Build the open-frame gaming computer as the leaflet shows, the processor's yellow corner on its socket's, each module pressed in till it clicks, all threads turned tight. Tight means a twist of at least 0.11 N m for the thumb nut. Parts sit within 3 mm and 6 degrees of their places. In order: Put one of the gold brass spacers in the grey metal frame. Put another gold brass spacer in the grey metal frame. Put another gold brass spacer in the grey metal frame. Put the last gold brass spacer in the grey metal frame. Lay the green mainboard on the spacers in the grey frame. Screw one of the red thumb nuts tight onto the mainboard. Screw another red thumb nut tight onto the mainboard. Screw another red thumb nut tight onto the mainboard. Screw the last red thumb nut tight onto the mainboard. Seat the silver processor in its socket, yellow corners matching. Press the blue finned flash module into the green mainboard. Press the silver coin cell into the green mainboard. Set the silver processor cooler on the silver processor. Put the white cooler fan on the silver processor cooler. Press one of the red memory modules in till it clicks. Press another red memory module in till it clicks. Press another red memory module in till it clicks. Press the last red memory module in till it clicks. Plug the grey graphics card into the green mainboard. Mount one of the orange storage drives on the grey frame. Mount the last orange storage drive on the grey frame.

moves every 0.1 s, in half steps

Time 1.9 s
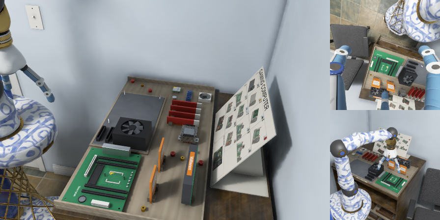C536 R406604401500600500537500593142t500418647i571541647m429541647e342545451

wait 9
R502502500
R507512494500504500500t500506500i495497500m505497500
R516526487500508500500t500512500i490494500m510494500
R528548476500514500500t500511500i490494500m510494500
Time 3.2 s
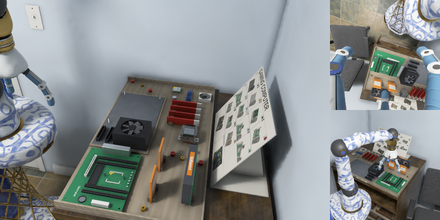C536 R407606400500600500539500592139t500422647i567539647m433539647e344545451

R540568465500520498500t500509499i491495499m509495499
R547582460502524498500t500506500i491495500m509495500
R550588457500524498500t500505500i490495500m510495500
R548584457500524498500t500506500i490494500m510494500
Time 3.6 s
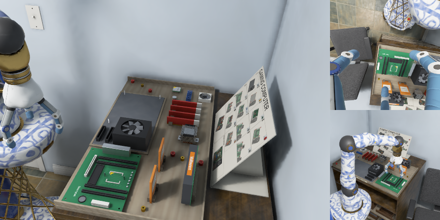C536 R417623392500600501553499585109t500435647i553531647m447531647e359545446

R543576462499522496500t500507500i490494500m510494500
R535558470499516496500t500508500i490494500m510494500
R523538481498512498500t500508500i490494500m510494500
R511518492498506498500t500508500i490494500m510494500
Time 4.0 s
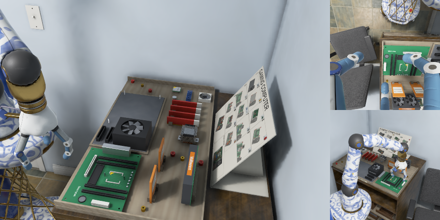C536 R424636385501600501564499577084t500445647i541524647m459524647e371547441

Rt500508500i490494500m510494500
Rt500508500i489494500m511494500
Rt500511500i489494500m511494500
Rt500512500i489494500m511494500
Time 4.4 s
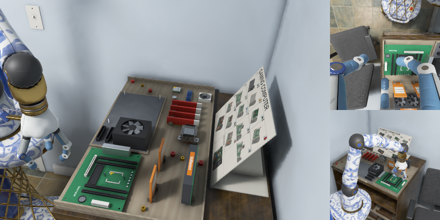C536 R424637385501600501564499577057t500456647i528516647m472516647e371547441

Rt500512500i489494500m511494500
Rt500512500i495497500m505497500
Rt500513500i496497500m504497500 B501500501
Rt500512500 B506501509
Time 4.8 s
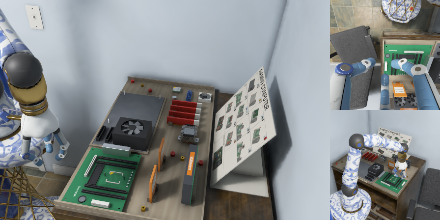C536 R424637385502600501564499577035t500469647i520512647m480512647e371547441

Rt500509497i486492494m514492494 B516502523
Rt500502500i499500500m501500500 B526503537
Rt500501501 B532504545
Rt500500501i506503502m494503502 B533505547
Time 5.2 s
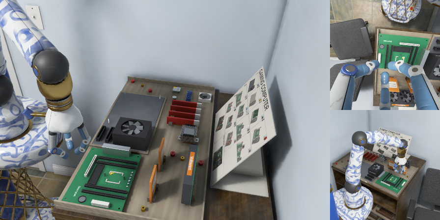C536 R441637391501600501556499583022t500479647i515509646m485509646e382547442

B529504542
B521503530
B510501514
hold
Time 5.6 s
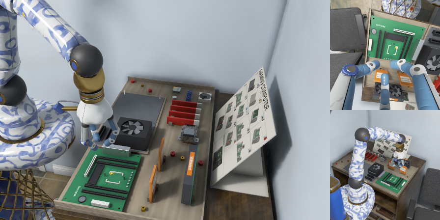C536 R455637399501600501549499587025t500480646i518510647m482510647e392547444

hold
hold
hold
hold
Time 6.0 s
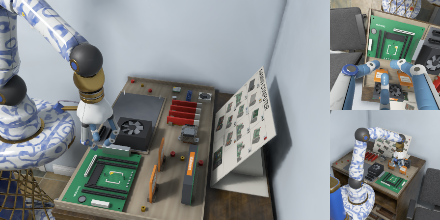C536 R455637399501600501549499587025t500480646i518510647m482510647e392547444

hold
hold
R511500494500504500500
R525502485500512500500
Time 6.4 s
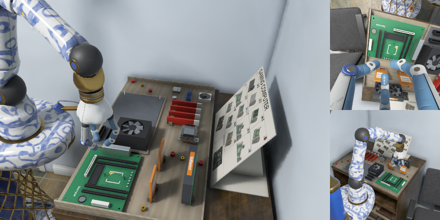C536 R455637399501600501549499587025t500480646i518510647m482510647e393547444

R545516472502520500500
R560530463502526498500
R562556463502528498500
R556578466502526498500
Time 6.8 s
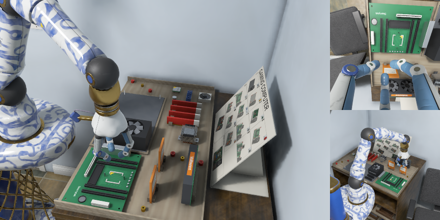C536 R467643392502600502564497577025t500480646i518510647m482510647e407553440

R549594471500522498500
R543600473500520498500
R540600475500518498500
R540600475500518498500
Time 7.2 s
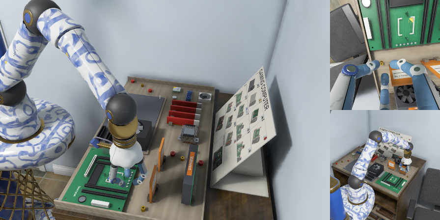C536 R477664386502600502575497566025t500480646i518510647m482510647e423564434

R542586475500520498500
R541570473502520498500
R532548479499514496500e534542487
R520530488499510496500
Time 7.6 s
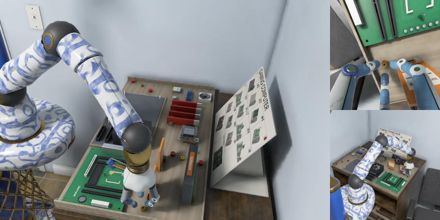C536 R485679381503600503583496556025t500480646i518510647m482510647e433575429

R507512496
hold
R500500500
hold
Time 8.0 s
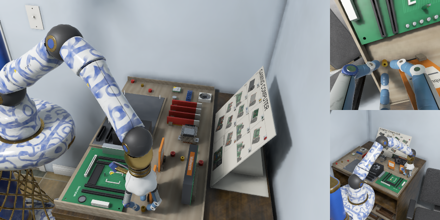C536 R486681381504600503584495554025t500480646i518510647m482510647e434577429

hold
hold
R500510500
R500520500
R500524498
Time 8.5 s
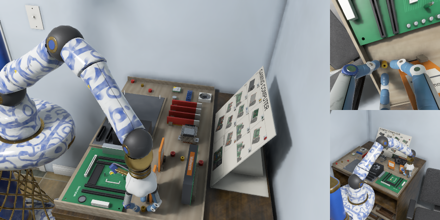C536 R486683381504600503584495554025t500480646i518510647m482510647e435578428

R498520498
R498512500
hold
Rt500502500i497499500m502499500
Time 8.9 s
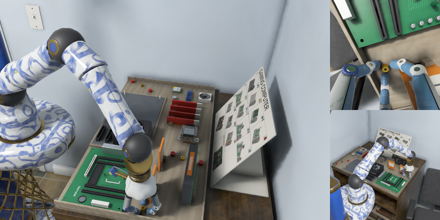C536 R486685380504600502584495554025t500480646i518510647m482510647e435579428

Rt500504500i496498500m504498500
Ri496498500m504498500
Rt500504500i496498500m505498500
Rt500504500i496498500m504498500
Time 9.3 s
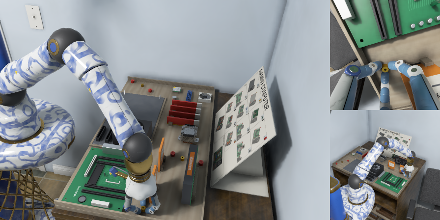C536 R486685380504600502584495554015t500485646i513508647m487508647e435579428

Rt500504500i496498500m504497500
Rt500504501i495497500m505497500
Rt500501500i498499499m502499499
Rt500503498i494496496m506497496
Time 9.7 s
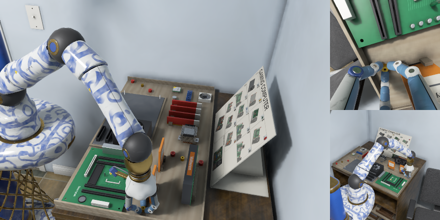C536 R486685380504600502584495554011t500487647i512507647m488507647e435579428

Rt500506495i490494493m510494493
R500502500t500508495i489494493m511494493
Rt500508496i490495494
Ri490496495
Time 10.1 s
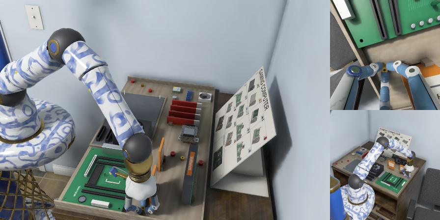C536 R486686380504600503584495554008t500487645i511505646m489506646e435579428

Rt500507497
hold
R500498500
R500486500
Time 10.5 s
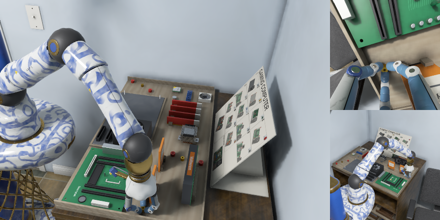C536 R486685380504600503584495554009t500487646i510506646m489506646e435579428

R500468500
R500442500
R500418500
R498404509
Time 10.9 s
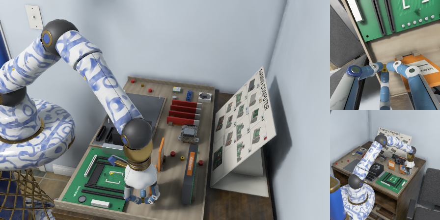C536 R486672381504600502584495554009t500487646i510506646m490506646e432574429

R496398521
R491410547
R486430572e462452555
R483460593
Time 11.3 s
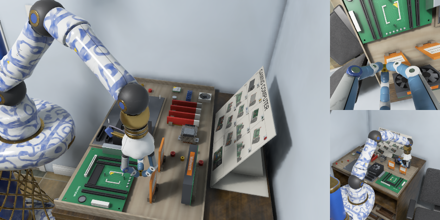C536 R484656389505600502584495554009t500487646i510506646m490506646e423563437

R481482606500498502500m509494495
R480494608
R480498608
R480500608
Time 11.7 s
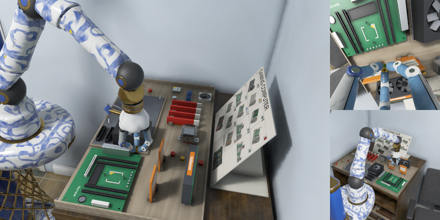C536 R480653412504600502583495555009t500487646i510506646m489506646e414555448

R480500610
R480500608
R480500608
R480500608
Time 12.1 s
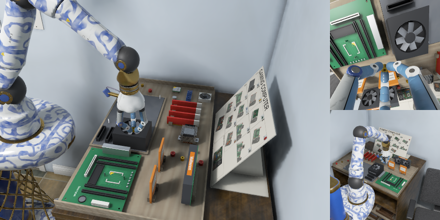C536 R475653438504600502583496555009t500487646i510506646m489506646e405551455

R480500608
R480500608
R480500608
R479500606
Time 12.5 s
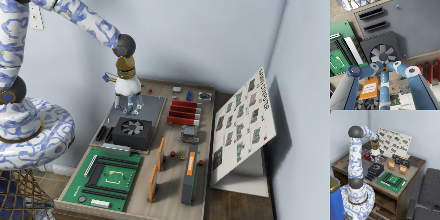C536 R470654461504600502583496555009t500487646i510506646m489506646e398549460

R479502606
R479506606
R479512606i491495495
R479520606e502508538
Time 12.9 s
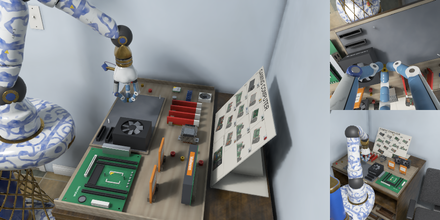C536 R466655484504600502584496555009t500487646i510506646m489506646e397549465

R479526606502498500500
R481530604
R482534600
R480536602
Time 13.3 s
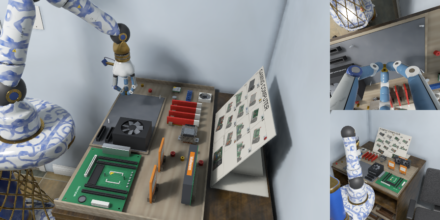C536 R461662506504600502583496555009t500487646i510505646m489506646e399552474

R478536603
R480536602
R482536600
R483536593
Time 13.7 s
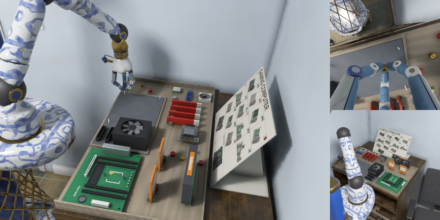C536 R458669525504600502583496556009t500487646i510505646m489506646e402558486

R484536579
R490534549e506524538
R496528521e505516523
R501516504e504508509
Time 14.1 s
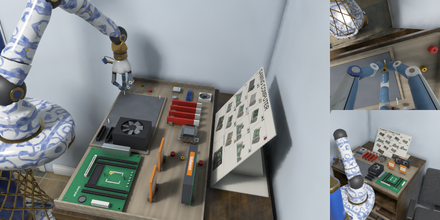C536 R455677537504600502583496555009t500487646i510505646m489506646e403563495

R500506500
hold
hold
R500502500
R500506502
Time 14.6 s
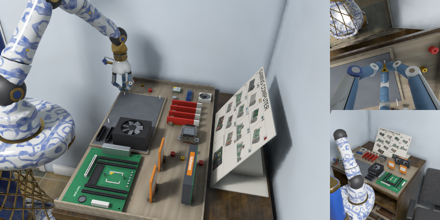C536 R455677537504600502583495556009t500487646i510505646m489506646e404564495

R500508502
R500508500
R500510500
R500510500
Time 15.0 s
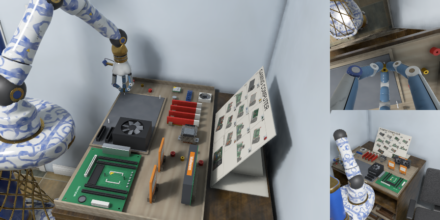C536 R455679537504600502583495556009t500487646i510505646m489506646e404565496

R500510500
R500510498
R500510498
R500510500
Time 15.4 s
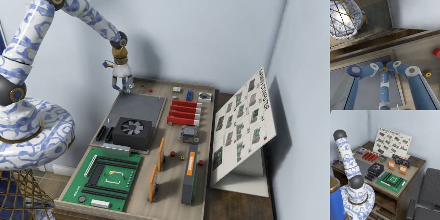C536 R455682537504600502583495556009t500487646i510505646m489506646e405566497

R500510500
R500510500
R500508498
hold
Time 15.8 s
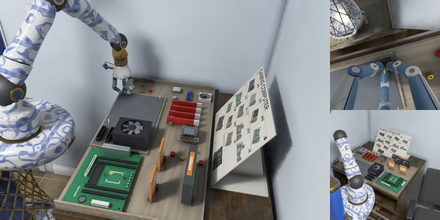C536 R455684537504600502583495556008t500487645i510506646m489506646e406566497

R500500500
hold
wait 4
Rt500505497i494497497m507496496
Rt500501499i499499499m502499499
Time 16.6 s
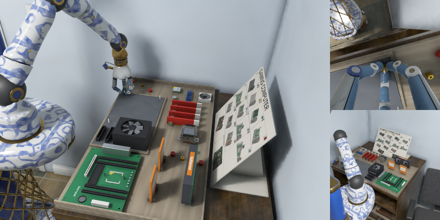C536 R455684537504600502583495556009t500487645i511506646m489506646e406567497

Rt500499500i501500500m499500500
Rt500499500i501501500m499501500
Rt500498500i501501500m498501500
Rt500497500i502501500m498501500
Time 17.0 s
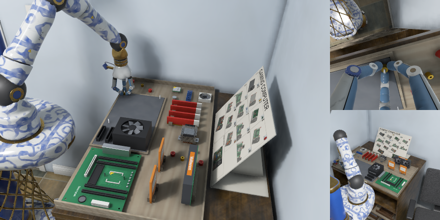C536 R455684537504600502583495556012t500486645i512507646m487507646e406566497

Rt500497500i502501500m498501500
Rm498501500
R502494500t500498501
R502482500
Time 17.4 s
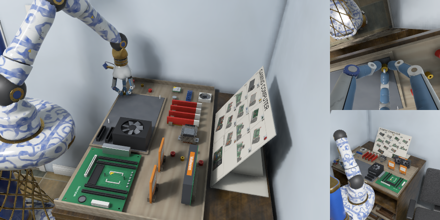C536 R456683537504600502583495556017t500482646i514507646m485508646e406566497

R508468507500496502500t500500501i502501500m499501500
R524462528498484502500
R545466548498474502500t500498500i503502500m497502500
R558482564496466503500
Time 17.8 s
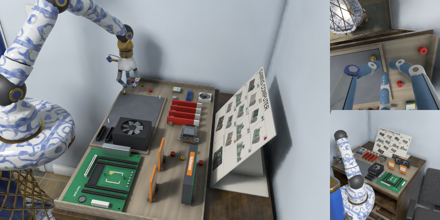C536 R462676544502600502575497566021t500481646i516509646m484509646e408568497

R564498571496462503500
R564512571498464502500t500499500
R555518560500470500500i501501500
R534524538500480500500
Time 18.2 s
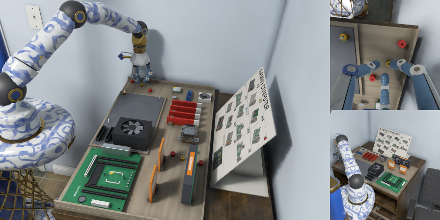C536 R474678558500600499557500582024t500480646i517510646m482510646e419583505

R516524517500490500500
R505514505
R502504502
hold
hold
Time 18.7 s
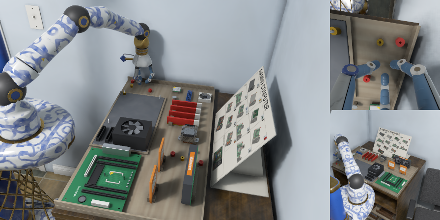C536 R475681559500600499555501584025t500480646i518510646m482510646e421588507

R485498499502496500500
R469496496500490500500
R449488492500484500500
R439484490500480500500
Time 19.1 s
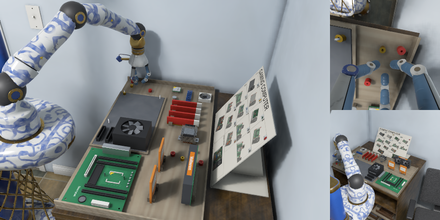C536 R471680558500600500551500586025t500480646i518510646m482510646e418583506

R449494492500486500500
R471510496500492500500
R490514500
hold
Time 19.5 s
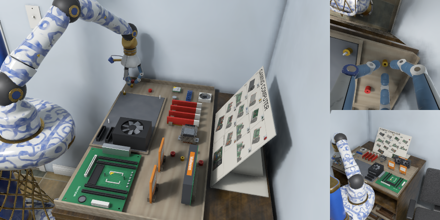C536 R462681557500600500542500591025t500480646i518510646m482510646e414578504

hold
hold
R500508498
R500518498
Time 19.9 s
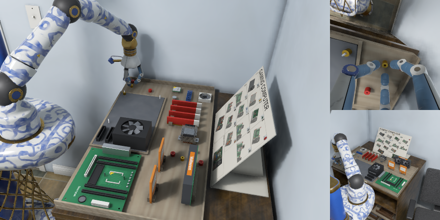C536 R462682557500600500542500591025t500480646i518510646m482510646e414578504

R502524500
R502522500
R500514500
hold
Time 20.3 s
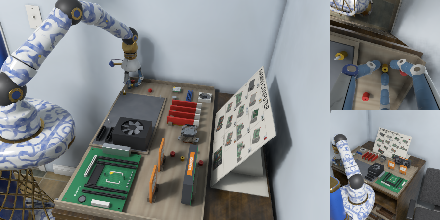C536 R462686557500600500543500591025t500480646i518510646m482510646e415580505

hold
Rt500502500i498499500m502499500
Rt500504500i496498500m504498500
hold
Rt500504500i496498500m504498500
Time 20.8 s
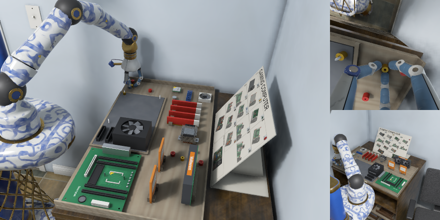C536 R462686557500600500542500591017t500484646i515509646m485508646e415580505

Rt500504500i496498500m504498500
Rt500504500i496498500m504498500
Rt500504500i496498500m504498500
Rt500499500i500499500m501500500
Rt500503498i496497497m504498497
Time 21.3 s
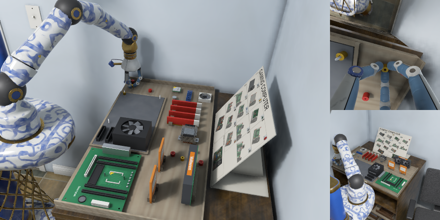C536 R462685557500600500543500591011t500487647i512507647m488507647e415580505

Rt500506497i492495495m508495495
Rt500509496i489494494m510494494
Ri490495495
Ri491495495
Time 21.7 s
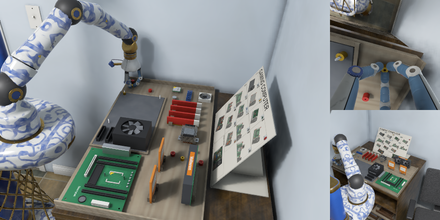C536 R462686557500600500543500591009t500488646i511506646m489506646e415580506

Rt500507497
hold
R502498500
R504486497
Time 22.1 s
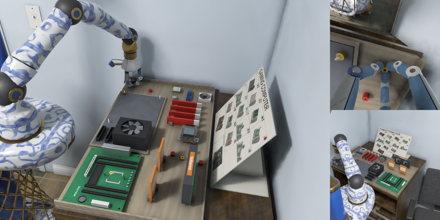C536 R462685557500600500543500591009t500488646i510506646m489506646e415580505

R511476492
R535480470500498500500
R563488450
R579482437
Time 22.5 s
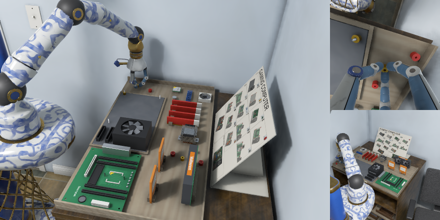C536 R472682550500600500542500591009t500488646i510506646m489506646e418579502

R580468432e530498467
R582460432e528500468
R582462432500498500500
R578478435
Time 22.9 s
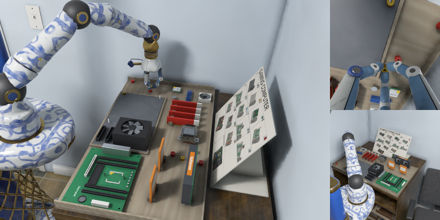C536 R487675537500600500541500591009t500488646i510506646m489506646e425580495

R571496440
R547514462
R521524483
R505516497
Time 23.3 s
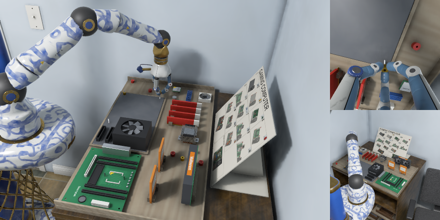C536 R497677529499600500541500591009t500488646i510506646m489506646e432584491

hold
hold
hold
R500500500
R498504500
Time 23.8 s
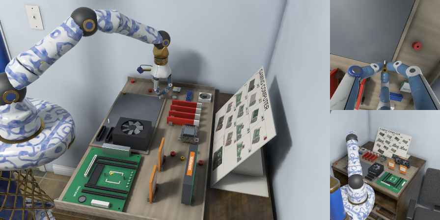C536 R497677529500600500541500591009t500488646i510506646m489506646e432584491

R496508501
R496510501
R498510500
R500510500
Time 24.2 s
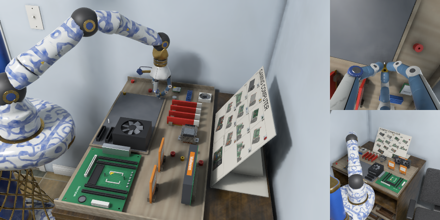C536 R497679529500600500541500591009t500488646i510506646m489506646e432585491

R500510500
R500510500
R500512498
R500512498
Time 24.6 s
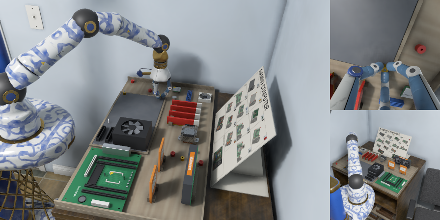C536 R497682529500600500541500591009t500488646i510506646m489506646e432586492

R500510500
R500510500
R500510500t500508496i492495496m509493495
hold
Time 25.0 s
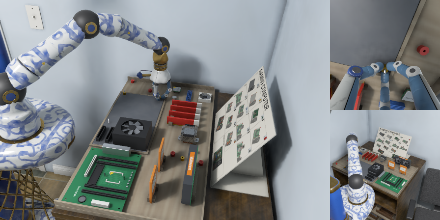C536 R497684529500600500541500591009t500488646i511506646m489506646e433587492

R500500500
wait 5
Rt500506497i493496496m507495496
Rt500502499i498499499m502498499
Rt500499500i501500500m499500500
Rt500499500i501501500m499501500
Rt500498500i502501500m498501500
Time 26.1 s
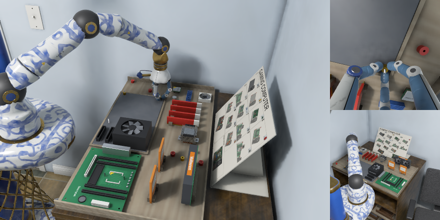C536 R497684529500600500541500591012t500487646i512507646m487507646e433587492

Rt500498500i502501500m498501500
Rt500497500i503501500m497501500
Rt500497500i502501500
R500498500
R500484498t500498500
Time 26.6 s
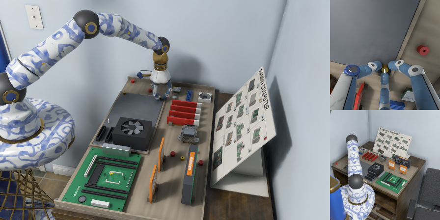C536 R497683529500600500541500591018t500483646i514508646m485508646e433587492

R503470493500502500500t500499500
R512458467500512500500i501501500m500501500
R524456438500522500500t500497501i503502501m498502501
R533454413500528500500
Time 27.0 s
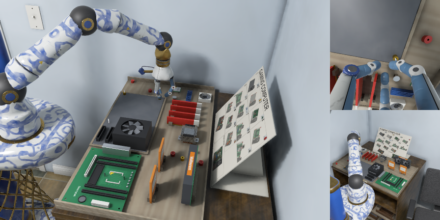C536 R500675520500600500550500586022t500481646i516509646m484509646e432582488

R537456404500532500500
R540460400500536500500m499501500
R540466398500536500500
R540474396498536500500
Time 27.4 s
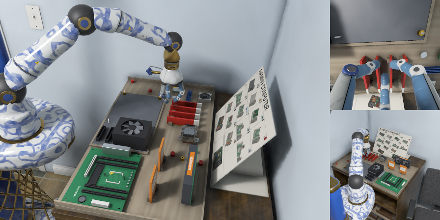C536 R509667499501600501571499571024t500480647i517510647m483510647e434578478

R542482395498536500500
R542490395500538500500
R541496393500538500500
R541498393500538500500
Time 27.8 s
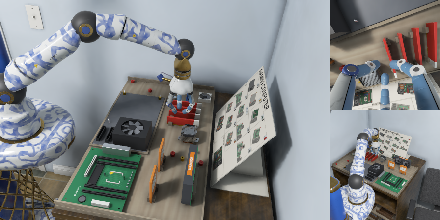C536 R518665476500600500588500548024t500480647i517510647m482510647e439581470

R541500391500538498500
R541502391500536498500
R541504393500536498500
R539516402500534500500
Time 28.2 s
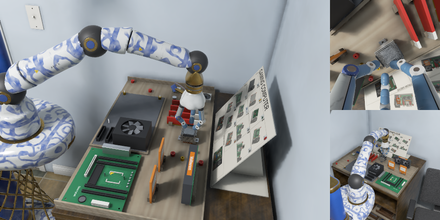C536 R527665454501600500597499523024t500480647i517510647m482510647e445588459

R534532415500530500500
R524552440500522500500
R515564464500514500500
R507558484
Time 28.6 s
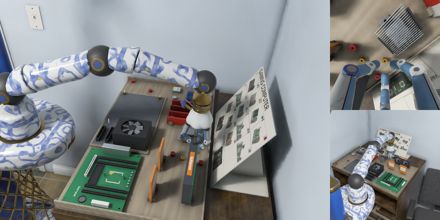C536 R531677442499600501600501509024t500480647i517510647m482510647e451601452

R503540493
R500520500
hold
hold
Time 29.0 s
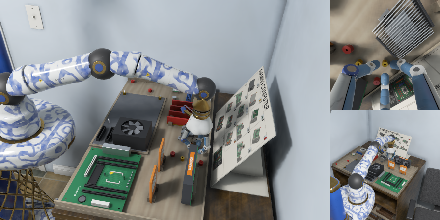C536 R531681442500600500600500509024t500480647i517510647m482510647e452603452

R500498500
R500500500
R500508500
R498518500
R500522500
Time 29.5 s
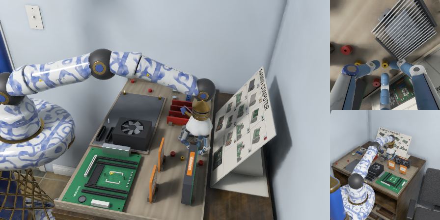C536 R531683442500600500600500509024t500480647i517510647m482510647e452604452

R500520500498500500500
R500512500
hold
hold
Rt500505500i495497500m504497500
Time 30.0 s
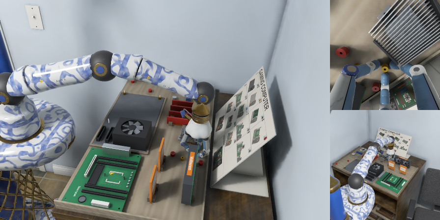C536 R531685442500600499600500509024t500480647i517510647m482510647e453605452

hold
Rt500505500i495497500m505497500
Rt500505500i495497500m505498500
Rt500505500i495497500m505498500
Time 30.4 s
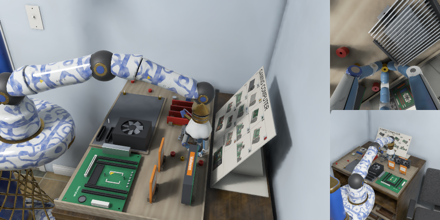C536 R531685442500600500600500509012t500486647i512507647m487507647e453605452

Rt500503500i495497500m505497500
Rt500503499i496497498m504498498
Rt500506497i492495495m507495495
Rt500509495i488493492m511493493
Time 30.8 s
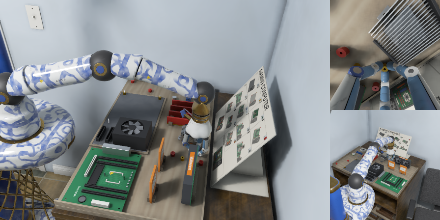C536 R531685442500600500600500509009t500487647i511506647m489506647e453605452

hold
Rt500509495
Ri490493494
hold
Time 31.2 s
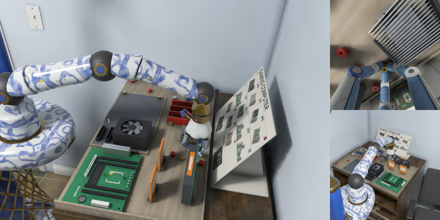C536 R531685442500600499600500509008t500487647i509506647m489506647e453605452

hold
R500488500
R498472500
R495448503500500498500
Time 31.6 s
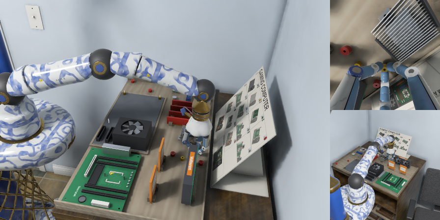C536 R531682442500600499600500509008t500487647i509506647m489506647e452604452

R488428509
R470422523e468426525
R450428537500498500500i491492494e454410536
R433450551500496500500e443406540
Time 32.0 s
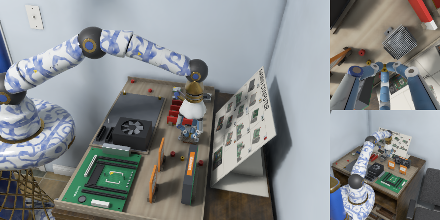C536 R524667448502600499599498510008t500487647i510506647m489506647e445588457

R420472557500494502500e439412539
R417490560500494502500
R415498563500494502500
R413500565
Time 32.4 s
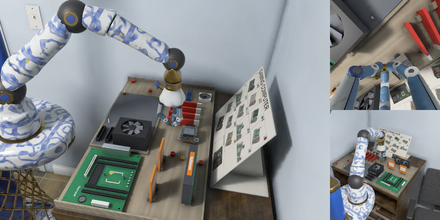C536 R506665461502600500599498514008t500487647i510506647m489506647e432571464

R415500563499496504500
R420506559499494504500
R425518554
R445538540500498502500
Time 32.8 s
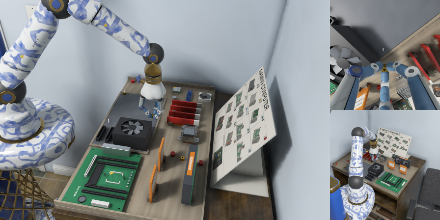C536 R490667473501600499599499517008t500487647i510506647m489506647e421562469

R468554523500498502500
R488550511
R497534505
R498518500
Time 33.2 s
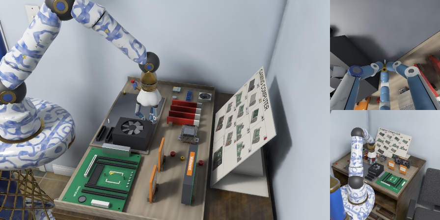C536 R487677475500600499598500518008t500487647i510506647m489506647e422564471

hold
hold
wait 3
R500502500
R500508500
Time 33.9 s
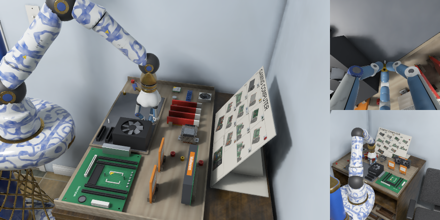C536 R487677475500600499598500518008t500487647i510506647m489506647e423564471

R500510500i492492494m510493493
R500510500
R500510500
R500512500i490493494m508493495
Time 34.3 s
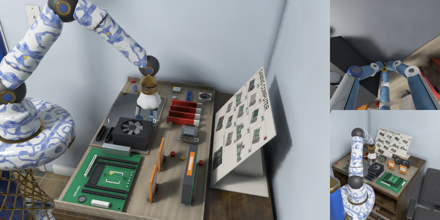C536 R487680475500600499598500518008t500487647i511505646m490506646e424565471

R500510500
R500510500
R500510500
R500510500
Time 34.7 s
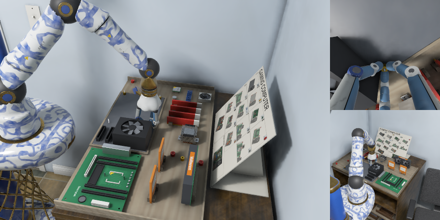C536 R487682475500600499598500518008t500487647i511505646m490505646e425566471

R500510500
R500510498
hold
hold
R500500500
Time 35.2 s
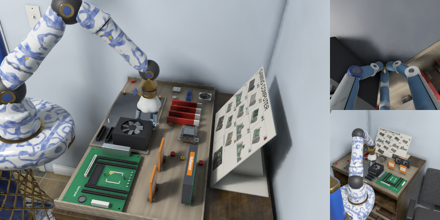C536 R487684475500600499598500518008t500487647i511505646m490505646e426567471

hold
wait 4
Rt500505498i495496498m504497498
Rt500501500i499500500m501500500
Rt500499500i501500500m499500500
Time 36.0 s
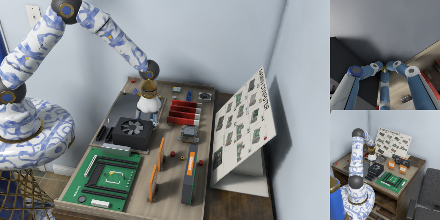C536 R487683475500600499598500518010t500486647i511506647m489506647e426567471

Rt500498500i502501500m499500500
Rt500498499m498501499
Rt500497500i503501500
Rt500496500i504502500m497502500
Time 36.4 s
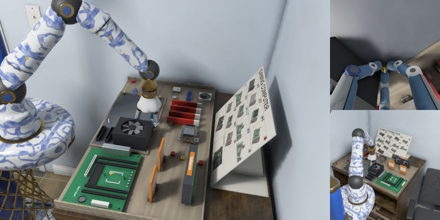C536 R487684475500600499598500518014t500483647i513507646m487507646e426567471

Rt500498500i505502500
Rt500498500i504502500
Ri501501500
R500492500
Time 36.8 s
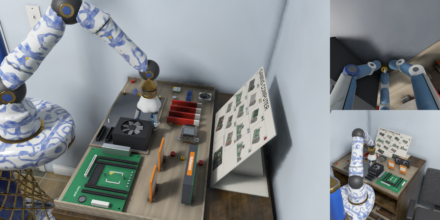C536 R487683475500600499598500518020t500481646i516509646m485508646e426567472

R500478500i499500500
R502456498i500500501
R503430493500498500500i500501500
R514418481498492500500t500499500i502502500m498502500
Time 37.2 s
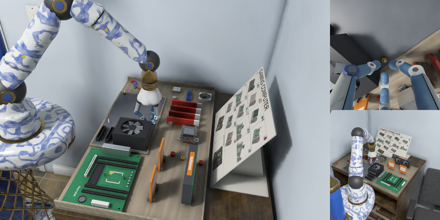C536 R488672474500600499598500519021t500481647i516509647m485508646e422563470

R530418459498484500500
R548438437496476501500t500499500
R559466420496472501500m499501500
R566488415494468501500
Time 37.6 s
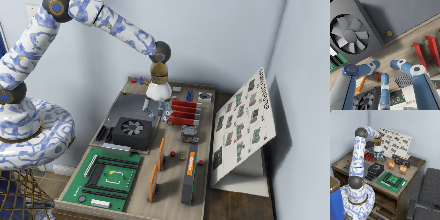C536 R498661460500600497593501536024t500480647i518510647m483510646e423563464

R568498412494468501500
R568504412494468499500
R564510415494468499500
R556526425496470499500
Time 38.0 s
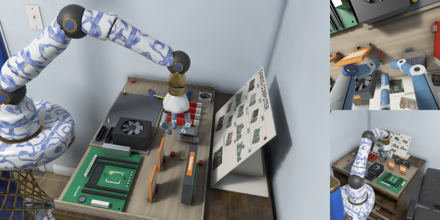C536 R512662442500600493582504557025t500480647i518510647m483510646e434572456

R546546437496476499500
R532560457496484499500
R519568476498492498500
R510564490500496498500
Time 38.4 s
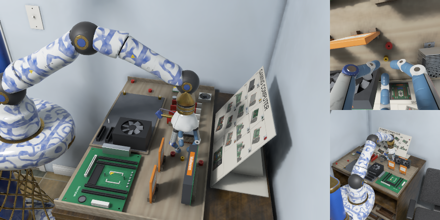C536 R518675434501600492576505565025t500480647i518510647m483510646e442582451

R503548495
R500530500
hold
hold
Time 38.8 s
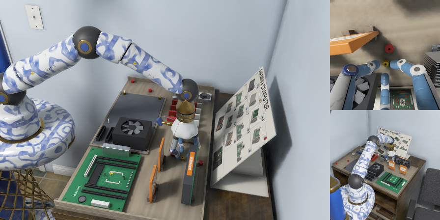C536 R519681433501600492576505565025t500480647i518510647m483510646e444585450

hold
hold
R500510500
R500518500
R500524500
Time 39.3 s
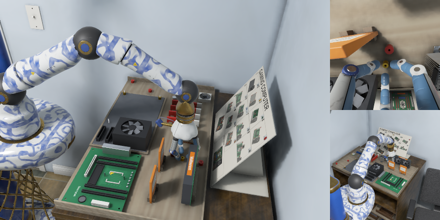C536 R519683434501600492576505565025t500480647i518510647m483510646e445586450

R500520500
R498512500
hold
R500502500
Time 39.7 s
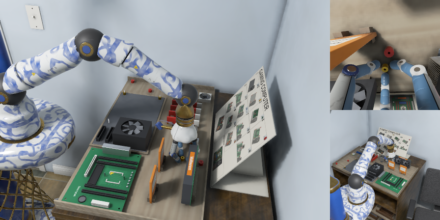C536 R518685434501600492576504565024t500480647i517511646m483510646e445587450

Rt500503500i499498500m502499500
Rt500505500i497498500m504497500
Rt500505500
Rt500505500i497498501m504497500
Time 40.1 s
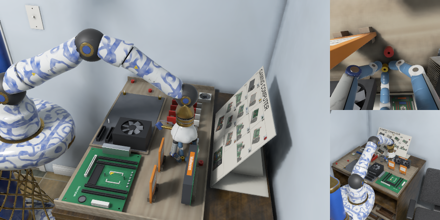C536 R518685434501600492576504565016t500485647i515509646m486508646e445587450

Rt500505500i497498501m504498500
Rt500505500i497498500m504498500
Rt500505500i496497500m504498500
R500502498t500502499i497498499m503498499
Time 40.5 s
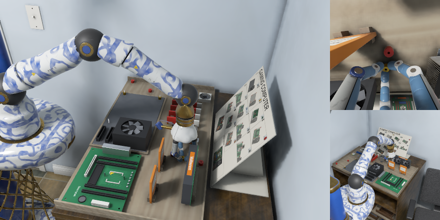C536 R518685434501600492576504565010t500489647i513507647m488507647e445587450

Rt500504497i493496496m507496496
Rt500508495i489493493m511494493
hold
hold
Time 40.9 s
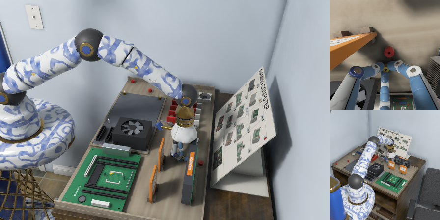C536 R518685433501600492576504565008t500489646i512507646m490505646e445587450

R500486500
R500468500
R498440500
R493420506
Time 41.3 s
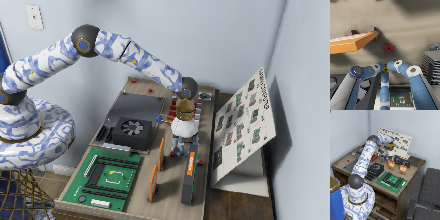C536 R518677434502600492576504565008t500489646i512507646m490505646e443584450

R475410517e463446520
R455416530
R434440546
R418466556500498502500
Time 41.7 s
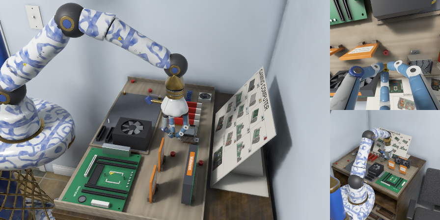C536 R507662441502600492576504565008t500489646i512507646m490505646e433571455

R409486562
R407496562
R407500562
R407500562
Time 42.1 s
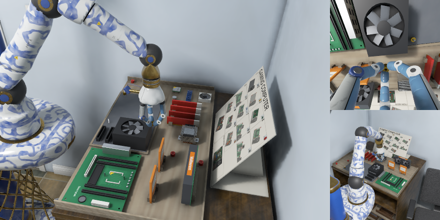C536 R488661454502600492575504566008t500489646i512507646m490505646e418558460

R407500562
R407500562
R407500562500498502500
R407500564
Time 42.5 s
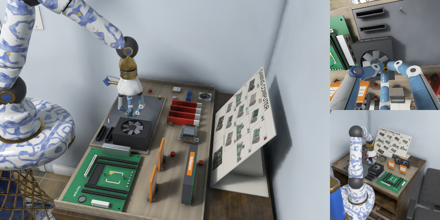C536 R468661467503600492575504566008t500489646i512507646m490505646e403551462

R407502564
R409506562
R417520554
R432538547
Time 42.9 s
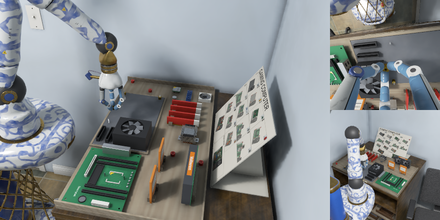C536 R450664479503600492575504567008t500489646i512507646m490505646e392547462

R454556532m510497495
R473564520
R489554508
R496538501
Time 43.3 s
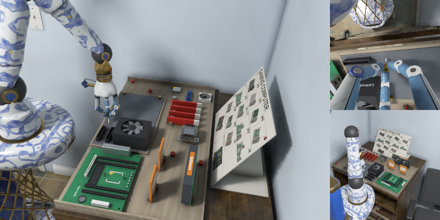C536 R445675483501600491575505566008t500489646i512506646m490506646e397549466

R498520500
hold
R500500500
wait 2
R500502498
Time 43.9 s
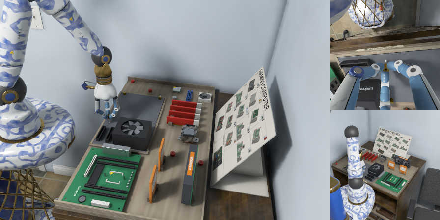C536 R445677483502600492575504567008t500489646i512506646m490506646e399550467

R499506496
R499510496
R500510498i489495495m509495495
R500510500
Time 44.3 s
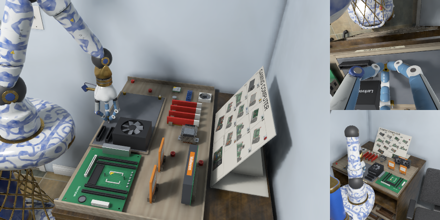C536 R445679482501600492574504567008t500489646i512507646m490506646e400551468

R500510500
R500510498
R500510498
R500510500
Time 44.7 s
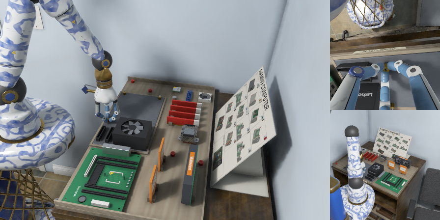C536 R445681482501600492574504567008t500490646i512507646m490506646e402552469

R500510500
R500510500t501507496i488494494
R500510500
R500506500
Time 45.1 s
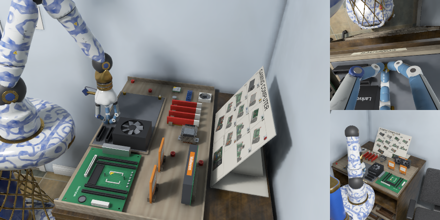C536 R445683482501600492574504567008t500490646i512507646m490506646e403552470

R500500500
hold
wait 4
Ri490494494m509496495
Rt500503499i495497498m504498498
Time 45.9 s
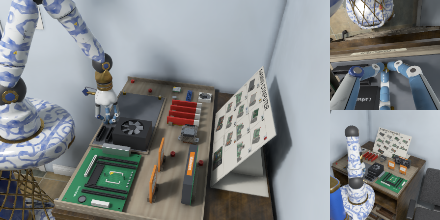C536 R445683482502600492574504567008t500490646i512507646m490506646e403552470

R500500498t500499500i500500501m500499500
Ri501501500m499500500
Rt500499500i502501500m499501500
Rt500498500i502501500m499501500
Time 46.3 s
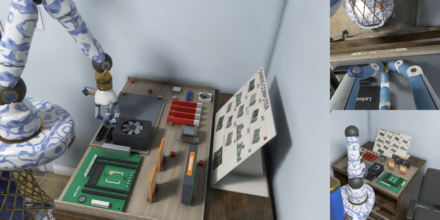C536 R445683482502600492574504567011t500488646i513508646m488506647e403552470

R500500500t500497500i503502500m498502500
Rt500497499i504502500m497502499
Ri504502500
Rt500499500
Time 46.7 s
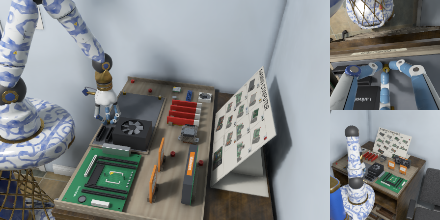C536 R445683482502600492575504567018t500485645i516509646m486508646e403552470

Ri503501500
R500492500
R500478500i501501501
R503452493500496500500t500499501i498500501m500500501
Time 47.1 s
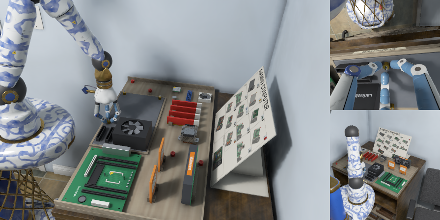C536 R445680482502600492574504567021t500484646i519511646m485509646e402552469

R505428483502492500500t500497501i499499501m498501501
R509416465504486501500t500491501i504502500m494504501
R516416448505480503500t500487500i509505500m489506500
R522440430507472503500
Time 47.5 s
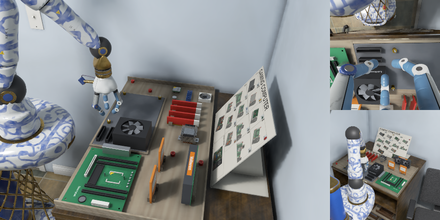C536 R447665475502600495567502574033t500475647i521512647m479512647e390546459

R526470417509466502500
R526490411508464500500t500498500
R528498410508464500500
R528502408508462498500
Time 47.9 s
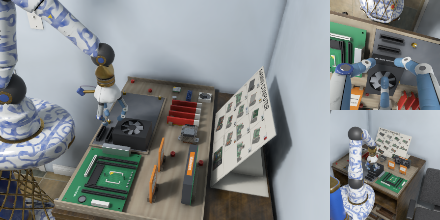C536 R453661455501600504543496590045t500470647i526515647m473515646e389546454

R528504408508462498500
R524522419507466496500
R521548432507472496500
R515554454504480497500
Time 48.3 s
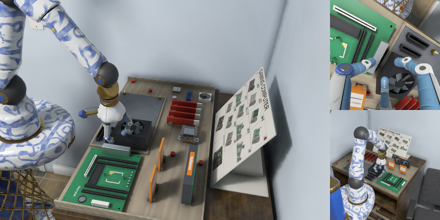C536 R458668440501599510522490597045t500470647i526515647m473515646e399549450

R507544476
R501526494500496498500
hold
hold
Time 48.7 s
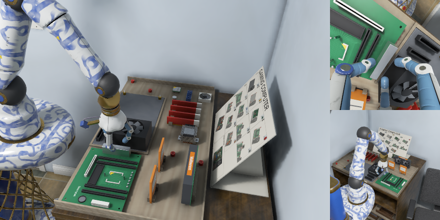C536 R459672438502599511519489598045t500470647i526515647m473515646e404551448

R498502500
R498508500
R500516500
R500524502
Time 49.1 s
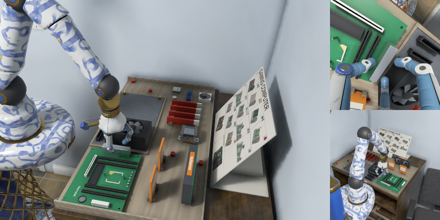C536 R459675438502599511519489598045t500470647i526515647m473515646e405551448

R500530502
R500528500
R500522500
hold
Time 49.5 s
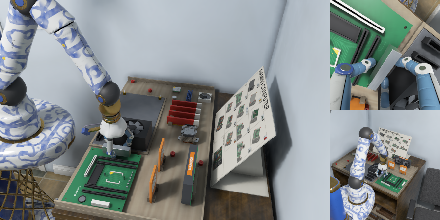C536 R459680438502599511519489598045t500470647i526515647m473515646e410553447

hold
R500500500
Rt500506500i495497500m504498500
hold
Rt500506500i495497500m504498500
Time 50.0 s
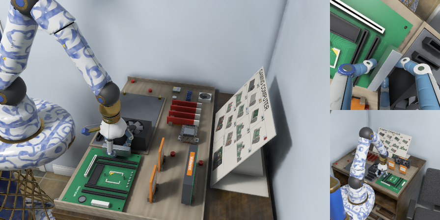C536 R459680438502599510519489598040t500473647i524514647m475514646e410554447

Rt500506500i495497500m504498500
Rt500505500i495497500m504498500
Rt500500499i495497499m504498500
Rt500500499i494496499m504498500
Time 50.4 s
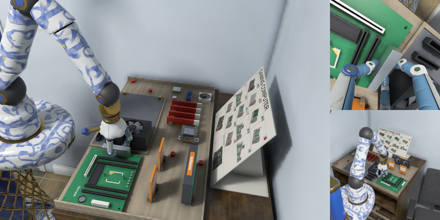C536 R459680438502599510519489598029t500477647i519511647m480512647e410554447

Ri494496499m504497500
Rm504497500
Rt500501500i495496500m505497500
Ri495496500m505497500
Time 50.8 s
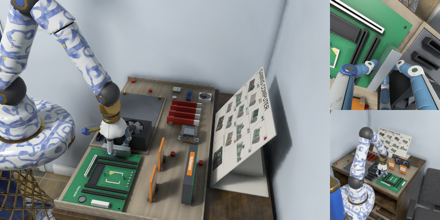C536 R459680438502599510519489598024t500476647i515510648m484510647e410554447

Ri494495499m506496499
Ri493495498m506496499
Ri493494498m506496499
Ri493494498m506495499
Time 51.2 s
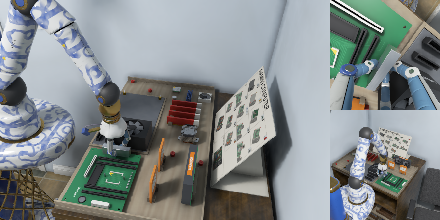C536 R459680438502599510519489598019t500475647i510508648m488508648e410553447

Ri493494498m506495499
Rm506495499
Rt500503499i496495498m503496498
Rt500518492i480485484m520486485
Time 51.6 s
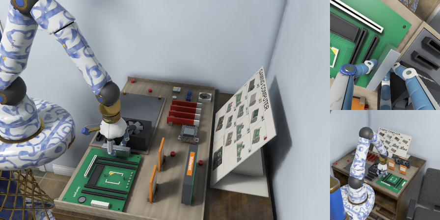C536 R459680438502599510519489598015t500475647i507507648m492507648e410553447

Rt500532482i465477465m534478466
Rt500540473i459473449m540474451
Rt500539474i461474451m539475453
hold
hold
Rm538474454
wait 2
R500496498
hold
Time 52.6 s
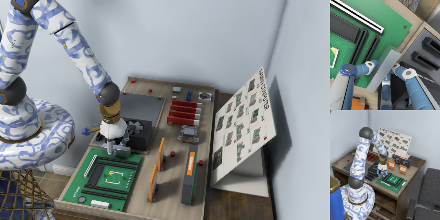C536 R459680438502599510519490598010t500478646i504507646m495507646e410554447

hold
hold
R500492500492500502500
R500484502484500503500
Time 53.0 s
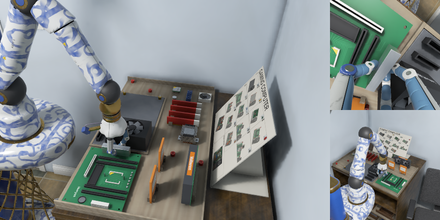C536 R459680438501600508519491598010t500478646i504507646m495507646e409553448

R500478502482500504500i461473452
R500476502484502503500i462474453
R500472502488502502500m538475455
R500468500490500502500
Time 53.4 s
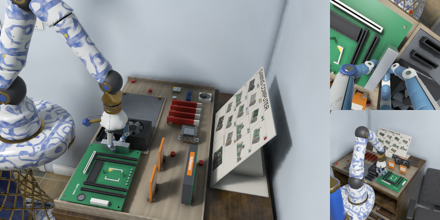C536 R459674438499600498519502598009t500476647i504505646m495506645e406552452

R500470500
R500474500494500501500
R500482500
hold
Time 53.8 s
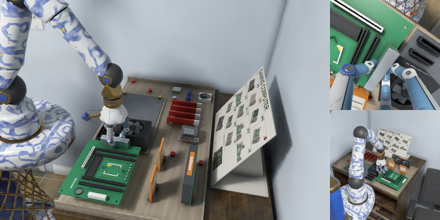C536 R459670438499600496519504598009t500476647i504505646m495505645e403550453

hold
R500498500496500501500
hold
hold
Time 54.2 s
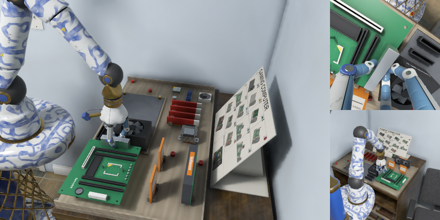C536 R459670438499600495519505598010t500476647i504505646m495505645e403550453

hold
R500498498496500501500
R500494500
R500486500
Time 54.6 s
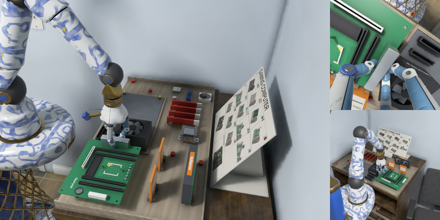C536 R459670438499600495519505598010t500476647i504505646m495505645e403550453

R498474502
R499464504
R502452512
R505444523
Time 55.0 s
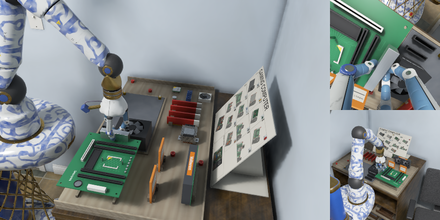C536 R459663439499600495519505598010t500476647i504505646m495505645e398548453

R508446539
R511456555
R514472567
R515484572
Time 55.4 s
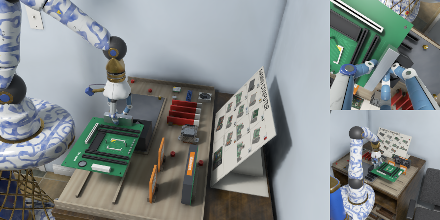C536 R461654452499600494519506598009t500476647i504505646m495505645e393547455

R515494574498498500500
R515498572
R513498573e516506527
R513498573e516508529
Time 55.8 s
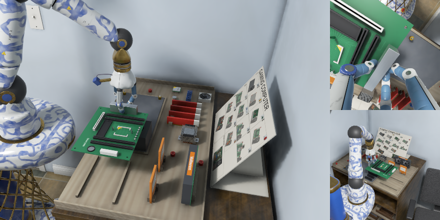C536 R464654468499600494519506598009t500476647i504505646m495505645e396548459

R513498575e518510529
R515498574
R515496572
R513496573
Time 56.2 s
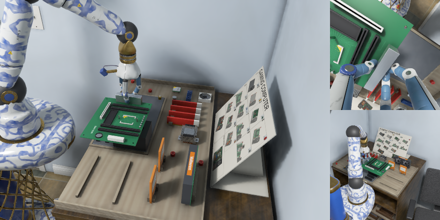C536 R468654484499600494519506598009t500476647i504505646m495505645e400550465

R513498573
R513498573
R515498574
R515496572
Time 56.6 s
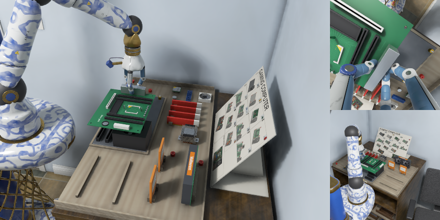C536 R471654500499600494519506598009t500476647i504505646m495505645e405554472

R513498573
R513498571496498501500
R515498572
R515498572
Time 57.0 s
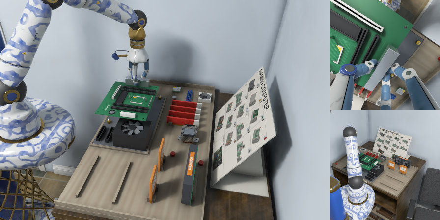C536 R473654513499600493518507598009t500476647i504505646m495505645e410559479

R513502571e517528541
R513510571e517532543
R511524563e519536541
R511538555e518538537
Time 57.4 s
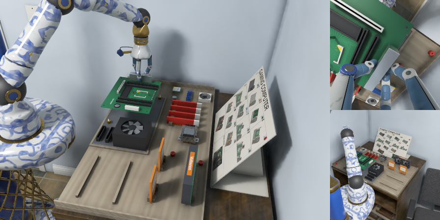C536 R476657528499600493518507598009t500476647i504505646m495505645e415566488

R509548541
R504556528498500498500
R501556514
R499550504
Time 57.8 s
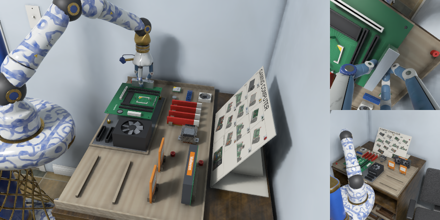C536 R477670535499600493518507598009t500476647i504505646m495505645e419573494

R500538500
R500524498
R500512498
hold
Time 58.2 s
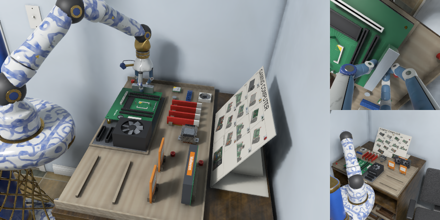C536 R478675535500600493518507598009t500476647i504505646m495505645e420575495

hold
hold
R498498500
R500502500
R500506500
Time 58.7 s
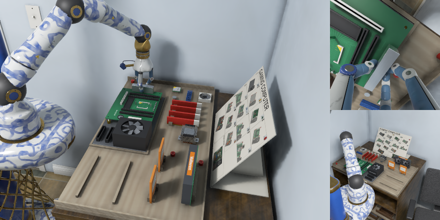C536 R478675535500600493518507598010t500476647i504505646m495505645e420575496

R500506498
R500504498
R500504498
R500504500
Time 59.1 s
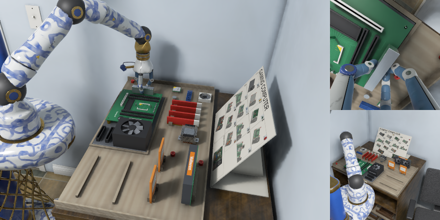C536 R478677535500600493518507598009t500476647i504505646m495505645e421576496

R500504500
R498504500
R498506498
hold
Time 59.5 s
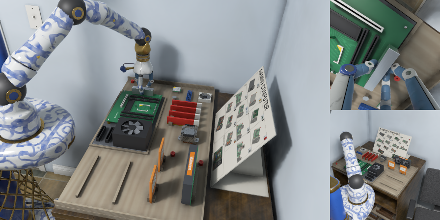C536 R478679535500600493518507598009t500476647i504505646m495505645e421577496

R500500498
R500496500
hold
hold
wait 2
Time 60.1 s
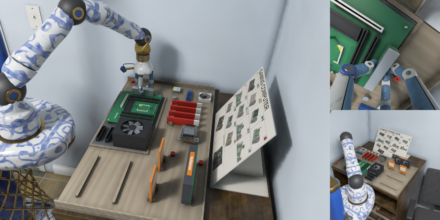C536 R478679535500600493518507598009t500476647i504505646m495505645e421577496

R500498498
R500500498500500500500t500524488i475483478m525484479
Rt500502500i497498499m503498499
Rt500499500i501500500m499500500
Rt500499500i501501500m499501500
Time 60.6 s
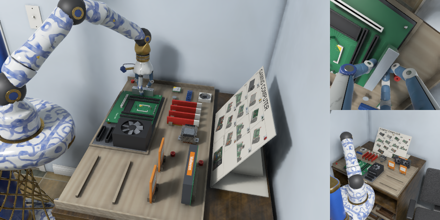C536 R478679535500600494518506598013t500474648i505506647m493506646e421577496

Rt500499499i501501499m499501499
Rt500499499i501501499m499501499
Rt500493499i510504500m490505500
Rt500491499i517507500m485507500
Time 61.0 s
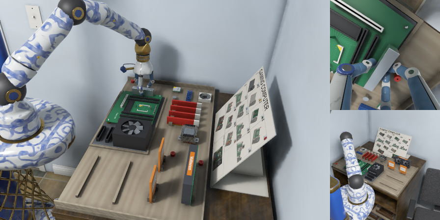C536 R478679535500600493518507598017t500472647i507508646m491508646e421577496

Rt500495500m486506501
Rt500500501
Rt500503500
Rt500504499
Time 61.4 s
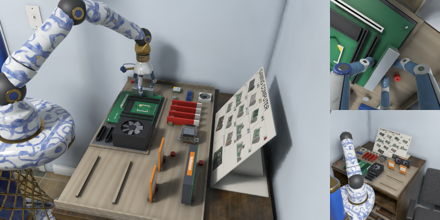C536 R478679535500600493518507598043t500467647i523514646m477514646e421577496

R500494500t500504499i501500500m499500500
R500480500t500504500
R500462502502506500500
R506446507502518498500
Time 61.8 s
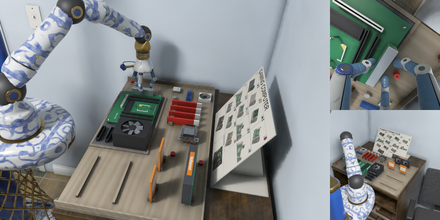C536 R478675535500600494519506598040t500471646i524514646m476514647e420575495

R511448514502536498500t500503500i497497500m504497500
R517470525504554497500t500505500
R523496530505566497500i497498500m504498500
R523516530505570497500t500504500i497498500m503498500
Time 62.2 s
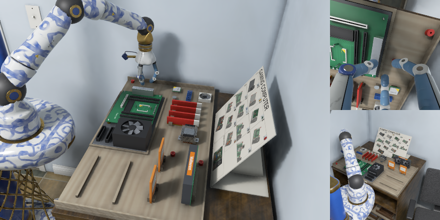C536 R481668540500600496553503585032t500476646i521512646m479512647e420577497

R520530528506568499500t500506497i491495496m509495496
R520546527506564499500t500501500i499500500m501499500
R516552519504550499500t500504499i495498498m505497498
R508542511502528498500t500511496i488493494m513493493
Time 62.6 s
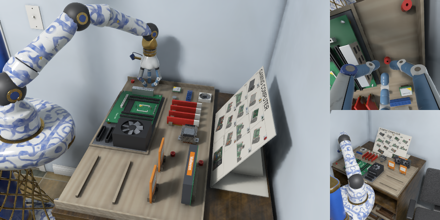C536 R485676545499600499583501556023t500479645i517510645m484509645e423585503

R503526505502512498500t500499500i500500501m500500501
R500512502t500495502i506503503m493504503
hold
Rm495503502
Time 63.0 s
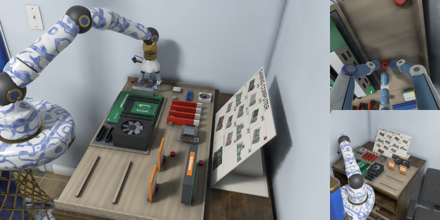C536 R486681546500600500588500548024t500479646i517510646m483510646e424587504

Rt500499501
R498502500
R500512500
R500520500
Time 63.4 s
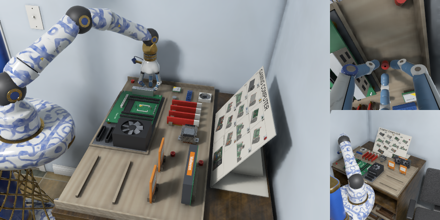C536 R486682546500600500587500548027t500478647i518511646m482511647e424587504

R500522500
R500518500
hold
hold
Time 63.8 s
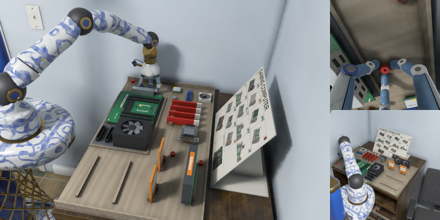C536 R486685546500600500587500549027t500478647i518511646m482511647e424589504

Rt500503500i499500501m502499500
Rt500505500i497498501m504497500
Rt500505500i496498500m504497500
R500500498500500502500t500505500i495497500m505497500
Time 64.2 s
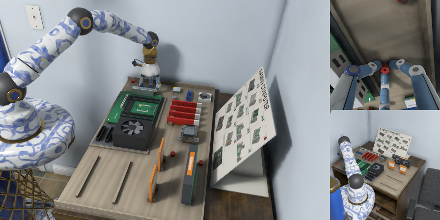C536 R486685546500600500587500549018t500483647i516509647m485508647e424589504

Rt500505500i495497500m505498500
Rt500505500i495497500m505498500
Rt500502499i497498499m503499499
Rt500505497i493496496m507496496
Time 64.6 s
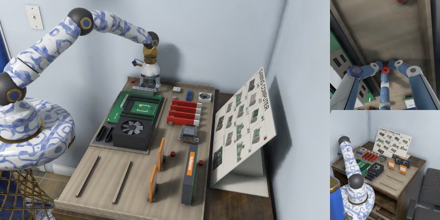C536 R486685546499600500587501549014t500486647i514508648m487507648e425589504

Rt500508495i489494493m511494493
Rt500509495i489493493m512493493
Rt500508496i489494494
Rm511494494
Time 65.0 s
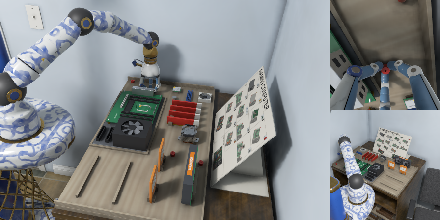C536 R486685546499600500587501549012t500487646i513507646m488507647e425589504

hold
hold
R500488500
R502472498500498500500
R506452491500494500500
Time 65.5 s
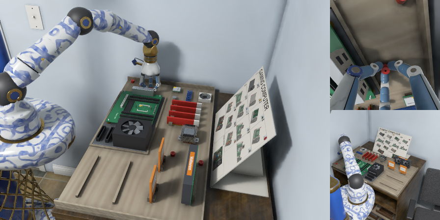C536 R486684546499600500587501549012t500487646i513507646m488507647e424588504

R512434479500490500500
R518422470500486500500
R525422462500482500500
R533458450500474500500
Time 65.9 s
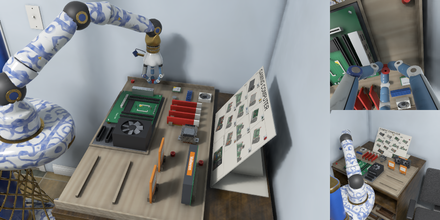C536 R490668540500600500582500557012t500487646i513507646m488507647e424581498

R537500443500470500500
R536536448498474500500e525516485
R526550460498480500500e523522493
R516546478500488500500e516518497
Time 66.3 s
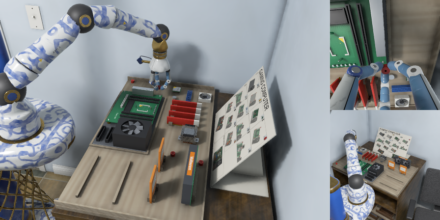C536 R497673530499600500570501572012t500487646i513507646m488507647e429583494

R506532491
R501516496
R498504500500500500500
hold
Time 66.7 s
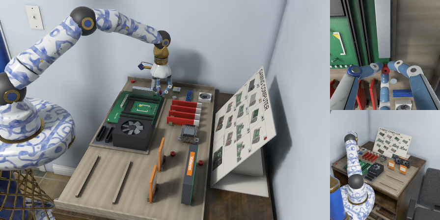C536 R497677528499600500568500573012t500487646i513507646m488507647e430585494

hold
R500500500
R500504498
R500508498
R498510498
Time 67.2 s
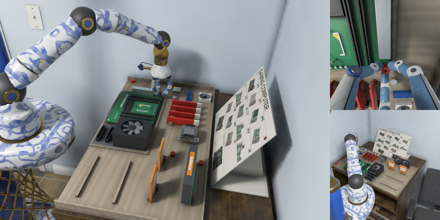C536 R497678528499600500568500573012t500487646i513507646m488507647e430585494

R498510500
R500510500
R500510500
R500498500
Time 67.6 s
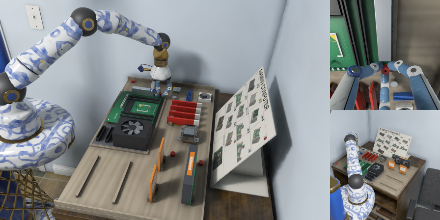C536 R497679528500600500568500573012t500487646i513507646m488507646e431586494

hold
R500500500
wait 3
Rt500506497i491496495m510495494
Rt500503499i496498498m504498498
Rt500499500i501500500m499500500
Rt500499500i501500500m499500500
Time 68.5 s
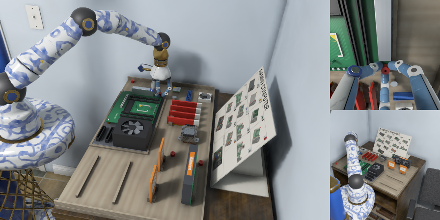C536 R497679528499600500568500573015t500485647i514508647m486507647e431585494

Rt500498500i501501500m499501500
Rt500498500i502501500m498501500
Rt500498500i502501500m498501500
hold
R500500498t500498500m499501500
R496498489502500512500
R491494477505500523500
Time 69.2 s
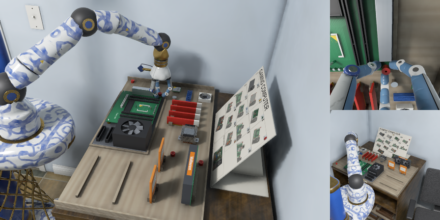C536 R497679528496600500568502573021t500482647i516509647m484509647e432586493

R511494485504500522500
R535496501
R535500511
R519502512i493501498
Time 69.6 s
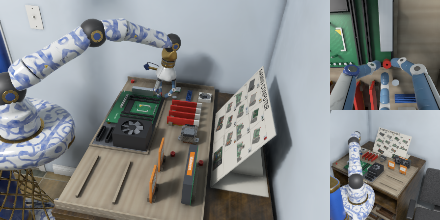C536 R500678527487599502568507573025t500481646i522510648m484509647e438595491

R492500522i495500498
R470498535i499500500
R465498530
R476500513
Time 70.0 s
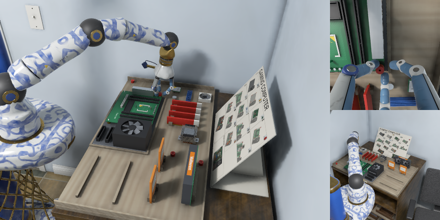C536 R497678532487599502568507573023t500479647i516510647m484509647e436594494

R484500481
R487498458
R491498459
R502500471
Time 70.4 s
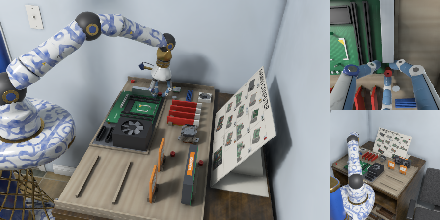C536 R495678526487599503568507573025t500481647i516510647m481515648e434588491

R523500495m502493498
R543500509m501498500
R538500515m501500500
R521502512i494502498m500501500
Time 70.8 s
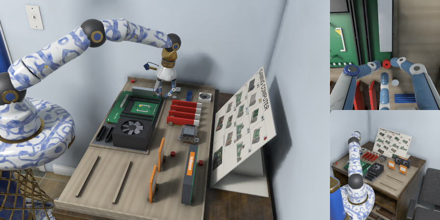C536 R501678527487599502567507573023t500481646i520510648m483509647e438595491

R492500520i496500498
R470498533i499500500
R465500530
R474500514
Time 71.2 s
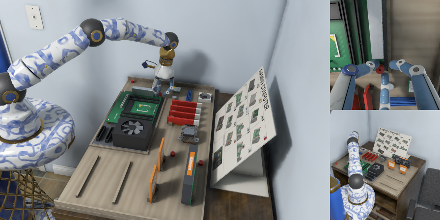C536 R497679532487599502568507573023t500479647i517510647m483509647e436594493

R486500480
R487498458
R491498459
R503500473m501494499
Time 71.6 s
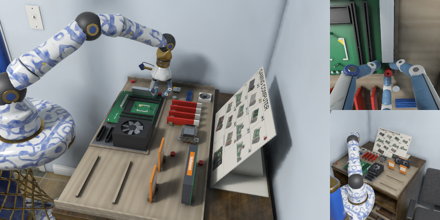C536 R495678526487599503568507573025t500481647i517510647m481515648e434588491

R523500495m503493499
R542500508m501497500
R537500513m500499500
R521502514i494502498
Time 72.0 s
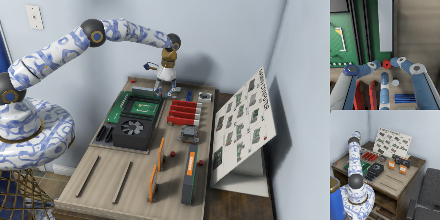C536 R500678527487599502567507574024t500481646i522508648m484509647e438595491

R492500522i495500498
R472498532i499500499
R467498527
R476500513
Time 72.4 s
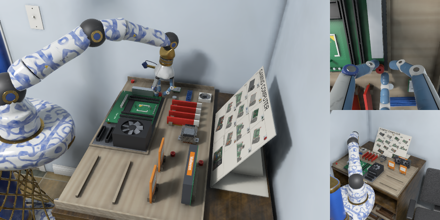C536 R498679531487599502568507573024t500477648i516509646m484509647e436594493

R484500481t500503499
R487498458t500501500
R491498459
R502500471
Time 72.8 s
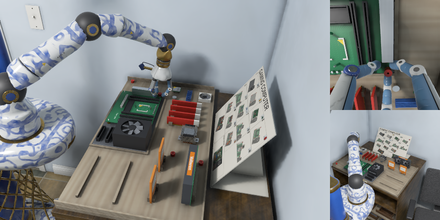C536 R495678527488599503568507573025t500481647i516510646m483518648e435588490

R522500496m502493498
R543500509t500498500m501498499
R540500514t500499500i498502500
R521502512i494502499m500501500
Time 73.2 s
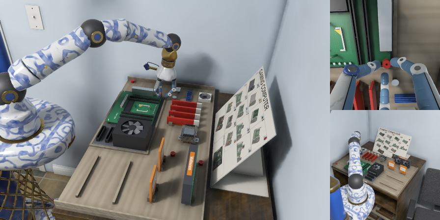C536 R501678527487599502567507573024t500481647i520509647m483509646e439595491

R490500520i495501499
R470498533i499500500
R467498529
R476500513
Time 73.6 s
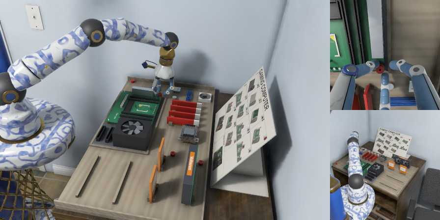C536 R498679531487599502568507573024t500478648i516510646m483510646e437594493

R486500480t500503499
R487498458t500501500e485462487
R491498459m499497500
R501500473m501494500
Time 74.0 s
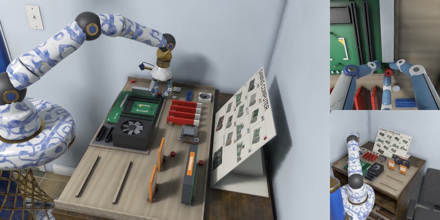C536 R495678526487599503568507573025t500481647i517510647m481514647e434588491

R523500495m502493499
R543500509t500499500m501498500
R540500514
R521502514i494501499
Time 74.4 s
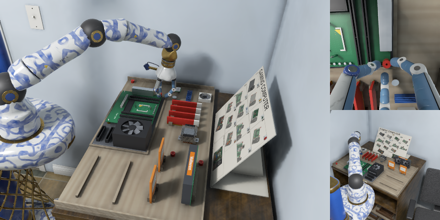C536 R501678527487599502567507573024t500481647i520509647m483509647e438596491

R490500522i495501499
R468498533i498500500
R467498527
R476500513
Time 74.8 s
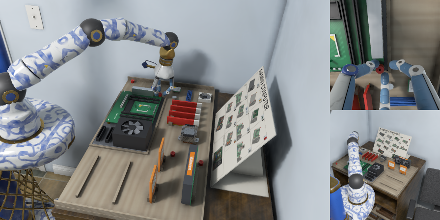C536 R497678532487599502568507573023t500479647i516510647m484509647e436594494

R484500483t500503499
R485498458t500501500
R491498459
R503500473
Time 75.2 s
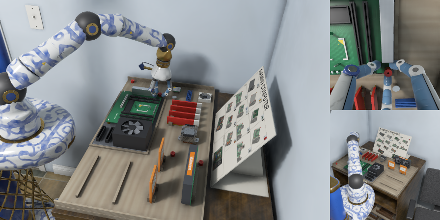C536 R495678527487599503568507573025t500481647i516509647m481515648e434588491

R523500495m502493498
R543502509t500499500m501498499
R540500514
R521500512i495502498m500501500
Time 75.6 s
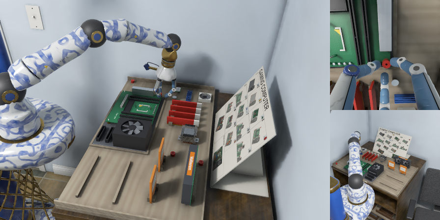C536 R501678528487599502567507573023t500481647i520509648m483509647e438596491

R490500520i496501498
R470500533i499501499
R472500530i500501500
Rt500504499
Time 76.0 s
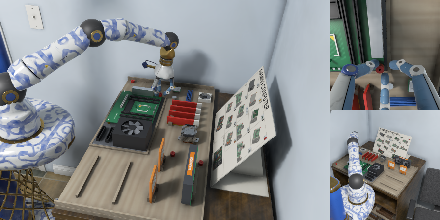C536 R497679532487599502568507573024t500478647i516510646m483509647e437595493

Rt500504499
hold
R498498500
R494500499t500502499
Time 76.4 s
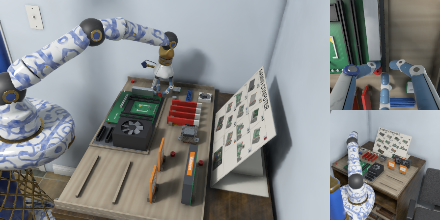C536 R497679533487599502568507573022t500480647i516510646m483509647e436594494

R489502496
R487502478
R487500458t500499500
R493500458
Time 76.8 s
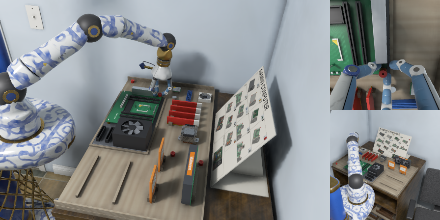C536 R495679529488599503567506574024t500482646i516510646m484517647e435589492

R502500471m499491499
R522500496m503493498
R542500508m501498499
R539500512t500499501
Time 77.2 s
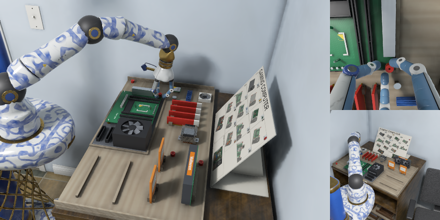C536 R497679526487599502567507573023t500481646i520507647m484509646e437593491

R521502514i494502499
R492500522i496500499
R470498531m500501501
R467500527t500502499
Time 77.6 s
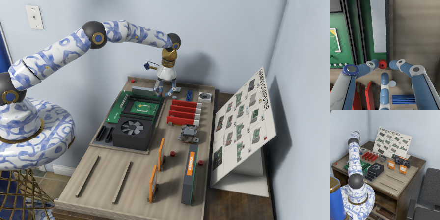C536 R499679530487599502568507573024t500477648i516510646m483509646e438595493

R474500514
R484500481t500503499
R487498458t500501500
R493498458
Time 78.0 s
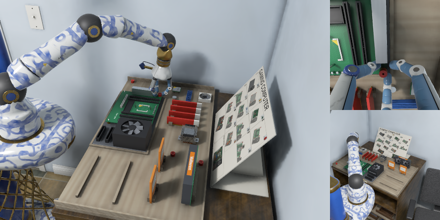C536 R495679529488599503567506574025t500482646i516510646m485518648e435589492

R502500471t500499500m500493499
R522500496m502492498
R543500509m501497499
R539500512i498502500m500499500
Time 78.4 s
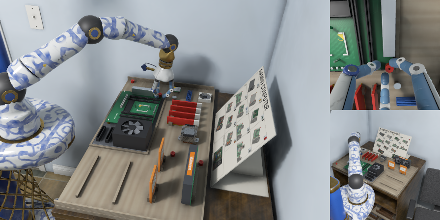C536 R499679527487599502567507574024t500481646i522507647m484509647e437593491

R521502512i495502499
R492500522i496500499
R470498533i499500500
R467500527
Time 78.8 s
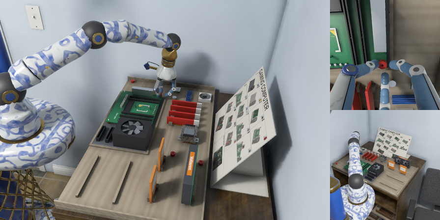C536 R500679529487599502568507573024t500478647i516510646m484509647e438595492

R474500514t500505499
R484500483
R487498458t500501500e487464486
R493498458
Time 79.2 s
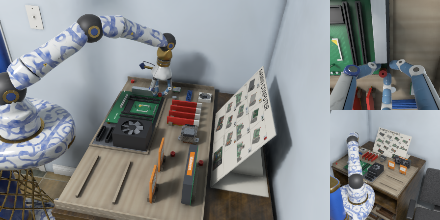C536 R495679529488599503567506574024t500482647i517510647m485518647e435589492

R502500471t500499500m500493499
R521500494m502492498
R542500508m501497500
R540500514m500499500
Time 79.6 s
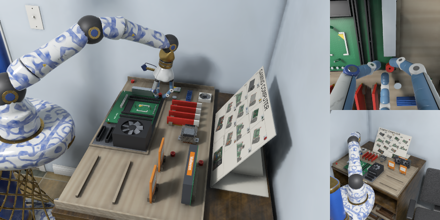C536 R499679527487599502567507573025t500481646i523507648m484509647e437593491

R521502514i494501498
R490500522i495500498
R470498533i498500500
R467498529
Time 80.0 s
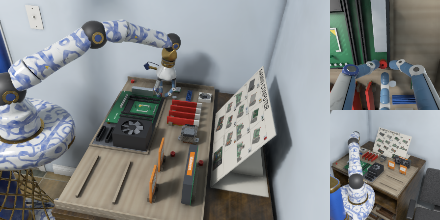C536 R499679530487599502568507573024t500477648i516509646m484509647e437596493

R475500515t500504499
R484500483t500504499
R487498458t500501500
R491498459
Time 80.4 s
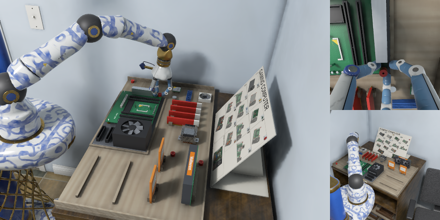C536 R495679529488599503567507574024t500482647i516509647m484517648e435589492

R501500473m501494499
R523500495m502494498
R542502508m501498499
R540500514t500499500i498502499m500499500
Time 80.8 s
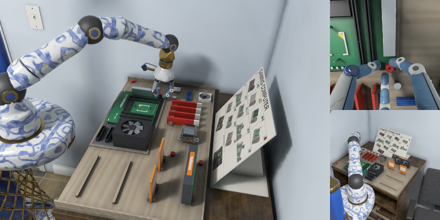C536 R499679527487599502567507574024t500482647i522506648m484509646e437593491

R521500514i495502498
R492500522i495501498
R470498533i499500500
R465500530
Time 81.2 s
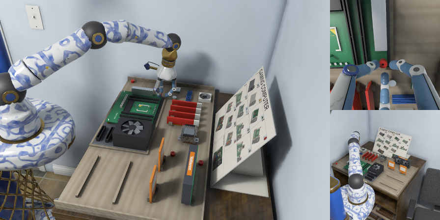C536 R499679530487599502568507573024t500478648i516510646m484509647e438596493

R473500516t500504499
R484500483t500504499
R489498457t500501500
R500500469
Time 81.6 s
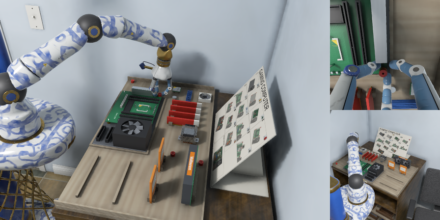C536 R495679529487599503567506574024t500482647i517509647m486518647e435590492

R515502493m499493500
R516502509500490498500m501493499
R508502507501480494500
R500500502502474489500m500499500
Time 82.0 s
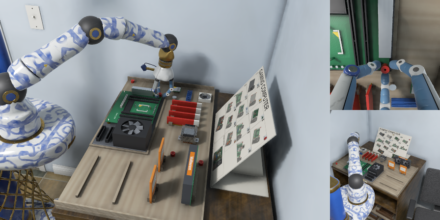C536 R498680529488599502564506577022t500481647i517509647m484510647e436592492

R498500500502472489500
R498500500500472492500
R498500500498470492500
R500500500498472490500
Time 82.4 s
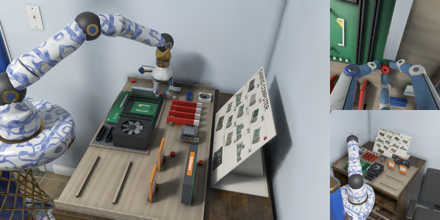C536 R497680529495600501545502589022t500481647i517509647m484509647e434588491

R500500500500472490500
R500500498501482494500
R500500500500492498500
hold
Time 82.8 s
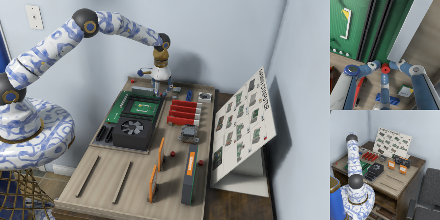C536 R498680529500600500532500595022t500482647i517509647m484509647e433586491

hold
Rt500499500
Rt500505500i496498500m504498500
Rt500508497i490494495m511494495
Rt500518490i478487486m523487485
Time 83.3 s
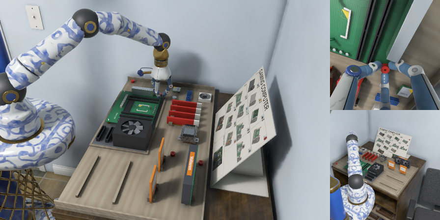C536 R498680529500600500532500595014t500485646i514508646m487507646e433586491

Rt500523486i472484479m527484479
Rt500516492i479488487m520489487
Rm519490488
Rt500515492
Ri480488487m519491488
Rt500514492i481488488m518492489
R498498500500504500500t500514493i482488489m517492490
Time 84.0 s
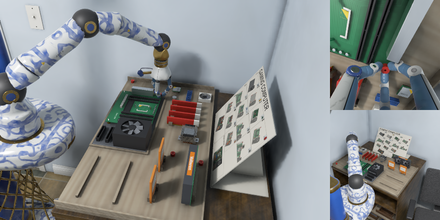C536 R498680529500600500532500595011t500487645i512507645m489506645e433586491

R498498498500514500500
R500498498500520500500t500513493i483489489
R500498500500524500500m516492490
R498498500500524500500t500512494i483490489m515492491
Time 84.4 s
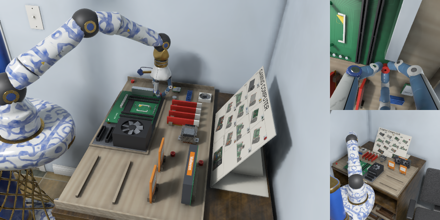C536 R498680529500600500544500590011t500487645i514506646m490507645e432586492

R498498500500524500500i483491490m514492492
R498498500500524500500i482491489m514491491e492500512
R498498500500524500500t500514492i479490487m516489489
R498498500500524500500t500515491i477490485m517488488
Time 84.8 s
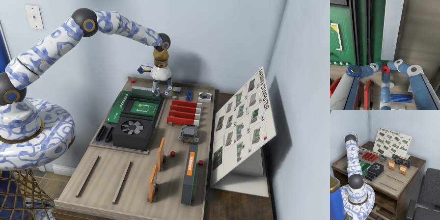C536 R498680529500600500559500581011t500487646i514506646m490507645e431586494

R498498500500526500500t500516491i477489485m518488488
R498498500500526500500
R498498502500524500500
R498498502500524500500
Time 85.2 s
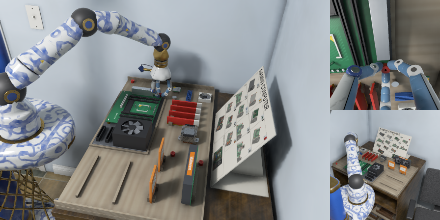C536 R498680528499600500573500569011t500487645i514506646m490507645e431586495

R498498502500524500500i477490485m517487488
R498498502500522500500
hold
Rt501515492i476491486m516487489
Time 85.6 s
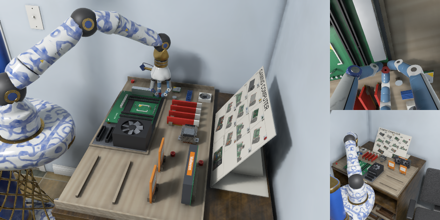C536 R498680528499600500582501558011t500487645i514506646m490507645e430586495

hold
hold
Rt500509495i485494492m510492493
Rt500502499i497499499m502499499
Rt500499500i501500500m500501500
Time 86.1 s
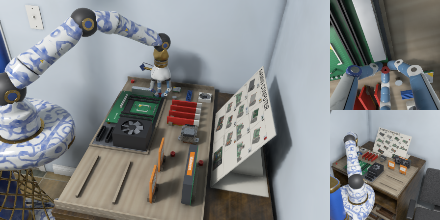C536 R497680528499600500582501558012t500486646i514506646m489507646e430586495

Rt500499500i501501500m499501500
Rt500499500i501501500m499500500
R500500500t500498499i502501499m499500499
Rt500498499i502501500m498501499
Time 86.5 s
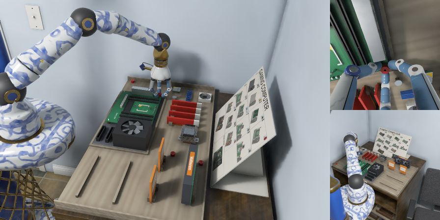C536 R497680529499600500582501558016t500484646i516507646m487509646e430586495

hold
hold
Rt500499501i501501501m498501501
R500498500500492500500t500498501i501502500m497501501
R500498500500472500500
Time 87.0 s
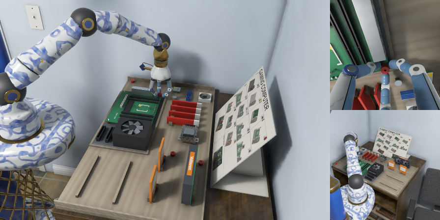C536 R497680529499600500580501559022t500481646i518508646m485510646e430586495

R500500500500454500500
R500500500500442500500
R500500500500438500500i500501501
R500498500502442500500
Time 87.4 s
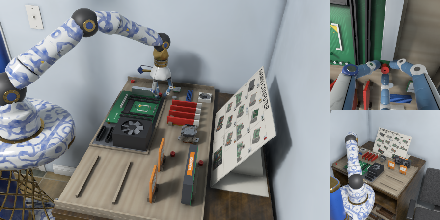C536 R497680529500600500551501586024t500480646i518510646m483510646e432586493

R498498500502454500500
R500500500500476500500
Rt500504501i496498500m503498501
R500500500i495497500
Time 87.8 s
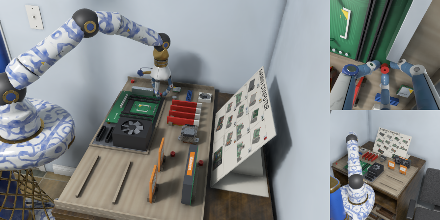C536 R497680529500600500532500595023t500481647i517510647m483510647e432586492

Rt500505500i495497500m504497500
Rt500505498i495497497m505496497
Rt500512494i485492491m514491491
Rt500517491i480488487m519489488
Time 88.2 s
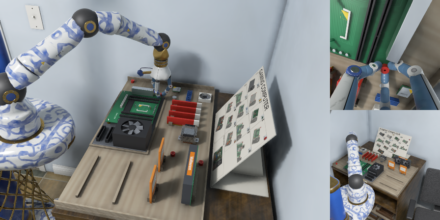C536 R497680529499600500532500595013t500485646i513507646m488507645e432586492

Rt500517491i479488487m519489488
Rt500514493i483490490m516491491
Rm517491490
Rt500516492i481490488m518490489
Rt500517491i479489487m520489487
R500498500500504500500t500516491i480490487m519489488
R500498500500512500500m518489488
R500498500500520500500t500514492i482491489m517490489
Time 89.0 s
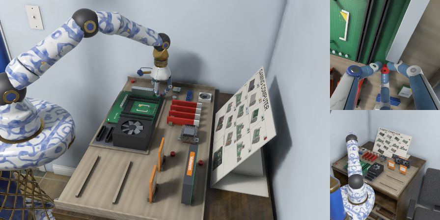C536 R497680529499600500536500593011t500486646i512506646m489507645e432586492

R500498500500524500500t500510495i487494493m512492493
R500498500500524500500i486494493
R500498500500524500500t500511495
R500498500500526500500i485495492
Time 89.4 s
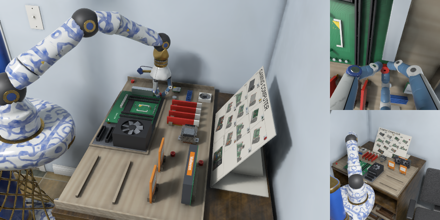C536 R497680529499600500550500587012t500486646i513506646m489508645e432586493

R500500500500526500500
R500500500500524500500m509490494
R500498500500524500500t500512494i484495491m510489493
R500498500500524500500t500513493i482494490m511487492
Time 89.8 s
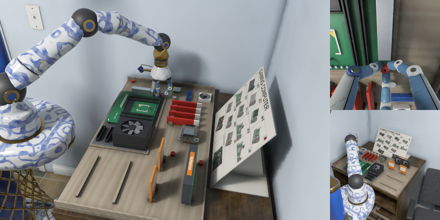C536 R497680529499600500565500576012t500486646i513506646m490509645e431586494

R498498500500524498500t500514492i481494489m513486490
R498498500500522498500m512486491
R500498500500518500500i481494489
R500498500500512500500t500515492i479493488m513484489
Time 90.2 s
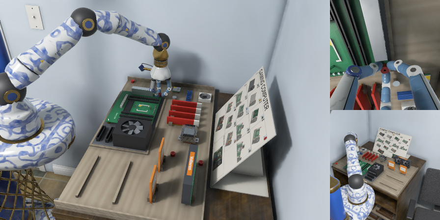C536 R497680529500600500576500565011t500486646i513506646m490509645e431586494

R500498500500508500500t500516492
R498498500500508500500
R498498500500510500500m513483489
R498498500500508500500i479494488
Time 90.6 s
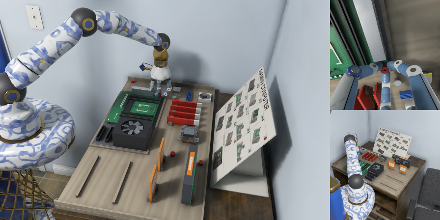C536 R497680529500600500581500559011t500486646i513506646m490509645e430586495

hold
Rt501515492i480495489m511483490
hold
hold
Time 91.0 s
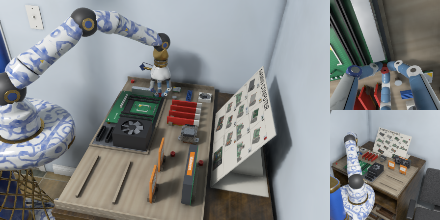C536 R497680529500600500582500558011t500486646i512507646m490508645e430586495

Rt500509496i488496495m507489495
Rt500502499i498499499m501498499
Rt500499500i501500500m500501500
R500500500t500499500i501500500m499501500
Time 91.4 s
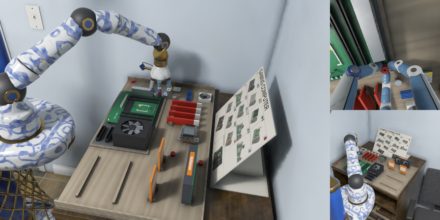C536 R497680529500600500582500558015t500484647i513507646m489510646e430586495

Rt500498499i502501499m499500499
Rt500498499m498500499
Rt500497500i503502500m497501500
Ri502501500
Ri502501500m498500500
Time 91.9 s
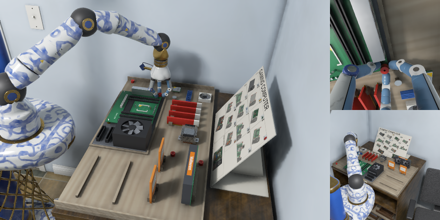C536 R497680529500600500582500557021t500481646i516509646m486511646e430586495

Ri501501501m497500501
R500498500500492500500t500499500
R500498500500472500500i501501501m498500501
R500500500500454500500m498500500
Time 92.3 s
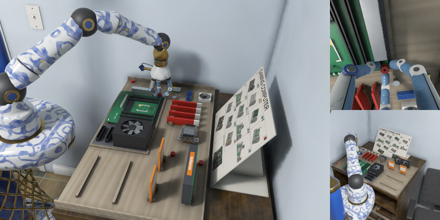C536 R497680529500600500573500568024t500480646i517510647m484511646e431586494

R500500500500442500500
R500500498500438500500e503498493
R500498498500440500500
R498500500500454500500
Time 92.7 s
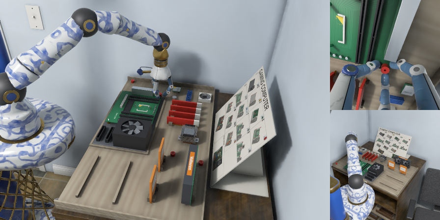C536 R497680529500600500538500592024t500480646i517510647m482511646e432586493

R500500500500476500500
Rt500504500i496498500m503498500
hold
Rt500504500i495498500m503498500
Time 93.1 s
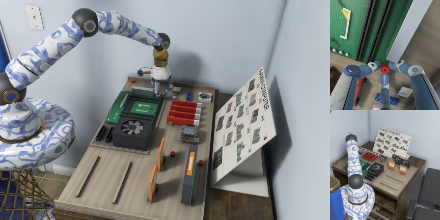C536 R497680529500600500532500595018t500483646i514508647m485509646e432586492

Rt500503500i497498500m503498500
Rt500502499i496498498m503498499
Rt500512494i484491490m515491491
R500500500t500521488i474485480m524486482
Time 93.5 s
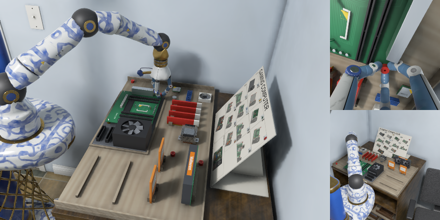C536 R497680529500600500532500595012t500486646i512507646m488507645e432586492

Rt500521487i473484479m525486481
Rt500516491i478487485m519490488
Rm518490489
Rt500516491i477487484m519490488
Rt500515492i479488486m518491489
hold
R500498500500504500500
R500498500500512500500
R500498500500520500500
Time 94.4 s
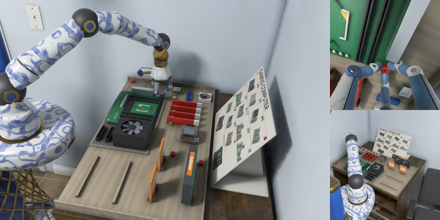C536 R497680529500600500536500593011t500486645i512507646m489507645e432586492

R498498500500524500500
R500498500500526500500m516490489
R500498500500526500500
R500498500500524500500
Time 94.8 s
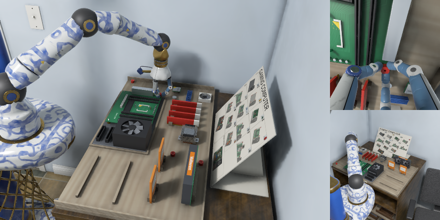C536 R497680529500600500550501586011t500486645i513505645m489508645e431586493

R500498500500524500500
R500498500500524500500t500516491i477491485m516487488
R500498500500524500500
R500498500500524500500i476492485m516486488
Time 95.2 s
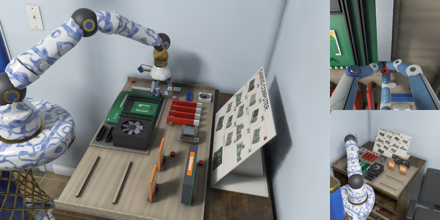C536 R497680529499600500565501576011t500486645i513504645m490509645e431586494

R500498500500524500500t500517490i475493485m517485487
R500498500500524500500t500519489i472492482m519482484
R500498500502524500500t500521487i469491479m521480481
R500498500500522498500i469492479
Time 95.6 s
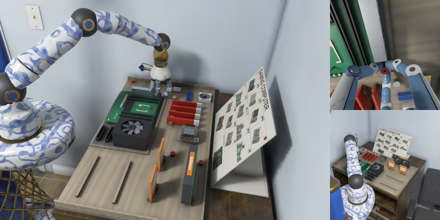C536 R497680529499600500579501562010t500487645i513502645m491510644e430586495

R500496500500512498500i469494480m520479482
R502496500500504500500t501521487m520478482
hold
Rt501521487i468496479m519477481
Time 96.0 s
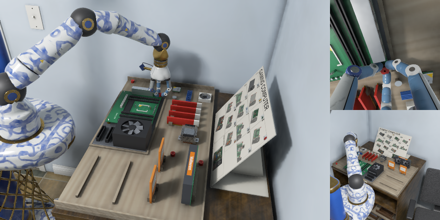C536 R497680529500600500582501558010t500487645i513502645m491510644e430586495

Rt500513493i481494489m512485490
Rt500502499i496499499m502497499
Rt500499500i501500500m500501500
Rt500499500i501501500m499501500
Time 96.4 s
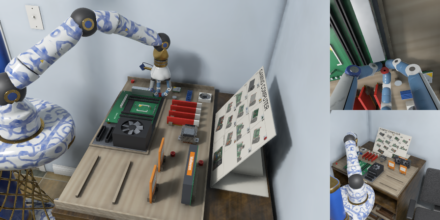C536 R497680529500600500582500558014t500485646i515501646m490511645e430586495

Rt500499499i500502499m498501499
Rt500499499i500502499m498501500
hold
Rm499500500
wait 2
R498496500
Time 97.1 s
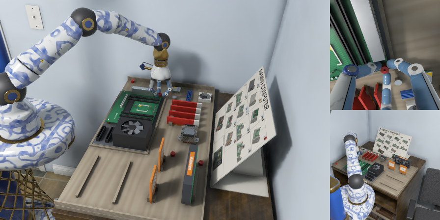C536 R497680529500600500582500557017t500483645i516504645m488512644e430586495

R498482500
R500462498
R501436494t500499501i501503501m498499501
R502418479500496500500t500497501i502505501m495500501
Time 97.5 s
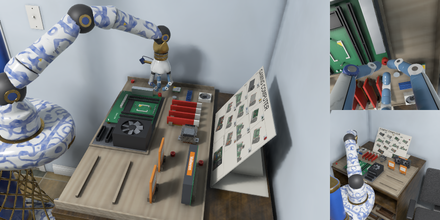C536 R497670528500600500582500558018t500482645i516505645m487511645e429583494

R505416454500492500500t500496501i503505501m495500502
R510430430500488500500t500497501i502504501m496500502
R514456409500486502500m497500501
R513480395498484502500
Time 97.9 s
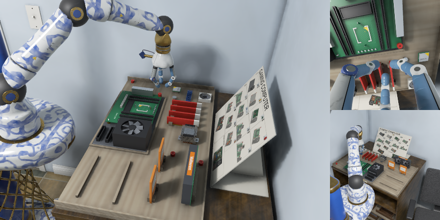C536 R500657512500600501576500565026t500479646i518510646m482511647e426574485

R514494391498482500500e499476457
R514498391498482500500
R516500390500482500500i500501500
R516500388500482500500
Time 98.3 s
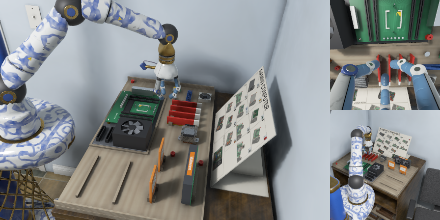C536 R503657492500600500568500573026t500479646i518510646m482511646e427569475

R516500388498482500500
R514500391498482500500
R514500391500482500500
R514500391500482500500
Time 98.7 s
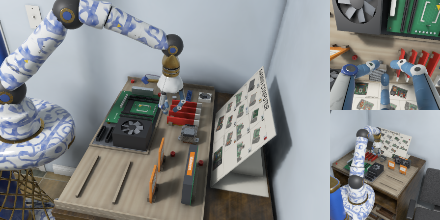C536 R506657466500600500556500583026t500479646i518511646m482511646e429568464

R514502391500482500500
R513510397498484500500
R513526405498486500500
R510542422500488500500
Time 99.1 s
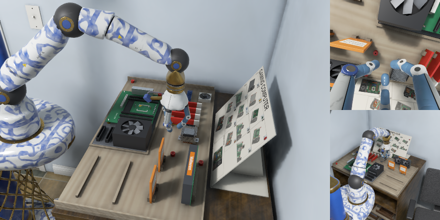C536 R509661445499600500546500589026t500479646i518511646m482511646e433570454

R507558445500490500500e523524481
R504568469
R503570487498498498500
R501564494
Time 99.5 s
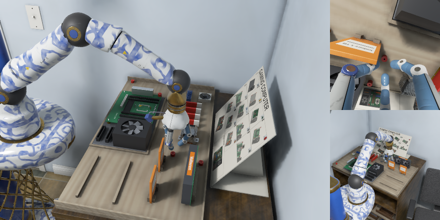C536 R510675439499600500542500591027t500479646i518511646m482511646e438576451

R499548496
R498532500
R500514500
hold
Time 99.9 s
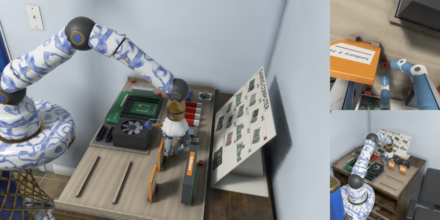C536 R510681438500600500543501591027t500479646i518511646m482511646e440579451

hold
hold
R498508500
R498518500
R500522500
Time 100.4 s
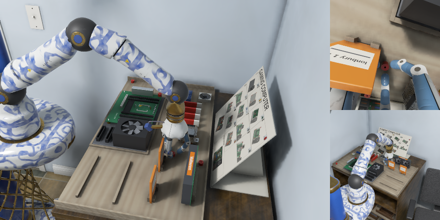C536 R510683438500600499543501590027t500479646i518511646m482511646e440580451

R500520500
R500512502
hold
R500500500
Rt500502500i498499500m502498500
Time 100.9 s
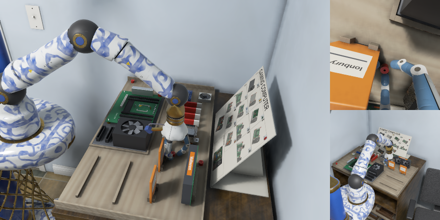C536 R510686439500600499543501590027t500479646i518511646m482511646e441581451

Rt500505500i496498500m504497500
Ri496498500
Rt500505500i496497500m504498500
Rt500505500i496497500m504498500
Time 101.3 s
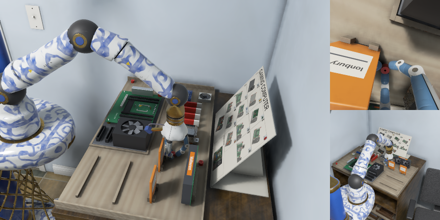C536 R510686439500600500543501590018t500483646i515509646m485509647e441581451

Rt500505500i496497500m504498500
Rt500501499i498499499m501499499
Rt500504498i494496497m505497497
Rt500507496i490494494m510494494
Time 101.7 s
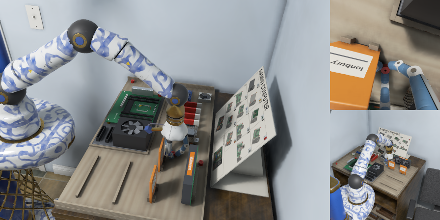C536 R510685439500600500543501590014t500486647i513508647m487508647e441581451

Rt500509496i489493494m511494494
Rt500508496
Ri489494494
hold
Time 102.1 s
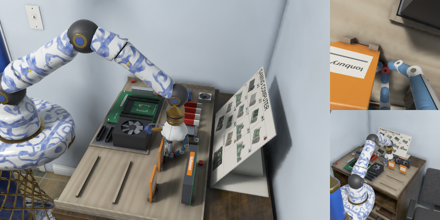C536 R510686438500600500543501590012t500487646i513507646m488507646e441581451

hold
R500486500
R500468500
R500442500
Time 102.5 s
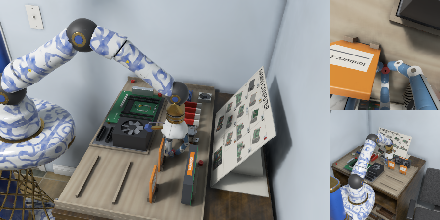C536 R510682439500600499543501591012t500487646i513508646m487507646e440579451

R498420502
R492406512500508500500
R481404526500520502500
R468424552500538502500
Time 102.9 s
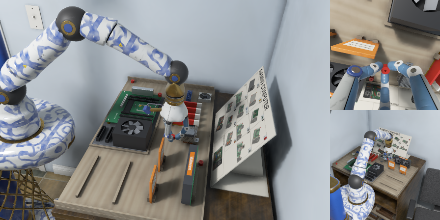C536 R508664441500600500548500588012t500487646i513508646m487507646e433571452

R454448573500554502500
R447474587500562502500
R443492591500568502500e452468555
R443506589500566500500i489493493m510496495e458476554
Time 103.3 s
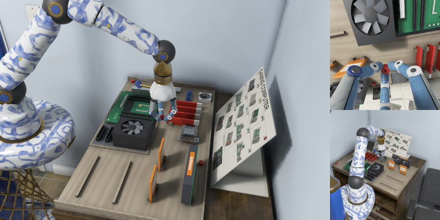C536 R498657458500600500581500559012t500487646i513508646m487507646e423562462

R446518585500562502500
R455536569500552502500
R469556549500540502500
R482566530500522500500
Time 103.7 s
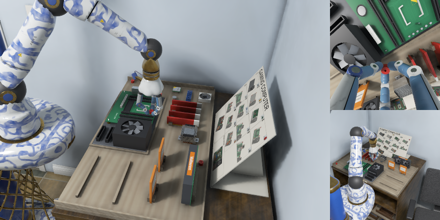C536 R488665473500600499597501524012t500487646i513507646m488507646e418561471

R489566517500512500500
R495554505
R498538502
R500518500
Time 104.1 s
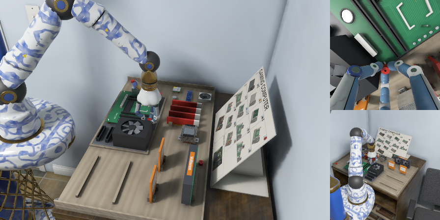C536 R487676475499600499598501519012t500487646i513507646m488507646e422564473

hold
hold
hold
R498502498
R498506498
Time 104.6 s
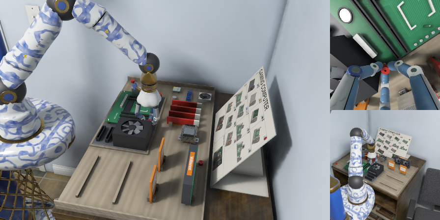C536 R487677475500600499598501519012t500487646i513507646m488507646e422565473

R498508498
R498510500
R500510500
R500510500
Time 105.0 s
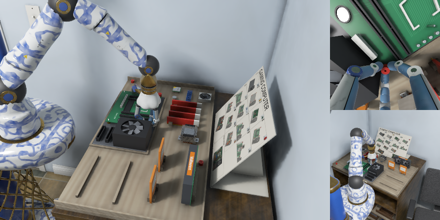C536 R487679475499600499598501519012t500487646i512507646m488507646e423565473

R500508500
R500498500i490493495
hold
hold
hold
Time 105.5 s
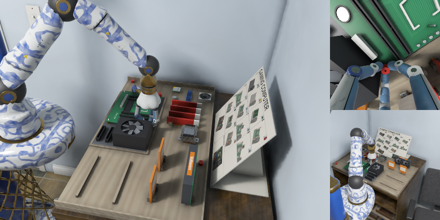C536 R487679475500600499598501519014t500486646i513508646m487507646e423565473

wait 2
Rt500505497i493496496m506497497
Rt500501499i498499499m502499499
Rt500499500i501500500m499500500
Rt500499500i501501500m499501500
Rt500498500i502501500m499501500
Rt500498500i502501500m499501500
Rm499501500
hold
R502500498500504500500t500496500i503501500m497502500
R511498492500514500500t500492500i506504500m493504500
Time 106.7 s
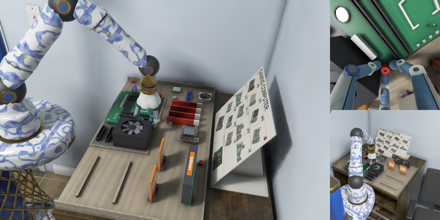C536 R487679475500600499598501518020t500482646i516509646m484509646e423566473

R518498486502524500500t500492500
R521498483502528500500i504503500
R519498494500524500500
R511498524500514500500
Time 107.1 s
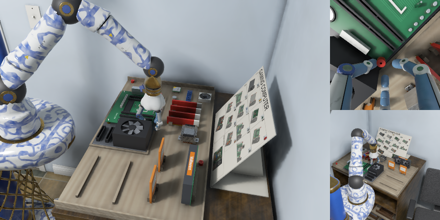C536 R491679473499600500600501499036t500472647i522513646m478513646e426567473

R502498540
R486500521
R483500487t500505499
R499498467
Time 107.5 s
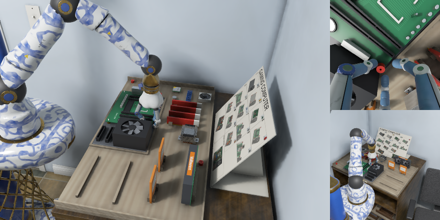C536 R489679474500600500600500498035t500474646i522513646m478513646e424567475

R516500476t500500501
R515502515t500499500
R504500538
R486498521t500504499
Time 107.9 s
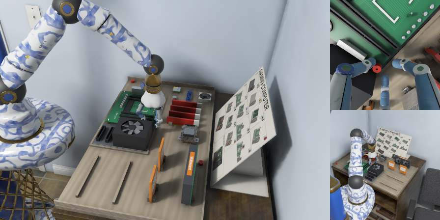C536 R490679477500600500600500498037t500472647i522513646m478513646e425568475

R483500487t500505499
R499498467
R516500478t500501500
R515500515t500499500
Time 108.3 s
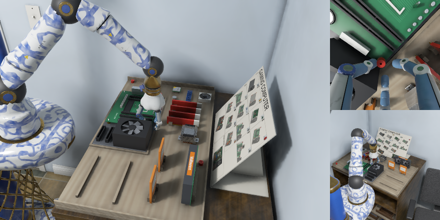C536 R490679472500600500600500498036t500474647i522513646m478513646e425567473

R504500538
R488500521t500504499
R483500487
R497498468
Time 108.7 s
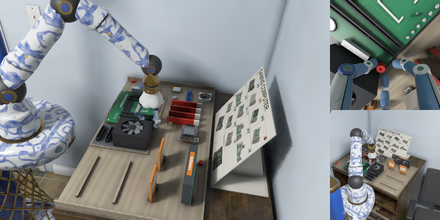C536 R489679474500600500600500498035t500474647i522513646m478513646e424567474

R514500479
R516502517
R504500538
R488498521t500503499
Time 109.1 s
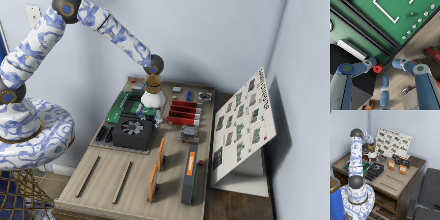C536 R490679476499600500600501498038t500471648i522513646m478513646e425568475

R483500487t500504498
R499498467t500501499
R516500478
R516502517
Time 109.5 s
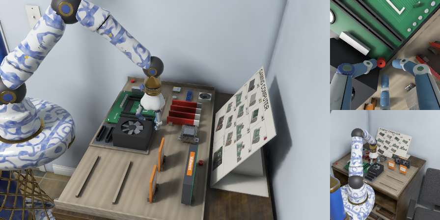C536 R491679473499600500600501498036t500473646i522513646m478513646e425567473

R502500538t500500501
R488498521t500504500
R483500487e488490502
R499498467e499498494
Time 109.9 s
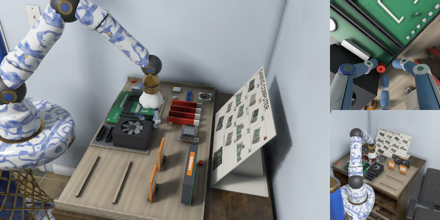C536 R489679475500600500600500498035t500474647i522513646m478513646e424567475

R516500478
R515502515t500499500
R504500538
R488498521t500504498
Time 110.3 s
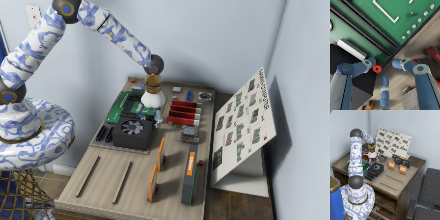C536 R490679477500600500600500498037t500472647i522513646m478513646e425568475

R483500487
R497498468
R516500478t500500501
R515502515
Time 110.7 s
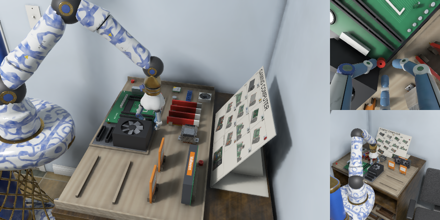C536 R491679473499600500600501498037t500472647i522513646m478513646e425567474

R504500538
R488498521t500504499
R483500487t500505498
R499498467t500501499
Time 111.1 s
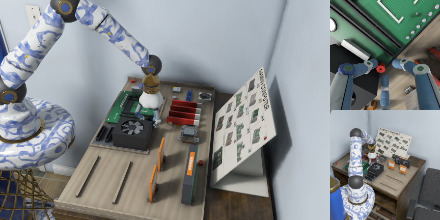C536 R489679475500600500600500498035t500474647i522513646m478513646e424567475

R516500478
R515502515
R504500538t500501500
R486498521
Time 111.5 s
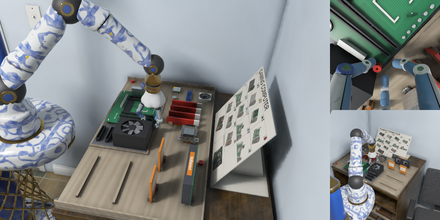C536 R490679477500600500600500498037t500472647i522513646m478513646e425568475

R483500487t500505499
R499498467
R516500478t500501500
R515502515t500499500
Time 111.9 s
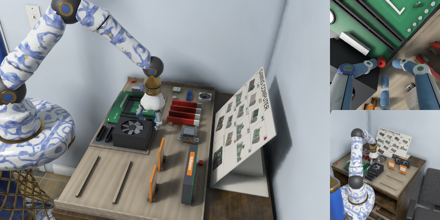C536 R491679473499600500600501498036t500473647i522513646m478513646e425567473

R504500538
R486498523t500503499
R483500487t500505498
R499498467t500502499
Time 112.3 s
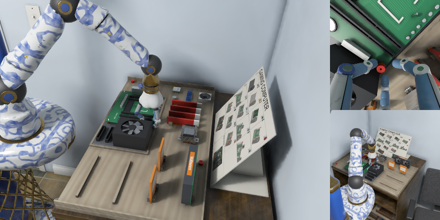C536 R489679475500600500600500498036t500474646i522513646m478513646e424567474

R516500478t500501500
R515502515
R504500538
R488498523
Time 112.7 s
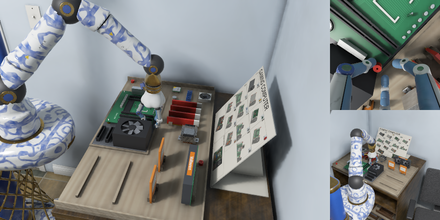C536 R490679477500600500600500498037t500472647i522513646m478513646e425568475

R483500489
R497500468
R516500476
R515500515
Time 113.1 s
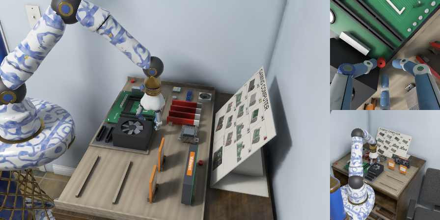C536 R491679473499600500600501498036t500473647i522513646m478513646e425567473

R504500540
R486498523t500503499
R480500492t500505499
R484498483t500501500
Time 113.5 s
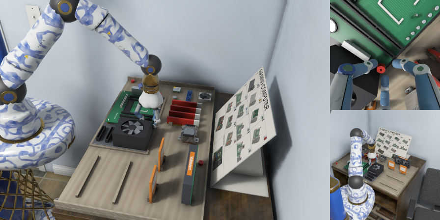C536 R488679475500600500600500498035t500475646i522513646m478513646e424566474

R492500493e495498505
hold
hold
hold
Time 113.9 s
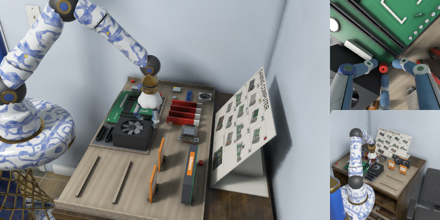C536 R488679475500600500600500498035t500475647i522513646m478513646e423566475

hold
R514500487
R524500479
R520502506
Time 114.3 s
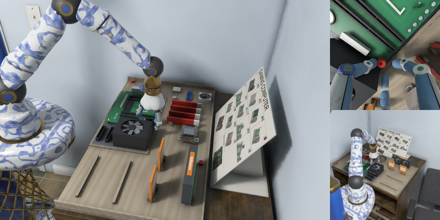C536 R491679472499600500600501498036t500473647i522513646m478513646e425567474

R506500538
R490500529
R482500493t500505498
R495500468t500502499
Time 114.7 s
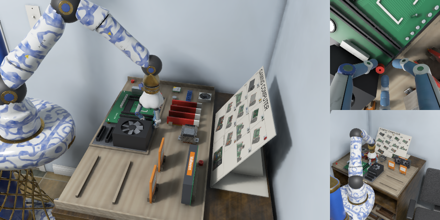C536 R489679476500600500600500498035t500474647i522513646m478513646e424567475

R514498470
R516500509t500499500
R506500538
R490500529
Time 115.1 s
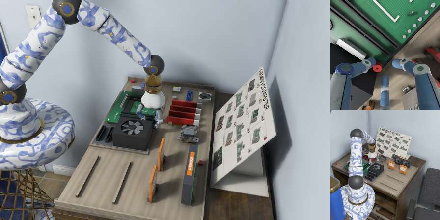C536 R491679477500600500600500498037t500471647i522513646m478513646e425568475

R482500493t500505499
R495498468
R515498472t500501500
R516502509
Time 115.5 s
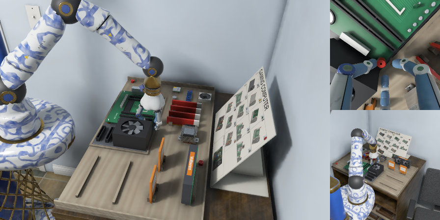C536 R491679472499600500600501498036t500473647i522513646m478513646e425567473

R506500538
R489498527
R482500493t500505499
R496500470
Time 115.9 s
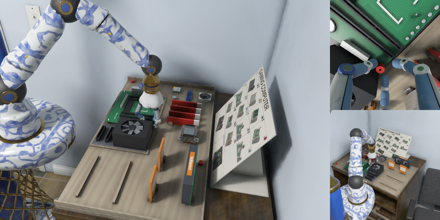C536 R489679475500600500600500498035t500474646i522513646m478513646e424567475

R515500472t500501500
R516500507t500499500
R506500538
R490498529t500503499
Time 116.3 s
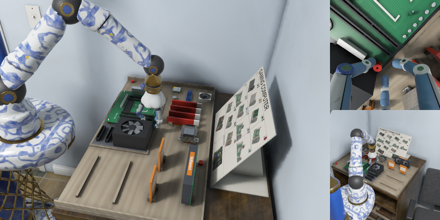C536 R491679477500600500600500498037t500471647i522513646m478513646e426568475

R483500495
R494500471
R515500472
R518500507
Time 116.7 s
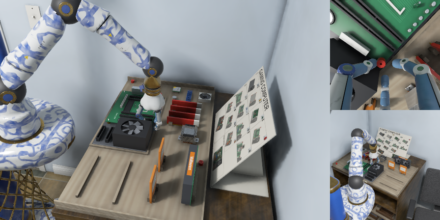C536 R491679472499600500600501498036t500473647i522513646m478513646e425567473

R506500538
R490498529
R483500495t500506498
R493500469t500502499
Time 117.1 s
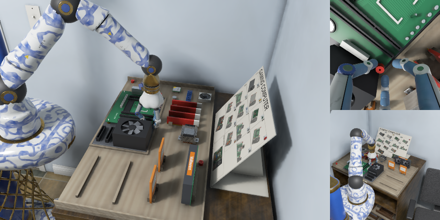C536 R489679475500600500600500498035t500475646i522513646m478513646e424567474

R512498471t500500501
R518500508e509510512
R506500540
R490500529t500503499
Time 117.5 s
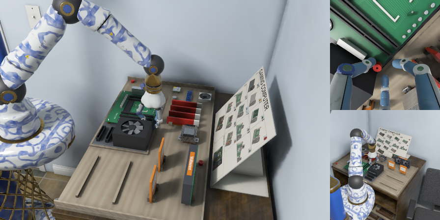C536 R491679477500600500600500498037t500471648i522513646m478513646e425568475

R482502493t500505498
R495500468
R515498472
R516500509t500499500
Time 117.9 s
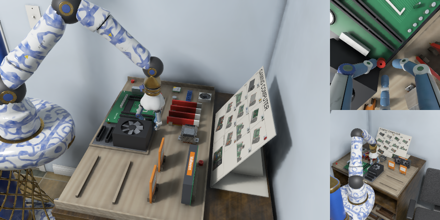C536 R491679473499600500600501498036t500473647i522513646m478513646e425567474

R506500538
R489498527t500503499
R482500492t500506498
R495500468t500502499
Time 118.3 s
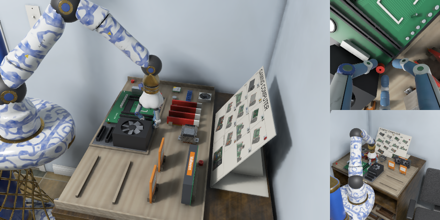C536 R489679475500600500600500498035t500474646i522513646m478513646e424567475

R515498472t500501500
R516500509t500499500
R506500538t500500501
R489500527
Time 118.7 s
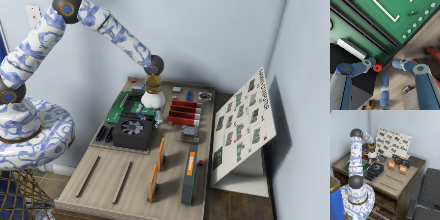C536 R491679477500600500600500498037t500471647i522513646m478513646e426568475

R482500493t500505499
R496498470
R515498472
R516502509
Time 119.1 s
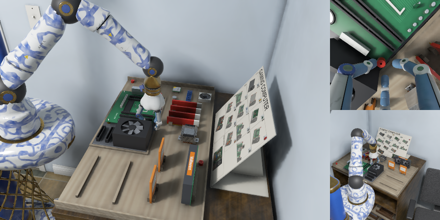C536 R491679472499600500600501498036t500473647i522513646m478513646e425567473

R506500538t500501500
R489498527
R482500493
R496500470
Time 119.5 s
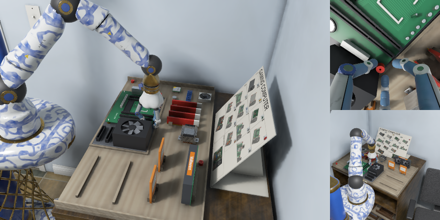C536 R489679476500600500600500498035t500474647i522513646m478513646e424567475

R515500472
R516502507
R506500540
R490498529
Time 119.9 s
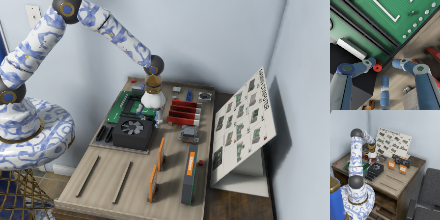C536 R491679477500600500600500498037t500471648i522513646m478513646e426568475

R482500493t500505498
R494500471
R515498472t500500499
R518500508t500499500
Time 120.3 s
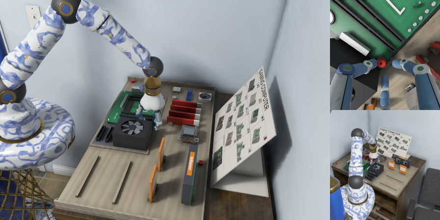C536 R490679473500600500600500498036t500474646i522513646m478513646e425567473

R506500538
R490500529t500503500
R482500493t500505499
R495498468t500502500e497496495
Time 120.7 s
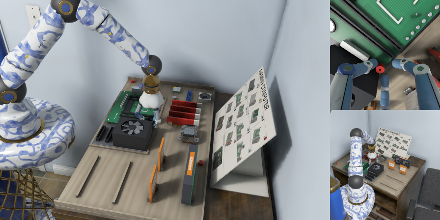C536 R489679475500600500600500498035t500474646i522513646m478513646e425567474

R513498473
R516502509
R508500537
R491498526
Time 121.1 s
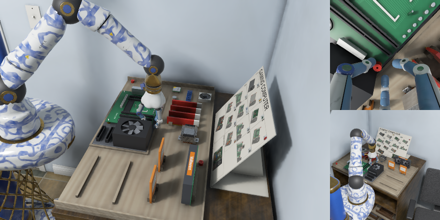C536 R491679476499600500600501498038t500470648i522513646m478513646e425568475

R479500496
R480500484t500502499
hold
hold
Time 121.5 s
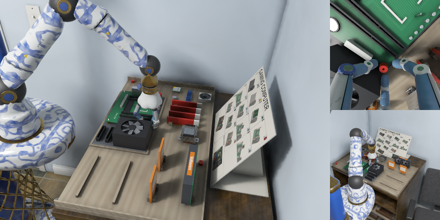C536 R488679475500600500600500498035t500475646i522513646m478513646e424566475

Rt500499500
R502500498
R514500487
R523502481
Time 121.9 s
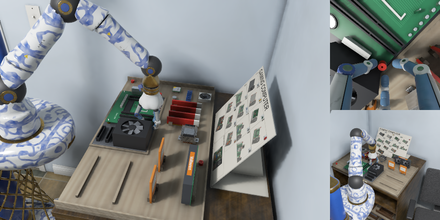C536 R489679474500600500600500498036t500474646i522513646m478513646e424567474

R518502507
R506500538t500501500
R491498526
R482500493t500505499
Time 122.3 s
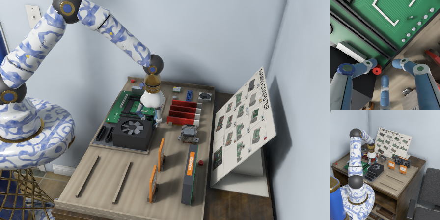C536 R490679477500600500600500498036t500473647i522513646m478513646e425568476

R493500469
R515498472
R518500507t500499500
R506500538t500501500
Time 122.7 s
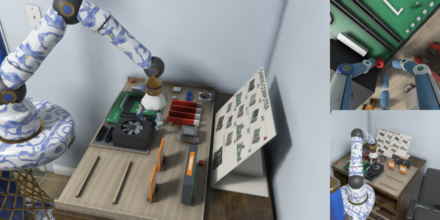C536 R491679473499600500600501498038t500471647i522513646m478513646e426568474

R489500527
R482500493t500506498
R495498468t500502499
R515498472
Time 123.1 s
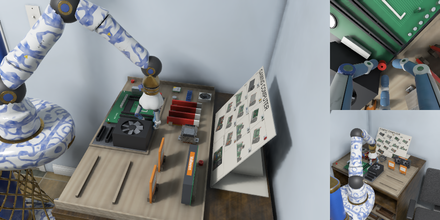C536 R489679474500600500600500498035t500475646i522513646m478513646e425567474

R516502509t500499500
R506500540
R490498529
R482500493t500505499
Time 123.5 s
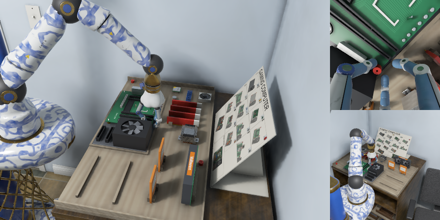C536 R490679477500600500600500498036t500473646i522513646m478513646e425568475

R495500468t500502500
R515500472
R516502509
R506500538
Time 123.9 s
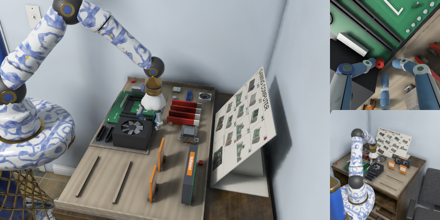C536 R491679474499600500600501498038t500470648i522513646m478513646e426568474

R490498529t500503499
R482500493t500505498
R496500470t500502499
R515498472t500500501
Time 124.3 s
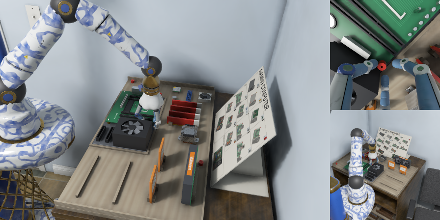C536 R490679473500600500600500498035t500474646i522513646m478513646e425567474

R516500509t500499500
R506500540t500501500
R489500527
R482500493t500506498
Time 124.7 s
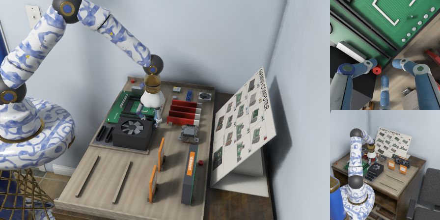C536 R490680477500600500600500498036t500474647i522513646m478513646e425568475

R493498469500500500500t500502499e497496495
R515498472
R518502508t500499500
R506500538
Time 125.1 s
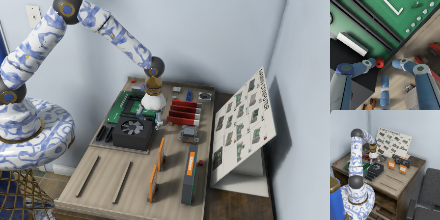C536 R491679473499600500600501498037t500471647i522513646m478513646e426568474

R490500529
R482500493t500506499
R495500468t500502500
R515498472
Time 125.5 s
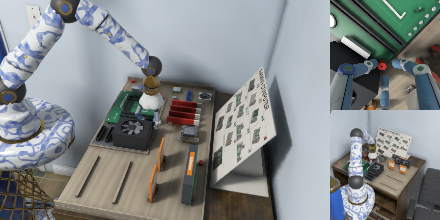C536 R489679474500600500600500498035t500475646i522513646m478513646e425567474

R516500509t500499500
R506500538
R489500527t500504499
R482500493
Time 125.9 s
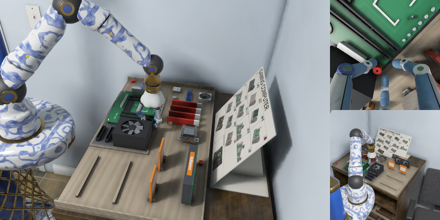C536 R489679477499600500600501498036t500474647i522513646m478513646e425568476

R495498468
R515498472
R516502509
R506500540t500501500
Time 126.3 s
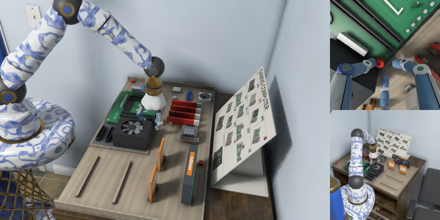C536 R491679473499600500600501498037t500471647i522513646m478513646e426568474

R490500529t500503499
R482500493t500505498
R495500468t500501499
R515498472
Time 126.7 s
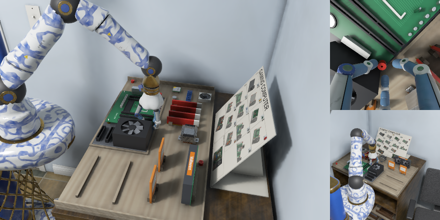C536 R490679473500600500600500498035t500474646i522513646m478513646e425567474

R516500509t500500501
R506500540
R489500527
R482500493
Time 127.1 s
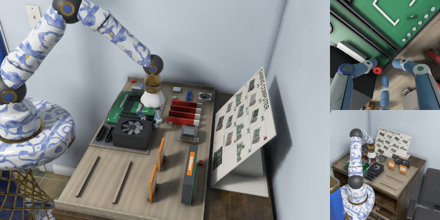C536 R489680477499600500600501498036t500474647i522513646m478513646e425568475

R494498471
R513498473
R518502507
R508500539
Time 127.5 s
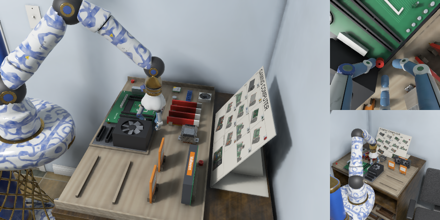C536 R491679474499600500600501498038t500470648i522513646m478513646e426568474

R490500529
R481500496t500505498
R494500471
R515498472
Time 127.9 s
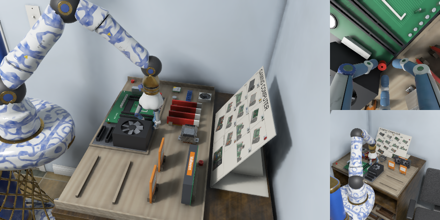C536 R489679473500600500600500498035t500474646i522513646m478513646e425567474

R518500507e508512511
R506500538
R490500529
R483500495t500505499
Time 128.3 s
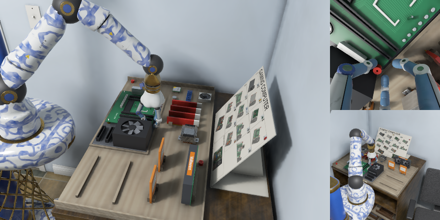C536 R490679477499600500600501498036t500473647i522513646m478513646e425568476

R495498468
R515498472
R516502509
R508500537t500501500
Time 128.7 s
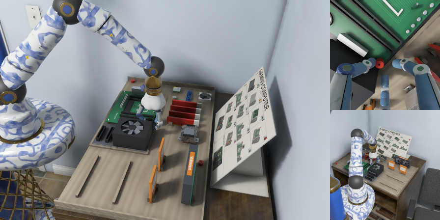C536 R491679473499600500600501498038t500471647i522513646m478513646e426568474

R491500526
R479500496
R480498484
R492498491
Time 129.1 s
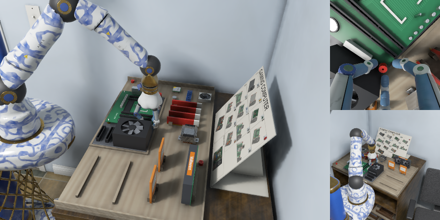C536 R488679475500600500600500498035t500474647i522513646m478513646e424566475

hold
hold
R511500485
R522500479
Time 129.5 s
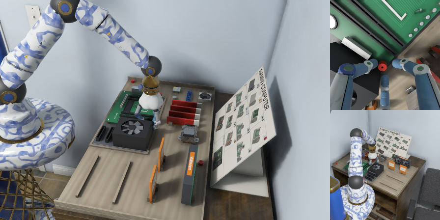C536 R489679473500600500600500498035t500474647i522513646m478513646e424567474

R520502506
R508500537
R491500526
R482500492t500505498
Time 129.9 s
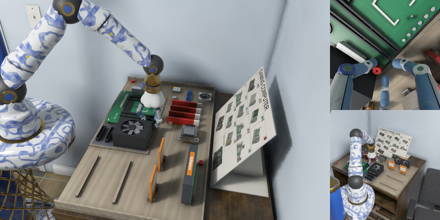C536 R490680477499600500600501498036t500474647i522513646m478513646e425568476

R493498469
R513498473
R518502508t500499500
R508500537
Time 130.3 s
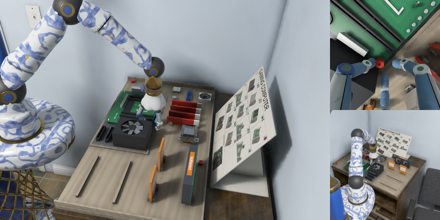C536 R491680473499600500600501498037t500471647i522513646m478513646e426568474

R490498529
R480500494t500506499
R494500471t500502500
R515498472
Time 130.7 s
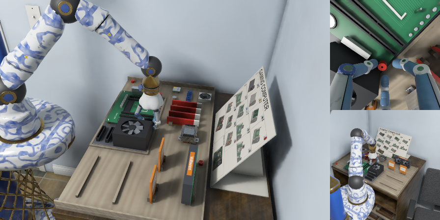C536 R489679473500600500600500498035t500474646i522513646m478513646e425567474

R518500507
R506500538
R490500529
R482500493t500505498
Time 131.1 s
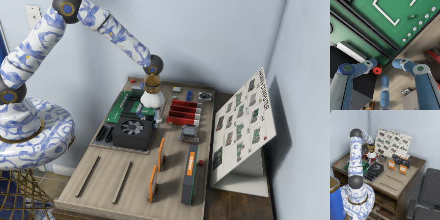C536 R489680477499600500600501498036t500474647i522513646m478513646e425568475

R495500468t500502499
R515498472t500501500
R518500508t500499500
R506500540e499508525
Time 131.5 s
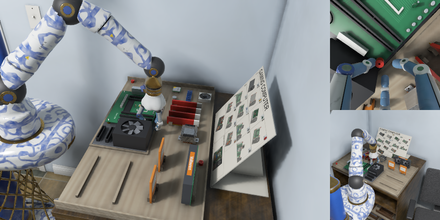C536 R491679474499600500600501498039t500469647i522513646m478513646e426568473

R490500529t500503499
R482500493t500506499
R493498469t500502500
R513498473
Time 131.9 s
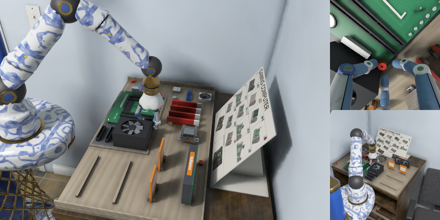C536 R489679473500600500600500498035t500474646i522513646m478513646e425567474

R516502509
R508500537
R491498526
R482500493
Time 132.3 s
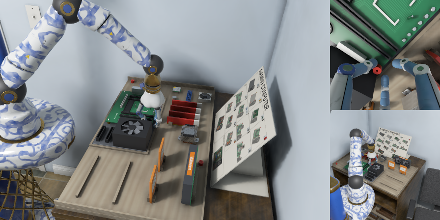C536 R490679477499600500600501498036t500473647i522513646m478513646e425568476

R493500469
R515498472
R518500508
R506500538
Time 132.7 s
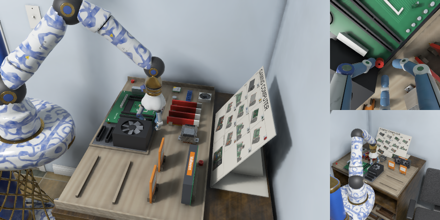C536 R491679474499600500600501498038t500470648i522513646m478513646e426568474

R489500527
R482500493t500506498
R496500470t500501499
R515498472
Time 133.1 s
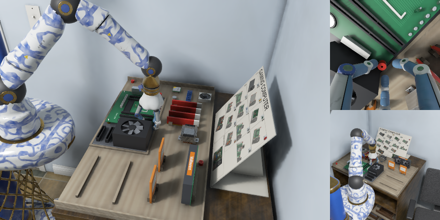C536 R490679473500600500600500498035t500474646i522513646m478513646e425567474

R516500509
R506500538t500501500
R490500529
R479498496500498500500t500506499
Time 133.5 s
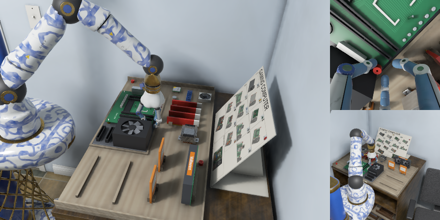C536 R490680477499600500600501498036t500473647i522513646m478513646e425568475

R478488484496486503500t500502500
R487480495491478506500
R496486503491482506500t500499500
hold
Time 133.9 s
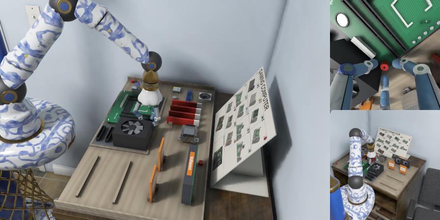C536 R487677475497600495599504510035t500474646i522513646m478513646e423566475

hold
Rt500502500i498499500m502499500
Rt500504500i496497500m504498500
Rt500504500
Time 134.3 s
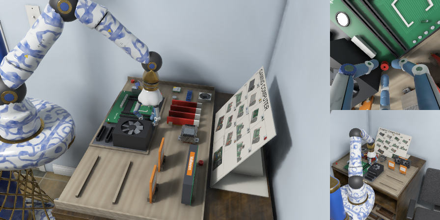C536 R487677475497600495599504510030t500477646i520512646m480512646e423566475

Rt500501500i500499500m500499500
Rt500507497i491495496m509495496
Rt500502500i498499500m501499500
Rt500505498i492496497m507496497
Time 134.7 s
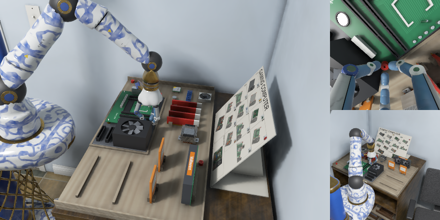C536 R487677475497600495599504510020t500481645i515509645m485509645e423566475

Rt500513494i484491491m516491491
R500500500500498500500t500500501i499500500m501500500
R500502500498488502500t500494503i508505504m493504504
R500504500497478505500m490506506
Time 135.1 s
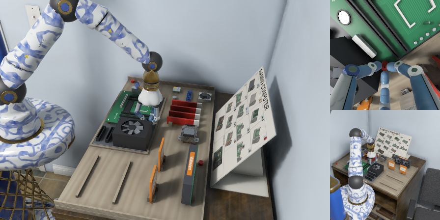C536 R487677475496600494599505516017t500482646i513508645m487508645e424567475

R500506500497472507500
R500508502498472509500t500499501
R500506500498472509500
R500506500498472509500e510512508
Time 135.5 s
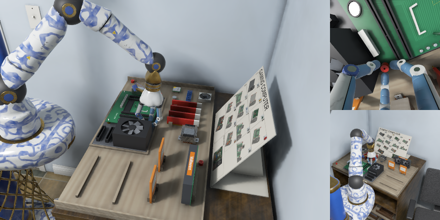C536 R487679475491599491593511536023t500480647i517510646m483510647e426569475

R500508500498472509500
R500508502498474509500
R500504500499484504500
hold
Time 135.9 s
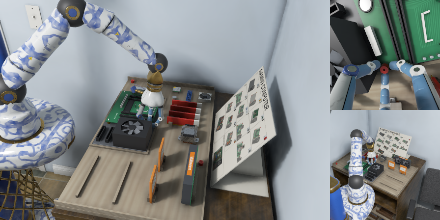C536 R487679475489599488586516549022t500480647i515510645m483510647e428571476

Ri502500502
Rt500503500i501499502m503499500
Rt500505500i498498501m505497500
Rt500505500i497497501
Rt500503499i498498499m503498498
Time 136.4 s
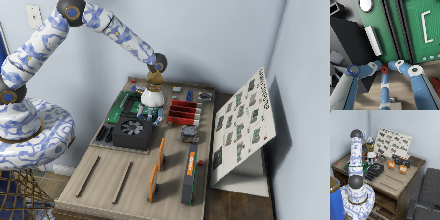C536 R487679475489599488586516549016t500484647i513508646m486508647e428571476

Rt500509495i490494494m511494493
Rt500515491i484490489m518490488
Rt500516491i482490488m519489487
Rt500520488i477487483m524486482
Rt500515491i482490488m519489487
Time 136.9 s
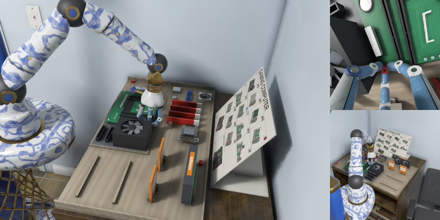C536 R487680475489599488586516549011t500486645i512507644m488507645e428571476

Rt500516491i481490488m519488487
Rm520488487
Ri481489487
R500498500498510498500
R500498500498520498500
R500498502498524498500
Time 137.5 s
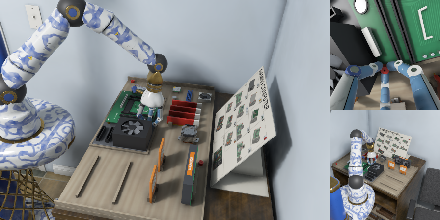C536 R487680475488599488590516540011t500486645i512506644m489507645e428571477

R500498500497524496500
R500498500497524496500i480492488
R500498500497524496500
R500500500497524496500
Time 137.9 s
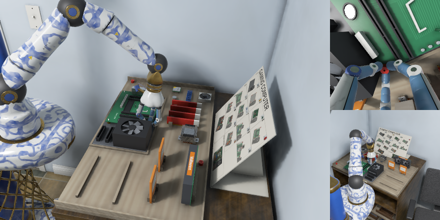C536 R487680475489599488596514523011t500486645i513505644m490508645e427571478

R500498500497524496500i479493487m518485487
R500498500498524498500
R500500500498522498500i478494487
R500498500498514498500
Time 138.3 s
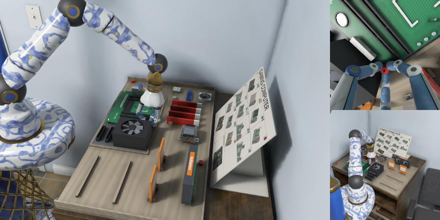C536 R487680475488599488599512507011t500486645i512504644m489508645e427572480

R500498500
Rt500517490i477494486m519483485
Rt500520488i474493483m522481481
R500498500500502500500t500523486i470490479m526479477
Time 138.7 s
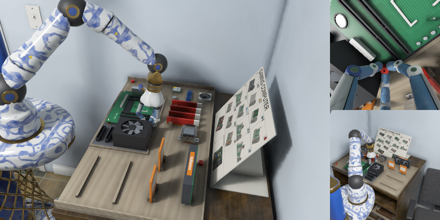C536 R487680475488599488599512506011t500486645i512505644m489508645e427572480

R500498500498510498500
R500498500498518498500
R500498500498520498500i471491480
R500498500498518498500
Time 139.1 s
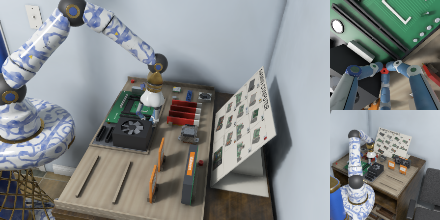C536 R487680475488599488599511495010t500487645i511505644m489508645e427572481

R500498498500512498500
hold
Ri470492480m526478477
hold
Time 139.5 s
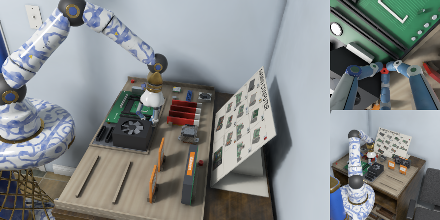C536 R487680475488599489599511491010t500487645i511505644m489508645e427572481

Rt500517490i478491486m521484484
Rt500506497i492498496m508494495
Rt500499500i501500500m500501500
Rt500499500m499500500
R500500500t500499500i501501500m498500500
Rt500499500m498500500
hold
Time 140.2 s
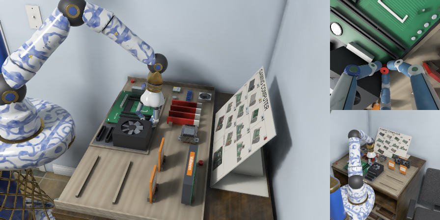C536 R487680475488599489599511491016t500483645i514506644m487510646e427572481

Rt500499499i500501499
hold
Rm498499500
R500500500500498500500m498499499
R500498500500480502500
R500498498503460505500
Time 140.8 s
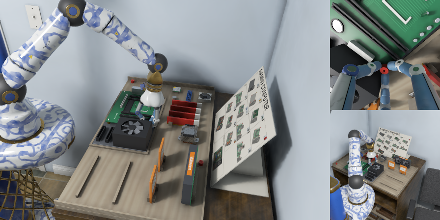C536 R487680475488599488599512501017t500483645i514506644m485509645e427572481

R500498498508446507500t500500501i500500501m498501501
R500500500508440507500t500499501i501501501m499501501
R500500500508442507500i501502501m500499500
R498498500506452507500t500497501i503503502m498501501
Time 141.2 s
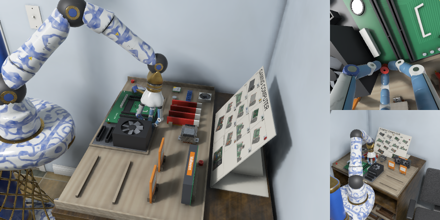C536 R487680475489599488591515537019t500482646i515507644m484509645e428571477

R500498500503472504500i503503502
Rt500501501i501501502m500500501
R500500498500498500500t500504500i498499501m503498500
Rt500505500i497499501m504498500
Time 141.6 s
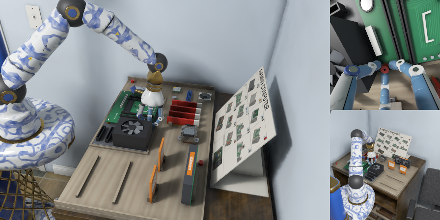C536 R487679475489599488586516549018t500483646i515508646m485509646e428571476

Rt500504500i496498500m504498500
R500502500t500505498i494497497m506496497
Rt500514492i482490489m517490489
Rt500522486i474485480m526485480
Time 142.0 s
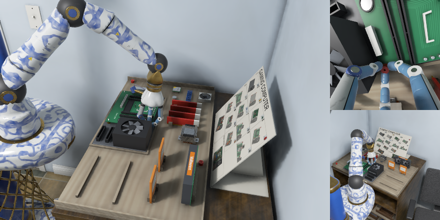C536 R487680475488599488586516549012t500486646i513507645m488507645e428571476

Rt500519488i476486482m523487483
Rt500520488i476485482m523486483
Rt500522486i475484480m524484481
Rt500523486i474483479m526484480
R500498500500502500500t500523485
R500498500500512498500
R500498500497522496500m525483480
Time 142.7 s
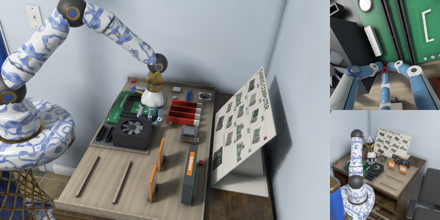C536 R487680475489599488587516546010t500487645i512507645m490508644e428571476

R500498500497526496500
R500498500497528496500
R498498500497528496500
R498498500496526499500i472485479m522481481
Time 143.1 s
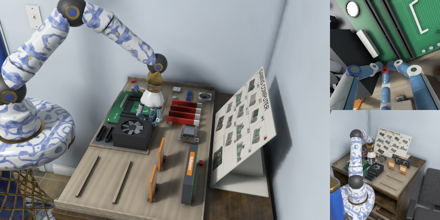C536 R487680475489599488595514528011t500486645i513505645m491509644e427571477

R498498500496526499500e497504517
R500498502497528496500
R498498502497528496500
R498500500497528496500
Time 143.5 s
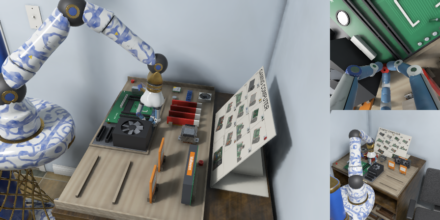C536 R487680475488599488599513510011t500486645i513505645m491508644e427572480

R500500500495526497500i472486479m521480480
R500498502495524497500
R500498502498516498500
Ri471486479m521479480
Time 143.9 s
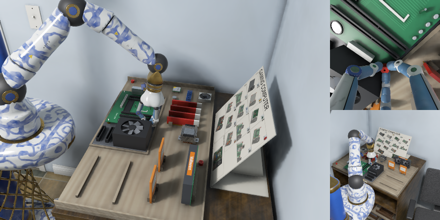C536 R487680475488599488599511492011t500486645i513505645m491508644e427572481

hold
hold
Rt500513493i484492491m512489491
Rt500501500i500499500m501500500
Rt500499500i501500500m499500500
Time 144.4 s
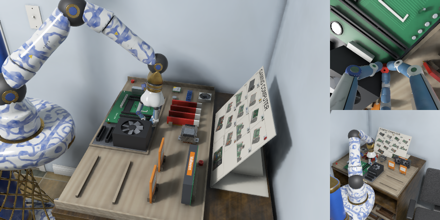C536 R487680475488599488599511491012t500485646i513506645m490509645e427572481

R498500500t500499500i501501500m499500500
Rt500498499i501501499m499500499
hold
R500500500
hold
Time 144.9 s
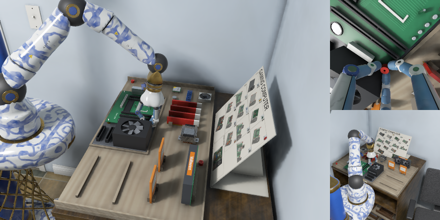C536 R487680475488599488599511491017t500483645i515507644m487510645e427572481

hold
hold
R500500500500490500500
R500500500503470504500m500499499
R500498500507454505500
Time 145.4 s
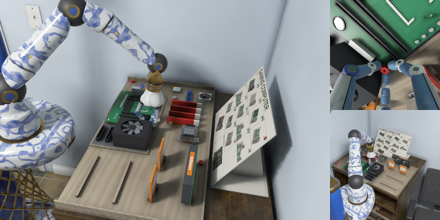C536 R487680475488599488599512505017t500483645i515507644m487510644e427572481

R500498498508444507500
R500498500508440507500
R500500500508446507500
R500500500505460505500m500501500
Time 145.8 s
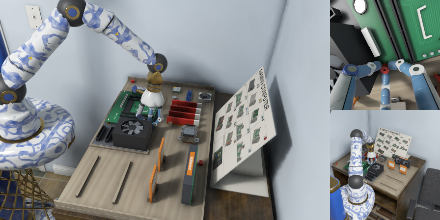C536 R487680475489599488588515545017t500483645i515507644m487509644e428571477

R500500500503480504500
Rt500502501i499501502m495501502
R500500498500500500500
Rt500497501i498500502
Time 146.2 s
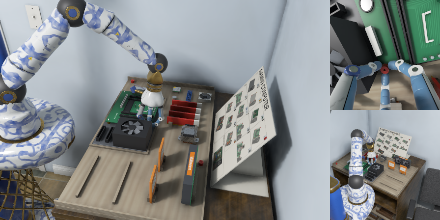C536 R487679475488599488586516549019t500483646i514508646m483510646e428571476

Rt500499500i501501501
Rt500510496i489494494m512493495
Rt500521489i477488484m524486485
Rt500522488i474486481m525485483
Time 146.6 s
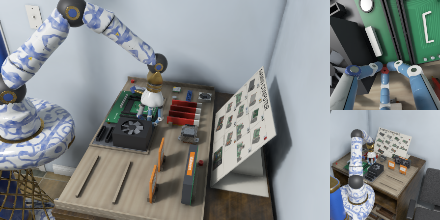C536 R487680475488599488586516549011t500486645i512506644m488507644e428571476

Rt500519489i477487483m520488486
Rt500520488i476486482m521488485
Rt500522486i473485479m524487482
Rt500523486i472484478m526486481
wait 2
R502498500498512498500
R500498500497522496500
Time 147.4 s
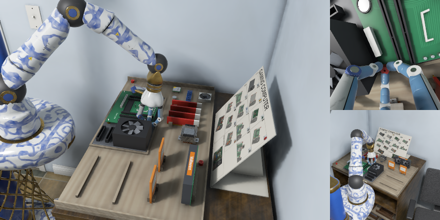C536 R487680475488599488588516544011t500486645i512505644m488507644e428571476

R500498500497526496500
R502498500497528496500
R502498500495528497500
R500498500495526497500i472488479
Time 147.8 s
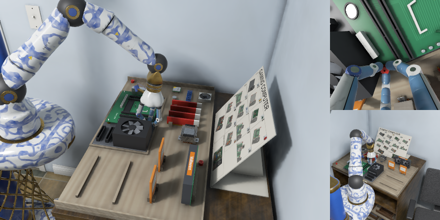C536 R487680475488599488596514525010t500487645i512503644m490509644e428571478

R500498500497528496500
R500498500497528496500t500520488i473491482m520484484
R502498500497526496500t500515492i478495488m514486490
R502498500497526496500i478496488
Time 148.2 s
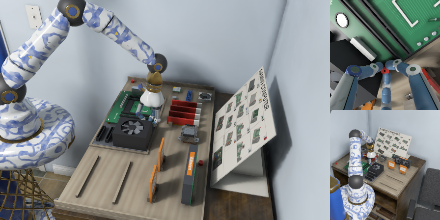C536 R487680475489599488599512505011t500487645i513502644m490510644e427571479

R502498500497528496500t501516491i476496486m515484488e497504515
R502498500497526496500t501519488i473494483m518481484
R500498500498516498500t501521487i470493480m520480482
Rt501523485i469493479m521479480
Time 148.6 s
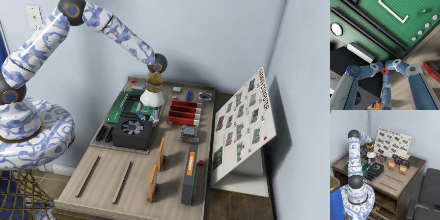C536 R487680475488599489599511491010t500487645i512502644m491510644e427572481

Rt501522486i469494479m521478480
Rt501522486m521477480
Rt501517490i476492485m518485486
Rt500506497i491498496m506493496
Rt500499500i500501500m499500500
Rt500499500i500501500m499500500
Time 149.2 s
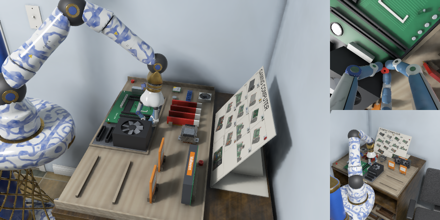C536 R487680475488599488599511491012t500486645i514501644m490511644e427572481

Rt500499500i500501500m498501500
Rt500499499i500501499
hold
Ri500501499m499500500
Rm500499500
Ri499501500m501499500
R500500500500496500500
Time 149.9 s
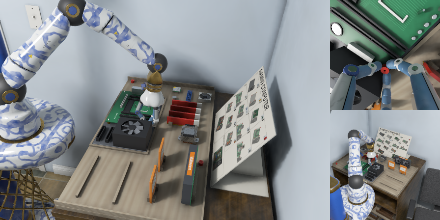C536 R487680475488599488599511491016t500484644i516503644m488512644e427572481

R500500500502480502500i499501500
R500500500505460505500
R500500498506446507500
R500500500506440507500
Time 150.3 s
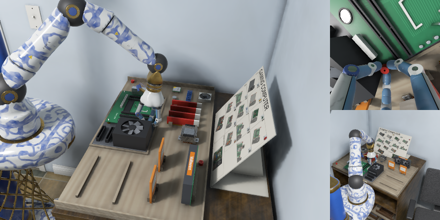C536 R487680475488599488598513516016t500484644i515504644m489511644e427571479

R500498500508442507500i500499500
R500498500508452507500
R500500500503470504500m501500499
R500500500t500496502i502506502m495498502
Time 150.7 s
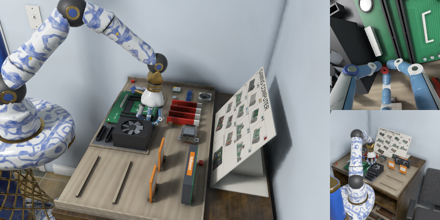C536 R487680475489599488586516549017t500483645i515504644m488511644e428571476

Rt500505498i490499496m506492496
Rt500515493i478492488m518486488
Rt500518490i477488485m521486485
Rt500514492i482490488m518488488
Ri482491489
Rt500514493
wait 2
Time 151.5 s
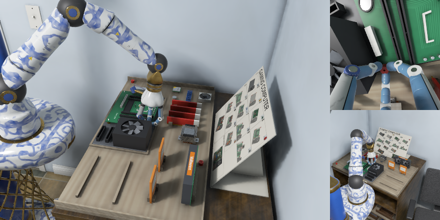C536 R487680475489599488586516549012t500485644i512505644m489508644e428571476

R500498500500512500500
R500498500498524498500
R500498498497528496500
R500498500497526496500
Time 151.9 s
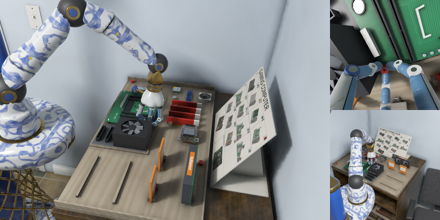C536 R487680475488599488592515537012t500485645i512504644m490509644e428571477

R500498500497526496500m516486488
R500498500495528497500
R498498498495528497500
R500498500497528496500i480494488
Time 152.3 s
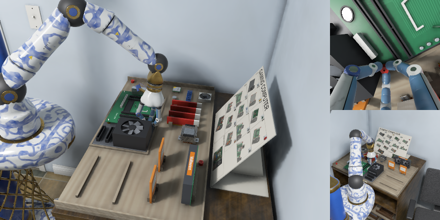C536 R487680475488599488597514518011t500486644i512503644m490509644e428571479

R500498500497526496500
R500498498497526496500i480496489m515484489
R500498498497526496500i480497489m514483489
R500498498495526497500t500515492i478497488m515482487
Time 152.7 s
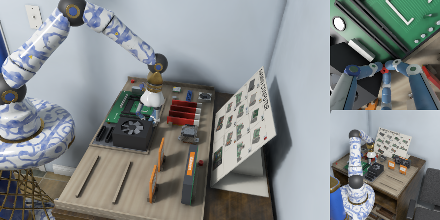C536 R487680475488599488599512501011t500486644i513502643m491510644e427572480

R498498500498516498500t500517490i475496485m517480484
R498498500500506498500t500520488i471495482m519478481
Rt500520487i471495480m521476479
R500498498m520476479
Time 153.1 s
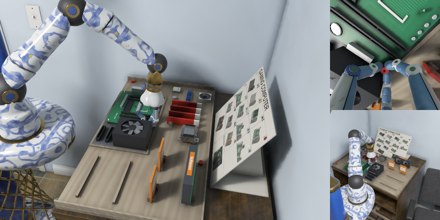C536 R487680475489599488599510491010t500486644i512501643m492510644e427572481

Rt500515491i478493486m519483485
Rt500505497i492499496m506493496
Rt500499500i500501500m499500500
Rt500499500i500501500m498500500
Rt500499500i500501500m498500500
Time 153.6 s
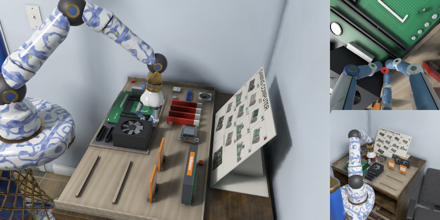C536 R487680475489599488599510491014t500484644i515501644m491512644e427572481

Rt500499500i500501500m498500500
R500500500t500499500
Ri499501500
Ri499502499
Rt500501500
R500500500500496502500
R500500500503480504500
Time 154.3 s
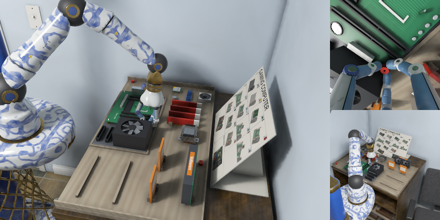C536 R487680475488599488599511494016t500484644i515503643m489512644e427572481

R500498500505462505500
R500498500505446505500e500496492
R500498500508440507500
R500500500508442507500i500499500
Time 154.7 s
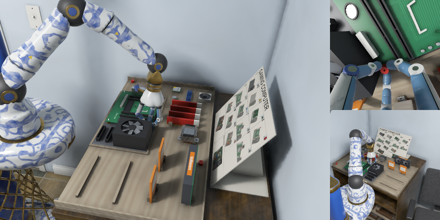C536 R487680475488599488593515532016t500484645i515503643m489512644e427571478

R500500498505452505500
R500498498503470504500t500500499
Rt500496501i503508503m496497502
R500500500t500496502m498496502
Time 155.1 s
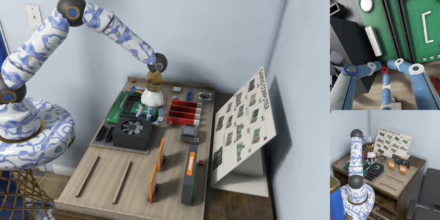C536 R487679475489599488586516549019t500482645i516507645m486511645e428570476

Rt500496502
Ri502502501m502497501
Rt500504498i495498498m506496497
Rt500515493i482490490m518489488
Rt500523487i472484480m528483477
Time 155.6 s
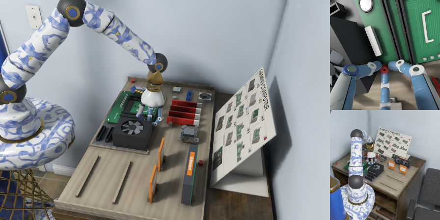C536 R487680475488599488586516549016t500483645i514508645m487508646e428571476

Rt500522487i474485481m529483476
Rt500516492i481489488m522487484
hold
Rt500518490i478488484m525486481
Rt500520488i475486481m528485478
Rt500520487
R498498500500502500500
R498498500500512498500
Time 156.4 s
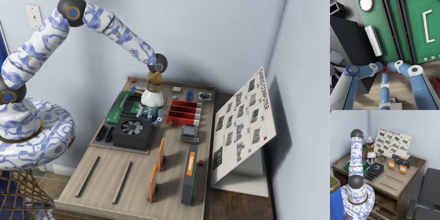C536 R487680475488599488586516548011t500486644i512507643m489507645e428571476

R498498500497522496500
R500498502497526496500
R500498502497528496500
R500498502497528496500t500515492i479491487m521486484
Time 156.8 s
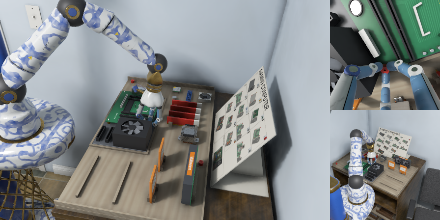C536 R487680475489599488594514532011t500486644i512505643m490508644e428571477

R500498502495528497500m521485484
R500498500497526496500t500514492i480493488m519485485
R500498500497526496500t500513493i481495489m517485487
R498498500497526496500i481496490
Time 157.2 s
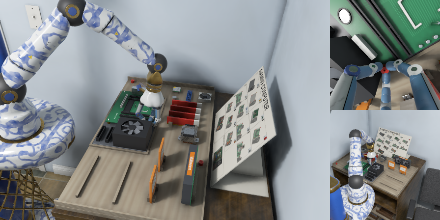C536 R487680475489599488598513515011t500486644i513504643m490509645e427571479

R500498500497528496500i480497490
R500498500498528498500t500514492i479497488m518483485
R500498500496526499500t500516491i476496486m520480483
R500498500498516498500t500519489i473495483m522478480
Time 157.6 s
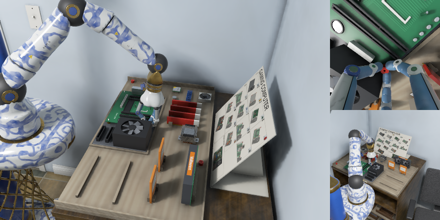C536 R487680475488599488599511495011t500486644i513503643m491510644e427572481

Rt500520488i471495482m523477478
Rm523476478
Ri471496482
Rt500515491i478494486m520484484
Rt500505498i492499497m507493496
Rt500499500i501500500m499500500
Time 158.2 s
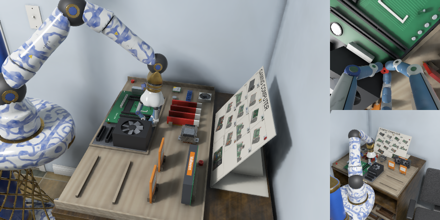C536 R487680475488599488599511491011t500486644i513502643m491511645e427572481

Rt500499500i501501500
Rt500499500i501501500m498500500
Rt500499500i500502500m498500500
hold
Rt500499499
Ri500501499
Rt500500499
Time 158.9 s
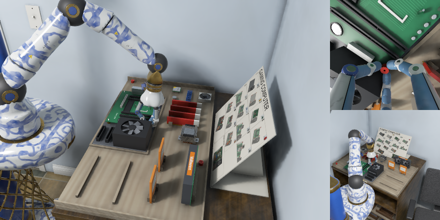C536 R487680475488599488599511491017t500483644i515504643m488512645e427572481

R500500500500496500500t500501500
R500500500502480502500
R500500498505460505500
R500500498506446507500i500499500e502498491
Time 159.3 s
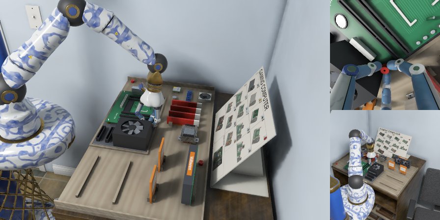C536 R487680475488599488599513511017t500484644i515505643m488512645e427571479

R500498500506440507500
R500498502508442507500i499499500
R500500500508450507500
R500500498503472504500
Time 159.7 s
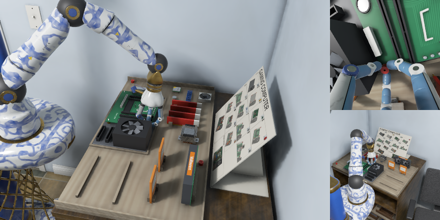C536 R487680475488599488586516548017t500483644i515504643m488512645e428571477

R500500500500490500500t500495503i504507504m498497502
Rm500495502
Ri503505503m499497501
Rt500510496i488495495m512492493
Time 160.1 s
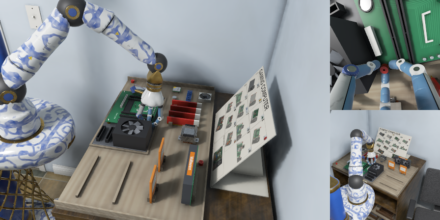C536 R487680475489599488586516549020t500480647i517508645m487509647e428571476

Rt500520490i476488486m523486483
Rt500525485i470484477m530482474
Rt500520488i476487483m526483479
Rt500515492i482490488m520485485
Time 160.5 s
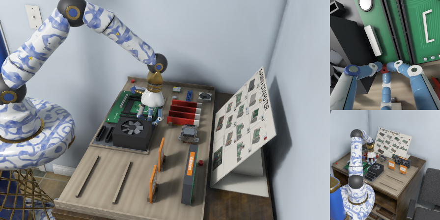C536 R487680475489599488586516549010t500485645i511506643m492509644e428571476

Rt500518490i479489486m520482484
Rt500521487i476487482m522481480
Rt500522487i475486481m523480479
R498498500500502500500
R498498500500512500500m523479479
R498498500498522498500
R498498500497528496500
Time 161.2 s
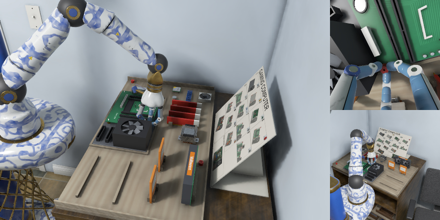C536 R487680475489599488590515540010t500485645i512505643m493509644e428571477

R498498500497528496500
R498498500497528496500t500522486i474488481m521477480
R498498500495530497500
R498498500495528497500i473490481m519476480
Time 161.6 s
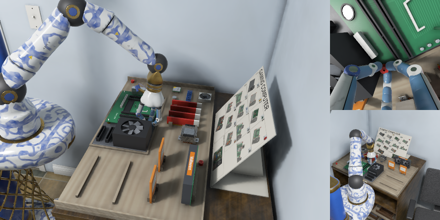C536 R487680475489599488597514521010t500485644i511503643m493511644e427571478

R498498500497528496500
R497498496497528496500t500522486i475492482m519473479
R497498496498528498500
R497496496498528498500i475493483m517472479
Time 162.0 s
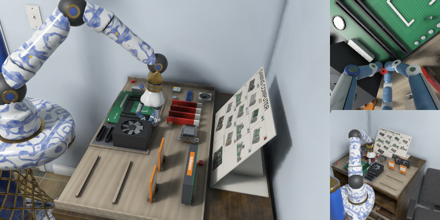C536 R487680475488599488599512501009t500486644i511502642m495511644e427572480

R497496496497526496500
R497498496498518498500i475495483m516470479
Rt501523486i475496484m515469479
R497496496
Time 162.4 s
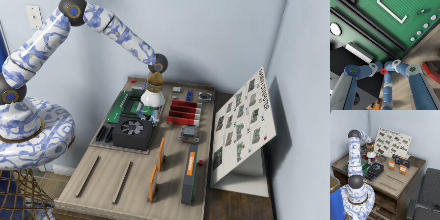C536 R487680475488599488599511491009t500486644i511501642m495511643e427572481

Rt501523485i475497484m515468479
R498498498500500500500
Rt501523485i474498485m514467479
R498498498
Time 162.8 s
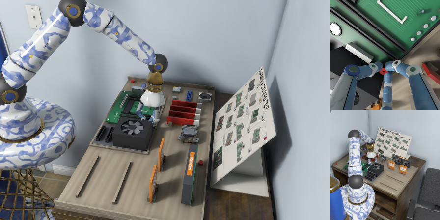C536 R487680475488599488599511492009t500486644i510502642m494511644e427572481

Rt501524485i475499485m514466479
Rt501521487i478498487m516471480
Rt500509496i491499496m509490494
Rt500499500i501500500m501500500
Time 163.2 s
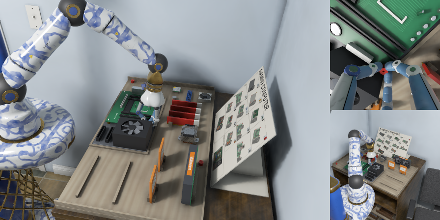C536 R487680476488599488599511492010t500485644i510502643m494512644e427572481

Rt500499500m499500500
Rt500498500i500501500m498499500
Rt500498499i500501499m497499499
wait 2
Rt500501500
Rm499498500
hold
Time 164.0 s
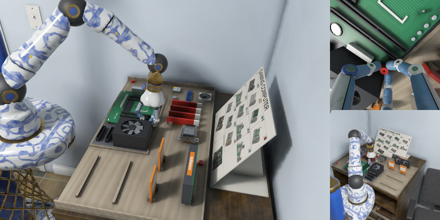C536 R487680475488599488599511491016t500483644i514503643m491514644e427572481

R500498498502484502500m500497500
R500498498503464504500
R500498498505448505500i499501499
R500498498508442507500
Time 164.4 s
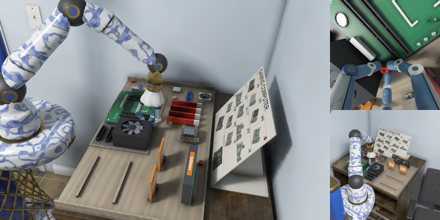C536 R487680475489599488598513514015t500483644i514504643m490512644e427571479

R500500498508442509500i498500500
R500500500506448507500
R498500500503466504500t500501501m502500500
R498498500502486502500t500495503i504505503m495496503
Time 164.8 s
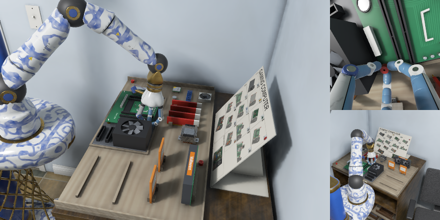C536 R487680475489599488586516548015t500483644i513506644m490512644e428571476

Rt500497502i501503502m496496501
R500500498t500508496i488495494m510489493
Rt500520489i476486484m524484482
Rt500522487i473484479m528482477
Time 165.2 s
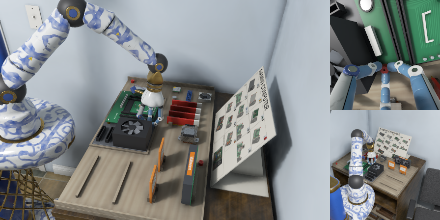C536 R487680475488599488585516549011t500485644i511507643m490508644e428571475

Ri475485480m526483478
Ri476486481m525483479
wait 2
R498498498498512498500
R498498498497522496500
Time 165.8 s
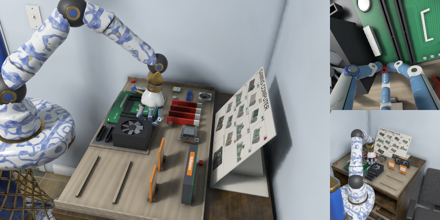C536 R487680475489599488588515545010t500485644i511506643m491508644e428571476

R498498498497528496500
R498498500496528499500
R498498500496530499500i475487481m522481480
R498498500497530496500
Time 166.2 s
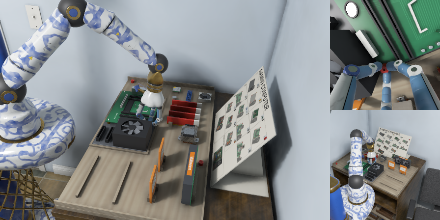C536 R487680475488599488595515526011t500485644i512505643m493510644e428571477

R498498500497528496500
R498498500495528497500i473489481m520479481
R498498500497522496500m519477481
R498498500498514498500
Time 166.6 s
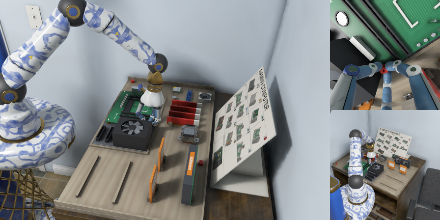C536 R487680475489599488599512510010t500485644i511503643m493510644e428571479

R497498496498510498500i474492482m519476480
R497498496500510498500
R497498496500510500500i474493482m518475480
R497498496498512500500
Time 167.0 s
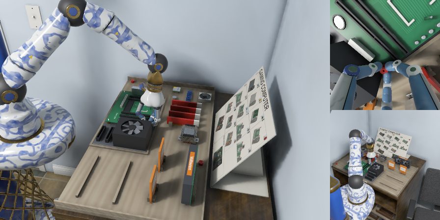C536 R487680475488599488599512503010t500485644i511502643m493511644e427571479

R497498496498518498500i473494482m517473480
R497498496497522496500
R497498496498516498500
Rt501520487i473496482m516472479
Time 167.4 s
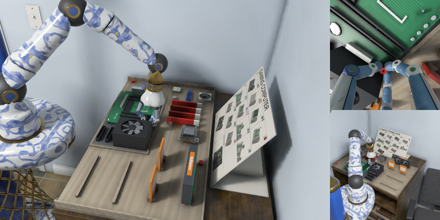C536 R487680475489599488599510492009t500485644i510502642m493511644e427572480

hold
Rt501520488i473497483m516471479
R500498498500500500500
Rt501520488i473498483m516469479
R498498498t501521487i473499483m516469478
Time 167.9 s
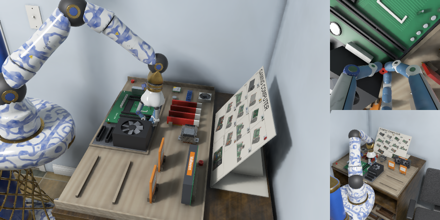C536 R487680475489599488599510492009t500485644i510502642m493510644e427572480

hold
R500500498500500500500
Rt501521487i474499484m515468478
R500498498
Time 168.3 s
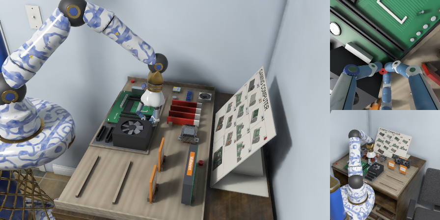C536 R487680476489599488599510492009t500485644i509503642m492510644e427572480

hold
Rt501520487i476499485m517469478
Rt501510495i490498494m512486491
Rt500500501i501500500m501500500
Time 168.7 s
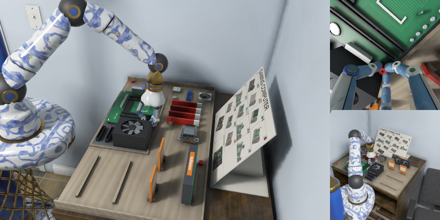C536 R488680476489599488599510493009t500485644i508503642m491509644e427572480

Rt500499500m500501500
Rt500499500i500501500m498500500
Rt500498499i500502499
Rm498499499
Rm498499500
Rt500501500m498499500
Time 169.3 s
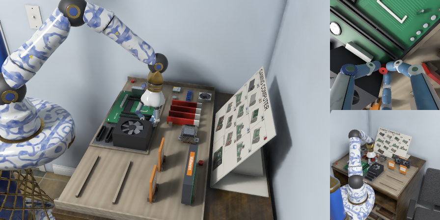C536 R487680475489599488599510492016t500481644i512505642m489511644e427572480

Rt500502500
hold
R498500498502490502500i499500500
R497498496505470505500t500501500
R497498496506452507500t500501500i498500500
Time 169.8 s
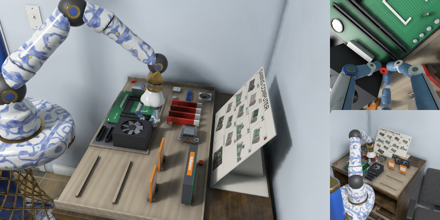C536 R487680475488599488599512502015t500483644i512505643m488511644e428572479

R498498498508442507500m501499500
R498498498508442507500
R500498498506446507500i498498499
R500500498505462505500i498497499
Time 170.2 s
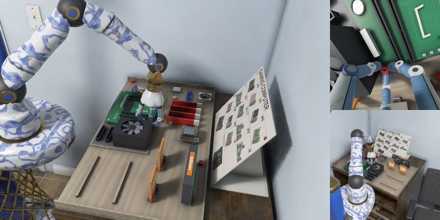C536 R487680475488599488589516543015t500483644i512508644m488511645e428571475

R500500500502484502500t500498501i503500501m497499501
Rt500495502i505502503m499497502
Rt500496502i505502503m499497502
R500500498500500500500m501497501
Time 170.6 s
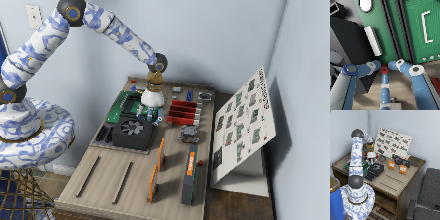C536 R487680475488599488586516549019t500480646i515508645m487509646e428570475

Rt500509496i489494494m511493493
Rt500520490i477487485m523486483
R498500498t500524486i471484478m529482475
Rm527483477
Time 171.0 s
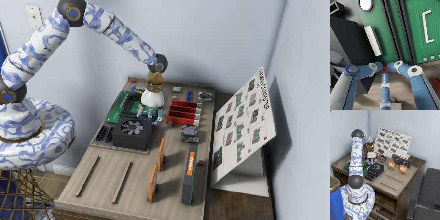C536 R487680475488599488586516549010t500486644i510507643m490508644e428570475

Ri475484480
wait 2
R498498498498512498500
R498498498498522498500
R498498500497528496500
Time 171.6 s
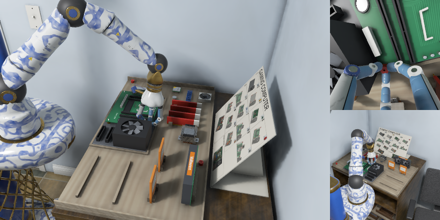C536 R487680475488599488589516543010t500486644i511506643m491508644e428571475

R498498500497528496500
R498498500497528496500m524481479
R498498500495528497500
R498498500495528497500
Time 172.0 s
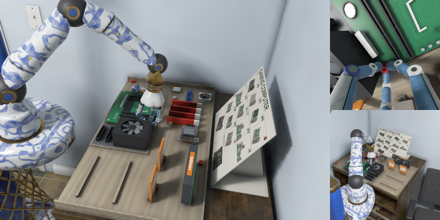C536 R487680475489599488596514524010t500485644i512504643m493509644e428571477

R498498500498528498500i472488480m521479480
R496498503498522498500
R496498503498514498500i470489479
R498498502500512498500m519477480
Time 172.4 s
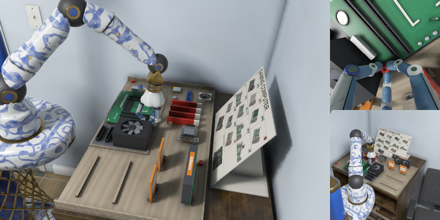C536 R487680475488599488599513510011t500485644i513504644m494510644e428571478

R498498502500512498500
R500500500500500500500
Ri470490478m518476480
hold
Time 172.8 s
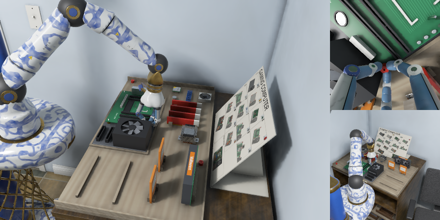C536 R487680475488599488599513508010t500485644i513504644m493509644e428571478

Ri470491479
R498498500
Rt501521488i471490480m519478481
Rt500510495i485495492m510490493
Rt500499500i500499500m500499500
Ri501500500m499500500
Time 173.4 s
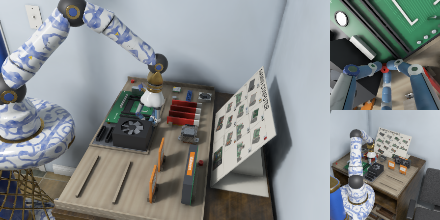C536 R487680475488599488599513508013t500484644i514504644m493510645e428571478

Rt500498500i500501500
Ri501501499m498500499
Rt500499500
Rm499499499
hold
R500500500t500501500
hold
R500492500m500499500
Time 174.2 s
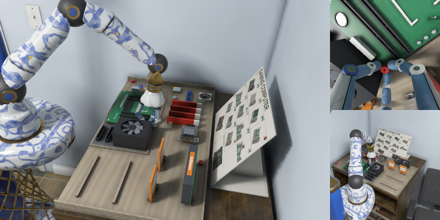C536 R487680475488599488599513507017t500483645i516506643m490511644e428571478

R502478498
R510460488500502498500
R523444475500504498500t500498501i504506503m495499502
R537432462499506496500t500497502i503505503m495499502
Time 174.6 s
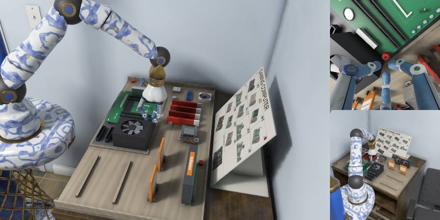C536 R489672472489599488599511506018t500482645i516507644m489510644e426569476

R544424454501508496500t500501500i497501500m500497499
R549422449501508496500t500499501i499501501m496501501
R552428446501508494500i500500501
R559438441498510492500
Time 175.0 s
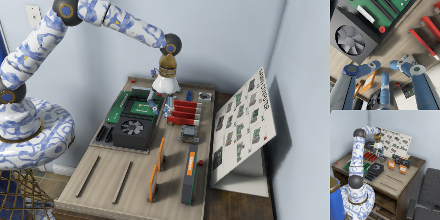C536 R501654460493599490600507499023t500481646i517510646m484510646e427568470

R564452434500510492500
R569470428500512490500
R572482424500512490500
R574494425500512490500
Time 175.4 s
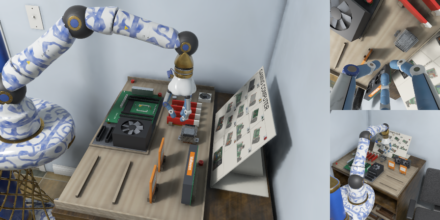C536 R516648445498600490600501491024t500480646i518510647m483510646e436574462

R574504425501512487500
R569526428501512487500
R560550436500510492500
R548576453501508496500
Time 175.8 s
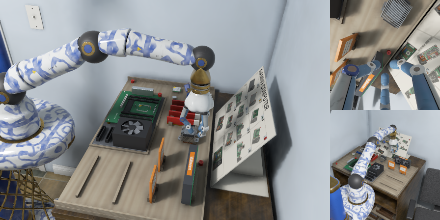C536 R530655431503600491598495483024t500480646i518510647m483510646e447590452

R531594471
R517596484
R512592491500502500500
R509576494
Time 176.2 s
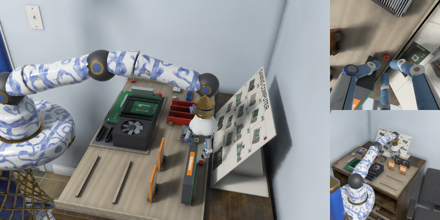C536 R534674428502600491598496480024t500480646i518510647m483510646e452603448

R505550497
R500526500
hold
hold
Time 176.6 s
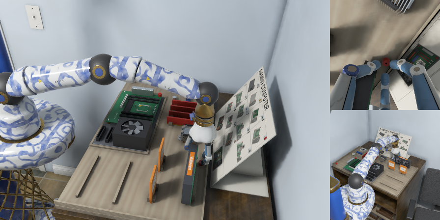C536 R534680428503600491598496480024t500480646i518510647m483510646e453606448

hold
R502508502
R502520502
R502526502
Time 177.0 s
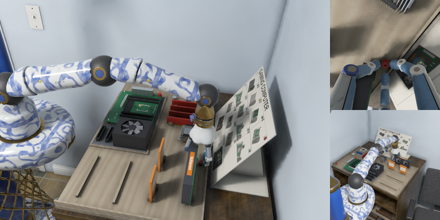C536 R534682428503600491598496481024t500480646i518510647m483510646e453607448

R500522502500498502500
R502512502
hold
hold
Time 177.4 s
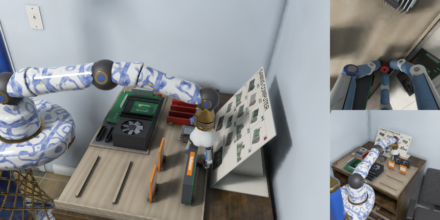C536 R535685428502600492598496481024t500480646i518510647m483510646e454611448

Rt500503500i498499500m502499500
Rt500505500i496498500m503498500
Rt500505500i496498500m504498500
Rt500505500i495498500m504498500
Rt500505500i495498500m504498500
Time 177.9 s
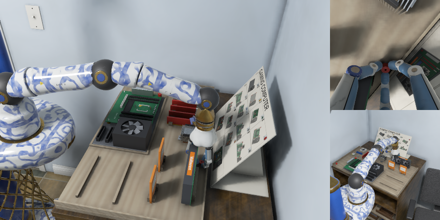C536 R535685428502600492598496481016t500485647i514508647m486509646e454610448

Rt500501499i498499499m501499499
Rt500503498i494496497m505497497
Rt500507496i490494494m509494495
Rt500509495i489493493m511494494
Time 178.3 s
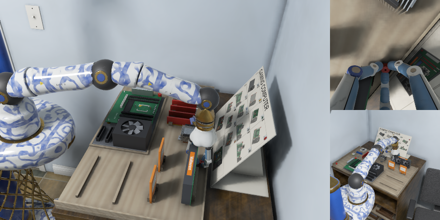C536 R535685428502600492598496481013t500487646i513507647m487507646e454610448

Rt500508496m510495495
Ri490494494
hold
hold
R498486500502500498500
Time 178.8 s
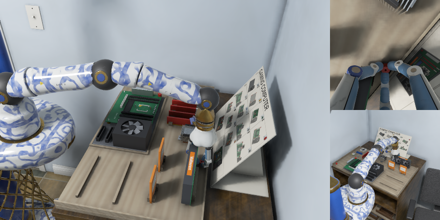C536 R535685428502600492598496481012t500487646i513507646m487507646e454610448

R498468500
R500440500499500496500
R500418500499500494500
R496402501499500494500
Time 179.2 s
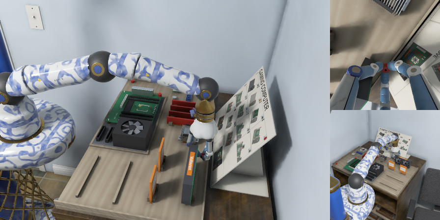C536 R535673428505600492598493481012t500487646i513507646m487507646e452602448

R489394504499500494500
R473400516499500494500e463416528
R451414529e447402542
R431440543
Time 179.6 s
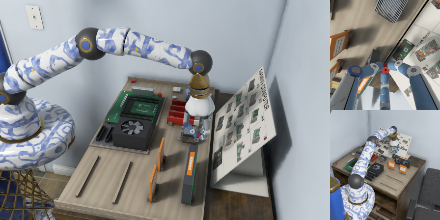C536 R529653431510599491598489482012t500487646i513507646m487507646e444584454

R415466552500498502500
R408488558499496504500
R406496558499498506500
R406500558502498508500
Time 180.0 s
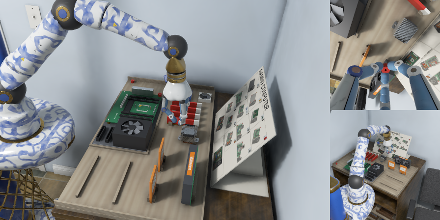C536 R513649441509599491598489483012t500487646i513507646m487507646e427566462

R404500559502498508500
R406500558499498506500
R406502560499498506500
R408508558501498506500
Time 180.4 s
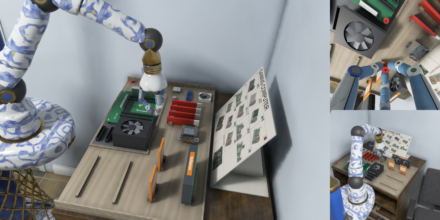C536 R493649453506599491599492485012t500487646i513507646m487507646e412555465

R408514558501498506500
R410524558499498506500
R411534555i490493494m510496495
R415546552501498504500
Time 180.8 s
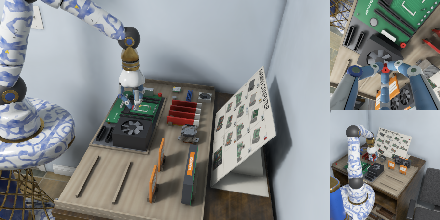C536 R471654467504600491599495486012t500487646i513507646m487507646e399550465

R418552550
R420556549500498502500
R420558549
R430554545
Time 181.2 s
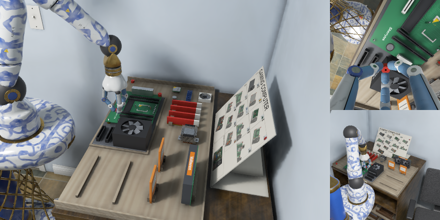C536 R454666477503600491599496487012t500487646i513507646m488508646e394548467

R440552537500498502500
R462544524
R482532512
R495516503502500500500
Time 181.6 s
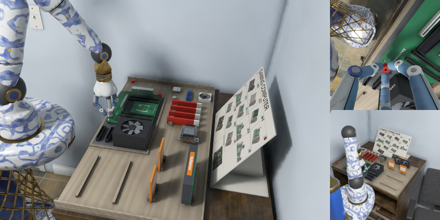C536 R445675483502600491599496488012t500487646i513507646m488508646e395549471

R500506498
Ri488494494
hold
hold
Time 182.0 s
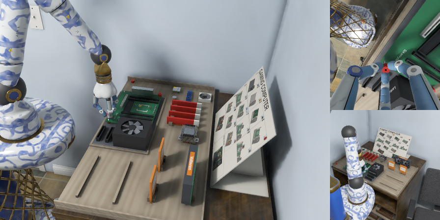C536 R445676483503600492599496488012t500487646i513507646m488508646e396550471

R498502500
R496508501
R496510501
R498510500
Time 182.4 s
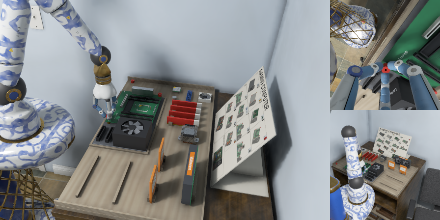C536 R444677483503600492599496488012t500487646i513507646m488508646e396550471

R500510500
R500510500e505506513
R500506500
R500498500
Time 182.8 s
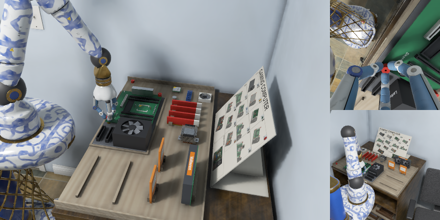C536 R445679483503600492599496488012t500487646i513507646m487508646e397551473

hold
R500500500
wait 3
Rt500505498i491495496m507496497
Rt500502499i497498499m502499499
Rt500499500i501500500m499500500
Rt500499500i501501500m499501500
Rt500498500i502501500m499501500
Rt500498500m499501500
hold
hold
R498500498502500500500t500498500
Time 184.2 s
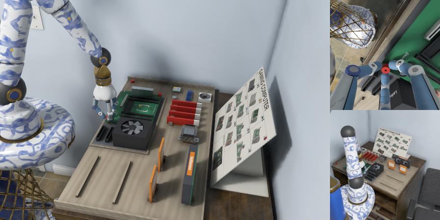C536 R445679483503600492599496488018t500484646i515509647m485509646e397551473

R487500497509500502500t500498500i501501500m499500500
R480498492515500505500t500498500
R500498482513500505500
R525500472
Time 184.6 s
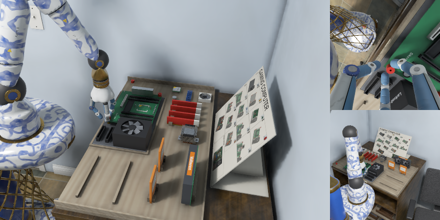C536 R443678482500600500599500488024t500482646i521509648m484509646e397550469

R530500479i494500498
R522500496i492500498
R511498524i496499499
R507500545i499500500
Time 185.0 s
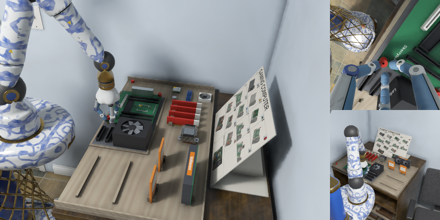C536 R447678481499600500599501488022t500480647i516509646m484509646e400551469

R502500540i501500500
R494500522
R473500497
R458498484
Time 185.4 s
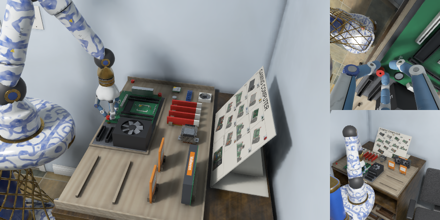C536 R445678486500600500599500488023t500481646i516509646m485513647e399551471

R465500481
R484500483m502494499
R516500478m501496499
R535500470m500498500
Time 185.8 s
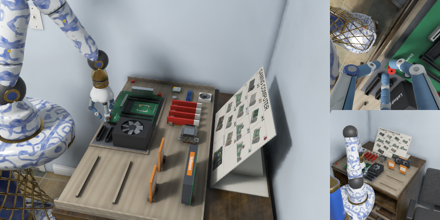C536 R442678482500600500599500488023t500481646i519506646m484510646e397549468

R532500479m500499500
R522500496i493502499
R511500524i493502499
R507500543i498501500
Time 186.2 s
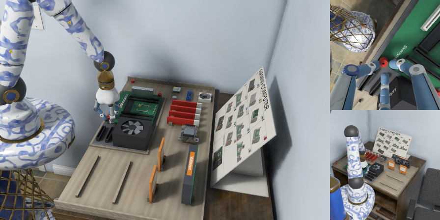C536 R447678481499600500599501488023t500479647i517509646m484509646e400551469

R502500540
R494500522t500504499
R473498497
R458498484
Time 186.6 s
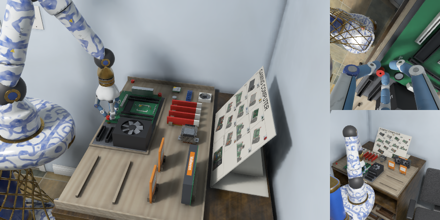C536 R445678486500600500599500488022t500481646i516510647m485513647e399551471

R465500481
R484500483m502494499
R516500478t500499500m501496499
R535500470m500499500
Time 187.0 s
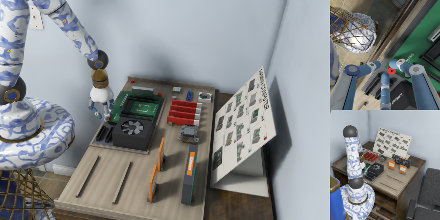C536 R441678482500600500599500488022t500482646i518509647m484510647e397549468

R534500479
R522502496i493501498
R512500526i495500499
R507500545i499500500
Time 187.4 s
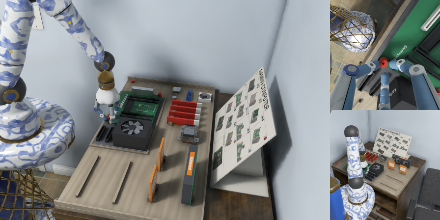C536 R447679481499600500599501488023t500479647i517509646m483509647e400551469

R502498540t500502500
R494500520t500505499
R471500496
R458498484t500501500
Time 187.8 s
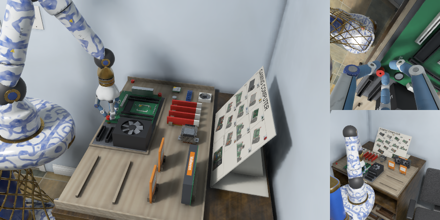C536 R445679486500600500599500488022t500482647i516509647m484514647e399551471

R465498481t500499500
R484500483t500499500m502494498
R516500476m502496499
R535500470m500498500
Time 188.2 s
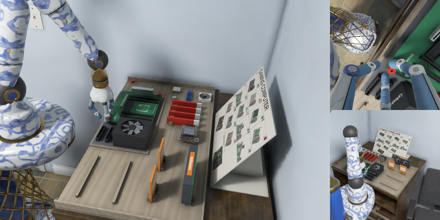C536 R441678482500600500599500488023t500481647i517509647m484511647e397549468

R534500479m500499500
R523502495i492504498
R511500524i494501498
R505500546i498500500
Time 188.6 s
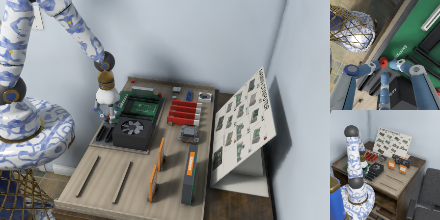C536 R447679481499600500599501488023t500479647i516510646m484509647e400551469

R502500540
R494500522t500504499i501500500
R473498497
R458498484
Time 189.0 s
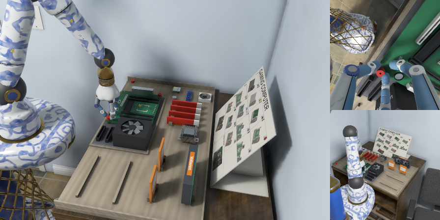C536 R445678486500600500599500488023t500481647i516510646m484514647e399551470

R465500481
R484500481m502494498
R516500476m502495499
R535500470m500498500
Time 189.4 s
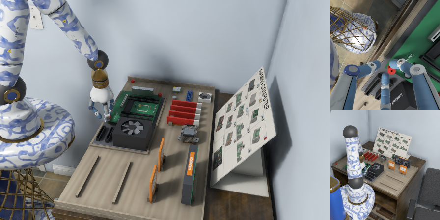C536 R442678482500600500599500488023t500481647i520507647m484510646e397549468

R532500479i496502500m500499500
R522500496i493501499
R512500526i495500499
R507500545i498500500
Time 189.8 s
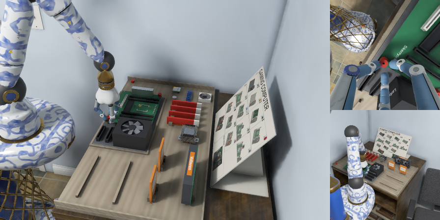C536 R447678480500600500599500488022t500481647i517509647m484509646e400551469

R504500540
R494500520i501500500
R471498496
R458498484
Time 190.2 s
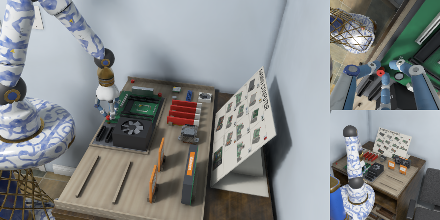C536 R445678486500600500599500488023t500481647i516509647m485514647e399550470

R465500481m499496500
R486500482m502494499
R516500476m501496499
R535500470
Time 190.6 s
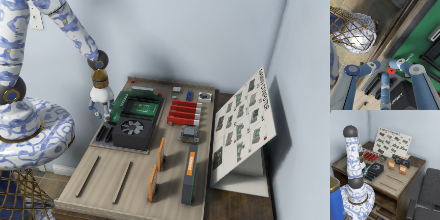C536 R442678482500600500599500488023t500481647i520507647m484510647e397549468

R532500479m500499500
R522500496i491504499
R512500526
R507500545i498500500
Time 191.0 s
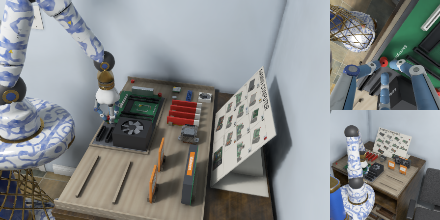C536 R447678481499600500599501488023t500480647i516510647m483509647e400551469

R508500537
Rt500504498
hold
Rt500502499
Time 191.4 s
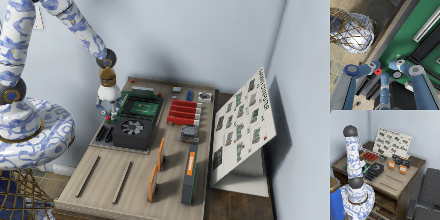C536 R448679486500600500599500488022t500481647i516510647m484509647e401551471

R498500500
R495500503
R489502504
R473502495t500499500
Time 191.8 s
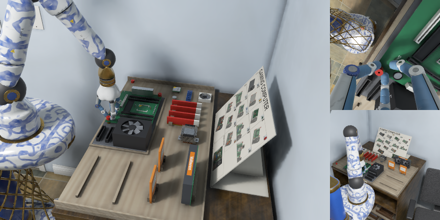C536 R447679486500600500599500488021t500482646i516510647m484510647e400551471

R458500484
R465500481
R486500482m502494498
R516500476m501496499
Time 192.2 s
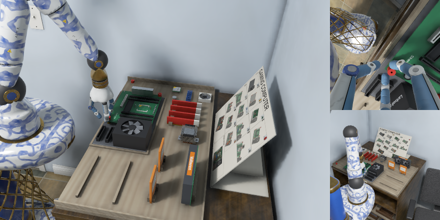C536 R441679483500600500599500488023t500481646i516510647m483511647e397549468

R533500471m500499499
R532500479i497502499m500499500
R523502495i493501498
R513500524i494500497
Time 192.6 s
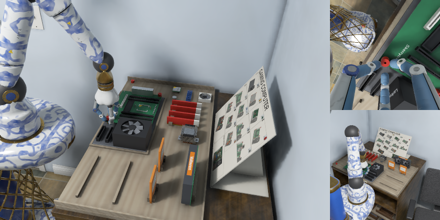C536 R446679479500600500599501488023t500481646i519509647m484509646e400551468

R507500545i498501499
R502500540t500502500
R494500522t500505499i501500501
R471498496t500502500
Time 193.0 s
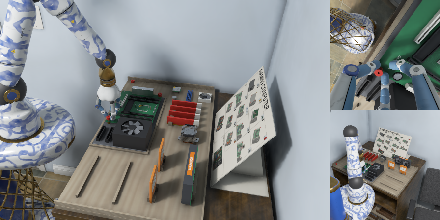C536 R447679486500600500599500488022t500481647i516510646m484509646e400551471

R456498485
R465500481m499496500
R486500482m502494499
R516500476m501496499
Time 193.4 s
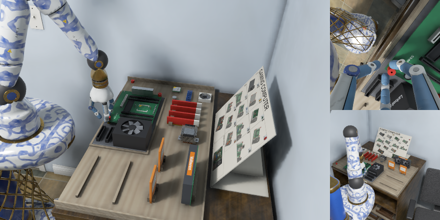C536 R441679483500600500599500488023t500481647i517509647m483511647e397549468

R535500470m500498500
R532500479m500499500
R522500496i493502499
R511500524i493501498
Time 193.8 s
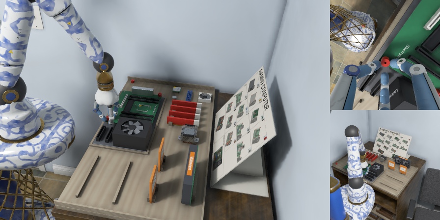C536 R447679479500600500599500488023t500481647i518509647m483509647e400550468

R507500545i498501500
R503500542t500501499i499501500
R494500522t500504498
R473500495
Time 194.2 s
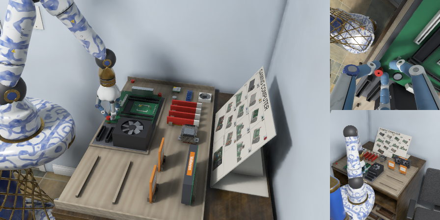C536 R447679486500600500599500488022t500481647i516510647m483510647e400551471

R458498482t500501500
R465498481t500499500m499496499
R486500482t500499500m502494498
R516500476m501497499
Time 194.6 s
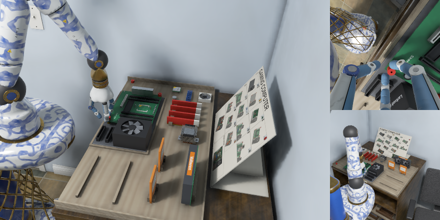C536 R441679483500600500599500488023t500481646i517510647m483511647e397549468

R533500471
R532500479i497502499
R523502495i492504498
R513500524i494501498
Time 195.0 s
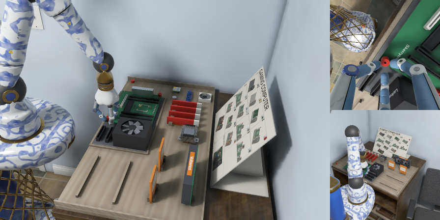C536 R447679479500600500599500488023t500481646i518509647m483509647e400551468

R507500545i498500500
R502498540
R494498522t500505499
R471500496
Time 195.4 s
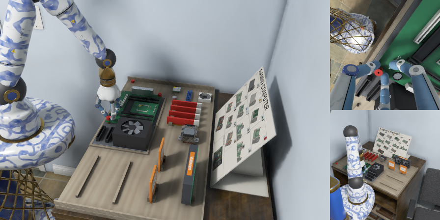C536 R447679486500600500599500488022t500481646i516510647m483509647e400551471

R458500482t500501500
R465500481
R484500483t500499500m503494498
R516500476i501500500m502497499
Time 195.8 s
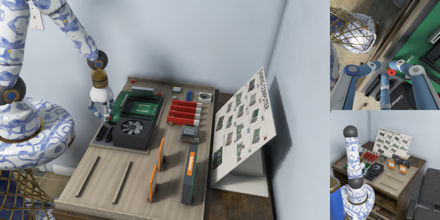C536 R441679483500600500599500488022t500481646i516509647m483510647e397549468

R535500470m501499500
R532500479
R526500497i492504499e511506512
R513500524i492502498
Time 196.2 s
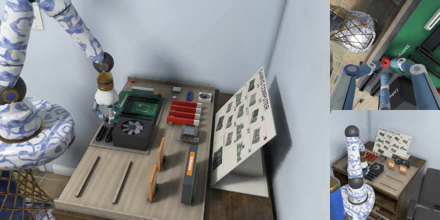C536 R446679479500600500599501488024t500481646i520509647m484509647e400551468

R505500544i497501499
R495500526i499501500
R485502497t500504499
R485504487t500503499
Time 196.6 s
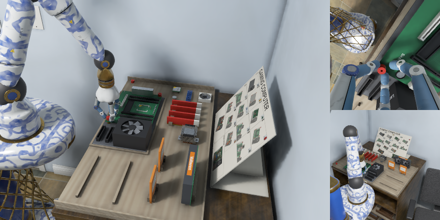C536 R446679484500600500599500488022t500480647i516510646m484509647e400551470

R492504493t500501500
hold
hold
Rt500503500i498498500m503499500
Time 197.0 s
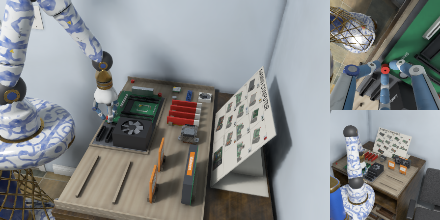C536 R445680483500600500599500488021t500481647i516510647m484509647e399551470

Rt500502499i497498499m503498499
Rt500511495i487492493m514492493
Rt500519490i476486484m525486484
Rt500521488i473484480m526485480
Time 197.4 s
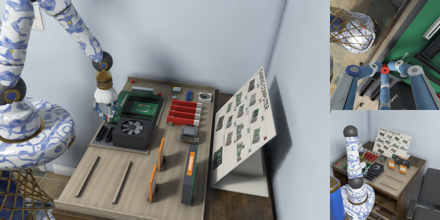C536 R445680483500600500599500488011t500486645i512508645m489507645e400551470

Rt500516492i479487486m520488486
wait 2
R498498500500510500500
R498498500500522500500
R500498500500526500500t500515492i481487487m519488487
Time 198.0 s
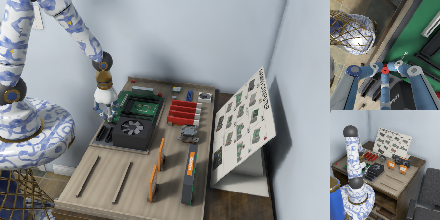C536 R445680483500600500598500481011t500487645i512508645m489508645e399551470

R500498500500526500500t500517490i478486484m521486484
R500498500500528500500t500519489i475485482m522484482
R498498500500528500500t500514492i480489487m516486488
R500498500500528500500i480490487
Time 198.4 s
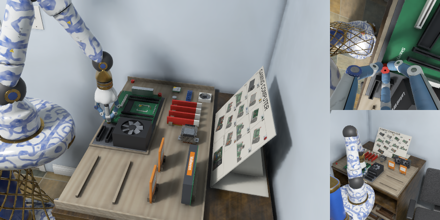C536 R445680483500600500592500462011t500487645i513506645m490508645e399551471

R500498500500526500500t500516491i478489485m518484486
R500498502500526500500t500515491i479490486m517485487
R498498502500526500500t500516491i478490486
R500498502500526500500t500518489i475488483m520483484
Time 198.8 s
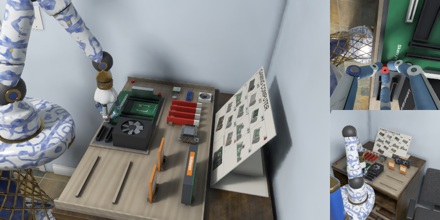C536 R445680483499600500583501445011t500487645i513506645m490508645e399551472

R500498500500526500500t500520488i472486480m523481481
R500498500500528498500t500522486i471486478m524481479
R500498502500528498500
R500498502500526500500
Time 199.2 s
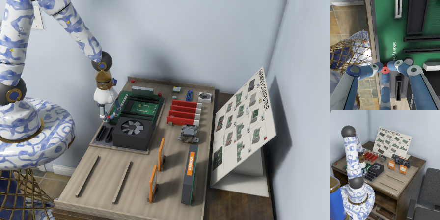C536 R445680483500600500571500429011t500487645i513507645m490508645e398551473

R500498500500524500500t500521487m524480479
R500498500500516500500
hold
hold
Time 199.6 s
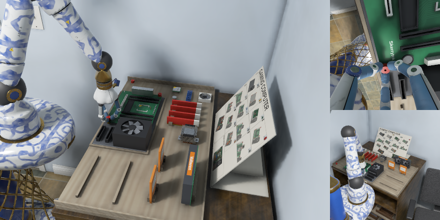C536 R445680483500600500562500422011t500487645i513506645m490507645e398551474

Rt500517490i476489484m520485485
Rt500506497i491496496m507495496
Rt500499500i501500500m500501500
Rt500499500i501501500m499500500
Rt500499500i501501500m498500500
Rt500498499
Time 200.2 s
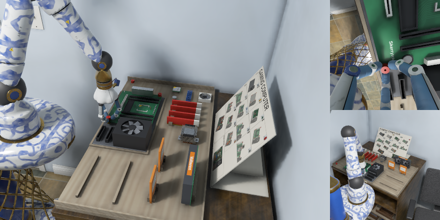C536 R445680483500600500562500422016t500484645i515507646m488509646e398551473

Ri501501499
R500500500m499500499
Rt500501500
hold
R500500500500498500500
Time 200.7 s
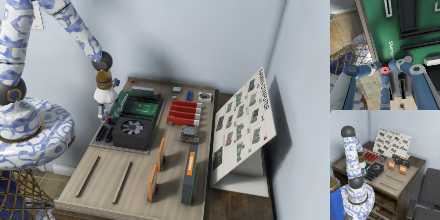C536 R445680483500600500562500422018t500484645i516508645m486509645e398551474

R500500500500482500500
R500500500500464500500
R500498500500450500500t500499500
R500498500500442500500
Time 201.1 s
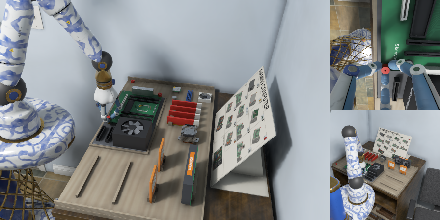C536 R445680483500600500579500438018t500484645i516508645m486509645e398551472

R500500500500440500500t500499501i500500501m499501501
R500500500500442500500t500498501i501501501m498501501
R500500500500446500500t500497501i501502501m497501501
R500500500500454500500t500497501m497501501
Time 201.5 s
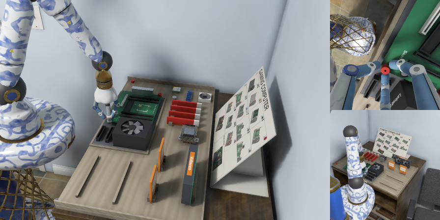C536 R445680483500600500597500476021t500482645i517509646m485510646e399551470

R500500498500472500500
Rt500501501i499499501m501499501
Rt500504501i497498501m503498501
Ri496498500m504497500
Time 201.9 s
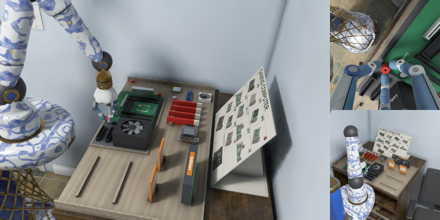C536 R445680483500600500599500489019t500483647i516509647m485509647e400551469

R500500500t500501499i499499499m501499499
Rt500508496i490495495m510494495
Rt500514493i482490489m518490489
Rt500521489i474485482m526485482
Rt500521488i473484480m527485480
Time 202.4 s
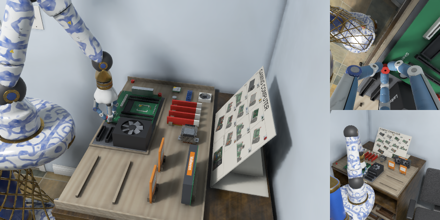C536 R445680483500600500599500488010t500487645i512507645m489505645e400551469

Rm526486481
Rt500519489m525487482
Ri474485481m525488482
Rt500518489m525488483
hold
R500498500500502500500
R500498500500510500500
R500498500500520500500
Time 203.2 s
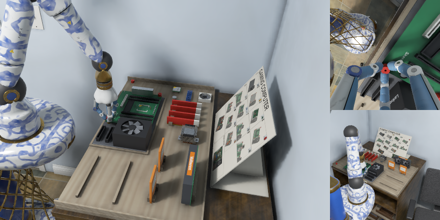C536 R445680483500600500599500483010t500487645i513507645m489506645e400551470

R500498500500526500500i475485482m524489483
R500498502500528500500
R500498502500528500500
R500498502500526500500
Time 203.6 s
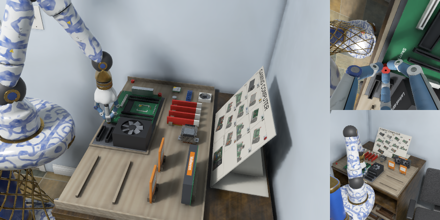C536 R445680483500600500593500464011t500487645i514505646m490508645e399551470

R502498502500526500500t500518490i473488482m522486484
R502498502500526500500
R502498502500528500500i472490482m521484484
R502498500500528500500
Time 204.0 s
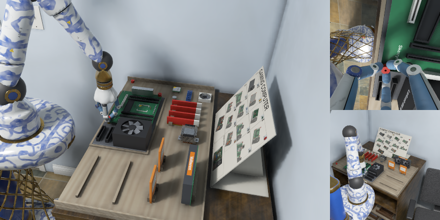C536 R445680483499600500586501449011t500487645i514504645m491509645e399551471

R502498500500526500500t500517490i473492483m520483484
R500498500500526498500t500515492i476495486m517484487
R500498500500528498500t500511495i480499491m511486491
R500498500500528500500t501512494i479499490m512484490
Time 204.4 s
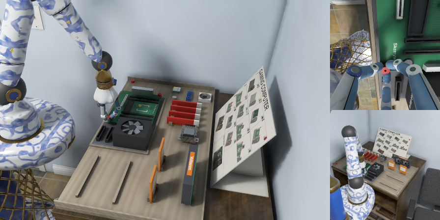C536 R445680483500600500574500433011t500487645i514503645m491510645e398551472

R500498498500526500500t501513493i477499488m514482488
R500500498500524500500t501515492i475498487m515481487
R500500498500516500500t501515491i474498486m515481486
Rt501515492i474499487m515480487
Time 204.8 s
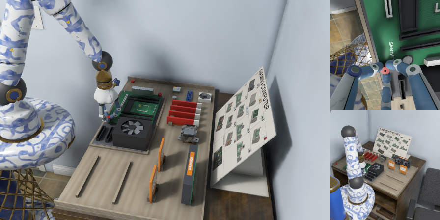C536 R445680483500600500562500422011t500487645i513503645m490510645e398551473

R500498498t501514492i475500487m514480487
hold
Rt501511494i481497490m513488491
Rt500504498i493500497m504495497
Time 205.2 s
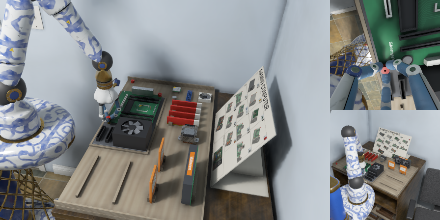C536 R445680483500600500562500422011t500487645i513503645m490509645e398551473

Rt500499500i501500500m500501500
Rt500499500i501501500m499500500
Rt500499500i501501500m498500500
Rt500498500i501502500m498500500
R500500500t500498500i501502500m497501500
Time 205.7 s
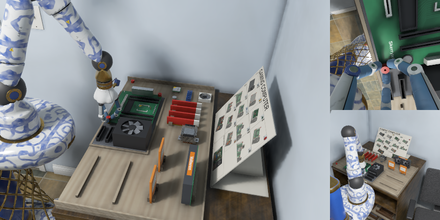C536 R445680483500600500562500421018t500483646i517504646m488511646e398551473

Ri501503500
Ri501501500
Rt500499500i501502500m498500500
Rt500498500i500503500m497499500
Ri500504501m497499501
R500500500500498500500t500498501
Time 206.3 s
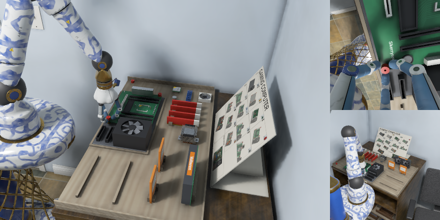C536 R445680483500600500562500422023t500481646i517509646m484510646e398551473

R500500500500482500500
R500500500500462500500m499500500
R500500500500448500500i501501500
R500498500500444500500e501500496
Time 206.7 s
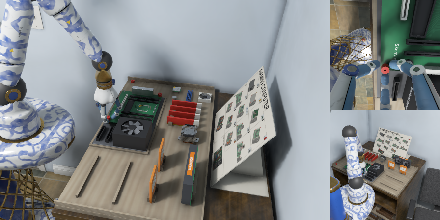C536 R445680483500600500582500443024t500480647i517510646m482510647e399551472

R500498500500442500500
R500500500500442500500
R500500498500444500500
R500500500500454500500
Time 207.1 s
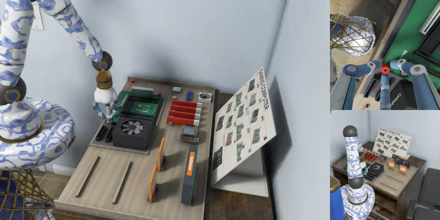C536 R445680483500600500597500476025t500480647i518510647m482511646e399551470

R500500500500472500500
Rt500503500i498499500m502498500
Rt500506500i496498500m504497500
hold
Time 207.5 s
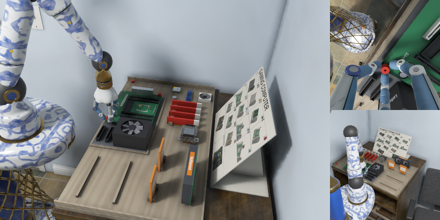C536 R445680483500600500599500489019t500484647i516509647m485509647e399551470

Ri496497500m504498500
Rt500504498i496497498m504498498
Rt500510495i488493493m512493493
Rt500516491i481489488m519489488
Rt500515492
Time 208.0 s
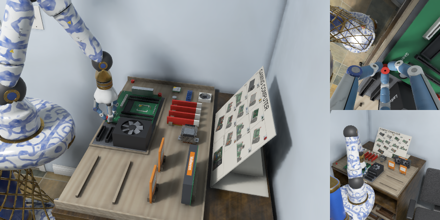C536 R445680483500600500599500488012t500487646i512508645m488507645e400551470

Rt500515491i482489488m518489488
Rt500516492
Ri482488488
R500498500500502500500t500516491i481488487m519488487
R500498500500510500500
R500498500500520500500i482488488m518488488
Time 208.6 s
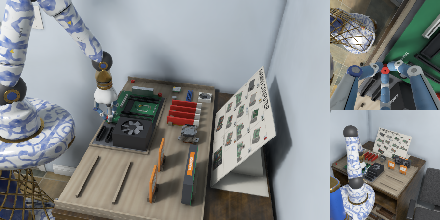C536 R445680483500600500599500485011t500487646i512508645m489507645e400551470

R500498500500526500500m517488488
R500498500500528500500t500515492
R500498500500526500500
R500498500500526500500i481491489m516487489
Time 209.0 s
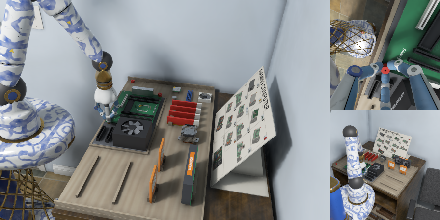C536 R445680483500600500594500465011t500487646i514506646m489508645e399551471

R500498500500526500500
R500498502500528500500
R500498502500528500500t500514492i480493488m514487490
R502498502500526500500m513488490
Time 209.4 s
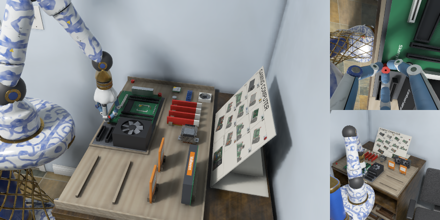C536 R445680483499600500585500447011t500487646i515505646m490507645e399551472

R502498502500526500500t500514493i479494489m512488491
R502498502500526498500i478495488
R502498502500520498500m512487491
R502498502502514500500
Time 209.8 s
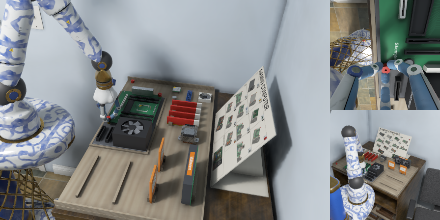C536 R445680483500600500575500434011t500487646i515505646m490507645e398551473

R502498502502510500500i479496489
R502498500500510500500t501513493m511488491
R502498502500510500500
R502498502500510500500i479497489m510488492
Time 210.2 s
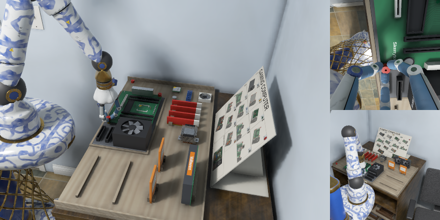C536 R445680483499600500571501429011t500487646i515505646m489507645e398551473

R502498500500510498500t501512493
R502498500500510498500t501513493
R502498500500510500500t501513493
R502498500500510500500t501514493i477497488m512488491
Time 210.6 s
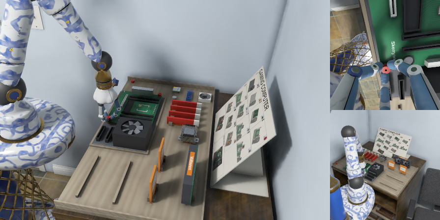C536 R444680483500600500566500424011t500487646i515505646m489506645e398551473

R502498500500508500500
R500500500500500500500
hold
hold
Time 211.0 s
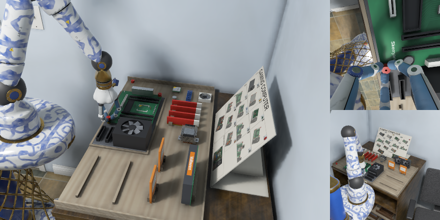C536 R444680483500600500565500424011t500488646i515506646m489506645e398551473

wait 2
Rt501512493i481493489m511490492
Rt500505497i490498496m505495497
Rt500499500i500501500m499500500
Ri500501500
Rt500499500i501502500m498501500
Rt500498500i501502500
Rt500497500i503503500m497501500
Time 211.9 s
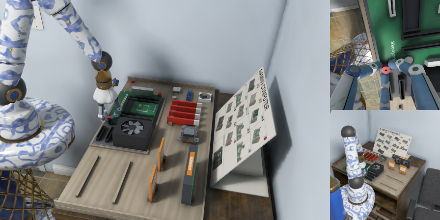C536 R445680483500600500565500424017t500484646i517507646m487507645e398551473

hold
Rm499501500
Ri502501500
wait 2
Ri500500501
R500490500500498500500i499500500
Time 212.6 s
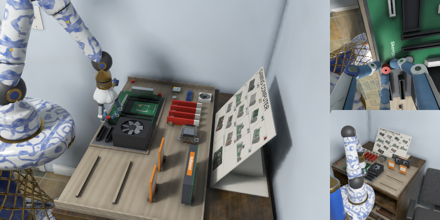C536 R445680483500600500565500424021t500483646i519509646m485508645e398551473

R501478504500496500500
R505468523500482500500t500498500m499501500
R510462547500464498500t500497500i499500500m498501501
R515468570500446498500i499501500m497502501
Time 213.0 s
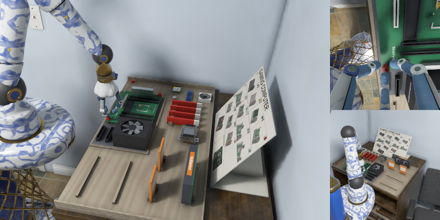C536 R446674488501600500575499434022t500481646i519509646m484509645e394549472

R517478582500434498500
R521490590502430498500i500501501
R521496590502430498500t500499500
R521500590500428498500
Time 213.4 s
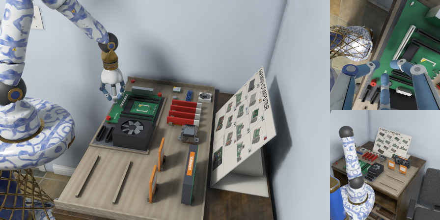C536 R450671506502600500597498477025t500479646i518510647m482510646e397552477

R519500590499428496500
R519500592501428496500
R519500590501430496500
R521500590499428496500
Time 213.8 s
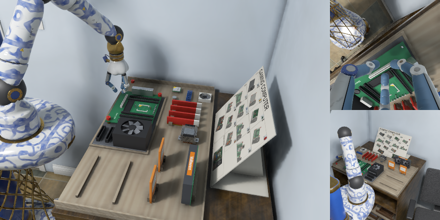C536 R453671523504600501597496524026t500479646i518510647m482510646e402557485

R521500590499428496500
R521500590499430496500
R519500590499430496500
R519504590499430496500
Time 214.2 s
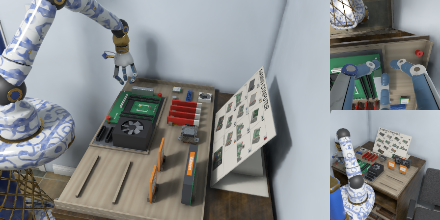C536 R458671542505600501572495569026t500479646i518510647m482510646e409564493

R521510590499428494500
R519522580499436494500
R515532570497444496500
R510534549499460496500
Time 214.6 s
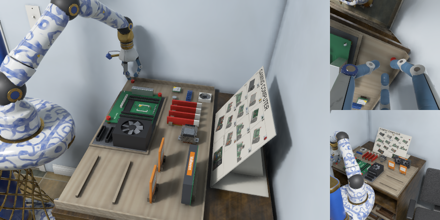C536 R462675562507600502525496597026t500479646i518510647m482510646e415576501

R507532525502480498500e504526522
R502520508502494498500e499512513
hold
hold
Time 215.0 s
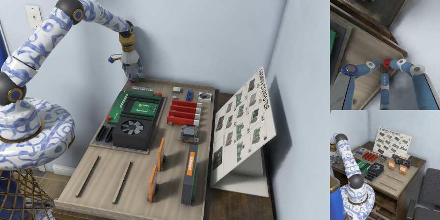C536 R463680566508600503516496599026t500479646i518510647m482510646e416580505

R500498498500500500500
hold
R500500500
R500506500
R500516500
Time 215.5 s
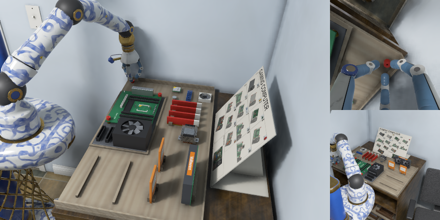C536 R462680566508600503516496599026t500479646i518510647m482510646e416580505

R500522500
R500524500
R500516500
R500506500
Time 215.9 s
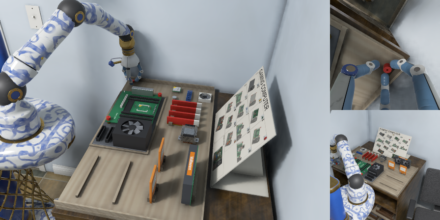C536 R463685566508600503516496599026t500479646i518510647m482510646e417582506

hold
R500500498t500503500i496498499m503498500
Rt500504500i495497499
Rt500504500i495497500m504498500
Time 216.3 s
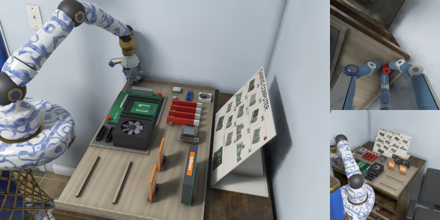C536 R463685566508600503516496599021t500481646i516509646m484509646e417582506

Rt500504500i496498500m504498500
Rt500504500i496498500m504498500
Rt500504500i500501500m499500500
Rt500504500
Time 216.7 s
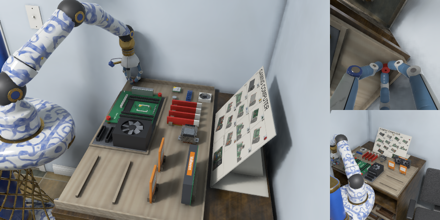C536 R463685566508600503516496599015t500486646i514507647m485508647e417582506

Rt500501500i498499499m502499499
Rt500502499i493496497m508496497
Rt500504497i489493495m512494495
Rt500507496i487493494m513494494
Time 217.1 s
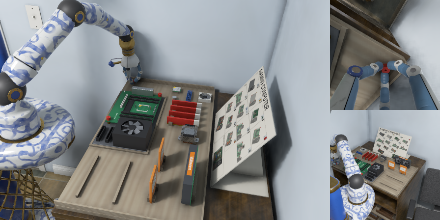C536 R463685566508600503516496599012t500487646i513506647m486507646e417582506

hold
Ri488495494
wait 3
R500488498500498500500
R498476492500492500500
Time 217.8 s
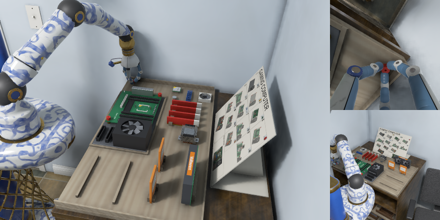C536 R462684566508600503515496599012t500487646i513506647m487507646e417582505

R494478471500472500500
R489486449500452502500
R486480433498440502500
R487466427498434502500
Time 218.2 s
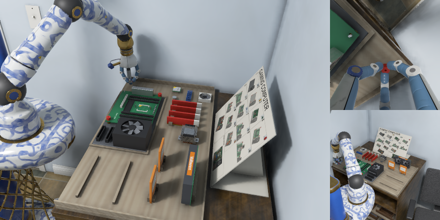C536 R461680556507600505485496599012t500487646i513506647m487507646e418574496

R485460426500430502500
R487462425500432500500
R488478431500436500500i487496494
R488498441500444500500
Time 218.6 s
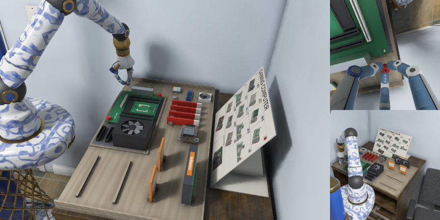C536 R458673541504600508440496580012t500487646i513506647m487507646e417564481

R492514461498464500500
R496520482498484502500
R499516496
hold
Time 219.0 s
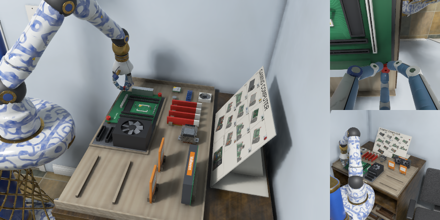C536 R456676536502600508427496568012t500487646i512506647m486507646e419564478

hold
hold
R500500500
R496502503
R495506503
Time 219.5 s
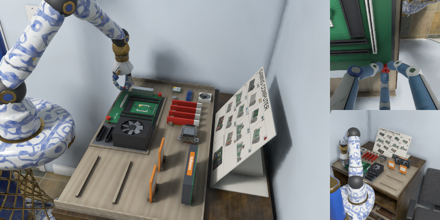C536 R456676536502600508427496568012t500487646i512506647m486507646e419564478

R496510503
R498510500
R500510500
R500510500
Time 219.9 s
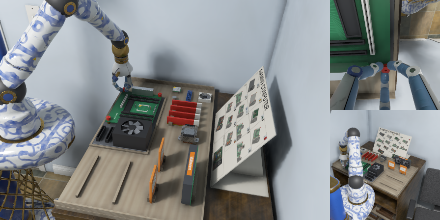C536 R456679536502600508427496569012t500487646i512506647m486507647e420565479

hold
R500498500
hold
hold
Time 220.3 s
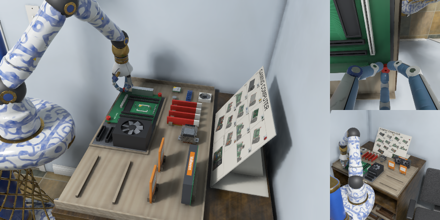C536 R456678536502600508427496569012t500488646i512507647m486507647e420565479

R500500500
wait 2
Rt500503498i493498497m506497497
Rt500500499i499500500m501500500
Rt500499500i501500500m499501500
Rt500499500i501501500m499501500
Rt500498500i502501499m498501499
Rt500497500i502502500m498501500
Rt500498500m498501500
Rt500498500i502502500m500501500
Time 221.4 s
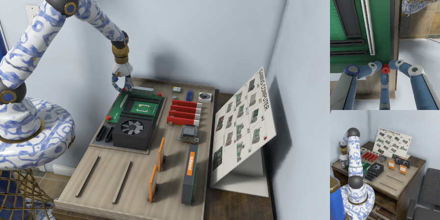C536 R456679536502600508427496569019t500484646i515508647m483509647e420565479

R507500496496500501500t500498501
R519500492486498503500
R517500505484498503500
R502500530
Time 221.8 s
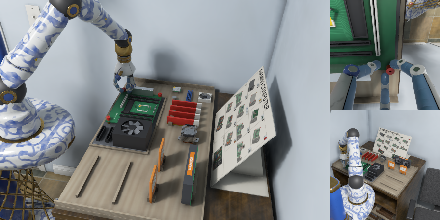C536 R458679536500600501427499568024t500481647i519510647m483510647e422567481

R490500539i497500499
R486500531i495501499
R482502504i494500499
R470498474i498499500
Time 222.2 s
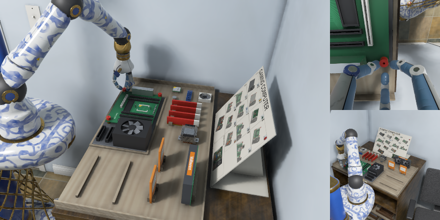C536 R456679541500600500427500568022t500481647i517510647m483510647e421568484

R470498465i500499500
R480498473i501500500
R509500484t500504498i501500500
R538500486t500501499
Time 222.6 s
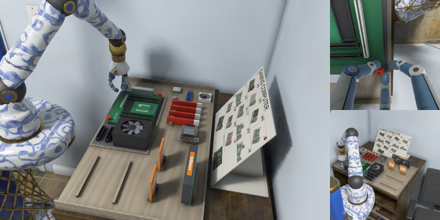C536 R453679535500600500427500568022t500481646i516509647m484511647e419565481

R543500491
R532500497t500499501m500495500
R509500514m502494499
R494500538m500498499
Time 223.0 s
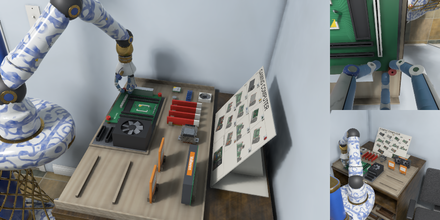C536 R459679534500600500427500568022t500481647i517509647m484511647e422567481

R486500542m500499500
R485500534t500503499i497503500
R479500519t500508497i495503499
R470502484i495502499
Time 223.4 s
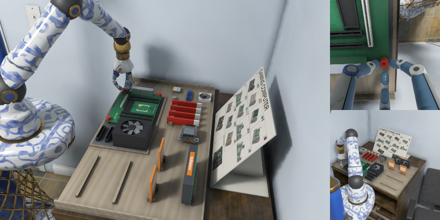C536 R455679541500600500427500568023t500480647i518509647m484509647e421568484

R470498465t500502499i498501500
R480498472t500505499
R509500484t500505499i501500500
R538502486t500501500
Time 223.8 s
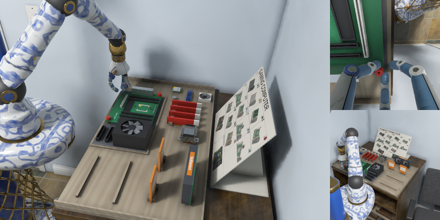C536 R453679535500600500427500568021t500482646i516510647m484510647e419565481

R543500489t500499500
R532500497m500496499
R511500514m502494498
R494498538
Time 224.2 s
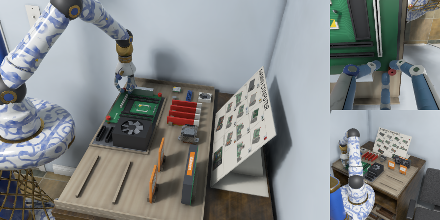C536 R459679535500600500427500568023t500481646i517510647m484511647e422568481

R487500544m500499500
R485500534i496502499
R479502517t500509498i494502499
R470502486498498500500i495501499
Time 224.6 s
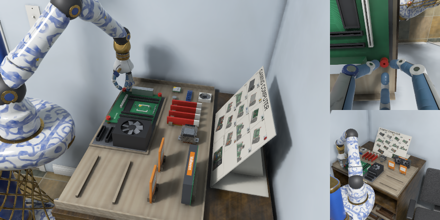C536 R456678540500600500427500569024t500479647i518509647m484510646e421568484

R470498465t500502499i499500500
R480500472t500505498
R509500484
R538500486t500501500
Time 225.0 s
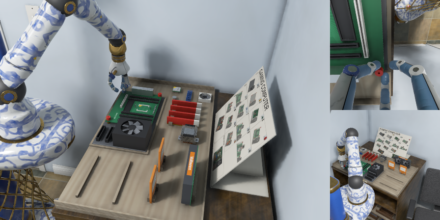C536 R453679535500600500427500568021t500482646i516509646m484511647e419565481

R543500489t500499500
R532500497m500495499
R511500516m502493498
R492498539m501497499
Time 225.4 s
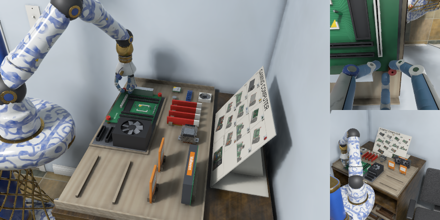C536 R459679535500600500427500568022t500481646i517508646m484510646e422568481

R484500542m500499500
R485500534t500503500i497503500
R479500517t500509498
R471502488t500508498i495503499
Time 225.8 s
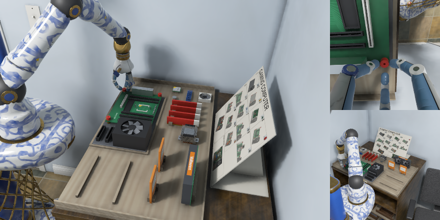C536 R455679540500600500427501568024t500479647i518508647m484509646e421568484

R471500467t500503499
R480498472i499501500
R507500484t500504499
R538500486t500501500i501499500
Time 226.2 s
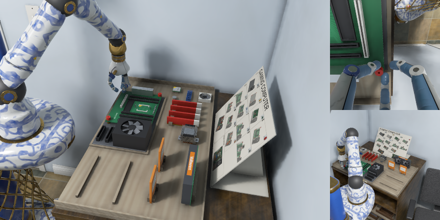C536 R453679535500600500427500568021t500482646i516510647m484510646e419565481

R543500489t500499500
R532500497m500496500
R511500516m502494499
R494498538
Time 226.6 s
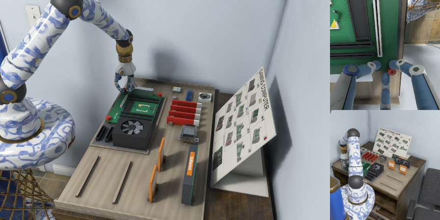C536 R459679535500600500427500568022t500481646i518508647m484511647e422568481

R484500542m500498500
R485500534i497503500
R479502517t500509498i495503499
R472504481t500504499i495502499
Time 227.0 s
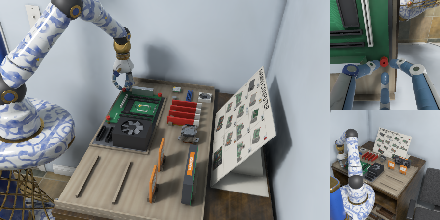C536 R455679541500600500427501568023t500480647i518509647m484509647e421568484

R470498463t500502500i498501500
R480498472
R507498484t500504499
R538500486t500501500i501499500
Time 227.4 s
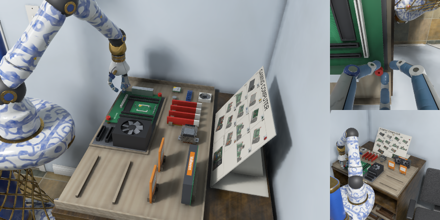C536 R453678535500600500427500568021t500482647i516510647m484510647e419565481

R543500489t500499500m499499500
R532500497t500499500m500496499
R511500514m502494498
R494500538e497510527
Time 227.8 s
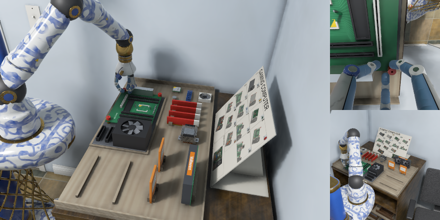C536 R459679535500600500427500568023t500481647i517509647m483511647e422568481

R486500542m500499500e494508528
R485500534i497503500e493504518
R479502517t500508498i495503499e491496504
R470502482i495502499e483482489
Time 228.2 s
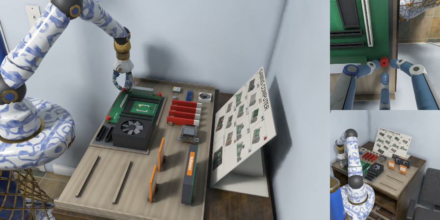C536 R455679541500600500427501568023t500480647i518509647m484510647e421568484

R469498468i498501500
R477500480
R493500495t500505498i501500500
hold
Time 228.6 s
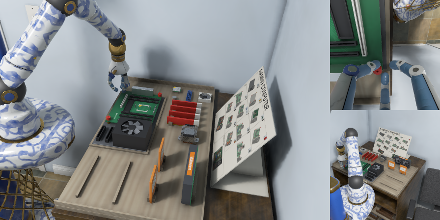C536 R451679537500600500427500568022t500480647i516510647m484510647e418565482

Rt500503499
R500500498
R503502493
R516502489
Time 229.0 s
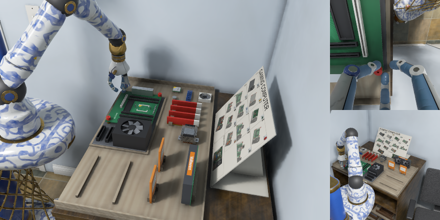C536 R452679536500600500427500568022t500482646i517510647m484510647e419565482

R538500486t500499500
R543500491
R532500497m500495499
R511500514m501494498
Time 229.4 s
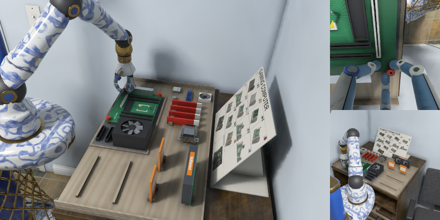C536 R458679534500600500427500568023t500482646i517510647m483512647e422567481

R494500538m500498499
R487500544m500499500
R485500534i496502500
R479500519t500508498i495502499
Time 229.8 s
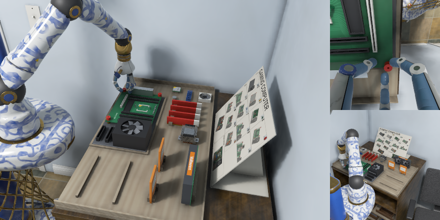C536 R457679538500600499428500569030t500472649i521508647m483509646e421568484

R469500496t500511497i494502499
R471500469t500503499i498501499
R480500472t500506498
R507500484i501500500
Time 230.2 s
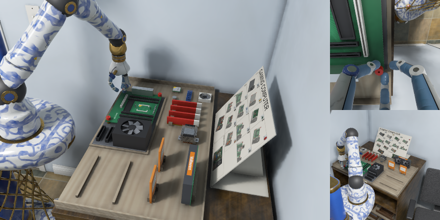C536 R452679536501600500427500568021t500481646i516510646m483509646e419565482

R536500486t500501500
R543500489t500499501
R532500497m500496500
R511500516t500499500m502494499
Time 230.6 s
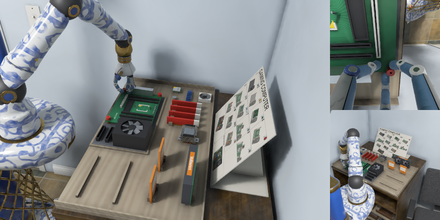C536 R458679534500600500427500568023t500482647i516510646m482512647e422567481

R494500538m501498500
R486500542m500499500
R485500534i496503500m500501500
R479500519t500509498
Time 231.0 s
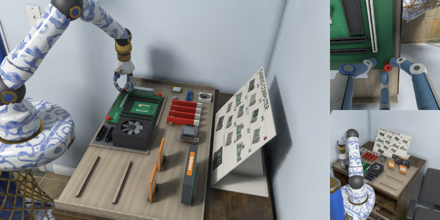C536 R457679538500600499428501569030t500472649i521507647m484509647e422569484

R469500496t500512497i494503499
R471500469t500504499i498501500
R480500472t500506498
R507500484t500506498i501499500
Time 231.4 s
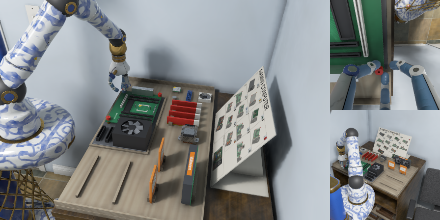C536 R452679536501600500427500568022t500480647i516510647m484510647e419565482

R538500486t500501500
R543500489t500498501
R530500498m500495499
R510500516m502494498
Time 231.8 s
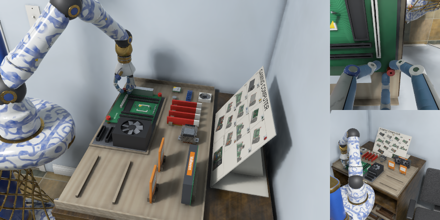C536 R459679534500600500427500568022t500482647i516509647m483511647e422567481

R494500538m501498500
R486500542
R485500534i497503500
R479500519t500509497i495503499
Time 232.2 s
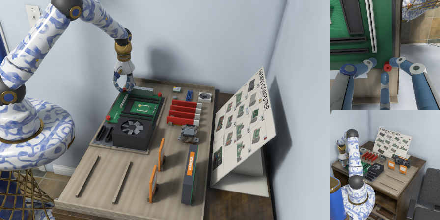C536 R456679539500600500428500569028t500475649i520508647m484509647e422569484

R471500490t500509497i495503499
R471500467t500503499i498501500
R480500472t500505498
R507500484t500505498
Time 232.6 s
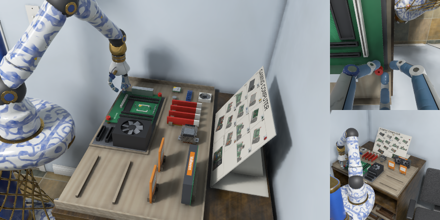C536 R452679536501600500427500568022t500481646i516510647m484509647e419565482

R538500486t500501500
R543498489t500499501
R532500497m500496499
R511500514m501494498
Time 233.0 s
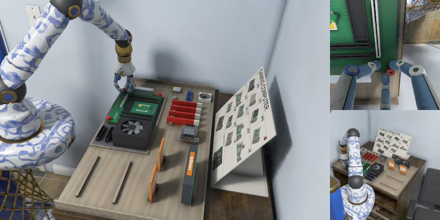C536 R459679534500600500427500568022t500482647i516510647m483511647e422567481

R494500538m500498499
R485500544m500499500
R485500536t500503499i497503499
R479502519t500509497i495502499
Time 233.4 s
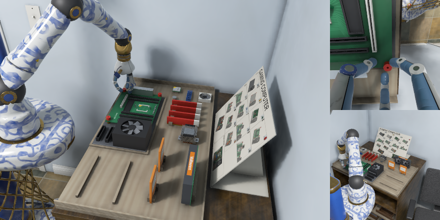C536 R456679539500600500428500569027t500475648i520508647m483509647e422569484

R471500490t500508497i495502499
R471498467t500503499i498501500
R479498470
R507500484t500505498i501500500
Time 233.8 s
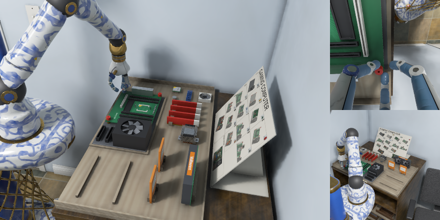C536 R452679536501600500427500568022t500481647i516510647m484509647e419565482

R538500486t500501500
R543500489t500499501
R532500497m500496499
R511500516t500499500m502494498
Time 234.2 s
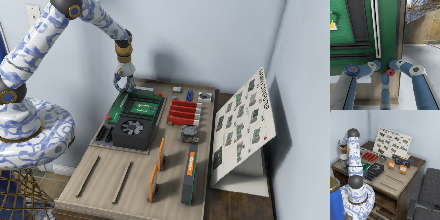C536 R458679534500600500427500568023t500482647i516510647m482512647e422567481

R494500538m501498499e497510527
R484500542i498501500m500499500e494508528
R485500536i496502500e492504518
R479502519t500510497i495502499
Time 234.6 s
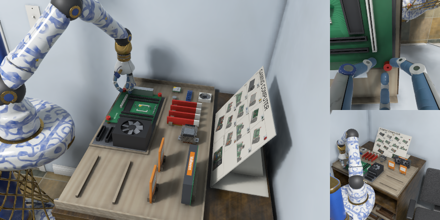C536 R457679538500600499428501569031t500471649i521507647m484509646e421569484

R470500494t500513497i494502499
R478502472t500504499i498501499
R500502482t500506498
R518504500t500506498i501500500
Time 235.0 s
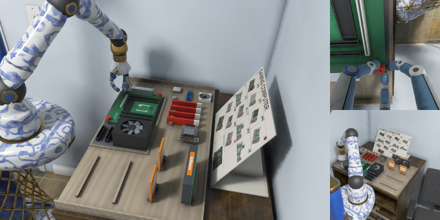C536 R453679537500600500427500568022t500480647i515510646m484509646e420566483

R517504503
R504502499500502500500
Rt500499500
Rt500498500
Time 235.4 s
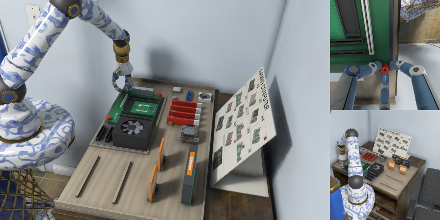C536 R456680537500600500427500569020t500483646i516510646m484509646e421568483

Rt500497501
Rt500503501i496497500m504498500
hold
Rt500501500i500499500m501500500
Rt500507496i492495495m508495495
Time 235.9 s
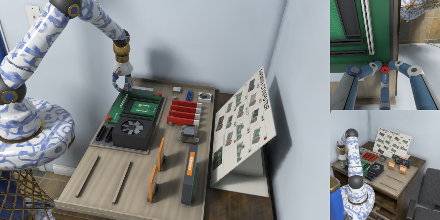C536 R456680537500600500427500569016t500484647i514508647m486508647e421567483

Rt500513492i483490489m517491489
Rt500518490i477487485m522487485
Rt500515492i481488488m518490489
Rt500516491i480487486m519488487
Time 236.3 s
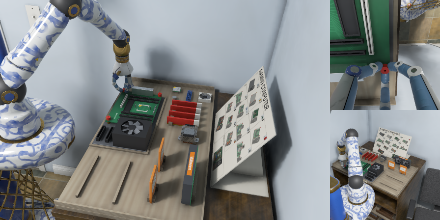C536 R456680537500600500427500569011t500486645i511508645m489507645e421568483

hold
hold
R502498500500510500500i481487487
R502498500500522500500
R500498500500526500500t500517490i479486485m520487486
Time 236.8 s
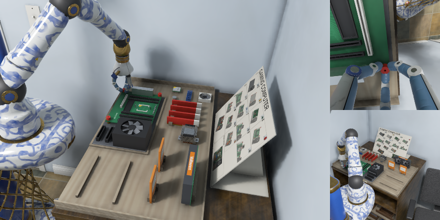C536 R456680537500600500435500576011t500486645i512507645m490507645e420568484

R500498498500526500500t500520489i476485482m522485483
R500498498500526500500t500519490i477486484m521486485
R500498498500528500500t500517490i479487485m519486486
R500498498500528500500t500516492i480488487m517487488
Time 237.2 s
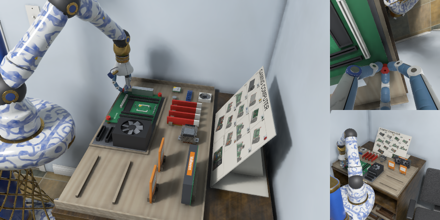C536 R456680537500600500451500587011t500486645i512507645m490507645e419567485

R500498500500526500500i481488487
R500498500500526500500t500518490i478486485m520486486
R500498498500526500500t500515492i482488488m516488489
R500498498500526500500
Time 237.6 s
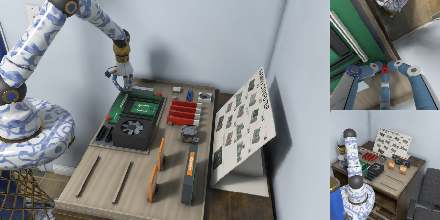C536 R456680537500600500469500595011t500486646i512507645m489507645e418567486

R500498498500526500500m515488489
R500498498500526500500t500516491i480488487m517487488
R500498498500526500500t500518489i478486484m519485485
R500498498500526500500t500520488i476485482m522484483
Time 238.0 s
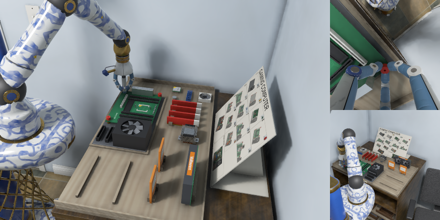C536 R456680537500600500485500599011t500486645i512507645m489507645e417567487

R500498500500526500500
R500498500500516500500t500520488m522484482
Rt500518490i478486484m519485485
Rt500514493i483489489m514488490
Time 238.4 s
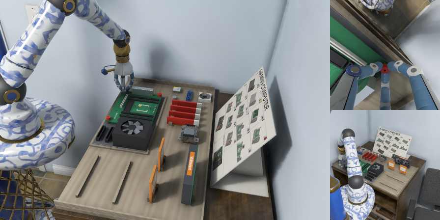C536 R456680537500600500497500600011t500486646i512507645m489507645e416567487

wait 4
Rt500511495i488492493m510491493
Rt500504498i496497498m504497498
Rt500499500i501500500m499500500
Rt500499500i501501500m499500500
Rt500498500i501501500m499501500
Rt500498500i501501500m498501500
Ri502501499
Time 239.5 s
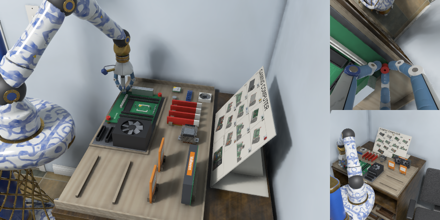C536 R456680537500600500497500600016t500483646i514508646m487508646e416566487

Rt500499500
Rt500499500i501501500m498501500
Rt500498500i502501501m497501501
Rm497501501
Rm498501501
R500500498500498500500
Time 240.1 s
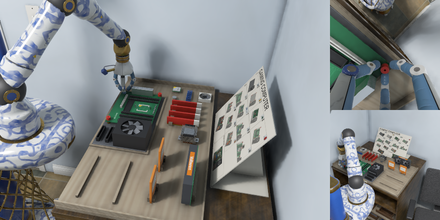C536 R456680537500600500497500600023t500480646i517510646m483510646e416566487

R500500498500482500500
R500498500500462500500
R500500500500450500500m499500500
R500500500500442500500
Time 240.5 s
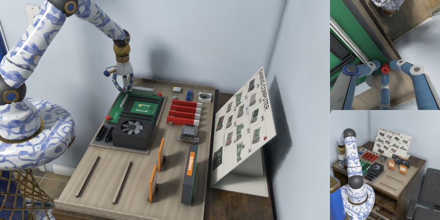C536 R456680537500600500474500597024t500480646i517510646m483510647e418567486

R498500500500440500500
R500500500500442500500
R500500500500446500500
R500500498500454500500
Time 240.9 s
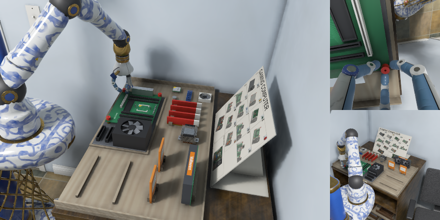C536 R456680537500600499433501574024t500480646i517510646m482510647e420567483

R500500498500474500500t500499501
Rt500502501i499499501m503499500
Rt500504500i497498500m505498500
Rt500505500i496498500
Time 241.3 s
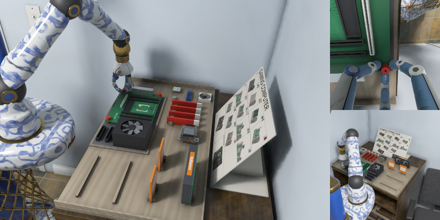C536 R456680537500600499428501569019t500483647i515509647m485509647e421568483

Rt500501500i499500500m501499500
Rt500508497i490494495m510494495
R500500500t500516491i478488486m521488486
Rt500522486i471483478m528484478
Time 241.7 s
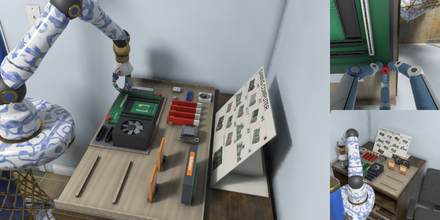C536 R456680537500600499428501569011t500487645i512508645m488507645e421568483

R500498500t500517490i479487485m522487484
Rt500517490i479486485m522486484
Rt500519489i477485483m524485482
Ri477485482
Rm524484481
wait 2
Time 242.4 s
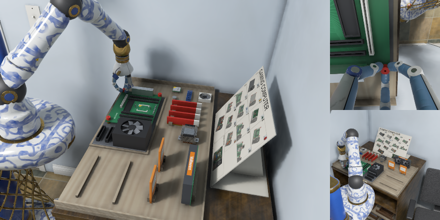C536 R456680537500600499428501569011t500487645i511508645m489507645e421568483

hold
hold
R500498500500510500500
R500498500500522500500
R500498500500528500500
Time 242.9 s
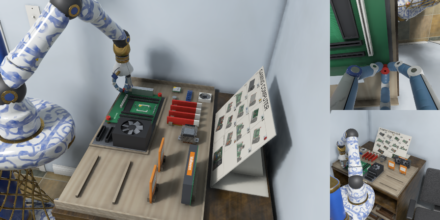C536 R456680537500600499433501574011t500487645i512508645m489507645e421568483

R500498500500528500500
R500498500500526500500
R500498500500526500500
R500498500502526500500
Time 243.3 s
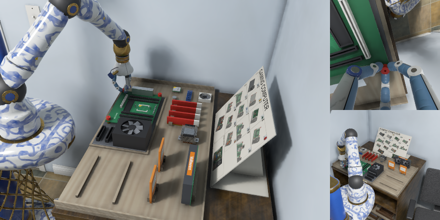C536 R456680537500600499449501586011t500487645i512507645m489507645e420567484

R500498500502526500500t500520488i477485483m523483482
R500498500500526500500
R500498500500526500500
R500498500500526500500
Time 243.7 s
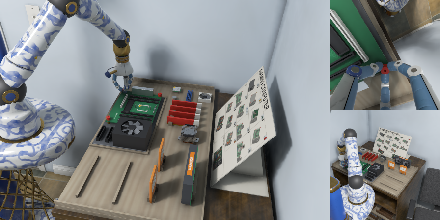C536 R456680537500600500467500594011t500487645i512507645m489507645e418567485

R500498500500526500500
R500498500500526500500
R500498500500526500500
R500498500500526500500t500519488m522483482
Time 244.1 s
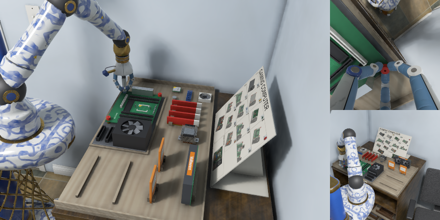C536 R456680537500600500486500599011t500487645i512507645m489507645e417567486

R500498500500524500500
R500498498500516500500
Rt500521487i475485482m523482481
Rt500522487i474485481m524481480
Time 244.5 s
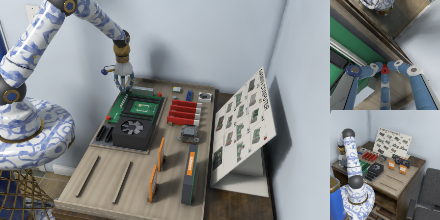C536 R456680537500600500497500600011t500487645i512506645m489507645e417567487

Rt500522486i474485480
Rt500517490i479488486m519486486
Rt500506497i493496496m507495496
Rt500499500i501500500m500501500
Rt500499500i501500500m499501500
Rt500498500i501500500m499500500
Rt500498500i501501500m499500500
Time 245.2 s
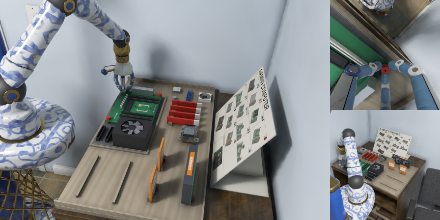C536 R456680537500600500497500600017t500483645i515508646m486509646e417566487

Rm499500499
Ri501500499m499500499
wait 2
R500498500500498500500
R500498500500482500500t500499500i501501501m499501501e498500502
R500500500500462500500t500498500m498501501
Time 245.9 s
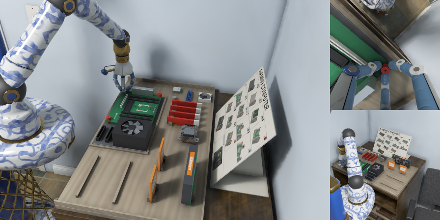C536 R456680537500600499492501600019t500483645i516508645m485509645e416566487

R500500502500448500500t500497501i501502501m497501501
R500500500500442500500i501501501
R500500500500440500500i501501501
R500500500500442500500
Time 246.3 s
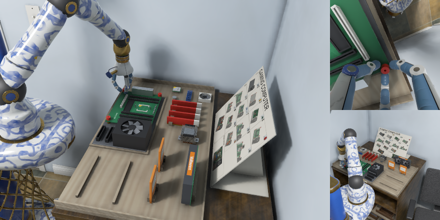C536 R456680537500600499458501591023t500480646i517510646m483510646e419567485

R500500500500448500500
R500500498500454500500
R500500498500472500500t500499501
R500500500t500502501i497499500m501499501
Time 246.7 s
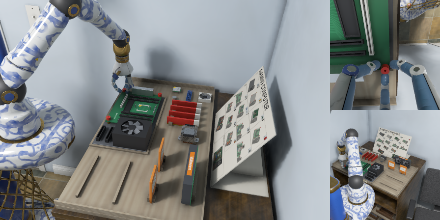C536 R456680537500600499427501569024t500480646i517510647m483510646e421567483

Rt500504500i496497500m503498500
Rt500505500i495497500m504498500
R500500500t500504500m504498500
Rt500505498i492496496m507496497
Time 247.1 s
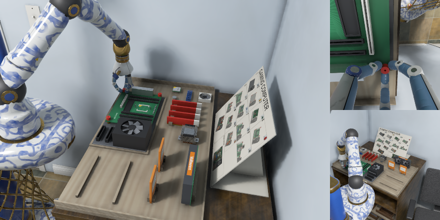C536 R456680537500600499427501569016t500485647i514508647m486508647e421567483

Rt500506497i491495495m507496496
Rt500509496i488493494m509495495
Ri488492493m510494495
Rt500510496i487491493m511494495
Rt500510495i486490492m512493494
Ri486489491
Rt500509496i488491493m510494495
R500500500502510500500t500508497i489491494m508495496
R500500500502522500500t500507497i490492494m508496496
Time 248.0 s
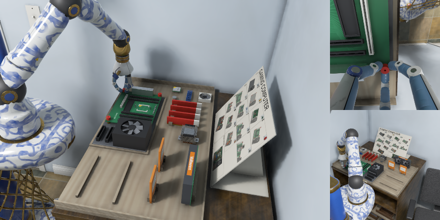C536 R456680537500600500429500571013t500486647i513508647m488507646e421567483

R500500500500528500500
R500500500500526500500t500506497i491494495m506496497
R500500498500526500500i492495495m504496497
R498500498500526500500t500505498i492496496
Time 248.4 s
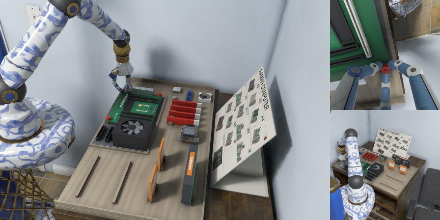C536 R456680537500600500445500583013t500486646i514507647m489508646e420567484

R498500500500526500500
R498500500500526500500t500507497i489495495m506493496
R498500500500526500500t500509496i487494493m508492495
R498500500500526500500t500510495i486493492m509492494
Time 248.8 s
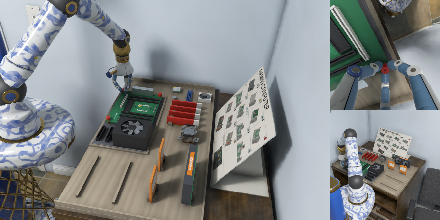C536 R456680537500600500462500592012t500486646i513507647m488507646e418567485

R498500500500528500500i486493493m509493495
R498500500500528500500i487494493m508493495
R498500500500526500500i486494493
R498500500500526500500
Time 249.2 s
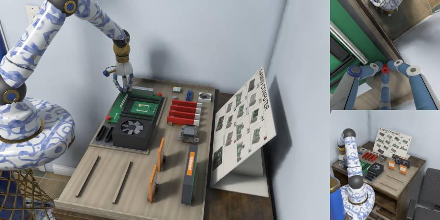C536 R456680537500600500478501598012t500486646i514506647m489507645e417567486

R498500500500526502500
R498500500500524502500
R498500500500516500500
Ri484496492m508491495
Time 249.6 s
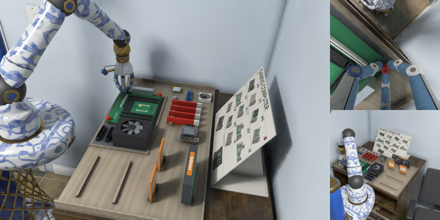C536 R456680537500600500496500600012t500486646i514505647m489508645e416566487

hold
Ri485497493m508490495
Rt500507497i489498495m506493496
Rt500502499i496499499m502497499
Rt500499500i501500500m500501500
Rt500499500i501501500m499501500
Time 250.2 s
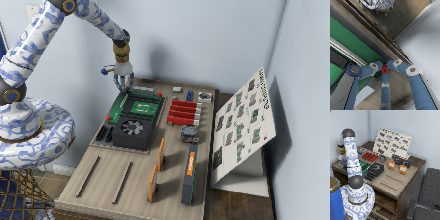C536 R456680537500600500497500600014t500485647i514505647m488509646e416566487

Rt500498500i502501500m498501500
Rt500498500i502502500m498501500
Rt500496500i503502500m497502500
R500500500t500496500m498501500
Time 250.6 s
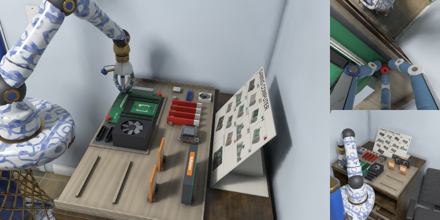C536 R456680537500600500497500600020t500482646i517507647m485511646e416566487

Rt500496500
hold
R500500500500498500500
R500500500500482500500
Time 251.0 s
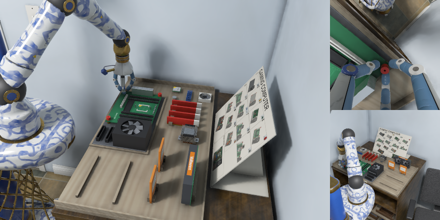C536 R456680537500600499496501600023t500479646i518508647m485511646e416566487

R500500500500462500500t500501500
R500500500500448500500
R500500500500444500500
R500500500502442500500
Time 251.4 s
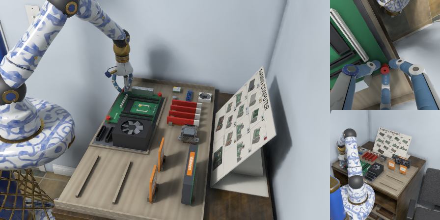C536 R456680537500600500458500591023t500480646i518508647m485511646e419567485

R500498500502442500500
R500498500500446500500
R500500500500454500500i500501500m499500500
R500500500500472500500i500502500
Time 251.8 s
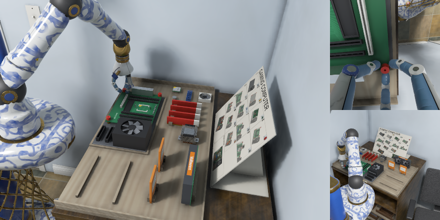C536 R456680537500600500431500572023t500480646i518508647m484511646e421568483

Rt500502501i496500500m501498501
Rt500504501i494499500m503497501
Rt500505500i495498500m504497500
Rt500504499i495497498m505497498
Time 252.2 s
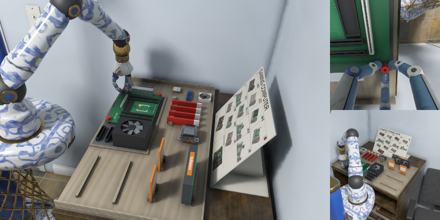C536 R456680537500600500427500569016t500484647i514508647m487508647e421568482

Rt500509495i488493493m511493493
Rt500513493i482490489m516490490
Rt500510495i485491491m511493493
Rt500514493i480488487m517491490
Rt500516492i478486485m519489488
Rt500516491
R500498500500510500500t500515492i479486485m518490488
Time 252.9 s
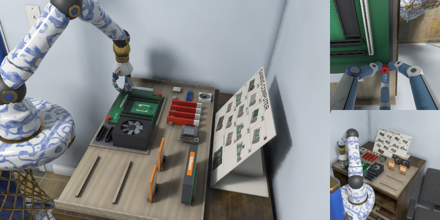C536 R455680537500600500428500569012t500486646i513508647m489507645e421568482

R500498500500522500500
R500498500500526500500
R500498500500526498500
R500498500500526498500
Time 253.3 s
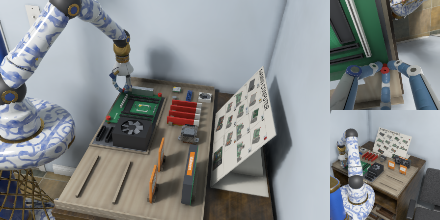C536 R456680537500600500441500580012t500486646i514506646m490508645e420567484

R500498498500526500500i478489485m515488489
R500498498500526500500t500510495i484493491m509491494
R500498498500526500500i484493491m509490494
R500498498500528500500t500512494i482492489m511488492
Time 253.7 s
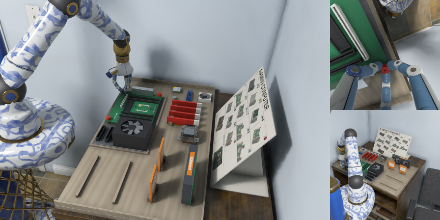C536 R456680537500600500457500590012t500486646i513506646m491509645e419567485

R500498500500528500500t500514492i479491487m514486489e488496511
R500498500500526500500t500516491i477490485m515485488
R500498500500526500500m515484488
R500498498500526500500
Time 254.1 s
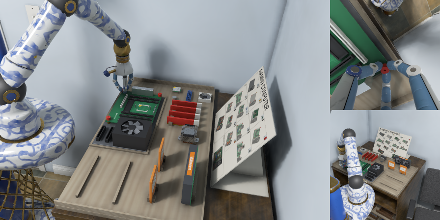C536 R456680537500600500478500598011t500486646i513505646m491509645e417567487

R498498498500526500500
R498498498500520500500
R498498500500512500500i476492485m514483488
R498498500500510500500
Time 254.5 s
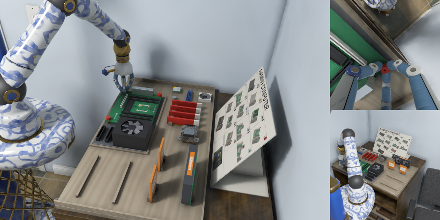C536 R456680537500600500490500600011t500486646i513505646m491509645e417567487

R498498498500510500500t501516491m513482488
R500498498500510500500
R500498498500508500500
hold
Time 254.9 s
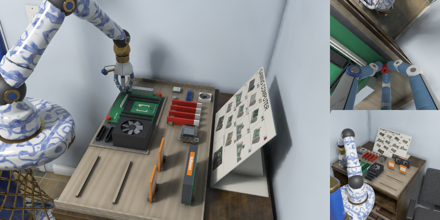C536 R456680537500600500496500600011t500486646i513505646m491509645e416566488

Rt501516491i476492485m513481488
R498498500500502500500
Rt501517491m512480488
hold
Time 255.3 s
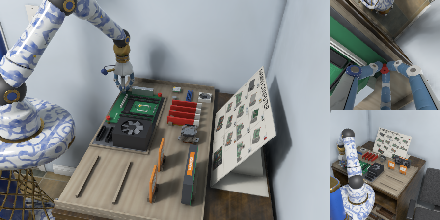C536 R456680537500600499497501600011t500486646i512506646m491508645e416566488

Rt501513493i482493490m512488491
Rt500504498i494498497m504495497
Rt500499500i501500500m500501500
Rt500499500m499500500
Rt500499500i501501500m498500500
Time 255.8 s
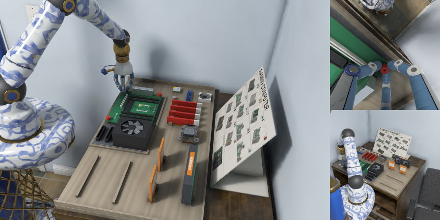C536 R455680537500600500497500600016t500483646i514507646m489510646e416566488

Rt500498500i502501500m498500500
Rt500498500i502502500m498500500
hold
Ri501501500
Ri501501500m497501500
Rt500499500i502501500m496500500
Ri502502500
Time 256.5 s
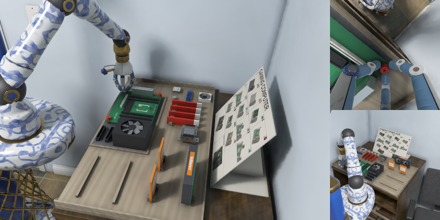C536 R455680537500600500497500600021t500481646i516509646m485510646e416566488

R500500498500496500500t500499500m497500501
R500500498500480500500
R500500500500464500500
R502500500500450500500t500499500
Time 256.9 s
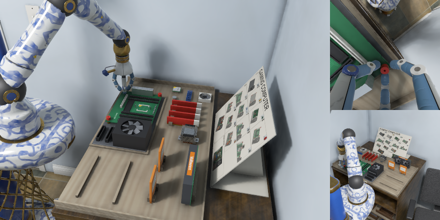C536 R455680537500600500479500598024t500480646i518510646m483510646e417566487

R500500500500442500500
R500500500500442500500
R500500500500442500500
R500498500500446500500t500499501
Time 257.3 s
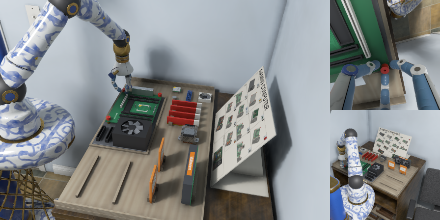C536 R456680537500600499440501580025t500480646i518510646m482510647e420567484

R500498498500454500500
R500500498500472500500
Rt500503500i499499501m502499500
Rt500506500i497498501m504498500
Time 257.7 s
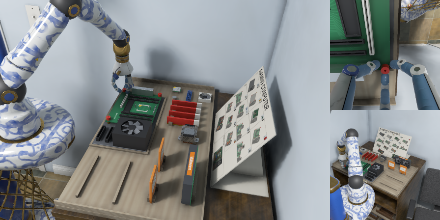C536 R456680537500600499427501568025t500480647i518510646m483510647e421567483

Ri496498500m504497500
Rt500504500i495497500m504497500
Rt500507497i491495496m508495496
Rt500513493i483491490m516491490
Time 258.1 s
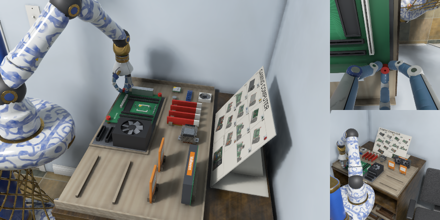C536 R456680537500600499427501569014t500486647i514508647m487507646e421567483

Rt500515492i481489488m518490488
R500500500t500511494i488492492m513493492
Rt500513493i484489490m517491490
Rt500515492i482488488m519490488
Rt500516491i481488487m520490487
R500498500502502500500
R500498500502512500500i482487488m519490488
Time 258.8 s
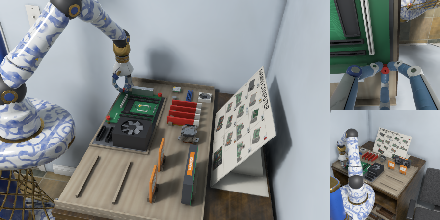C536 R456680537500600500428500570011t500487646i512508646m488506645e421568483

R500498500500520500500
R500498500500526500500i481487487m520490488
R498498500500526500500
R498498500500526500500
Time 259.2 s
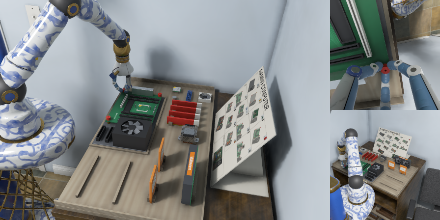C536 R456680537500600500442500582011t500487646i513506646m490507645e420567484

R498498500500526500500i480490487m517489488
R498498498500528500500
R498498498500528500500t500515492m515488489
R498498500500528500500
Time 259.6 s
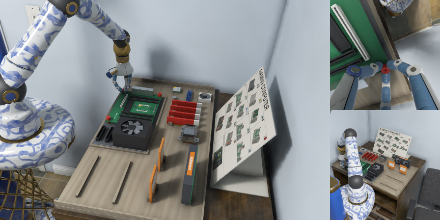C536 R456680537500600500460500592011t500486646i514504645m490509645e419567485

R498498500500526500500i479493488m514486489
R498498500500526500500
R498498500500526500500t500513493i481496490m511486491
R500498500500526500500t500511495i485499493m508487493
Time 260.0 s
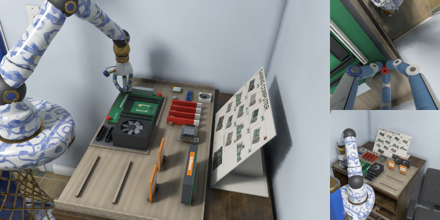C536 R456680537500600499478501598011t500487646i513503645m490509645e418567486

R500498500500526500500t500511494i483500492m509486492
R500498500500528500500t500513493i481499491m510484491
R500498500500526500500t500515492i479498489m512482489
R500498500500516500500i478498489
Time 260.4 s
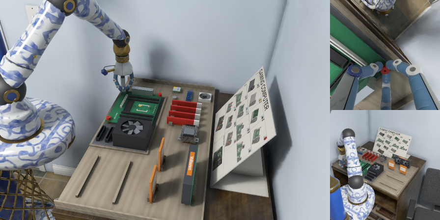C536 R455680537500600499496501600011t500487646i513503645m490509645e417566487

Ri478499489m512481488
Rm512480488
Ri478500489
Rt500512494i485496492m512488491
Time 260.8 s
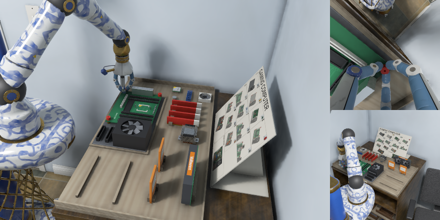C536 R455680537500600499497501600011t500487646i513503645m490509645e416566487

Rt500504498i494500498m503495498
Rt500499500i501500500m500501500
Rt500499500i501501500m499500500
Rt500498500i501501500m498500500
R500500500t500498500i501502500m498500500
Rt500497500i502502500m497501500
hold
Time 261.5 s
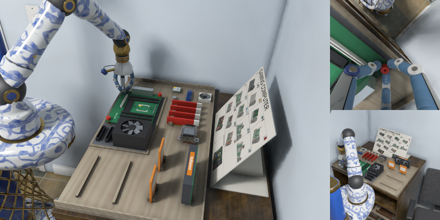C536 R456680537500600499497501600018t500483646i516504646m487511646e416566487

Ri501502500
Rt500499500i500503500m498500500
Rt500499500i500504500m497499500
Ri501503501m497499501
R500498500i501502501
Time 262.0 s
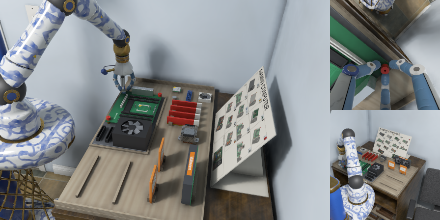C536 R456680537500600499497501600023t500481646i517509646m483511646e416566487

R500488500t500499501
R504474501t500499500i500501500
R519456502
R538446506
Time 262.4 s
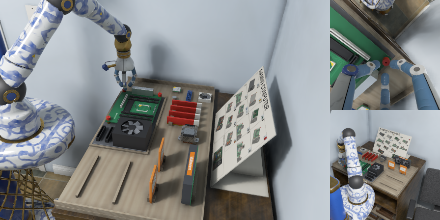C536 R457675537500600499497501600025t500480646i518510647m482511647e416565486

R562458512
R582478514
R584492513
R574496511502502500500
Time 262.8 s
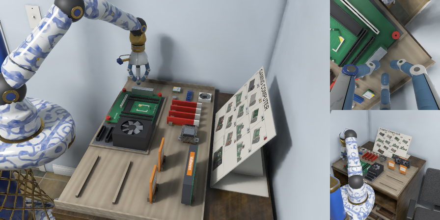C536 R474669540499600499497501600025t500480646i518510646m482511647e422571487

R553498509
R536500505
R517500503
hold
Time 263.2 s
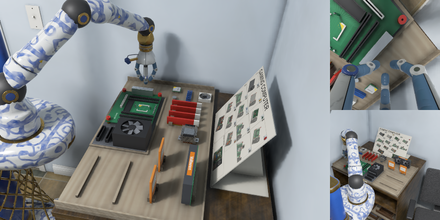C536 R481668541500600500498500600025t500480646i518510646m482511647e427576489

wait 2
Rm499500500
Rt500491504i508505503m492504503
Rt500471507i525515506m475514506
R500500500t500453503i542524503m459524503
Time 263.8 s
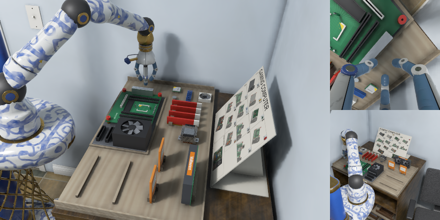C536 R481668541500600500498500600047t500468651i527515650m473516650e427576488

Rt500454497i543525497m457525497
Rt500467494i530517494m470517494
Rt500483495i515509495
hold
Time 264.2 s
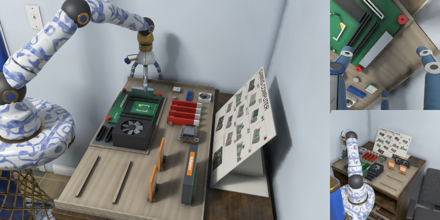C536 R481669541500600500498500600141t500421648i567539648m433539648e427576488

Rt500498499
R502500498t500506500i498499499m501499499
R506500489t500514500i493496500m507496499
R515500472i490494500m509495500
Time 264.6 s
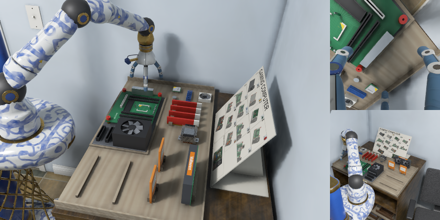C536 R481669541500600500498500600137t500425647i567539647m433539647e427576488

R526498448t500509500i490494500m510495500
R537498425t500506500i491494500m510495500
R545498411i491495500m509495500
R548500404t500504500i490495500m509494500
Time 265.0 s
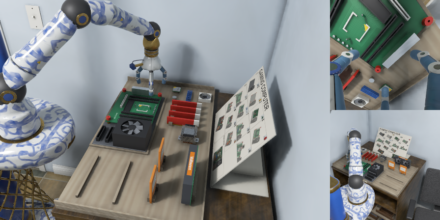C536 R489668526500600500498500600111t500435647i555531647m445532647e429574481

R548500404t500506500i490495500m509494500e512496461
R546498409t500507500i490494500m509494500
R542498418t500508500i490494500m510494500
R536500427t500508500i490494497m510494498
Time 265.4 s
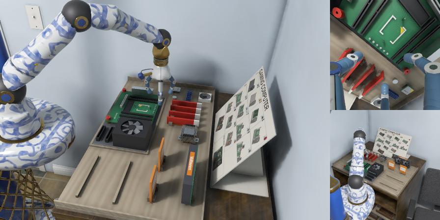C536 R498668507500600500498500600088t500443647i543525647m456525647e432574472

R533500432t500508500i490494492m510494494
R529500441t500508500i490494488m511494489
R523500452t500509498i496498494m509495488
R517500464t500511493i497498494m503498494
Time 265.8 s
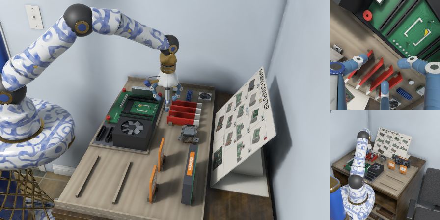C536 R504668496500600500498500600063t500452647i530518637m469518638e435575466

R510500480t500512489i498498496m502499496
Rt500510490i499500500m500500499
Rt500509498i493496497m508496496
Rt500497503i499500499m500500499
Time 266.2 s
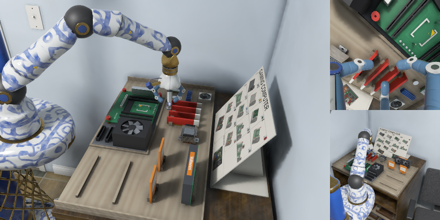C536 R506669492500600500498500600047t500468636i527516634m473515633e436575465

Rt500499499m499501500
Rt500500496
B500504500
Rt500501498 B500512500
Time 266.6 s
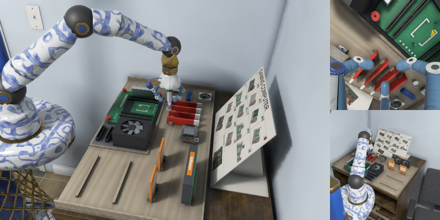C536 R506668492500600500498500600048t500468634i527516633m473516632e436575466

Rt500500498 B500520500
B500528500
B500535499
B499541499
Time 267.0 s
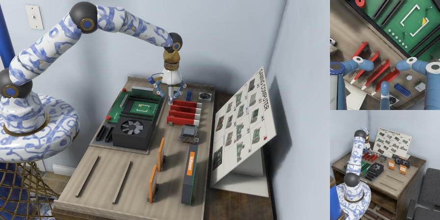C536 R508668503500600500498500600048t500468632i528516633m473516632e438575477

B499545500
B500548500
B500549499
B500549499
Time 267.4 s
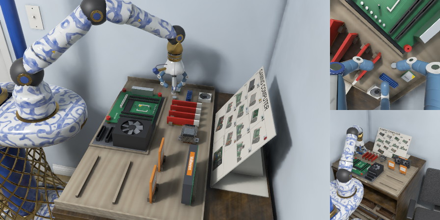C536 R512669523500600500498500600048t500468632i528516633m473516632e441575496

B500548499
R500498500 B499545499
B499540500
B500534500
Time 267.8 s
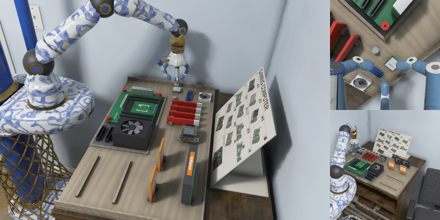C536 R515668542500600500498500600048t500468632i528516633m473516632e445575515

B500528500
B500520500
B500512500
hold
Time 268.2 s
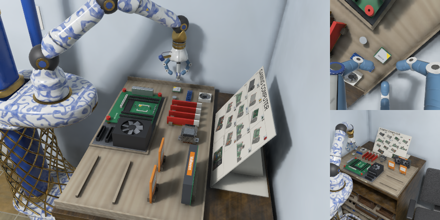C536 R517668550500600500498500600048t500468632i528516633m473516632e446575524

hold
hold
hold
R502510498
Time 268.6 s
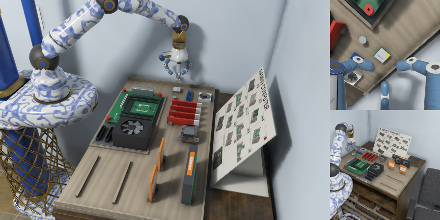C536 R517668550500600500498500600048t500468632i528516633m473516632e447575524

R503522493
R505542493
R503556495
R503550495
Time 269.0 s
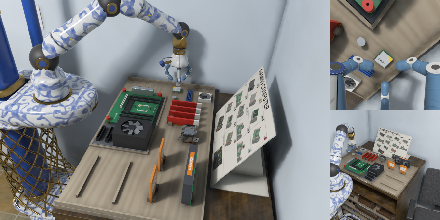C536 R518677549499600500498500600048t500468632i528516633m473516632e449579524

R503534495
R503516495
R502504498
hold
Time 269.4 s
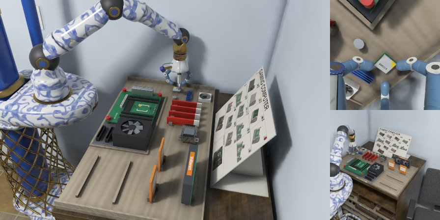C536 R518681548500600500498500600048t500468632i528516633m473516632e451581524

hold
R498510500
R498518500
R498522500
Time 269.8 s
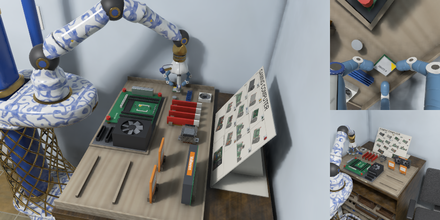C536 R518683548500600500498500600048t500468632i528516633m473516632e451581524

R498522500
hold
R500504500
hold
Rt500505500i496497500m504498500
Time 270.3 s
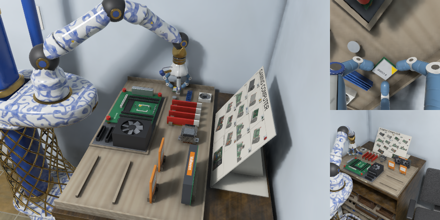C536 R518686549500600500498500600048t500468632i527516633m473516632e452583524

hold
Ri495497500m504497500
Rt500502500i499500499m500499500
Rt500504499i496498498m503498498
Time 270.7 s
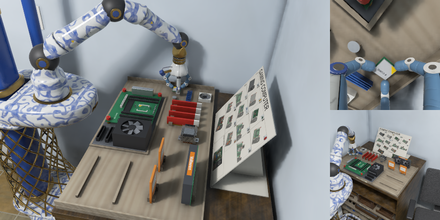C536 R518686549500600500498500600042t500471633i525514633m474515633e452583524

Rt500505498i495497497m505497497
Rm506497497
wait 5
R500502500
hold
hold
R498490498
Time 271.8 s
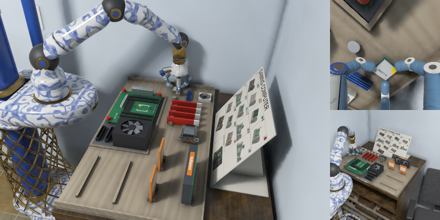C536 R518686549500600500498500600042t500472633i525514633m474515633e452583524

R495476495
R479464476
R460458455
R446458438i494498497
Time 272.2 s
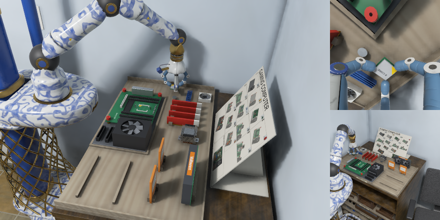C536 R514680544500600500498500600042t500472633i525514633m474515633e447575521

R441460433
R436468428
R431478424
R431488422
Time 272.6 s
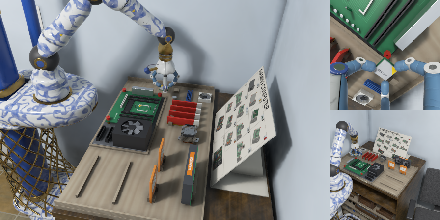C536 R500673529501600500499500600042t500472633i525514633m474515633e436563512

R430496420
R430500420
R431506422
R442520436
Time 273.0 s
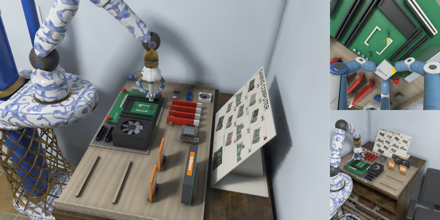C536 R486673512501600501498499600042t500472633i525514633m474515633e425556505

R455536450
R473538469
R489528486498500500500i494499498
R497514496
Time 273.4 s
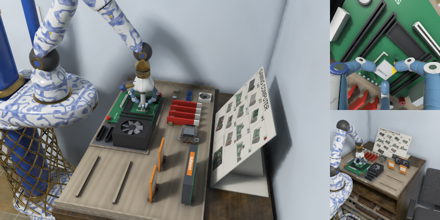C536 R479680505500600500498500600042t500472633i525514633m474515633e426556502

R500504500
hold
R500500500
hold
R500504498500494500500
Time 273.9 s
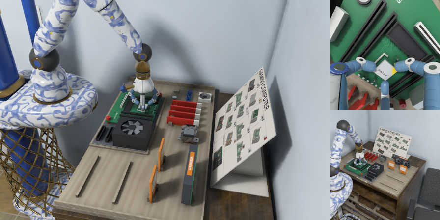C536 R479681505500600500498500600042t500472633i525515633m474515633e426557503

R499506496500492500500
R499508496500494500500
R500506498
R500504500
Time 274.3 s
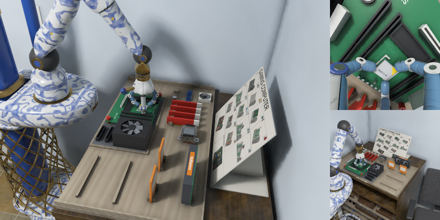C536 R479683504500600500494500600042t500472633i524515633m474516633e427557502

R502502502
R501500504
R499502504
R498502500
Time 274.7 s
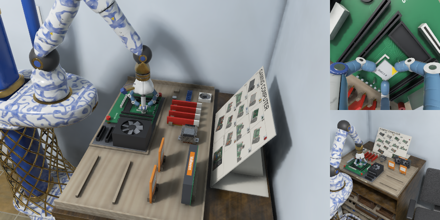C536 R479683504500600500494500600042t500472633i524515633m474515633e427557502

R498502498
hold
R500504498
hold
Rt500503499i497498499m505498498
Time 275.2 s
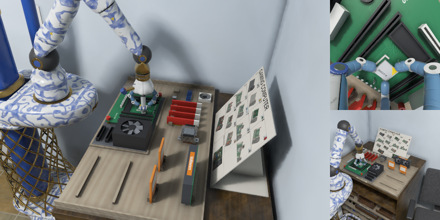C536 R479683504500600500494500600042t500472633i524515633m473516633e427557502

Rt500501500i499499500m502499500
Rt500499500i501500500m499500500
R500504500t500498500i501501500
Rt500498500i502501500m498501501
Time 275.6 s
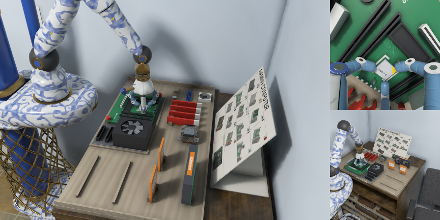C536 R479683504500600500494500600043t500472632i524515632m473516632e427558502

Rt500498500
hold
Rt500498500i502501501m497501502
hold
Rm496502503
Ri503502501
R500500500i503502501
R502490502500502502500t500501500i503502501m495502503
R507480505500506502500i501501501m495502503
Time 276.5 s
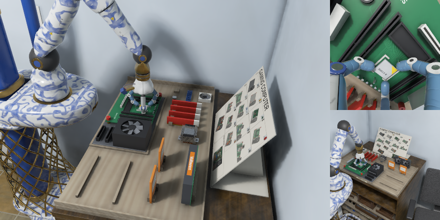C536 R479683504500600500494500600047t500469632i527517633m472516633e427557502

R526476517500526500500t500500501i499499500m499500500
R551476530500548500500t500501500i498497500m503498498
R567478539500562500500t500499500i499498499m503498499
R572480544500568500500t500501499i496497498m505497499
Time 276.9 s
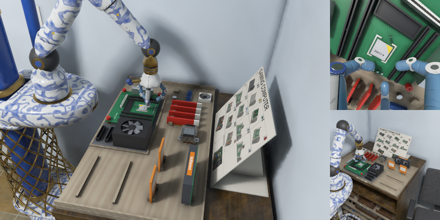C536 R489677510500600500525500597047t500470633i527516633m471516634e430559506

R572484544500572500500t500501500i498499500m504498499
R575488546500572500500t500500501i498498499m502499499
R577494545500572498500t500499500i500500501m501500499e542536546
R575498546500572498500t500501500
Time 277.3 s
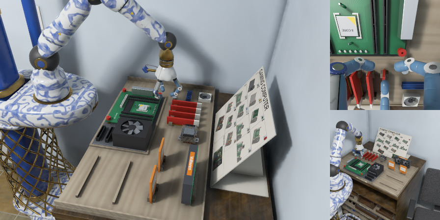C536 R504675519499600500570501571042t500470633i524514632m475515633e438565515

R575504546500574498500t500501500
R574510544500572498500t500501500
R577518545500572498500
R574522544500570498500
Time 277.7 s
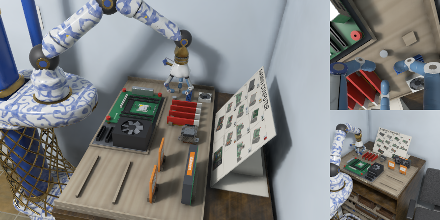C536 R520676529499600499597501525042t500471633i525514633m475515633e448578524

R568522541500566498500
R561522536502560498500
R540524524502540498500
R520524510500520498500
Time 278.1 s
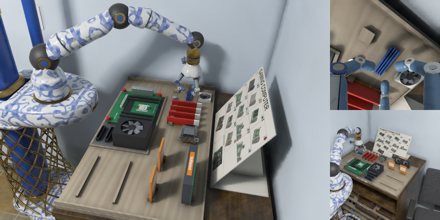C536 R533681537499600500599501484042t500471633i525514633m475515633e456593529

R507516503
R502506500
R500500498502500498500
hold
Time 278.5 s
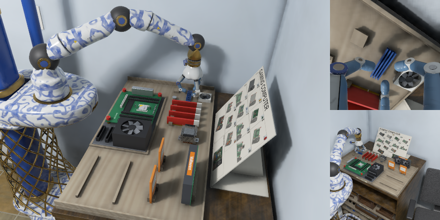C536 R534683538500600500598500481042t500471633i525514633m475515633e457594530

hold
R500508500
R500518500
R500524500
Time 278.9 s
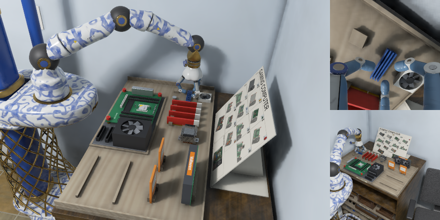C536 R534685537500600500598500481042t500471633i525514633m475515633e457595530

R500522500
R500512498
hold
hold
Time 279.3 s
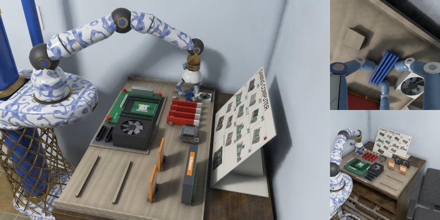C536 R534688537500600500598500481042t500471633i525514633m475515633e458596530

Rt500503500i497498500m502498500
Rt500505500i495497500m504497500
R500500500t500505500
Rt500504500i495497500m504498500
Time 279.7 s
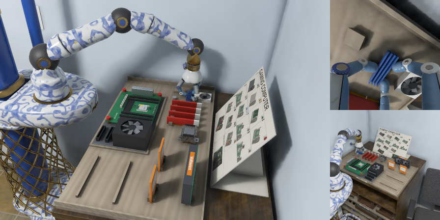C536 R534688537500600500598500481033t500476633i521512633m478512633e458596530

Rt500498500i495497500m505498500
Ri500500499m505498500
Rm504497500
Rm504497500
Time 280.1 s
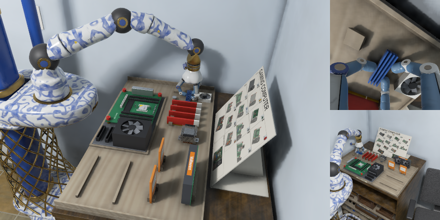C536 R534688537500600500598500481030t500473633i519511632m483511633e458596530

Rm504497500
Rt500503499i499499500m501499499
Rt500505498i495497498m503498497
Rt500507497i493496496m505497495
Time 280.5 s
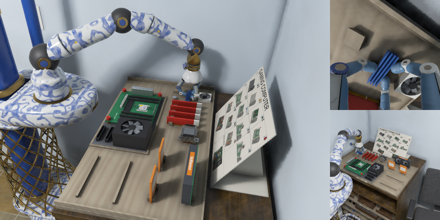C536 R534688537500600500598500481026t500475632i517511631m486509632e458596530

Rm506496496
Rt500507497i496496498m505495496
Rm504495498
hold
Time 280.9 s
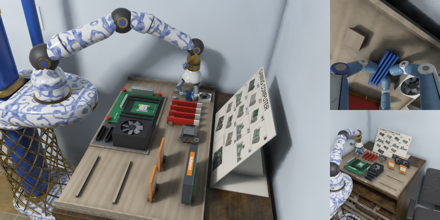C536 R534688537500600500598500481022t500476632i515510630m488509631e458596530

Rt500506498i498496499m503494498
R500498500
R498486500
R491472496
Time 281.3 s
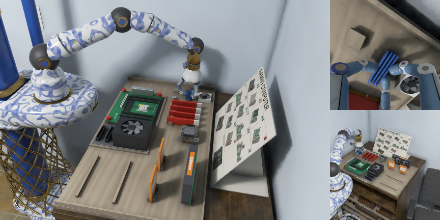C536 R533686537500600500598500481022t500476633i515510631m488509632e458595530

R466462485
R439456474
R419452466t500507496m502493497
R410452461
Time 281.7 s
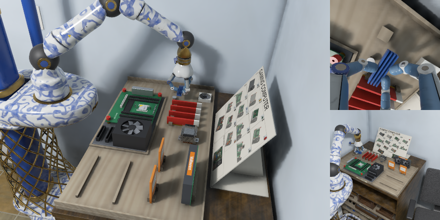C536 R520677531501600500598499481022t500476632i514510631m488509632e449580528

R406458458
R401466457
R401478455
R398488454i500496499
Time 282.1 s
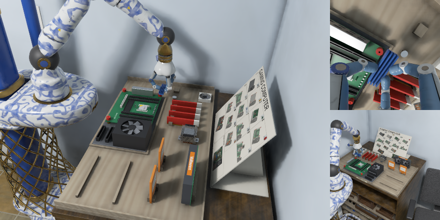C536 R500671522501600500598499481022t500476632i514510631m488509632e434563523

R398496454
R397498454
R399502456
R401508455
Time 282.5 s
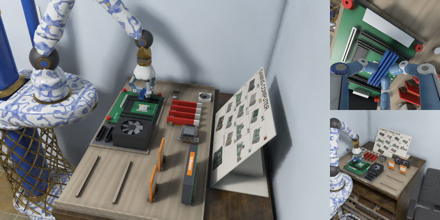C536 R478671513501600500598499481022t500476632i514510631m488509632e420553518

R410522459
R426536468
R455540481
R482532492
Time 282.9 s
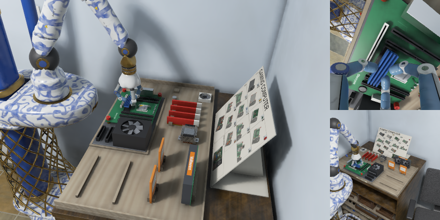C536 R465678507500600500598500481022t500476632i514510631m488509632e415551514

R495518497
hold
hold
hold
R500504500500498500500i501495499m501494498
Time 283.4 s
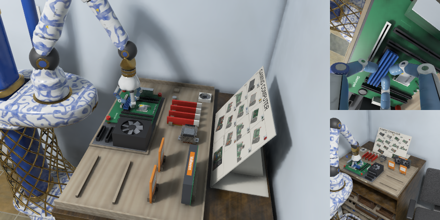C536 R465680507500600500598500481022t500476632i514510631m488509632e417552514

R500506500500496500500
R502508498500496500500
R502506498
hold
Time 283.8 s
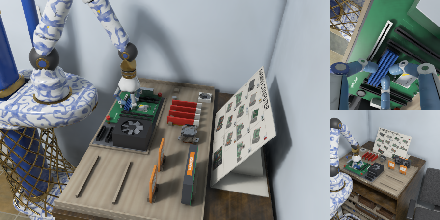C536 R465681507500600500599500483022t500476632i515510631m488509632e419552514

R502500500
R500500502
R498502502
Rt500506497i496497497m504496496
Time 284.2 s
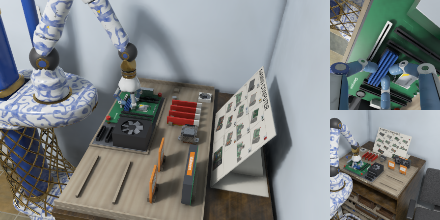C536 R465682507500600500599500483022t500476632i515509631m488509632e419552514

R498502500
hold
R500502500
hold
Rt500505498i499497499m503496498
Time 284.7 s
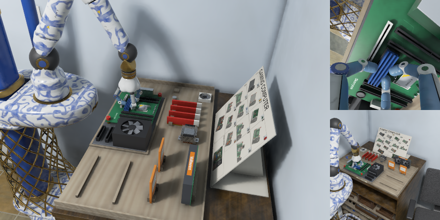C536 R465682507500600500599500483022t500476632i513510630m488510631e419552514

Rt500502500i500499500m501499500
Rt500499500i501500500m499500500
Rt500498500i502501500m498500500
Rt500498500i502501500m498501500
Rt500497500i503501500m497501500
Rt500497500i503501500m497501500
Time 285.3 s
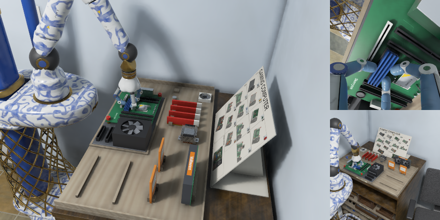C536 R465682507500600500599500483027t500473632i516511630m486511631e419552514

Rt500497500
Rt500497500
R500500498t500497501
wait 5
Rt500498502
hold
hold
hold
R500502500
Rt500499501
hold
hold
hold
Rt500499502
hold
hold
hold
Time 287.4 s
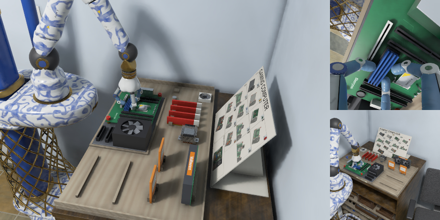C536 R465682507499600500599501483030t500471632i518512630m484511631e419552514

hold
Rt500498501
hold
hold
hold
hold
hold
hold
Rt500499501
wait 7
Rt500499500
hold
hold
hold
Rt500499501
hold
hold
hold
R500492500
R498484500t500499502
R490484502t500501501i501501501m497501501
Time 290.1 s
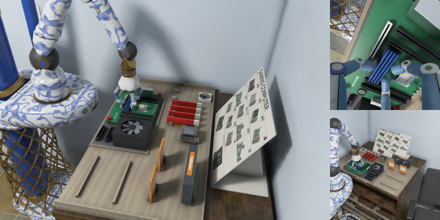C536 R465680507500600500599500483031t500470633i518512630m484511631e417552514

R481490506500502500500t500504500i503501502m495501501
R477494507500504500500
R478500504i503500501
R488500502i502500501
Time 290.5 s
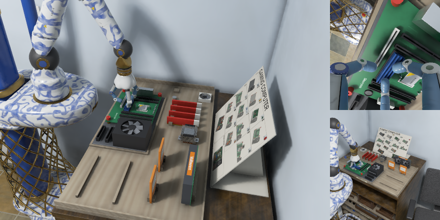C536 R460679508500600500598500481033t500474633i521513632m479512632e414550514

Rt500501500m499500500
hold
hold
R500504500
R500508500
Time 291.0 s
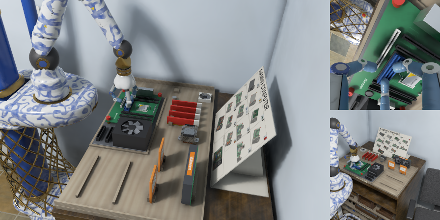C536 R460679508500600500598500481034t500475633i521513633m479512632e413550514

R500510500
R500510500
R498514500
R498518500m500501502
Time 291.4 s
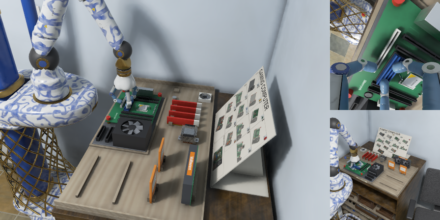C536 R460680508501600500598500481033t500475633i521512631m478512631e414550514

hold
R498508500i501501504m500502504
R498504500
R498500500i501501504m499502504
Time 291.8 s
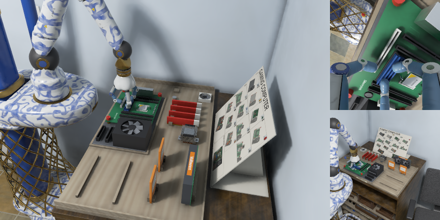C536 R460680508501600500598499481033t500475633i521512632m479512632e414550514

R498500500m499502504
Rm499502503
hold
Ri502501502
R500504500m498502502
R504498501500502500500
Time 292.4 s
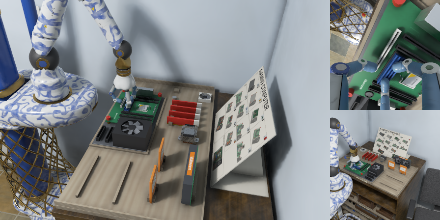C536 R460680508500600500598500481033t500475633i521513633m479512633e414550514

R513490505500506500500t500501500i500499501m500500501
R533482513500514500500t500502499i497498498m503498498
R556478523500524502500t500504498i493496495m507495495e517510525
R574478532500530502500t500501500i498499499m501499499e531516530
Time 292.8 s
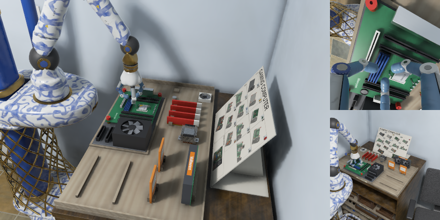C536 R469676511499600500595500468026t500478631i518510631m482510631e415551517

R585478537500534500500i499499500m501499500
R587482537500536498500t500500501i502501501m498501501
R587490537500536498500m499501501
R587496537500536498500
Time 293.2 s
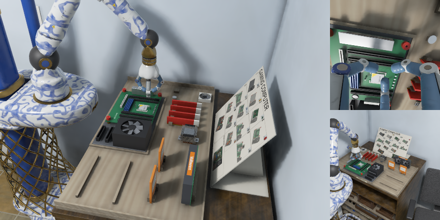C536 R487673520499600499583500445028t500478633i519511632m481511632e424556523

R587498537500536498500
R587502535502538498500
R587506535502538498500
R580518532502532498500
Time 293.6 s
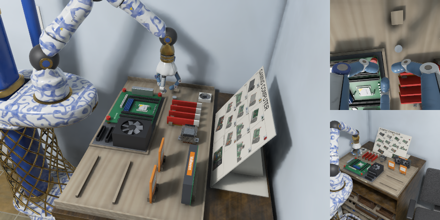C536 R506673527499600499565500424028t500478633i519511632m481511633e436566530

R567534529500528498500
R547540519500520498500
R522536508502510498500
R506522501
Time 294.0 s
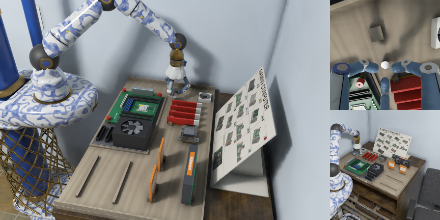C536 R514681531499600500556500417029t500478633i519511632m481511633e444576534

hold
hold
hold
R500510500
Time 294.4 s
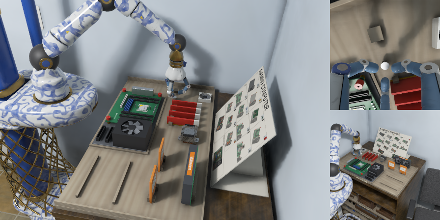C536 R514681531500600500556500417029t500478633i519511632m481511633e444576534

R502520500
R502524500
R500520500
R498512500
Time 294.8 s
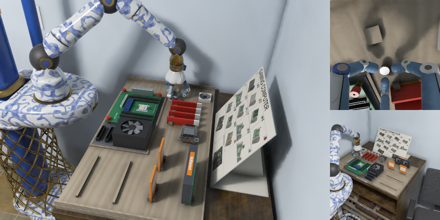C536 R514686531500600500556500417029t500478633i519511632m481511633e446578534

hold
hold
Rt500503500i498499500m503498500
Rt500505500i496498500m504497500
Rt500505500m505497500
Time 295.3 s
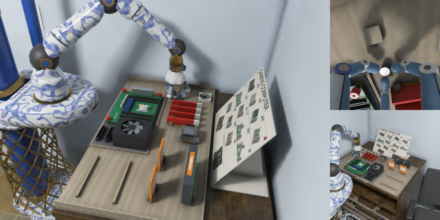C536 R514686531500600500556500417024t500480633i518510632m483510633e446578534

Rt500504500i496498500m505497500
Rt500504500i496498500m505497500
Ri496498500m505497499
Rt500499500i496497500m500500499
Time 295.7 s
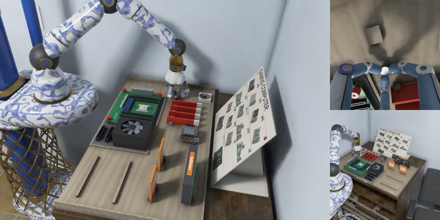C536 R514686531500600500556500417015t500484633i514508633m487507633e446578534

Rt500501499i499499499m503498498
Rt500503497i496498496m505497496
Ri497498497m505497497
Rt500502498i498499498m503498498
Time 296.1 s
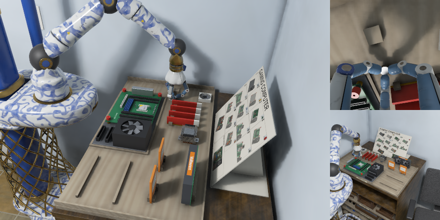C536 R514686531500600500556500417014t500484632i513508632m488507632e446578534

Rt500502499
hold
hold
R500488498
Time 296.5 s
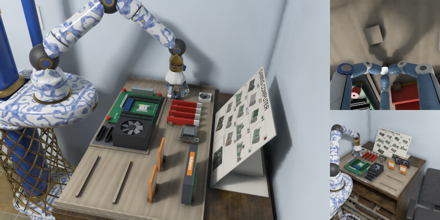C536 R514686531500600500556500417014t500484632i513508632m488507632e446578534

R495474495
R475464479
R453464461
R433470442500498500500
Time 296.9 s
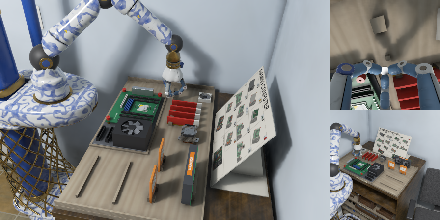C536 R509680527501600500556500417014t500484632i513508632m488507632e441572532

R421480433t500503499
R416484428i497498498m503497498
R416486428t500503498i496498498m504497498
R416486428498498502500
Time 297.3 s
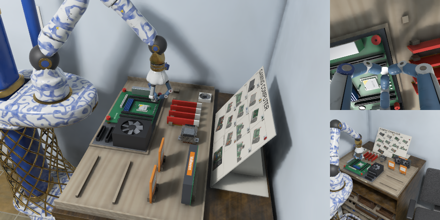C536 R492676512501600500557500418014t500484633i513508632m488507633e431560524

R416488428
R416490430498498502500
R416492430
R416494428500498502500
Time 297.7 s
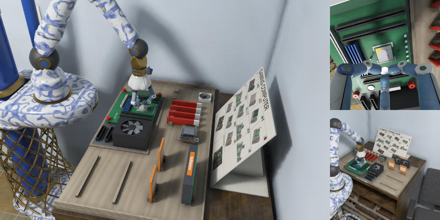C536 R476674499501600500558499418014t500484632i513508632m488507633e420553516

R416500428
R426516438
R443530451498498502500
R467534470
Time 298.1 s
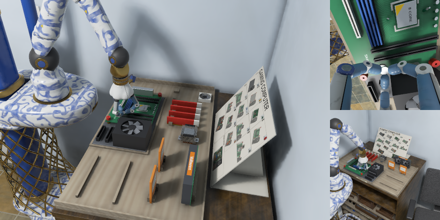C536 R459677484501600500559500419014t500484632i513508632m488507633e415551509

R487530488
R498518498i498497498m503497497
Rt500502499i498498499m503497498
hold
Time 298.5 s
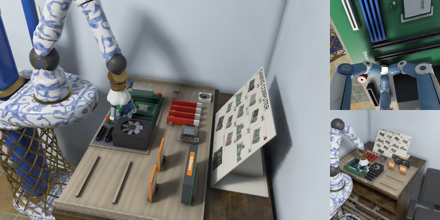C536 R457681483500600500559500419014t500484632i513508632m488507633e418552508

R500500500m502497498
hold
R500502498
R500504498
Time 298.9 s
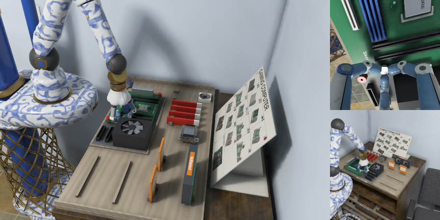C536 R457682482500600500559500419014t500484633i513508632m488506633e418552508

R500506498
R500506498
R500504500
R502502502
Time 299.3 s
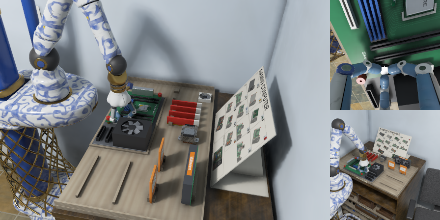C536 R457683482500600500559500419014t500484633i513507632m488506633e419553508

hold
R500502502
R498502502t500503498i498498498m503498498
R496502501t500504498m504497498
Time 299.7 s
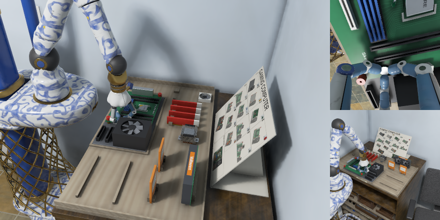C536 R457683482500600500559500419014t500484632i513507632m487506633e419553508

R498502500i497497498
R500504500
R502504500
Rt500503498i498498498m503497498
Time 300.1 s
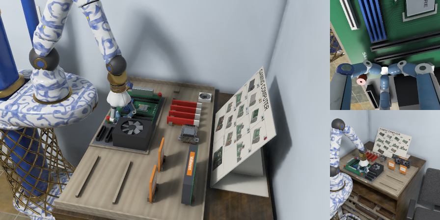C536 R457683482500600500559500419014t500484632i513507632m488506633e419553508

Rt500501499i499499499m501499499
Rt500499500i501500500m500501500
Rt500499500i501501500m499501500
R500502500t500498500i502501500m498501500
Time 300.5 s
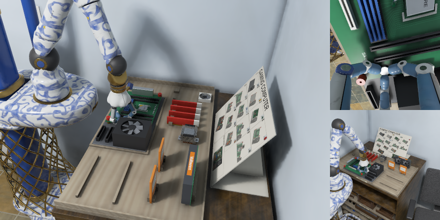C536 R457683482500600500559500419015t500483632i514508632m487507632e420553508

Rt500497501i503502501m497502501
Ri502501500
Rt500497501
Rm498502501
Rm497502501
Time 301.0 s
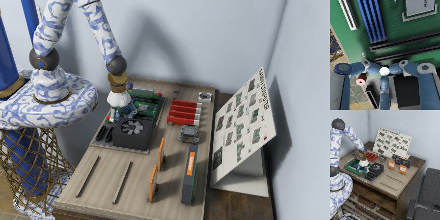C536 R457683482500600500559500419020t500480632i516509632m486508632e420553508

Rt500501500
hold
Rm498501502
Rm499501501
R500494500i500500501m500501500
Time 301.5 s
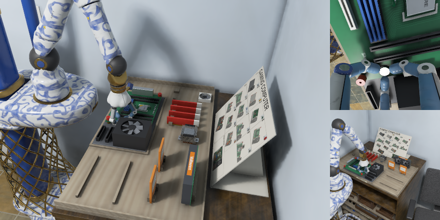C536 R457683482500600500559500419022t500481633i516509632m483509633e420553508

R500488500t500503500i498499501m503498499
Rt500505500i496498500m505497499
R500496500t500505500i496498500
Rt500504500i496498500m504498500
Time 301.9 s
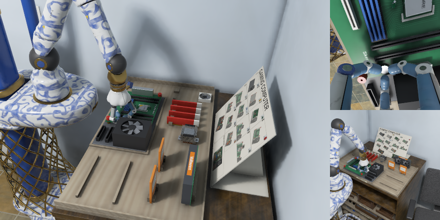C536 R457682482500600500559500419014t500485632i513507632m487507632e418552508

Rt500504500i496498500m504498500
Rt500504500i496498500m504498500
Rt500504500i496497500m504497500
Rt500505500i496497500m504497500
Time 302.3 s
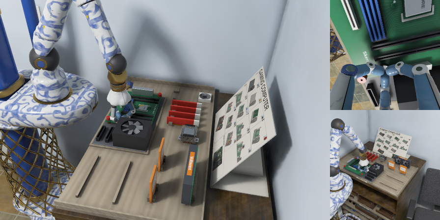C536 R457682482500600500559500419004t500490632i509505633m491505633e418552508

Rt500505500i496497500m504497500
Rt500501499i499500499m501500499
Rt500503498i496498497m504498497
Ri495497497m505498497
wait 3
Ri496498497
R500504500
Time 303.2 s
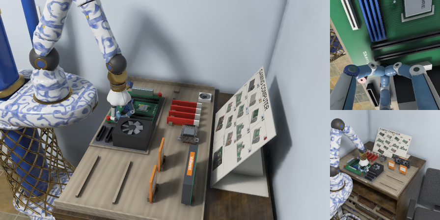C536 R457682482500600500559500419000t500493633i507504634m493504633e418552508

R500508500
R500510500
R500514502t500504498i495497497m505497497
R500516502t500504498i494497496m506497496
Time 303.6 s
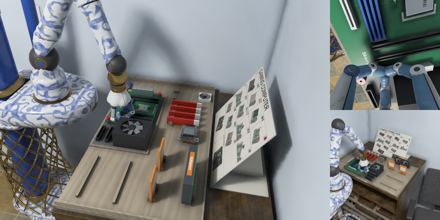C536 R457683482500600500559500419000t500493632i507504633m493504633e419553508

R500518502
R500500502
hold
hold
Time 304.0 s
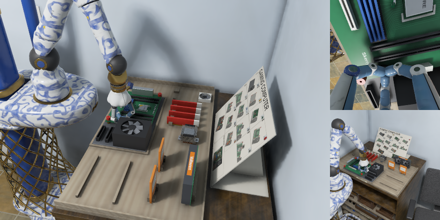C536 R457683482500600500559500419000t500494632i507504633m493504633e419553508

hold
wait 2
R500488500
R504472499500502500500t500502499i496498498m504497498
R519450494500508500500
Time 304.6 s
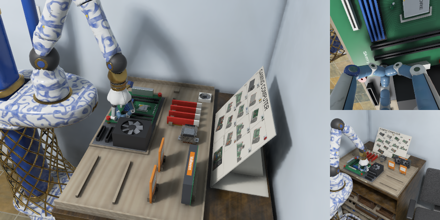C536 R457680482500600500559500419000t500493632i507504633m493504633e417551509

R540434488500514500500t500502499
R563434481500522500500
R581444475500528500500m504498497
R585460474500528500500t500502498
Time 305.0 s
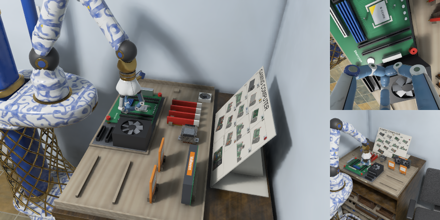C536 R470667479500600500546500411000t500493633i507504633m493504633e416551510

R577474476500526500500
R559486480500520500500
R540496488500514500500
R519500494
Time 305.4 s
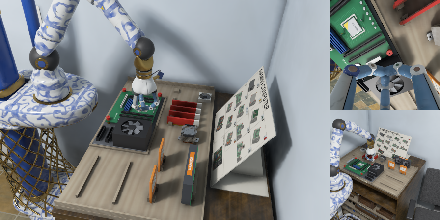C536 R483663475499600500532500405000t500493633i507504633m493504633e425555510

R506500499500502498500
hold
hold
Rt500499501i499500500m501499500
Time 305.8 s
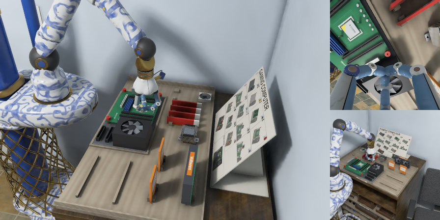C536 R483663475500600500531500405000t500493633i507504633m493504633e425556510

Rt500483512i513508511m491505508
Rt500455518i535521518m465520518
Rt500444514i552531514m447530515
Rt500454504i546526503m453527505
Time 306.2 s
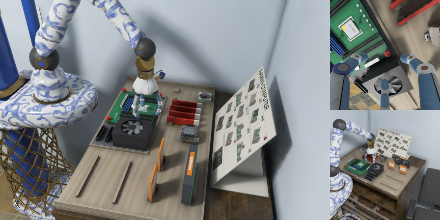C536 R483663475500600500531500405096t500442651i548528652m453527652e425556510

Rt500471496i529516496m471517496
Rt500482495i516509495m483510495
Rt500490497
Rt500495499
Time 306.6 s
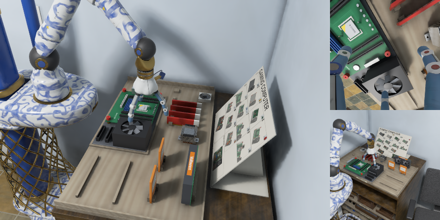C536 R483663475500600500531500405142t500419647i570540647m430540647e425556510

hold
Rt500499500
R502500498t500511500i496497500m504497500
R507500496500502500500t500513500i491494500m509495500
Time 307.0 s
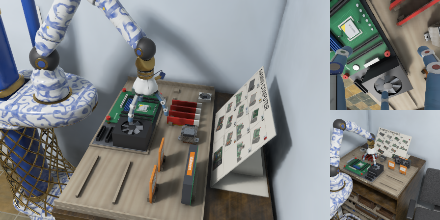C536 R484663474500600500531500405138t500424647i567539647m432539647e425556510

R517500494500506500500t500511500i490494500m510495500
R527500492500510500500t500507499i491495499m509495499
R538500488500514500500t500506499i491495499m509495499
R550502484500518500500t500505500i490495500m509494500
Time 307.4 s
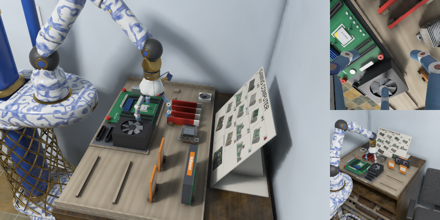C536 R489663473500600500525500403114t500434646i556532647m444533647e430559510

R559504480500520500500t500505500i489494500m510494500
R563506479500522498500t500507500i489494500m511494500
R565508478500522498500t500508500i490494500m510494500
R567510480500522498500t500508500i496497500m504498500
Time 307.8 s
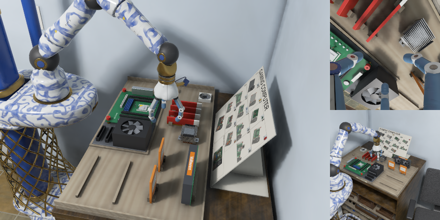C536 R502664469499600500509500400090t500442646i543525647m456525647e440567508

R567512480500522498500t500508500i497498500m504498500
R567512478500524498500t500508500
R563512479500522498500t500498500i496498500m504498500
R559510480500520498500t500503500i491495499m509495499
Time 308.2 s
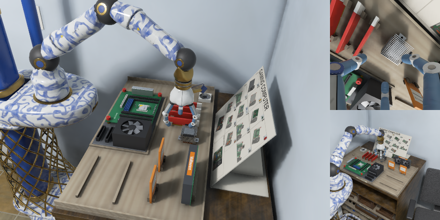C536 R518667464499600500491500400079t500449647i539523647m460523647e450579504

R552510483500518498500t500501500i499500500m501499500
R542510487500514498500t500507500i497498500m503498500
R529510490500510498500t500502500i504503500m496502500
R513512495t500501500
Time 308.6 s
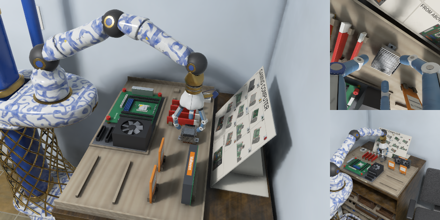C536 R526669461499600500481500402073t500454647i538522646m462522646e456589500

R504510499
hold
hold
hold
R500506500
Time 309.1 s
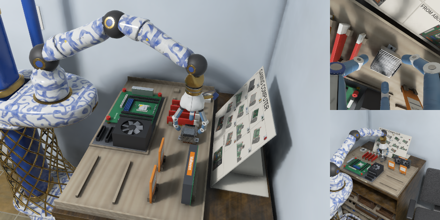C536 R526670461500600500481500402076t500454647i540523646m460523646e457589500

R500516500
R500524500
R500526500
R498524500
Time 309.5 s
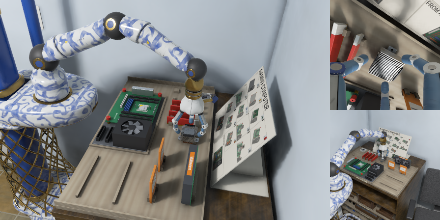C536 R526675461500600500481500402076t500454647i540523646m460523646e457591500

R498520500
R500512500
R500504500
hold
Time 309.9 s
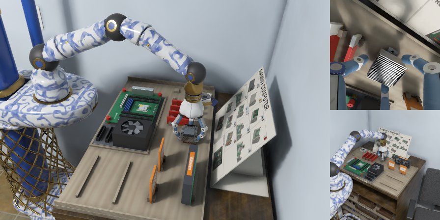C536 R526678461500600500481500402076t500454647i540523646m460523646e458592500

Rt500503500i498498500m502499500
R500500500t500508500i493495500m507496500
Rt500512500i490494500m510494500
Rt500508500i494496500m507496500
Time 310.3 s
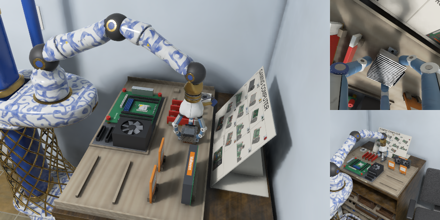C536 R526678461500600500481500402062t500463647i535519647m465520647e458592500

Rt500507498i489494497m512494497
Rt500519492i471485488m529484488
Rt500532484i456476474m544476474
Rt500533483i454476470m546475470
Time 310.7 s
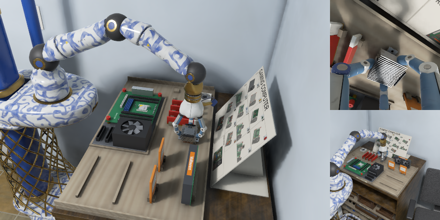C536 R526678461500600500481500402052t500472643i534515645m466515646e458592500

Rt500528486i454478470m546478470
Rt500520490i454482472m546482472
Rt500515494i458487478m543486477
Rt500512495i460489480m541488480
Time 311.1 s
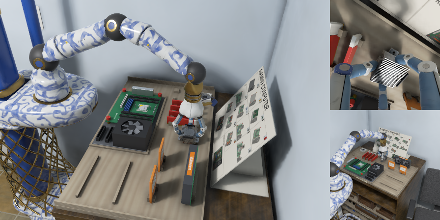C536 R526678461500600500481500402047t500476641i533512645m466513645e458592500

Rt500511496i461491482m539489481
R500496500t500509497i463492484m538491483
R498486500t500508497i463493484m537492484
R495470503t500507498i464494485
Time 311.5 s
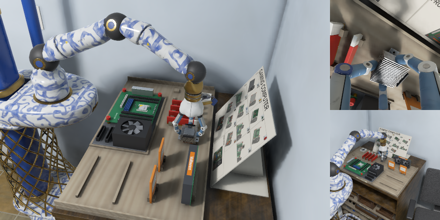C536 R526677461500600500481500402048t500476642i533512645m466513645e458591500

R481448518t500506498i464495485m535493485
R465436536t500504499i465496486m535494486
R442444555t500503499i466497487m534495487
R428464566t500502499m534495487e445422560
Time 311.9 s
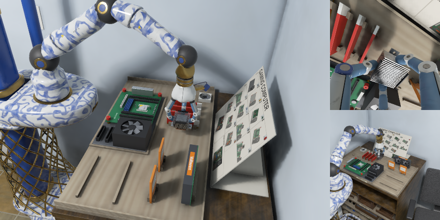C536 R518666468501600500481500402049t500475643i533513645m466514645e450578507

R421482574t500501500i467498488m533496488
R420492576
R418496576t500501500m534496487
R418496576t500501500m534497487
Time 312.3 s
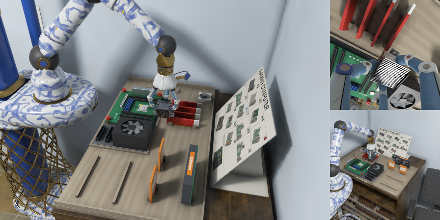C536 R500664486501600500481500402049t500475643i533514645m466514645e437564518

R418498578t500499500i467498488
R418498576t500498501i467499488m533498488
R423500571
R433506563t500509496i473489489m528489489
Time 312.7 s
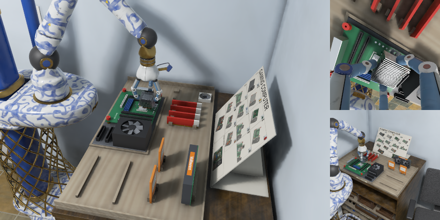C536 R483664501501600500481500402051t500473644i533515645m466515645e421555523

R458516541t500511495i472488488m530488488
R481522518t500508496i472489489m529489488
Rt500506497i472492489m529490489
R498502500i472492490m528491490
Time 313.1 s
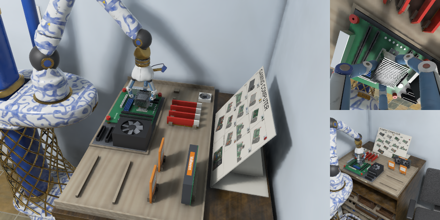C536 R479667505500600500481500402049t500475643i533512645m466513645e418553524

R498498500t500507497i471492489m529490489
Rt500508497i470492488m530490488
Ri469491488m531490488
hold
Ri469492488
hold
R500500500498500500500i470492488
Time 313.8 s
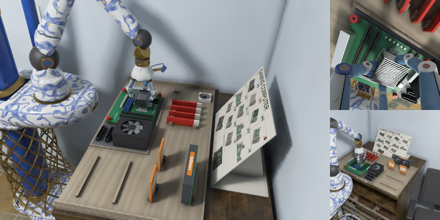C536 R479667505500600500481500402049t500475642i533512645m466513645e418553524

R501502504494500501500
R502504508489498504500i470493488
R502506510487498505500
R502506508487498505500
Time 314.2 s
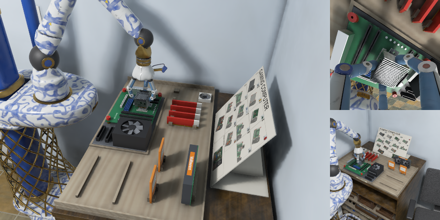C536 R479668506498600494482494402049t500475642i533512645m466513645e420555528

R501508504t500507497m531491488
R500510502496500501500
R500510500
R498508500i469493488
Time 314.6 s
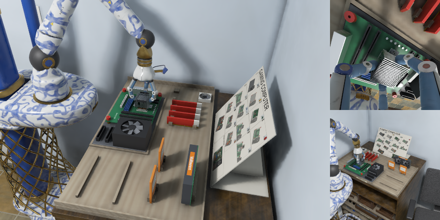C536 R479671507497599489483489402049t500475642i533512645m466513645e421556530

R500508500
R500510500
R500512500
R500516498
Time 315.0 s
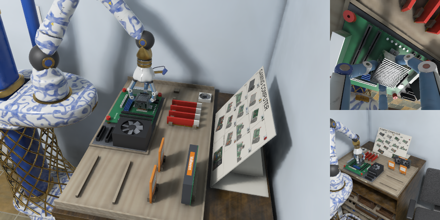C536 R479672507497599489483488402048t500476642i533513645m465513645e422557530

R500520498t500507497i468493488m532491487
R500522498t500509496i470489487m532488487
R500524500t500510496i469488487m533487486
R500526500t500512495i466487485m536486484
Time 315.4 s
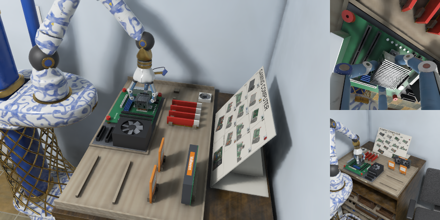C536 R479673507497599489483488402047t500477641i533511644m465511644e423557531

R500516498t500512495i465488484m537487484
R498506498i466489485
R500502498
R500498500
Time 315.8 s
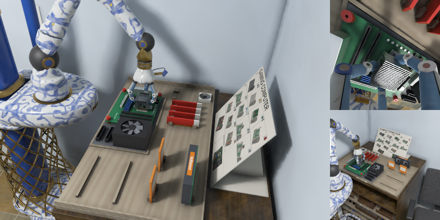C536 R479674507497599489483488402046t500477641i533510644m465510644e423557531

R500496500m536489485
R500496500i466489486
Rt500511496i467490486m535489485
Rt500510496m534490486
Rt500509496i469491487m533491486
Rt500506498i481493494m520493494
Rt500501500i496499500m504499500
Rt500499500i501500500m499500500
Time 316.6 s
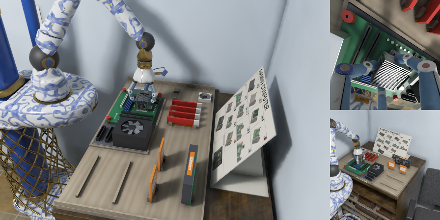C536 R480673507497599489483489402048t500476642i534510645m465511645e423557531

Rt500499500i501501500m499501500
Rt500498499i501501499m499501499
Rt500498500i501501500m499501500
Rt500489502i505507501m495507501
Rt500485503i505509501m495510501
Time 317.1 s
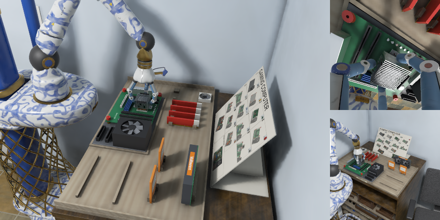C536 R480673507497599489483489402057t500471643i537513645m461513645e423557531

Rt500486503i503508501m498509501
Rt500492502i500505501m501505501
Rt500496502
Rt500498501i500502501m502500500
Ri500501500m501500500
Rt500499500
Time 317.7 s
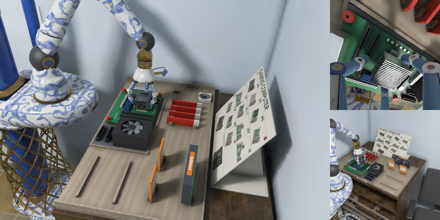C536 R480673507497599489483489402074t500456647i539522647m461522647e423557531

R500494500
R500482500
R502462502
R509434502
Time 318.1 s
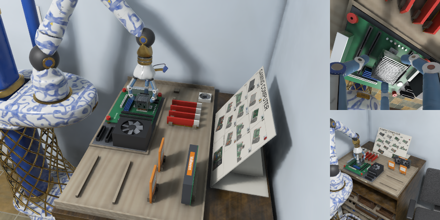C536 R480667507497599489483489402074t500455647i539522646m461522647e420556530

R526418509502502498500
R553422518501506496500
R579440528503510495500
R597470535505512495500
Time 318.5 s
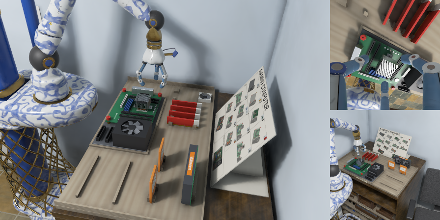C536 R493652512500600491477491403074t500455647i539522646m461522647e419555529

R608490537505512495500
R610500536505512493500
R608506537507510492500
R606516537506510491500
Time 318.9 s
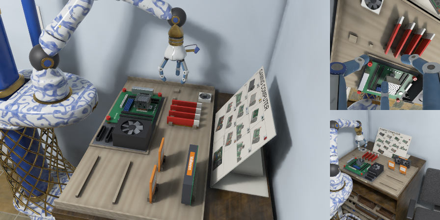C536 R515652520502600494469495405074t500455647i539522646m461522647e434566534

R605530535506512491500
R601546536507512492500
R595558533507510492500
R588570529507510492500
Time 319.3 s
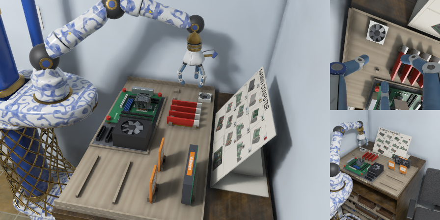C536 R534660527506600497462499407074t500455647i539522646m461522647e450583534

R581576526507508492500
R575576525505508493500
R561566520505506493500
R537552513
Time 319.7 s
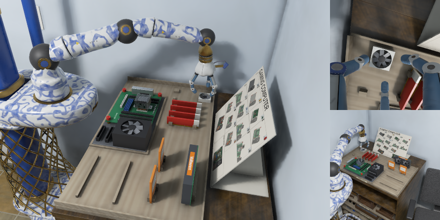C536 R550676532509600500457504410074t500455647i539522646m461522647e462607529

R517536505504502497500
R507516503502502498500
hold
hold
hold
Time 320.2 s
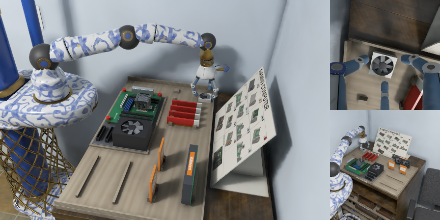C536 R551679533510599500456505410074t500455647i539522646m461522647e463612528

R500510500
R500520500
R500524500
R500520500
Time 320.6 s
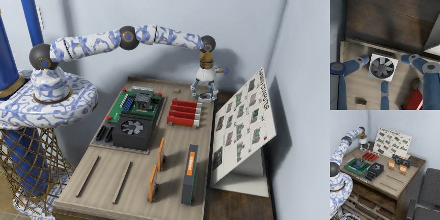C536 R551682533510599500456505410074t500455647i539522646m461522647e464613528

R498512500
hold
hold
Rt500503500i498499500m502499500
Rt500505500i496498500m504498500
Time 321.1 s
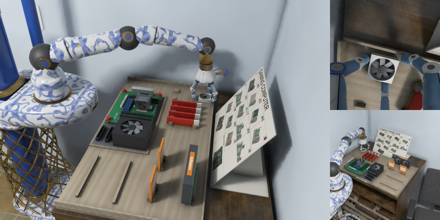C536 R551684533510599500456505410072t500457647i538522646m462522647e464613528

Rt500505500i496498500
Rt500505500i496498500m504498500
Rt500501500i500501500m501500500
Rt500504499i495497499m506497499
Rt500509498i489493498m511494498
Rt500512497i485490496m515491496
Ri485491496
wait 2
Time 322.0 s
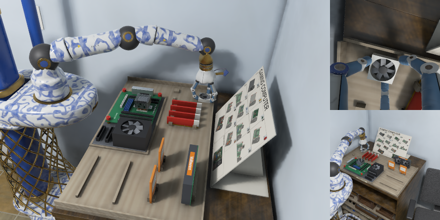C536 R551684533510599500456505410064t500461646i535520646m465520646e464613528

R498486498m514493496
R489476494
R464474485
R437482474
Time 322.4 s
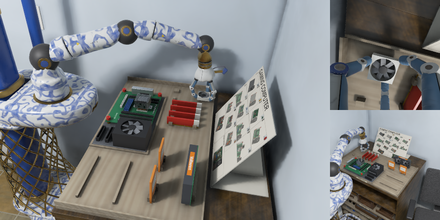C536 R548681531510599501456505410063t500461646i535520646m466520646e461605531

R418474468
R411458463e439392521
R406448462
R406444462
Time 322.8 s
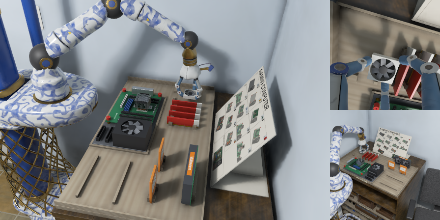C536 R530673524511599501456506410063t500461646i535520646m466520646e448581535

R408446462
R406446460
R404452461
R401458457
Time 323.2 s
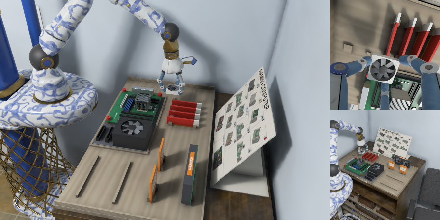C536 R510663516512599501456506410063t500461646i535520646m466520646e432563532

R401472457
R399484458
R399492458
R408500460
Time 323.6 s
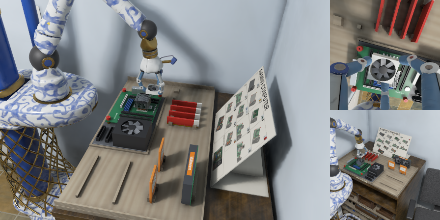C536 R488659507511599501456506410063t500461646i535520646m466520646e416552525

R435510471
R468520484
R491518494
R498508498
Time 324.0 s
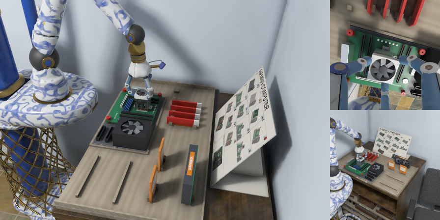C536 R479662503511599501456505410063t500461646i535520646m466520646e411550521

hold
hold
R502504500
R500510502500498500500
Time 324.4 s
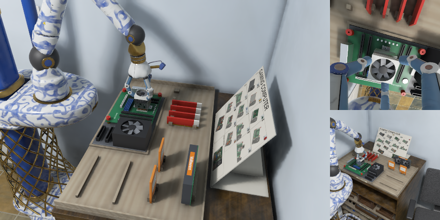C536 R479663503510599501456505410063t500461646i535520646m466520646e412550522

R500510500
R500506498
R502502500
R502502502
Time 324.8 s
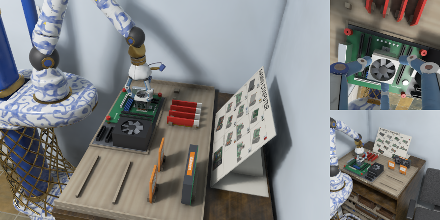C536 R479664503510599501457505410063t500461646i535520646m466520646e413550522

R501502504
hold
R498500500
R496500499
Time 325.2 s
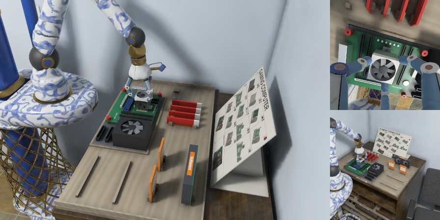C536 R479664503510599501457505410063t500461646i535520646m466520646e413550522

R498500498
R500502500
hold
Rt500508498i488495497m510495498
Rt500503499i496498499m504498499
Rt500499500i501500500m499500500
Rt500499500i501500500m499501500
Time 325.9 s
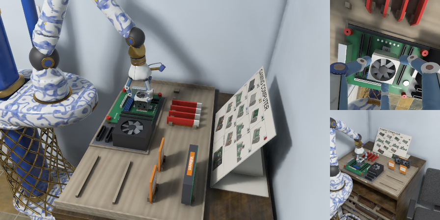C536 R479665503510599501457505410067t500460646i537521646m464521646e413550522

Rt500498500i501501500m499501500
Rt500498500i502501500m498501500
Rt500497500i502501500m498501500
Rt500498500
Rt500498500i500501500
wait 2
R502490500
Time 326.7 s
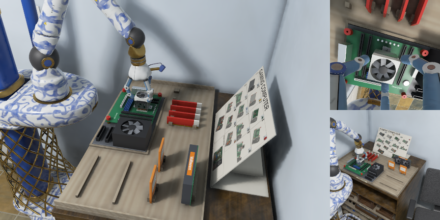C536 R479665503510599501457505410072t500456646i539522646m462522646e413551522

R500482500
R498478500501500504500
R498480498500500508500
R498490498499502513500
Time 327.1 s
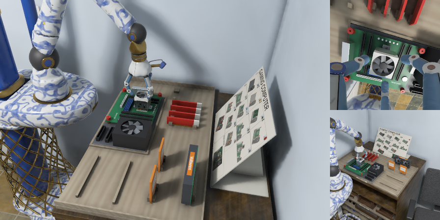C536 R479660503507600501457503410072t500456646i539522646m462522646e412550522

R496502499497502517500
R498506498499500513500
hold
hold
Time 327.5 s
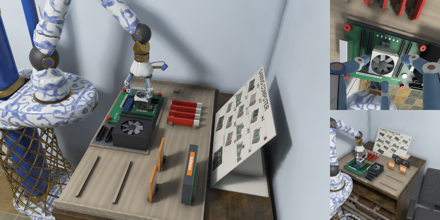C536 R478661503500600500456500410072t500456646i539522646m462522646e415552524

Rt500503500i498499500m502499500
Rt500508500i493496500m507496500
Rt500512500i490494500m510494500
Rt500512500i490494500m510494500
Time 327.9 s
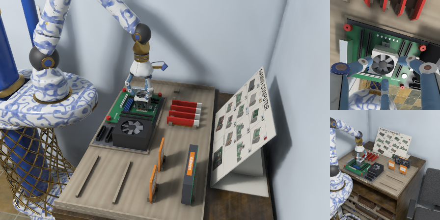C536 R478661503500600500456500410054t500466646i531518646m470517646e415552524

Rt500501500i497498500m502499500
Rt500504499i495497499m505497499
Rt500502500i499499500m501499500
Rt500504500i497498500m503498500
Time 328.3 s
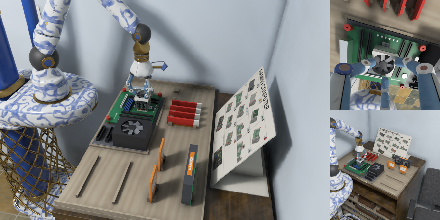C536 R478661503500600500456500410044t500470646i527515646m474515646e415552524

Rt500500501i499499500m501500500
Rt500505499i493496498m507496498
Rt500501500i501500500m499500500
Rt500504499i496498499m504498499
Rt500499500i501501501m498501501
Rt500502500i497499500m503499500
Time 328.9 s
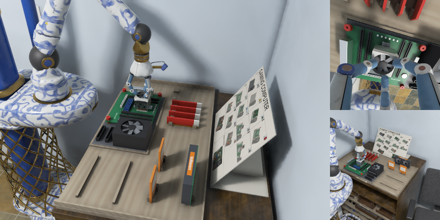C536 R478661503500600500456500410037t500474646i523513645m477513645e415552524

Rt500498501i501501501m498501501
hold
Rm498501501
hold
R500504500
R500508500
R500508500
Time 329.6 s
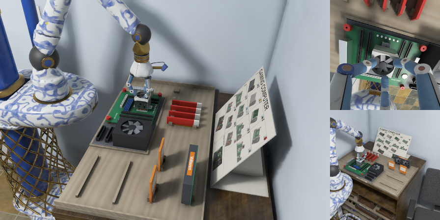C536 R478662503500600500456500410040t500472647i524514646m476514647e416552524

R500510500
R500514500
R500516500
R500520500
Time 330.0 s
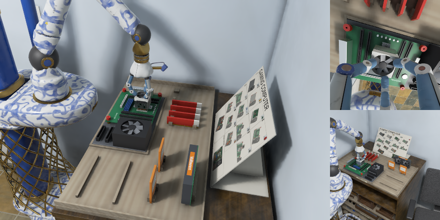C536 R478662503500600500456500410040t500472646i524514646m476514646e416552524

R500520500
R498516500
R500500500t500505499i495497499m505497499
Rt500509497i490494496m510494496
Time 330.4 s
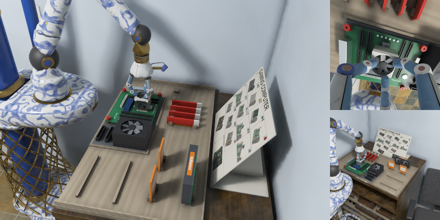C536 R478662503500600500456500410035t500475646i522513645m478513645e416552524

Rt500511496i487493495m513493495
R500500500m510494496
Rt500503499
Rm502499500
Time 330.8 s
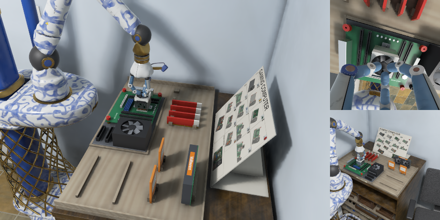C536 R478663503500600500456500410012t500483643i511507641m489506641e416552524

Rt500489504i513507505m487508505
hold
Rm489506504
R500498500500498500500t500496501
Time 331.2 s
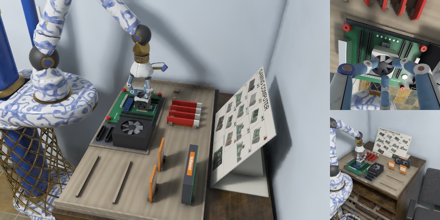C536 R478662503500600500456500410037t500474646i523513646m477513646e416552524

R504492501500488500500t500497501
R511488502500472500500t500504501i497498501m503498501
R520488500500450500500t500505500m504498500
R529492500500434500500t500505500i496498500m504498500
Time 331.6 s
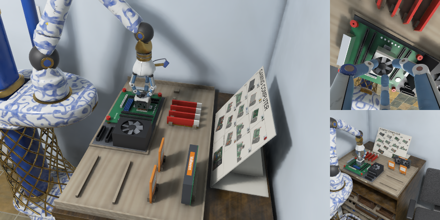C536 R482660503500600500482500402032t500476647i521512647m479512647e416552523

R531494500500428500500t500504498i495497498m505497498
R529492500500426500500t500501500i498499500m501499500
R529492500500426500500
R529494502502426500500
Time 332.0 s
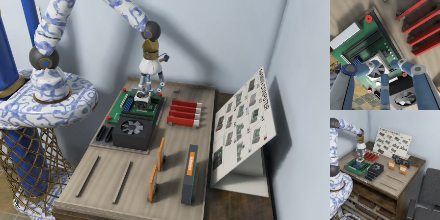C536 R488659503500600500536500407028t500478647i519511647m481511647e420553521

R531494502502426500500
R531496500500426500500
R529496500500426500500
R529498502500426500500
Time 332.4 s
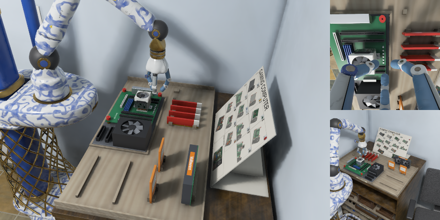C536 R494658504499600500579500439028t500478647i519511647m481511647e424555518

R531498500500428500500
R531498500502426500500
R529502500502426500500
R529506500500428498500
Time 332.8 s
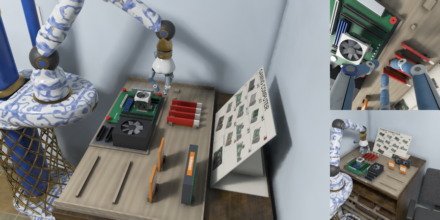C536 R501658504499600500599501489028t500478647i519511647m481511647e429558515

R529508502500428498500
R529512502500426500500
R531516500500426500500
R531520500500426500500
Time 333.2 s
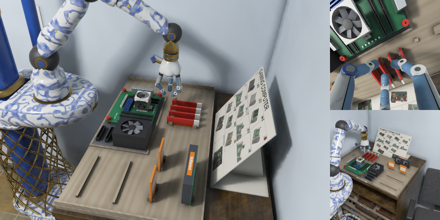C536 R506660504499600500593501536028t500478647i519511647m481511647e434562512

R529524500502426500500
R529528500502428498500e528522488
R529528500502428498500
R529528502500426498500
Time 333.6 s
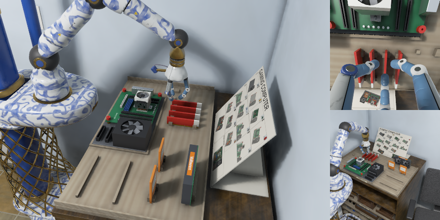C536 R513667504499600500556500583028t500478647i519511647m481511647e440567509

R529530500500426500500
R527530501500436500500
R516528501500460498500
R506522501500482498500
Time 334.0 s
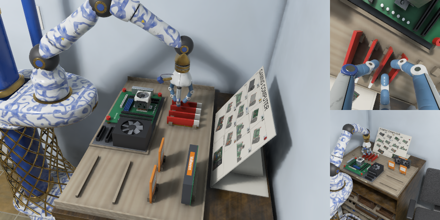C536 R518672504499600500522500598028t500478647i519511647m481511647e446572506

R500512500
hold
R500500500500500500500
hold
hold
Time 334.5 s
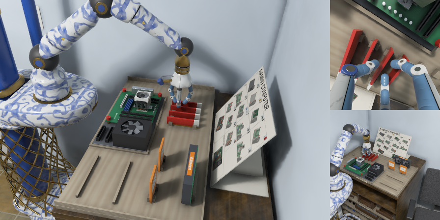C536 R518674504499600500519500598028t500478647i519511647m481511647e447573506

R500510500
R500522500
R500528500
R498526500
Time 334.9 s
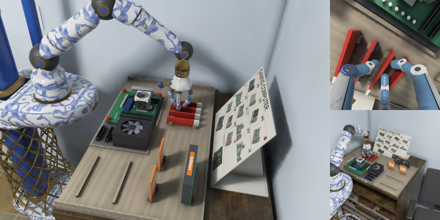C536 R518679504499600500519500598028t500478647i519511647m481511647e448575506

R498516500
hold
hold
Rt500503500i497498500m503499500
Rt500505500i495497500m505498500
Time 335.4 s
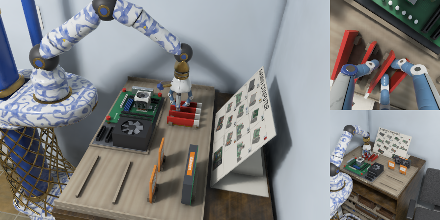C536 R518680504499600500519500598027t500478647i518511647m481511647e448576506

Rt500505500i495497500m505497500
Rt500505500i495497500m505497500
Rt500505500i495497500m505497500
Rt500505500i495497500m505497500
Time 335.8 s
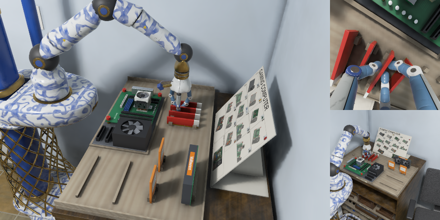C536 R518680504499600500519500598014t500485647i513507647m487508647e448576506

R500500500t500505500i494497500m505497500
Rt500500499i494496499m505496499
Ri493495499m506496499
Rt500500499m506496499
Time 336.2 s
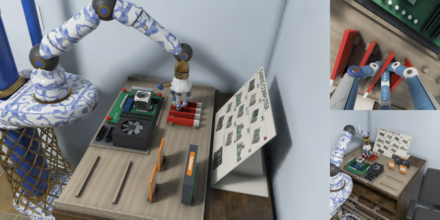C536 R518680505499600500519500598007t500485647i508506648m491506648e448576506

Rt500508496i490493493m509494494
Rt500523487i474484477m525484478
Rt500534476i462477457m537478459
Rt500536472i461476452m539476454
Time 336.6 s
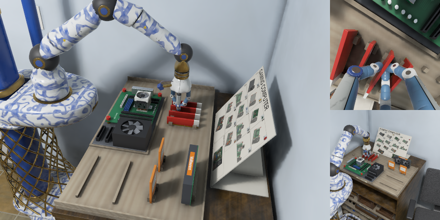C536 R518680505499600500519500598001t500488646i505505646m495505646e449576506

Rt500535473
hold
hold
R500486498t500533474
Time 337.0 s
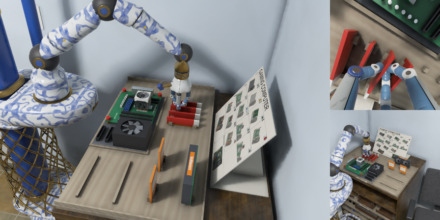C536 R518680505499600500519500598001t500489645i504505646m495505646e449576506

R500470498
R494444501
R484424503
R473410510
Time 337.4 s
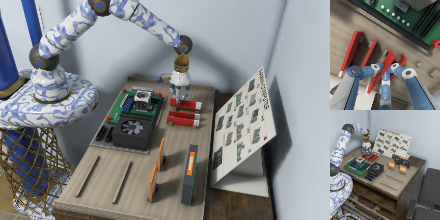C536 R517670505500600500519500598001t500489645i504505646m495505646e444570506

R464408514
R441426520
R420448527
R406472532
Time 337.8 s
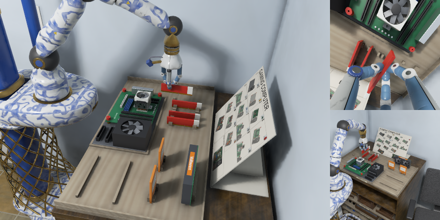C536 R505654509500600500519500598001t500489645i504505646m495505646e430559508

R403490532
R401500533
R401504533
R406524532
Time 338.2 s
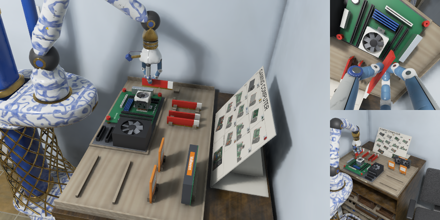C536 R487653515500600500519500598001t500489645i504505646m495505646e414550510

R422548526
R446566517
R468570511
R485556505i462475453
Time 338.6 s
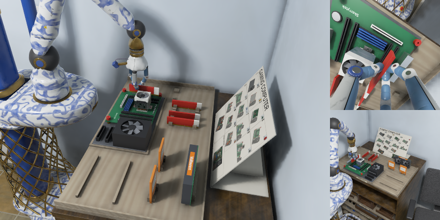C536 R472666520500600500519500598001t500489645i504505646m495505646e412549511

R496536501
R498518500
R500506500
hold
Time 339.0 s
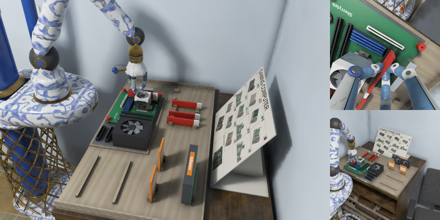C536 R471671520499600500519500598001t500489645i504505646m495505646e415550511

hold
R500500500502500498500
R500504500501498496500
R498508498501498496500
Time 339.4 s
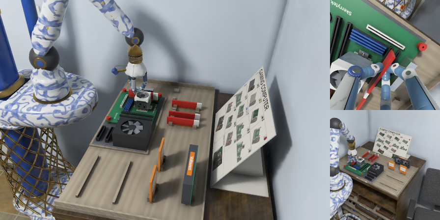C536 R471672520501600500519500598001t500489645i504505646m495505646e415550511

R498510498
R500510500
R500510500
R500510500
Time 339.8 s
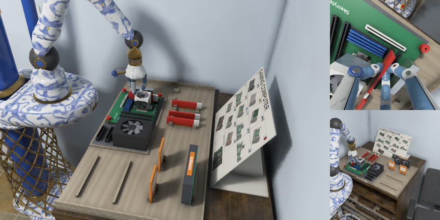C536 R471674520502600501519499598001t500489645i504505646m495505646e416551511

R500510500
R500512500
R500514500t500533475
R500518500
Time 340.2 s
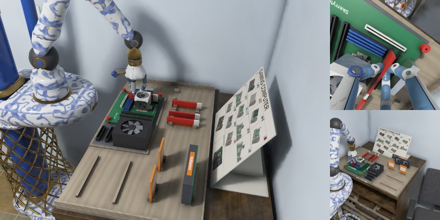C536 R471674520502600501518499598000t500490644i504506646m495506645e417551511

R500522500
R500526500
R500530498
R500534500
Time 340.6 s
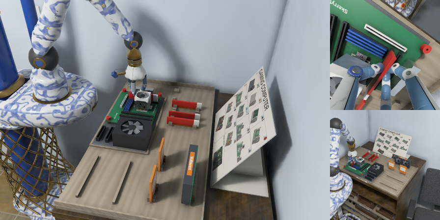C536 R471675520503600501518499598000t500490644i504506646m495506645e417551511

R500536500
Ri462475454
R498520500m537476456
R498514500
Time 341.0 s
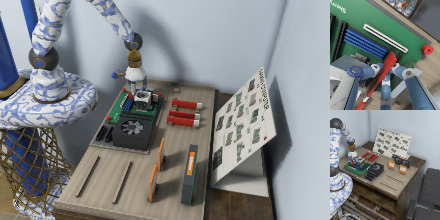C536 R471676520503600501518499598000t500490644i504506646m495506645e418552511

R498510500
R498506500
R498502500
R498498500
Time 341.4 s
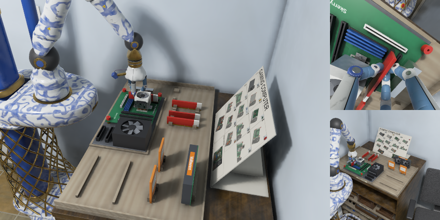C536 R471676520502600501518499598000t500490644i504505646m495506645e418551511

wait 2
Rt500525484i470480471m530481472
Rt500508496i490493493m510493493
Rt500499500i501500500m499500500
Ri501500500m499500500
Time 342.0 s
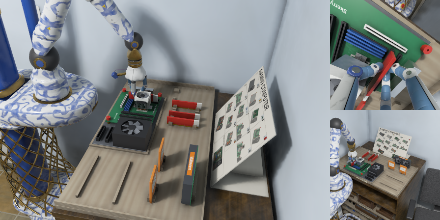C536 R471676520502600501518499598004t500488645i505506647m494506646e418551511

Rt500499499i501500499m499500499
Rt500499499i501500499m499500499
Rt500497499i502501499m498501499
hold
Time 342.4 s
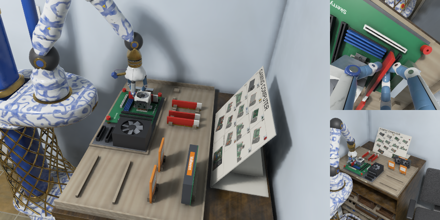C536 R471676520502600501518499598009t500484645i508508646m492508645e418551511

hold
Rt500501500
Rt500501501i505501501m496501501
Rt500501502i506501501m495501501
R500496500t500499502
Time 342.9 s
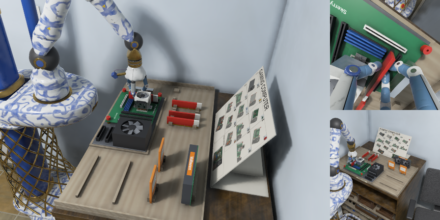C536 R471676520502600501519499598015t500484646i513509647m487509646e418551511

R500484500
R502466498500502500500
R505440495500512500500
R512424491500526500500t500497500i503501500m497501500
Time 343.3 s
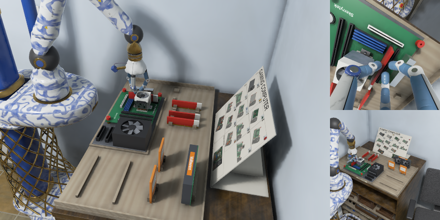C536 R472666519502600501525499597017t500483647i514509647m486509646e412549511

R521434485500546502500t500495500i505502500m495502500
R533454481502564502500t500495500
R538476478502574502500
R538492478500574502500
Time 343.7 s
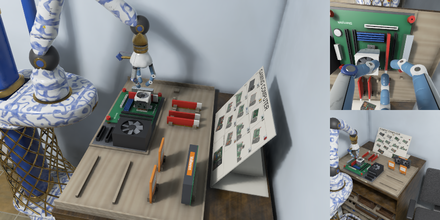C536 R478658516502600501560498580027t500478647i519511647m482511646e410548511

R536498478500574502500
R536500476500574500500
R536500476500574500500e527512511
R536500478500574500500
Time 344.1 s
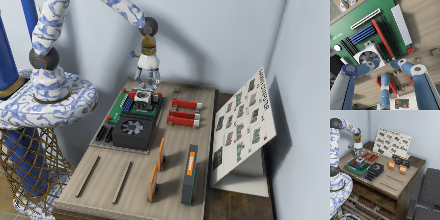C536 R485658511501600500593499536028t500478647i519511647m481511646e416551512

R536502478500574500500
R536502476500574500500
R536502478502574500500
R536502478500574500500
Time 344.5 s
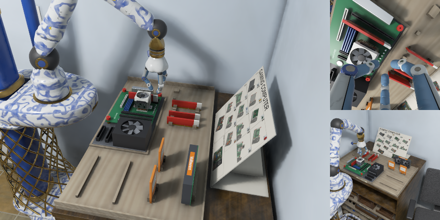C536 R494658506500600501597500476028t500478647i519511647m481511646e423554513

R534506479500574500500
R534510479500574500500
R536514478500574498500
R536518476500572498500
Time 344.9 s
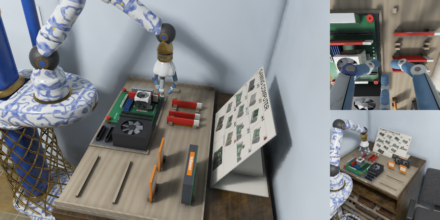C536 R501660502500600500575500433028t500478647i519511647m481511646e430559515

R536524476500572500500
R536528478500574500500
R536530478500574500500
R536530478500574498500
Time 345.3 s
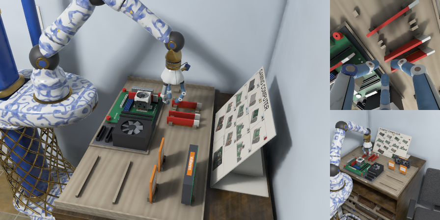C536 R510666496500600500523500403028t500478647i519511647m481511646e439566517

R536530476500574498500
R532530479500566500500
R520530488500544500500
R509528494500522498500
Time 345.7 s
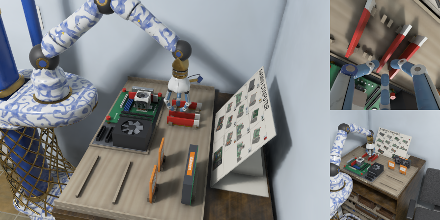C536 R515672493499600500485500401028t500478647i519511647m481511646e447574518

R504516499500508498500
hold
hold
R498500500
R498510500
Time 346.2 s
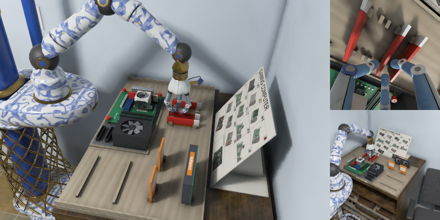C536 R516674493500600500481500402028t500478647i519511647m481511646e447575518

R500522500
R500526498
R500524500
R500516500
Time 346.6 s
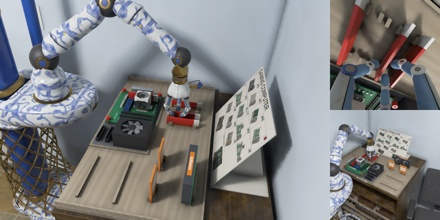C536 R516679493500600500481500402028t500478647i519511647m481511646e449577518

R500506500
hold
Rt500503500i497498500m502499500
Rt500505500i495497500m504498500
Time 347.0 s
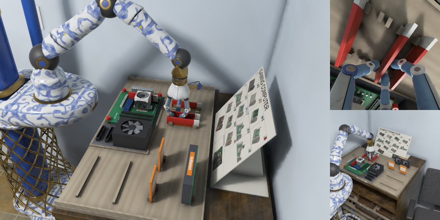C536 R516680493500600500481500402027t500479647i519511647m481511646e449577518

Rt500505500
Rt500505500i495497500m504498500
Rt500505500i495497500m504498500
Rt500505500i495497500m504497500
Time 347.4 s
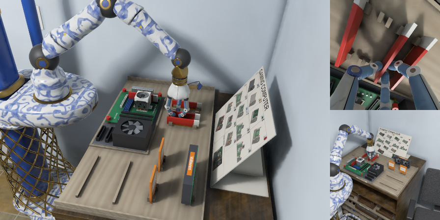C536 R516680493500600500481500402013t500486647i512507647m487508646e449577518

Rt500505500i495497499m504497500
Rt500500499i499499499m504497500
Rt500499499m504497500
Rm505497499
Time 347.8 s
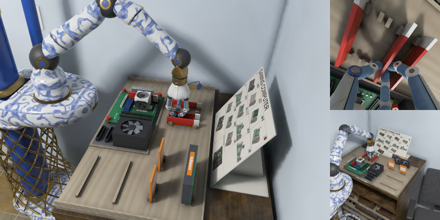C536 R516680493500600500481500402010t500485647i510507647m490506647e449577518

Rt500508497i492495496m508495496
Rt500523487i474485481m524486481
Rt500534476i464478464m534479464
Rt500536472i464477459m536477458
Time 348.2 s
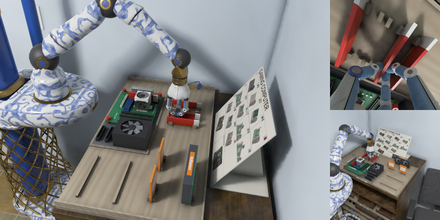C536 R516680493500600500481500402001t500488646i505505644m495505645e449577518

Ri464477459m536477458
Rt500534473
hold
hold
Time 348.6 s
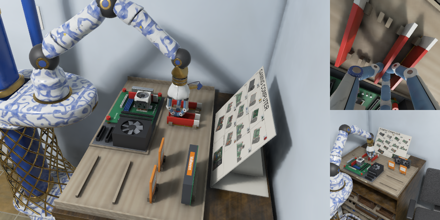C536 R516680493500600500481500402001t500489645i505505644m495505645e449577518

R500486500
R498470500
R492446500
R484426499
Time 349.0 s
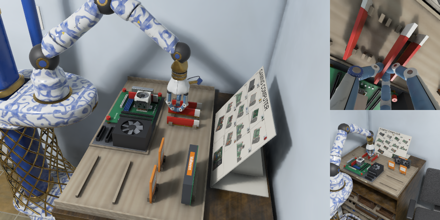C536 R515672493500600500481500402001t500489645i505505644m495505645e447574518

R473412499
R461410500
R437426501
R416450501
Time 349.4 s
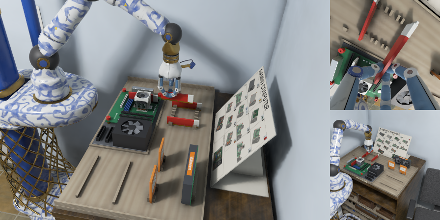C536 R507656493501600500481501402001t500489645i505505644m495505645e435562518

R402474500
R396492501
R392500500
R392504500
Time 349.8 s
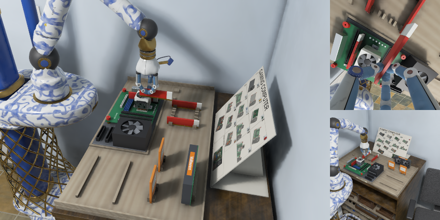C536 R482653493501600500481501402001t500489645i505505644m495505645e417551516

R402524500
R416546501
R443564502
R465570499
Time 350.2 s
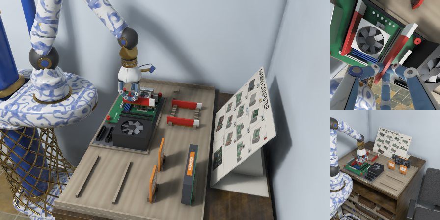C536 R468662493501600500481501402001t500489645i505505644m495505645e408548514

R485556499
R496536499
R498518500
hold
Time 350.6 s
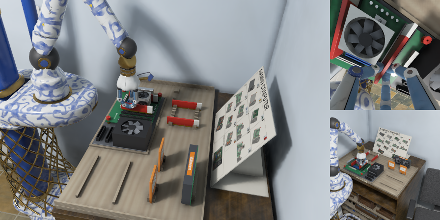C536 R466671493500600500481500402001t500489645i505505644m495505645e413550515

hold
hold
R500502500498500498500
R500506500495498497500
R500508500495498497500
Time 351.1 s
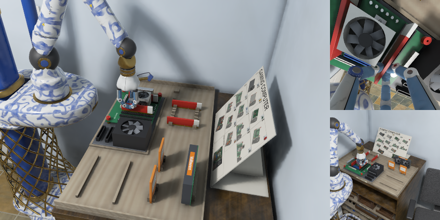C536 R466672493501600498482499402001t500489645i505505644m495505645e413550515

R500508500496500499500
R498510500
R498510500
R500510498
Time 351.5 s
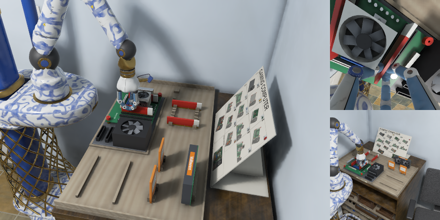C536 R466674493502600497482497402001t500489645i505505644m495505645e415550516

R500510498
R500510500
R500514500t500533474e512506508
R500518500
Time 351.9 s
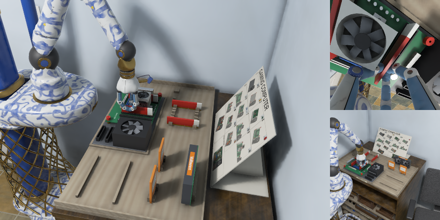C536 R466675493502600497482497402001t500490644i504506644m495506644e416551516

R500520500500500500500
R500524500
R500528500
R500530500t500532476
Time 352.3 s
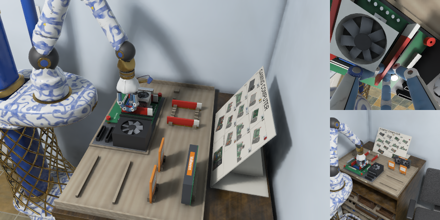C536 R466675493503600497482498402001t500491643i504507644m495507644e416551517

R500534500
R500530498
R500520498
R498512498
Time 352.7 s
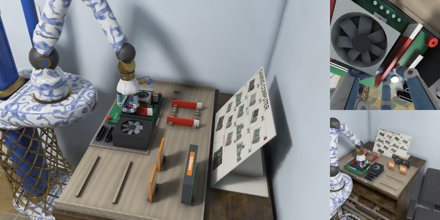C536 R466677493502600497482498402001t500491643i504507644m495507644e417552517

R498506498
R498502500
R498498500
R498496500
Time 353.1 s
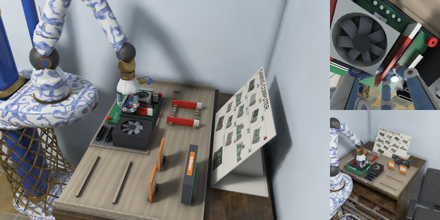C536 R466676493502600497482497402001t500490644i504506644m495506645e417551517

R498494498t500532475
hold
hold
R498498500
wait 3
R500498500
hold
Ri466476459m535476458
Rm534476458
Ri467476459
Ri468476459m533476458
Rm532476458
Ri469476459m531476458
Ri470476459
Rt500518489i485486483m516486483
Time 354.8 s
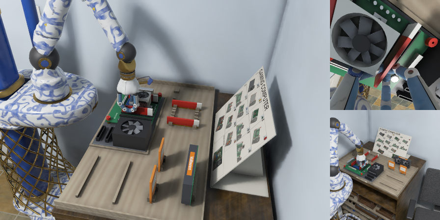C536 R466676493502600497482497402001t500490644i504506643m495506644e417551517

R500498500t500499500i506500501m494500501
Ri507500501m493500501
Rt500499500i508500501m492500501
Rt500499499i505500500m495500500
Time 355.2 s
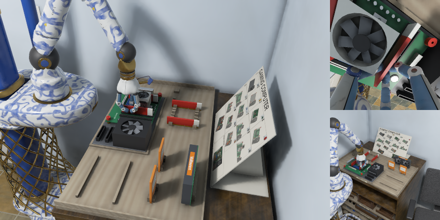C536 R466676493502600497482497402011t500487645i511508644m489508645e417551517

Ri502500500m498500500
R498492500t500499500i499499500m501499500
R498476500i503499501m498498500
R502452500t500506498i496494497m506494496
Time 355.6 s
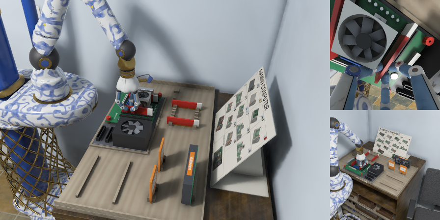C536 R466673493502600497482497402013t500486645i513508645m487508645e415550517

R507426503t500512495i488491492m513490491
R524416507t500509496i489493493m511493493
R550418514t500497501i500501500m499501500
R578436523500500502500t500488504i510506505m490506505
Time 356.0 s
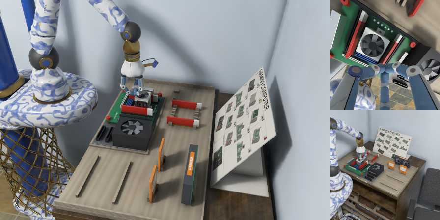C536 R473656495502600497482498402002t500490643i508504641m492504641e406547515

R596464529t500486504i513508506m487508506
R607486533502500502500
R609500535i505503502
R609512533502500500500m499501500
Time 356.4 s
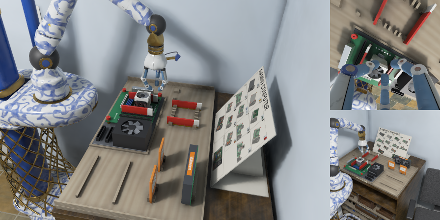C536 R492653501501600498481498402028t500478646i519511647m481511647e421554521

R607522533502500500500
R602538530
R596552529504502499500
R587560527
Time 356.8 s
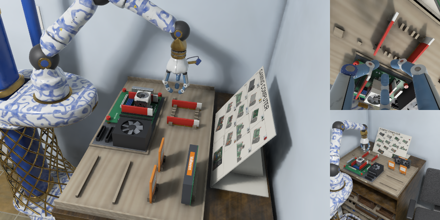C536 R514660508499600499481499402028t500478646i519511647m481511646e440568525

R578562523
R561556518
R535544509
R515528503
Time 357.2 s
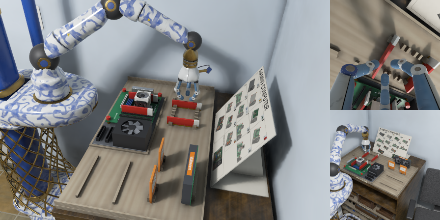C536 R526672512499600500481499402028t500478646i519511647m481511646e451581525

R504512501
hold
hold
R500512500
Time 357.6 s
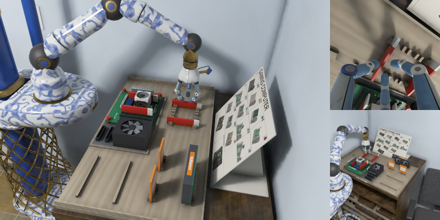C536 R527673512500600500481500402028t500478646i519511647m481511646e451582525

R500524500
R500528500
R500526500
R500516500
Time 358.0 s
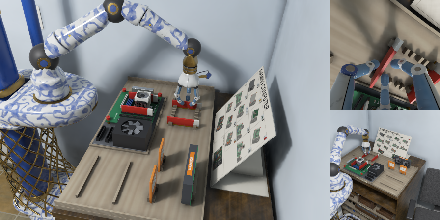C536 R527678512500600500481500402028t500478646i519511647m481511646e453584525

hold
hold
Rt500503500i497499500m502499500
Rt500505500i495498500m504498500
Rt500505500i495497500
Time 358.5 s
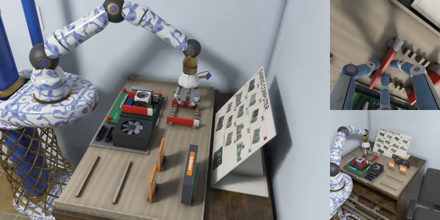C536 R527679512500600500481500402023t500480647i517510647m483510646e453584525

Rt500505500i495497500m504498500
Rt500505500i495497500m504498500
Rt500505500i495497500m504498500
Rt500505500i495497499m504498500
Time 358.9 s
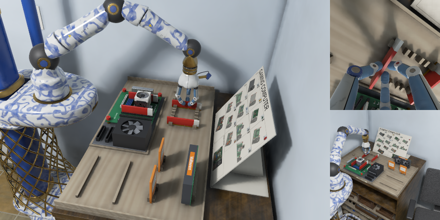C536 R527679512500600500481500402012t500486647i512507647m487508647e453584525

Rt500499500i499499499m504497500
Rt500499499m504497500
Rm505496499
Ri501500500m505496500
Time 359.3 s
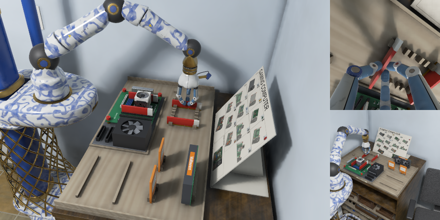C536 R527679512500600500481500402009t500485647i511506647m491506647e453584525

Rm505496500
Rt500504499i497498499m503498498
Rt500507497i492495496m506496495
Rt500510495i489493494m509493492
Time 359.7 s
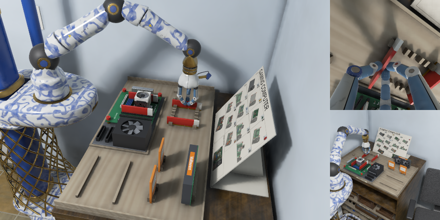C536 R527679512500600500481500402006t500486647i509505646m494505647e453584525

Ri492495495
Rt500509496i493495496m508492494
hold
hold
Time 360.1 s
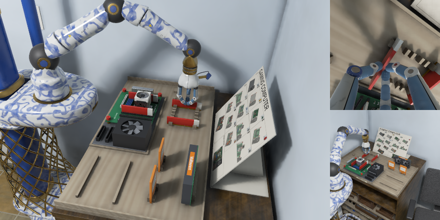C536 R527679512500600500481500402004t500486646i507505645m495505646e453584525

R500486500
R494472501
R471460506
R441456512i494494496m507491495
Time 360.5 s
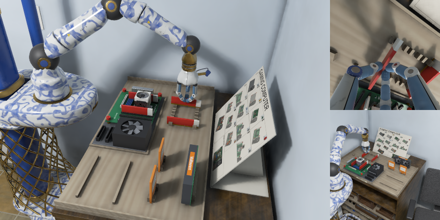C536 R526675512500600500481500402004t500486646i507505645m495505646e450580526

R418458517i492495495m509493494
R404462522
R399464523
R399466523
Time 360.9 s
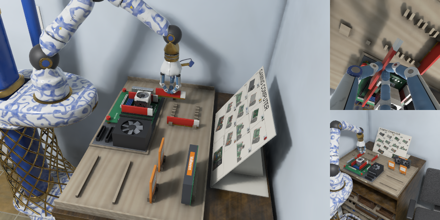C536 R506666517501600500481500402004t500486646i507505645m495505646e434564528

R399476523
R398488521
R408508519
R428526517
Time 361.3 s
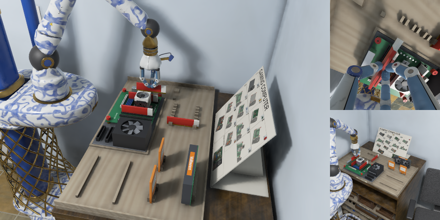C536 R485663521501600500481500402004t500486646i507505645m495505646e418553527

R459534510
R482530504
R496518501
R500506500
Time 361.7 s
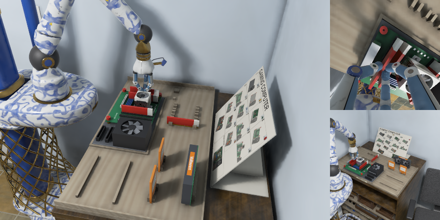C536 R479669522500600500481500402004t500486646i507505645m495505646e418553528

hold
hold
R500500498502500500500
R499504496506500499500
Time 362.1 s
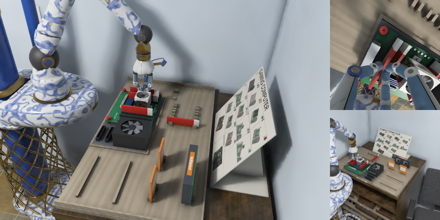C536 R479670522500600501481501402004t500486646i507505645m495505646e418553527

R499506496507500496500
R497506496505498497500
R498506498504498499500
R500508500502500500500
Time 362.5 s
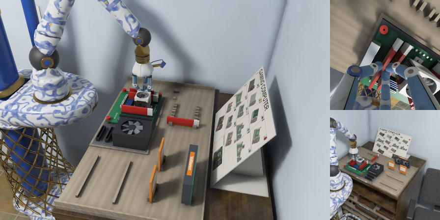C536 R479671522502600505482505402004t500486646i507505645m495505646e418553526

R502506500
hold
R500502498
hold
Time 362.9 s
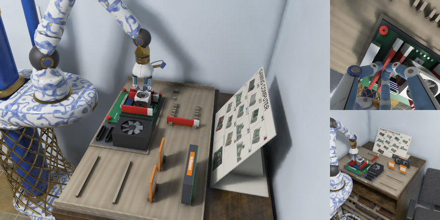C536 R479672522502600505481505402003t500486646i507505645m495504646e419554526

R500500500
hold
hold
hold
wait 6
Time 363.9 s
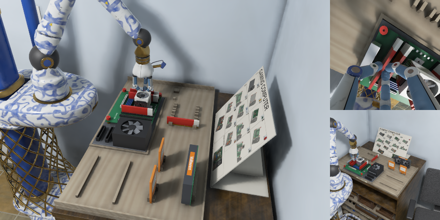C536 R479672522502600505481505402003t500486646i507505645m495504646e419554526

hold
hold
hold
hold
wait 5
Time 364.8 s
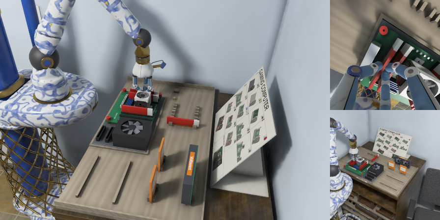C536 R479672522502600505481505402003t500486646i507505645m495504646e419554526

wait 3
R500500498t500507497i495497497m505496496
Rt500501499i502501500m497500499
Rt500498500i507503502m491504501
Rt500497500i508504502m490504501
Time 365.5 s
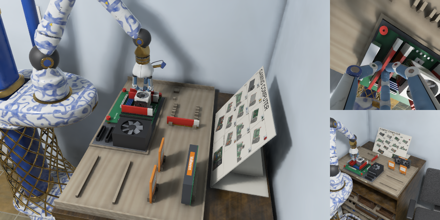C536 R479672522502600505481505402005t500485647i508505645m494505645e419554526

Ri508504502m490505502
Ri507505502m492505502
Ri506505502m493506502
R500500498i506506502m493506503
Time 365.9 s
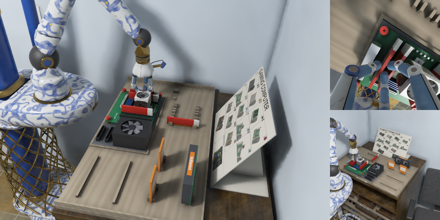C536 R479672522502600505481505402015t500483647i513506645m487506645e419554526

R499492496
R499484496i505506502m494506503
R500480500498500500500i504505502m496506502
R502482508496500503500i502504502m498505502
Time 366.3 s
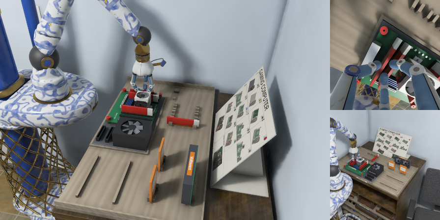C536 R479669522502600504481505402024t500482647i518511647m481510647e417553525

R503490516495500503500i499501501m501502501
R504500518493500504500i497498499m504497499
R502502512i496497498
R501502506498500500500i497497499
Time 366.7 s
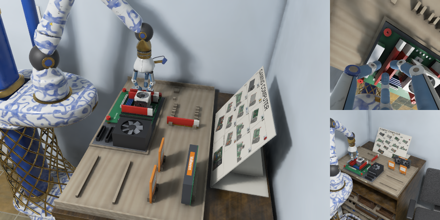C536 R480668525500600500481500402022t500482647i516510647m483510648e417553528

Rm502498499
R500500500
hold
R500502498
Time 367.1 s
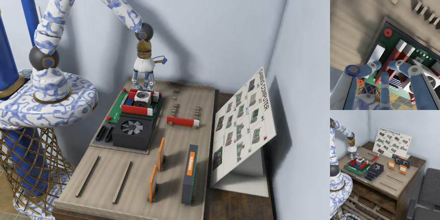C536 R480668525500600500481500402019t500482647i515509647m485509647e417553528

R500508500
R500510500
R500512500
R498516500
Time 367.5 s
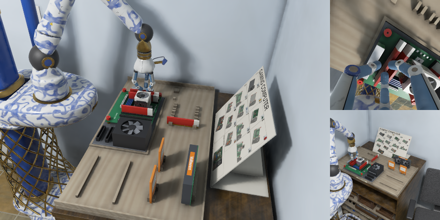C536 R480669525500600500481500402018t500482647i515508646m485507646e418554529

R498518500m500501501
R500520502
R500524502i500502501
R500520502m500502502
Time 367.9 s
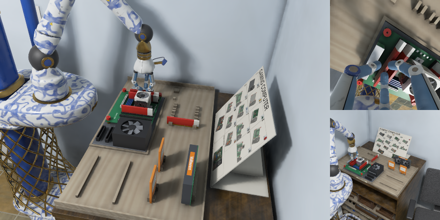C536 R480670525500600499481499402018t500482647i514507645m485507645e418554529

R502500502
Ri501503502m501503503
R500504500
Ri500500501
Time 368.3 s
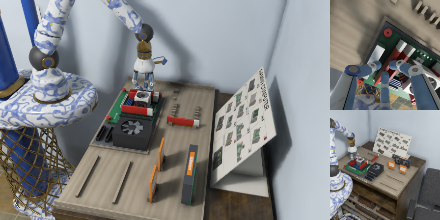C536 R480669525500600500481500402019t500482647i515509647m486508647e418554529

Rm500502501
Ri499500500
R500502500500498500500
R504494497500490500500i499499500
R510482490500476500500t500497500i503501499m496504500
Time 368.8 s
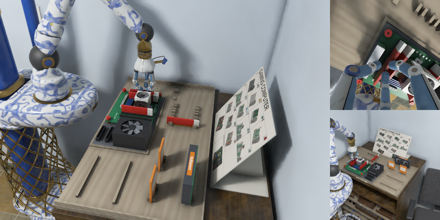C536 R480668524500600500486500401019t500482647i515509647m485510648e418554528

R520470477500454500500t500496500i504502499m495503499
R528466470500436500500t500496500i504502500m496501499
R533464464500428500500
R535464464502426500500
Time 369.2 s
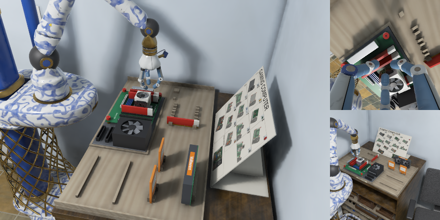C536 R487661518500600500532500405028t500478647i518511647m481511647e419553524

R533466464500426500500
R533470464500426500500
R533472464500424500500
R535478464500424500500
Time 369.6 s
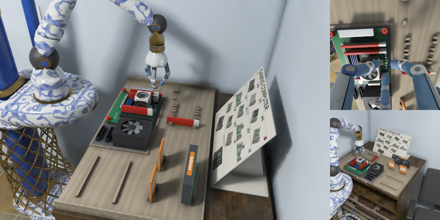C536 R494655511500600500577500436028t500478647i519511647m481511647e422554518

R535486464500424500500
R533492464500424500500
R533496464500426500500
R533500464500426500500
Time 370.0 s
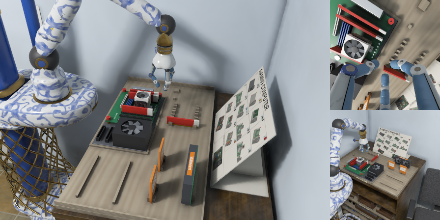C536 R501653503499600500599501486028t500478647i519511647m481511647e427557514

R533506464500424500500
R533512464500424498500
R533518464500424498500
R533524464500426500500
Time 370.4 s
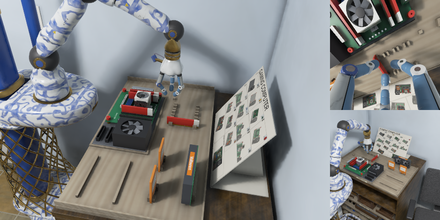C536 R508656496500600500591501541028t500478647i519511647m481511647e434561508

R533532464500426500500
R533538464500426498500
R533540464500426498500
R533540464500426500500
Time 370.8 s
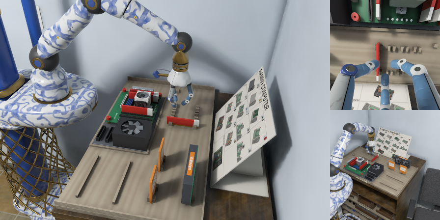C536 R516664488499600500556501583028t500478647i519511647m481511647e441568501

R534538466500428500500
R528538470502436498500
R518534480502458498500
R508528490500478498500
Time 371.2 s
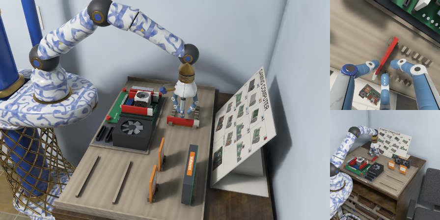C536 R521672483499600500521500598028t500478647i519511647m481511647e447576494

hold
R500504500
hold
hold
R500510500
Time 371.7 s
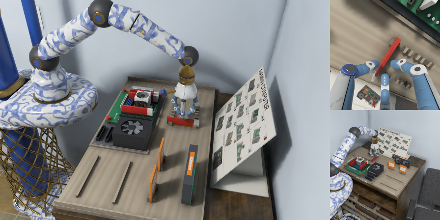C536 R521673483500600500519500598028t500478647i519511647m481511647e448577494

R500522500
R500528500
R500526500
R500516500
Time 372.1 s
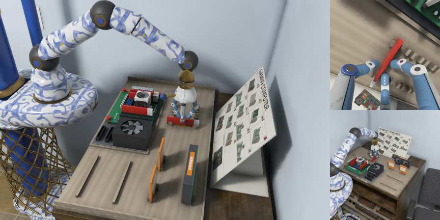C536 R521677483500600500519500598028t500478647i519511647m481511647e449579493

hold
hold
Rt500503500i497499500m502498500
Rt500505500i495497500m504497500
Rt500505500m504497500
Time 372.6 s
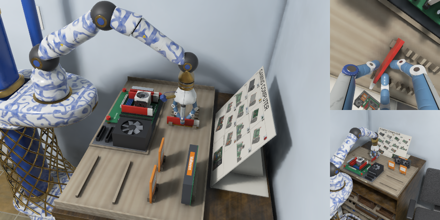C536 R521679483500600500519500598023t500480647i517510647m483510647e449579493

Rt500505500i495497500m505497500
Rt500505500i495497500m505497500
Rt500505500i495497500m505497500
Rt500505500i495497500m505497500
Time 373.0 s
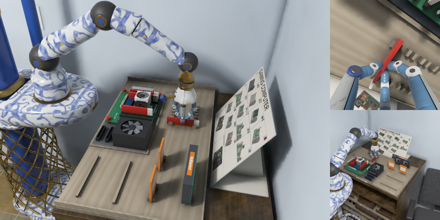C536 R521679483500600500519500598012t500486647i511507647m488507647e449579493

Rt500500499i494496499m505497499
Ri494496499m506496499
Rt500500499i494496499m506496499
Rm505496499
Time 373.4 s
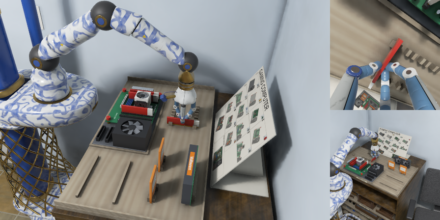C536 R521679483500600500519500598006t500484647i507505648m492505648e449579493

Rt500505498i495496496m504497497
Rt500508496i491494493m508495494
Rt500511495i488492491m511493492
hold
hold
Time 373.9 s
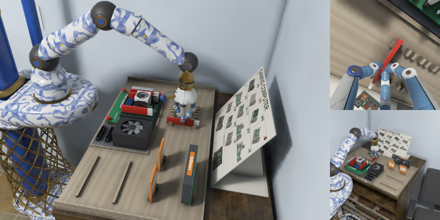C536 R521679483500600500519500598003t500486646i505505647m493505647e449579493

R500486500
R498470500
R488448500
R478434503e470458512
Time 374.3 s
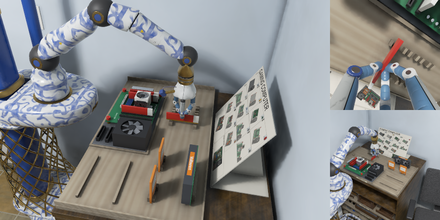C536 R520673483500600500519500598003t500486646i505504647m494505646e447576494

R458426505
R436432507
R416456509
R404482512
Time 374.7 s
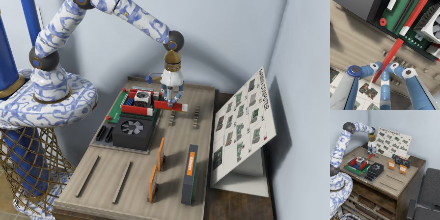C536 R505660484501600500519500598003t500486646i505504647m494505646e435563496

R396496511
R396502509
R396508509
R400514511
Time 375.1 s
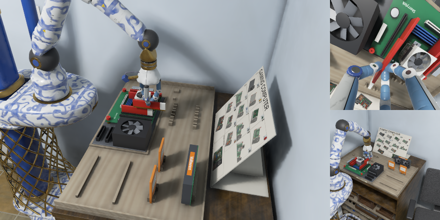C536 R486660486501600500519500598003t500486646i505504647m494505646e419553499

R416528509
R438542507
R466542503
R486530501
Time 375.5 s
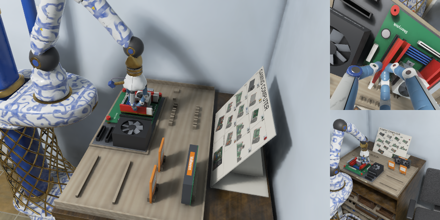C536 R473668487500600500519500598003t500486646i505504647m494505646e414550500

R496516501
hold
hold
hold
R502500502496500501500
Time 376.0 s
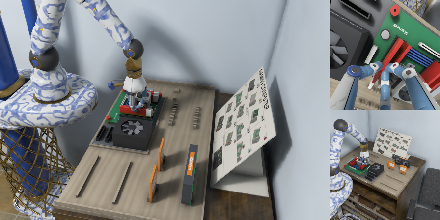C536 R472670487500600500519500598003t500486646i505504647m494505646e415551500

R503502504488500502500
R501506506484498503500
R501508504486498503500
R500508502
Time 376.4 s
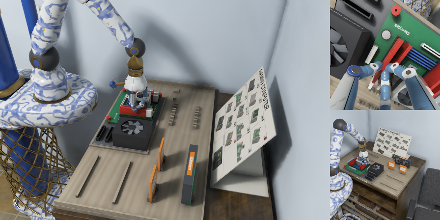C536 R473671488498600492518508598003t500486646i505504647m494505646e417551502

R500508500
R498506500
R500498500
hold
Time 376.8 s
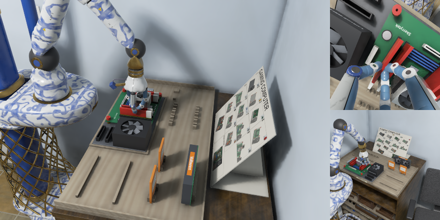C536 R472672488498600490518510598003t500486647i505504646m493504646e417551502

hold
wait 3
R498500500t500508497i491494495m508495495
Rt500503499i497498498m503498498
Rt500499500i501500500m499500500
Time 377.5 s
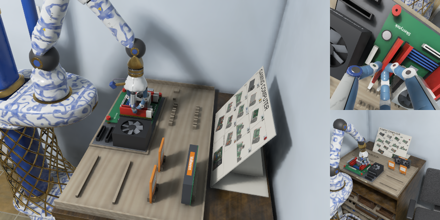C536 R472671488498600490518510598004t500485647i505504647m493504646e417551503

Ri501501500m499501500
Rt500499500i502501500m498501500
Rt500498499
Rt500496499i505503500m495503500
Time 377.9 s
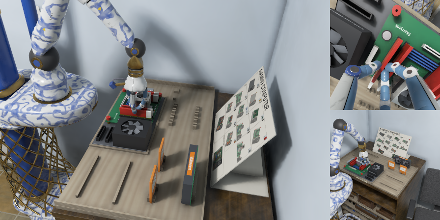C536 R472671488498600490518510598007t500483647i507505646m492505646e417551503

Rt500496499i509505500m492505500
Rt500499500i510506500m491505501
Rt500502500i510505501m492505501
R500500502t500504500i508505502m493505502
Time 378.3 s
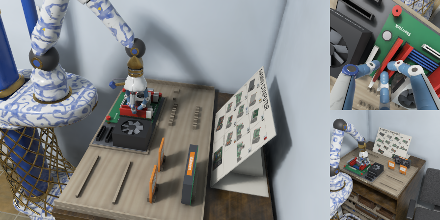C536 R472671488498600490518510598017t500480646i513507645m487506645e417551502

R500492502m495505502
R500484502i505505502m496505502
R499482496504500499500i503504502
R500484490508500498500i500502501m499503501
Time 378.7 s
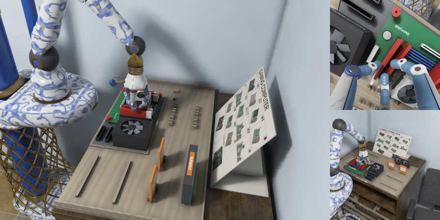C536 R472669488498600491518509598024t500483646i520511647m482511647e415550502

R496494482512500498500i496498500m502499500
R496502480514500497500m504497499
R497504486510500498500i496497499
Rm502498500
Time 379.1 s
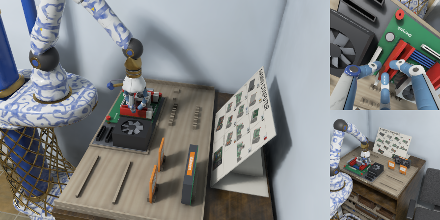C536 R472668485500600499518501598020t500483646i516509647m484509646e414550499

hold
R500500500
hold
R500504500
R500508500
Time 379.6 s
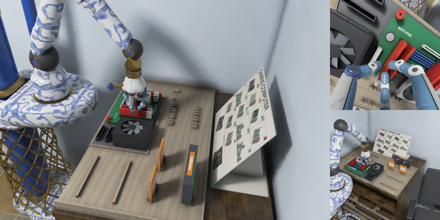C536 R472669485500600500518500598018t500483646i515508646m485509647e414551499

R500510500
R500512500
R500516500i500501501
R500518498
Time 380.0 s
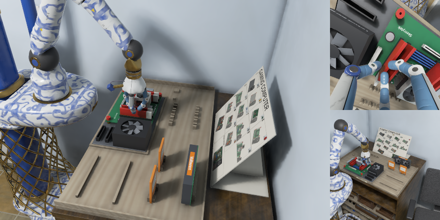C536 R472670485500600500518500598017t500483646i515507646m485507646e415551499

R500522498m500502501
R500524498
R502500500500500500500i500502502
R502500498i500503503m500503502
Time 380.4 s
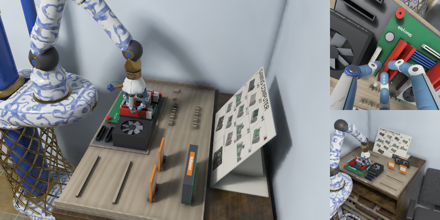C536 R472670485500600500518500598017t500483646i515507645m485507645e415551499

Ri500503502
Ri500501501m500500501
Rm501500500
hold
Rm501500500
R502500500498504500500
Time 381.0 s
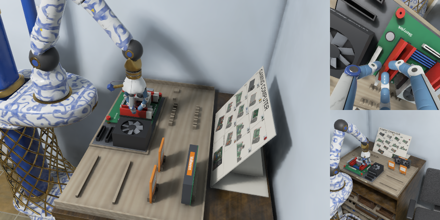C536 R472669485500600500518500598018t500483646i515509647m485509647e414551499

R510494498498508500500t500499500i501502500m500500499
R526486497500518500500t500493500i506505500m494503500
R542480495500528500500t500488500i511506499m489506500
R550478496500534500500t500484500i514507499m486508500
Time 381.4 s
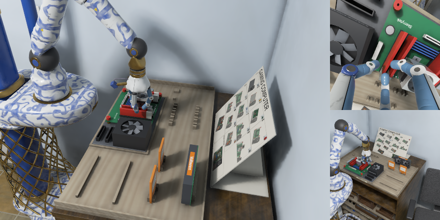C536 R477667484500600500530500595030t500477646i520512647m481512647e417552499

R553474497500536498500t500488500i511505500m489506500
R552474495500536498500
R552480495500536498500
R552486495500536498500
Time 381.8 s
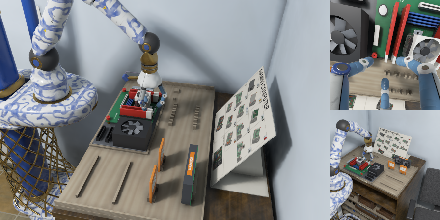C536 R488662483501600499555500584054t500465646i530517647m470518647e422554499

R553490497500536498500
R544494497502530498500
R532498497502522498500
R518500498500512498500
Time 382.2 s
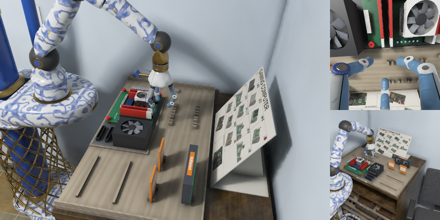C536 R497660483501600500570499571054t500465646i530517647m470518647e428558499

hold
R502500500
R500500500500500500500
hold
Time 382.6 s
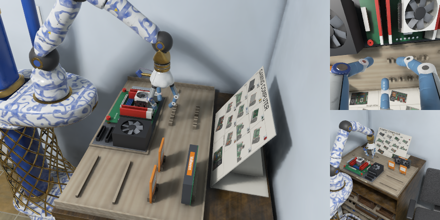C536 R499660483501600499573499568054t500465646i530517647m470518647e429558500

B500497500
B500490500
B500481500
B500472500
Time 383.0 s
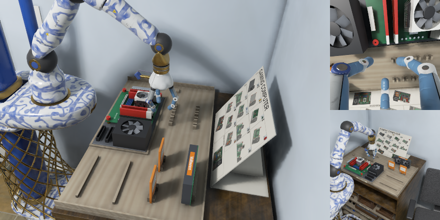C536 R498660479501600499573500568054t500465646i530517647m470518647e428558496

B500464500
B500456500
B500450500
B500445501
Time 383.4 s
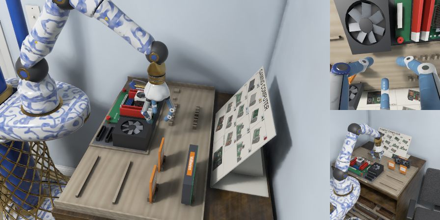C536 R494660458501600499573500569054t500465646i530517647m470518647e424558478

B500442501
B500441500
B500441500
B500443500
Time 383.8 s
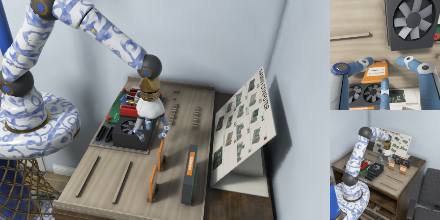C536 R489660434501600499573499569054t500465646i530517647m470518647e420558454

B500446500
B500450500
B500457500
B500464500
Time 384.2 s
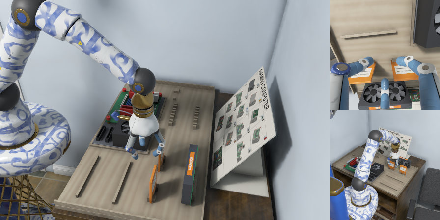C536 R485660414501600499573499569054t500465646i530517647m470518647e415558433

B500472500
B500481500
B500490500
hold
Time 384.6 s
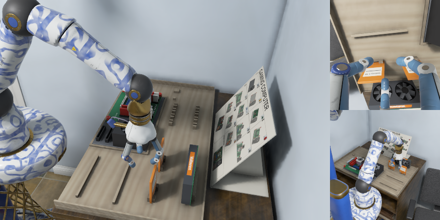C536 R484660407501600499573499569054t500465646i530517647m470518647e414558424

hold
hold
R510494498500506500500
R522488497500514500500
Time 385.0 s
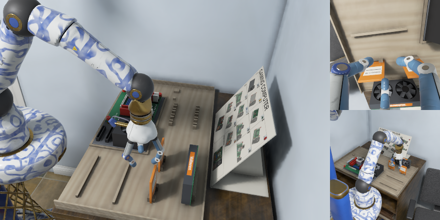C536 R485660407501600499575499566054t500465646i530517647m470518647e414558424

R542484497500528500500
R562482495502542498500
R582486493502556498500
R594490491502564498500
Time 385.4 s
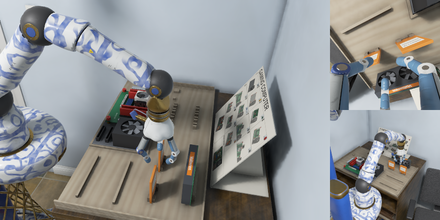C536 R499656406502600500593499538054t500465646i530517647m470518647e422564425

R602494491502568498500
R602494491501568496500
R590498491499560496500
R574502493499550496500
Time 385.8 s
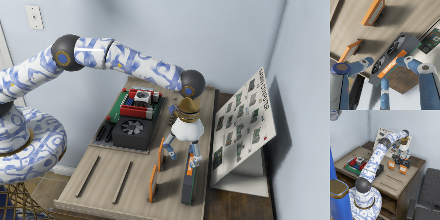C536 R519655405502600499600498492054t500465646i530517647m470518647e438582425

R548512494502532498500
R523518495502516498500
R510512498
R502504502500502498500
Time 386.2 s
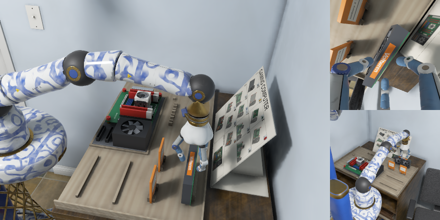C536 R524658404503600499598497481054t500465646i530517647m470518647e443592424

hold
hold
hold
hold
R500508500
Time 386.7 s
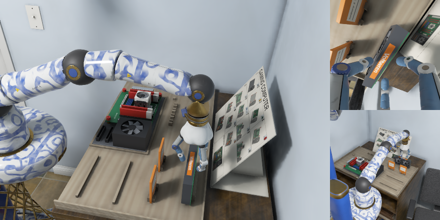C536 R524658404503600499598497481054t500465646i530517647m470518647e443592424

R500516498
R500524498
R500528500
R500526500
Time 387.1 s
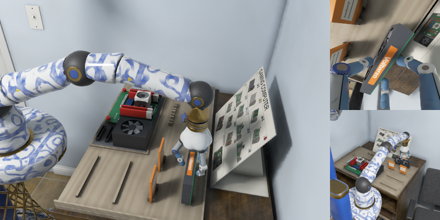C536 R524663404503600499598497481054t500465646i530517647m470518647e444593424

R500520500
R500512500
R500504500
hold
Rt500502500i497499500m503498500
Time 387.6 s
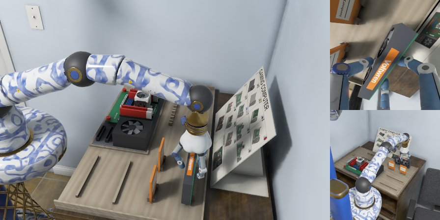C536 R524666404503600499598497481054t500465646i530517647m470518647e444593424

Rt500508500i492496500m507496500
Rt500512500i489494500m511494500
Rt500512500i489494500m511494500
Rt500502499i496497498m504497498
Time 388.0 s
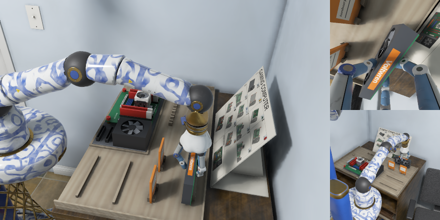C536 R524666404503600499598497481037t500473647i522514647m478514648e444593424

Rt500516491i481487487m519487487
Rt500531482i467478473m533478473
Rt500538476i465477469m535476469
Rt500538475i477478478m523478478
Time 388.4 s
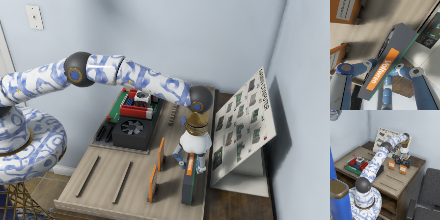C536 R524666404503600499598497481019t500472646i506511639m494511639e444593424

Rt500541474i481476481m519476482
Rt500539476m518475482
Ri482474481m518474481
hold
Rt500540475i483474480m517474480
Ri484473480m516473481
R500496500
R500496498t500540474i485473481m514473481
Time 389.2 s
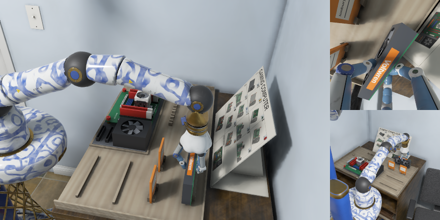C536 R524666404503600499598497481019t500472646i506511641m494511640e444593424

Ri486472482m513472482
hold
Rt500541473i487472482m512472483
R498496500i488472483m511472483
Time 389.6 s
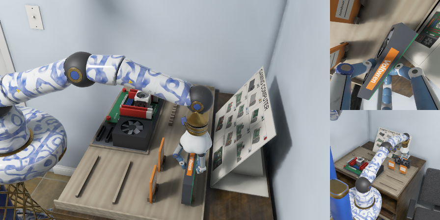C536 R524666404503600499598497481018t500472646i506510641m494510641e444593424

R498488500i489472483m510472484
R498474500i490471484
R497454505
R492430512
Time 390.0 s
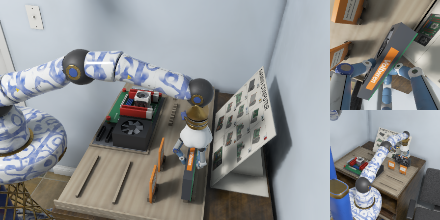C536 R524659405503600499598497481018t500471646i506510641m494510641e443591424

R483414524t500542472m509472485
R473404538
R466406552
R460416561t500540476i474479472m526479472
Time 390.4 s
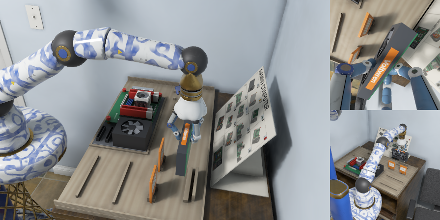C536 R518640413504600499598496481018t500471646i506510641m494510641e437580428

R451432571
R444452583
R441472590
R438486593
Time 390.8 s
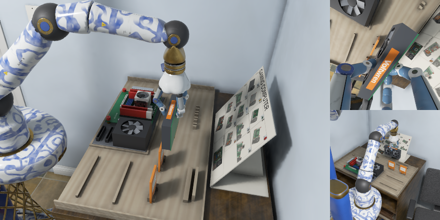C536 R507632431504600499598496481019t500472646i505511641m494511641e425566437

R438494595
R438496595
R439498592
R438498593
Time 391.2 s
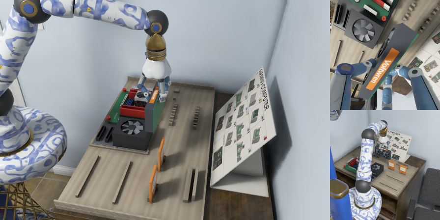C536 R494632451504600499598496481019t500472646i505511641m494511641e412557444

R438496593
R438496593
R439496592
R439496592
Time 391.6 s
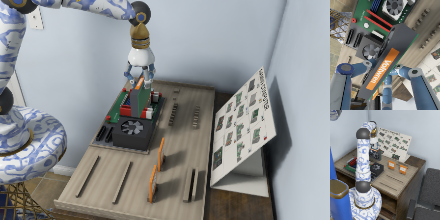C536 R480632470504600499598496480019t500472646i505511641m494511641e403552448

R438496593
R439498592
R439506592i476477473
R441518590
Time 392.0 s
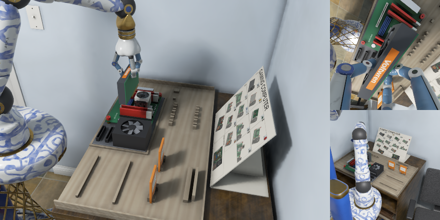C536 R469633487504600499598496480019t500472646i505511641m494511641e396550452

R446538583
R451560571
R460572561
R466574552
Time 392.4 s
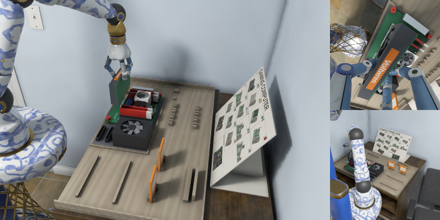C536 R458647505503600499598496480018t500472646i505511641m494511640e396552458

R477564535
R487546515
R495524503
R498508500
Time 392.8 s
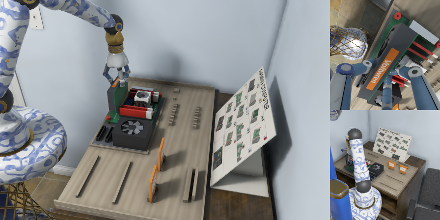C536 R455655508503600499598497480018t500472646i505511641m494511640e399554462

hold
Rm525477473
hold
R500500498
R500504500500498502500
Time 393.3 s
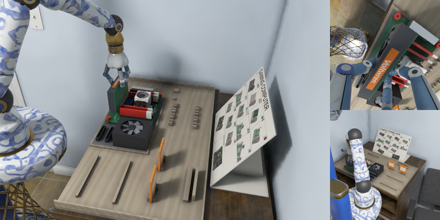C536 R455656508503600499598496481018t500472646i505511641m494510641e399554462

R500508500
R500508500e502504510
R498508500500500502500
R498508500
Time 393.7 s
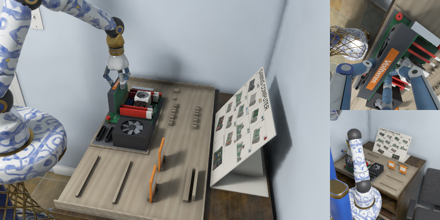C536 R455658509502600499598498481018t500472646i505511641m494510641e400555464

R500508500
R500508500
R500508500
R500512498
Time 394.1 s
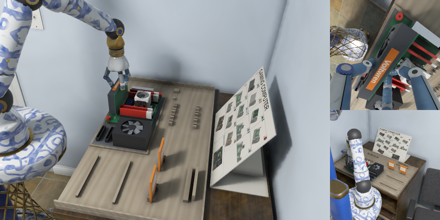C536 R455660509502600500598498481018t500472646i505510640m494510640e400556464

R500516498
R500520500
R500522498
R502528498498500500500i476478474m524478475
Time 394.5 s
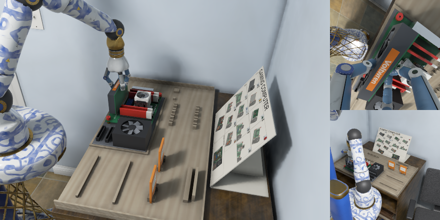C536 R455660509502600500598498481018t500473645i505511640m495511639e401556464

R502532498t500539477
R502536498
R504500501500500500500
R502498500
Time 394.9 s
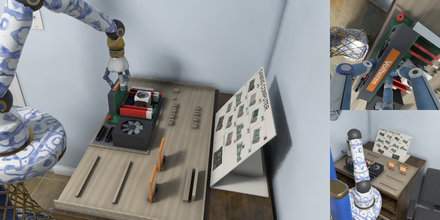C536 R455660509501600500598499481018t500473645i505511640m495511640e401556464

hold
hold
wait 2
R500498500500500500500
hold
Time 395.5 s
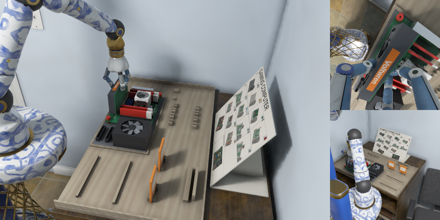C536 R455660509501600500598499481019t500473645i505512640m495512640e401556464

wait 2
R500500500t500535481i476481477m524481478
Rt500517493i489489491m511490491
Rt500499500i501500500m499500500
Ri502500500m498500500
Rt500499500i503500500m498500500
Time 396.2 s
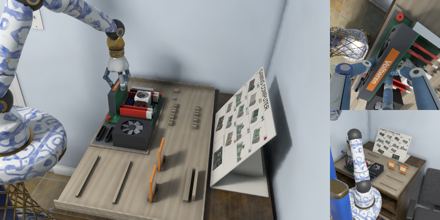C536 R455660509501600500598499481023t500471646i507513641m493513640e401556464

Rt500499500i502500500m498500500
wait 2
Ri500499500m500499500
R500492498498500498500
R502480498i499499500m501499500
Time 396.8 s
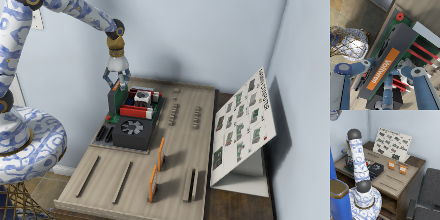C536 R455660509501600499598498481025t500470646i508513641m492513640e400556464

R501456496m502499500
R504434491t500498501i507498504m493499504
R514420477t500508498i502492501m498493502
R524422456t500524490i484483488m516484489
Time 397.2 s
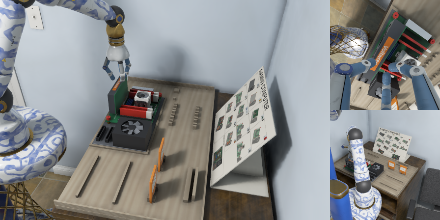C536 R457645505502600499598498481019t500474645i511508643m489509643e397553460

R535438433t500499500i507501503m493500503
R544464417t500496504
R550484408t500494504i507506505m493505504
R550496408t500515494i485492491m515492491
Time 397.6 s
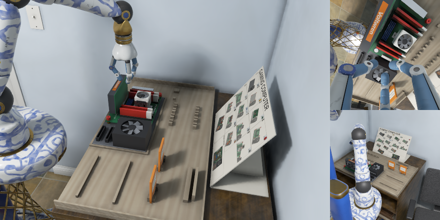C536 R466638488502600500598498481022t500477646i515508645m486508645e396550453

R550500408t500501500i503502501m496502501
R550500408t500497502
R550500406500500502500t500494504
R550504406m495503502
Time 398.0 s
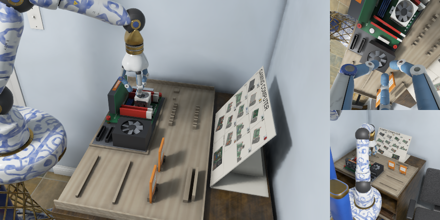C536 R477638468501600500598500481026t500478646i518510646m482510646e401551448

R550512408
R550518408
R548526408
R547534411
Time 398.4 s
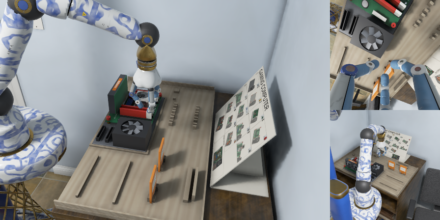C536 R488643449500600500598500481028t500478647i519511646m481511646e409555444

R546542415
R546546417
R541546422
R536544429500502500500
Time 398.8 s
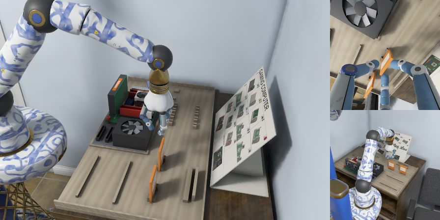C536 R496651433500600500598500481028t500478647i519511646m481511646e420561439

R525538452
R513530475
R505518493
hold
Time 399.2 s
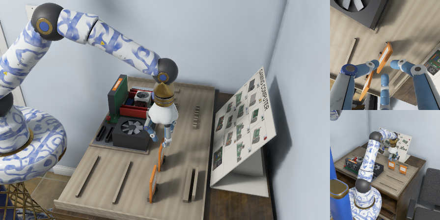C536 R500658426500600500598500481028t500478647i519511646m481511646e425566436

hold
hold
R500508500
R500516500
R500524500
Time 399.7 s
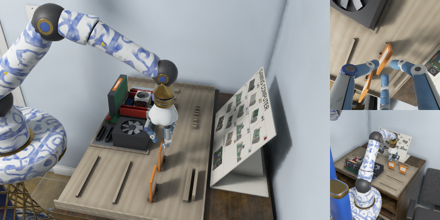C536 R500659426500600500598500481028t500478647i519511646m481511646e425566436

R500526500
R500524500
R500520500
hold
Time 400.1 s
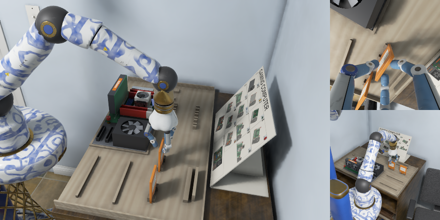C536 R500665427500600500598500481028t500478647i519511646m481511646e427568436

hold
R500500500
Rt500505500i496498500m503498500
hold
Rt500505500i496498500m504498500
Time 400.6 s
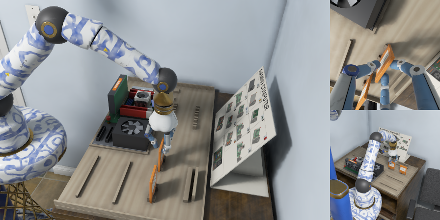C536 R500665427500600500598500481022t500481647i516510646m483510646e427568436

Rt500505500i496498500m504498500
Rt500505500i496498500m504498500
Rt500505500i496498500m504498500
Rt500505500i496497500m504498500
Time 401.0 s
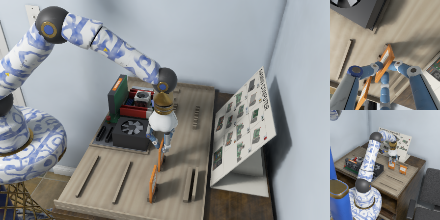C536 R500665427500600500598500481013t500487647i512508647m487508647e427568436

Rt500500499i500499500m504497500
Rt500499499m504497500
Rm505496499
Rt500502499i498499499m501498499
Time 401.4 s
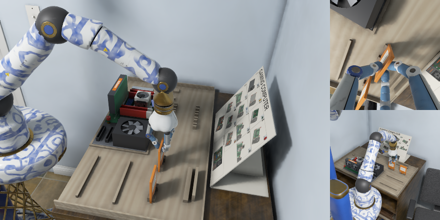C536 R500665427500600500598500481011t500485647i512507647m491506647e427568436

Rt500517492i481489488m517489488
Rt500530481i466480471m532481471
Rt500537471i463477459m537477457
Ri467477462m535477459
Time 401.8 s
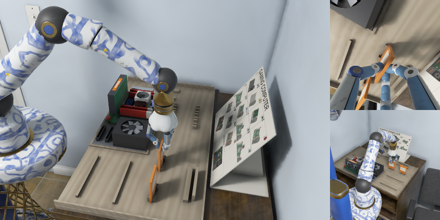C536 R500665427500600500598500481001t500489646i505505644m495505645e427568436

Rt500535473i465477461m536477458
Rt500534473
hold
hold
R500486500
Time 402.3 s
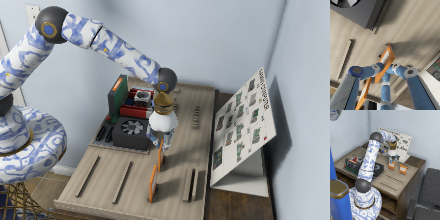C536 R500665427500600500598500481001t500489645i505506644m495506645e427568436

R498470500
R496446503
R493426506
R477418515
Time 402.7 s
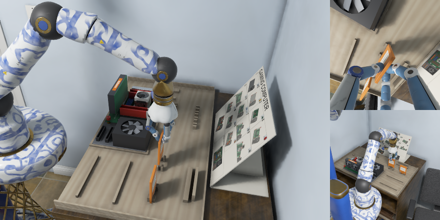C536 R499655427500600500598500480001t500489645i505506644m495506645e423564437

R459420529
R438440544
R423464553
R416486558
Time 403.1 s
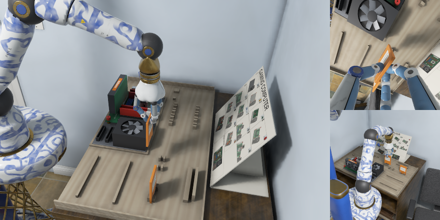C536 R490643434501600500598499481001t500489645i505506644m495506645e409555439

R413496561
R413500561
R411500561
R413500561
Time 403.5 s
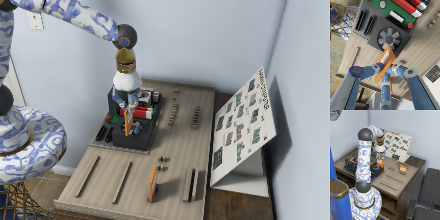C536 R469642448501600500598499481001t500489645i505506644m495506645e394548440

R416504558
R425520552
R438538544
R457554531
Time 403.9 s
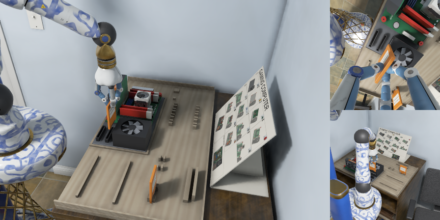C536 R453646459501600500598499481001t500489645i505506644m495506645e383545440

R477560517
R491550506
R496536501
R498516500
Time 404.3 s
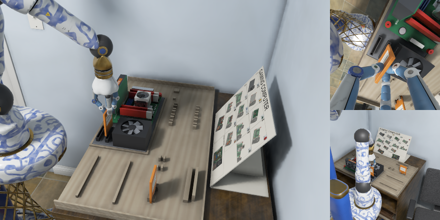C536 R450656461500600500598500480001t500489645i505506644m495506645e387546442

hold
hold
hold
R500502500500498498500
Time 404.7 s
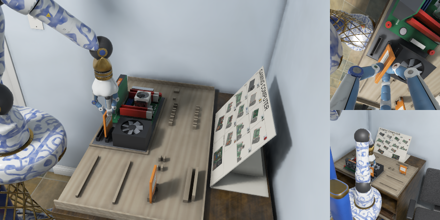C536 R450657461500600500598500481001t500489645i505506644m495506645e387546442

R500506500502498498500
R500510500502498498500
R500510500
R500510500
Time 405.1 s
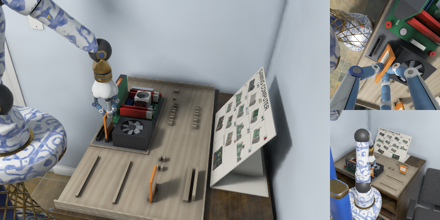C536 R450659461501600501598499482001t500489645i505506644m495506645e388546442

R500510500
R500510498
R500510498
R500510500
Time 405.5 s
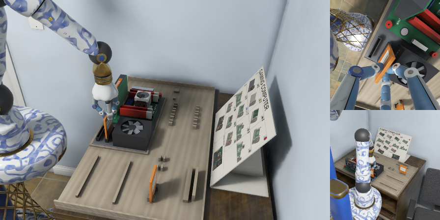C536 R450662461502600501598499482001t500489645i505506644m495506645e389547443

R500510500
R500510500
R500510500
R500512500
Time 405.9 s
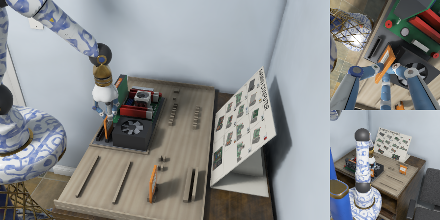C536 R450663461502600501598498482001t500490645i504506643m495506644e390547443

R500516498
R500520498t500533474i466477461
R500522500
R500526498
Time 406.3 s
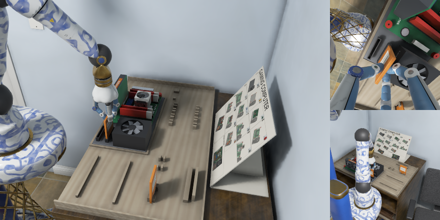C536 R450664461502600501598498482001t500490644i504506643m495506644e391547443

R500530498
R500532498
R502500500
Rt500532476
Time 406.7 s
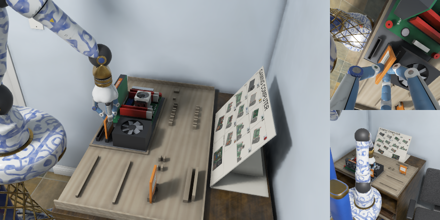C536 R450664461502600501598498482001t500491644i504507643m495507644e391547443

R502502500500500500500
Rt500533475
hold
hold
R500500500
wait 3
Rt500526482i472480473m530480471
Rt500509495i489492493m512492492
Rt500499500i501500500m499500500
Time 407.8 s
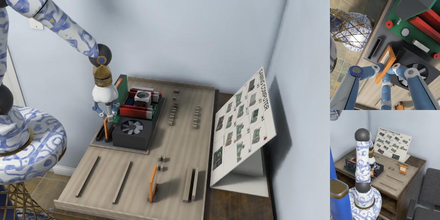C536 R450664461502600501598498482002t500490644i505507644m495507645e390547443

Rt500499500i502500500m498500500
Rt500499499i503500499m498500499
Rt500499499i503500499m498500499
hold
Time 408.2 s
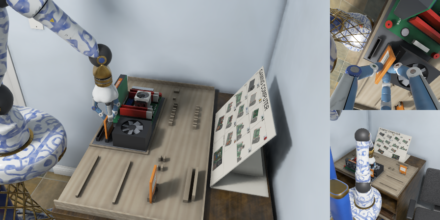C536 R450664461502600501598498482008t500487644i507508644m492508645e390547443

Rt500499500i501500500
hold
Ri499500500
R500498500t500501500m501500500
R500488500t500502500i498499500
R501476496i499499500m501499500
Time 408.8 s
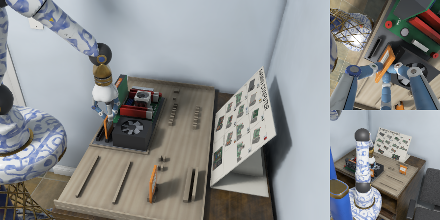C536 R450662461502600501598498482008t500487645i507509644m492509645e390547443

R506454489
R515440474t500499500i503501500m498501500
R533454450t500493501i508503502m492503501
R550476426t500492501i509503502m491503501
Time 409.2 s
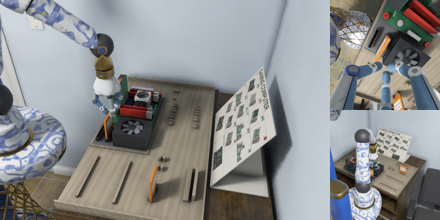C536 R455652454502600501598498482016t500483645i512510645m488510645e386546440

R558492414498502502500t500494501i508502502m492502501
R557498413t500497501m495501501
R557500413t500498501i503500501
R555500413
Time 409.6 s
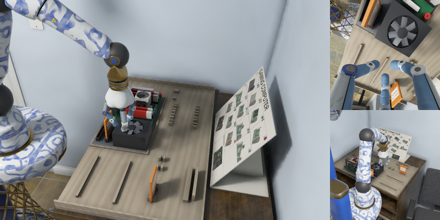C536 R467652435501600501598500481027t500479646i518511646m482511646e395548438

R555500413
R557502411
R557504413498500500500
R557506413
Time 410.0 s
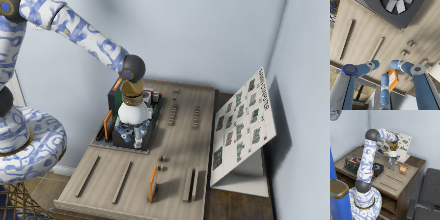C536 R478652419500600501598500481027t500478646i518511646m481511646e407553434

R556508415
R556510415
R551510420
R543512432
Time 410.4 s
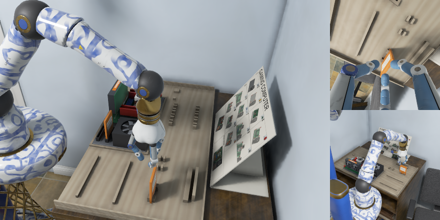C536 R489654401499600500598501481027t500478646i518511646m481511646e419561427

R529516455
R514520479
R505512495
hold
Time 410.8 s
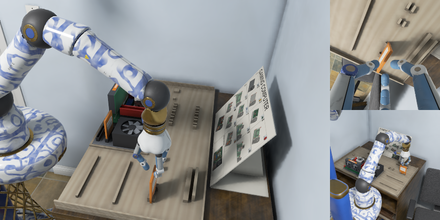C536 R494657395500600500598500481027t500478646i518511646m481511646e423565423

hold
R500508500
R500518500
R500526500498502500500
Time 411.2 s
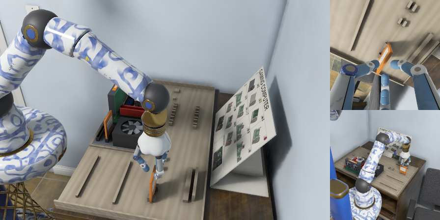C536 R494659395500600500598500481027t500478646i518511646m481511646e424566423

R500530500
R498528500
R500522500
R500512500
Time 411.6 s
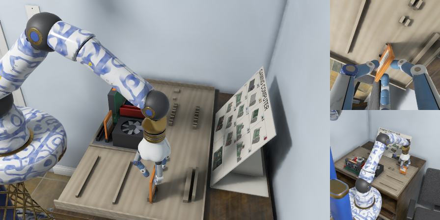C536 R494665395500600499598500480027t500478646i518511646m481511646e426567423

hold
hold
Rt500503500i498499500m502499500
Rt500505500i496497500m504497500
Rt500505500
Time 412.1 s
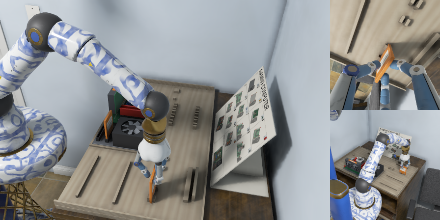C536 R494665395500600499598500480021t500482647i516509647m484510646e426568423

Rt500505500i496497500m504497500
Rt500505500i496498500m504498500
Rt500505500i496498500m504498500
Rt500505500i495498500m504498500
Rt500499500i500499500m504497500
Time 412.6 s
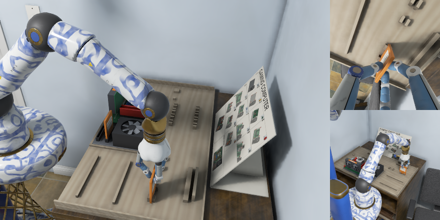C536 R494665395500600499598500480011t500487647i512508647m488508647e426568423

Rm505496499
Rm505496499
Rm505496499
Rt500509496i490494495m509494494
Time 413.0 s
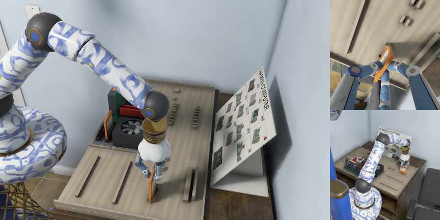C536 R494665395500600499598500480010t500485647i512507647m492506647e426568423

Rt500524487i473485480m525485479
Rt500534475i462479463m536478461
Rt500536472i464478460m536477457
Ri464478459m536477457
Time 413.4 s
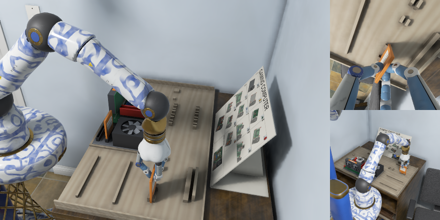C536 R494665395500600499598500480001t500489646i506505644m496505645e426568423

hold
hold
R498484500
R500466500
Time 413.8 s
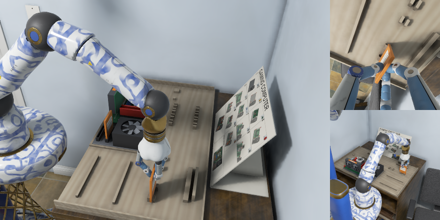C536 R494663395500600499598500480001t500489645i506505644m496505645e425567423

R500440500
R498418502
R497402505
R492396510
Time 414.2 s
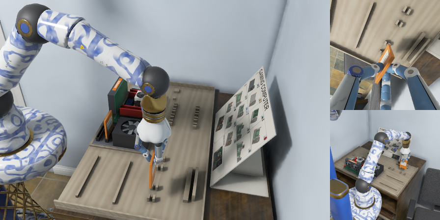C536 R493646395500600499598499480001t500489645i506505644m496505645e420563424

R477404529
R463420550
R447446570
R437474582
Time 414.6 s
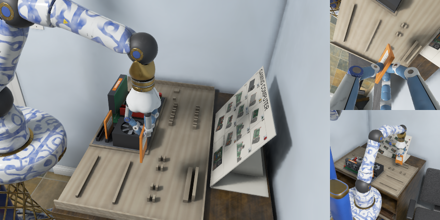C536 R484631407501600499598499480001t500489645i506505644m496505645e409555429

R435492589
R433498591
R433500590
R433502590
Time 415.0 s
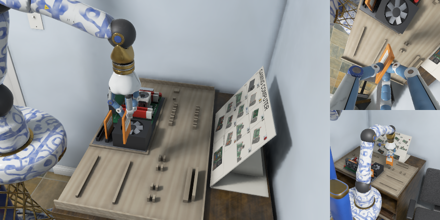C536 R470631426501600499598499480001t500489645i506505644m496505645e393547435

R433502590500500502500
R433500590
R432500588
R434502587
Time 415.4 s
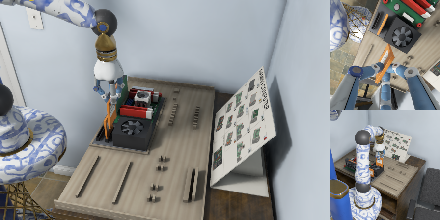C536 R456631444501600498598499480001t500489645i506505644m496505645e380544436

R436508587
R439516580
R449536568
R462554553
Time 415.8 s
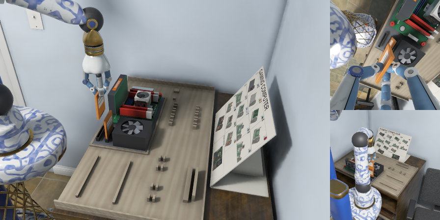C536 R444636460501600498598499480001t500489645i506505644m496505645e372544437

R476564534
R485568517
R493568508
R496566503
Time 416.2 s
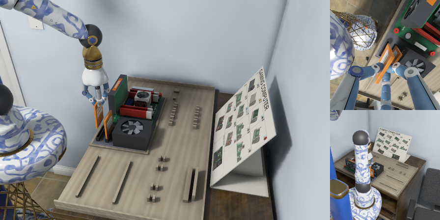C536 R442649464500600498598500480001t500489645i506505644m496505644e377544439

R500552500
R500536498
R500518498
hold
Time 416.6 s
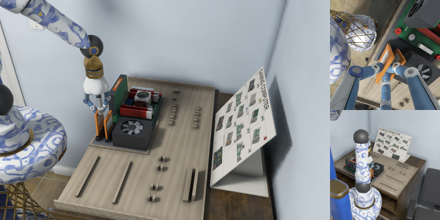C536 R442658463500600499598500480001t500489645i506505644m496505644e382545440

hold
hold
R500502500500504498500
R498504498502508498500
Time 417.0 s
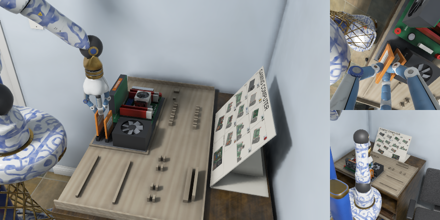C536 R442658463501600499598499478001t500489645i506505644m496505644e382545440

R496508499502506498500
R498508498502502498500
R500510500
R500510500
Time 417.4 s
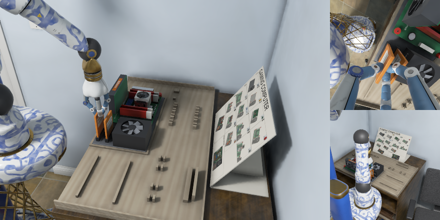C536 R441660463502600500597498477001t500489645i506505644m496506644e382545440

R500510500
R500510500
R500510500
R500508500
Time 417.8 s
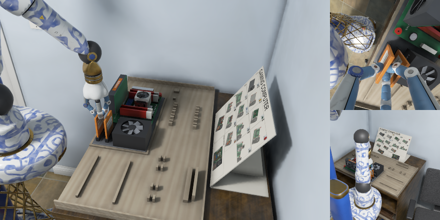C536 R441663463502600500597498477001t500489645i506505644m496506644e384545441

R500508500
R500510500
R500512500
R500514500t500533474i464478460
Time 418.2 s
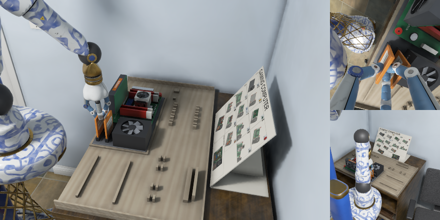C536 R441663463502600500597498477001t500489645i506505644m496506644e385545441

R500518500
R500522500t500533474m535476458
R500524500
R500528500
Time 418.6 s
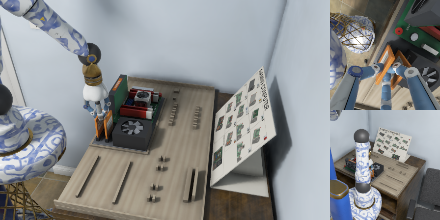C536 R441664463502600500597498477001t500490644i506506644m497506644e385545441

R500532500
R502500502500500500500t500532475
Rt500532476
hold
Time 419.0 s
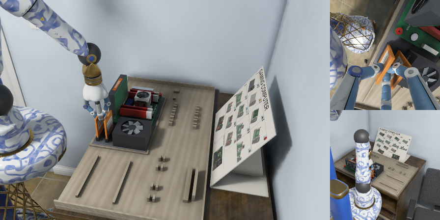C536 R441664463503600500597498477001t500490644i506506644m497506644e384546441

hold
hold
hold
R500500500
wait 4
R500500500
Ri465477460
Ri466477460m534475458
Ri467477460m533475458
Rt500521487i478484479m522483478
Rt500504498i498497497m502497497
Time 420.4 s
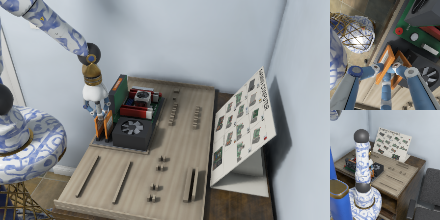C536 R441664463502600500597498477001t500490644i506506644m496506644e384545441

Rt500499500i504500500m496500500
Rt500499500i505500500m495500500
Rt500499499i505500500m495500500
Rt500499499
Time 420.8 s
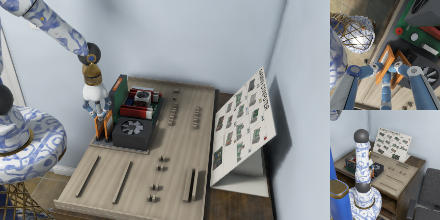C536 R441664463502600500597498477009t500487645i510508644m492508644e384545441

Ri501500500m498500500
Rt500499500i499500500m500499500
R500494500t500496502i506501502m494499502
R500482500t500500501i501498500m499496500
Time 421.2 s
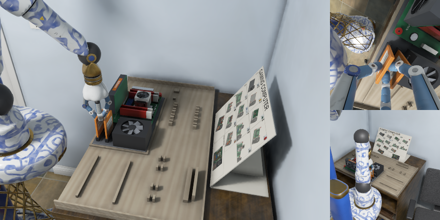C536 R441663463502600500597498477014t500484645i514508645m489508645e384545441

R502468489498502502500t500506498i494495497m506493496
R503456465t500509496i489493494m511492493
R506438448500500502500t500506497i492496496m508494495
R505414454t500491502i507504502m492504502
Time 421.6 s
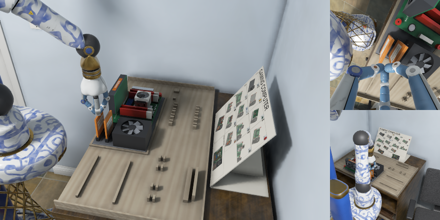C536 R442652456501600500597499476000t500490643i508503642m494503642e377544438

R503402467t500474504i523514505m476514505
R503406467498500502500t500469503i528517504m470518504
R504426458i522514502
R504460460
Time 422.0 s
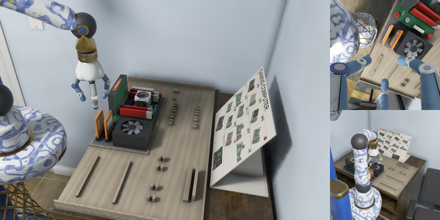C536 R442635449501600500597499476060t500460647i532519646m468518646e367543435

R502486471498500502500i505503500m495503500
R503496485t500499500
hold
hold
hold
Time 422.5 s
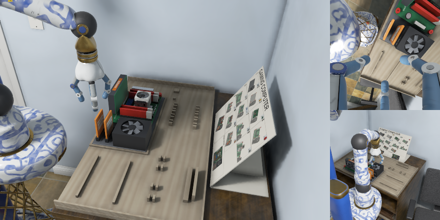C536 R443633445500600500597500476069t500458646i537521646m463521646e367543434

hold
hold
R500502500
hold
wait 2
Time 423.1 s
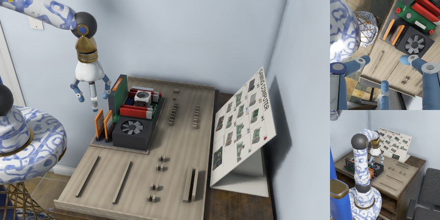C536 R443634445500600500597500476069t500458646i537521646m463521646e367543435

hold
hold
hold
hold
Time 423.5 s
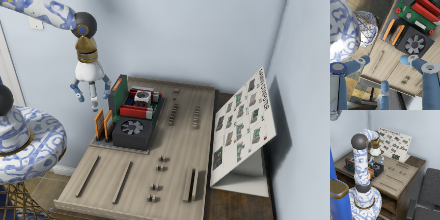C536 R443634445500600500597500476069t500458646i537521646m463521646e367543435

hold
hold
hold
hold
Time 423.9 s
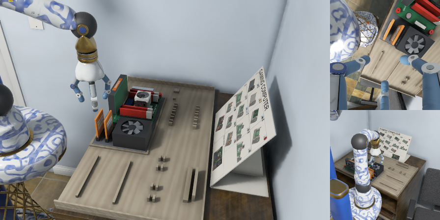C536 R443634445500600500597500476069t500458646i537521646m463521646e367543435

done
